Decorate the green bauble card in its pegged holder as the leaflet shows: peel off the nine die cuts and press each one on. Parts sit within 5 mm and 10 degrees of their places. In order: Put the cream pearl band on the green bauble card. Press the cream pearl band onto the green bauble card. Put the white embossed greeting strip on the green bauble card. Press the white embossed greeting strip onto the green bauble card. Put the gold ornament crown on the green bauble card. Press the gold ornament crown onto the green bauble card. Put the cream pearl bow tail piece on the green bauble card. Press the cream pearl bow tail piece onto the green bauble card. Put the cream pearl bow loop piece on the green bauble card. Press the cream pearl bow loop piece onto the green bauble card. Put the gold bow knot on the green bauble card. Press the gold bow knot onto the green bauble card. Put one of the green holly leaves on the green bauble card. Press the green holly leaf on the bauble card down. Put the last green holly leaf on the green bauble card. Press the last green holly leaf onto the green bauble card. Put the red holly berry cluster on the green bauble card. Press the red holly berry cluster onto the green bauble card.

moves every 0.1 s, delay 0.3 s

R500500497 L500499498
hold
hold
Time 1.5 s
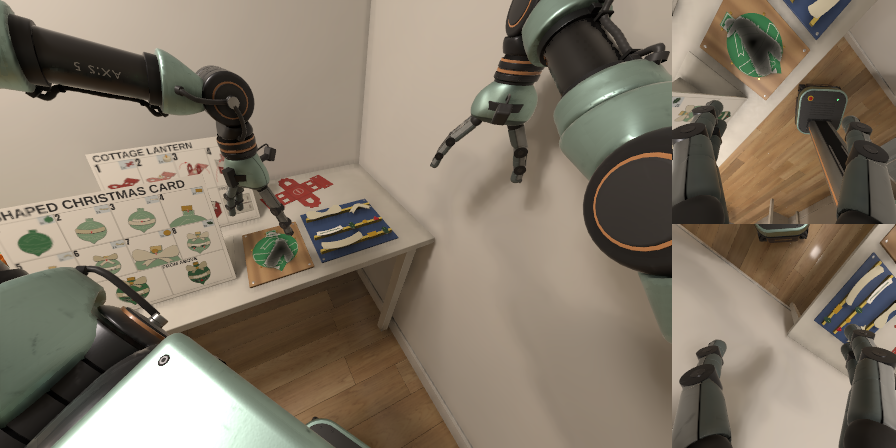C542 R565555356500600500411500546126t500425646i512574647m488574647e557522281 L454580344500600500589500454126t500575645i512426647m488426647e397498293 E528542

R501499497
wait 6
R500498497 L500498499
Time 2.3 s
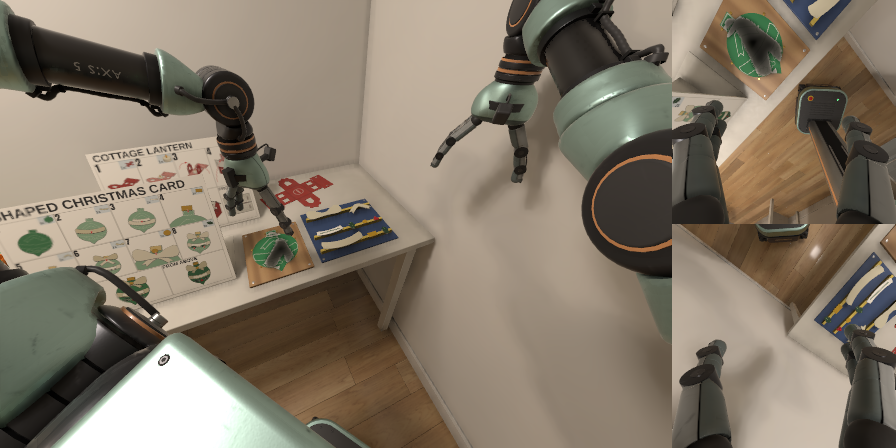C542 R565555356500600500411500546126t500425646i512574647m488574647e558522281 L454580344500600500589500454126t500575645i512426647m488426647e397498293 E528542

R500496497e500496500 L500495499e502495501
R500492497e499489499 L501491499e502490501
R500487497e500486499 L501487498e502486501
R500483497e500486501 L500483498e502483501
R501480497e501482501 L500480498e501480501
R501477497e501482502 L500476499e502477501
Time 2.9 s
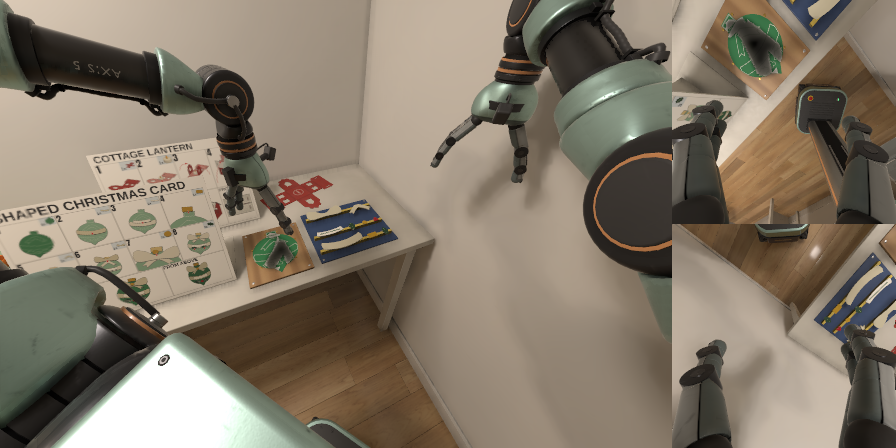C542 R565555356500600500411500546126t500425646i512574647m488574647e557521281 L454580344500600500589500454126t500575645i512426647m488426647e397497293 E528542

R500474497e502487504 L500473498e503475499
R500472497e502486503 L500470498e504474497
R500472497e501480501 L501471498e503473499
R501475497e501478500 L500475498e503475501
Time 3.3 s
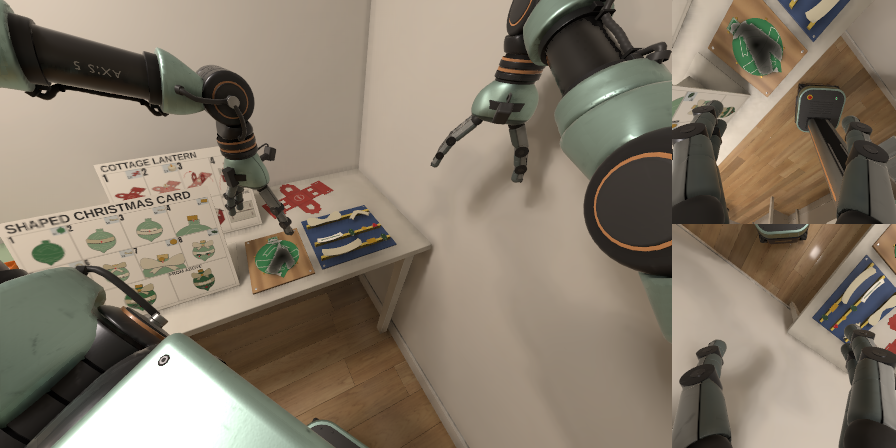C542 R565555356500600500411500546126t500425646i512574647m488574647e558522281 L454579344500600500589500454126t500575645i512426647m488426647e397497292 E528542

R500477497e501479501 L500477498e502477502
R500476498e500478500 L500476499e502476501
R500475498e500477500 L500476499e502476501
R501475497e500477500 L500475498e502475501
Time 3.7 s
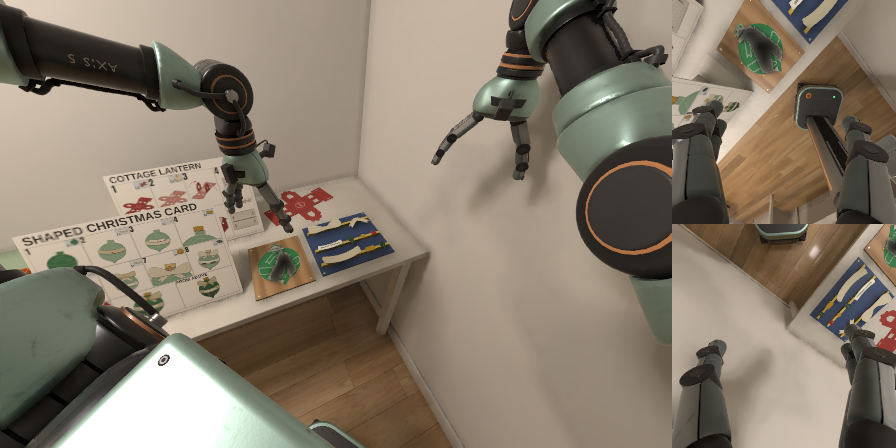C542 R565554356500600500411500546126t500425646i512574647m488574647e558523282 L454578344500600500589500454126t500575645i512426647m488426647e398497292 E528542

R501476497e501477500 L500475498e502476501
R501476497e500478500 L501475498e502475501
R500475497e500478500 L501475498e502475501
R500475497e500478500 L500475498e502476501
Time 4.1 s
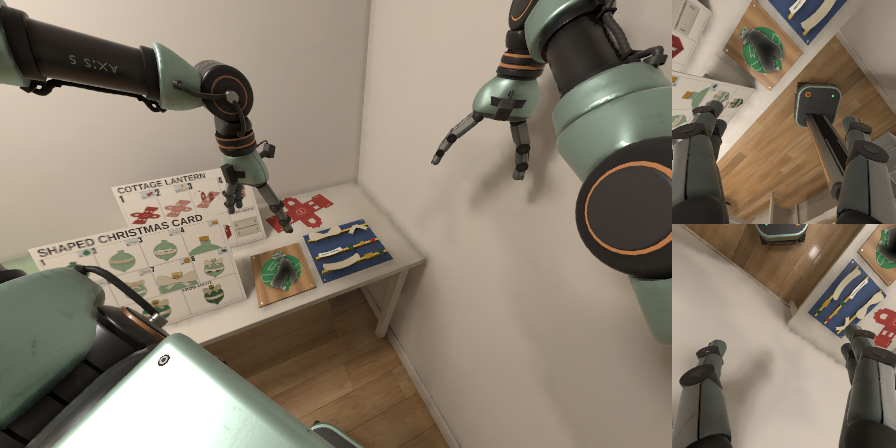C542 R565554356500600500411500546126t500425646i512574647m488574647e558522281 L454578344500600500589500454126t500575645i512426647m488426647e398496292 E528542

R500476497e500478500 L500475499e502476501
R500478497e500479501 L500477499e502477502
R500477497e501479501 L500477498e502476501
R501476497e501478500 L500476498e502476501
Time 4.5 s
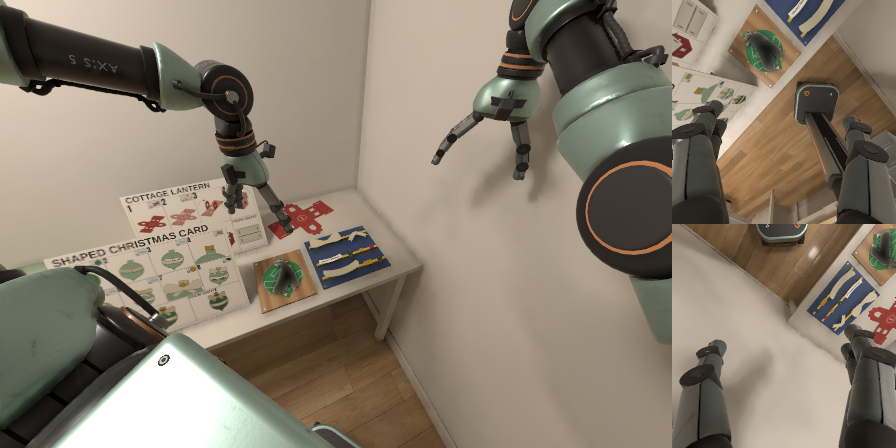C542 R565554356500600500411500546126t500425646i512574647m488574647e558523281 L454578344500600500589500454126t500575645i512426647m488426647e398497292 E528542

R501474497e501477500 L500474498e503475500
R501475497e501478500 L501474498e503475500
R500476497e500479500 L501476498e502476501
R500477497e500479500 L500476498e502476501
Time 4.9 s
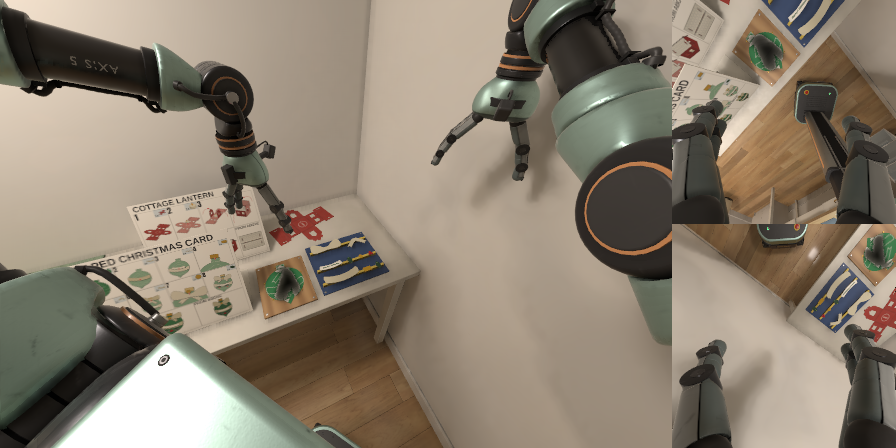C542 R565554356500600500411500546126t500425646i512574647m488574647e558522281 L454579344500600500589500454126t500575645i512426647m488426647e398496292 E528542

R500475497e500478500 L500475498e502476501
R500476497e500478500 L500476498e502476501
R501475497e501477500 L500475498e502475501
R501476497e501478500 L500475498e502476501
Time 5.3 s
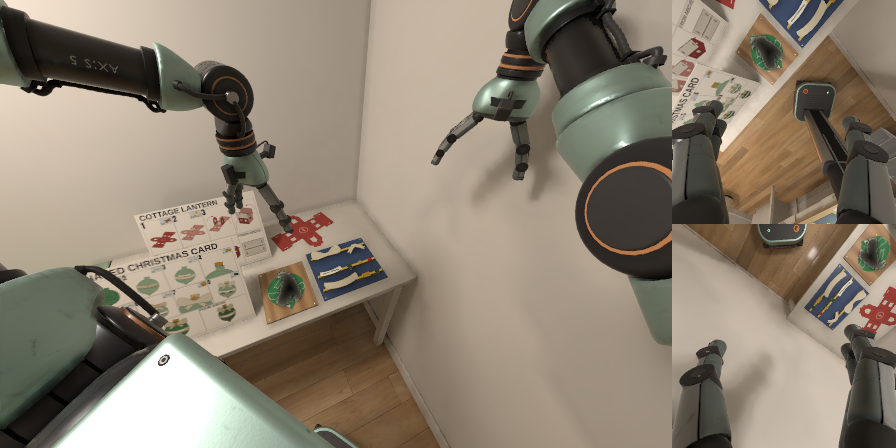C542 R565554356500600500411500546126t500425646i512574647m488574647e558524282 L454578344500600500589500454126t500575645i512426647m488426647e398498292 E528542

R501476496e501478500 L500475498e502476501
R500477496e500478500 L501476498e502476501
R500479497e500478500 L501478498e502477502
R500482497e499472498 L500481498e501479504
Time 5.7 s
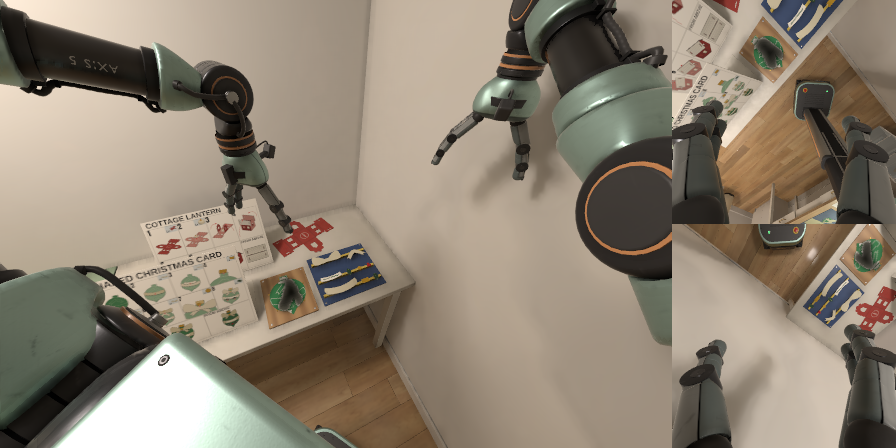C542 R565554356500600500411500546126t500425646i512574647m488574647e558522281 L454578344500600500589500454126t500575645i512426647m488426647e398496292 E528542

R501485497e499474497 L500485498e501483504
R500489496e500485499 L500489498e501488502
R500494496e501496500 L500493498e502493500
hold
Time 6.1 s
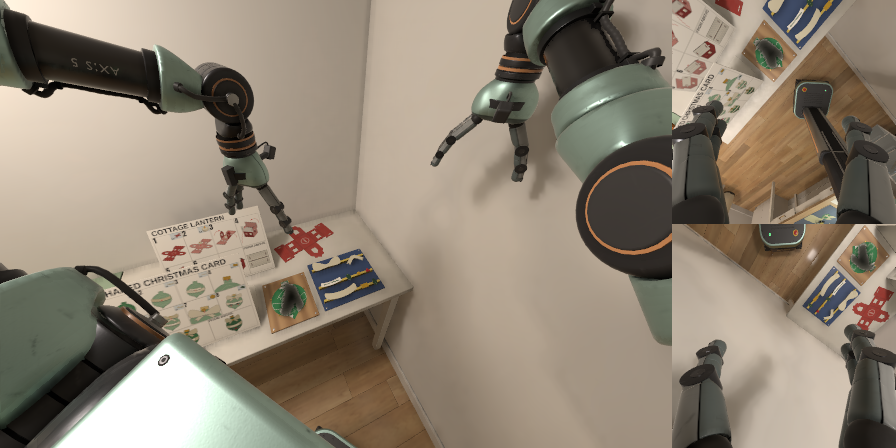C542 R565555356500600500411500546126t500425646i512574647m488574647e557521281 L454580344500600500589500454126t500575645i512426647m488426647e397498293 E528542

hold
hold
R501498496 B501500503
L500498498 B502500509
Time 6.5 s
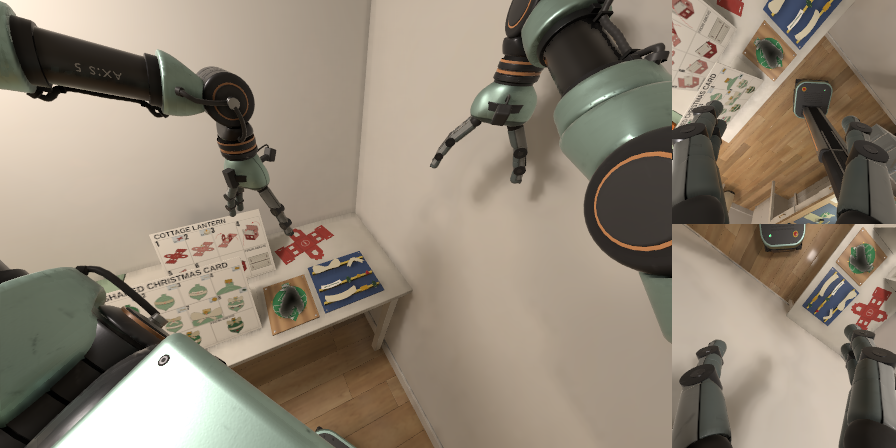C542 R565556356500600500411500546126t500425646i512574647m488574647e557521280 L454580344500600500589500454126t500575645i512426647m488426647e397499293 E528542

B503501517
B505502526
B506502534
B508503542
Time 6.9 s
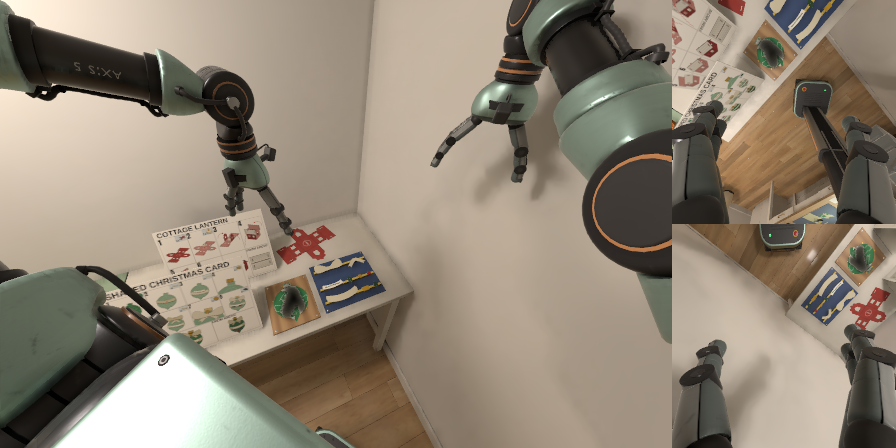C542 R565555356500600500411500546126t500425646i512574647m488574647e558522280 L454580344500600500589500454126t500575645i512426647m488426647e397498293 E528542

B509503549
B511504557
B512504562
B513505568
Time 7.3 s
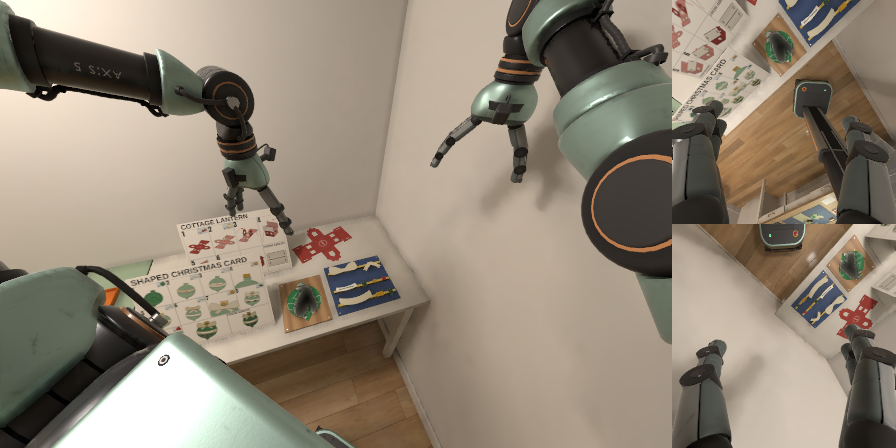C542 R565555356500600500411500546126t500425646i512574647m488574647e558522279 L454580344500600500589500454126t500575645i512426647m488426647e398499294 E528542

B514505572
B514505576
B515505582
B516506583
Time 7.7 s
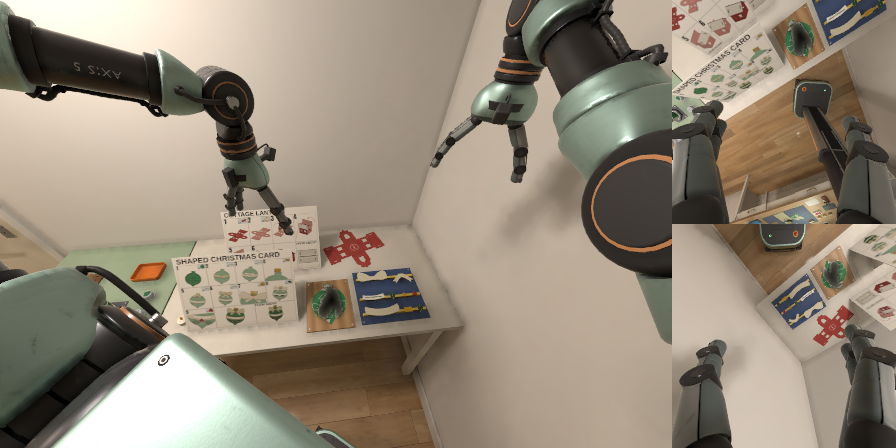C542 R565555356500600500411500546126t500425646i512574647m488574647e557522281 L454580344500600500589500454126t500575645i512426647m488426647e397499292 E528542

B516506584
B516506586
B516506586
B516506585
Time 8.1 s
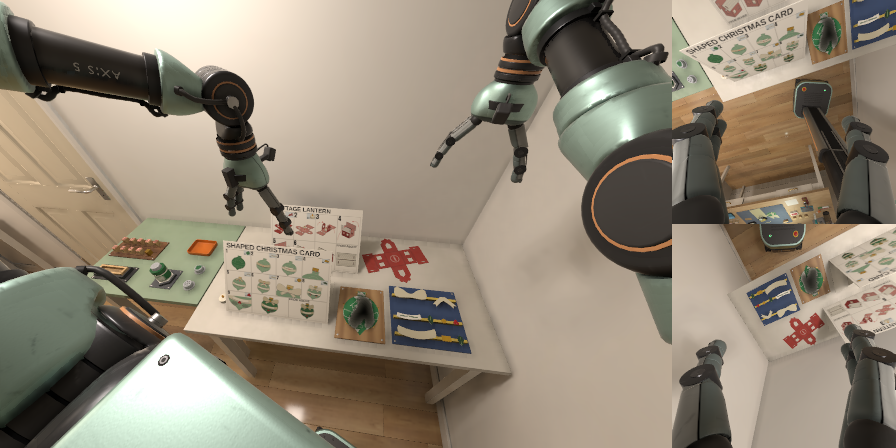C542 R565555356500600500411500546126t500425646i512574647m488574647e557522281 L454580344500600500589500454126t500575645i512426647m488426647e397499292 E528542

B515506583
B515505580
B515505578
B514505574
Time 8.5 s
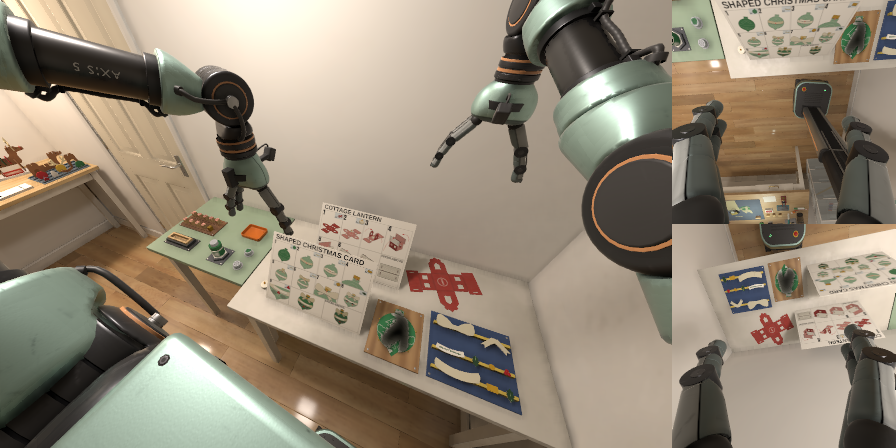C542 R565555356500600499411500546126t500425646i512574647m488574647e559522277 L454580344500600500589500454126t500575645i512426647m488426647e399499294 E528542

B513505570
B512504562
B511504557
B509503551
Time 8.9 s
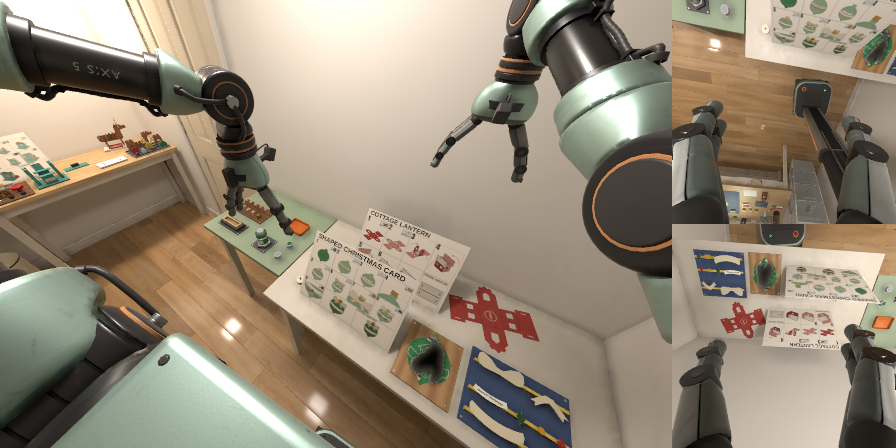C542 R565555356500600499411500546126t500425646i512574647m488574647e557522280 L454580344500600500589500454126t500575645i512426647m488426647e397499292 E528542

B508502543
B507502535
B505502526
B503501519
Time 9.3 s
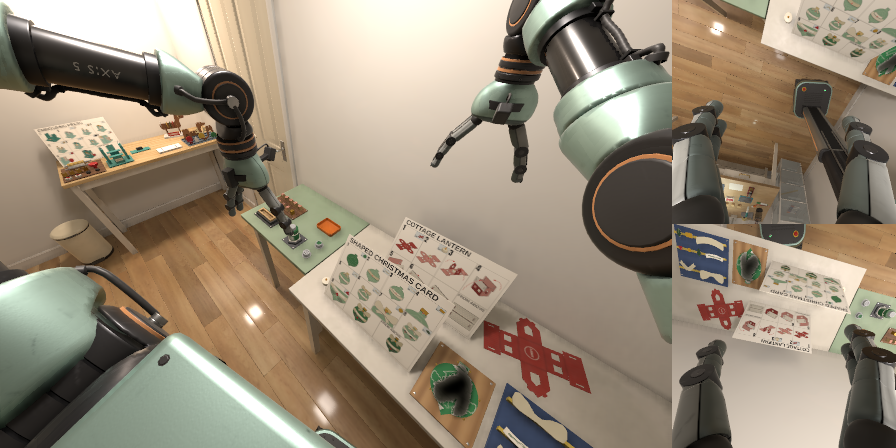C542 R565555356500600499411500546126t500425646i512574647m488574647e559522279 L454580344500600500589500454126t500575645i512426647m488426647e398498293 E528542

B502500510
hold
hold
hold
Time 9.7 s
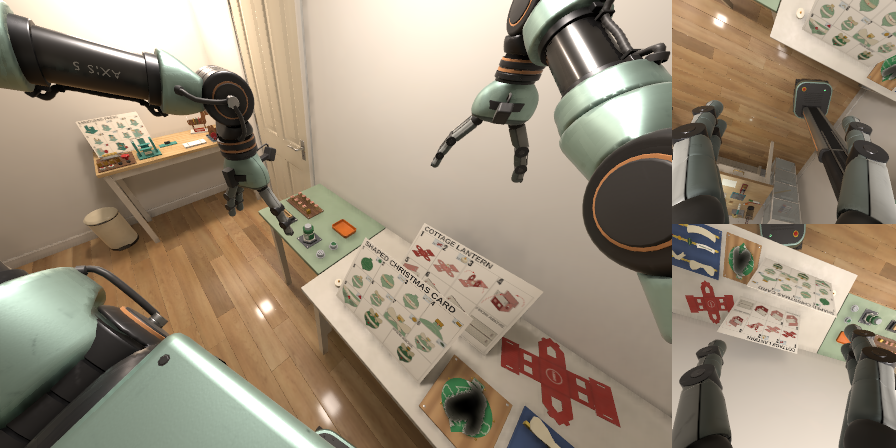C542 R565555356500600500411500546126t500425646i512574647m488574647e558522280 L454580344500600500589500454126t500575645i512426647m488426647e398498292 E528542

hold
hold
hold
E492503
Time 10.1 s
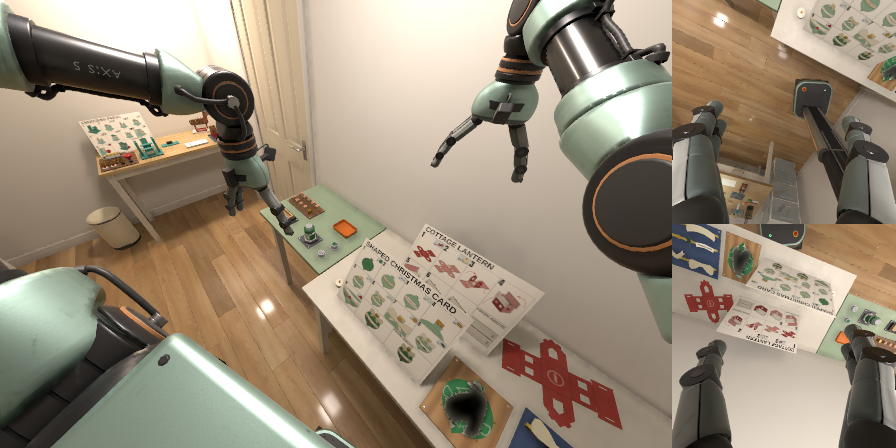C542 R565555356500600500411500546126t500425646i512574647m488574647e557522281 L454580344500600500589500454126t500575645i512426647m488426647e397498292 E528542

E468510
E435520
E403529
E383535
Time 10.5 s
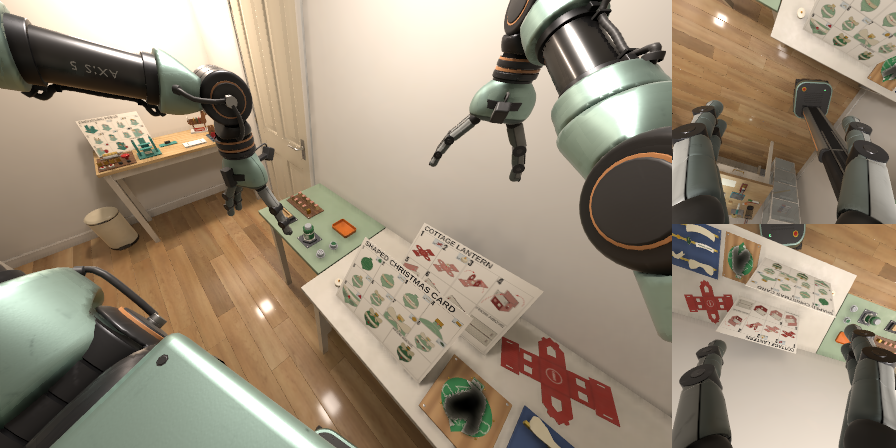C543 R561555359500600500410500543126t500425646i512574647m488574647e556522283 L450580343500600500590500457126t500575645i512426647m488426647e395498289 E526543

E383536
E401530
E436520
hold
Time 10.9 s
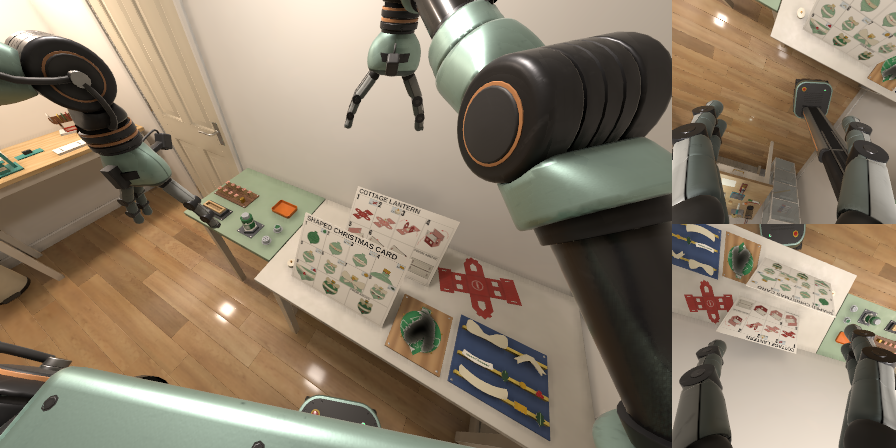C550 R502553376500600500400500501126t500425646i512574647m488574647e529519305 L408577315500600500600500499126t500575645i512426647m488426647e380496243 E501550

hold
hold
hold
hold
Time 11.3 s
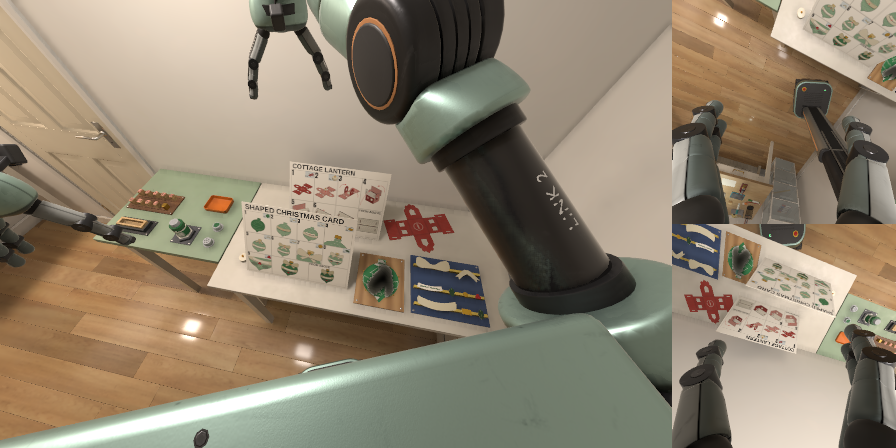C554 R471552374500600500402500480126t500425646i512574647m488574647e513518311 L392576294500600500598500520126t500575645i512426647m488426647e381495218 E489554

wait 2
R504501499
R506504502500502501500
R509508506499504502500
R512513511499506503500
R517520517499508504500e508523517
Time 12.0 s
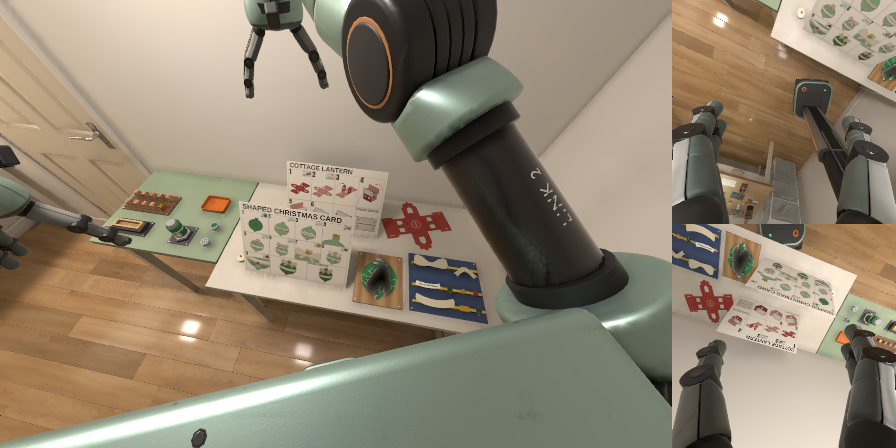C554 R470552375500600500402500479126t500425646i512574647m488574647e512519311 L392576294500600500598500521126t500575645i512426647m488426647e381495218 E489554

R521526521499510504500e510530520
R526532523498512504500e514534520
R531537525498514504500e517536519
R536542525498516503500
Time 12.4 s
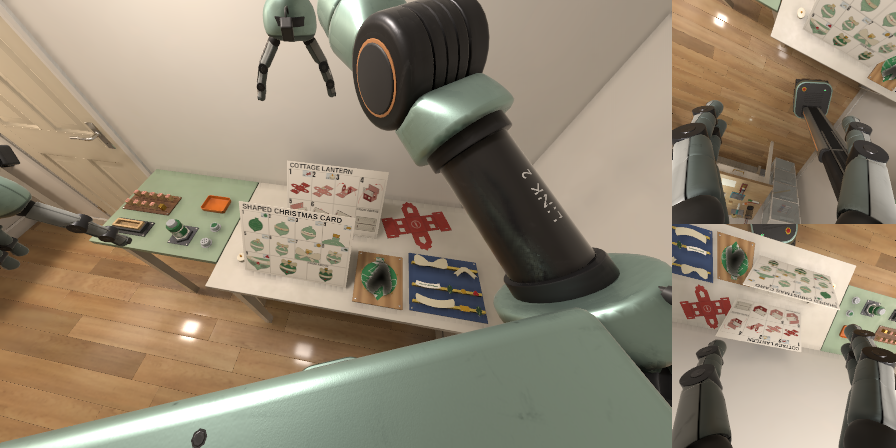C554 R476560382495600498401495491126t500425646i512574647m488574647e516527318 L392576294500600500598500521126t500575645i512426647m488426647e382495218 E489554

R541547523498517503500
R545550520499518502500
R550554517499519501500
R552554514499519499500
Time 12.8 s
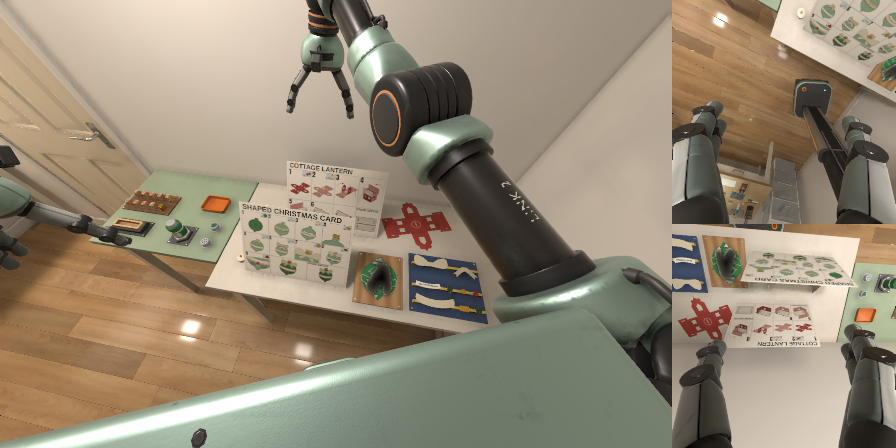C554 R487575392490599496401491510126t500425646i512574647m488574647e522539323 L392576294500600500598500521126t500575645i512426647m488426647e381495218 E489554

R553554509499518498500
R552551504499517497500
R551548500500517496500
R550544496500516496500
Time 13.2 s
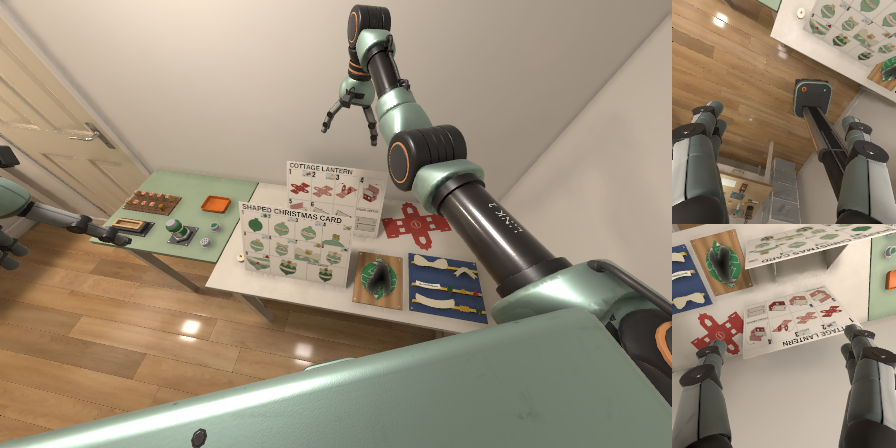C554 R510601400489599497409491540126t500425646i512574647m488574647e534565327 L392576294500600500598500521126t500575645i512426647m488426647e381495217 E489554

R546539493500514496500
R540531492500511496500
R535527491500509495500
R527521492501507496500
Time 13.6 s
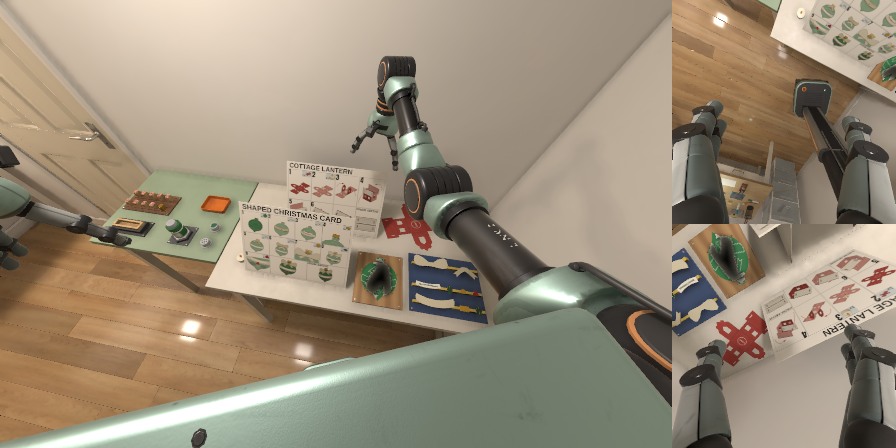C554 R530619400494600499420496560126t500425646i512574647m488574647e545582325 L392576294500600500598500521126t500575645i512426647m488426647e381495218 E489554

R519514494501505497500
R512508495500503498500
R506503497
hold
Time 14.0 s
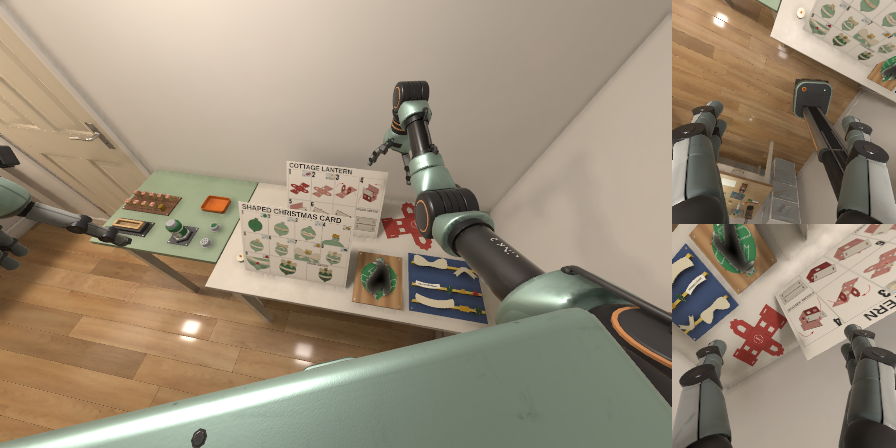C554 R542629398499600500427500568126t500425646i512574647m488574647e551591321 L392576294500600500598500521126t500575645i512426647m488426647e381495218 E489554

hold
hold
hold
hold
R500498498
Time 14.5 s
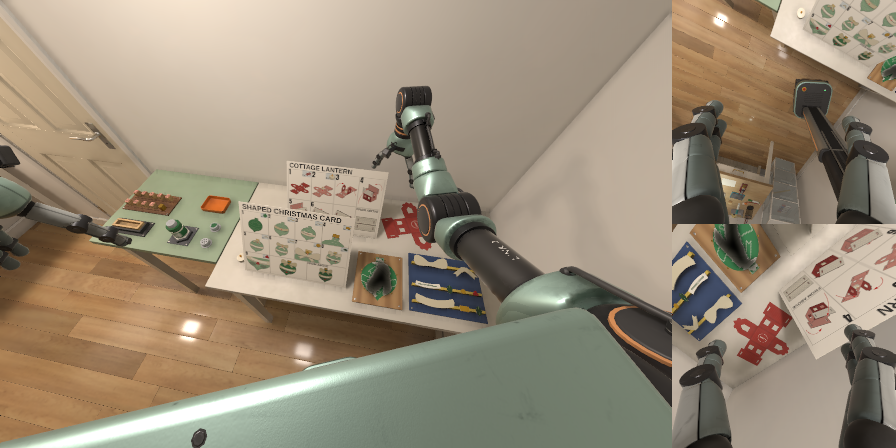C554 R543630397500600500427501569126t500425646i512574647m488574647e552591321 L392576294500600500598500521126t500575645i512426647m488426647e381495218 E489554

R500497497
hold
R501499498
hold
R502500499t500502500i500498500m500498500
R509504495500504500500t500511500i500489500m500489500
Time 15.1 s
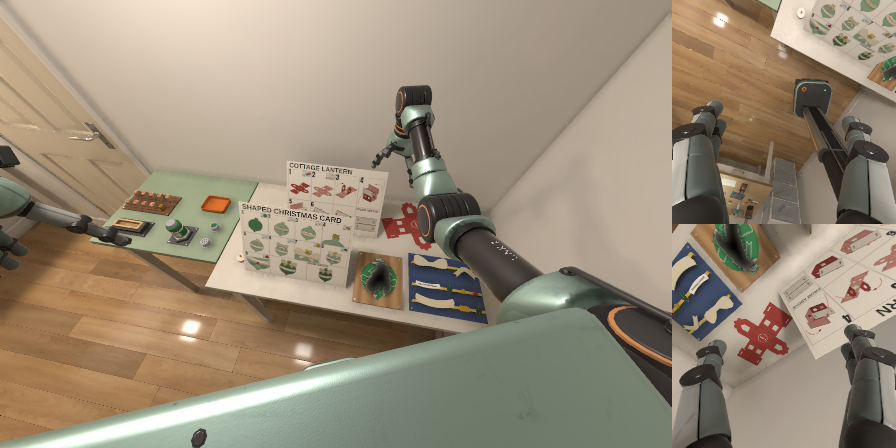C554 R543630397500600500427500569126t500425646i512574647m488574647e551591320 L392576294500600500598500521126t500575645i512426647m488426647e381495218 E489554

R518510490500508500500t500512500i500488500m500488500
R526517483500510500500t500511499i500489499m500489499
R530519478500510500500t500508499i500490499m500490499
R530521474500510501500t500506500i500489500m500489500
R528522473500510501500t500506500i500488500m500488500
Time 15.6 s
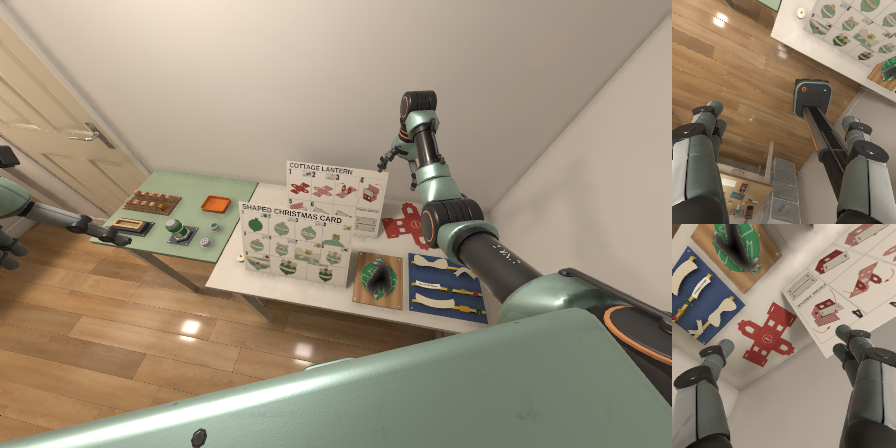C554 R549634394500600500434501575107t500437646i512561647m488561647e556597317 L392576294500600500598500521126t500575645i512426647m488426647e381495218 E489554

R525522472500510500500t500506500i500487499m500487499
R523522471500510500500t500507500i500488495m500488495
R521522468500511500500t500508500i500488489m500488489
R520521468500511500500t500508500i500487486m500487486
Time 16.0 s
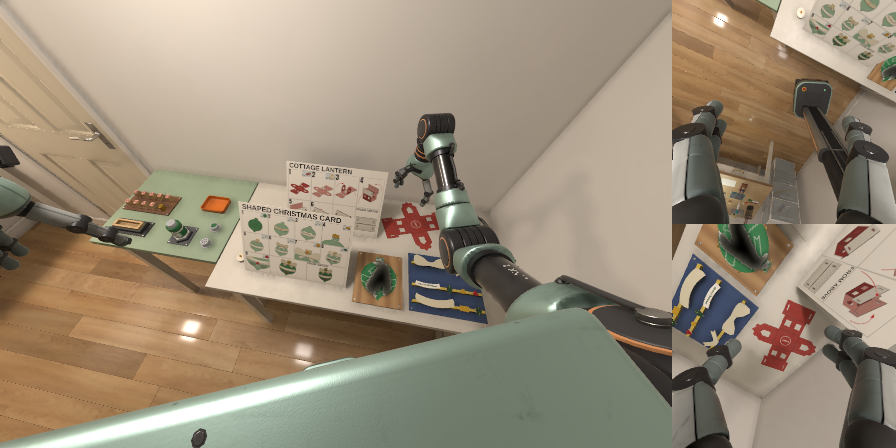C554 R559642385500600500444500583089t500444646i512550647m488550647e565605310 L392576294500600500598500521126t500575645i512426647m488426647e380495218 E489554

R519521467500510500500t500509496i500489489m500489489
R518522466500510500500t500509492i500490494m500490494
R516521467500510500500t500510489i500498498m500498498
R516522465500510500500t500512487i500496499m500496499
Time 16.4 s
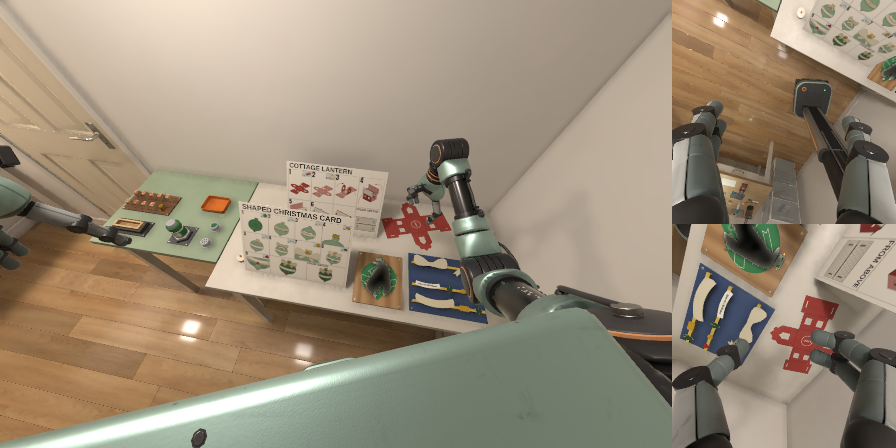C554 R568651372500600500458500591063t500453645i512533635m488533635e576613297 L392576294500600500598500521126t500575645i512426647m488426647e381495218 E489554

R515523465500510500500t500511491
R514523465500510501500t500508495
R513523466500510501500t500504500i500499500m500499500
R512523466499510500500t500499503i500495499m500495499
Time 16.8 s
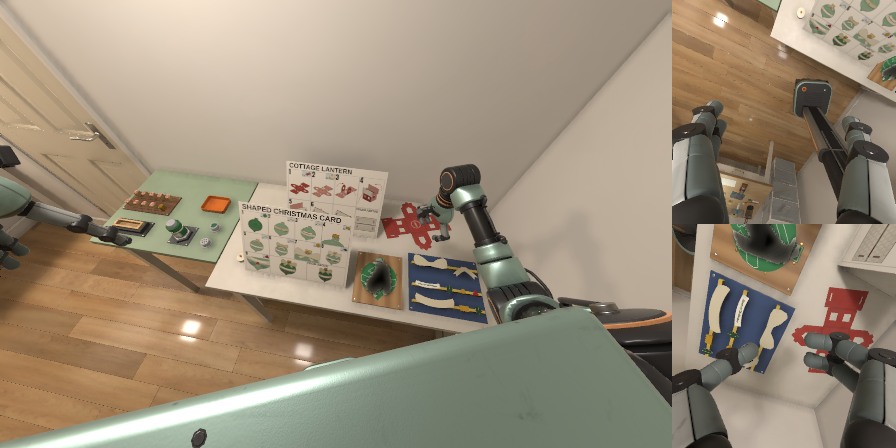C554 R576662357501600501473500596041t500469631i512526631m488526631e591617279 L392576294500600500598500521126t500575645i512426647m488426647e381495218 E489554

R511524466499510500500t500499500i500499500m500499500
R511525465500511500500t500503499
R509525466501510501500
R509527466500510500500t500503499
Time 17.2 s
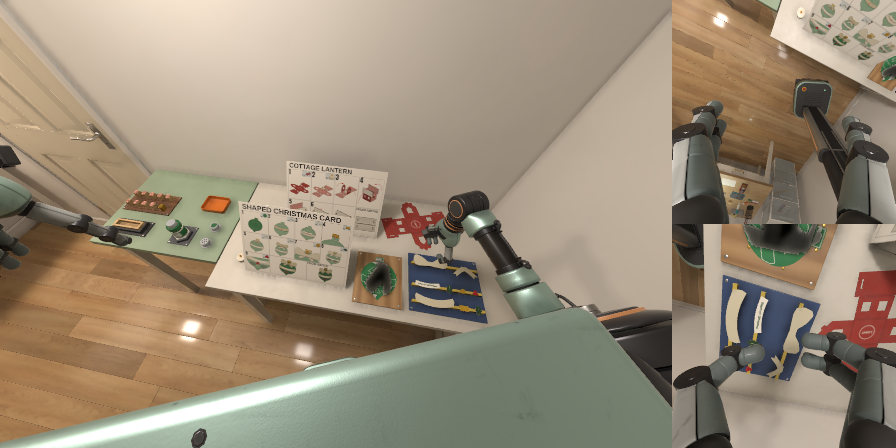C554 R581673343500600500487500599035t500471631i512523630m488523630e601615266 L392576294500600500598500521126t500575645i512426647m488426647e381495219 E489554

R508528468500510500500
R508529468500511500500
R507530470500510500500
R506532472500510500500
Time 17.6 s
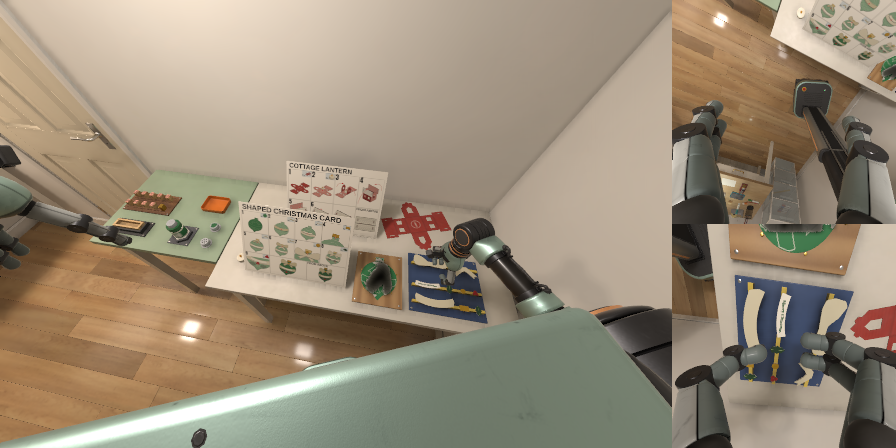C554 R584684329500600500502500600033t500475630i512524630m488524630e607612254 L392576294500600500598500521126t500575645i512426647m488426647e381495219 E489554

R504535476500507500500
R503536479
R502531485
R502521492
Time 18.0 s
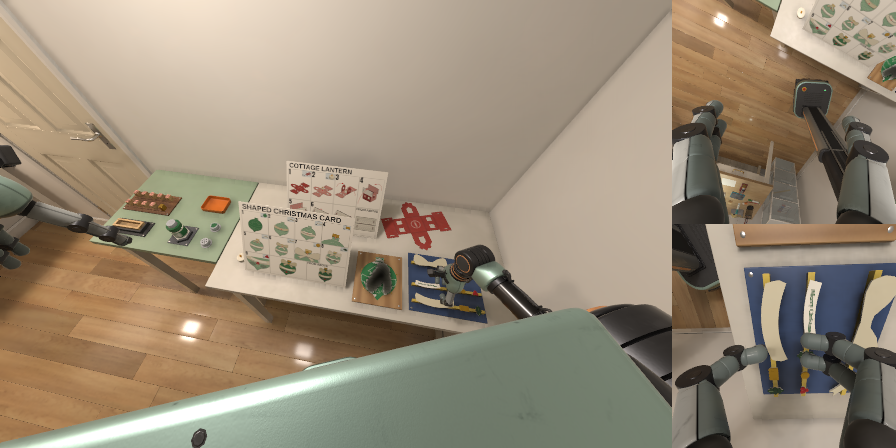C554 R587698318500600500516500599032t500475630i512524630m488524630e605613245 L392576294500600500598500521126t500575645i512426647m488426647e381495219 E489554

R501511497
R500503499
hold
hold
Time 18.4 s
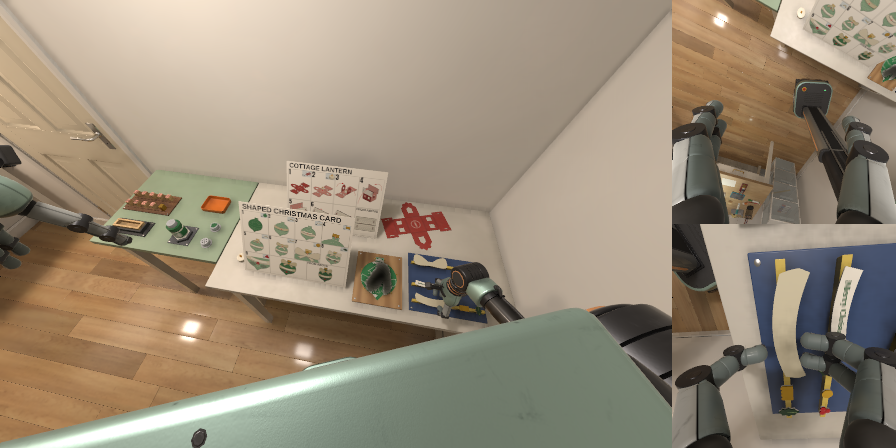C554 R588708314500600500516500599032t500475630i512524630m488524630e601616243 L392576294500600500598500521126t500575645i512426647m488426647e381495219 E489554

R499507500
R498514500
R498514500
R500510500
R500505500
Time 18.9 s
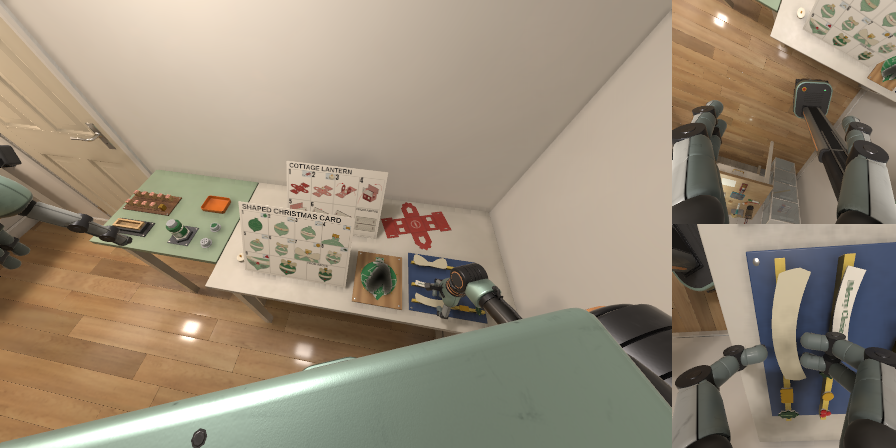C554 R587710314500600500516500599032t500475630i512524630m488524630e598618244 L392576294500600500598500521126t500575645i512426647m488426647e381495219 E489554

hold
hold
Rt500504500i500496500m500496500
Ri500495500m500495500
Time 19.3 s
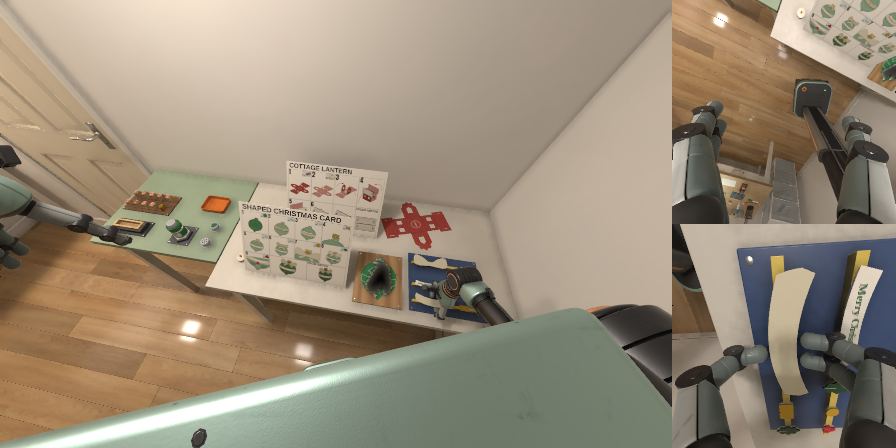C554 R587714314500600500516500599032t500475630i512524630m488524630e596620244 L392576294500600500598500521126t500575645i512426647m488426647e381495219 E489554

Rt500504500i500495500m500495500
Rt500503500i500495500m500495500
Rt500498500i500499500m500498500
Rt500500499i500499499m500499499
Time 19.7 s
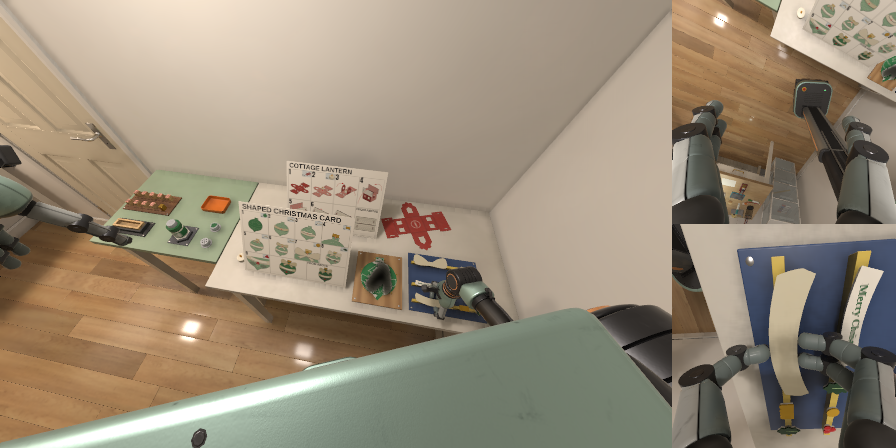C554 R587714315500600500516500599025t500478630i512520631m488520631e596620244 L392576294500600500598500521126t500575645i512426647m488426647e381495219 E489554

Rt500501498i500499499m500499499
Rt500503499i500497499m500497499
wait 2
R500499499
R500498499
hold
R501496498
R499494499m500497499
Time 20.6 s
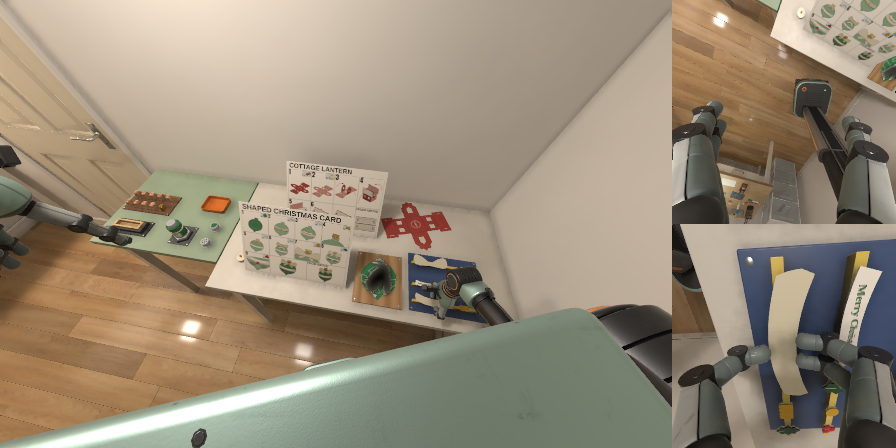C554 R587714315500600500516500599024t500479629i512519630m488519631e596619244 L392576294500600500598500521126t500575645i512426647m488426647e381495219 E489554

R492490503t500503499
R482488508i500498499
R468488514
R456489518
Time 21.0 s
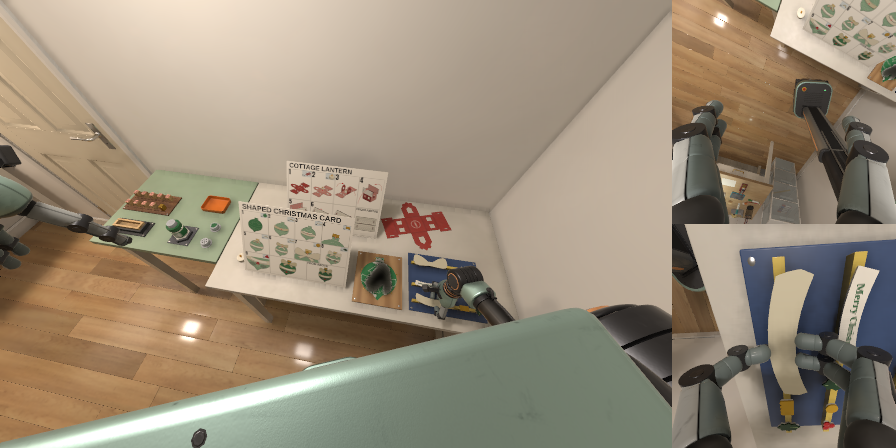C554 R587712314500600500516500599023t500478630i512518630m488518631e597619244 L392576294500600500598500521126t500575645i512426647m488426647e381495219 E489554

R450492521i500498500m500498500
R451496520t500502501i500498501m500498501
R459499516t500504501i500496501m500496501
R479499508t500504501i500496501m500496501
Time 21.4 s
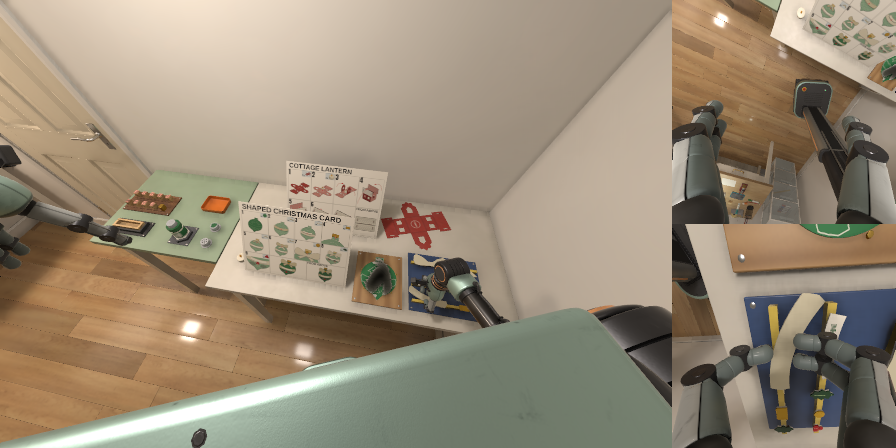C554 R574708320500600500516500599019t500481629i512517630m488516630e588624246 L392576294500600500598500521126t500575645i512426647m488426647e380495219 E489554

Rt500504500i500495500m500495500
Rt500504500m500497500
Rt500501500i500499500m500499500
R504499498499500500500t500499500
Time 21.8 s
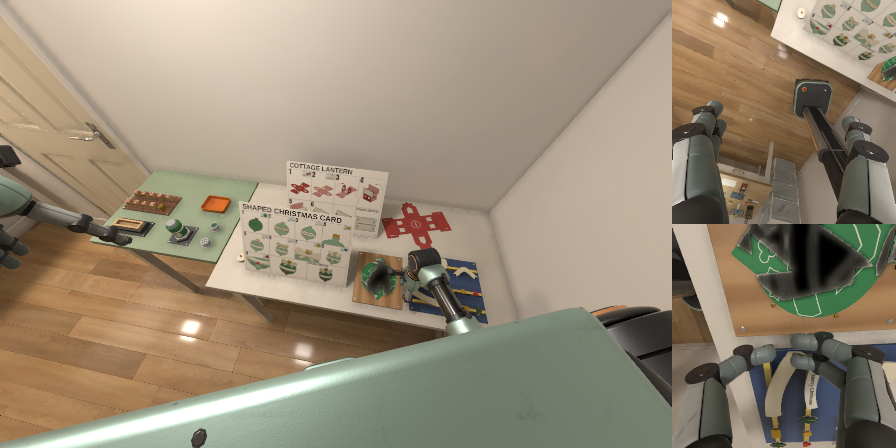C554 R559707326501600500516500599011t500485630i512513631m488512631e574629250 L392577294500600500598500521126t500575645i512426647m488426647e381495219 E489554

R514498494497502500500t500496500i500504500m500504500
R527496490495503500500t500491500i500509500m500510500
R539497485494504500500t500490500i500512500m500513500
R545499482494504500500t500492500i500510500
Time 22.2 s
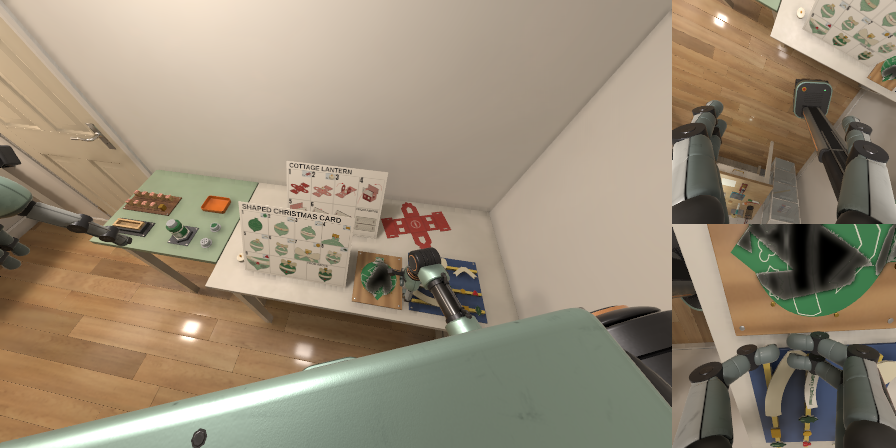C554 R560707326500600499516501599008t500486630i512511631m488510631e576629250 L392576294500600500598500521126t500575645i512426647m488426647e381495219 E489554

R548501480493504500500
R545502483493504500500
R536504486493504500500
R525504490494504500500
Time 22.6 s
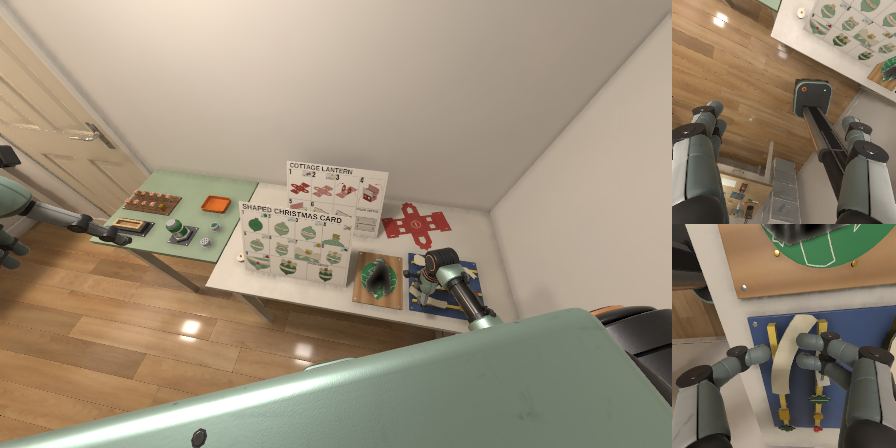C554 R576706319501600491522509597029t500476630i512522631m488522631e591623250 L392576294500600500598500521126t500575645i512426647m488426647e381495219 E489554

R512502495
hold
hold
hold
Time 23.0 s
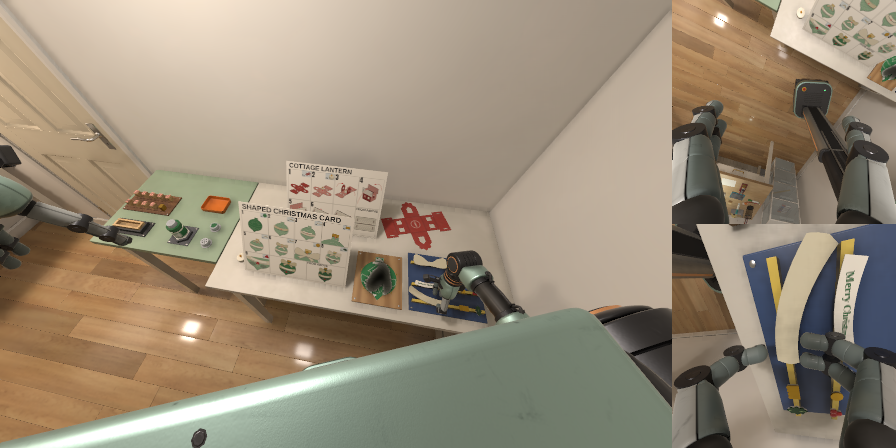C554 R589708315500598482527517595032t500475630i512524631m488524631e596620252 L392576294500600500598500521126t500575645i512426647m488426647e380495219 E489554

R502507498500499501500
R503514498500499503500
R502514498
R501510499
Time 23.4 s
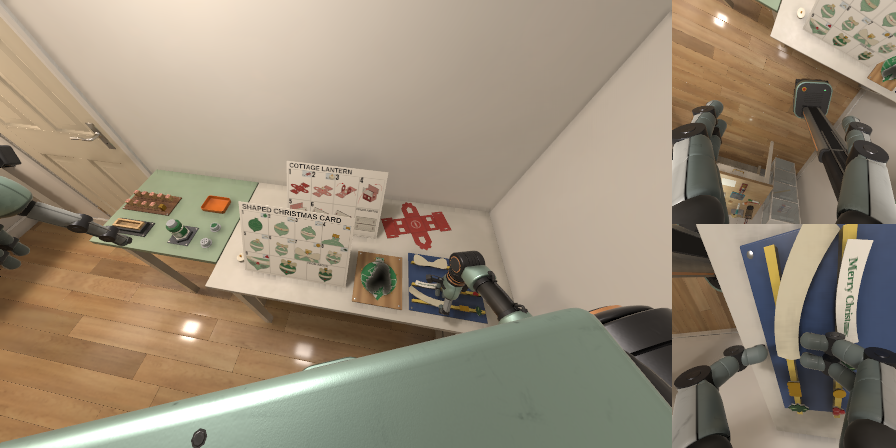C554 R590708314500598481527518594032t500475630i512524631m488524631e597619252 L392576294500600500598500521126t500575645i512426647m488426647e381495219 E489554

R500505499
hold
hold
R500499499t500506500i500496500m500495500
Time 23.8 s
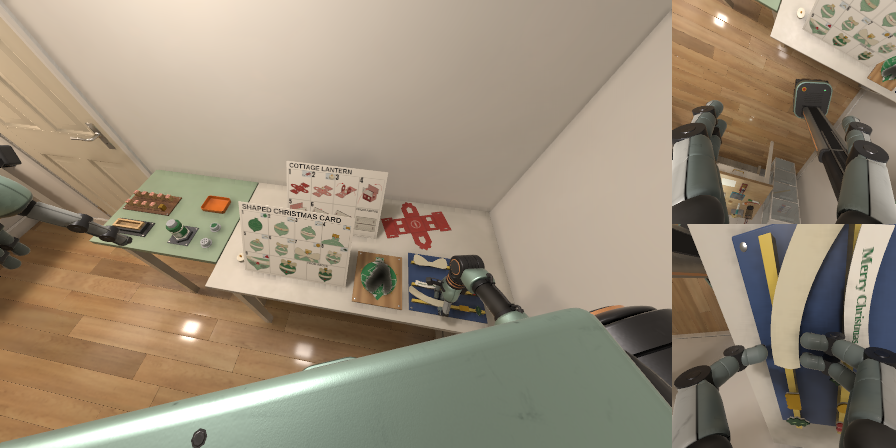C554 R591713314497598481526519595032t500475630i512524631m488524631e595620254 L392576294500600500598500521126t500575645i512426647m488426647e381495219 E489554

Rt500507500i500495500
Ri500495500m500495500
Rt500498500i500495500m500499500
Rt500499499i500499500m500498499
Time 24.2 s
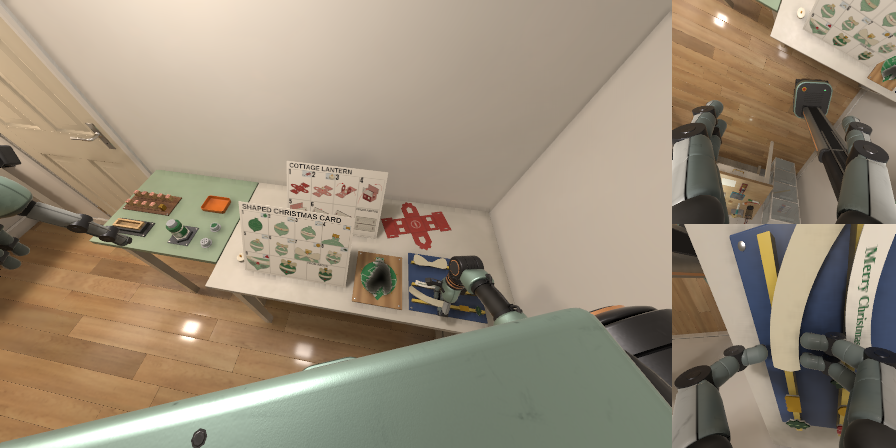C554 R591714314497598481526519595028t500477630i512522631m488522631e595621254 L392576294500600500598500521126t500575645i512426647m488426647e381495219 E489554

Rt500501498i500499499m500497498
hold
Rt500503499i500499499
hold
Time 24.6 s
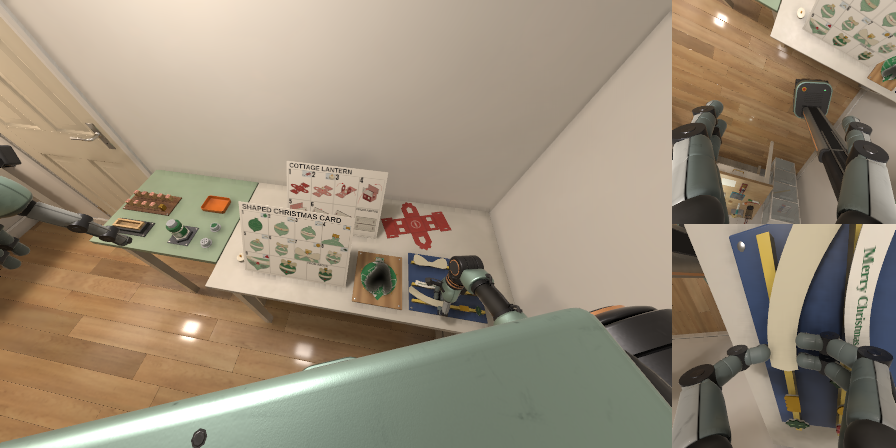C554 R591714314497598481526519595025t500478630i512519631m488520631e595621254 L392576294500600500598500521126t500575645i512426647m488426647e381495219 E489554

R500499499m500498500
hold
R500498500
R500497500i500498499
R500496499
R501495499
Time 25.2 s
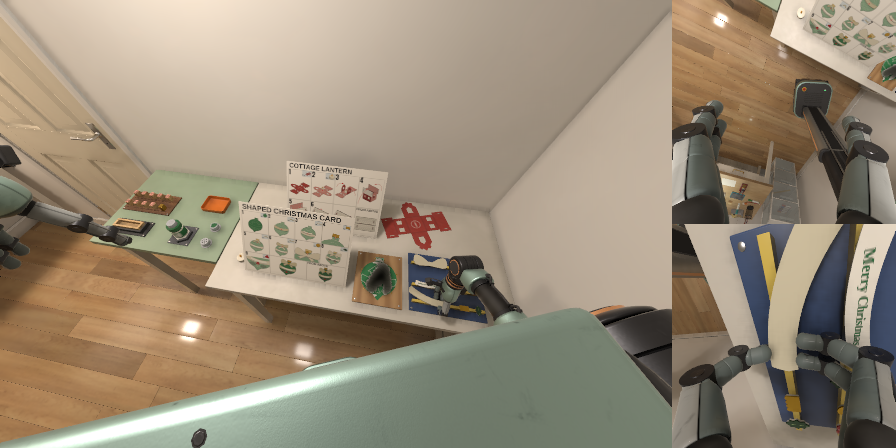C554 R591714314497598481526519595023t500479629i512519630m488519631e595621254 L392576294500600500598500521126t500575645i512426647m488426647e381495219 E489554

R501493499m500498499
R500492499
R500492499
R499491500500499500500
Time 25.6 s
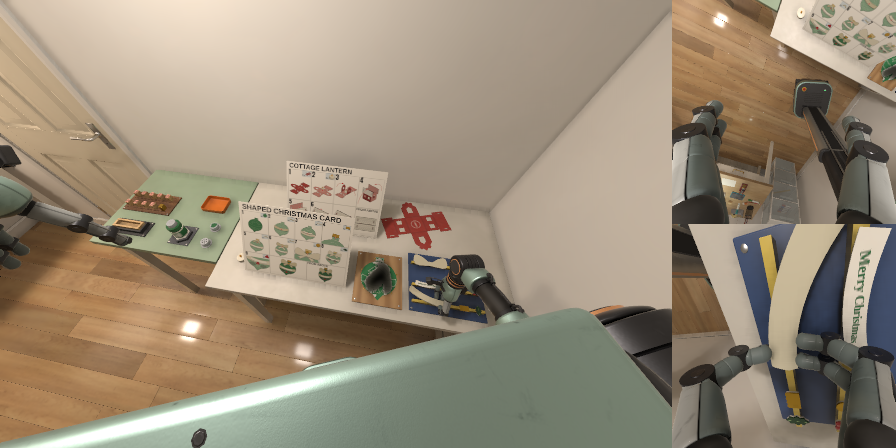C554 R591712314497598481526519595023t500479629i512519630m488519631e595620253 L392576294500600500598500521126t500575645i512426647m488426647e381495219 E489554

R492491503502497500500
R483491507503494500500
R471493512504492500500
R462493518505491500500
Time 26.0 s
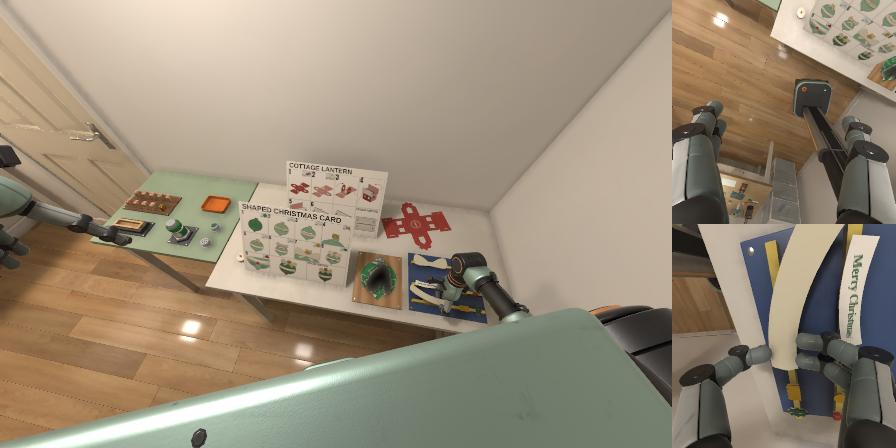C554 R590708315498598482524518595023t500479629i512519630m488519631e597619252 L392576294500600500598500521126t500575645i512426647m488426647e381495219 E489554

R459495520504492500500
R458498520504492500500
R457501520505491500500
R458503520505491500500
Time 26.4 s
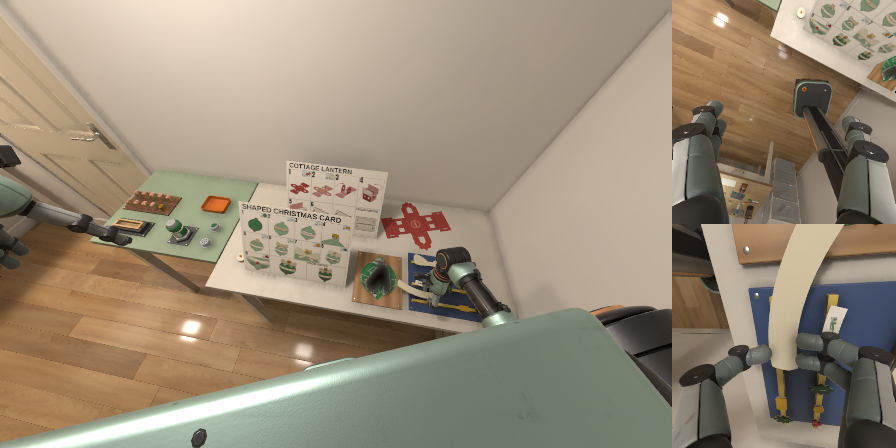C554 R576706321500599488513512598023t500479629i512519630m488519631e587625253 L392576294500600500598500521126t500575645i512426647m488426647e381495219 E489554

R458506520505492500500
R461509518505492500500
R470512514505492500500
R481513508504492501500
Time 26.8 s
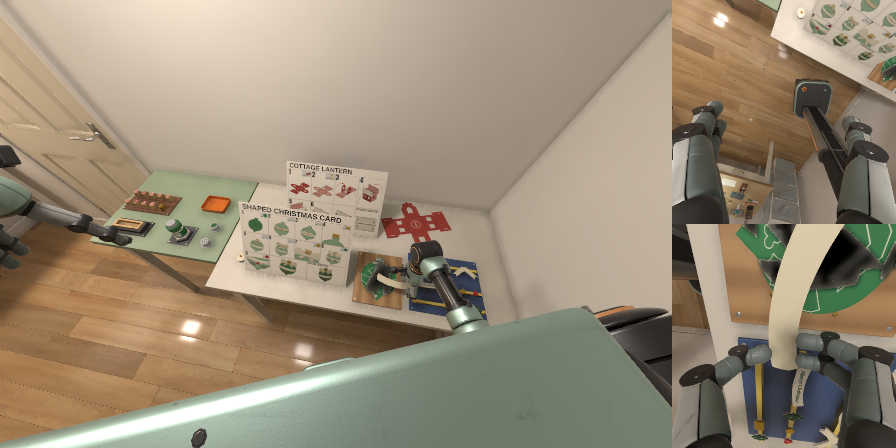C554 R558707330501600494501506600023t500479629i512519630m488519631e571630257 L392576294500600500598500521126t500575645i512426647m488426647e381495219 E489554

R491508503
hold
R501499500501500500500
R501500499
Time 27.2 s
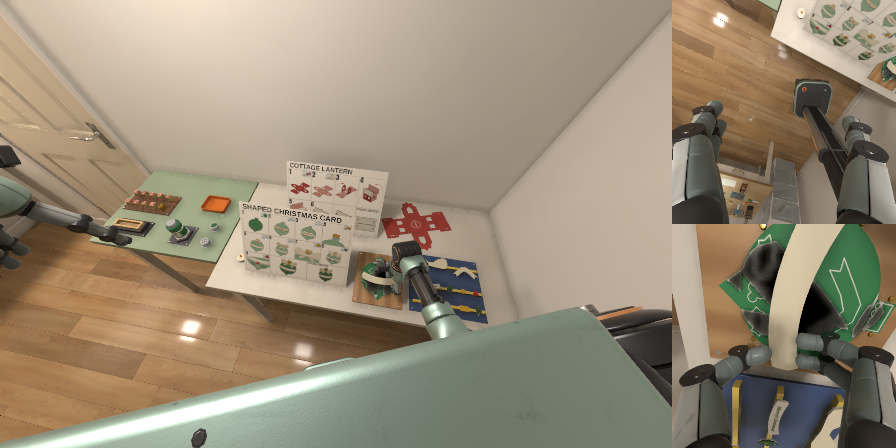C554 R549712334500600499491501600023t500479629i512519630m488519631e563631259 L392576294500600500598500521126t500575645i512426647m488426647e381495219 E489554

hold
R501500499
R502504499503499501500
R502509500506498501500
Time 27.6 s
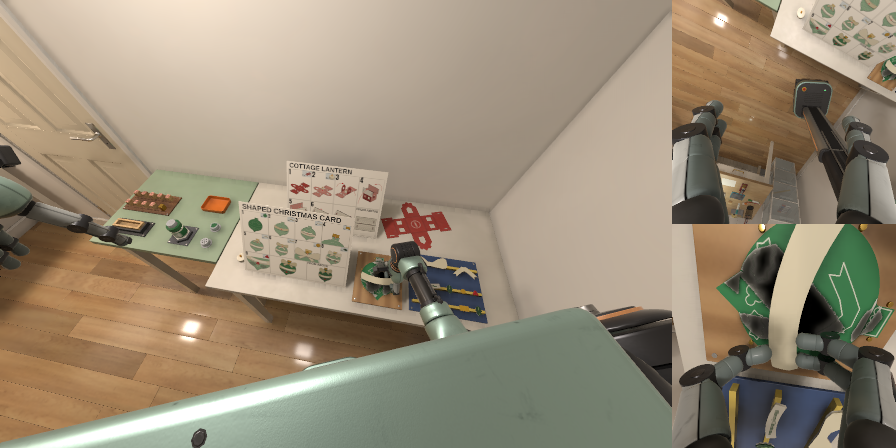C554 R548713334500600500490500600023t500479629i512519630m488519631e561631259 L392576294500600500598500521126t500575645i512426647m488426647e381495219 E489554

R502510499505498501500
R501507499
R501503499t500501500i500499500m500499500
Rt500499500i500501500m500501500
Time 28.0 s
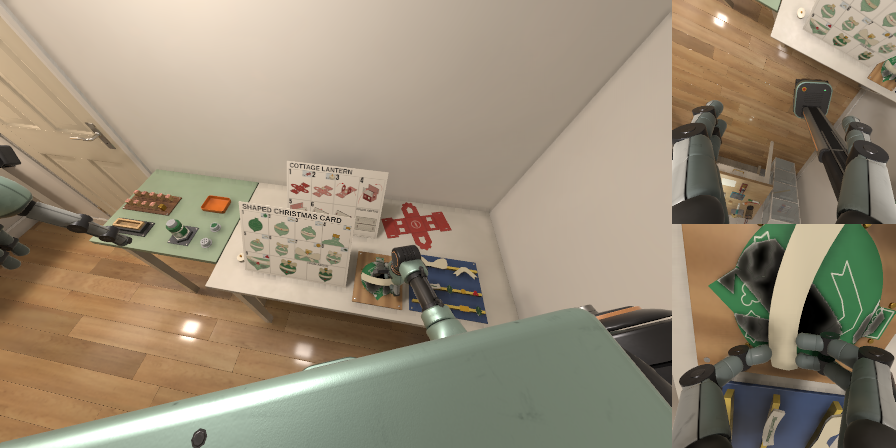C554 R549716335499600505488495599023t500479629i512519630m488519631e562631257 L392576294500600500598500521126t500575645i512426647m488426647e381495219 E489554

Rt500498500i500503500m500503500
Rt500496500i500504500m500504500
Rm500504500
hold
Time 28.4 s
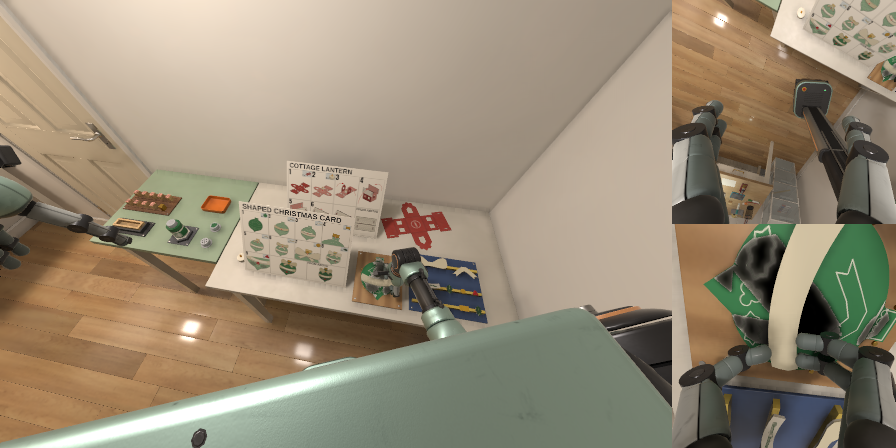C554 R549716335499600506488494599024t500479629i512520630m488519630e562631258 L392576294500600500598500521126t500575645i512426647m488426647e381495219 E489554

Rt500497501
Rt500497501
R501495499
R499490498
R490491494499500500500t500500501m500501500
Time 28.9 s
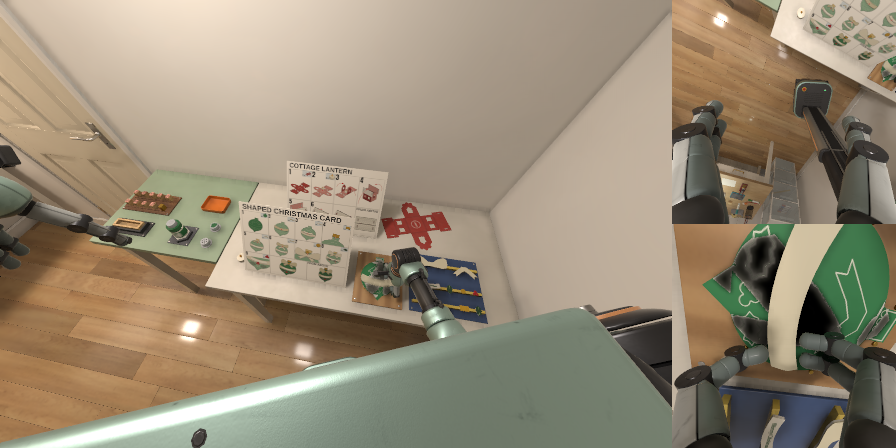C554 R549716335499600506488494599030t500476629i512523630m488523630e562631257 L392576294500600500598500521126t500575645i512426647m488426647e381495219 E489554

R481496489497500499500t500501500i500501500
R476499486496500499500
R476500487496500500500
R485507491
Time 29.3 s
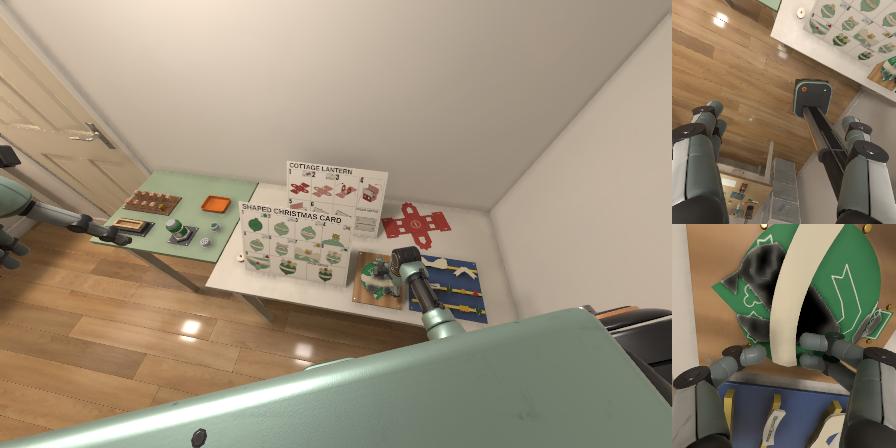C554 R547714334499600505488495599033t500474630i512523630m488524630e561632256 L392576294500600500598500521126t500575645i512426647m488426647e381495219 E489554

R495513497
R501510499
R502506498
Ri500502503m500502503
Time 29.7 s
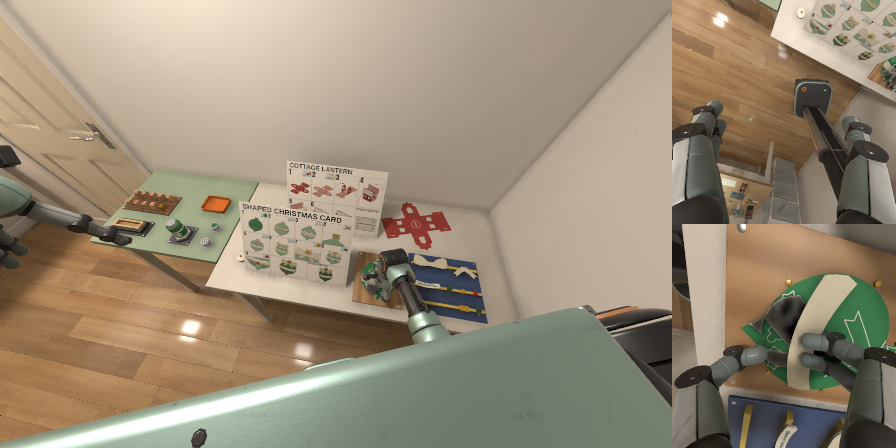C554 R538716329500600500488500599032t500474630i512524630m488524630e554632255 L392576294500600500598500521126t500575645i512426647m488426647e381495219 E489554

Ri500503503
R502503497i500503504m500503504
R502497497i500504504m500504504
R504490498t500504500i500499503m500499503
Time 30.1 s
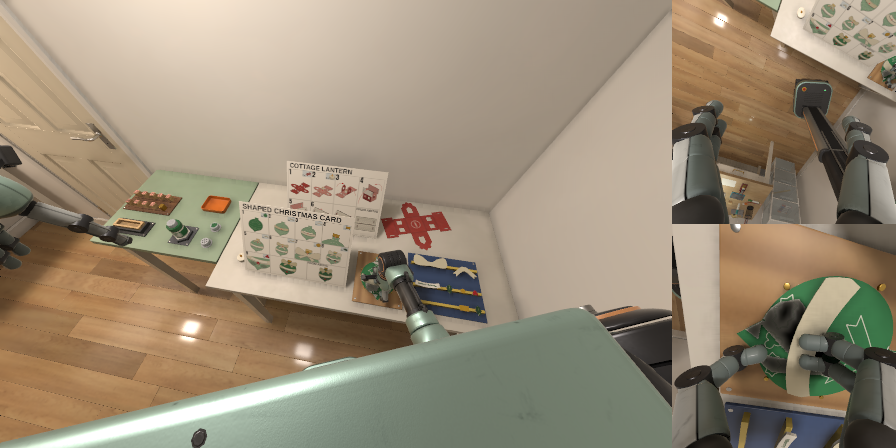C554 R538716330499600501488499599030t500475630i512522628m488522628e554632256 L392577294500600500598500521126t500575645i512426647m488426647e381495220 E489554

R514483500499503500500t500502499i500499500m500499500
R528479500499506500500t500503499i500497498m500497498
R542482500500508500500t500503499i500497498m500497498
R550488501500508500500t500499500i500499500m500499500
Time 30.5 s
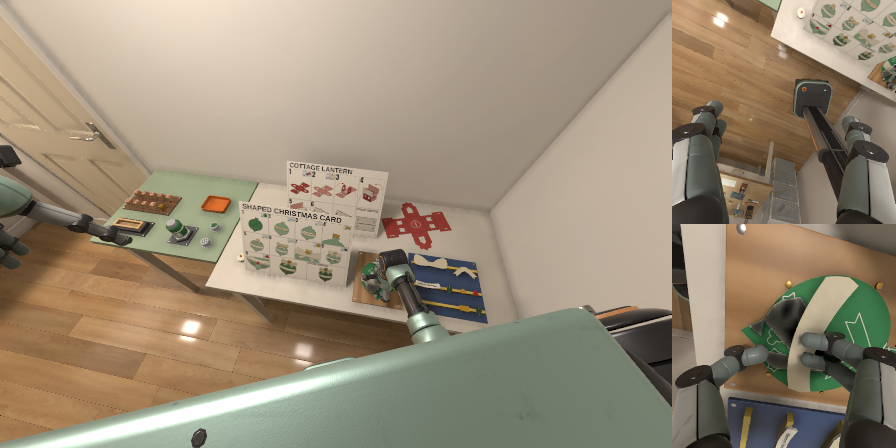C554 R540713329500600500489500599029t500477629i512523631m488523631e556632254 L392576294500600500598500521126t500575645i512426647m488426647e381495219 E489554

R555493501500508500500t500501500i500498500m500498500
R557496502500508500500
R555500502500507500500
R553502501500507500500t500500501
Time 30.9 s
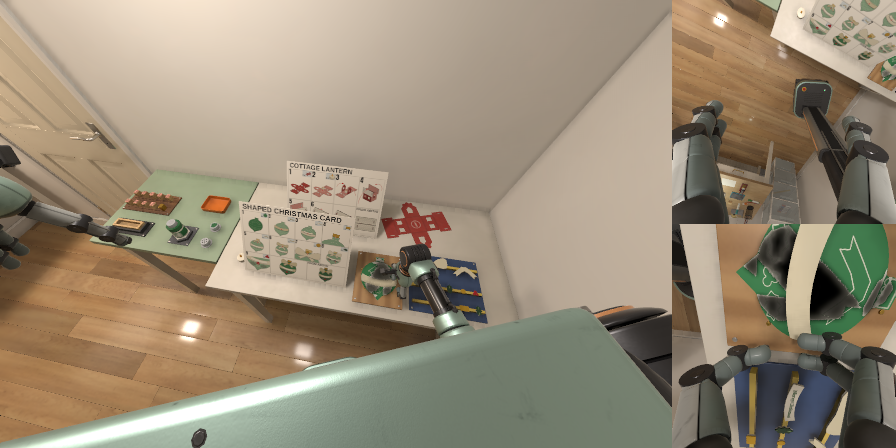C554 R556707330500600500500500600026t500478629i512521630m488521630e568631254 L392576294500600500598500521126t500575645i512426647m488426647e381495219 E489554

R544504501500508500500t500502500i500498500m500499500
R532504501500508500500t500501500i500499500
R517503500i500500501m500500501
hold
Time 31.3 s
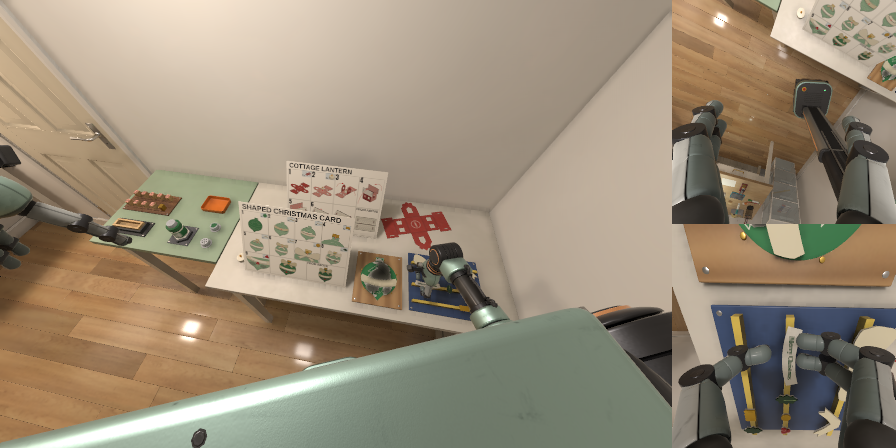C554 R580708331500600500512500599024t500479629i512520630m488520630e589624256 L392576294500600500598500521126t500575645i512426647m488426647e381495219 E489554

hold
Rt500499501
hold
hold
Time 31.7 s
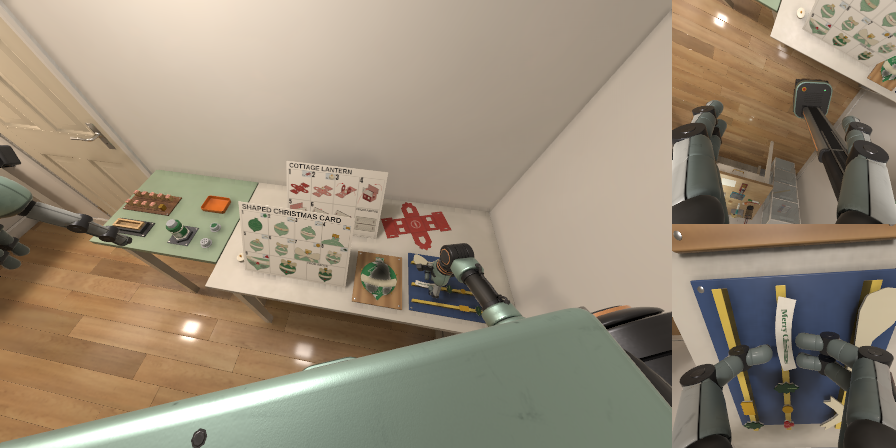C554 R585709331500600500516500599023t500480629i512519631m488520631e591622257 L392576294500600500598500521126t500575645i512426647m488426647e381495219 E489554

hold
R500500500
hold
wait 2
R500505499
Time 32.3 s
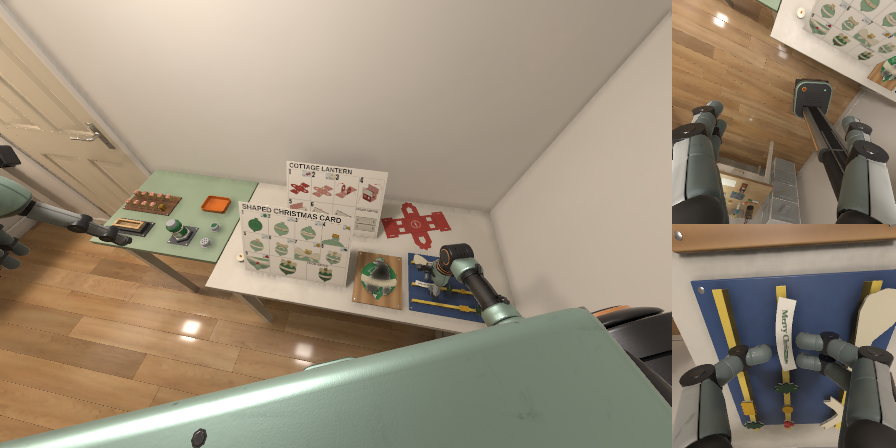C554 R584709331500600500516500599024t500479630i512520631m488520631e591623257 L392576294500600500598500521126t500575645i512426647m488426647e381495219 E489554

R499510499
R499511499
R500509499
R501505499
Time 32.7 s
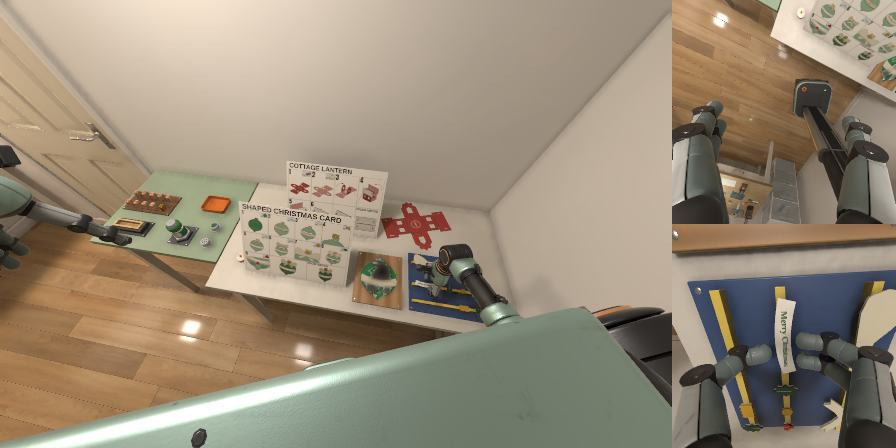C554 R584711331500600500516500599024t500479630i512520631m488520631e590623257 L392576294500600500598500521126t500575645i512426647m488426647e381495219 E489554

hold
R500499499
Rt500505500i500495500m500495500
hold
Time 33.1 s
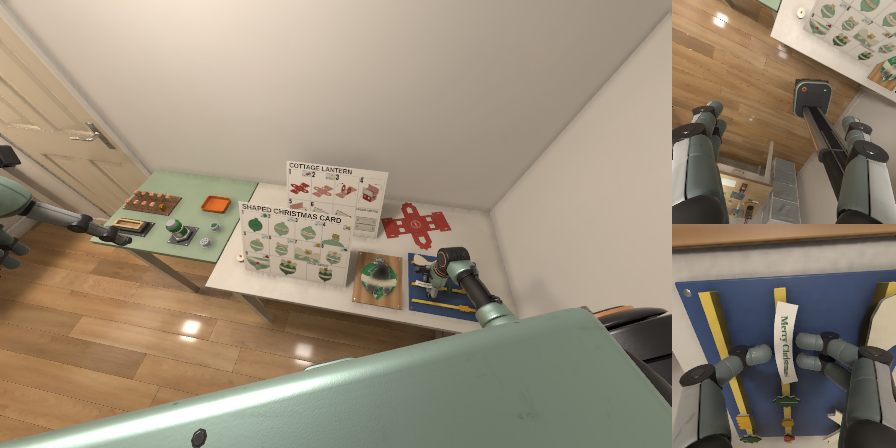C554 R584714331500600500516500599024t500479630i512520631m488520631e588624258 L392576294500600500598500521126t500575645i512426647m488426647e381495219 E489554

Rt500505500i500495500m500495500
Rt500503500i500495500m500495500
Rt500498500i500499500m500499500
Rt500500499i500498499m500498499
Rt500501498i500498498
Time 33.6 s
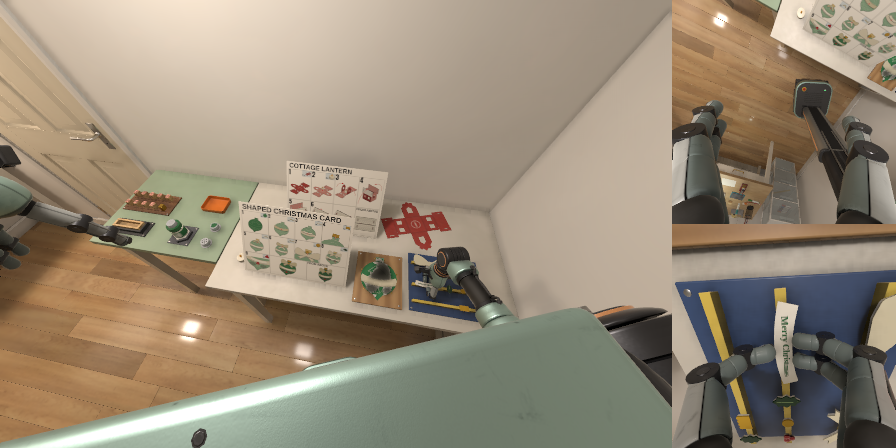C554 R584714331500600500516500599014t500483630i512515631m488515631e588624258 L392576294500600500598500521126t500575645i512426647m488426647e381495219 E489554

Rt500503498i500497498m500497498
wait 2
R500498499
hold
R501498499
R501496499
R499494499
R492491500
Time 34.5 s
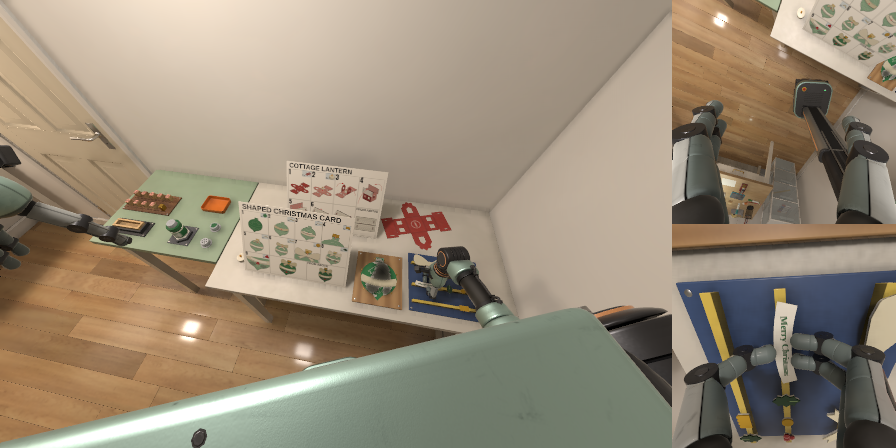C554 R584714331500600500516500599013t500484629i512514630m488514630e588624258 L392576294500600500598500521126t500575645i512426647m488426647e381495219 E489554

R483488501
R471488501
R460489502
R453492503
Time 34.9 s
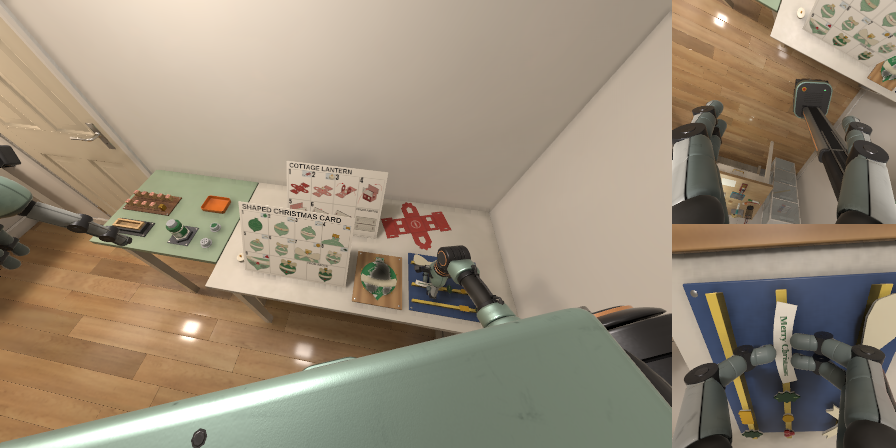C554 R583712331500600500516500599013t500484629i512514630m488514630e588624258 L392576294500600500598500521126t500575645i512426647m488426647e381495219 E489554

R451495504
R452499504
R453502503
R454505503
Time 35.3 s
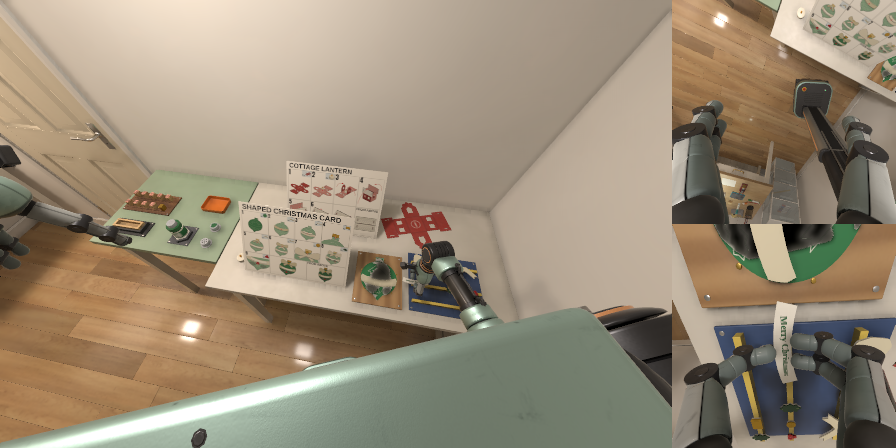C554 R565707333500600500516500599013t500484629i512514630m488514630e575629257 L392576294500600500598500521126t500575645i512426647m488426647e381495219 E489554

R457507503
R466510503
R477511501
R489507500
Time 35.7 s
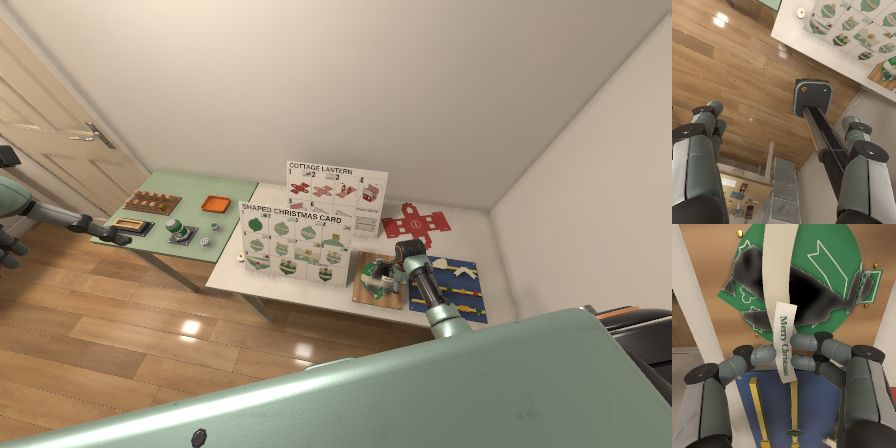C554 R548708334500600500516500599013t500484629i512514630m488514630e563631258 L392576294500600500598500521126t500575645i512426647m488426647e381495219 E489554

R497502499
hold
hold
hold
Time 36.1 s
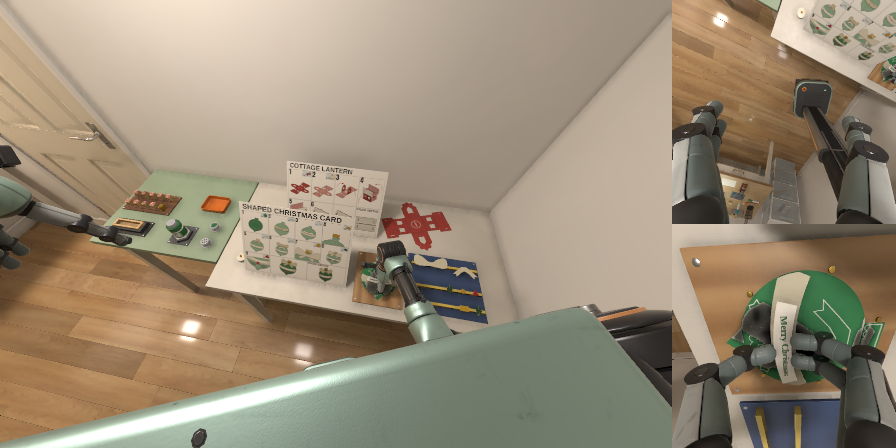C554 R537712335500600500516500599013t500484629i512514630m488514630e553632260 L392576294500600500598500521126t500575645i512426647m488426647e381495219 E489554

hold
hold
R502499500
hold
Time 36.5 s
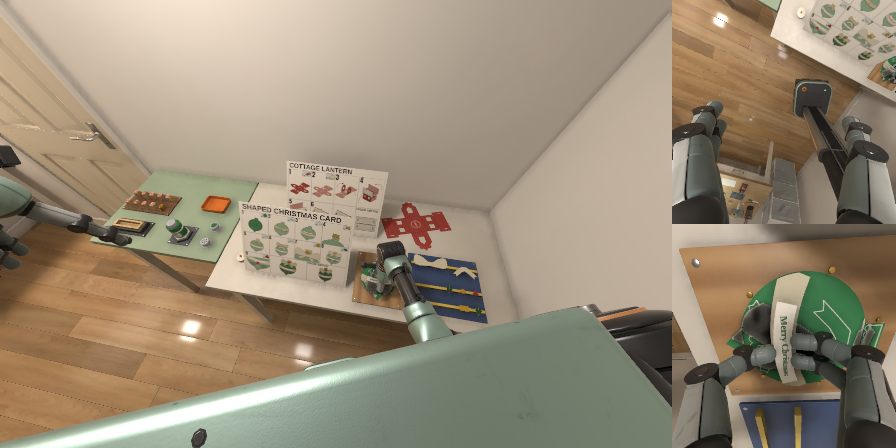C554 R537712335500600500516500599013t500484629i512514630m488514630e553632260 L392576294500600500598500521126t500575645i512426647m488426647e381495219 E489554

hold
hold
R501503500
R500506500500499500500
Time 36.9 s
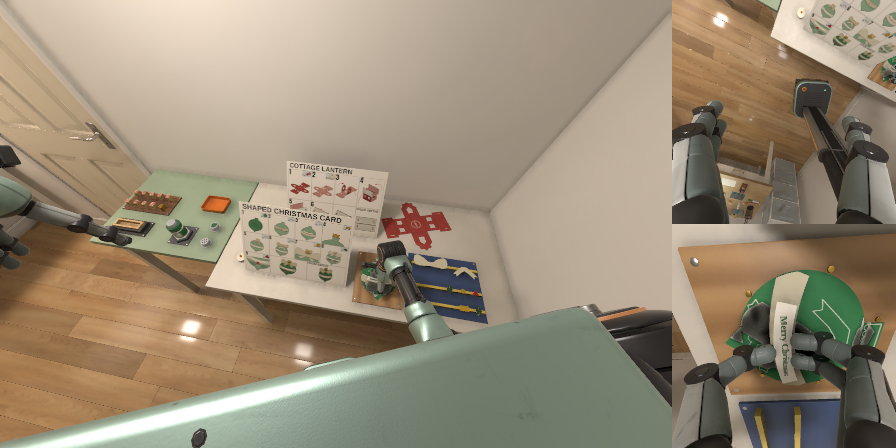C554 R538712335500600500516500599013t500484629i512514630m488514630e553632260 L392576294500600500598500521126t500575645i512426647m488426647e381495219 E489554

R500507500
R500506499t500501500i500498500
R501504499i500499500m500499500
Rt500499500i500501500m500501500
Rt500498500i500503500m500503500
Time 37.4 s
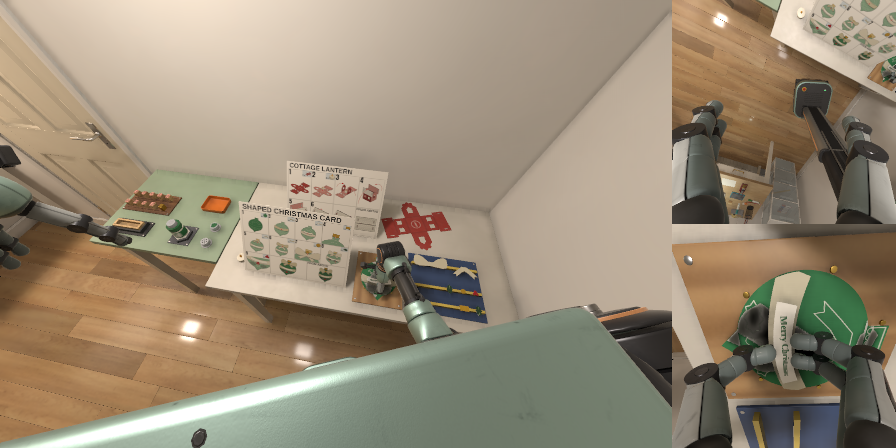C554 R537715335500600500515500599013t500484629i512514630m488514630e553631261 L392576294500600500598500521126t500575645i512426647m488426647e381495219 E489554

Rt500496500i500504500m500504500
Ri500504500m500504500
Rt500498500i500503500m500503500
Ri500503500
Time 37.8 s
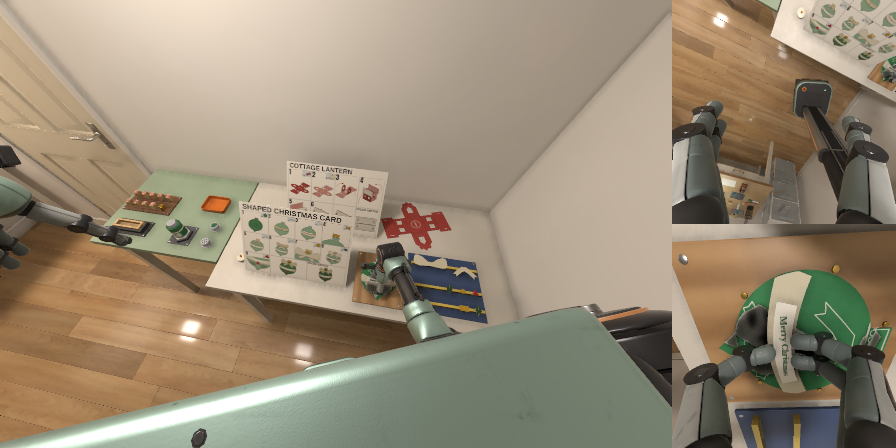C554 R537715335500600500515500599015t500483629i512514630m488514630e553631262 L392576294500600500598500521126t500575645i512426647m488426647e381495219 E489554

R501498499
R501494499i500501500m500501500
R501490497
R499491490
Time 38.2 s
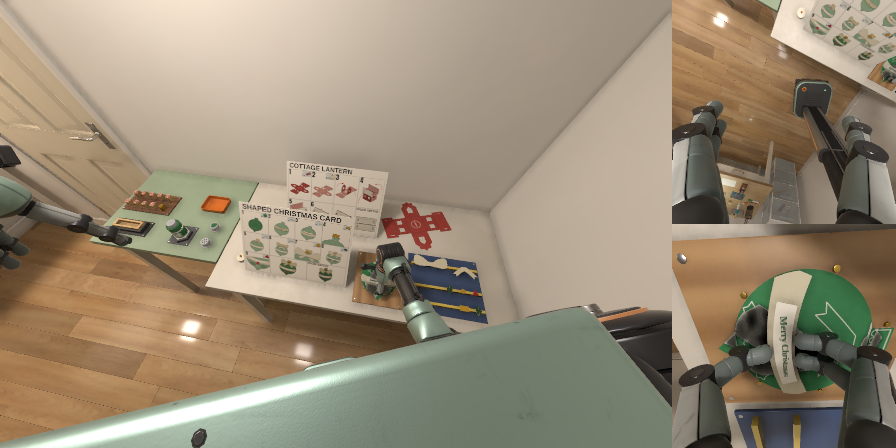C554 R538716335500600500515500599022t500480629i512519630m488518630e553631261 L392576294500600500598500521126t500575645i512426647m488426647e381495219 E489554

R498497483
R499506485
R500512493
R500510498
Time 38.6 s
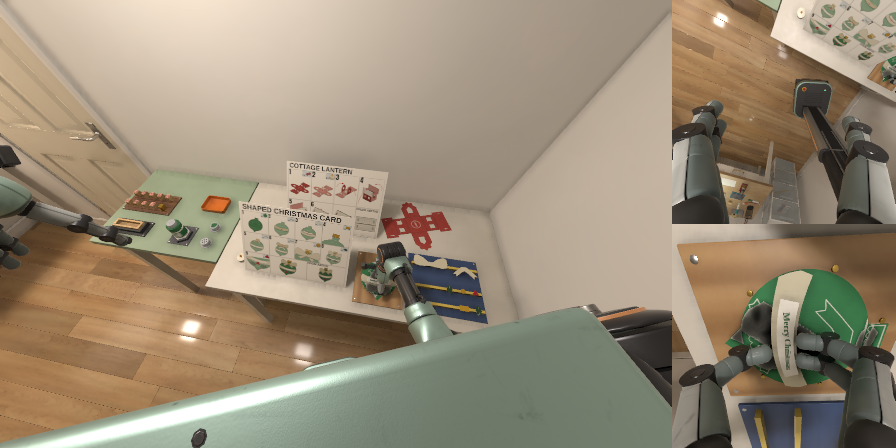C554 R537713333500600500515500599023t500479629i512519630m488519630e553632259 L392576294500600500598500521126t500575645i512426647m488426647e381495219 E489554

R500506499
Ri500502502m500502502
Ri500502503m500503503
R500503497i500503504m500503504
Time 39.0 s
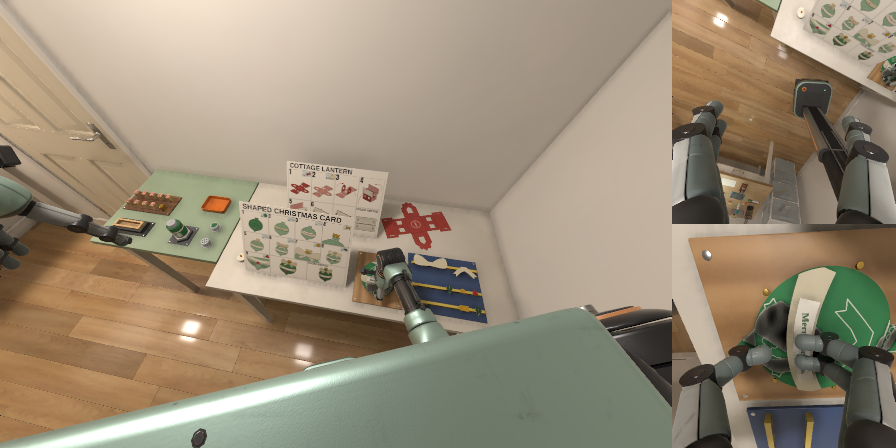C554 R537715331500600501515499599021t500479629i512518628m488518628e553632257 L392576294500600500598500521126t500575645i512426647m488426647e381495220 E489554

R500497497m500504504
R502490497i500504505m500504505
R513485495
R527484492i500501500m500501500
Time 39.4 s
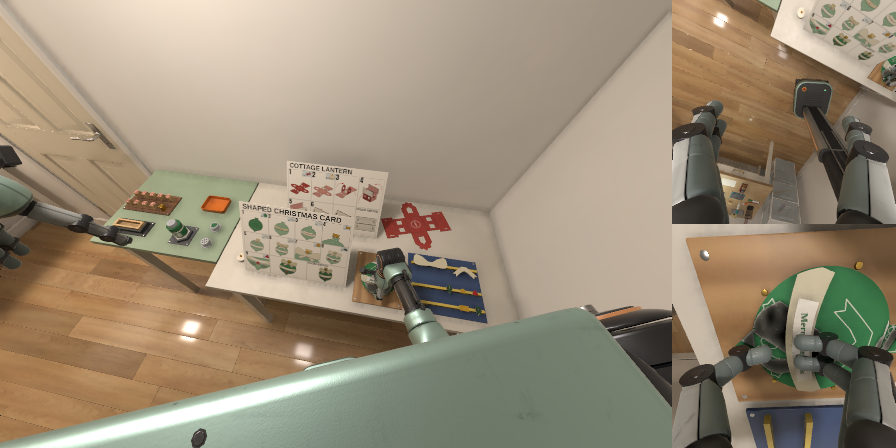C554 R537715331500600501515499599021t500479629i512518628m488517628e553632257 L392577294500600500598500521126t500575645i512426647m488426647e381495219 E489554

R541487488i500499498m500499498
R549490486m500498498
R551494486i500499499
R553496486
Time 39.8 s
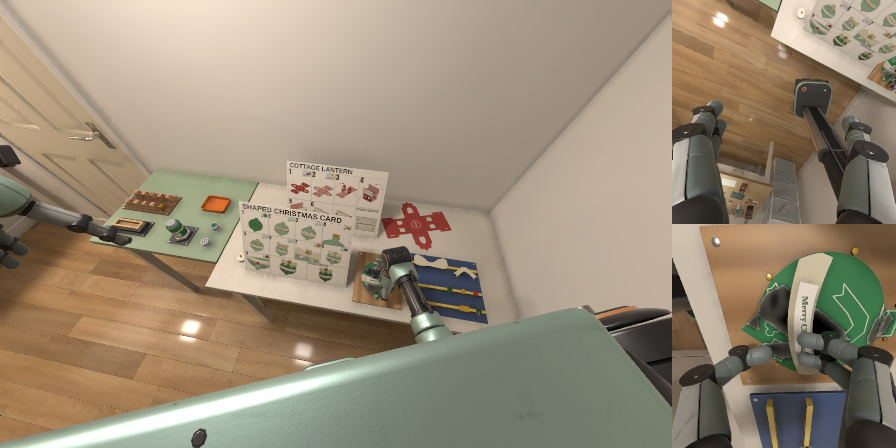C554 R544710328500600500515500599025t500479629i512521632m488521633e562632251 L392576294500600500598500521126t500575645i512426647m488426647e381495218 E489554

R552497486
R553497485
R551498486
R552499485
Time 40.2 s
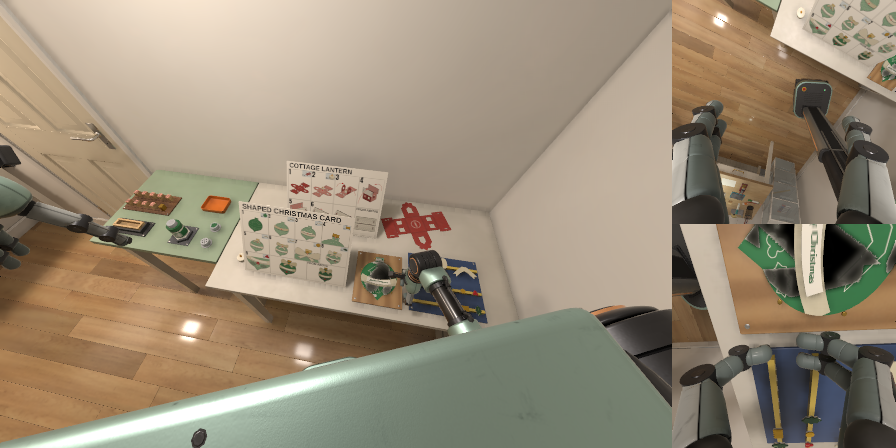C554 R565707323500600500515500599023t500479629i512520631m488520631e583626247 L392576294500600500598500521126t500575645i512426647m488426647e381495219 E489554

R552500485
R551501485
R551502485500501500500
R550502486
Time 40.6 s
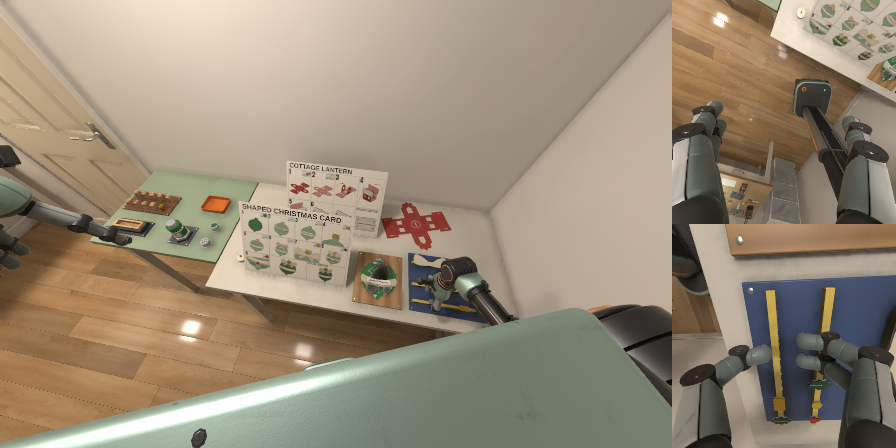C554 R587707317500600500515500599023t500479629i512520631m488520631e601616245 L392576294500600500598500521126t500575645i512426647m488426647e381495219 E489554

R540503489
R530503491
R515502494
R505500497
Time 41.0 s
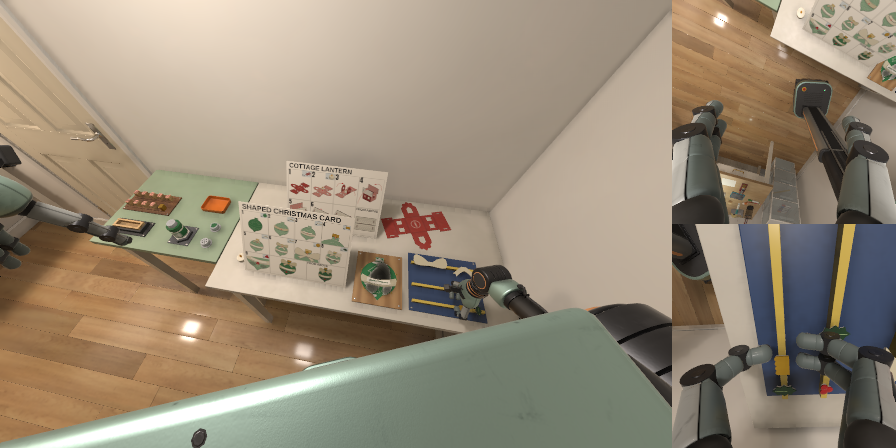C554 R607708312500600500516500599023t500479629i512520631m488520631e612606245 L392576294500600500598500521126t500575645i512426647m488426647e381495219 E489554

hold
hold
hold
hold
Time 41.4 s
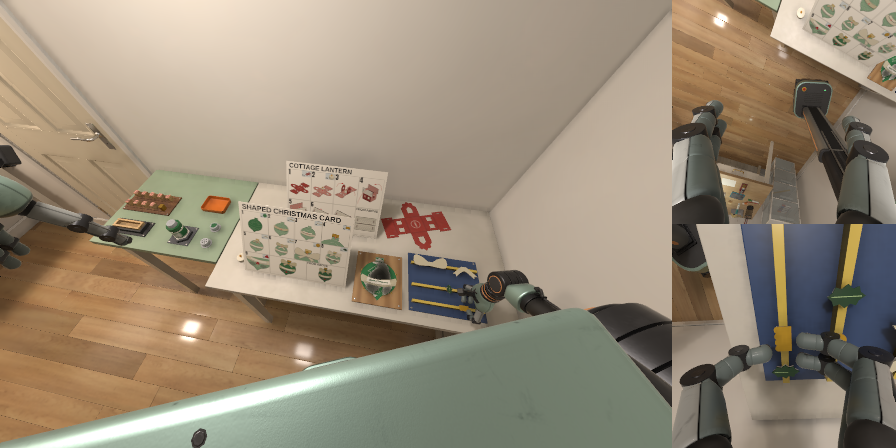C554 R613709310500600500516500599023t500479629i512520631m488520631e614604245 L392576294500600500598500521126t500575645i512426647m488426647e381495219 E489554

R499499499
R498499498
R499500498
hold
hold
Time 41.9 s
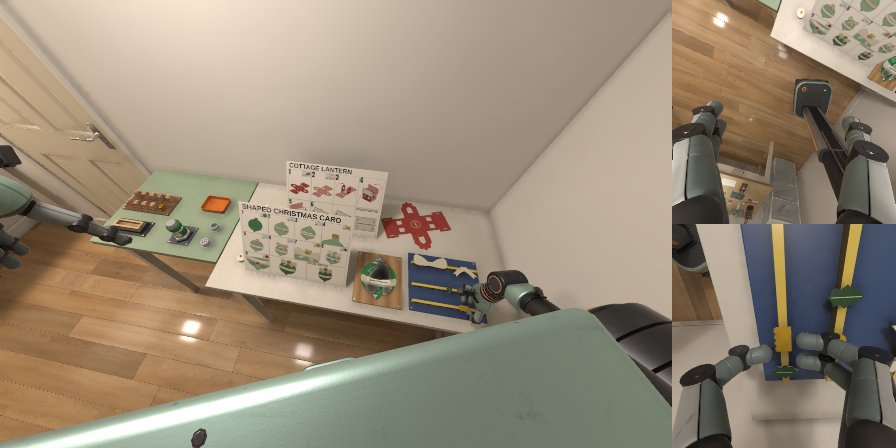C554 R613709310500600500516500599023t500479629i512520631m488520631e614604245 L392576294500600500598500521126t500575645i512426647m488426647e381495219 E489554

R500504500
R500510499501500500500
R500512499
R499509499
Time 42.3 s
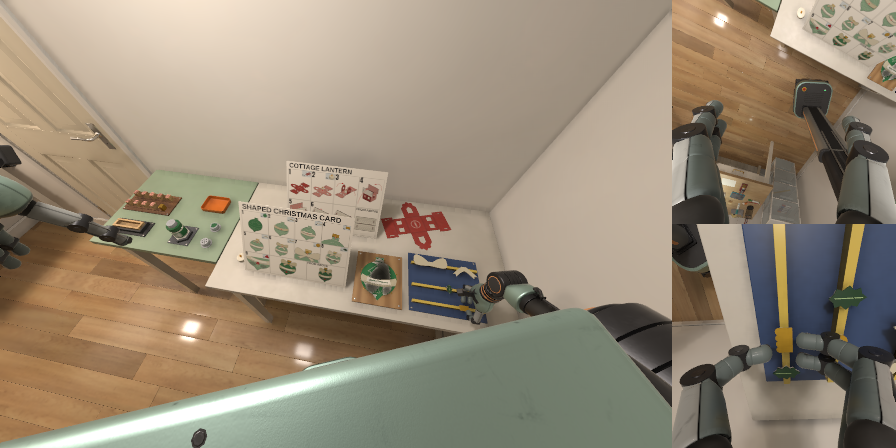C554 R613710310500600500516500599023t500479629i512520631m488520631e613605245 L392576294500600500598500521126t500575645i512426647m488426647e381495219 E489554

R499504499
R500501499
hold
Rt500503501i500495500m500495500
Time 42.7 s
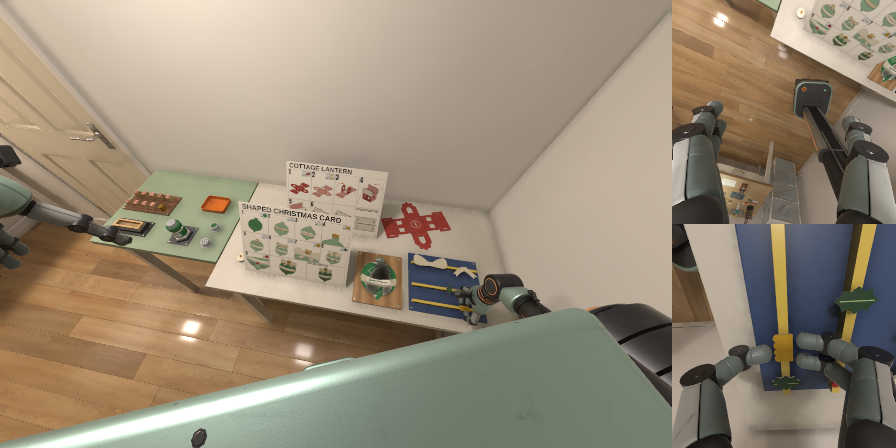C554 R613714310500600500516500599023t500479629i512520631m488520631e610608246 L392576294500600500598500521126t500575645i512426647m488426647e381495219 E489554

Rt500504501
Rt500504500i500495499m500494499
Rt500504500i500494500m500494500
Rt500499500i500499500m500499500
Rt500501498i500499499m500498499
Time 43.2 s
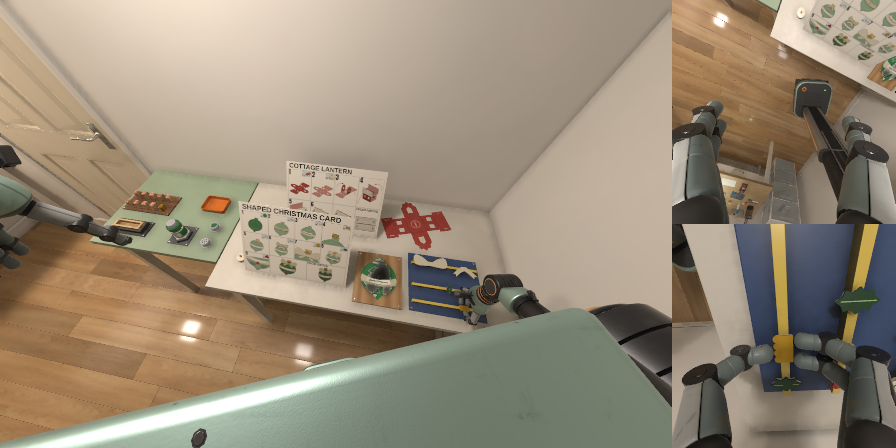C554 R613714310500600500516500599017t500482630i512516631m488516631e610608246 L392576294500600500598500521126t500575645i512426647m488426647e381495219 E489554

Ri500499498m500498498
Rt500503498i500497498m500497498
Ri500497499
R500499498
R500498498
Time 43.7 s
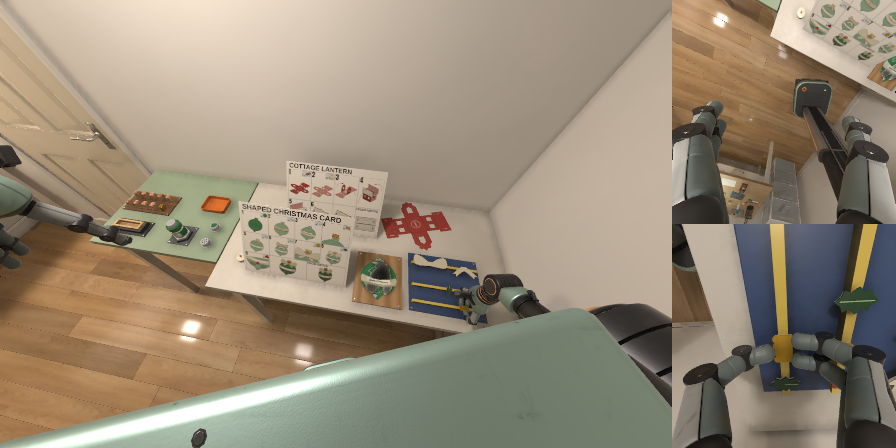C554 R613714310500600500516500599015t500482629i512515630m488515631e610608246 L392576294500600500598500521126t500575645i512426647m488426647e381495219 E489554

hold
R500498499
R500496499
R499494500
R492492504
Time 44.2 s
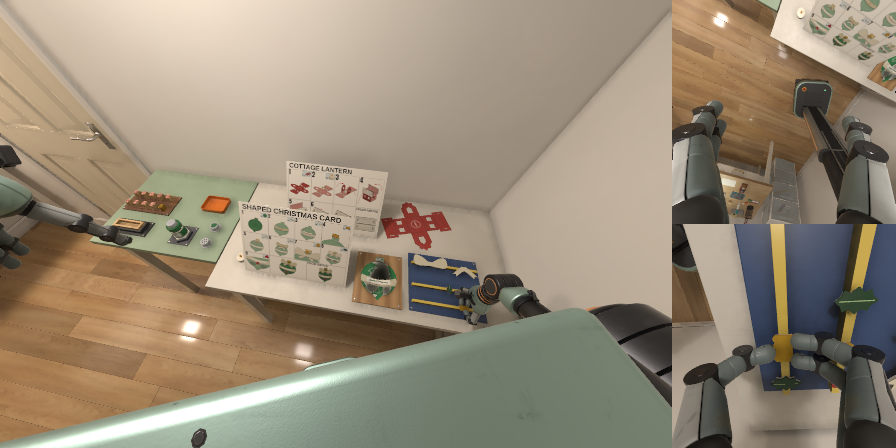C554 R613714310500600500516500599014t500483629i512514630m488514631e610608245 L392576294500600500598500521126t500575645i512426647m488426647e381495219 E489554

R483490511
R471489520
R462490527
R457492531
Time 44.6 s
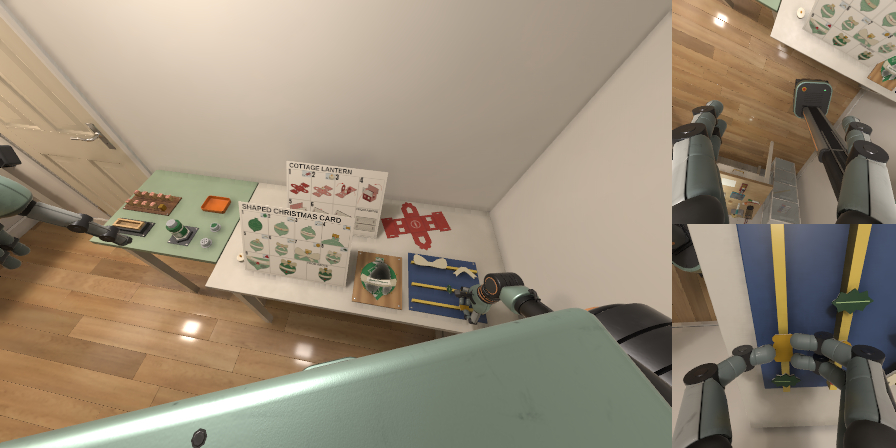C554 R612712311500600500516500599014t500483629i512514630m488514631e611607246 L392576294500600500598500521126t500575645i512426647m488426647e381495219 E489554

R456494531
R456496530
R457497529
R456498529
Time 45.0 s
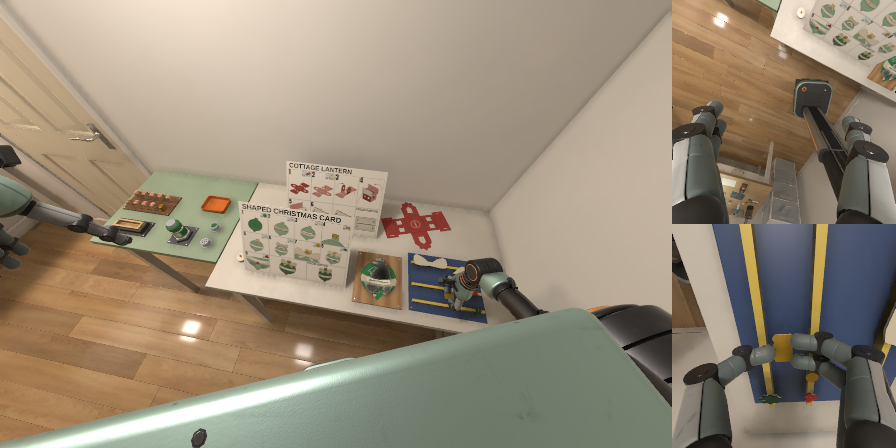C554 R595708323500600500516500599014t500483629i512514630m488514631e600617251 L392576294500600500598500521126t500575645i512426647m488426647e381495219 E489554

R457499529
R457500530
R457502530
R457503530
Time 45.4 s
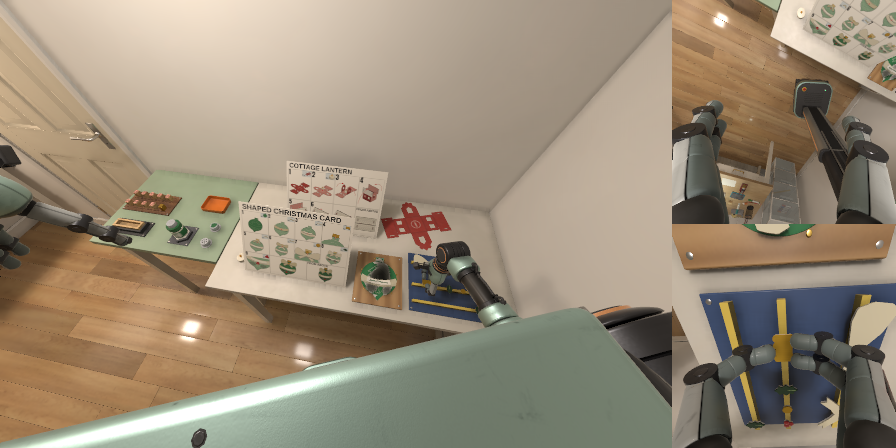C554 R577707335500600500516500599014t500483629i512514630m488514631e583626260 L392576294500600500598500521126t500575645i512426647m488426647e381495219 E489554

R457504530
R459506529
R460508527
R467509522
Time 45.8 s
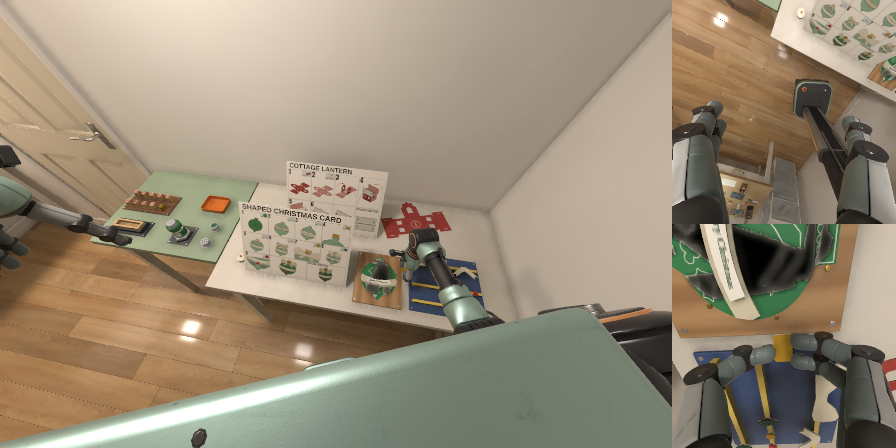C554 R560708346500600500516500599014t500483629i512514630m488514631e570628270 L392576294500600500598500521126t500575645i512426647m488426647e381495219 E489554

R478510515
R490506507
R497501502
hold
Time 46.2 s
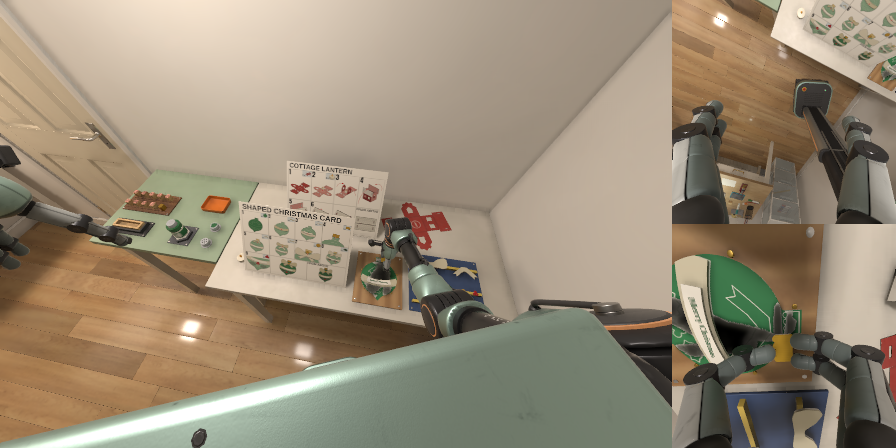C554 R544712357500600500516500599014t500483629i512514630m488514631e555625283 L392576294500600500598500521126t500575645i512426647m488426647e381495218 E489554

R501499499
R501500499
R501503499
R501505500500501500500
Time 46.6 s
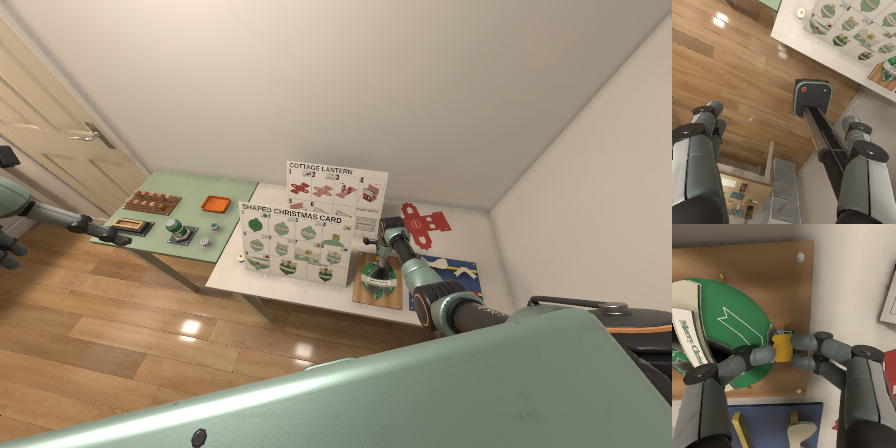C554 R541713359500600500516500599014t500483629i512514630m488514631e552624287 L392576294500600500598500521126t500575645i512426647m488426647e381495218 E489554

R501507500
R501506500t500501500i500498499
Ri500499500m500499500
Rt500499500i500501500m500501500
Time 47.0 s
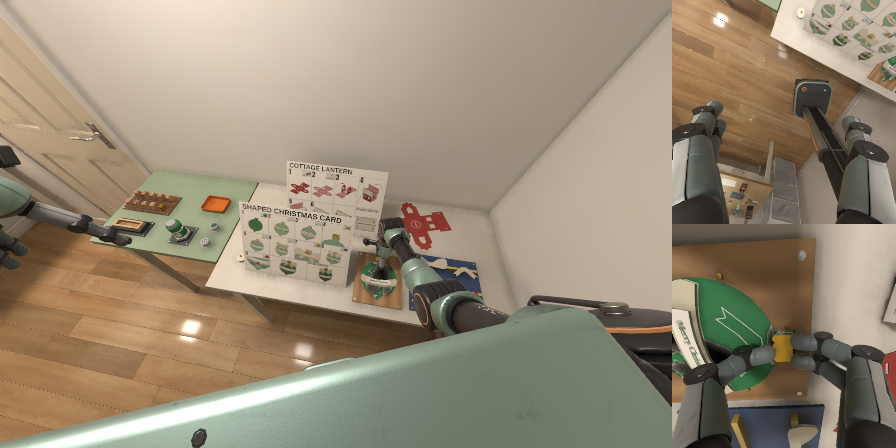C554 R541715360500600500516500599014t500483629i512514630m488514631e552623287 L392576294500600500598500521126t500575645i512426647m488426647e381495218 E489554

R501501498t500498500i500503500m500503500
Rt500496500i500504500m500504500
R501500499i500504500m500504500
Rt500497500
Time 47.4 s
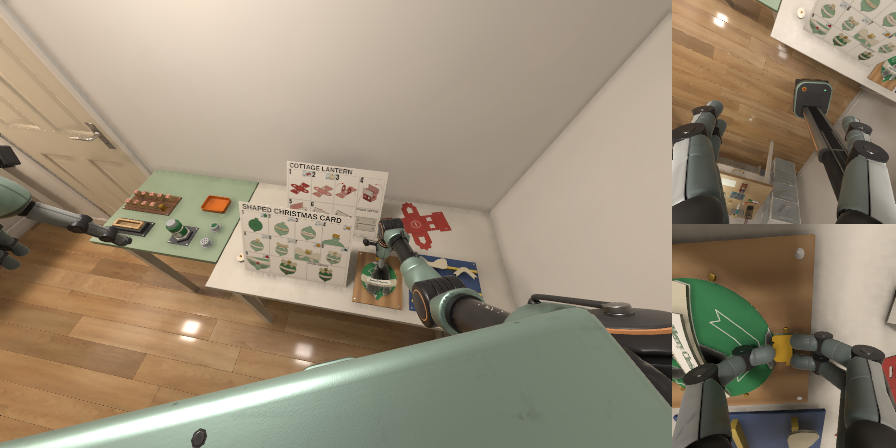C554 R541716360500600500517500599014t500483629i512514630m488514630e552623289 L392576294500600500598500521126t500575645i512426647m488426647e381495218 E489554

hold
R501498499t500498500
R501494499t500499500
R500490498t500501500i500501500m500501500
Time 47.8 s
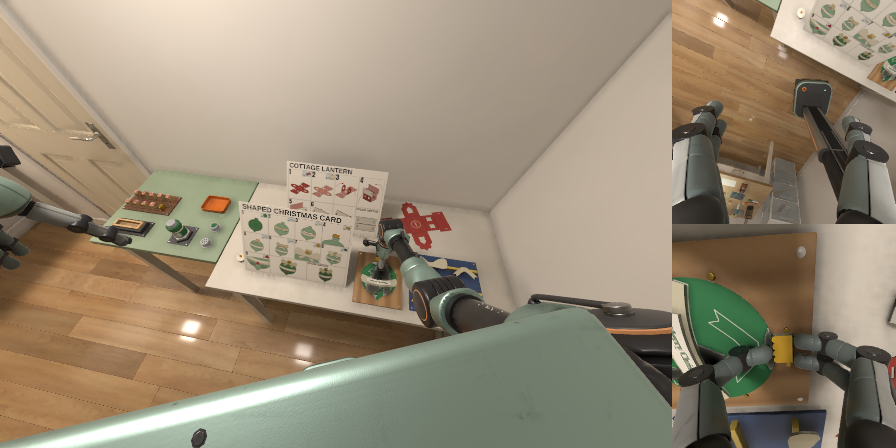C554 R541717360500600500517500599023t500479629i512518630m488518630e552623289 L392576294500600500598500521126t500575645i512426647m488426647e381495218 E489554

R499491489
R498496482
R498506485
R499512493
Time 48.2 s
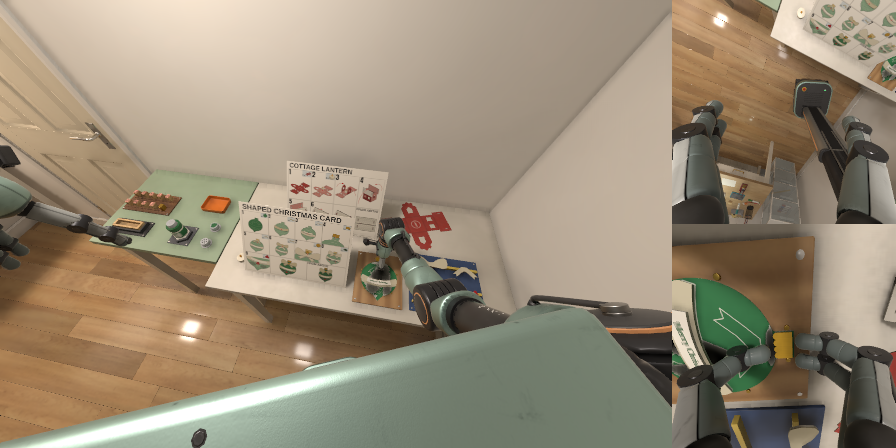C554 R541714359500600501517499599023t500478629i512519630m488519630e552623287 L392576294500600500598500521126t500575645i512426647m488426647e381495218 E489554

R500510499
hold
Ri500502503
Rm500503503
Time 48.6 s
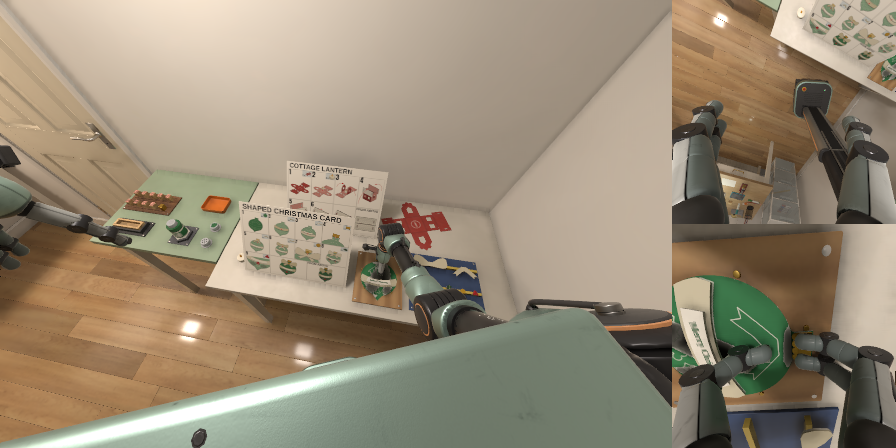C554 R541716355500600501517499599022t500479629i512518629m488518629e552626283 L392576294500600500598500521126t500575645i512426647m488426647e381495219 E489554

R500503497i500503504
R500497497i500504504m500504504
R503489497i500505504m500505504
R515484498i500505503m500504503
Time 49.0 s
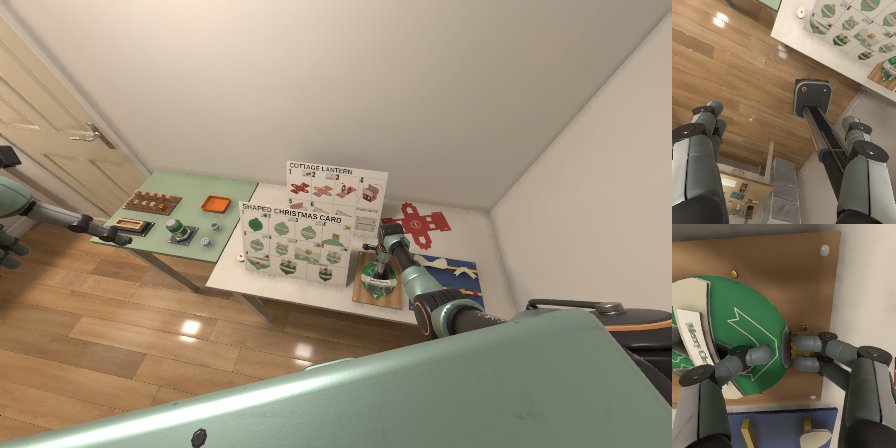C554 R541716356500600501517499599021t500479629i512517628m488517628e552626283 L392576294500600500598500521126t500575645i512426647m488426647e381495219 E489554

R530482497499500501500i500501500m500501500
R544485495i500499499m500499499
R553488494499500500500t500500501i500498498m500498498
R557492494499500500500
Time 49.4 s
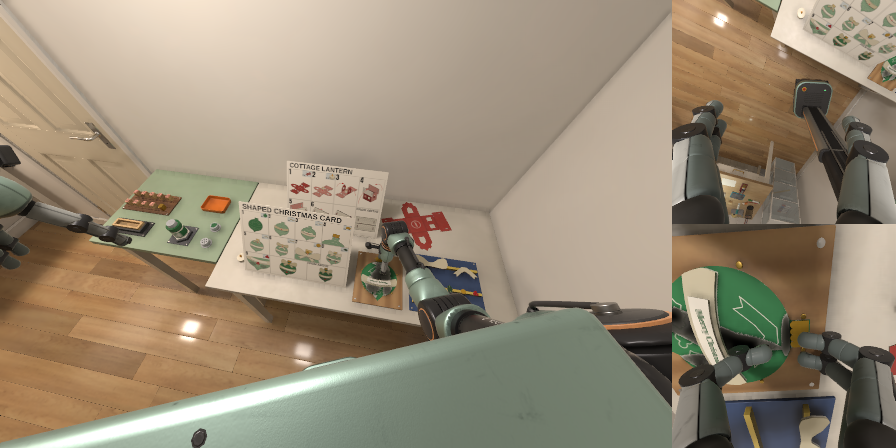C554 R546711354500600500517500599026t500479629i512522633m488522633e558627279 L392576294500600500598500521126t500575645i512426647m488426647e381495218 E489554

R558494495498500500500
R557496495
R558497495
R557498494499500501500
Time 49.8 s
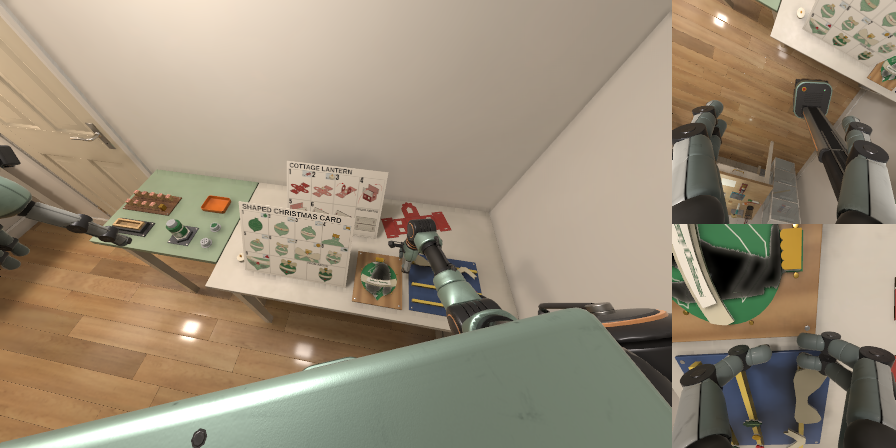C554 R566707353500600499517501599024t500479630i512520631m488520631e569626277 L392576294500600500598500521126t500575645i512426647m488426647e381495219 E489554

R556498494
R557499494
R558500494499499500500
R557501495
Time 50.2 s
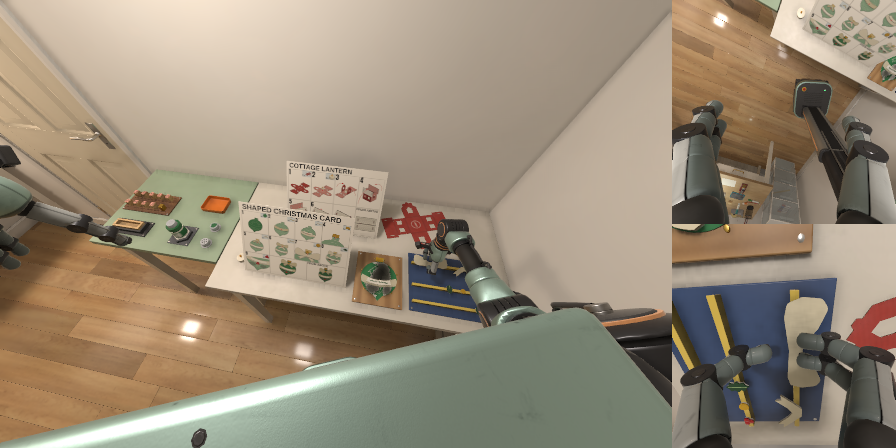C554 R590707351499600497517503599024t500479630i512520631m488520631e584621278 L392576294500600500598500521126t500575645i512426647m488426647e381495218 E489554

R555503495
R545504496
R532503496499500499500
R516501497
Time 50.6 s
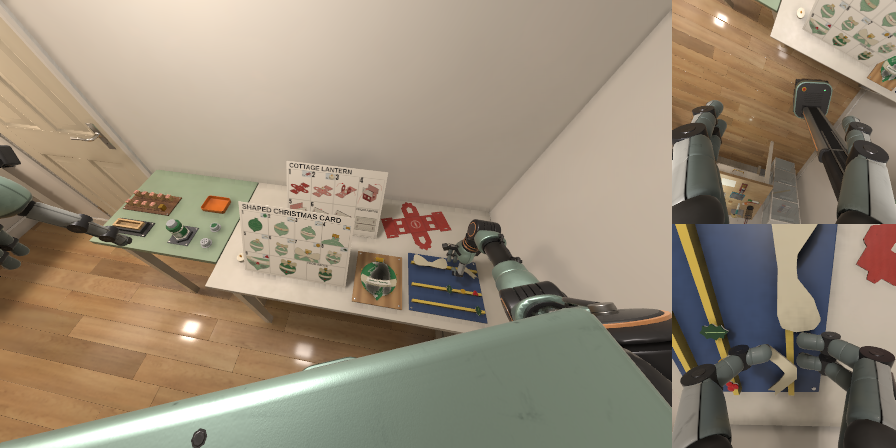C554 R614707349498600496516504599024t500479630i512520631m488520631e593614283 L392576294500600500598500521126t500575645i512426647m488426647e380495219 E489554

hold
hold
hold
hold
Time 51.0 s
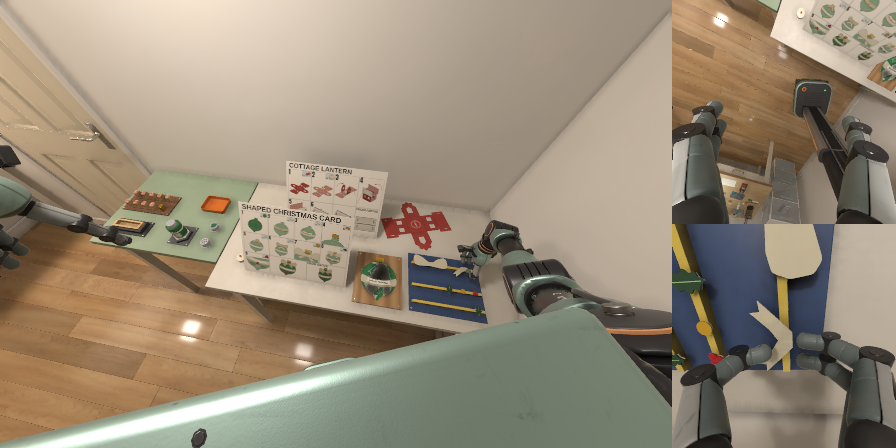C554 R625709348499600495516505599024t500479630i512520631m488520631e594608292 L392576294500600500598500521126t500575645i512426647m488426647e380495218 E489554

hold
R501505500
R500510499
R498507499
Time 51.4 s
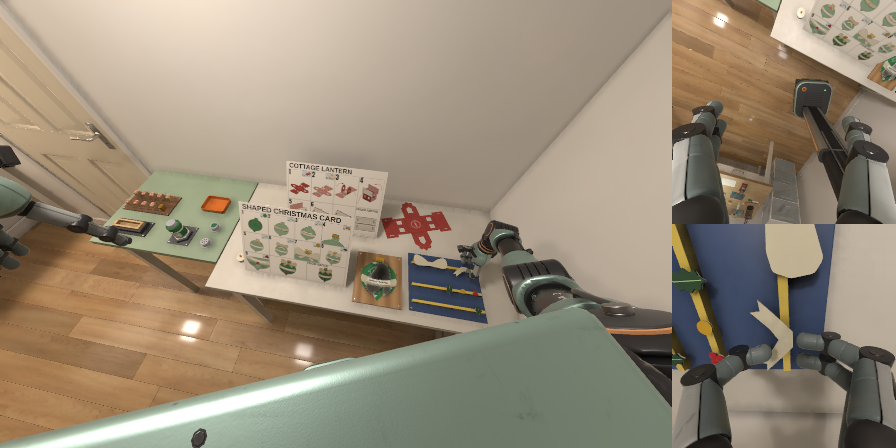C554 R625709348499600495516505599024t500479630i512520631m488520631e594608292 L392576294500600500598500521126t500575645i512426647m488426647e381495218 E489554

R497503498500500500500
hold
hold
hold
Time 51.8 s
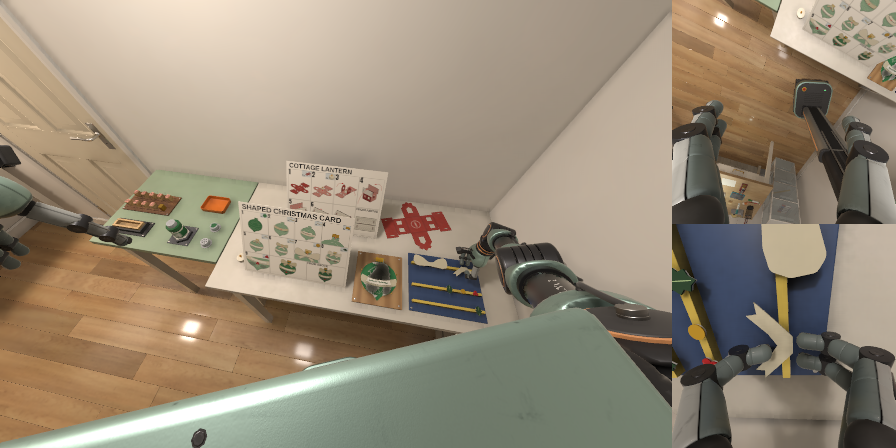C554 R625712348499600495516505599024t500479630i512520631m488520631e590604299 L392576294500600500598500521126t500575645i512426647m488426647e381495218 E489554

hold
hold
hold
R500498499
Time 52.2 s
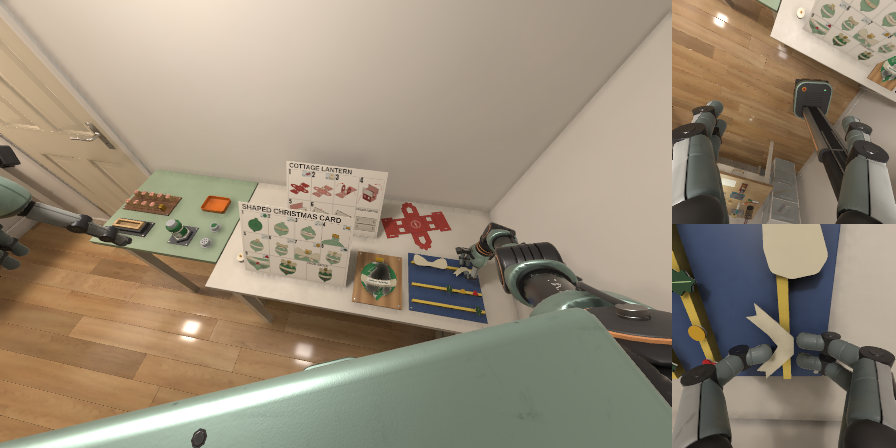C554 R625712348499600495516505599024t500479630i512520631m488520631e590604300 L392576294500600500598500521126t500575645i512426647m488426647e380495219 E489554

hold
hold
hold
R500498499e503507491 L500500498
Re506512484 L500502499
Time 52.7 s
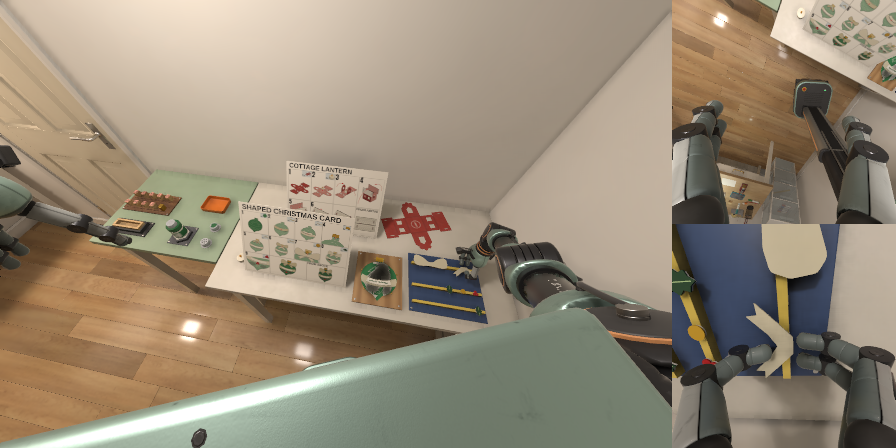C554 R625712348499600495516505599024t500479630i512520631m488520631e590604299 L392576294500600500598500521126t500575645i512426647m488426647e381495218 E489554

Re507515481 L500505498
Re508516482 L500508498e500508502
R499498498e508516483 L500510498e500510501
Re508514486 L499510499e501509502
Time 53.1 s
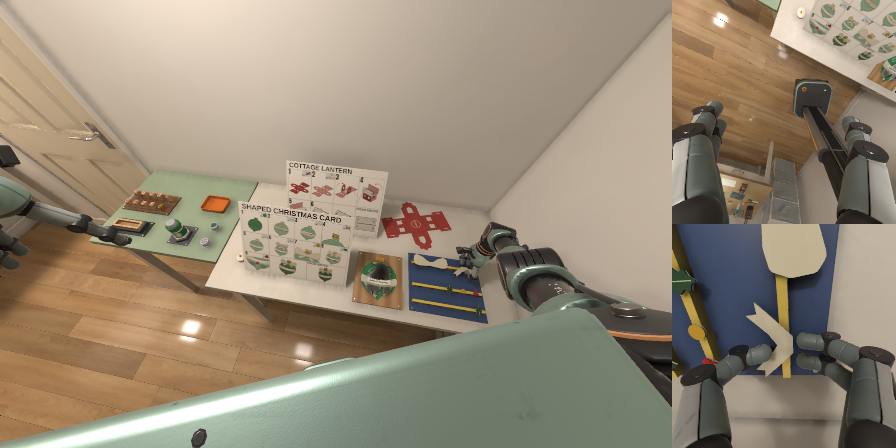C554 R625711348499600495516505599024t500479630i512520631m488520631e592607294 L392576294500600500598500521126t500575645i512426647m488426647e381495218 E489554

Re507512489 L499510499e501509502
R500500499e506511492 L499509499e501509501
Re504507495 L500506498e501506501
hold
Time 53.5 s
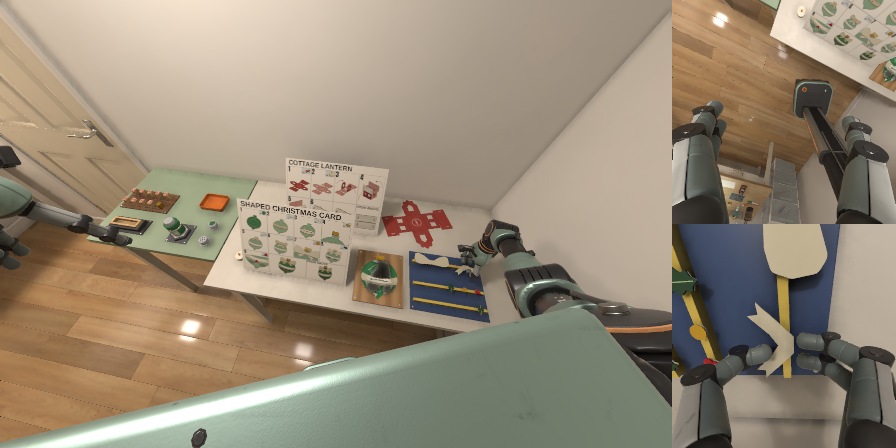C554 R625706348499600495516505599024t500479630i512520631m488520631e596610288 L392576294500600500598500521126t500575645i512426647m488426647e380495219 E489554

L500500498
hold
hold
R500503500
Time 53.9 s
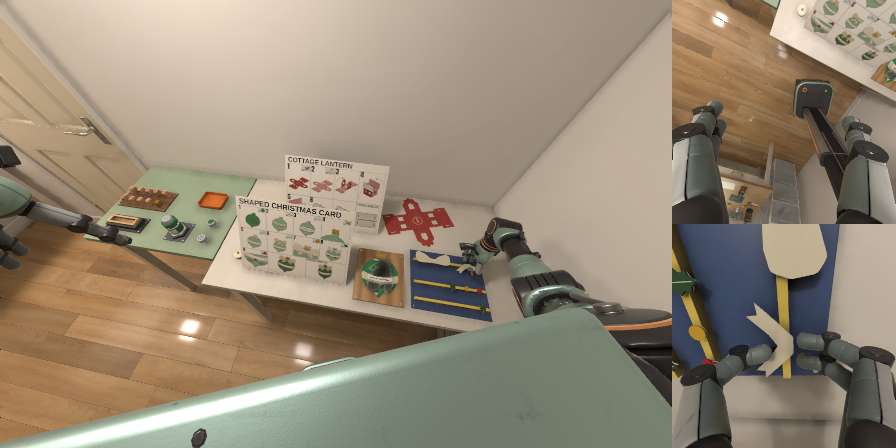C554 R625704348499600495516505599024t500479630i512520631m488520631e597609286 L392576294500600500598500521126t500575645i512426647m488426647e380495218 E489554

R500506500t500503500i500496500m500496500
Rt500504500i500495500m500495500
R500501499i500495500m500495500
Rt500504500i500495500m500495500
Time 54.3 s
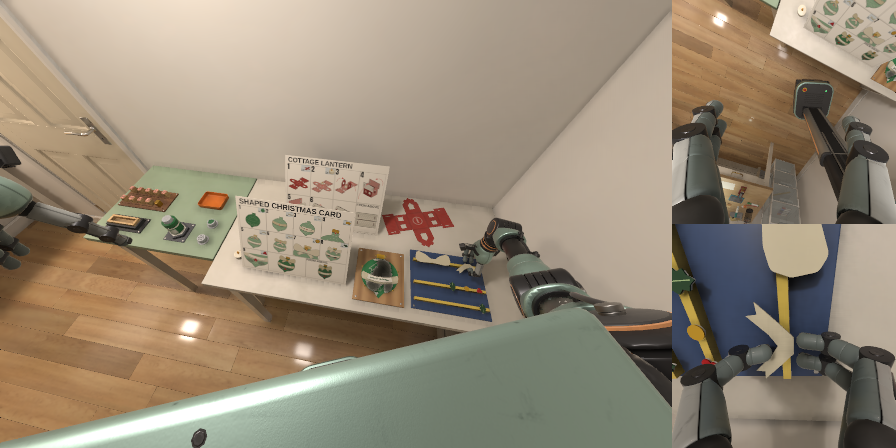C554 R625705348499600495516505599024t500479630i512520631m488520631e597609287 L392576294500600500598500521126t500575645i512426647m488426647e380495219 E489554

Rt500498500i500495500m500495500
Ri500499500m500498500
Rt500501498i500499499m500499499
Rt500503498i500499498m500499498
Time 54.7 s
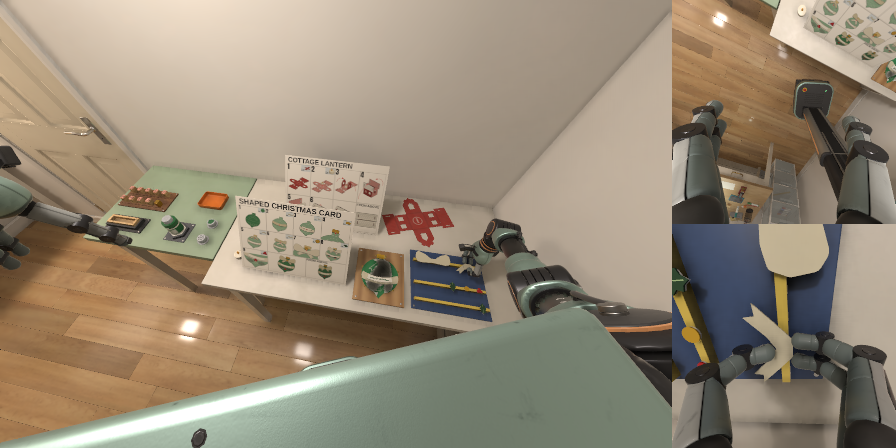C554 R625706348499600495516505599015t500483630i512515631m488515631e596609289 L392576294500600500598500521126t500575645i512426647m488426647e380495218 E489554

Rt500504499i500497499m500498499
R499499498t500503499i500498499
hold
hold
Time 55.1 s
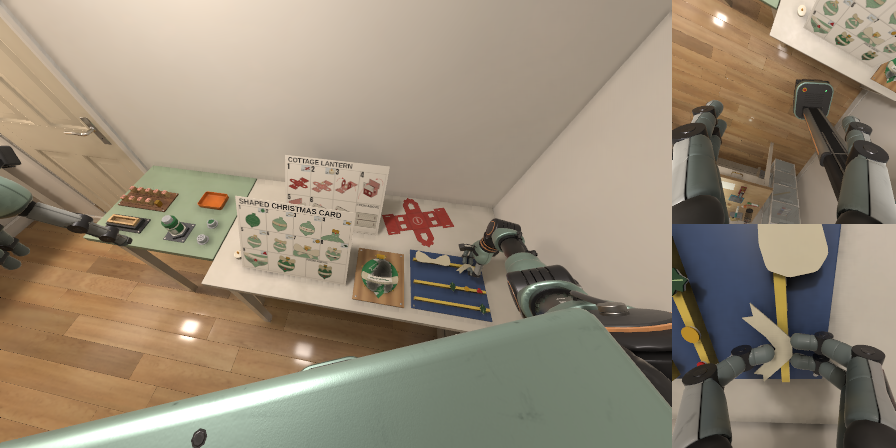C554 R625706348499600495516505599015t500482629i512514630m488514630e596609289 L392576294500600500598500521126t500575645i512426647m488426647e380495218 E489554

R499498499
Rm500497499
R500497498
R500495498
R499493499
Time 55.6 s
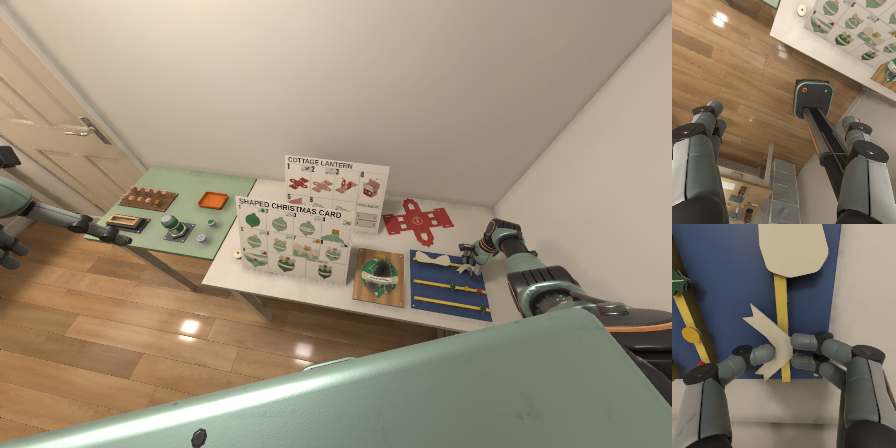C554 R625706348499600495516505599015t500483630i512514630m488514631e596609288 L392576294500600500598500521126t500575645i512426647m488426647e380495218 E489554

R491492500
R480490501501500500500
R466490500
R455491500
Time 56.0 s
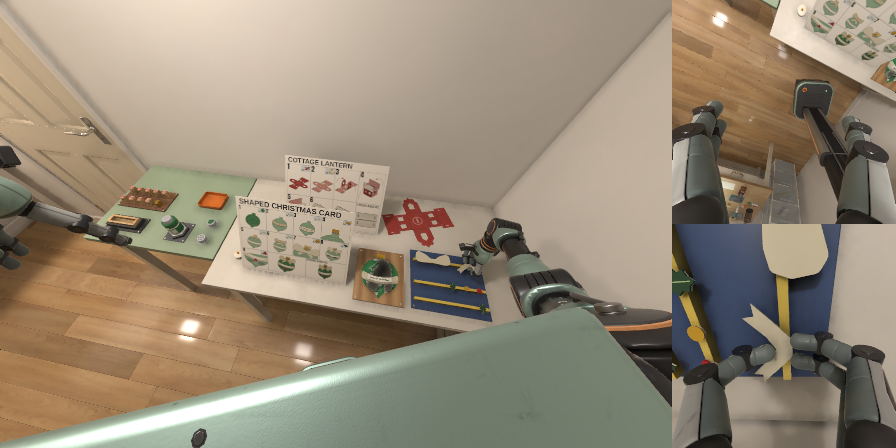C554 R625705348499600495516505599015t500483630i512514630m488514631e597609287 L392576294500600500598500521126t500575645i512426647m488426647e380495218 E489554

R448493501501500500500
R447494502
R447496501501500500500
R448497501
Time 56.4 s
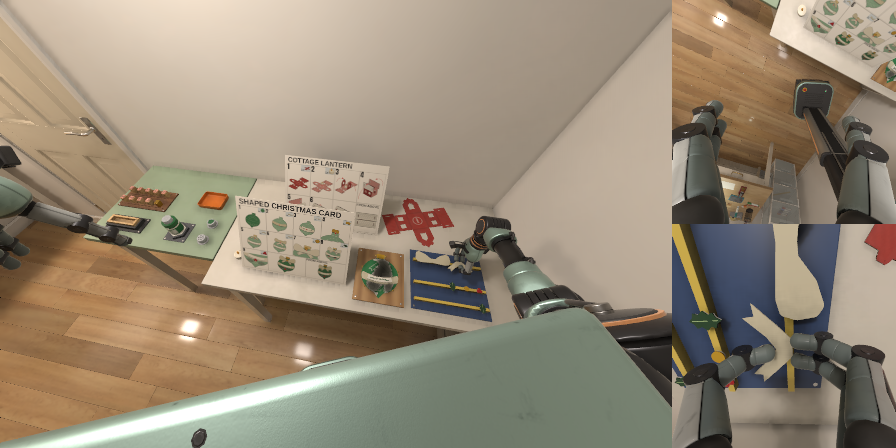C554 R612701349499600496516504599015t500483630i512514630m488514631e597613279 L392576294500600500598500521126t500575645i512426647m488426647e380495219 E489554

R449499501
R448499502
R448500502501500500500
R449501502
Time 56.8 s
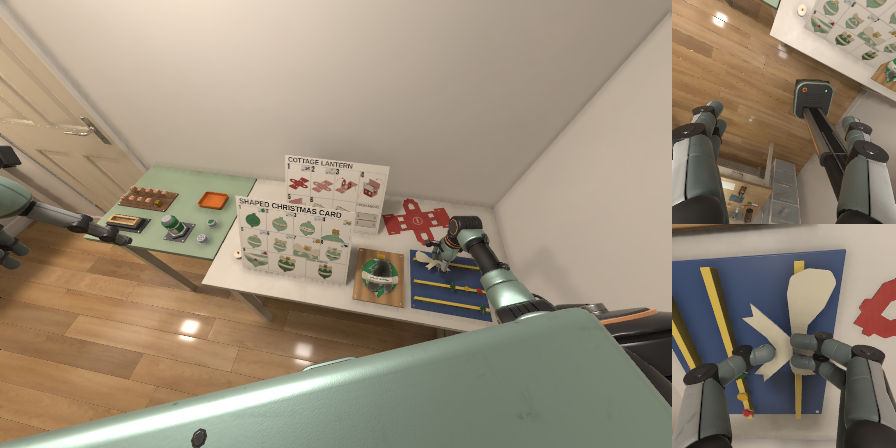C554 R587700349500600497516503599014t500483630i512514630m488514631e586621274 L392576294500600500598500521126t500575645i512426647m488426647e381495219 E489554

R447503501501499500500
R449504501
R449506501501500500500
R452508501
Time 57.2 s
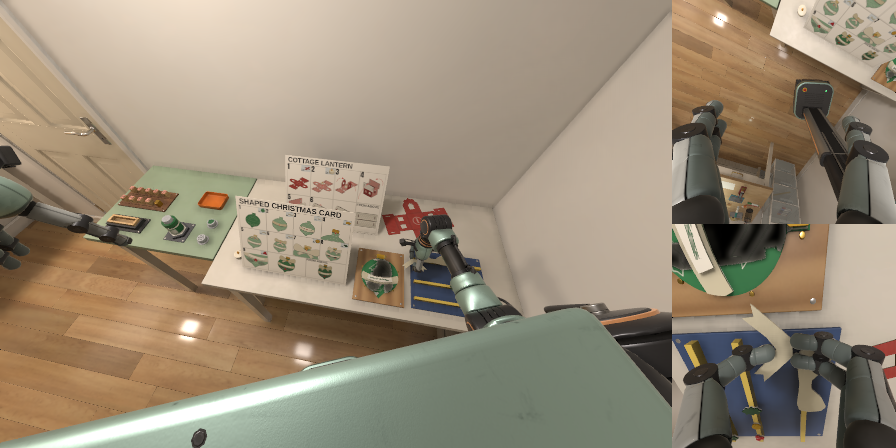C554 R566700350500600498516502599014t500483630i512514630m488514631e572627274 L392576294500600500598500521126t500575645i512426647m488426647e381495219 E489554

R461510500501500500500
R472510501
R487507500501500500500
hold
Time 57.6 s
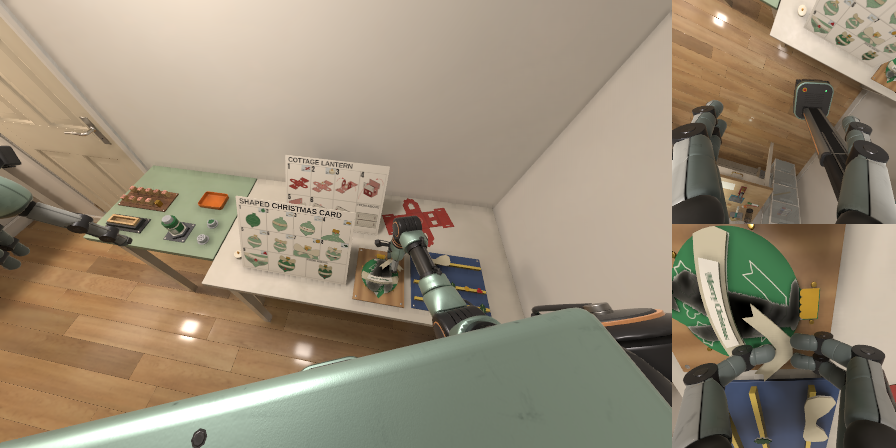C554 R545703351500600499516501599014t500483630i512514630m488514631e557628275 L392577294500600500598500521126t500575645i512426647m488426647e381495219 E489554

hold
hold
hold
hold
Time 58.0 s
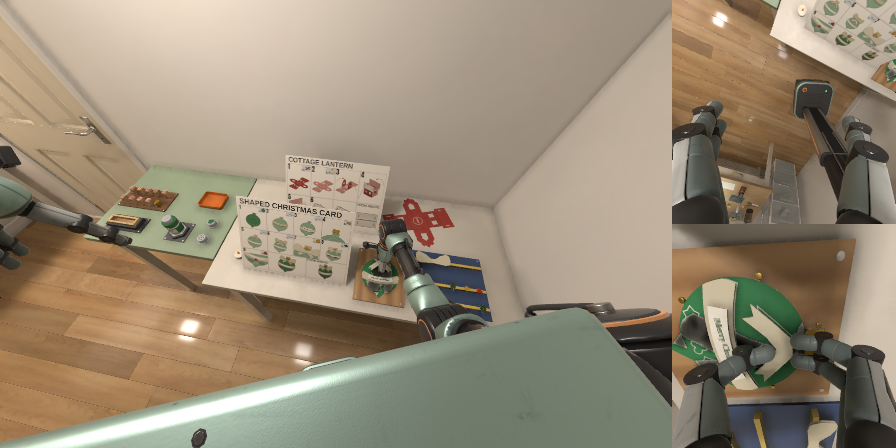C554 R540706351500600500516500599014t500483630i512514630m488514631e554628275 L392577294500600500598500521126t500575645i512426647m488426647e381495218 E489554

R501499499
R502500499
hold
hold
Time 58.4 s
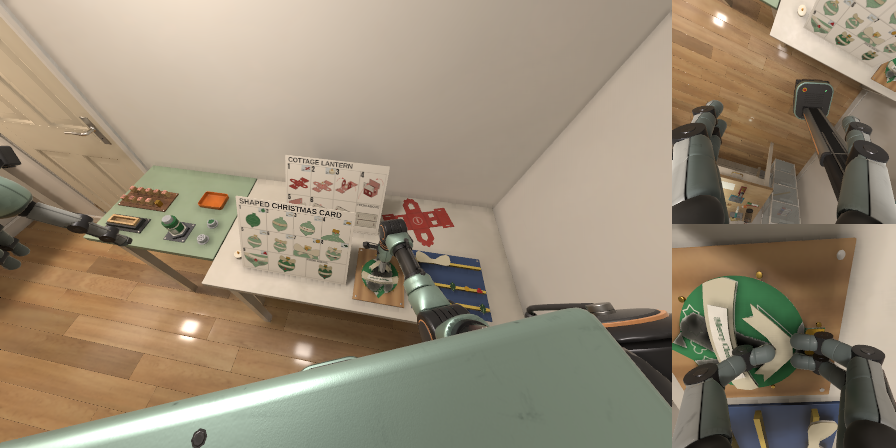C554 R540706351500600500516500599014t500483630i512514630m488514631e554628275 L392577294500600500598500521126t500575645i512426647m488426647e381495218 E489554

hold
R501502500i500499500
R501505500
R501506500
R501506500t500502499m500498499
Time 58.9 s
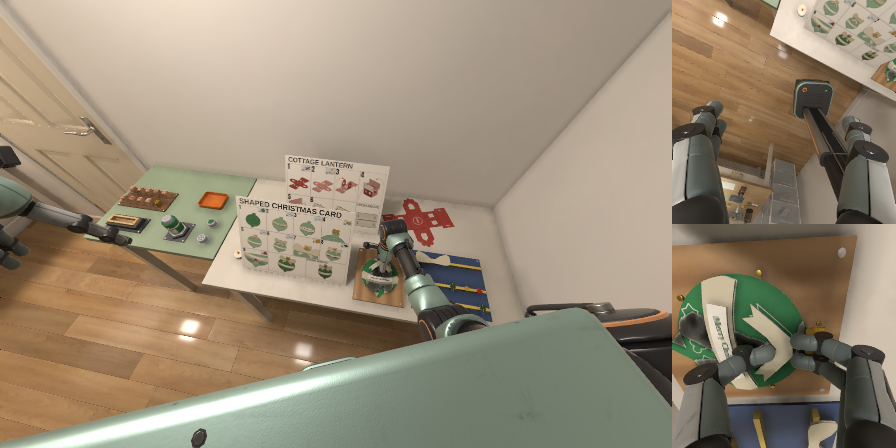C554 R540706351500600500516500599014t500483630i512514630m488514631e554628275 L392576294500600500598500521126t500575645i512426647m488426647e381495218 E489554

Rt500501500m500499500
R500501499t500499500i500501500m500501500
Rt500498500i500503500m500503500
Rt500496500i500504500m500504500
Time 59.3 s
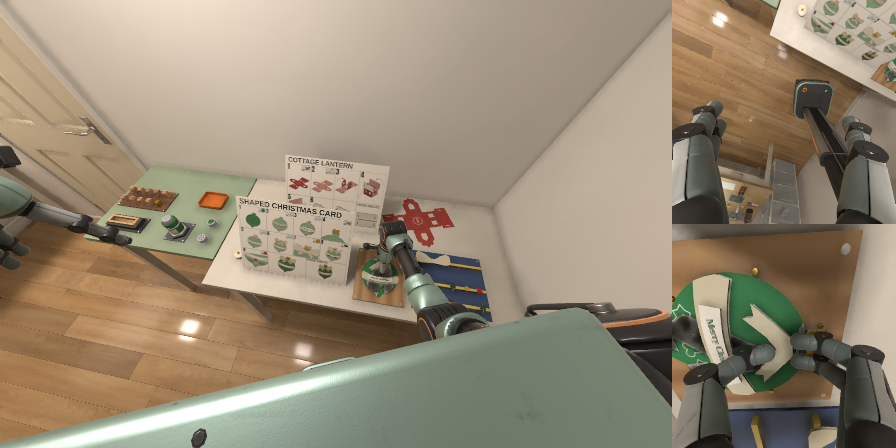C554 R540709351500600500516500599014t500482630i512514631m488514631e554628276 L392577294500600500598500521126t500575645i512426647m488426647e381495219 E489554

Rt500495500i500506500m500506500
Rt500497500i500507501m500507501
Ri500507501m500507501
Rm500506501
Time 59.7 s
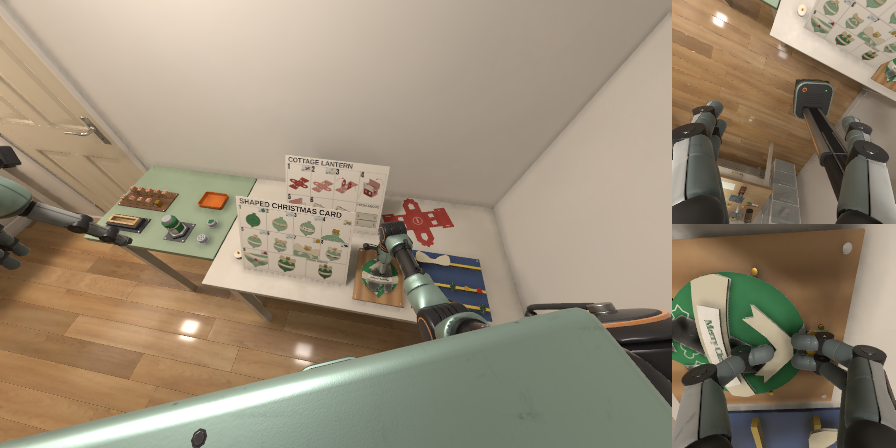C554 R540709351500600500516500599019t500480630i512516630m488516630e554628276 L392577294500600500598500521126t500575645i512426647m488426647e381495219 E489554

Ri500505501
R501499500
R501495500
R501490499i500502501
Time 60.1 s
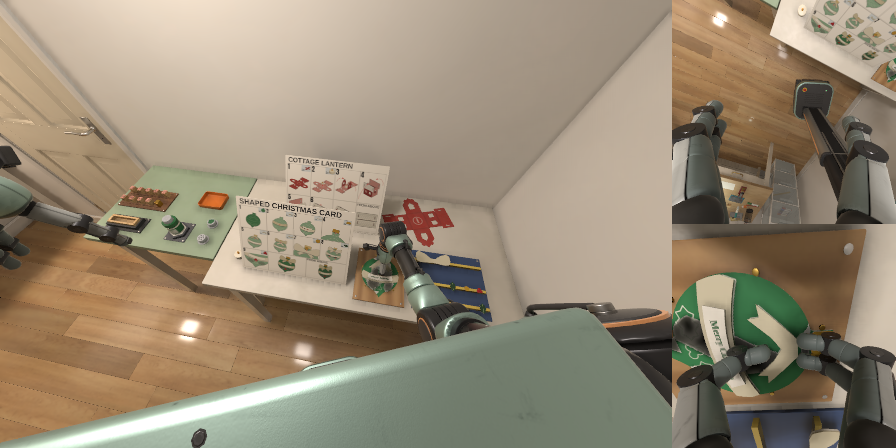C554 R540709351500600500516500599026t500478630i512521630m488521630e554628276 L392577294500600500598500521126t500575645i512426647m488426647e381495219 E489554

R500491490496500501500i500499500m500499500
R498496481493500502500i500497500m500498500
R498505483494500501500m500497500
R500512492
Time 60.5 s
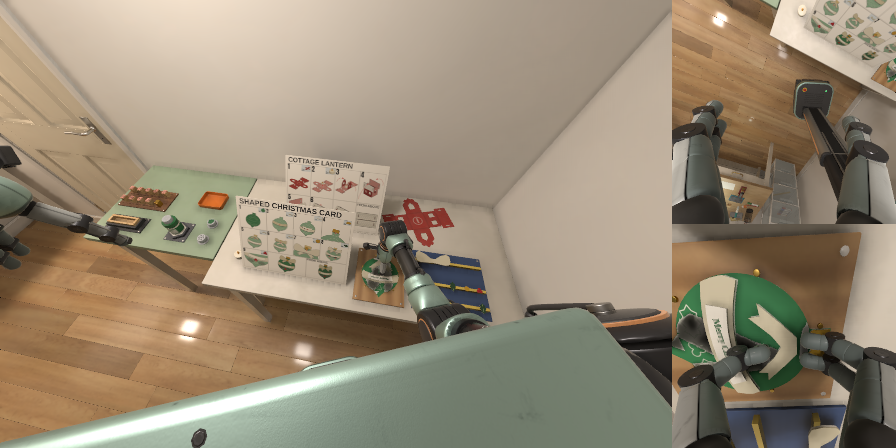C554 R540706351500600500516500599029t500478630i512524631m488524631e554629274 L392577294500600500598500521126t500575645i512426647m488426647e381495218 E489554

R500510499
hold
hold
Ri500502502m500502502
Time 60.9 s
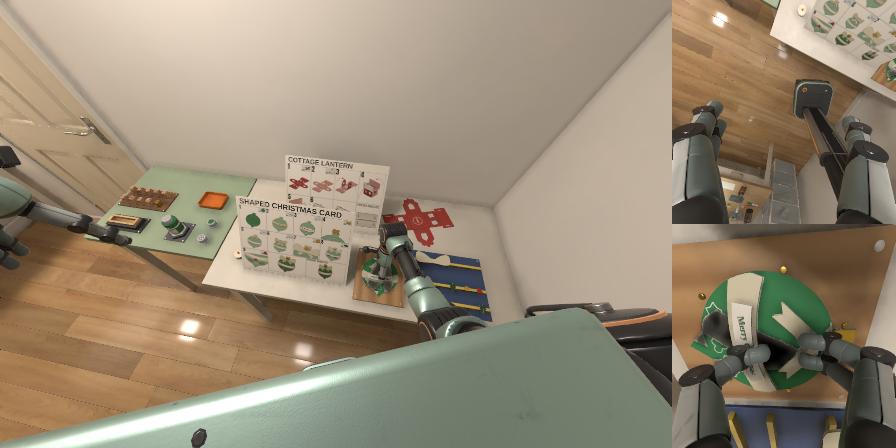C554 R539708347499600494516506599025t500478630i512520629m488520629e554629275 L392576294500600500598500521126t500575645i512426647m488426647e381495219 E489554

R501503497i500503503
R500496496503500500500i500504503m500503503
R502489497506500499500t500499500i500505503m500505503
R513483500505500499500m500503501
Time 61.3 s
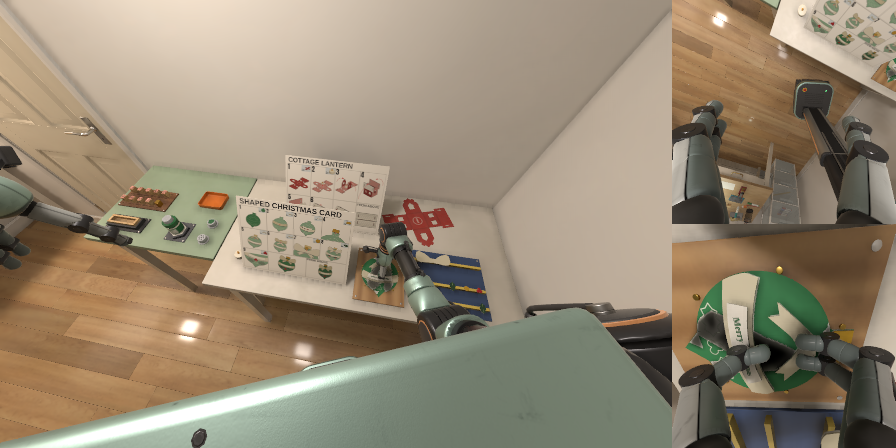C554 R539709347499600494516506599024t500478630i512519629m488519629e554629275 L392577294500600500598500521126t500575645i512426647m488426647e381495219 E489554

R526481503i500501500m500501500
R538484505i500499499m500499499
R546488507
R552493507
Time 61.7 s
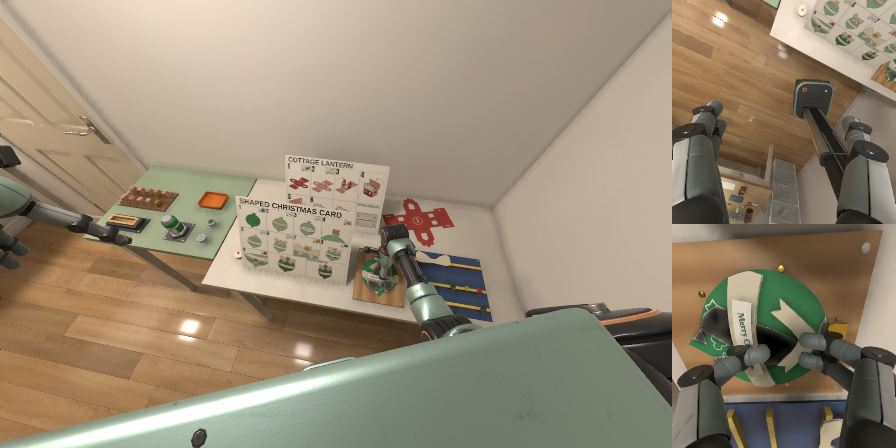C554 R543704346500600500516500599029t500477630i512523632m488523632e559630269 L392577294500600500598500521126t500575645i512426647m488426647e381495218 E489554

R552496507
R551497507
R551498507
R551500507
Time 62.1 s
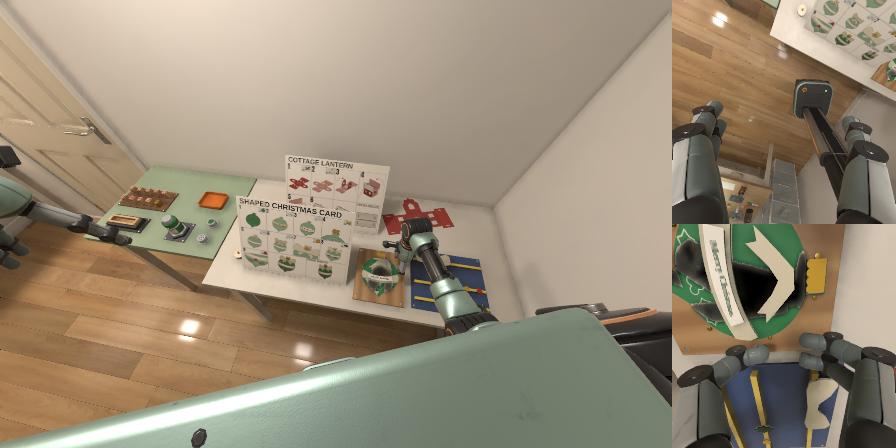C554 R561700349500600500516500599029t500477630i512522631m488522631e573627272 L392576294500600500598500521126t500575645i512426647m488426647e381495219 E489554

R549503507
R540504505
R529504503
R516502501
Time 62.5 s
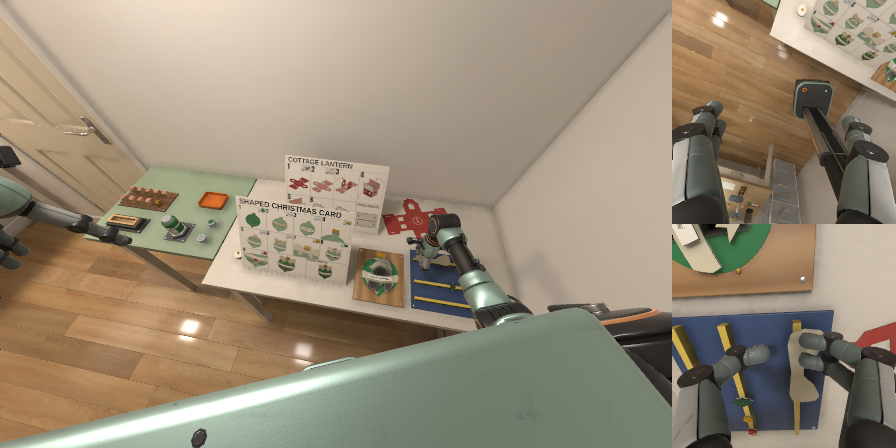C554 R583700353500600500516500599029t500477630i512522631m488522631e585621277 L392576294500600500598500521126t500575645i512426647m488426647e381495219 E489554

hold
hold
hold
hold
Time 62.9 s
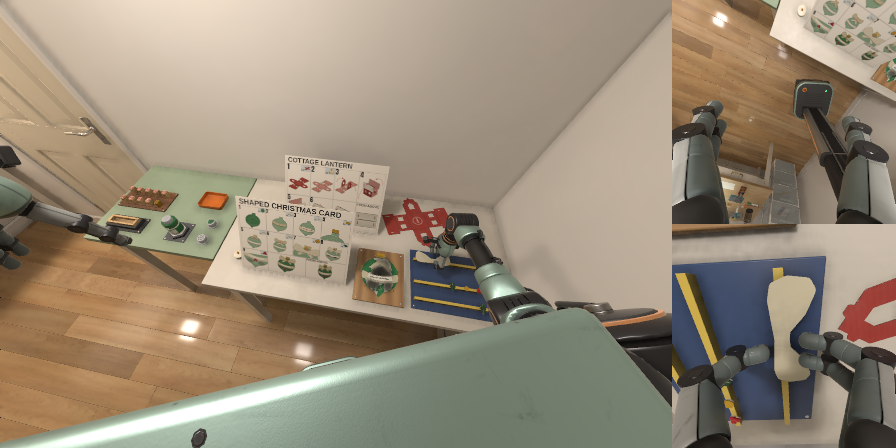C554 R593701354500600500516500599029t500477630i512522631m488522631e588619279 L392576294500600500598500521126t500575645i512426647m488426647e380495218 E489554

hold
R500505500
R499511500
R499512499
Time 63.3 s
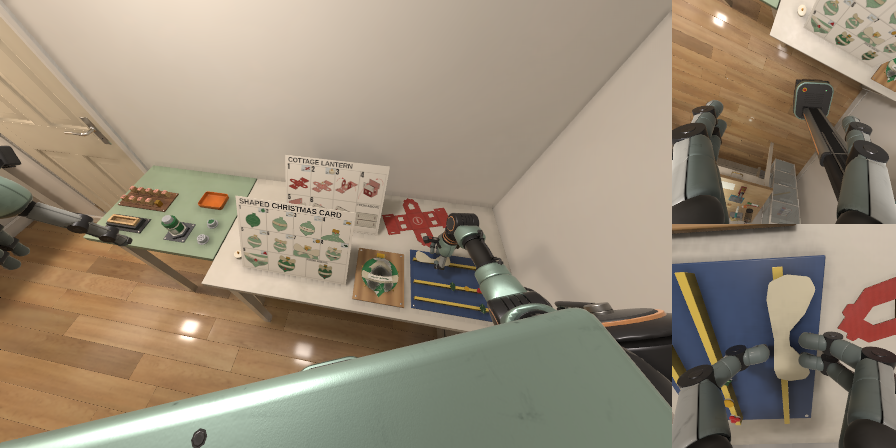C554 R593701354500600500516500599029t500477630i512522631m488522631e588619279 L392576294500600500598500521126t500575645i512426647m488426647e381495219 E489554

R499509498
R499505499
R500501499
hold
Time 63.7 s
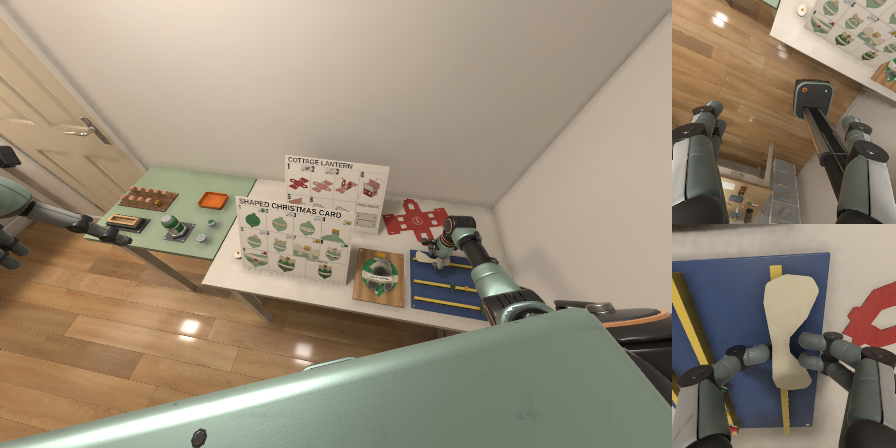C554 R592706354500600500516500599029t500477630i512522631m488522631e586619280 L392576294500600500598500521126t500575645i512426647m488426647e381495218 E489554

Rt500504500i500495500m500496500
Rt500505500m500495500
Ri500495500m500495500
Rt500503500i500495500m500495500
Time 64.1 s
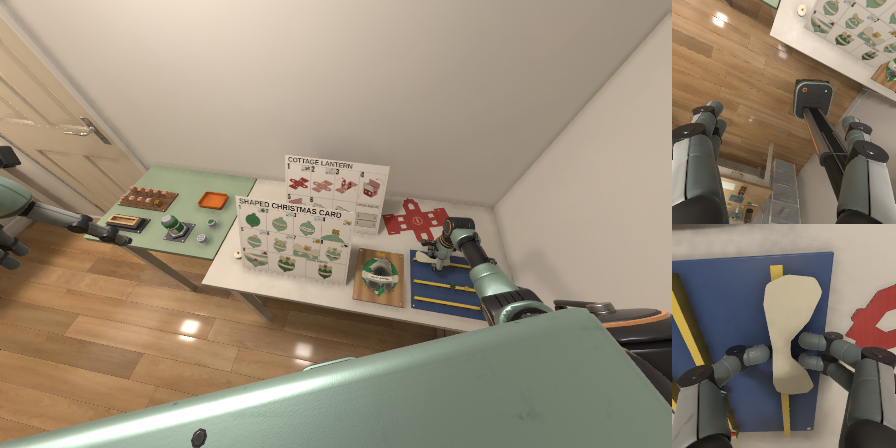C554 R592706354500600500516500599027t500477630i512522631m488522631e585619280 L392576294500600500598500521126t500575645i512426647m488426647e380495218 E489554

Rt500503500i500495500m500495500
Rt500498499i500499499m500499499
Rt500500498i500498498m500498498
Rt500501498
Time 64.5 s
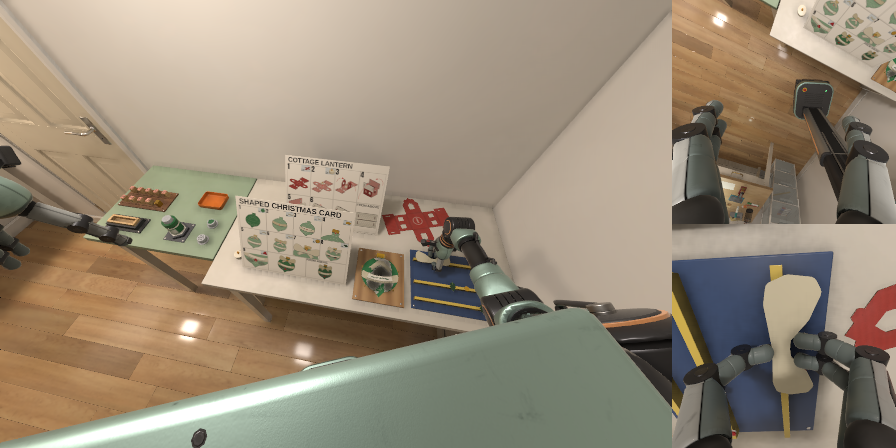C554 R592706355500600500516500599019t500481630i512517632m488517631e585619280 L392576294500600500598500521126t500575645i512426647m488426647e381495218 E489554

Rt500503499i500497499m500498499
R500498500
hold
R500497500
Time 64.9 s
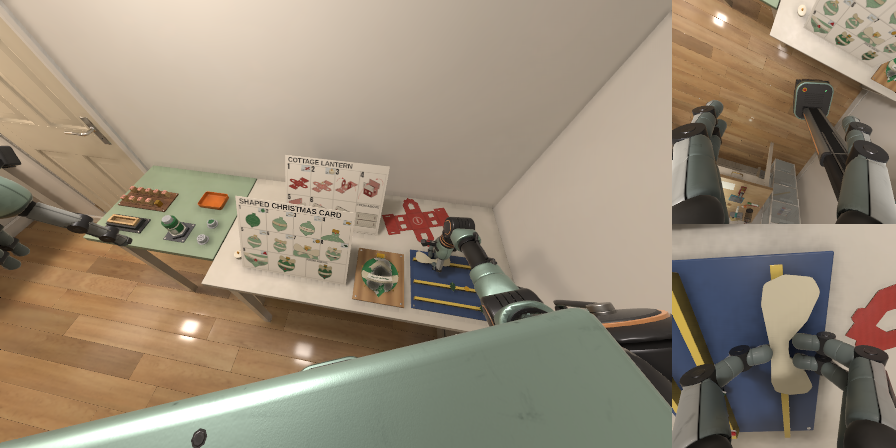C554 R592706354500600500516500599019t500480629i512516630m488516630e585619280 L392576294500600500598500521126t500575645i512426647m488426647e380495218 E489554

R500497499
R500496499
R499494498500501500500
R492491498
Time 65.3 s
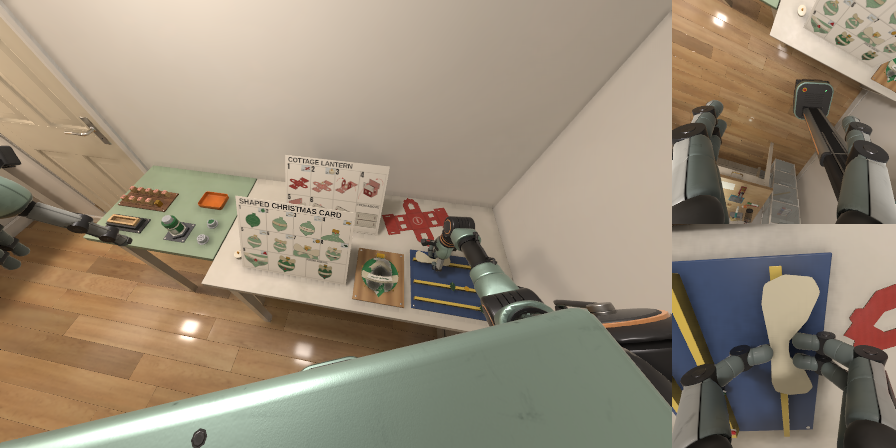C554 R592706355500600500516500599019t500481629i512516631m488516630e586619280 L392576294500600500598500521126t500575645i512426647m488426647e381495218 E489554

R481488498
R466489498
R455490498
R448493498
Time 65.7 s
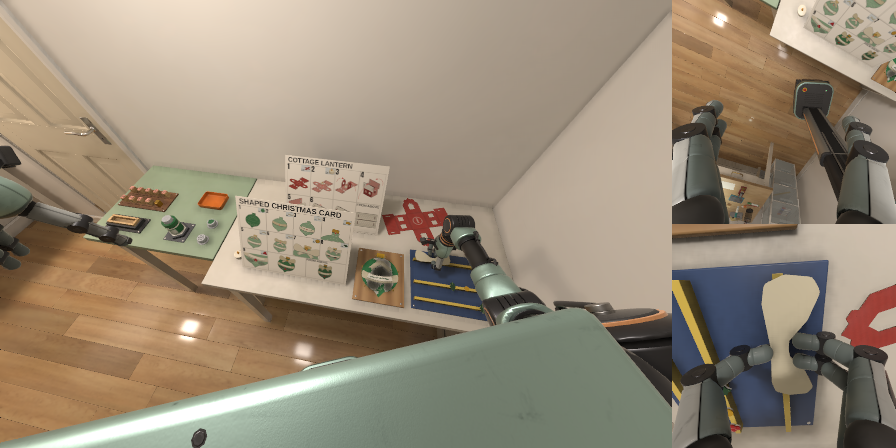C554 R588703354500600500517500599019t500481629i512516631m488516630e585620278 L392576294500600500598500521126t500575645i512426647m488426647e380495218 E489554

R449495498
R449499498
R448501498
R448505498
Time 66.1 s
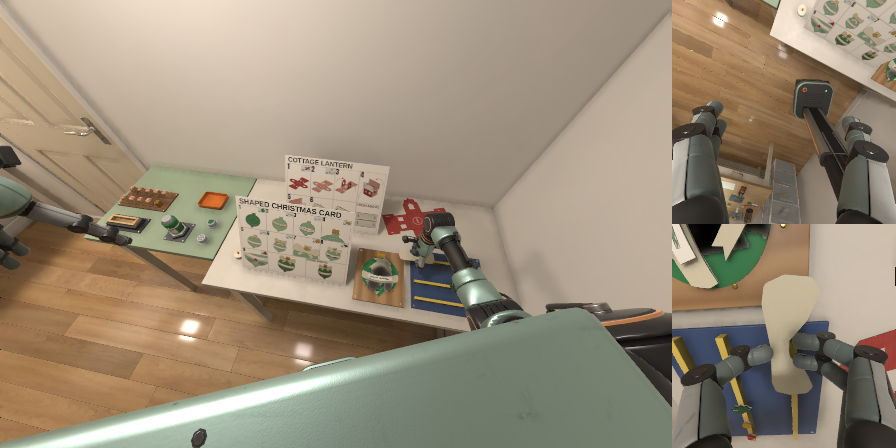C554 R569700354500600500516500599019t500481629i512516631m488516630e575625276 L392576294500600500598500521126t500575645i512426647m488426647e381495219 E489554

R450507499
R462510498
R473511498
R488507499
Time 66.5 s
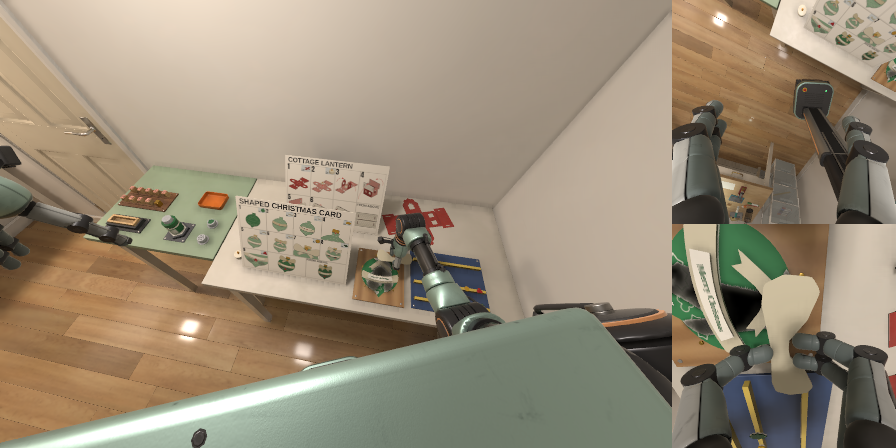C554 R548702353500600500516500599019t500481629i512516631m488516630e560628276 L392576294500600500598500521126t500575645i512426647m488426647e381495219 E489554

hold
hold
hold
hold
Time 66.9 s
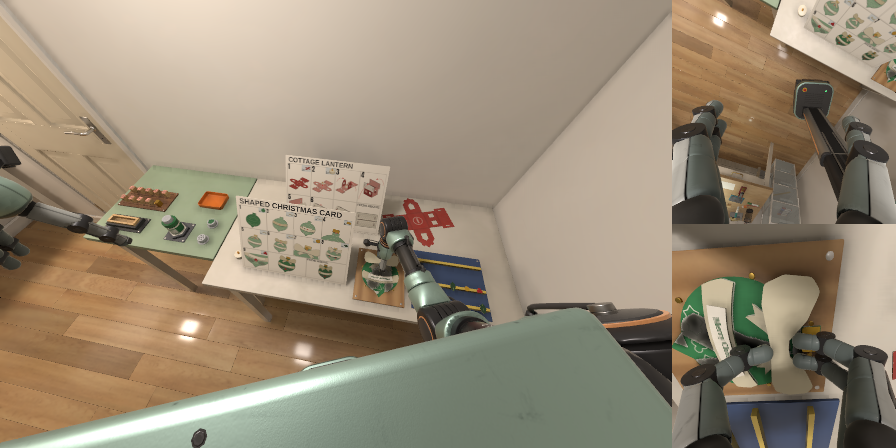C554 R540705353500600500517500599019t500481629i512516631m488516630e554628276 L392577294500600500598500521126t500575645i512426647m488426647e381495218 E489554

R500499499
R500501500500499500500
R501504501
R502507501
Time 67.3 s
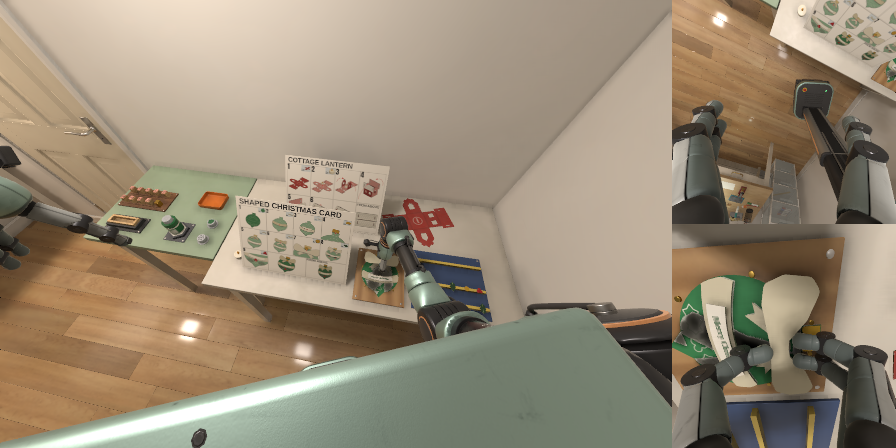C554 R540705353500600500516500599019t500481629i512516631m488516630e554628276 L392576294500600500598500521126t500575645i512426647m488426647e381495218 E489554

R502507500
R501505499t500502499i500499499m500499500
Rt500500499i500499500m500499500
R500500499501499500500t500498500i500502500m500502500
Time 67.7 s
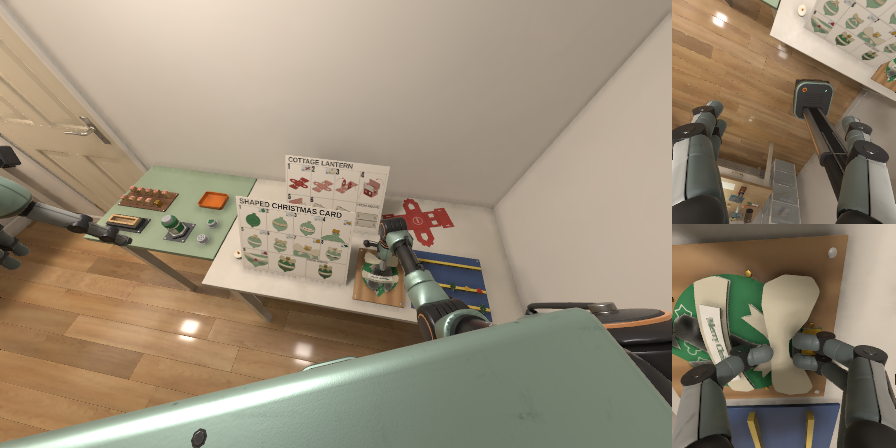C554 R541708353500600500516500599019t500481629i512516631m488516630e554627278 L392577294500600500598500521126t500575645i512426647m488426647e381495218 E489554

Rt500497501i500503500m500503500
Rt500495501i500505500m500505500
R501499500i500505500m500505500
Rt500498500i500505500
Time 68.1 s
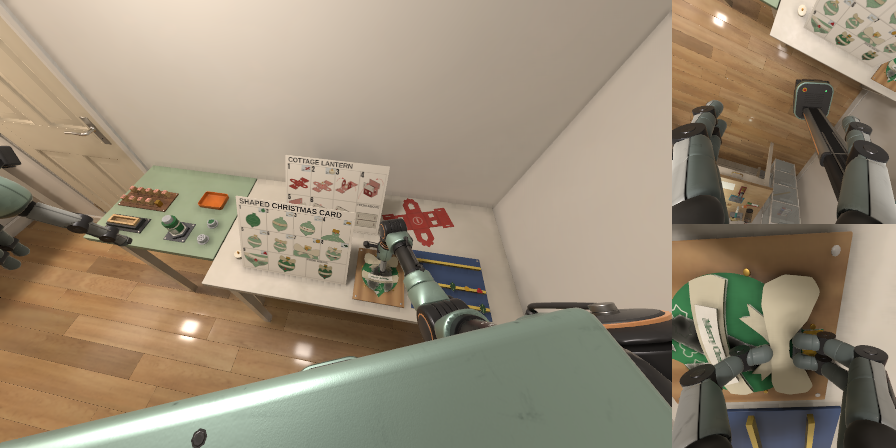C554 R540708353500600500515500599021t500479629i512517631m488517631e554628277 L392577294500600500598500521126t500575645i512426647m488426647e381495219 E489554

Ri500505500
Ri500502500
hold
R501496499
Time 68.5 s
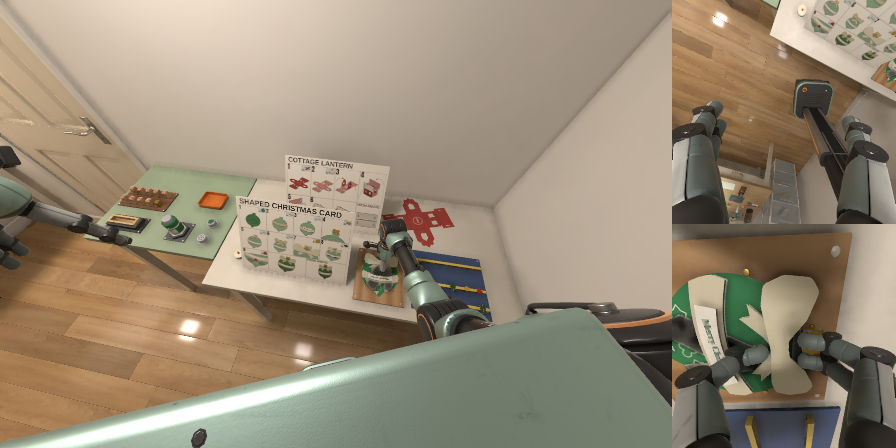C554 R540708353500600500515500599029t500476630i512523631m488522631e554628278 L392577294500600500598500521126t500575645i512426647m488426647e381495218 E489554

R501491499
R499490492i500499500
R497494480
R497502477
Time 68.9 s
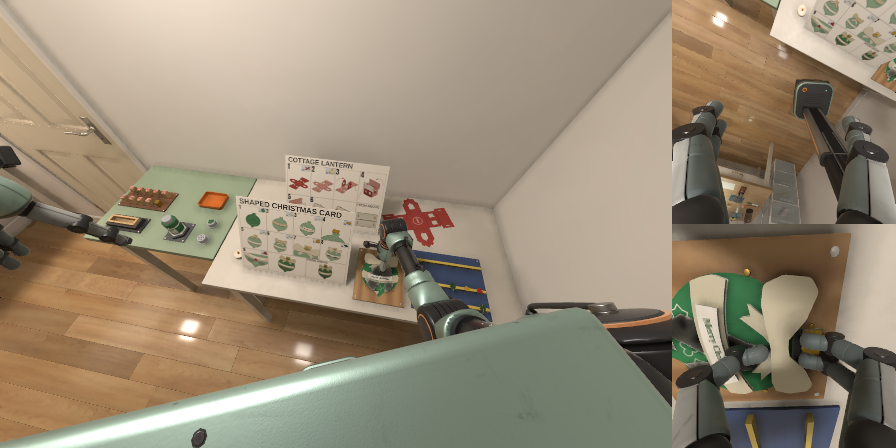C554 R541707353500600501515499599030t500476630i512523631m488522631e554628277 L392577294500600500598500521126t500575645i512426647m488426647e381495218 E489554

R499510486
R500512496
R500507500
hold
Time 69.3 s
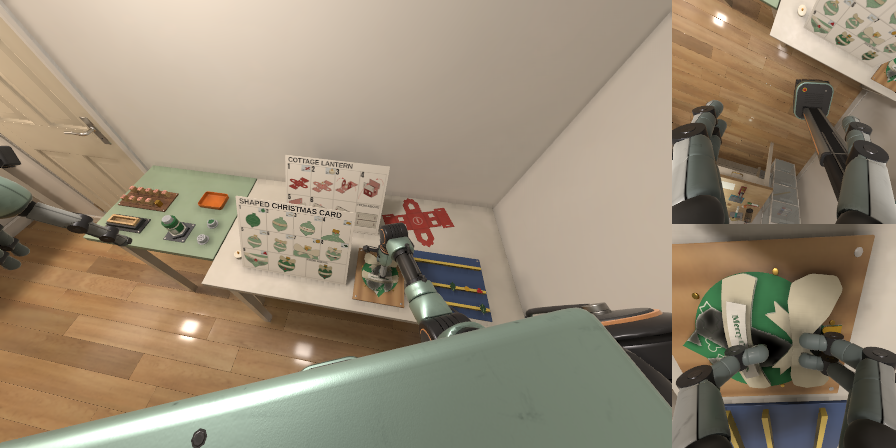C554 R540707347500600501515499599030t500476630i512523631m488522631e554630271 L392576294500600500598500521126t500575645i512426647m488426647e381495219 E489554

Ri500502502m500502502
Ri500503503m500503503
R500500498
R500493498i500504504m500504504
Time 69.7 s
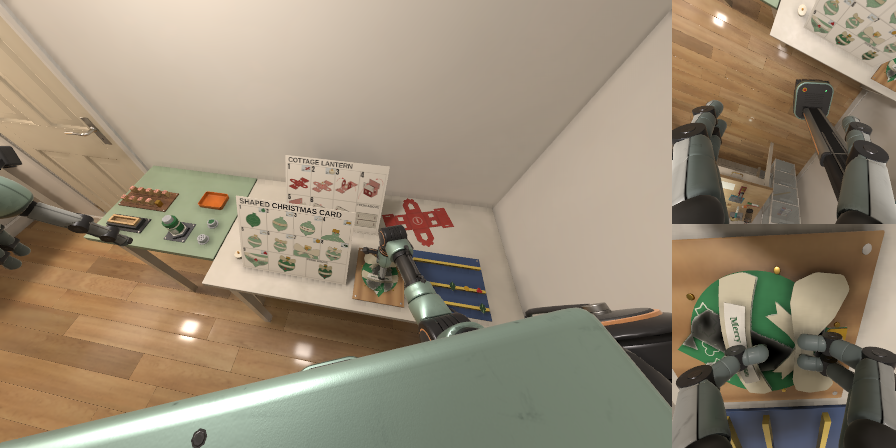C554 R540708347500600501515498599028t500476630i512521628m488520629e554630271 L392577294500600500598500521126t500575645i512426647m488426647e381495219 E489554

R507487497t500506500i500497502m500497502
R521483494i500495500m500495500
R535485489t500501500i500498499m500498499
R546489486t500502499i500497498m500497498
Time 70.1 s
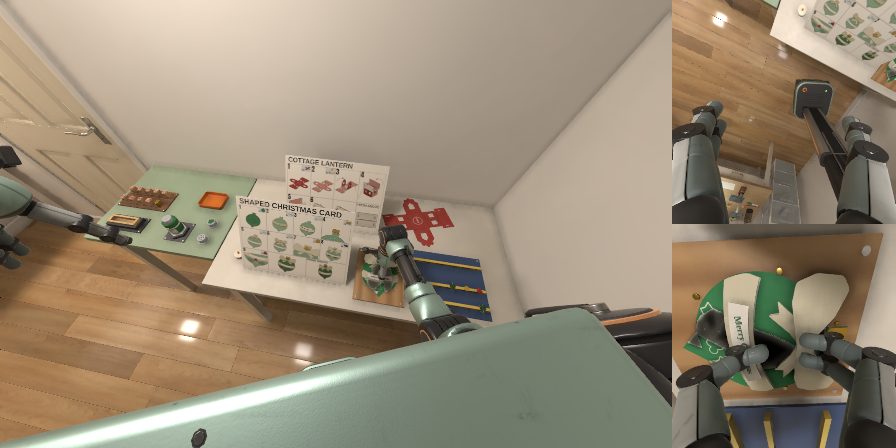C554 R540705346500600501515499599029t500477630i512523632m488523632e555630269 L392577294500600500598500521126t500575645i512426647m488426647e381495219 E489554

R552492484t500501500i500498499m500498499
R553494484500501501500t500500499
R552496485t500500499i500497499m500497499
R552497485t500501500i500499500m500499500
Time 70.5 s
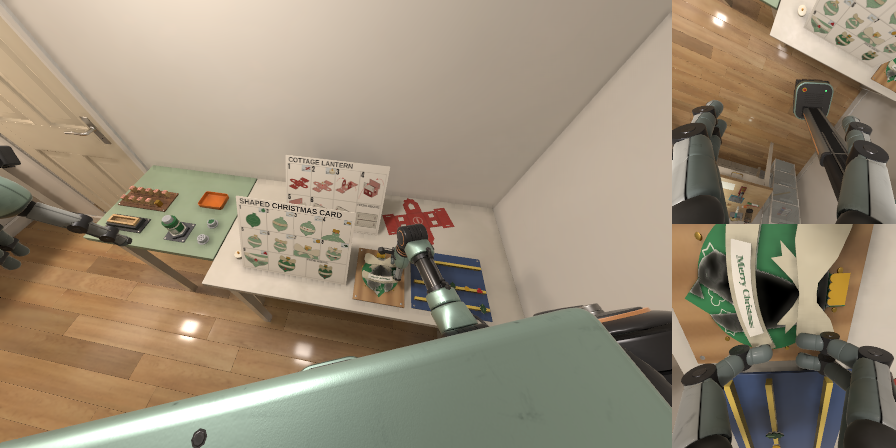C554 R555701342500600501515499599022t500480629i512519630m488519630e566630265 L392576294500600500598500521126t500575645i512426647m488426647e381495218 E489554

R552498485t500501500
R552499485t500502500i500499500m500499500
R553500484t500500501i500500501m500500501
R553500484
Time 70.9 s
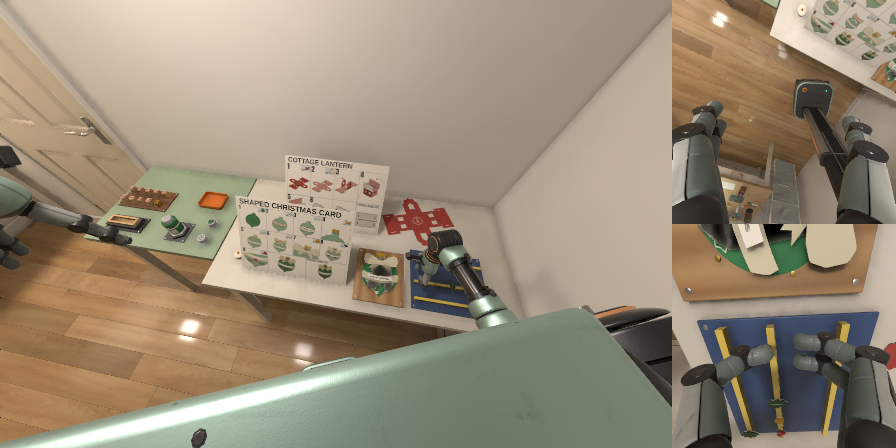C554 R579699336499600501516499599018t500481629i512517630m488517630e590623259 L392576294500600500598500521126t500575645i512426647m488426647e381495219 E489554

R553501484
R551502485
R546503486
R536503489
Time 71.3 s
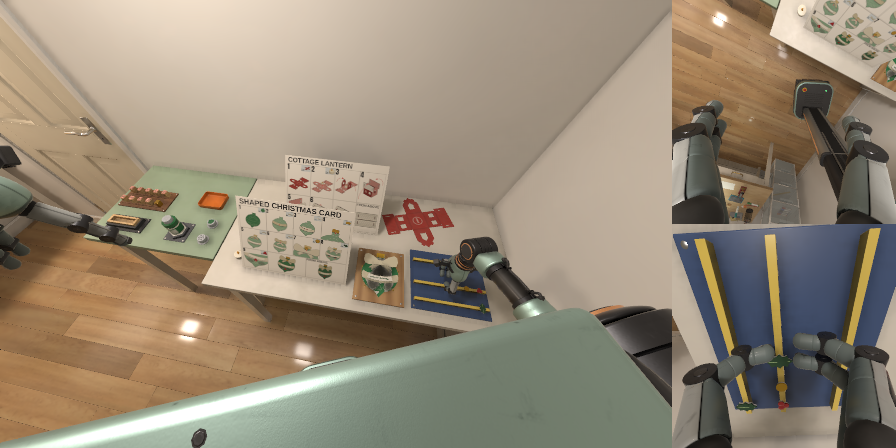C554 R598699331499600501516499599018t500482630i512517631m488517631e603615256 L392576294500600500598500521126t500575645i512426647m488426647e380495219 E489554

R523502492
R510501496
hold
hold
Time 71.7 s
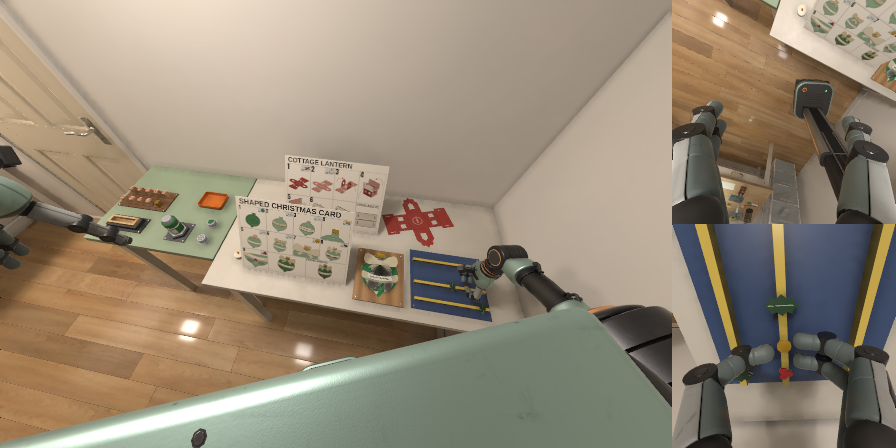C554 R616701326499600501516500599018t500481630i512517631m488517631e613605255 L392576294500600500598500521126t500575645i512426647m488426647e380495219 E489554

hold
hold
R499499499
hold
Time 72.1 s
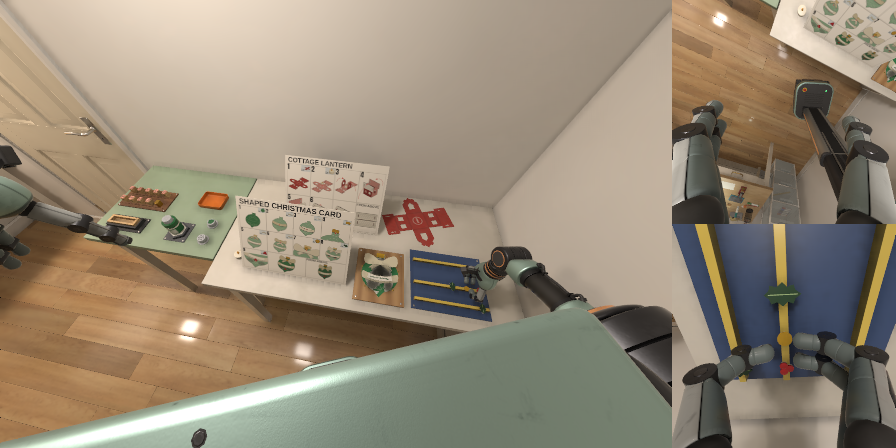C554 R617701326499600501516499599018t500481630i512517631m488517631e613605255 L392576294500600500598500521126t500575645i512426647m488426647e381495219 E489554

R499499498
hold
R499499499
hold
R500500499
R500505499
R500510499499500499500
R500511500
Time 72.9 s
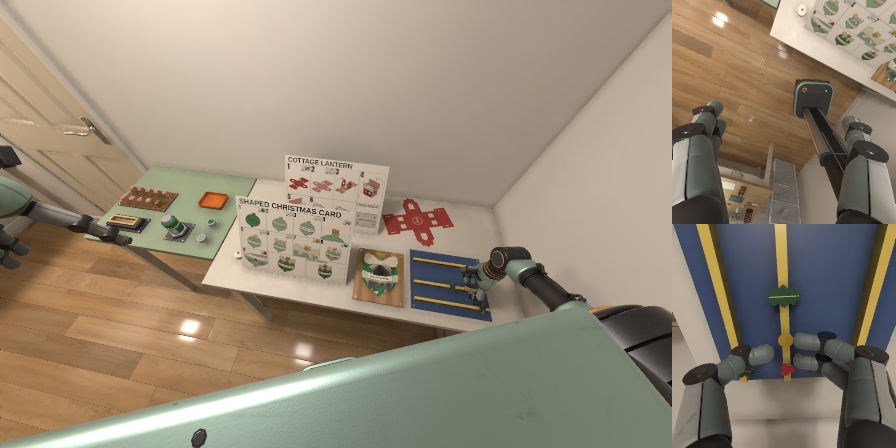C554 R616701325499600501516499599018t500481630i512517631m488517631e613605255 L392576294500600500598500521126t500575645i512426647m488426647e380495219 E489554

R499509499
R500505499
hold
hold
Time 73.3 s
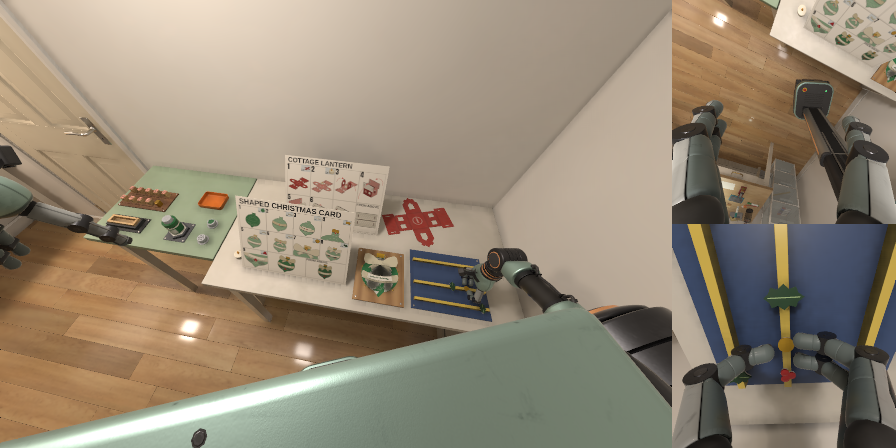C554 R617705326500600500516500599018t500481630i512517631m488517631e610609256 L392576294500600500598500521126t500575645i512426647m488426647e380495219 E489554

R500499499t500505500i500495500m500495500
hold
Rt500505500i500495500m500495500
Rt500504500i500496500m500496500
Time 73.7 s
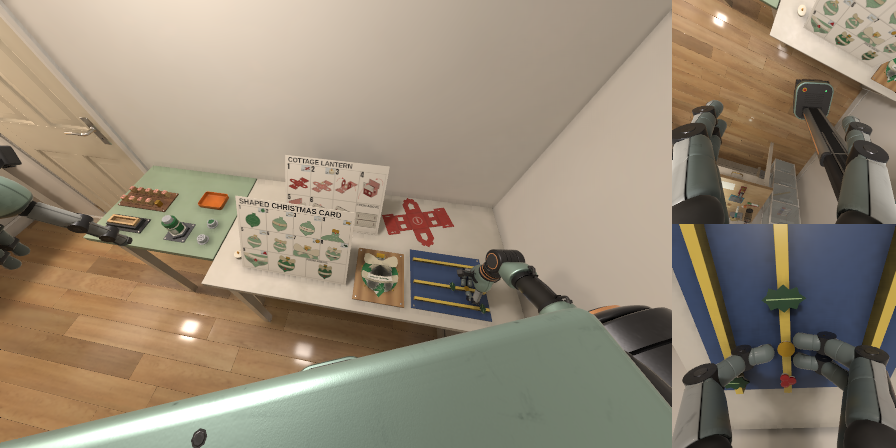C554 R616706325500600500516500599017t500482630i512516631m488516631e609609256 L392576294500600500598500521126t500575645i512426647m488426647e380495219 E489554

Rt500500499i500499499m500498499
hold
Rt500502498i500497498m500497498
R500499499t500502499
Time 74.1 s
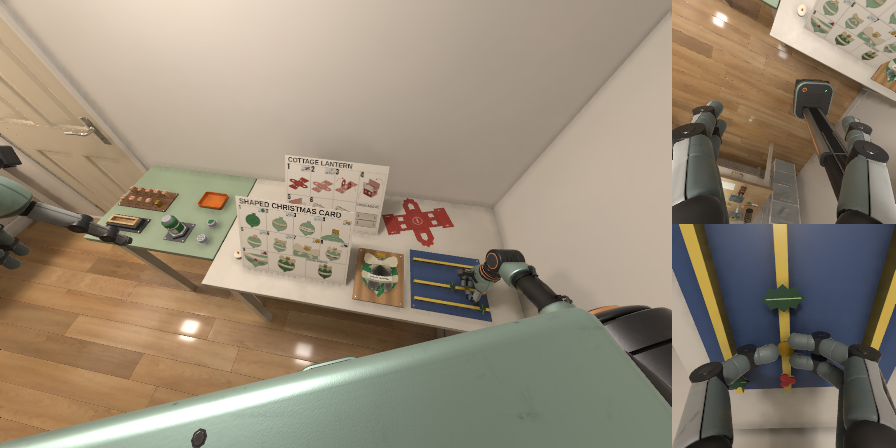C554 R617706325500600500516500599009t500486630i512512631m488512632e609609257 L392576294500600500598500521126t500575645i512426647m488426647e380495219 E489554

R500498499
R500497499
R500497499
R500496499
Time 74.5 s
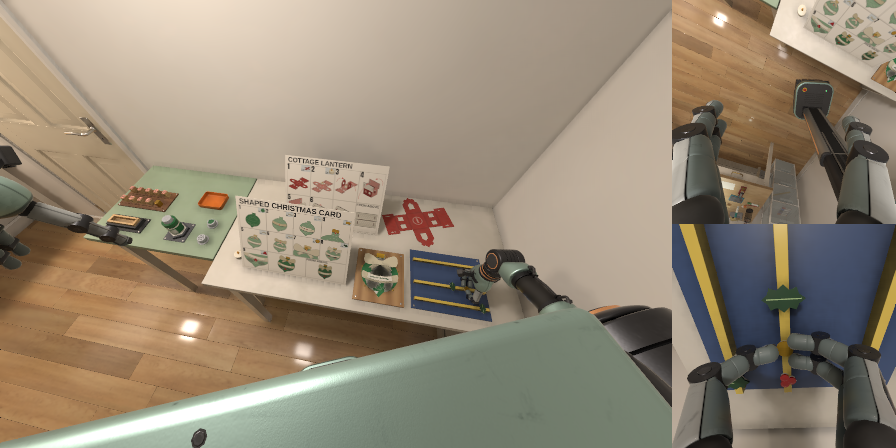C554 R617706325500600500516500599008t500486629i512511630m488511631e610609256 L392576294500600500598500521126t500575645i512426647m488426647e380495219 E489554

R498494500
R490492503
R480490507
R465490512
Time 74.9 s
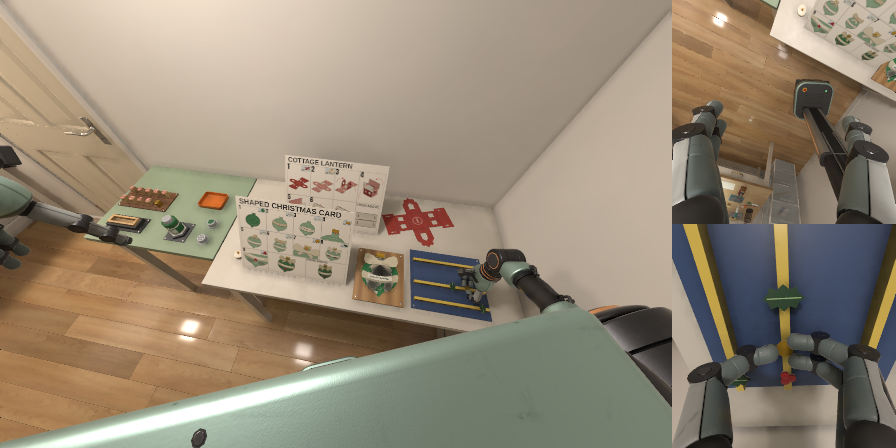C554 R616705325500600500516500599008t500486629i512511630m488511631e610608256 L392576294500600500598500521126t500575645i512426647m488426647e380495219 E489554

R453490516
R447492518
R446494519
R446497518
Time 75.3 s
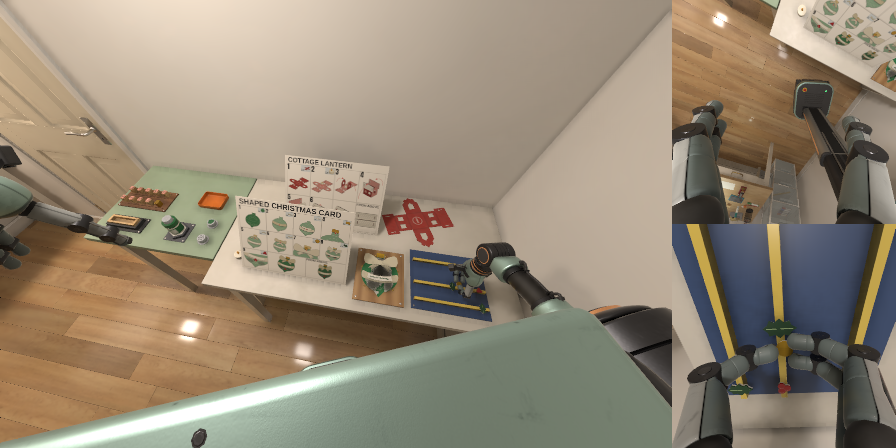C554 R603701330500600500516500599008t500486630i512511630m488511631e606612257 L392576294500600500598500521126t500575645i512426647m488426647e380495219 E489554

R447498518
R447498518
R448499518
R448501517
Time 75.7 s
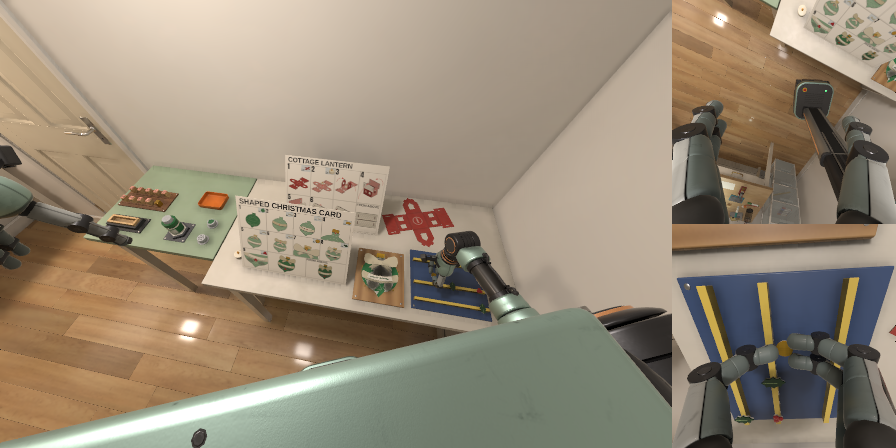C554 R583700337500600500516500599008t500486630i512511630m488511631e595620260 L392576294500600500598500521126t500575645i512426647m488426647e381495219 E489554

R447503518
R447504518
R450505517
R459507514
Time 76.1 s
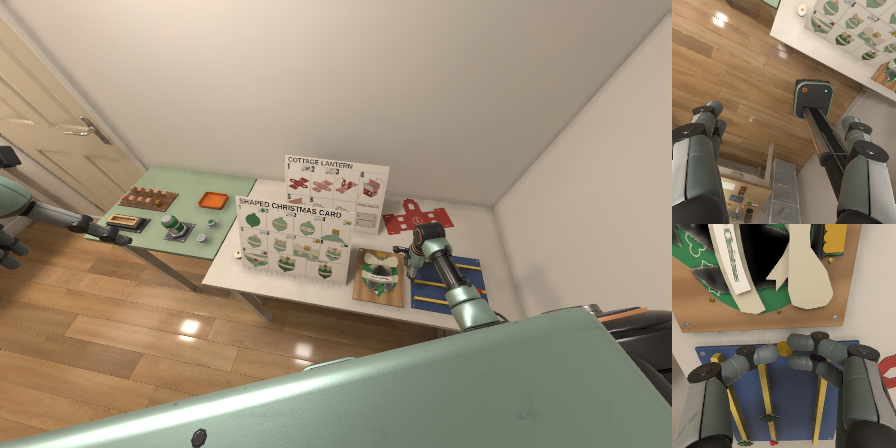C554 R558700346500600500516500599008t500486630i512511630m488511631e570628268 L392576294500600500598500521126t500575645i512426647m488426647e381495219 E489554

R471507509
R486505504
hold
R501499499501500501500
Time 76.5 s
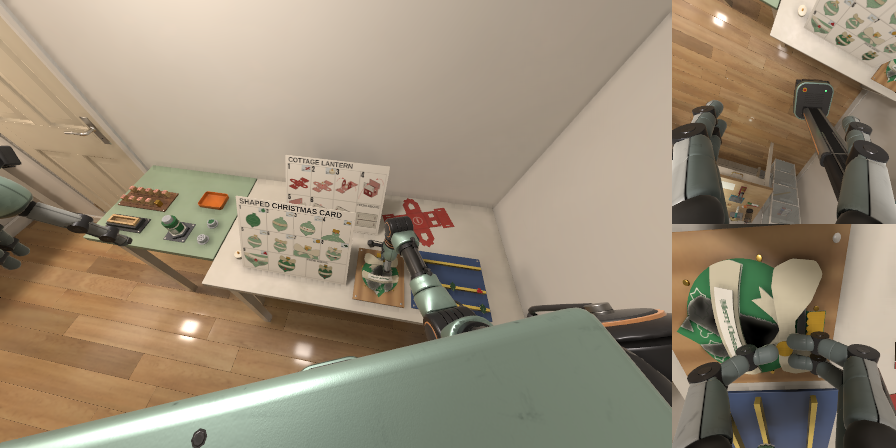C554 R541703351501600499516501599008t500486630i512511630m488511631e555628275 L392577294500600500598500521126t500575645i512426647m488426647e381495218 E489554

hold
hold
hold
hold
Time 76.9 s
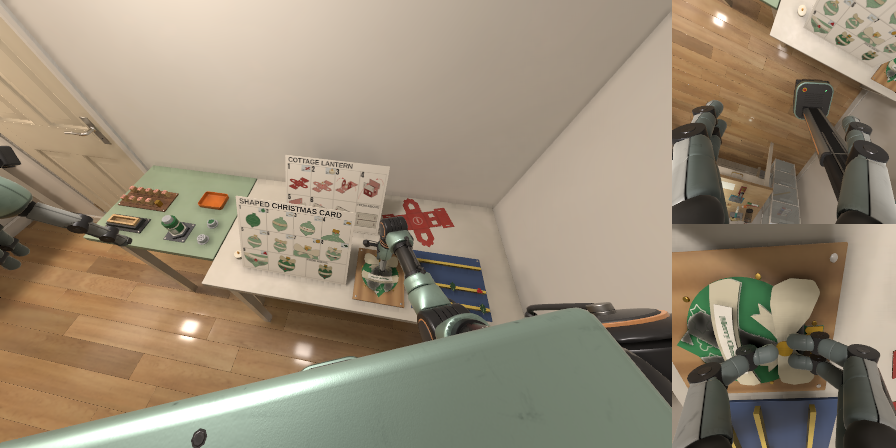C554 R540704352500600500516500599008t500486630i512511630m488511631e554628275 L392576294500600500598500521126t500575645i512426647m488426647e381495218 E489554

R502500500
hold
hold
hold
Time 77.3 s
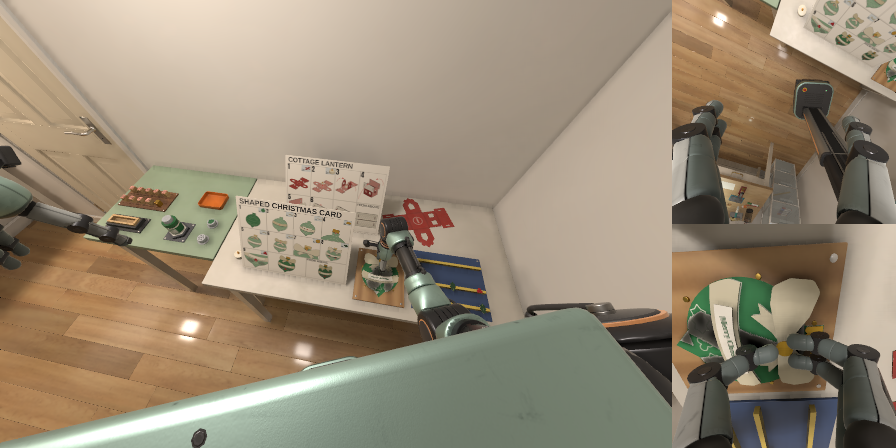C554 R540704352500600500516500599008t500486630i512511630m488511631e554628275 L392577294500600500598500521126t500575645i512426647m488426647e381495218 E489554

R501502500
R502506500
R501507500
R501506500
Rt500501499i500501500m500500499
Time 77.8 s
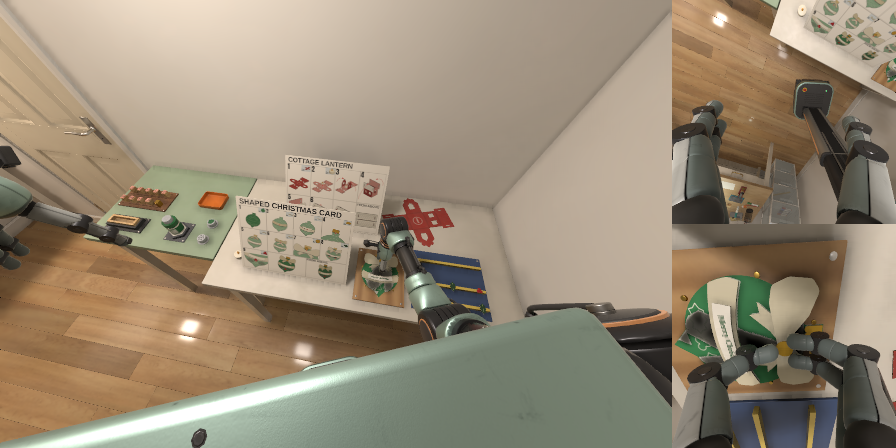C554 R540705352500600500516500599008t500486630i512511630m488511631e554628276 L392576294500600500598500521126t500575645i512426647m488426647e381495219 E489554

R501501499t500498500i500504501m500504500
Rt500496500i500506501m500506500
Ri500507501m500506501
Rt500497500i500504500m500504500
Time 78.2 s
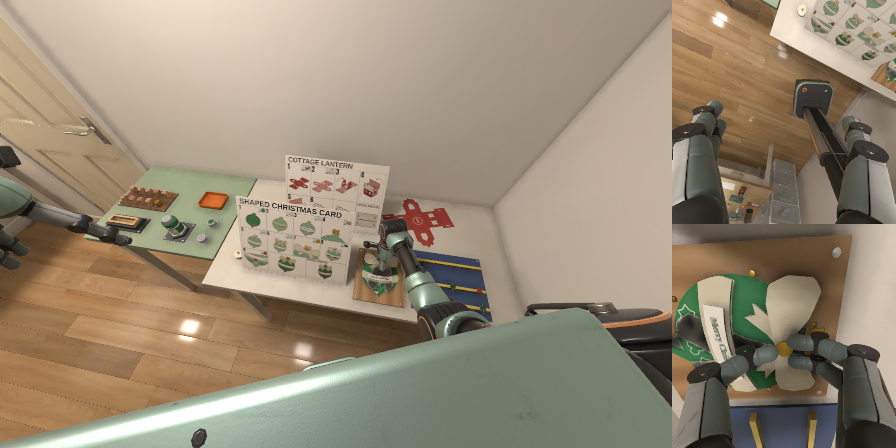C554 R540707352500600500516500599008t500486630i512511630m488511630e554628276 L392577294500600500598500521126t500575645i512426647m488426647e381495219 E489554

hold
hold
R501498499
R501494499
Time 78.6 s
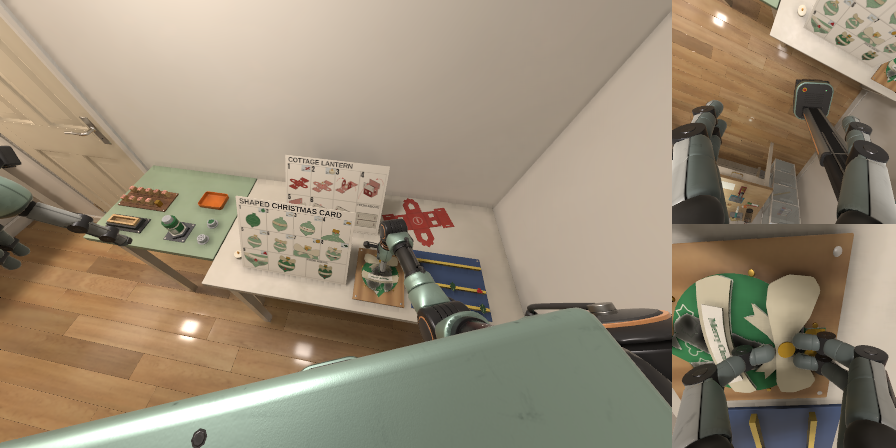C554 R540707352500600500516500599018t500482629i512517631m488517631e554628276 L392577294500600500598500521126t500575645i512426647m488426647e381495218 E489554

R501490500
R502491508504500499500
R503497515507500499500
R503505513
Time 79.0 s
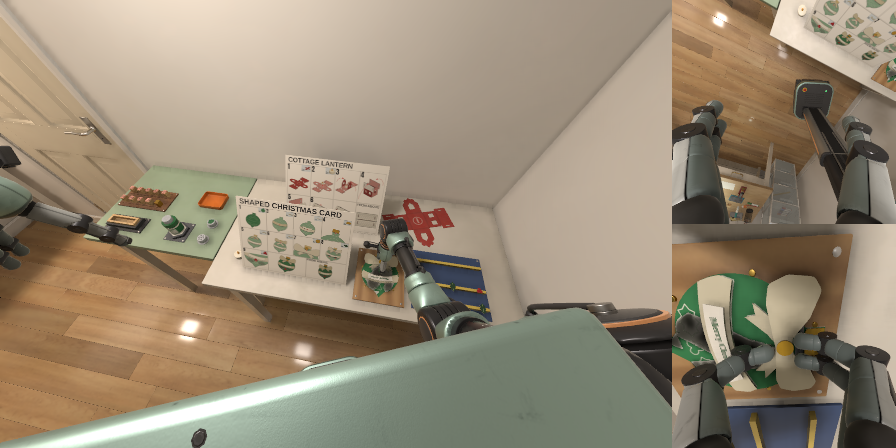C554 R540706352500600500516500599019t500481629i512517631m488518630e554628276 L392577294500600500598500521126t500575645i512426647m488426647e381495218 E489554

R502512505502500500500
R501509500
hold
Rt500499503
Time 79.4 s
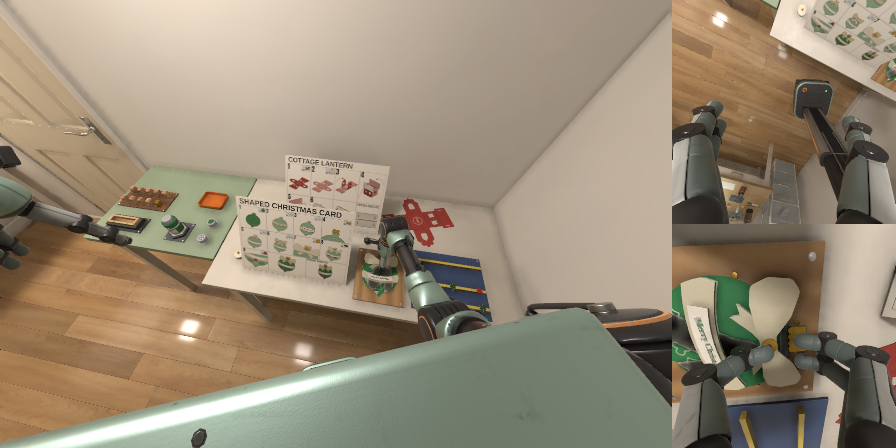C554 R541706357501600506516494599019t500481629i512517631m488518630e554627278 L392577294500600500598500521126t500575645i512426647m488426647e381495219 E489554

hold
R501503500t500498504
R501496500497500500500
R503489499494500501500t500493504i500505500m500504500
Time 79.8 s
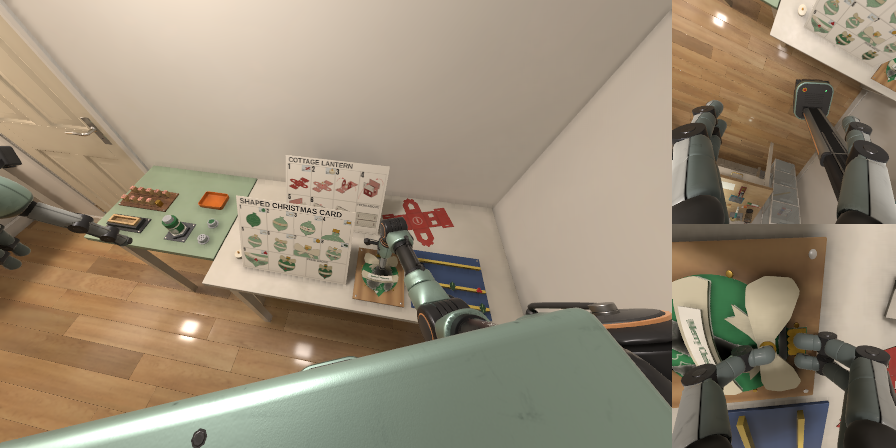C554 R541707358501600507516493599018t500483627i512517631m488518630e554627279 L392577294500600500598500521126t500575645i512426647m488426647e381495220 E489554

R514486492495500501500t500488503i500509500m500508500
R528487483t500492500i500508500
R539490474t500496499
R547492470501500500500t500500498
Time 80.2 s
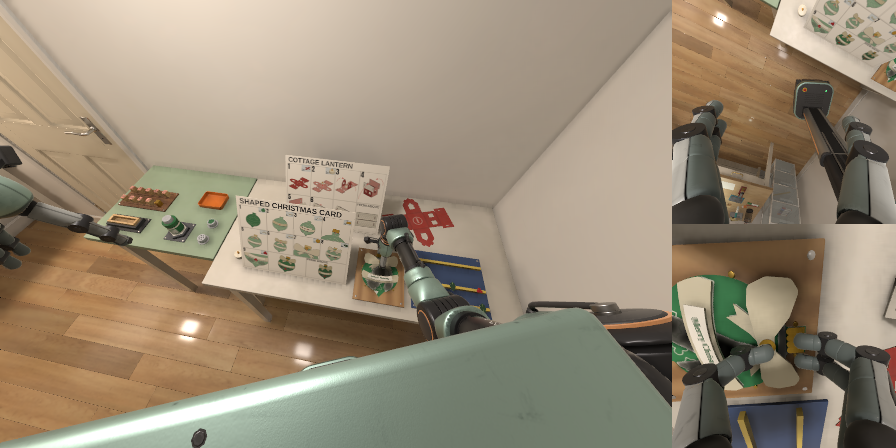C554 R542704357500600501516499599024t500479631i512519631m488519630e556627279 L392577294500600500598500521126t500575645i512426647m488426647e381495218 E489554

R550495469
R549496471
R550497471
R549498470500500500500
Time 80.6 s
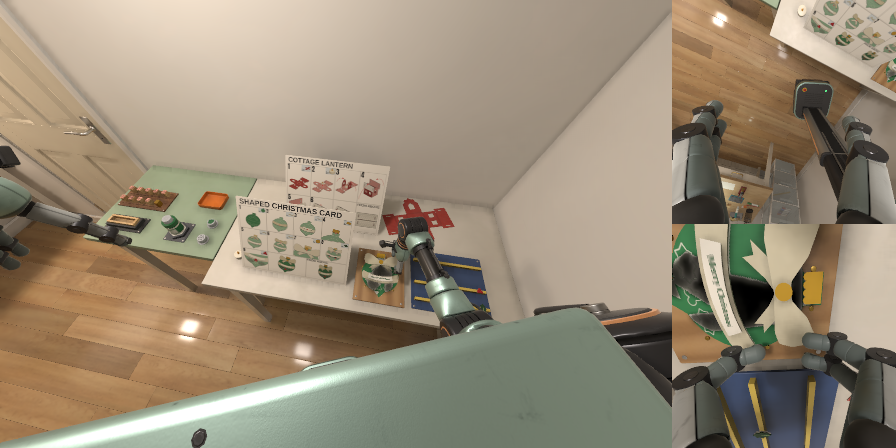C554 R556701348500600501516499599036t500473630i512526631m488525630e568629270 L392576294500600500598500521126t500575645i512426647m488426647e381495218 E489554

R549499470501500500500
R549499469
R550499469501501500500
R549499470
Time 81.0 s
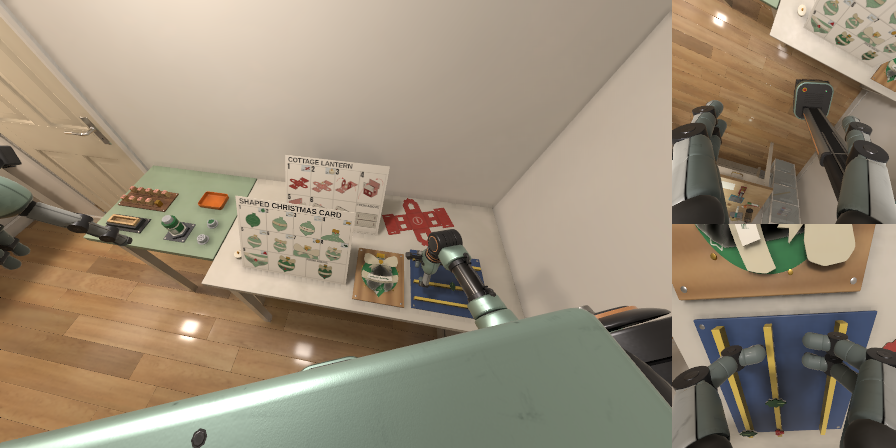C554 R579699335501600502515498599036t500473629i512526631m488526630e593621256 L392577294500600500598500521126t500575645i512426647m488426647e381495219 E489554

R550500470
R550501470
R549502470501500500500
R547502471
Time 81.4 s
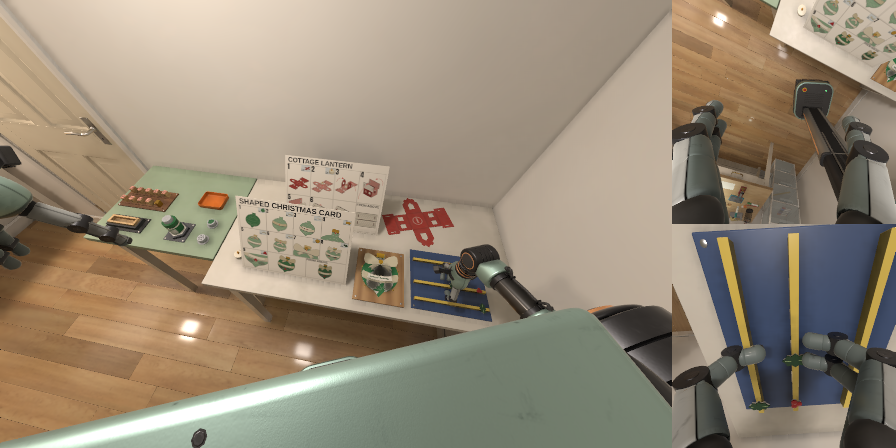C554 R600699323501600503516497599036t500473629i512526631m488526630e612606249 L392576294500600500598500521126t500575645i512426647m488426647e380495219 E489554

R539503475
R528503482501500500500
R516502489
hold
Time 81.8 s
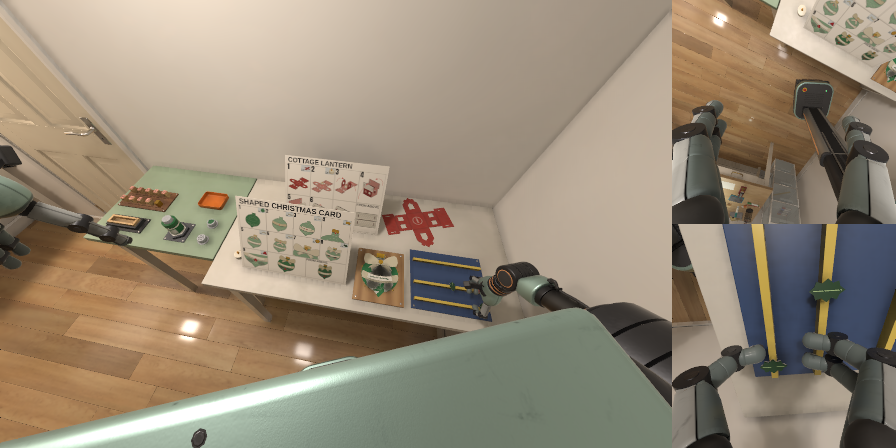C554 R620700311501600504516496599036t500473629i512526631m488526630e623591247 L392576294500600500598500521126t500575645i512426647m488426647e380495219 E489554

hold
hold
hold
R499499499
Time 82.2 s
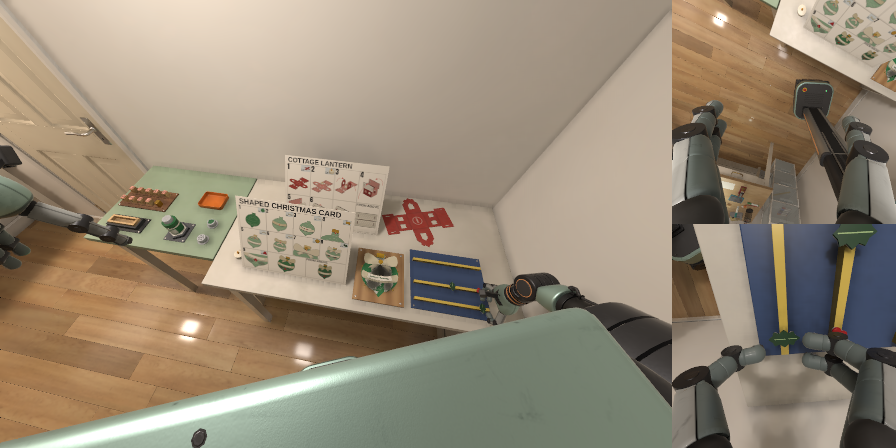C554 R626701308500600504516496599036t500473629i512526631m488526630e624589247 L392576294500600500598500521126t500575645i512426647m488426647e380495219 E489554

R498499498
hold
hold
hold
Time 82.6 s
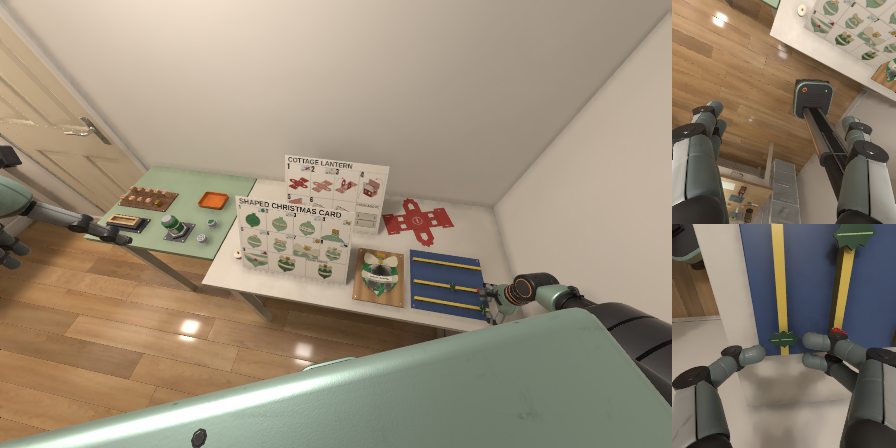C554 R625701308500600504516496599036t500473629i512526631m488526630e624589247 L392576294500600500598500521126t500575645i512426647m488426647e380495219 E489554

R500505499
R500510499
R500512499
R500509499
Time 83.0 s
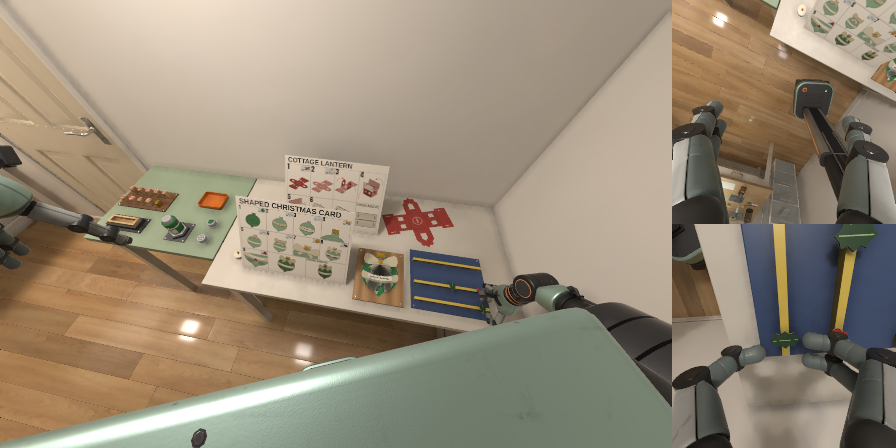C554 R625702308501600504516496599036t500473629i512526631m488526630e624590246 L392576294500600500598500521126t500575645i512426647m488426647e381495219 E489554

R499505499
hold
hold
Rt500505500i500496500m500496500
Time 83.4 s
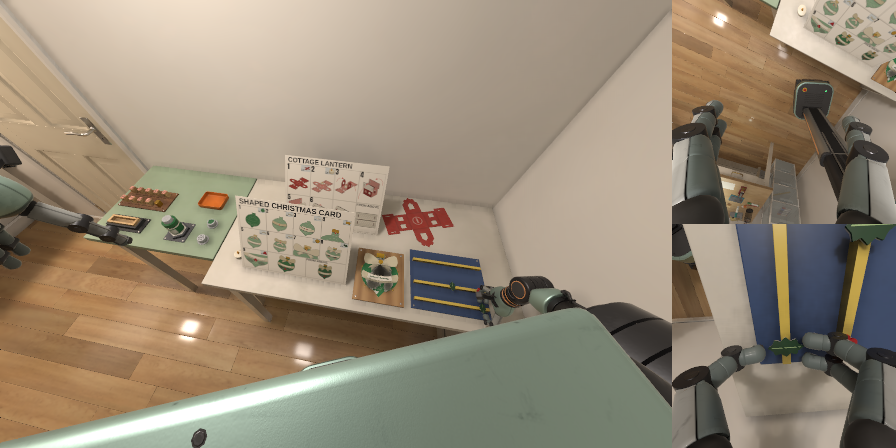C554 R625706308500600504516496599036t500473629i512526631m488526630e621595245 L392576294500600500598500521126t500575645i512426647m488426647e380495219 E489554

Rt500506500i500495500m500495500
Ri500495500
Rt500503500i500495500m500495500
Rt500497500i500495500m500495500
Ri500498500m500500501
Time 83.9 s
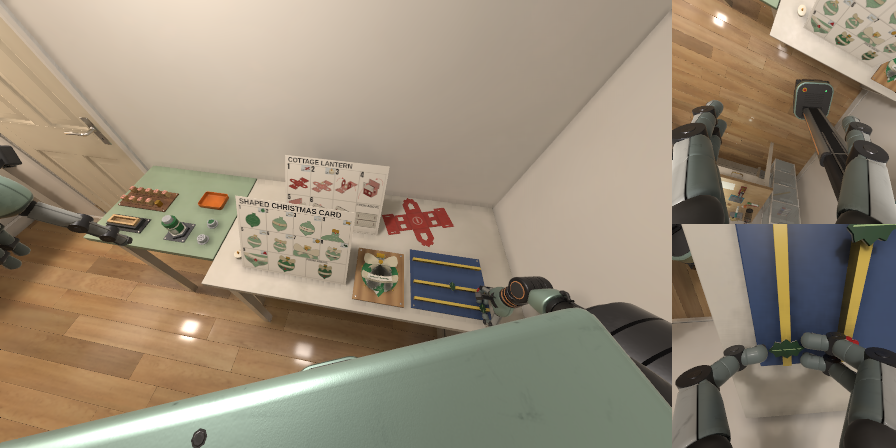C554 R625706308500600504516496599028t500477630i512523631m488522630e620596245 L392576294500600500598500521126t500575645i512426647m488426647e380495219 E489554

Rt500500499i500499499m500499499
Rt500502499i500499499
Rt500504499i500497499m500497499
Ri500498499
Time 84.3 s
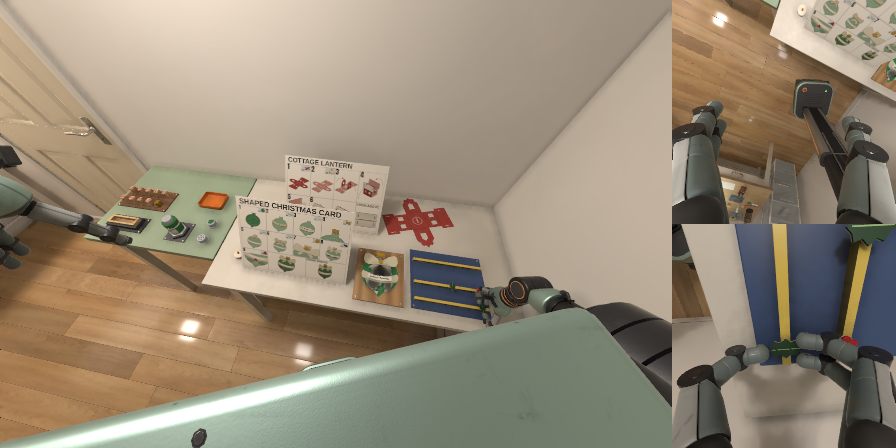C554 R625706308501600504516496599027t500475630i512519631m488520631e620596245 L392576294500600500598500521126t500575645i512426647m488426647e380495219 E489554

hold
R500499499
R500498499
hold
R500497499
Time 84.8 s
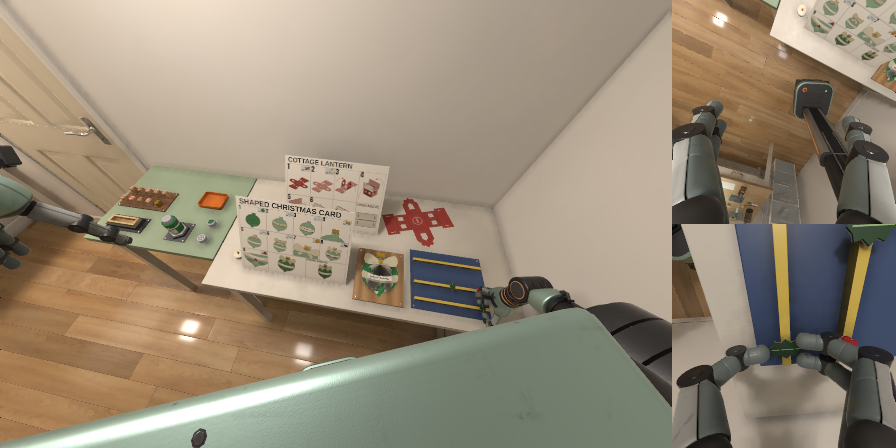C554 R625706308500600504516496599026t500477629i512520631m488520631e620596245 L392576294500600500598500521126t500575645i512426647m488426647e381495219 E489554

R500496499
R498494500500501500500
R491492501500507500500
R483491503499515500500
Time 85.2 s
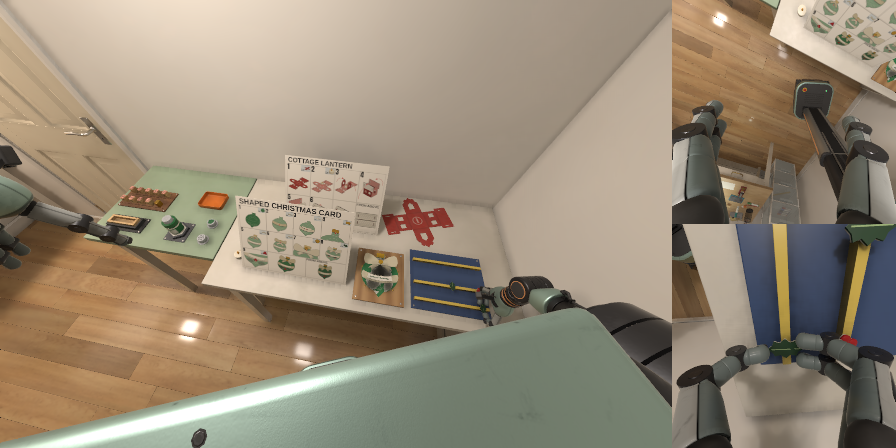C554 R625705308501600504516496599026t500477629i512519630m488520631e621594245 L392576294500600500598500521126t500575645i512426647m488426647e380495219 E489554

R471490507499519500500
R461491509500520500500
R456492510500520500500
R455494510499520500500
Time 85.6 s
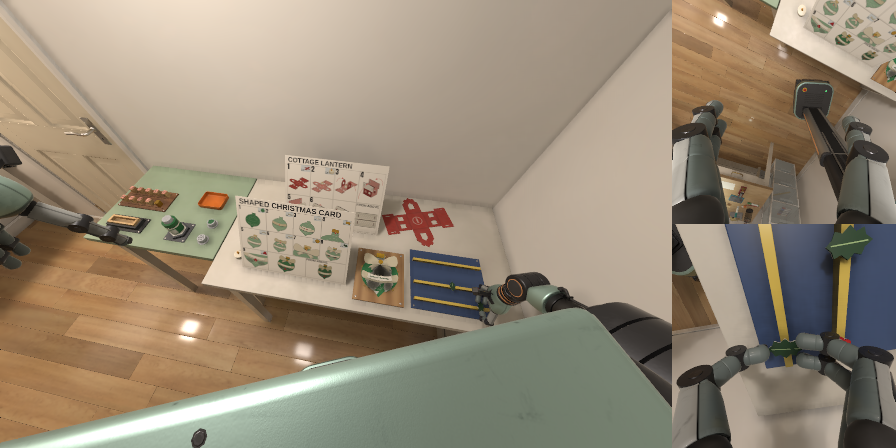C554 R618702309501600503533497594026t500477629i512519630m488520631e621594245 L392576294500600500598500521126t500575645i512426647m488426647e380495219 E489554

R456496511499519501500
R456497510500520501500
R456498510500520500500
R455499510500520500500
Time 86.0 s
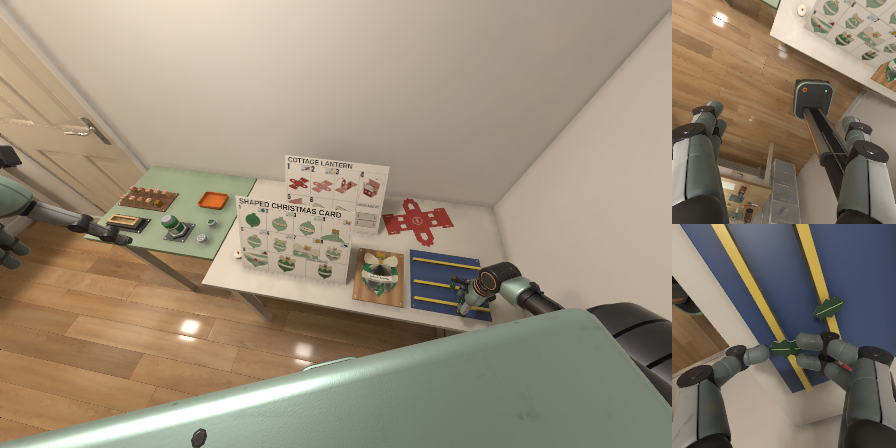C554 R602700313502600502556497583026t500477629i512519630m488520631e617601244 L392576294500600500598500521126t500575645i512426647m488426647e381495219 E489554

R455499511500520501500
R456500510499519501500
R456501510499519501500
R457502510500519500500
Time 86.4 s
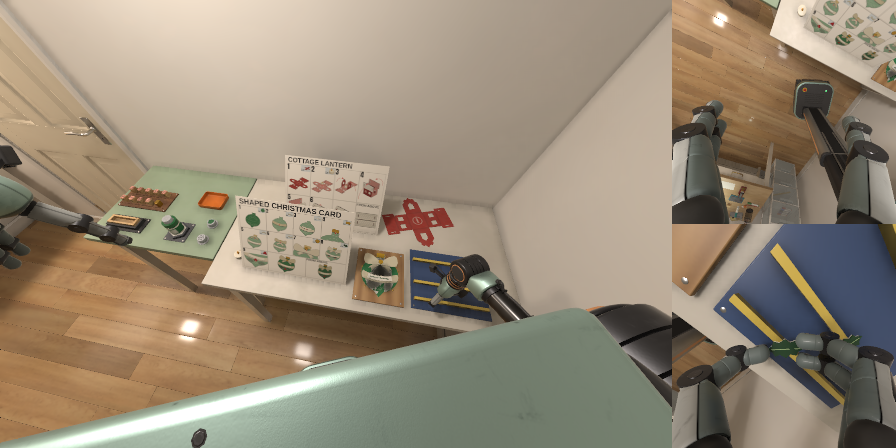C554 R584700317502600501577498563026t500477629i512519630m488520631e603614243 L392576294500600500598500521126t500575645i512426647m488426647e381495219 E489554

R457503510500519500500
R456504510500520501500
R457506510500520501500
R459508509500519500500
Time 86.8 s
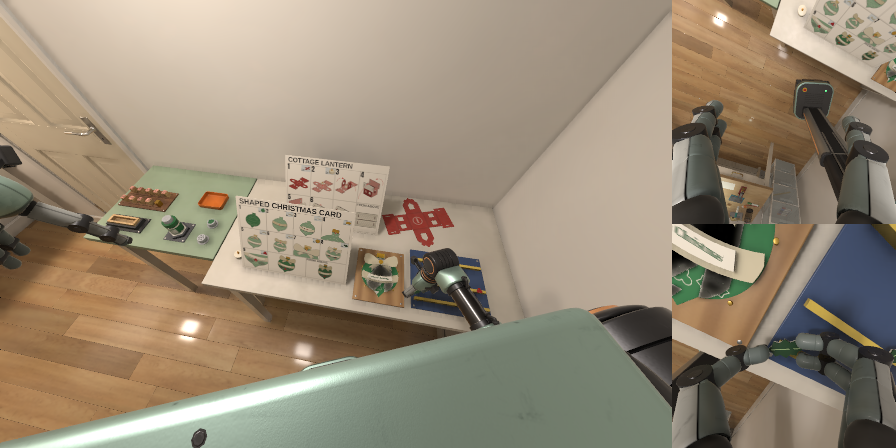C554 R563701322501600500593499536026t500477629i512519630m488520631e580627246 L392576294500600500598500521126t500575645i512426647m488426647e381495219 E489554

R468510507500519500500
R477510505500518501500
R490506502500512501500
hold
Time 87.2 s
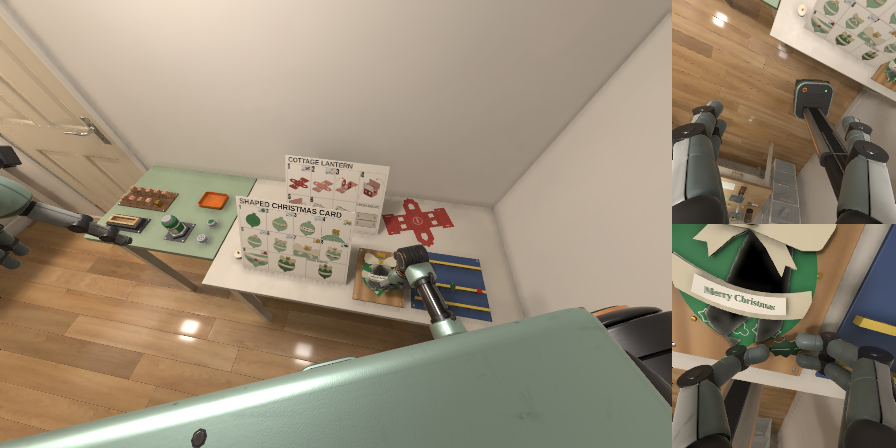C554 R546704326501600500600499508026t500477629i512519630m488520631e562632250 L392577294500600500598500521126t500575645i512426647m488426647e381495219 E489554

hold
R501499499
hold
hold
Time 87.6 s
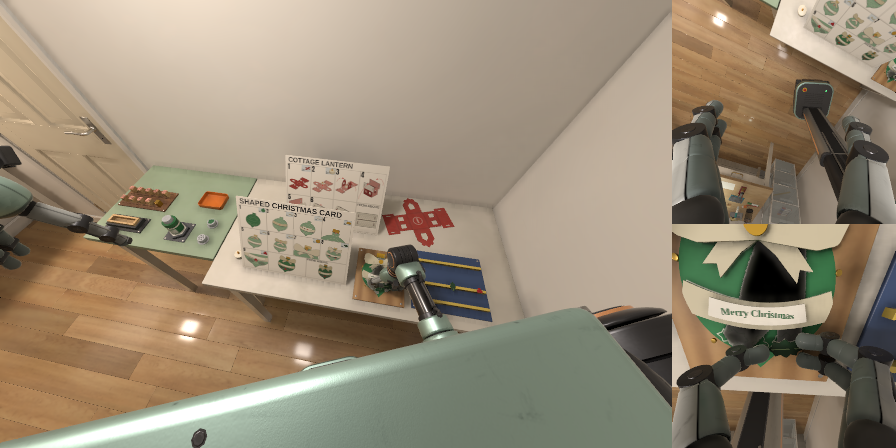C554 R543706327500600499600500497026t500477629i512519630m488520631e559632251 L392577294500600500598500521126t500575645i512426647m488426647e381495219 E489554

hold
R501500500
R502499500
R502499500
hold
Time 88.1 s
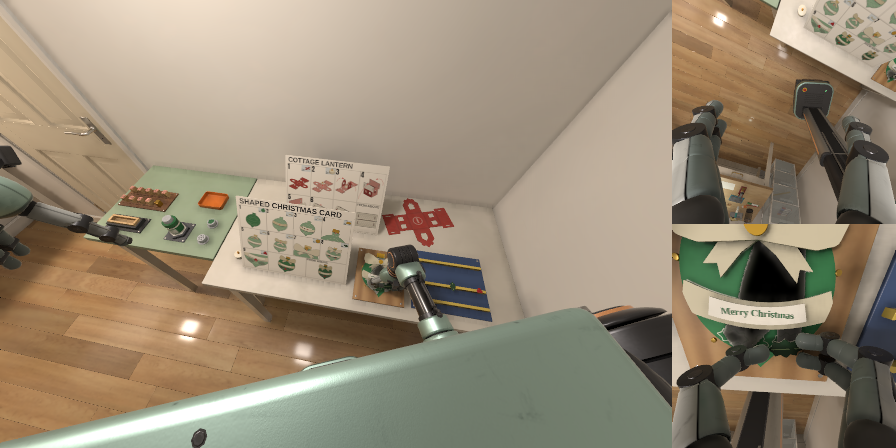C554 R543706327500600499600500498026t500477629i512519630m488520631e560632251 L392577294500600500598500521126t500575645i512426647m488426647e381495219 E489554

hold
R501503499501501500500
R501506498501502500500
R501508498500502500500
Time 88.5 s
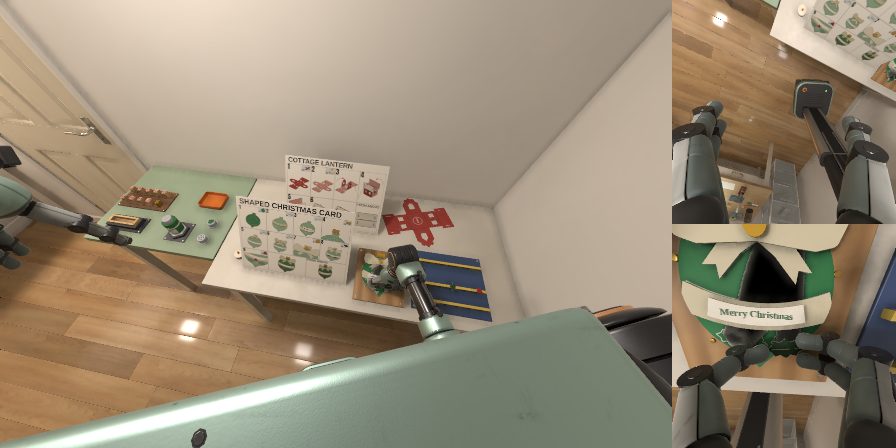C554 R544706327500600499600500498026t500477629i512519630m488520631e560632251 L392577294500600500598500521126t500575645i512426647m488426647e381495219 E489554

R501506499i500499500
R501504499t500501500m500499500
R500501499t500499500i500501500m500501500
Rt500497500i500502500m500502500
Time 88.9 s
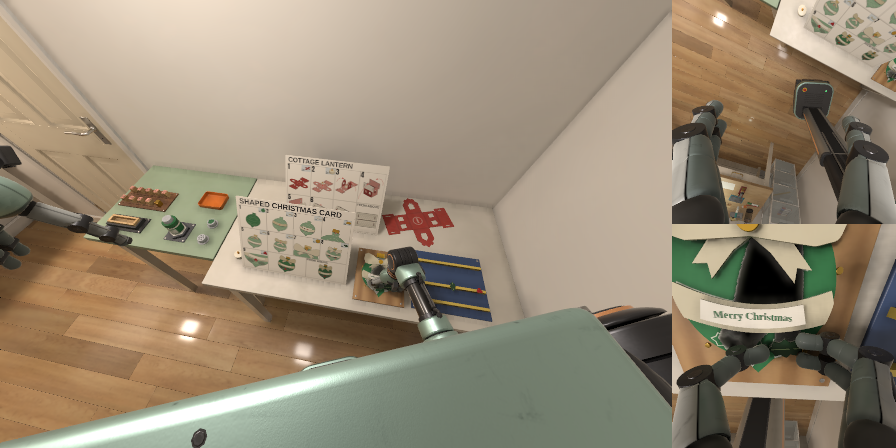C554 R544709327500600500600500495026t500477629i512519631m488520631e559632251 L392577294500600500598500521126t500575645i512426647m488426647e381495219 E489554

Rt500496500i500504500m500504500
Rt500495500i500505500m500505500
Rt500497500m500505501
Rt500499500m500505501
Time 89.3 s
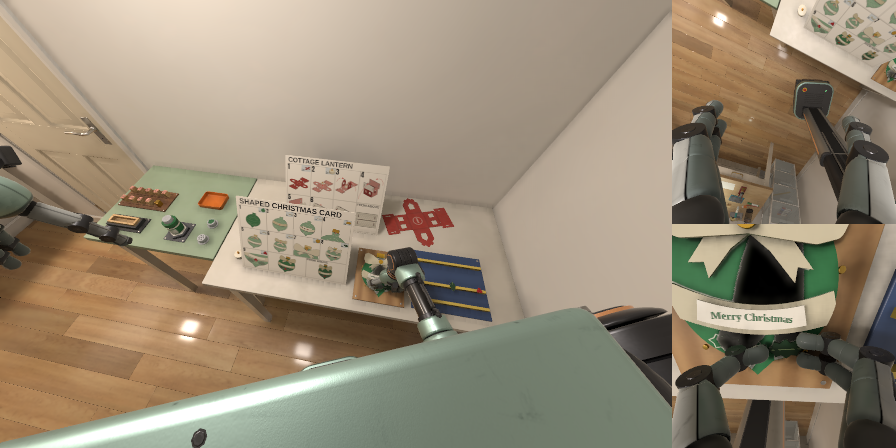C554 R544709327500600500600500495029t500475629i512521631m488521630e559632251 L392577294500600500598500521126t500575645i512426647m488426647e381495219 E489554

Rm500505501
hold
R501499499
R501494499m500503501
R503490499500500499500
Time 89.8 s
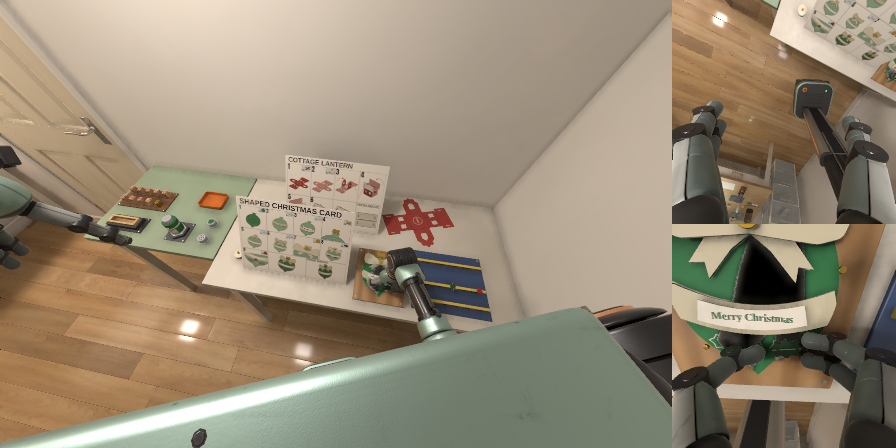C554 R544709327500600500600500496036t500472629i512525631m488525630e559632251 L392577294500600500598500521126t500575645i512426647m488426647e381495219 E489554

R514491499500500496500i500501500
R524497498500500494500m500499500
R520506498500500495500
R509513498m500498499
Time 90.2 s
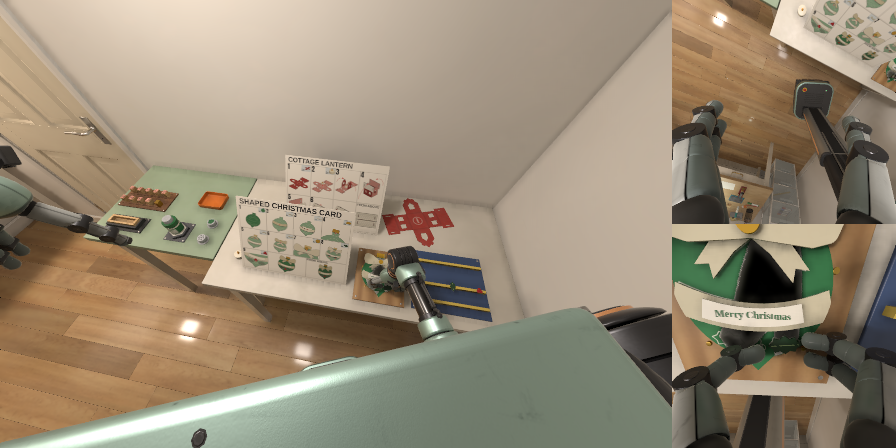C554 R544707327501600500600499495037t500472629i512525631m488528631e559632251 L392577294500600500598500521126t500575645i512426647m488426647e381495219 E489554

R502510499
Rt500500502
Rt500499503
hold
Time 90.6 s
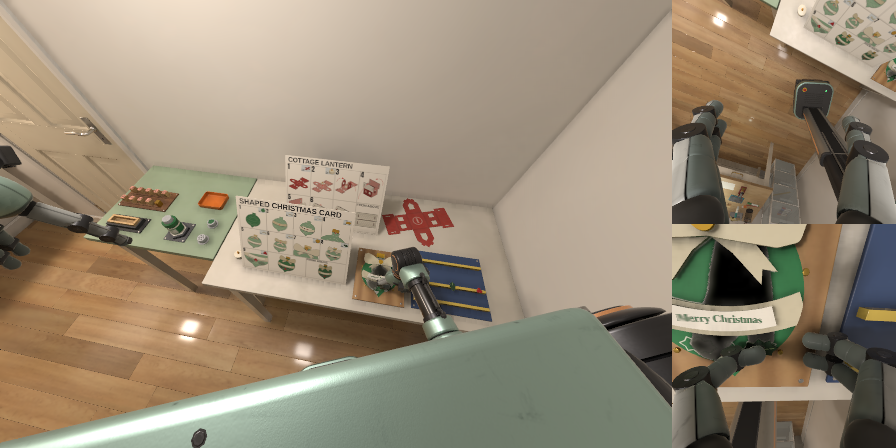C554 R550709327506600500600494496036t500474627i512526631m488527631e562632251 L392576294500600500598500521126t500575645i512426647m488426647e381495219 E489554

R503503499t500498504
R503497499500500503500t500497505
R504490499500499506500
R508486499500493505500
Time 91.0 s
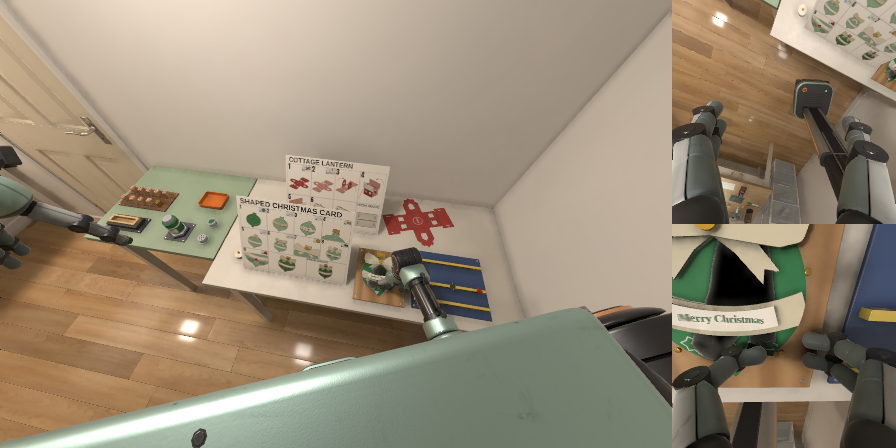C554 R551709327506600500600494496035t500474627i512526631m488526630e563632251 L392577294500600500598500521126t500575645i512426647m488426647e381495220 E489554

R512485500500486501500t500500499
R517487499500482500500t500501498
R522490499500482500500
R525492499500482499500t500501499
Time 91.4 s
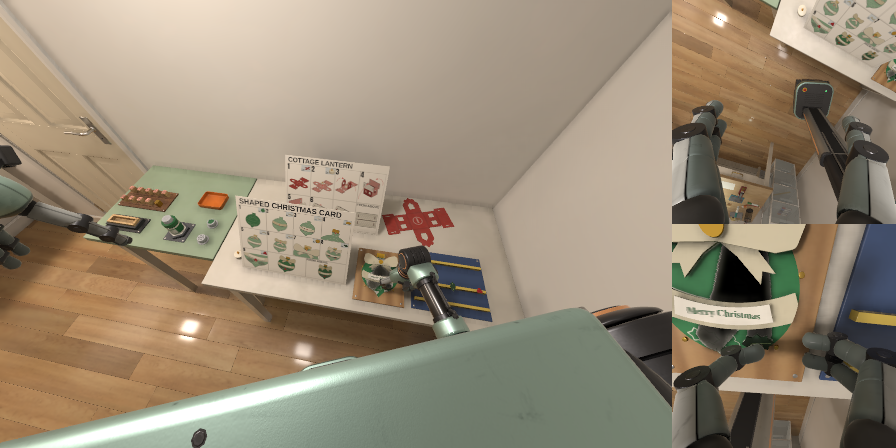C554 R552705326500600500600500502037t500471632i512526631m488526630e567631250 L392576294500600500598500521126t500575645i512426647m488426647e381495219 E489554

R526494500500482499500
R527495500500482500500
R527496500500482500500
R526497499500482500500
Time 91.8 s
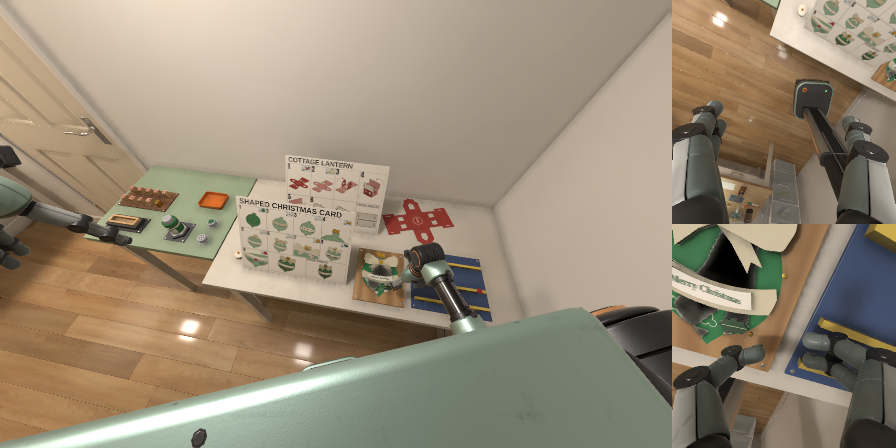C554 R563701327501600500595499532036t500473630i512526631m488526630e579628250 L392576294500600500598500521126t500575645i512426647m488426647e381495219 E489554

R526498499500482499500
R526498499501482499500
R526498499501482500500
R526499499501482500500
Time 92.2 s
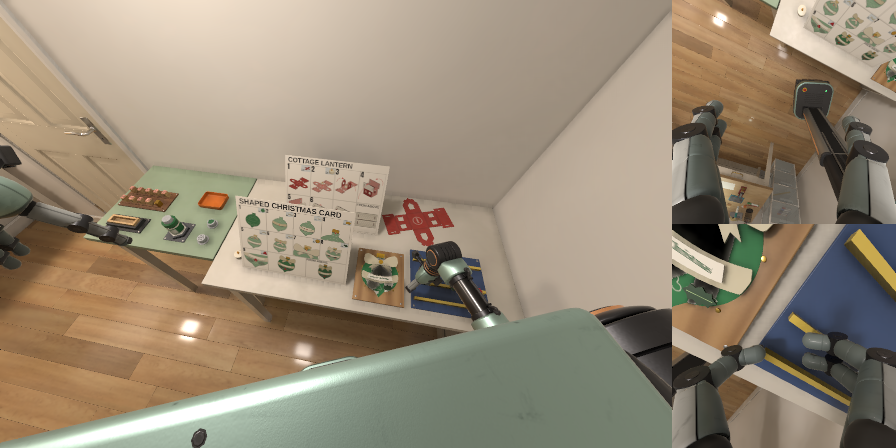C554 R572700327501600501585499553036t500473630i512526631m488526630e586625250 L392576294500600500598500521126t500575645i512426647m488426647e381495219 E489554

R526499500500483500500
R526500499500482499500
R526500499501482500500
R526501499501482500500
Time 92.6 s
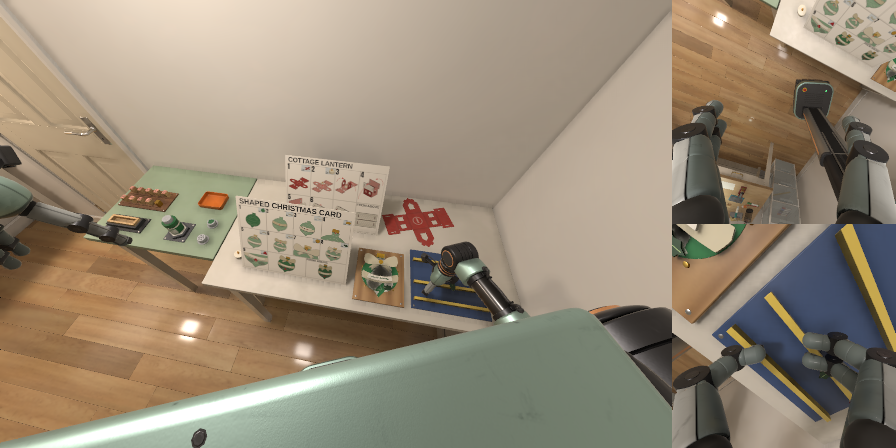C554 R583699327502600502568497573036t500473630i512526631m488526630e596620251 L392576294500600500598500521126t500575645i512426647m488426647e381495219 E489554

R527501500501482500500
R526502499500482499500
R526502499500482499500
R520502499501482500500
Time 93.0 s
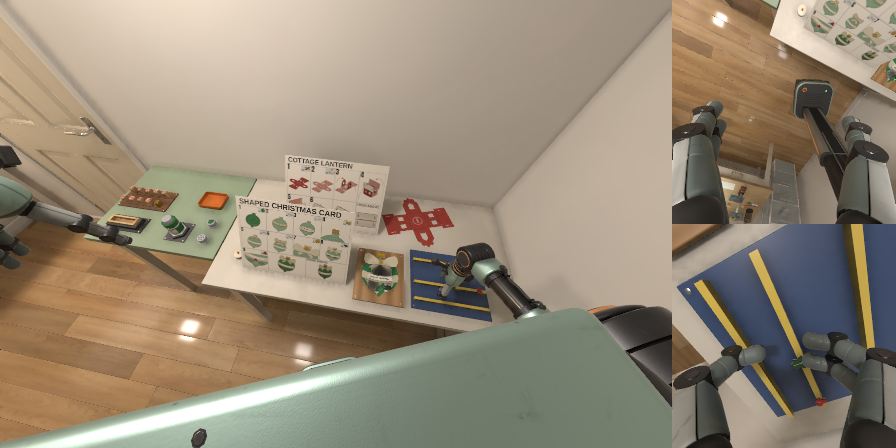C554 R595700327501600503544497590036t500473630i512526631m488526630e605613252 L392576294500600500598500521126t500575645i512426647m488426647e381495219 E489554

R514503499501483500500
R508501499501489500500
R502500499500496500500
R500499499
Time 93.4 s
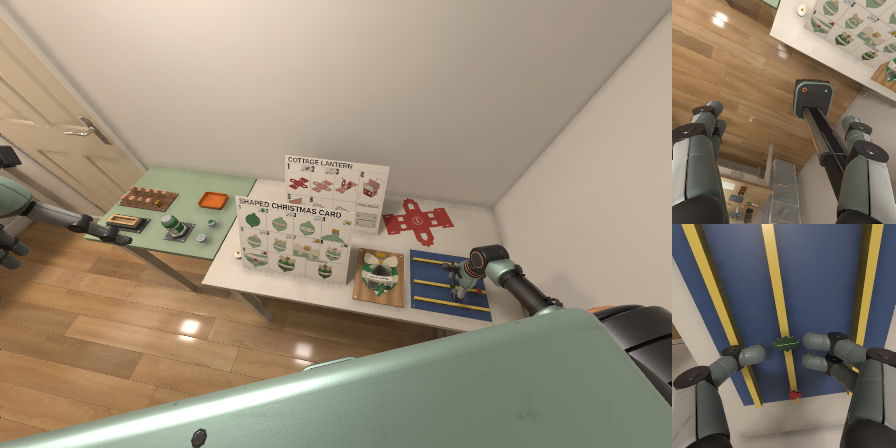C554 R604701327501600504519496598036t500473630i512526631m488526630e609610253 L392576294500600500598500521126t500575645i512426647m488426647e380495219 E489554

hold
R500500500
R500505499
R499510499
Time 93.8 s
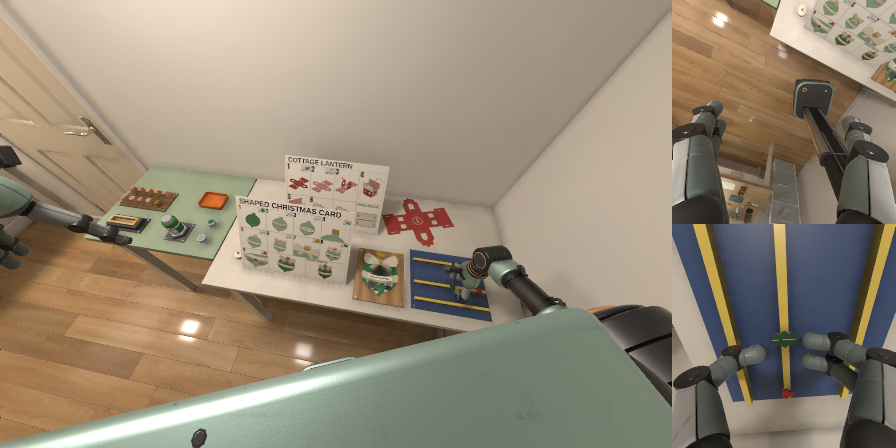C554 R605701327501600504516496599036t500473630i512526631m488526630e609610253 L392576294500600500598500521126t500575645i512426647m488426647e381495219 E489554

R499511499
R499509499
hold
R500501499
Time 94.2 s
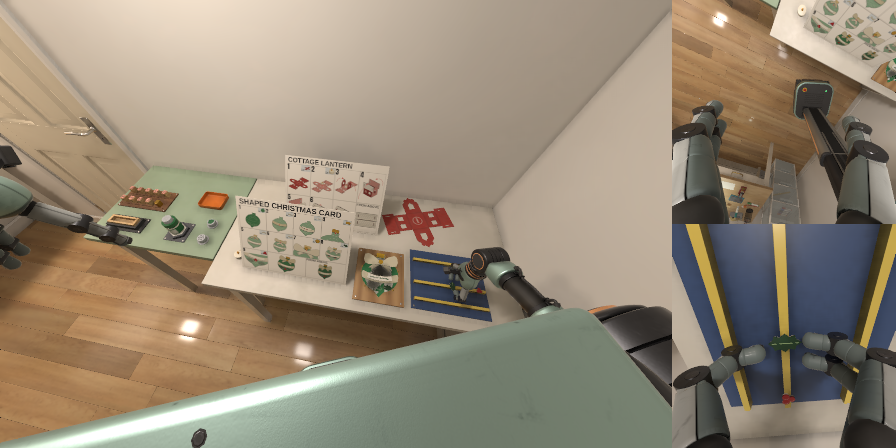C554 R604705328500600504516496599036t500473630i512526631m488526630e606612254 L392576294500600500598500521126t500575645i512426647m488426647e380495219 E489554

hold
Rt500505500i500495500m500495500
hold
Ri500495500
Rt500501500i500495500m500495500
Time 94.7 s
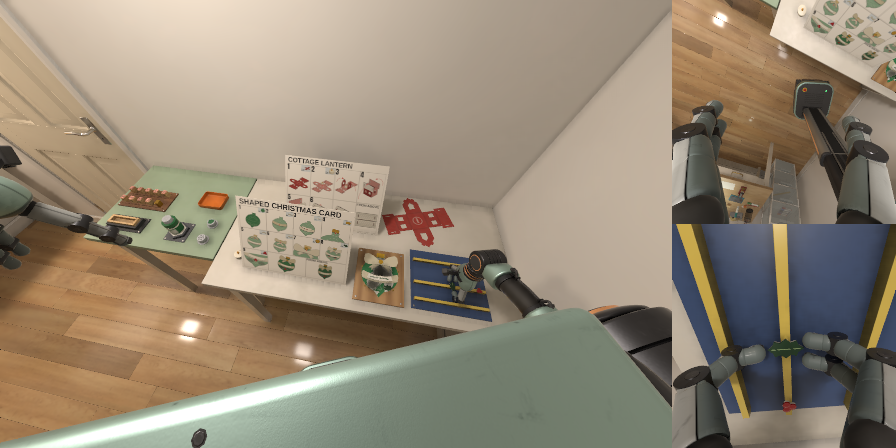C554 R604706327501600504516496599036t500473630i512526631m488526630e605613254 L392576294500600500598500521126t500575645i512426647m488426647e381495219 E489554

Rt500497500i500495500m500495500
Ri500495500m500495500
Rt500501499i500499499m500500499
Rt500503499i500499499m500500499
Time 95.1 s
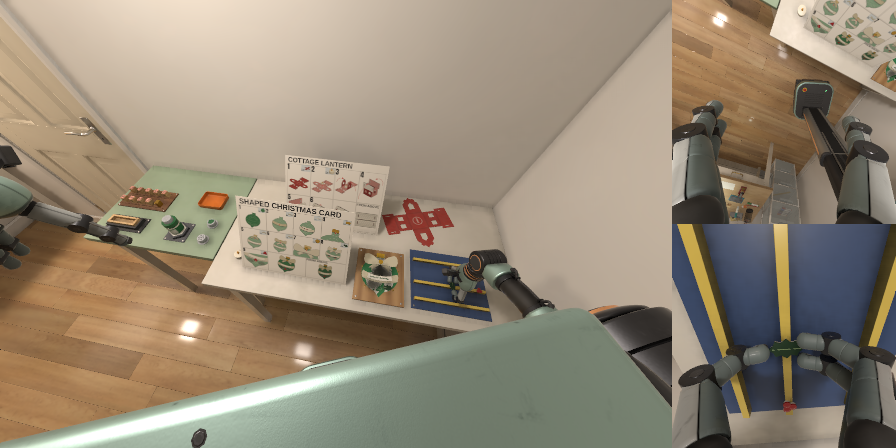C554 R604706327501600504516496599027t500477630i512520631m488520630e606613254 L392576294500600500598500521126t500575645i512426647m488426647e381495219 E489554

Rm500500499
R500498498t500504499i500497499m500498499
Rt500503500
R500497500t500503499m500498500
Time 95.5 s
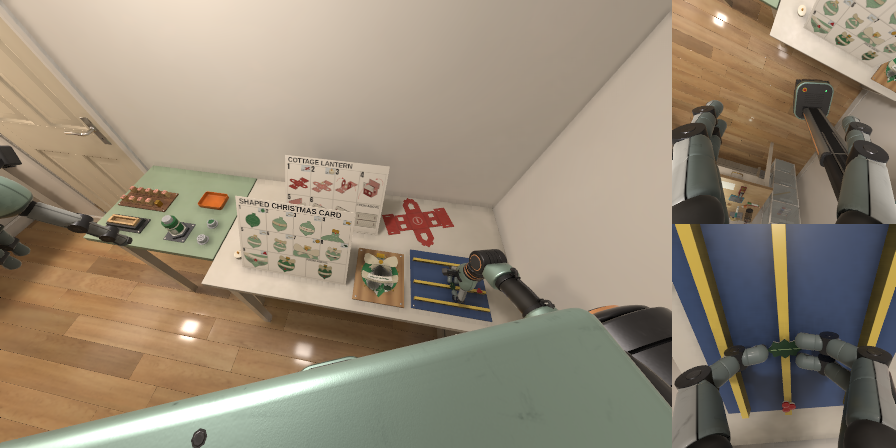C554 R604706327501600504516496599026t500476629i512519631m488520630e605613254 L392576294500600500598500521126t500575645i512426647m488426647e381495219 E489554

R500497500i500498499
R500495500
R497493499500496500500
R491491499500489500500
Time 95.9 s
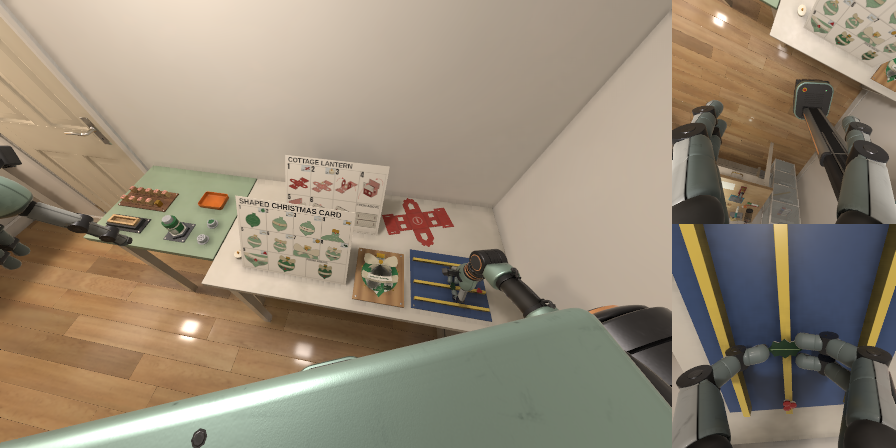C554 R604706328501600504516496599025t500476630i512519631m488519630e606612254 L392576294500600500598500521126t500575645i512426647m488426647e381495219 E489554

R482491499500484500500
R472492500500482500500
R465492500499482500500
R462493501499482500500
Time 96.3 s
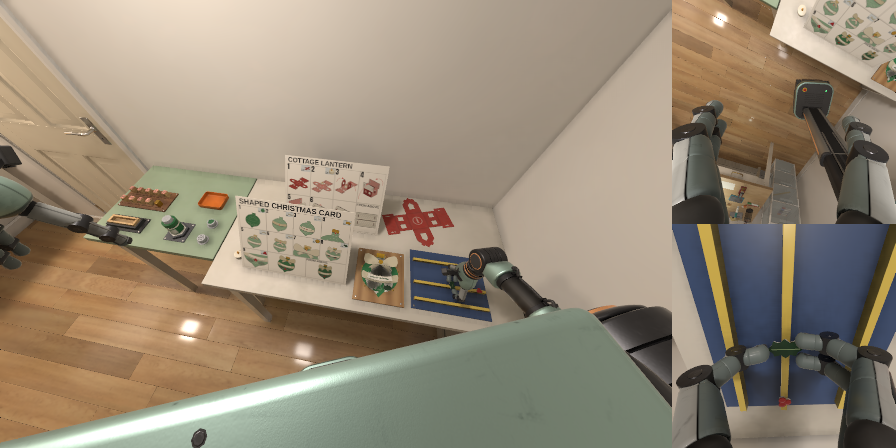C554 R602703328500600504506496600025t500477630i512519631m488519631e607612253 L392576294500600500598500521126t500575645i512426647m488426647e380495219 E489554

R462495501500482500500
R464496501500482500500
R464497501499482500500
R464498500499482500500
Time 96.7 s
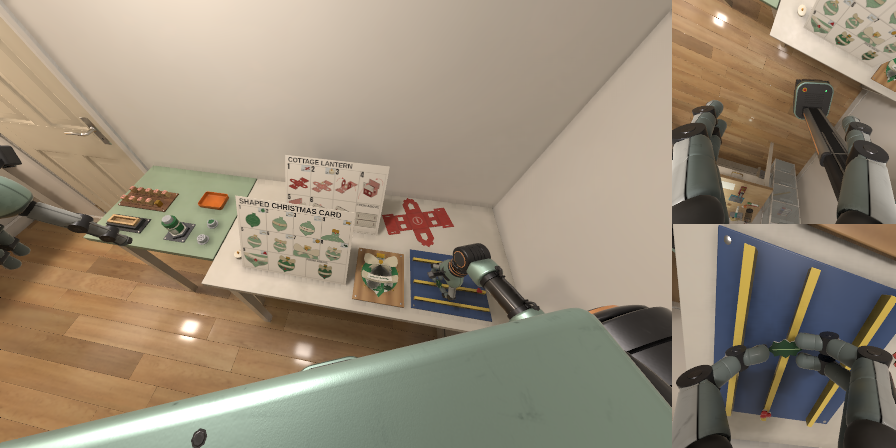C554 R586700328499600503477497597025t500477630i512519631m488519631e599618251 L392576294500600500598500521126t500575645i512426647m488426647e381495219 E489554

R463499500500482500500
R463499500500482500500
R463499501499482500500
R463500501499481500500
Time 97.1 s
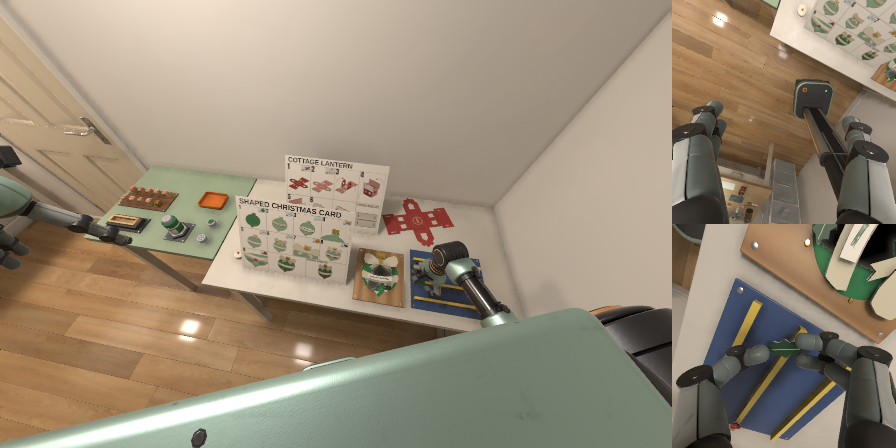C554 R572700328499600502455497589025t500477630i512519631m488519631e591623251 L392576294500600500598500521126t500575645i512426647m488426647e381495219 E489554

R463502500500482500500
R464502501500482499500
R464502500500482499500
R464503501500482500500
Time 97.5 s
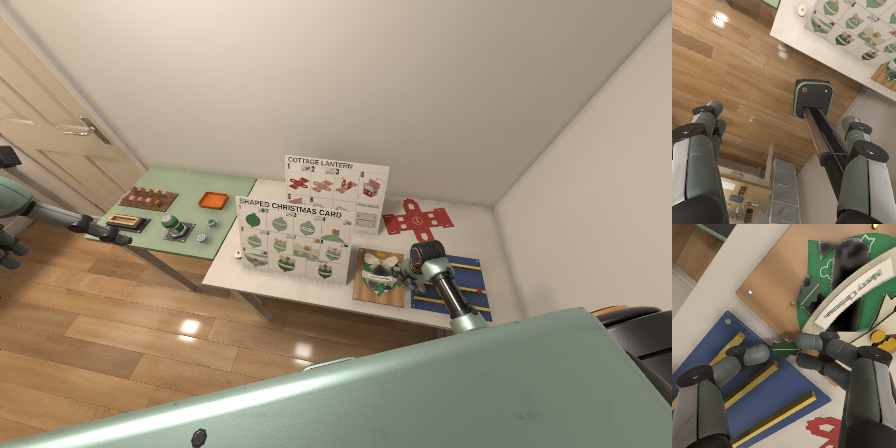C554 R555700329499600501431498572025t500477630i512519631m488519631e572630251 L392577294500600500598500521126t500575645i512426647m488426647e381495219 E489554

R465506500499483500500
R465507500500482500500
R469509500500482500500
R478509500500482499500
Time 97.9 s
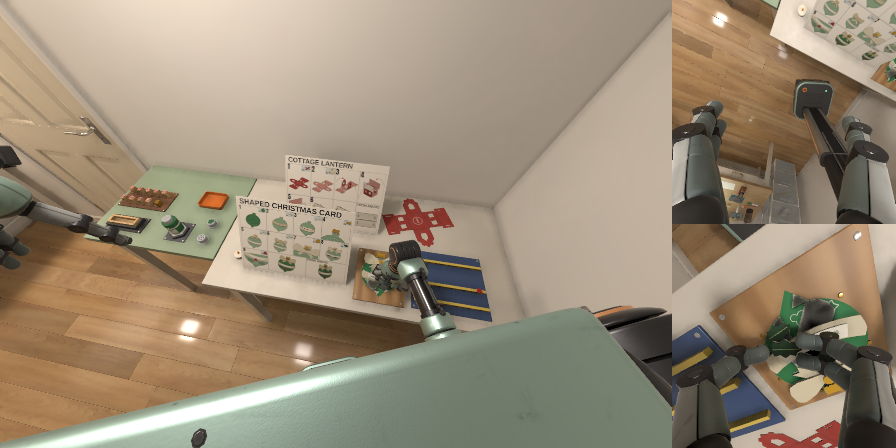C554 R540702329499600500414499552025t500477630i512519631m488519631e557632252 L392577294500600500598500521126t500575645i512426647m488426647e381495219 E489554

R487507500500486499500
R496503499500493500500
hold
hold
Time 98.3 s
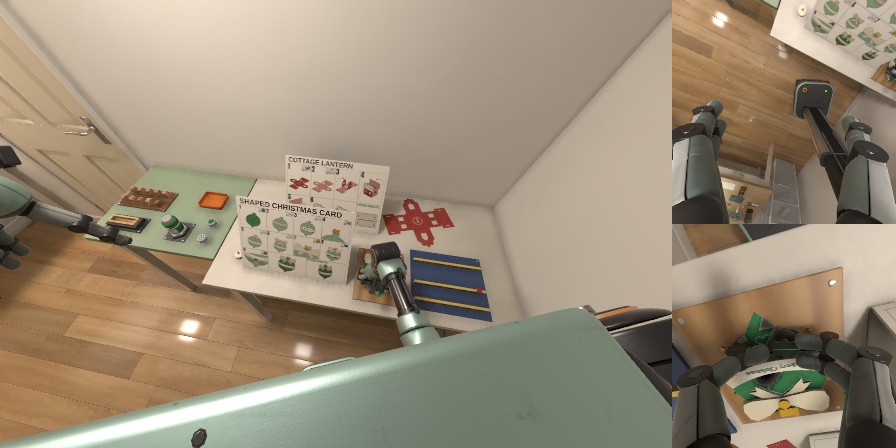C554 R530705329500600500404500529025t500477630i512519631m488519631e547632253 L392577294500600500598500521126t500575645i512426647m488426647e381495219 E489554

R501500499
R500502500
R500505500
R501506500
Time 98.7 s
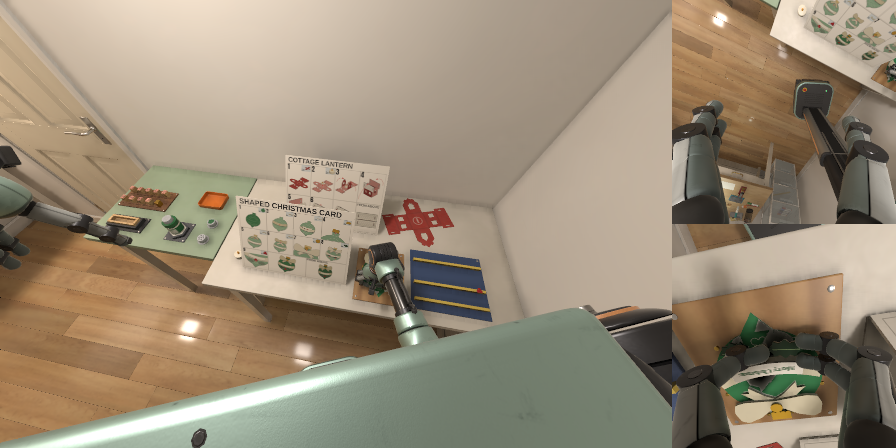C554 R529706329500600500404500527025t500477630i512519631m488519631e547632253 L392576294500600500598500521126t500575645i512426647m488426647e381495219 E489554

R501507500501501500500
R501505500t500501500i500499500
Rt500501500i500499500m500499500
Rt500498500i500502500m500502500
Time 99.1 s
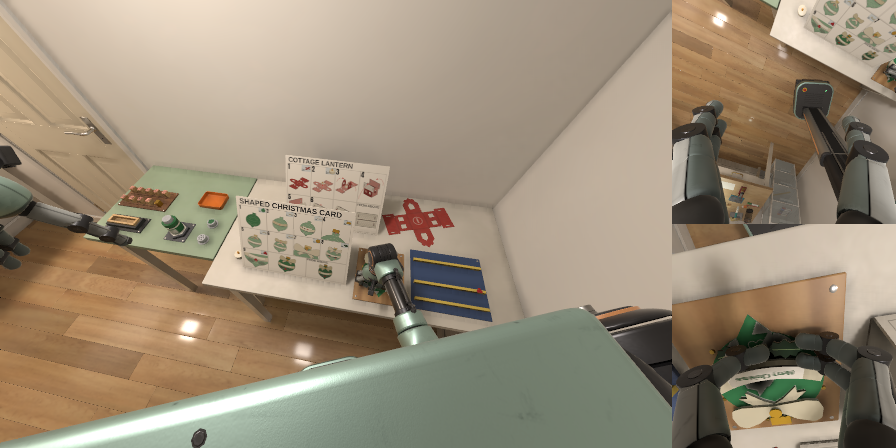C554 R529708329500600500404500528025t500477630i512519631m488519631e547632254 L392577294500600500598500521126t500575645i512426647m488426647e381495219 E489554

Rt500497500i500503500m500503500
Rt500495500i500505500m500505500
Ri500507500m500506500
Rt500498500i500507500m500504500
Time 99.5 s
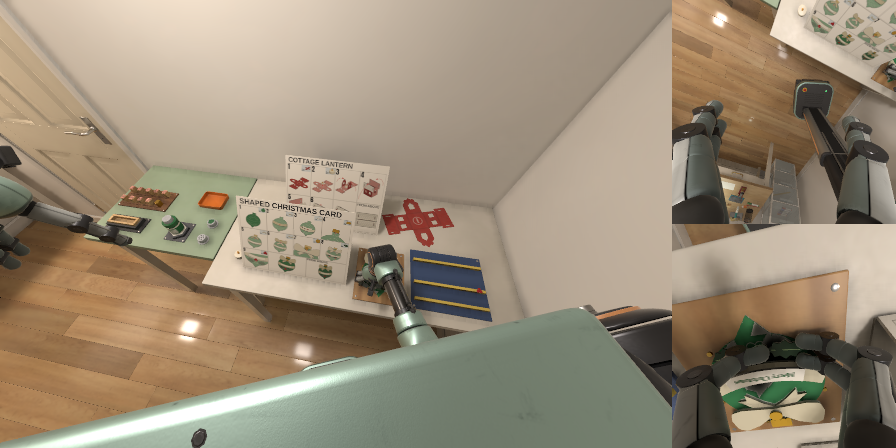C554 R529709329500600500404500528027t500476629i512520631m488520631e547632254 L392577294500600500598500521126t500575645i512426647m488426647e381495219 E489554

Ri500506500
Rt500501500i500504500
hold
R501497500
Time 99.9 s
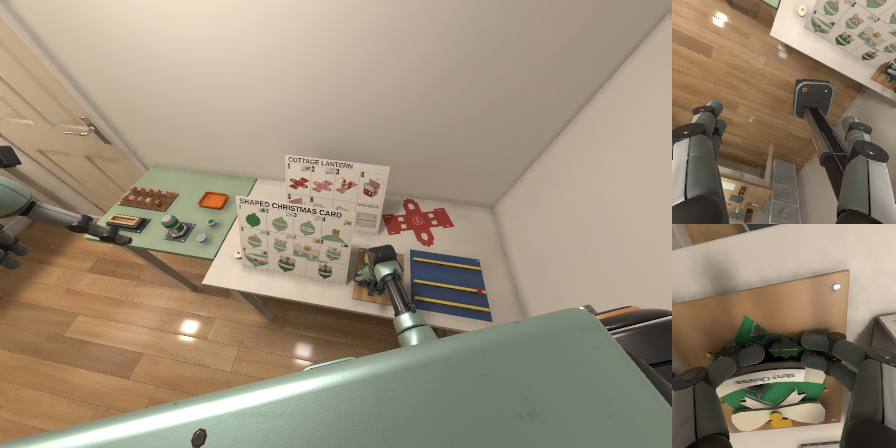C554 R529709329500600500404500528037t500472629i512526630m488526631e547632254 L392577294500600500598500521126t500575645i512426647m488426647e381495219 E489554

R501492500i500501501
R506490495499500499500i500499501
R515493486498500496500i500498500
R518501484499500495500
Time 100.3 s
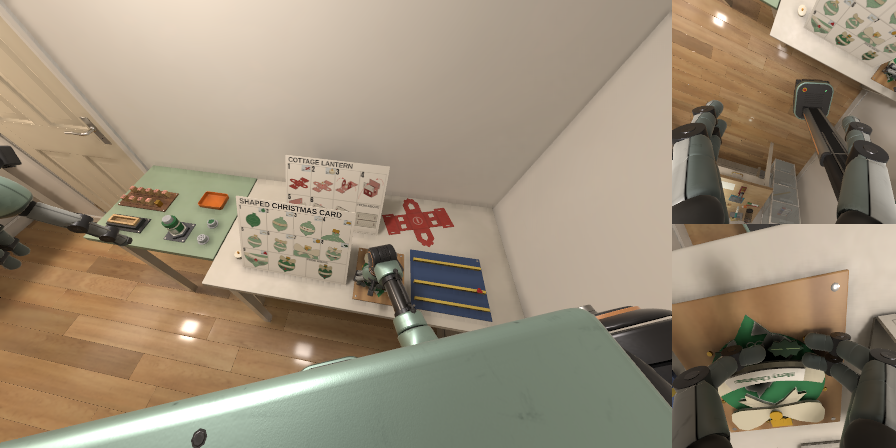C554 R529708329500600500404500528037t500473629i512528630m488526631e547632253 L392577294500600500598500521126t500575645i512426647m488426647e381495219 E489554

R510510490
R503512497i500499500
hold
R502504499499500500500
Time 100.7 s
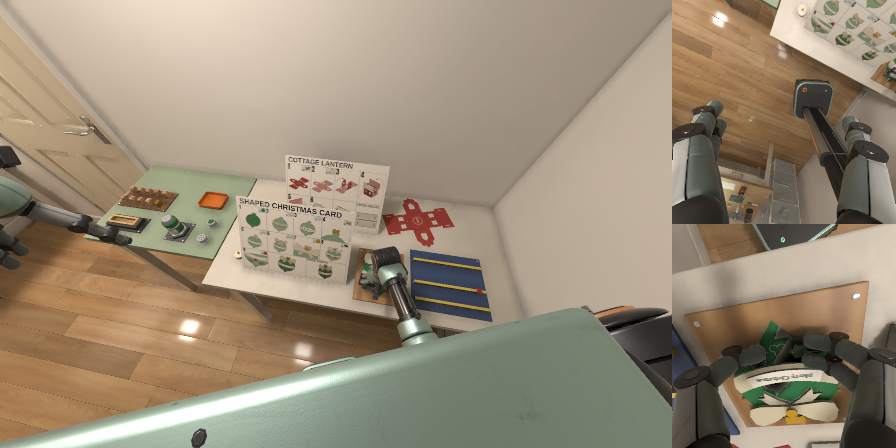C554 R534707325505600499404505528036t500473629i512527631m488526631e548632250 L392577294500600500598500521126t500575645i512426647m488426647e381495219 E489554

R502504499m500502503
Rm500503504
R503500499500500501500
R503492499500500503500m500504505
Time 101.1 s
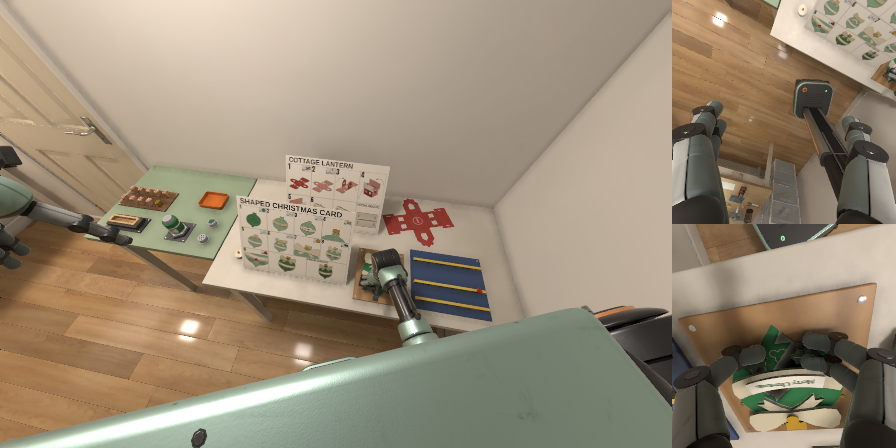C554 R534709325504600499404504528035t500473629i512526631m488524628e549632251 L392577294500600500598500521126t500575645i512426647m488426647e381495219 E489554

R509487499500504504500t500505500i500495500m500497502
R520484499501512503500m500495500
R532486498500518501500i500495500m500493499
R542488498500520500500t500503500i500495500m500494499
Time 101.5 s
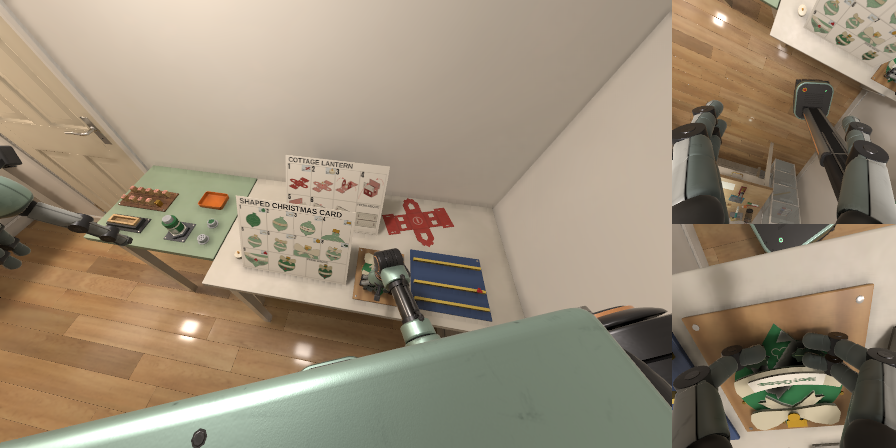C554 R535706325501600500405501530035t500474630i512525631m488526632e552632249 L392577294500600500598500521126t500575645i512426647m488426647e381495219 E489554

R548490498500520500500i500495500m500494499
R550493498500520500500t500502500
R550495499500520500500t500503500m500498500
R550496499500520500500t500499500
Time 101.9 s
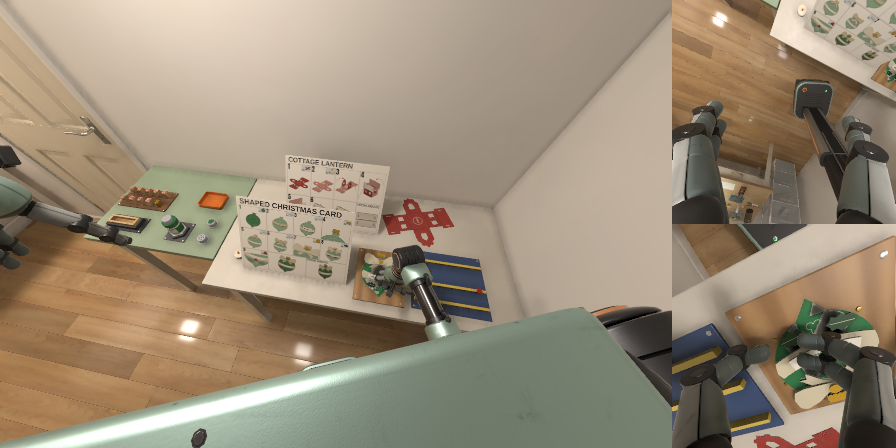C554 R549701325500600500414500551024t500478630i512520631m488520631e563631248 L392577294500600500598500521126t500575645i512426647m488426647e381495219 E489554

R550497498500520500500t500501499i500498499m500498499
R549498497500520500500t500502500i500499500m500499500
R550498498500520500500t500502499m500499499
R550498498500520501500t500503499i500498499m500498499
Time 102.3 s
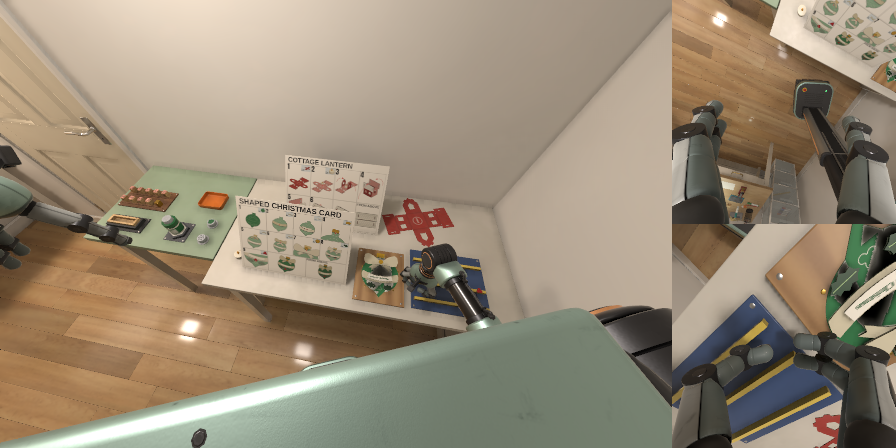C554 R572700324500600500435500576020t500480629i512517630m488517631e588624249 L392576294500600500598500521126t500575645i512426647m488426647e381495219 E489554

R550499498500520500500t500501500i500501500m500501500
R549500498500519500500
R550500498501520500500i500501501
R550500498501520500500
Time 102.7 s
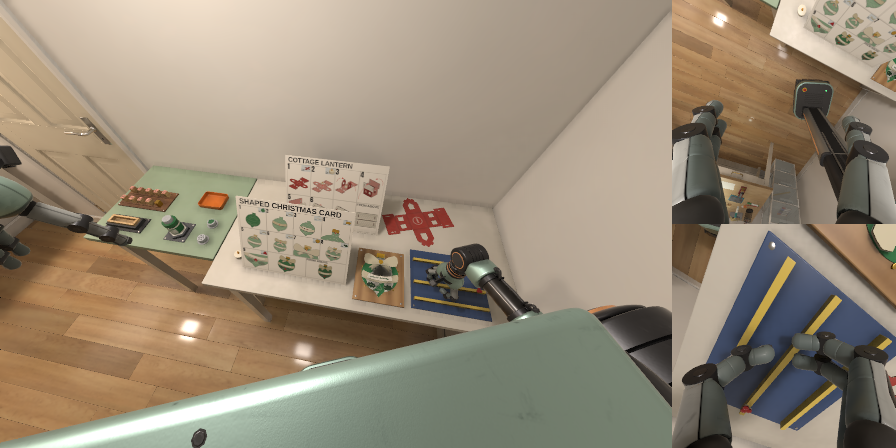C554 R590699324500600500457500590016t500482629i512515630m488515630e601616250 L392576294500600500598500521126t500575645i512426647m488426647e381495219 E489554

R550501497500520500500
R549502498500519500500
R543503498500520500500
R533503498500520499500
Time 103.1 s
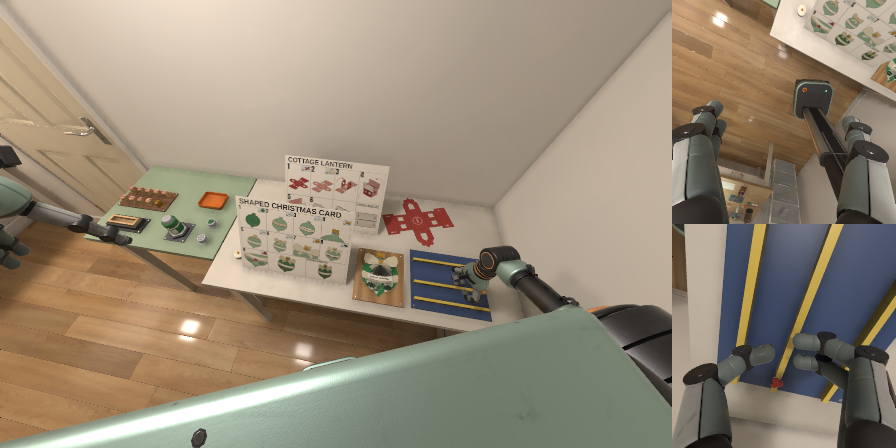C554 R610700324500600500484500599017t500482629i512517631m488516630e613606253 L392576294500600500598500521126t500575645i512426647m488426647e380495219 E489554

R521502499500515499500
R509500499500507499500
hold
hold
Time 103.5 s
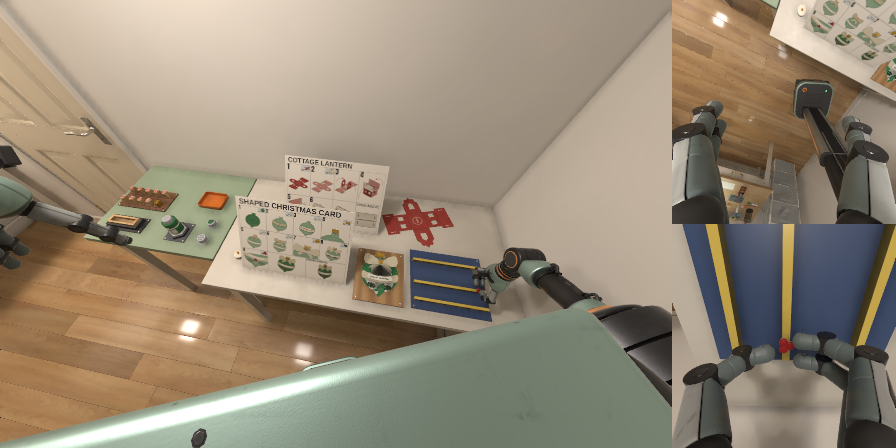C554 R627701324500600500515500599017t500482629i512517631m488517630e616602257 L392576294500600500598500521126t500575645i512426647m488426647e380495219 E489554

hold
hold
R500505499
R500511499
R500512499
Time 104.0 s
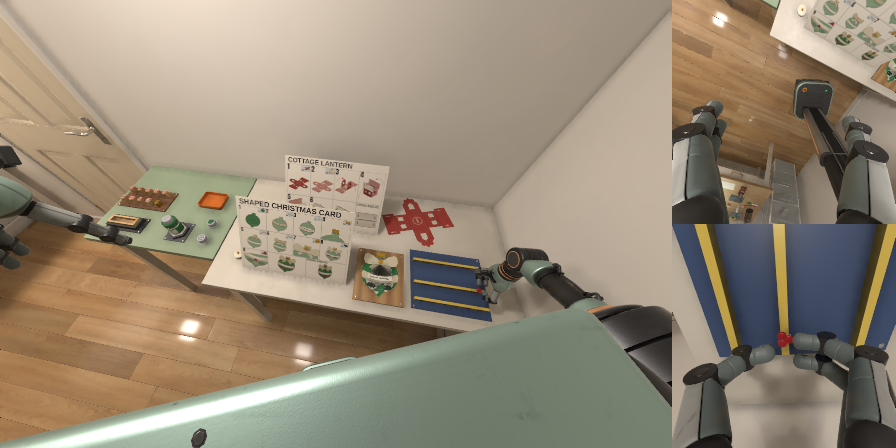C554 R628701324500600500516500599017t500482629i512517631m488517630e616602257 L392576294500600500598500521126t500575645i512426647m488426647e380495219 E489554

R500509499
hold
R499501499
hold
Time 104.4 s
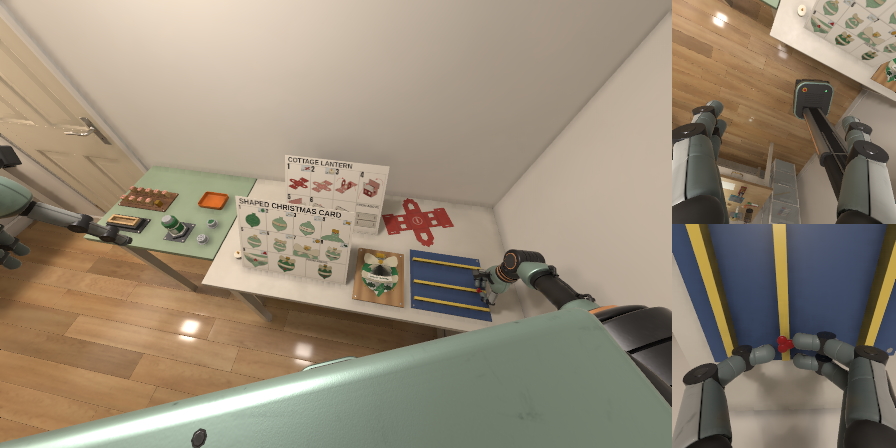C554 R628705324500600500516500599017t500482629i512517631m488517630e613605258 L392576294500600500598500521126t500575645i512426647m488426647e380495219 E489554

Rt500505500i500495500m500496500
hold
Rt500505500i500495500m500495500
Rt500504500i500496500m500496500
Rt500500499i500499499m500500499
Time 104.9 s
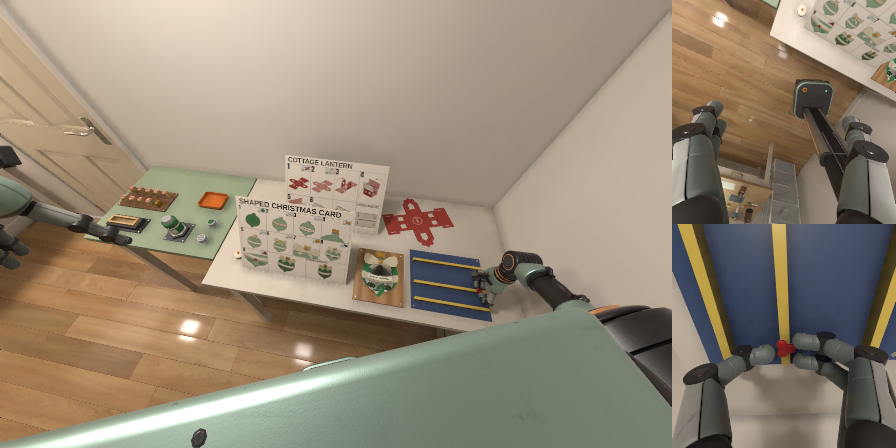C554 R628706324500600500516500599016t500483629i512516631m488516630e612606258 L392576294500600500598500521126t500575645i512426647m488426647e380495219 E489554

Rt500500499
Rt500502498i500497498m500499499
R500498499t500502499i500498499m500499500
hold
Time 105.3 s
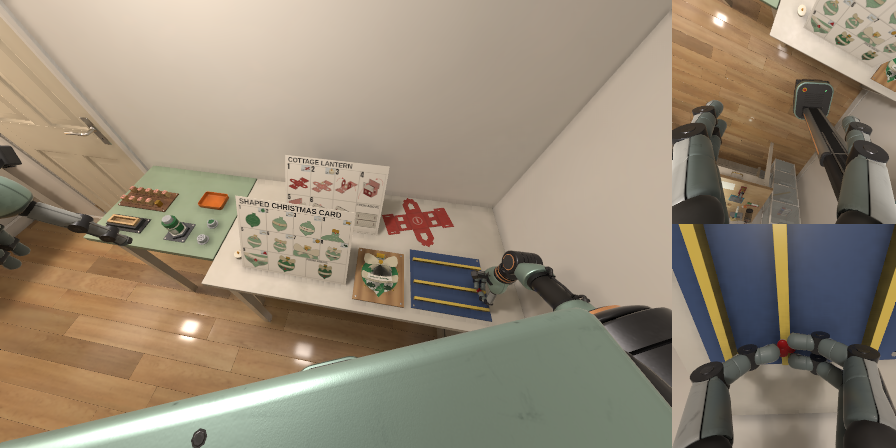C554 R628706324500600500516500599008t500487629i512511630m488512629e612606258 L392576294500600500598500521126t500575645i512426647m488426647e381495219 E489554

R501497499
R500497499m500499500
R500495499
R494493499501500501500
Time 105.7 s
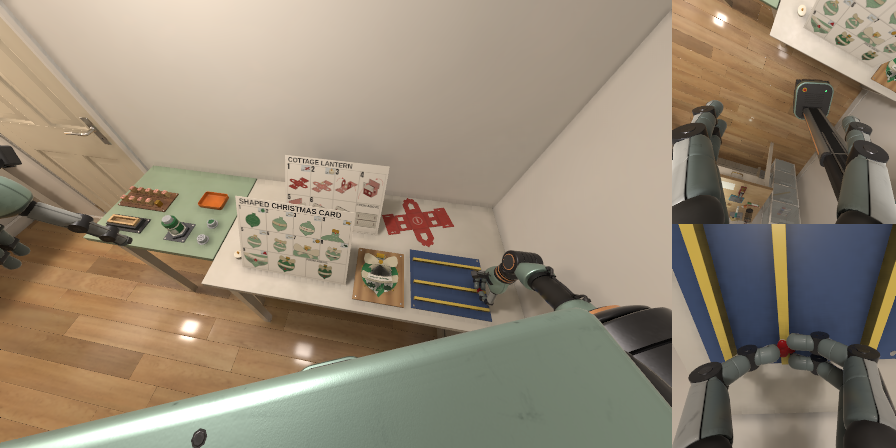C554 R628706324500600500516500599007t500487629i512511630m488512630e613605258 L392576294500600500598500521126t500575645i512426647m488426647e380495219 E489554

R484491499
R470490500502500500500
R456490501
R448492501501500500500
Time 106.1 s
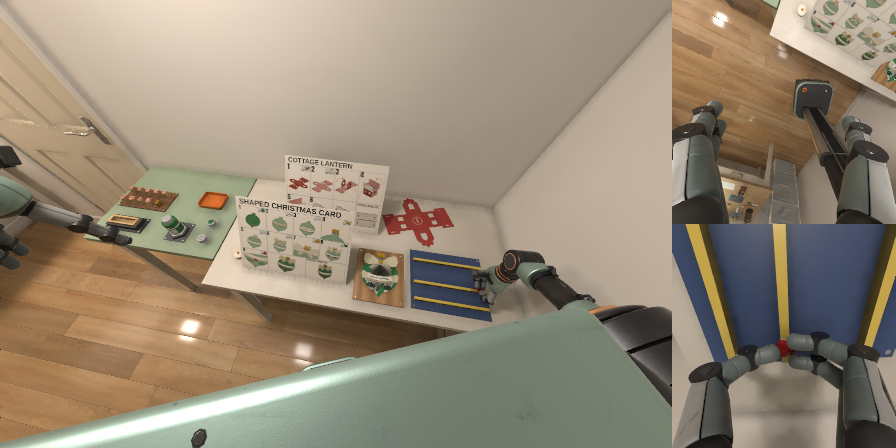C554 R625704324500600501516499599007t500487629i512511630m488512630e614604256 L392576294500600500598500521126t500575645i512426647m488426647e380495219 E489554

R443494502501500500500
R445496501502500500500
R444496502502500500500
R443497501502500500500
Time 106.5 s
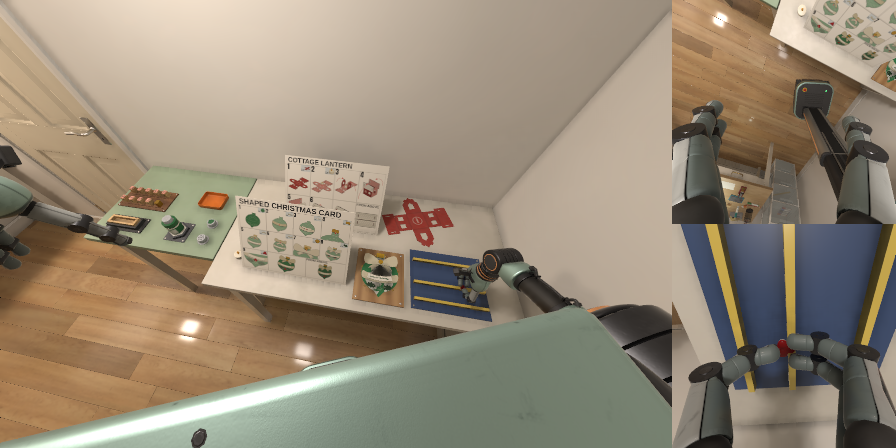C554 R605700325500600503516497599007t500487629i512511630m488512630e611608252 L392576294500600500598500521126t500575645i512426647m488426647e381495219 E489554

R445499502
R445500502501500500500
R445500502502500500500
R444502501
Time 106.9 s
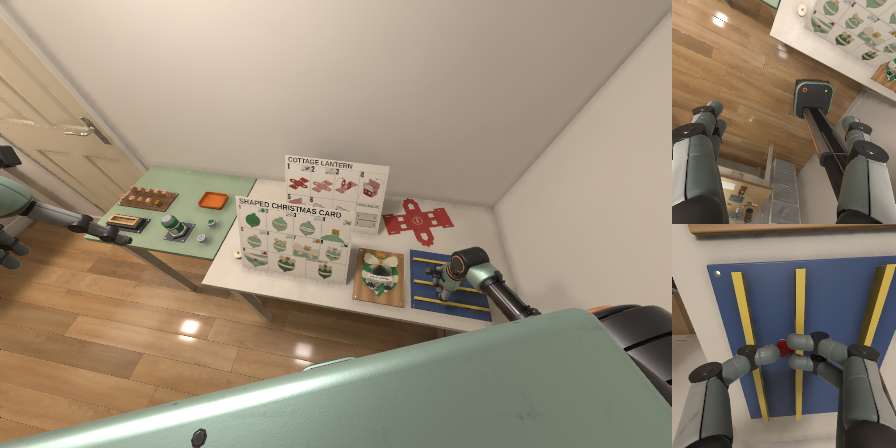C554 R581700325501600505516495599007t500487629i512511630m488512630e597619248 L392576294500600500598500521126t500575645i512426647m488426647e381495219 E489554

R446503501501500499500
R444504502502500499500
R445506502502500500500
R452509501502500500500
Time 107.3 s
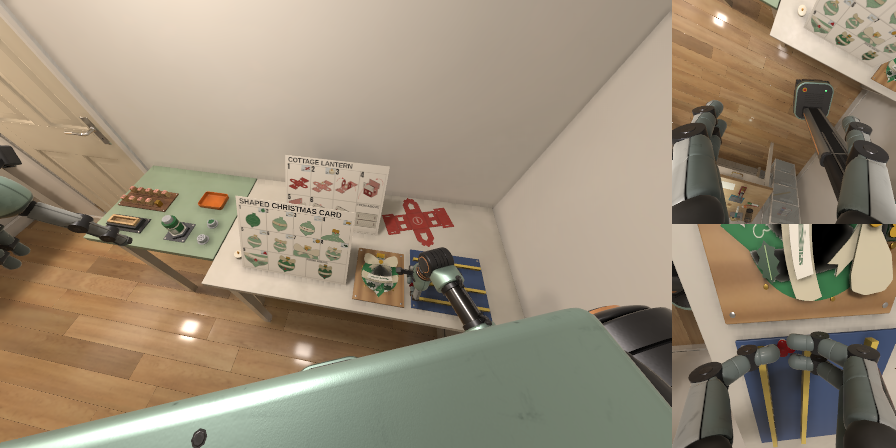C554 R558701326501600507516493598007t500487629i512511630m488512630e575629245 L392576294500600500598500521126t500575645i512426647m488426647e381495219 E489554

R464510501
R478508500
R492503499
hold
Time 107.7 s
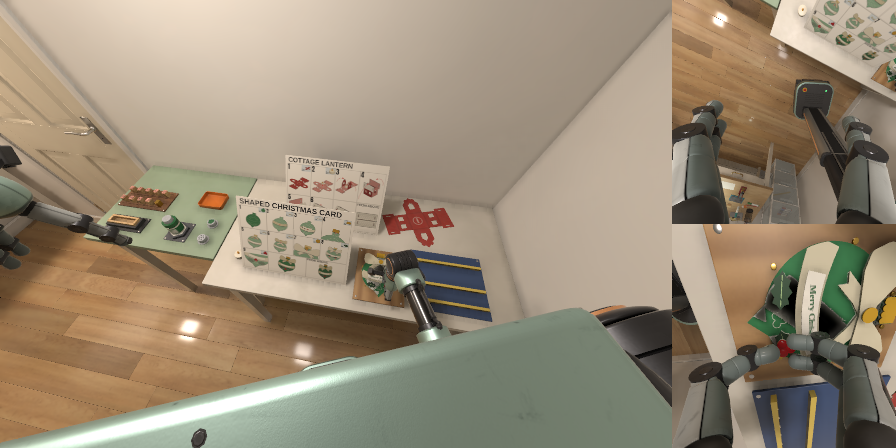C554 R540704327502599510516490598007t500487629i512511630m488512630e558632245 L392577294500600500598500521126t500575645i512426647m488426647e381495219 E489554

R502500499t500501500i500499500m500498499
hold
R501501499
R501504499501500500500
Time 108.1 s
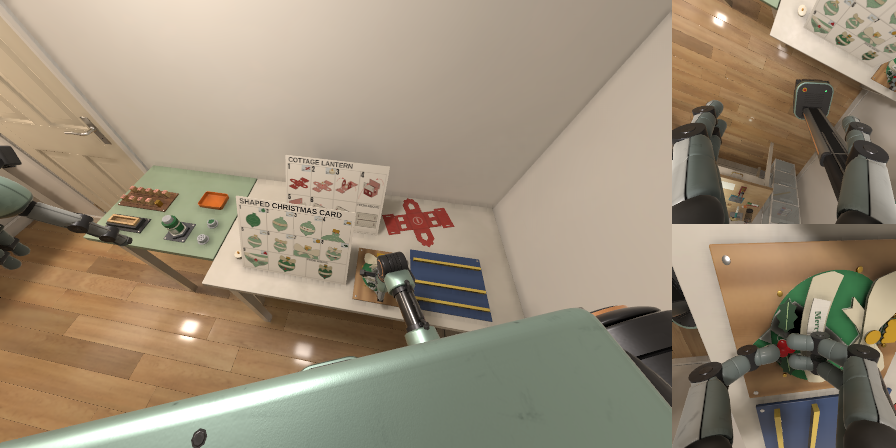C554 R536705327502599510516490598007t500487629i512511630m488512630e552632245 L392577294500600500598500521126t500575645i512426647m488426647e381495219 E489554

R501507499
R502508499
R502505500m500499500
R501502499t500500499m500500501
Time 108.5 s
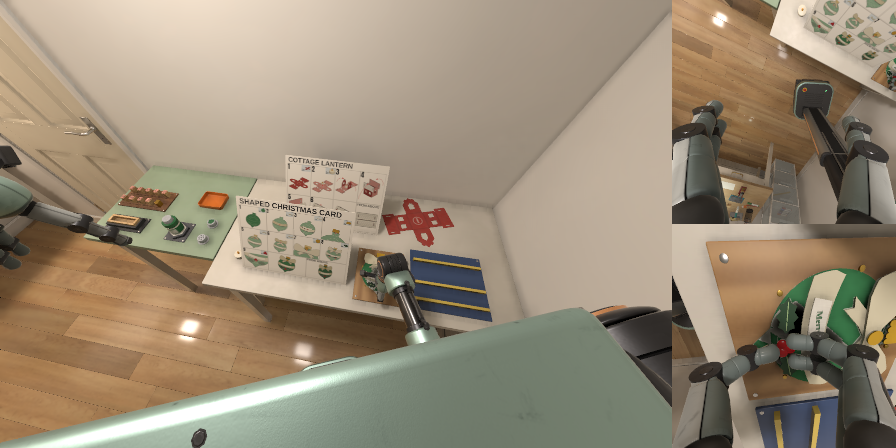C554 R536707327502599511516489598007t500487629i512510630m488511630e552632244 L392577294500600500598500521126t500575645i512426647m488426647e381495219 E489554

Rt500498500i500502500m500502500
Rt500497500i500503500m500503500
Rt500496500i500505500m500505499
Ri500505500m500503500
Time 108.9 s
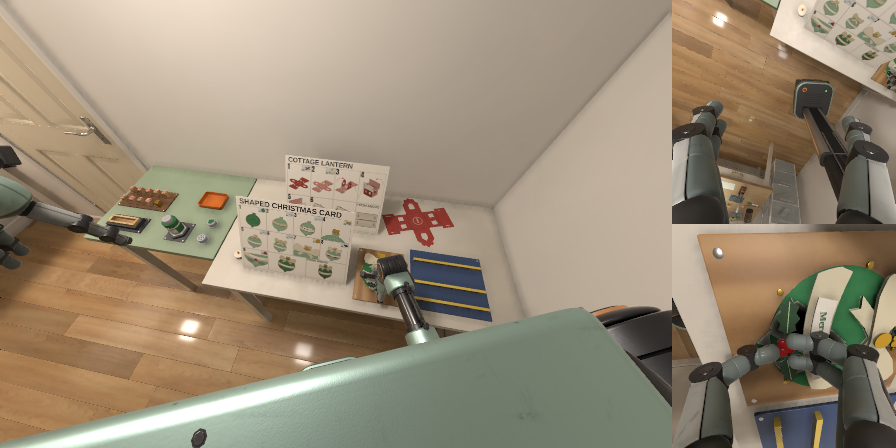C554 R536709327502599511516489598007t500487629i512511630m488512630e552632245 L392577294500600500598500521126t500575645i512426647m488426647e381495219 E489554

Rt500498500m500502500
R501499500
R501496500
R501491500
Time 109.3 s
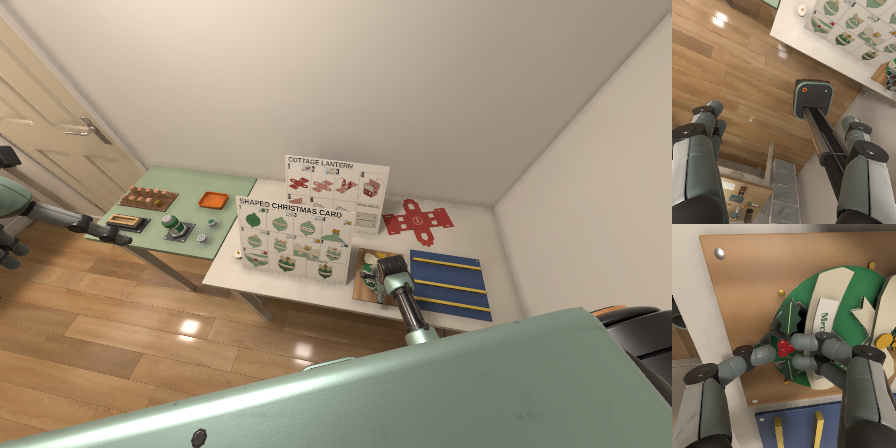C554 R536709327502599511516489598015t500483629i512515630m488515630e552632245 L392577294500600500598500521126t500575645i512426647m488426647e381495219 E489554

R497491496497500503500
R491496491492500508500m500501501
R490503491491500508500
R495511495
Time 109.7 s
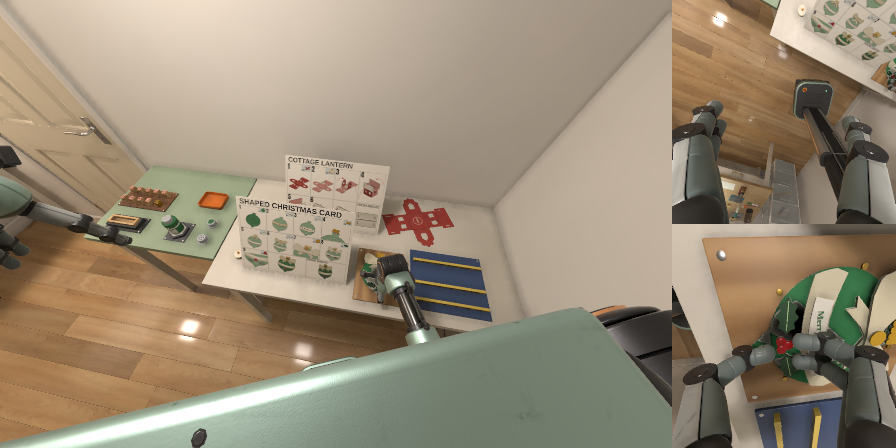C554 R536706326501600509516491598016t500483629i512516630m488516630e552632245 L392577294500600500598500521126t500575645i512426647m488426647e381495219 E489554

R499513498499500502500
hold
Ri500501501
Rm500503503
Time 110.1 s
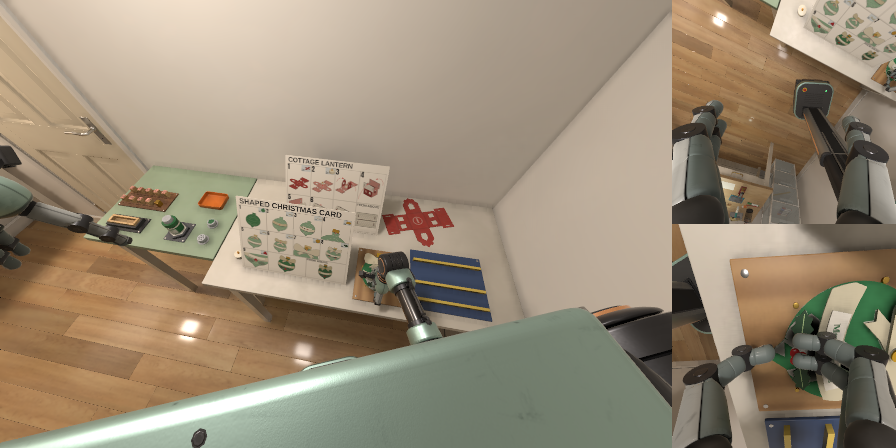C554 R533709324493600502516499599016t500482629i512516630m488514628e553632248 L392577294500600500598500521126t500575645i512426647m488426647e381495219 E489554

Ri500501502m500503504
R500501498498500498500
R500493498498500494500m500504505
R502483499498500494500t500491500i500511501m500514504
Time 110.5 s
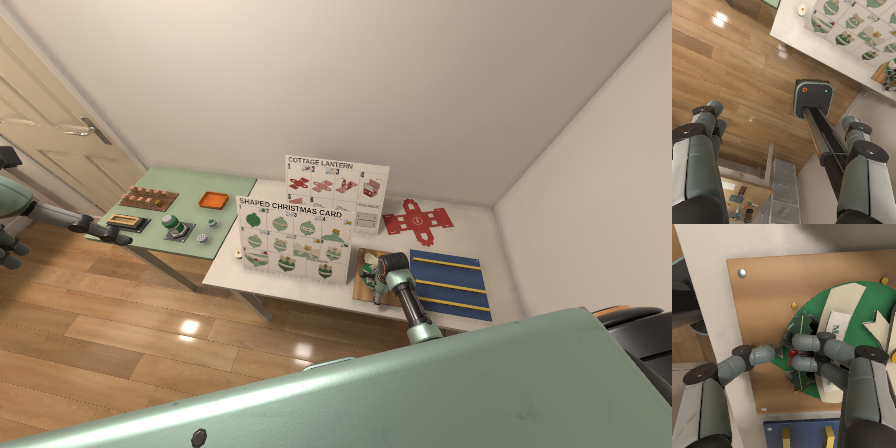C554 R533709325493600503516499599016t500482629i512516630m488515628e553632248 L392577294500600500598500521126t500575645i512426647m488426647e381495220 E489554

R505472503t500483502i500519502m500521503
R513466506t500481507i500520507m500520506
R521466510t500486508i500513507m500512506
R526468514t500493505i500506505m500505504
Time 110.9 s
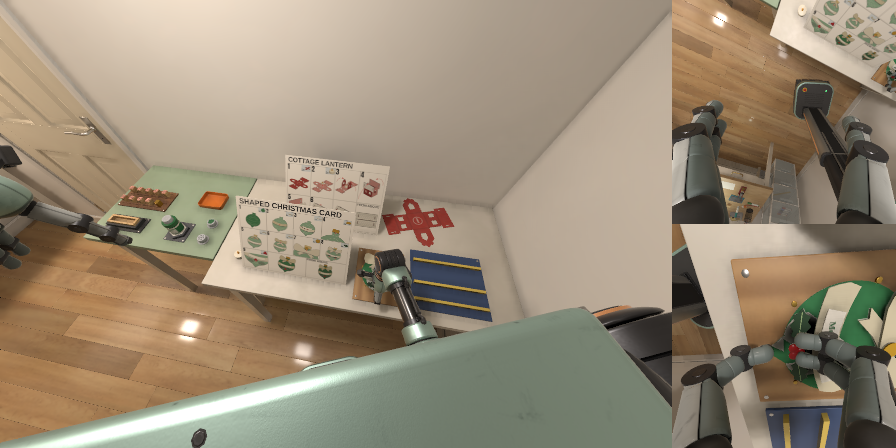C554 R534702325500600501516500599033t500475630i512524632m488526633e551632247 L392577294500600500598500521126t500575645i512426647m488426647e381495219 E489554

R530470515
R530475512
R527481508
R519488503
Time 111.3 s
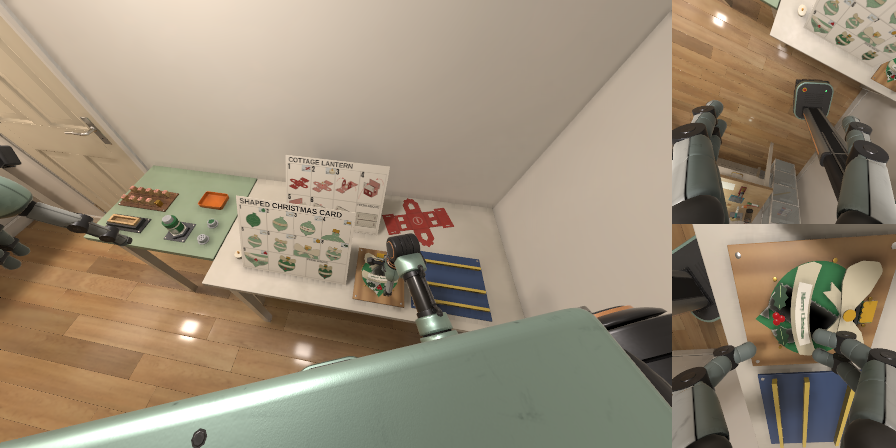C554 R543689330500600501516500599059t500462637i512538639m488538639e561632252 L392576294500600500598500521126t500575645i512426647m488426647e381495219 E489554

R509494500t500499500
hold
hold
hold
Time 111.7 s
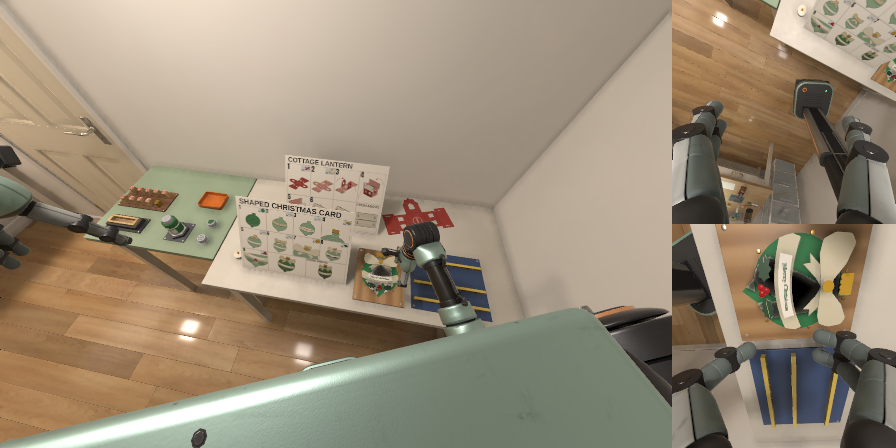C554 R551684332500600500516500599060t500462637i512538639m488538639e570630255 L392576294500600500598500521126t500575645i512426647m488426647e381495219 E489554

hold
hold
hold
hold
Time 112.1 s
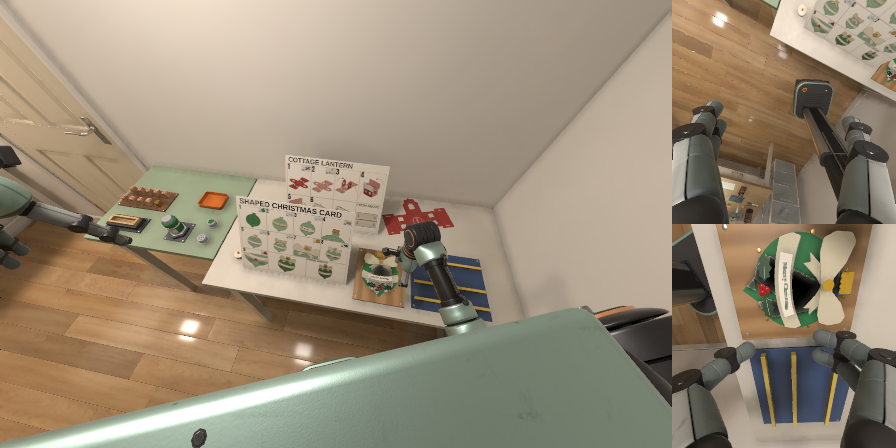C554 R551684332500600500516500599060t500461637i512538639m488538639e571630255 L392577294500600500598500521126t500575645i512426647m488426647e381495219 E489554

hold
hold
hold
hold
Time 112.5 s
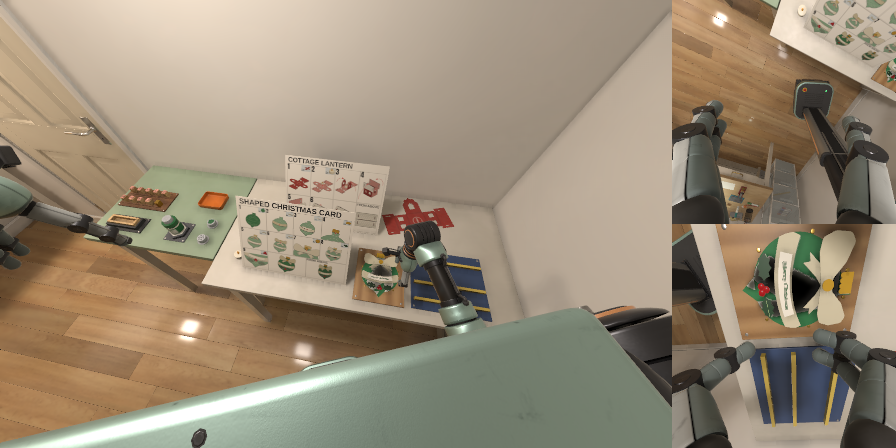C554 R551684332500600500516500599060t500461637i512538639m488538639e571630255 L392576294500600500598500521126t500575645i512426647m488426647e381495219 E489554

hold
hold
hold
hold
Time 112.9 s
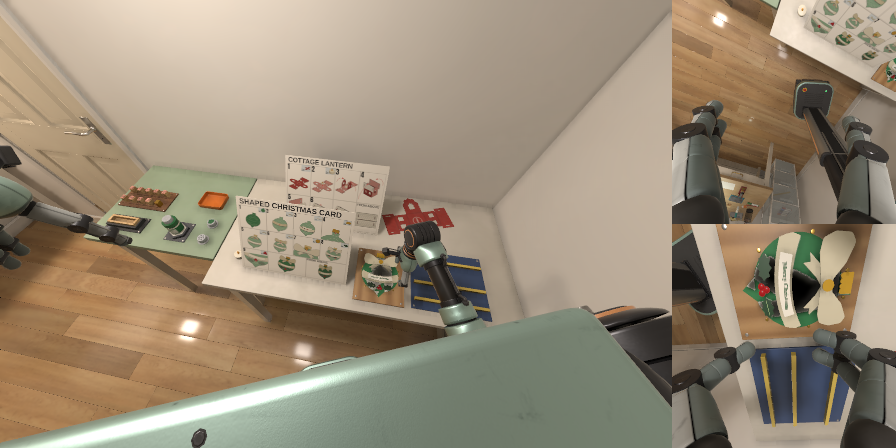C554 R551684332500600500516500599060t500461637i512538639m488538639e571630255 L392577294500600500598500521126t500575645i512426647m488426647e381495219 E489554

done
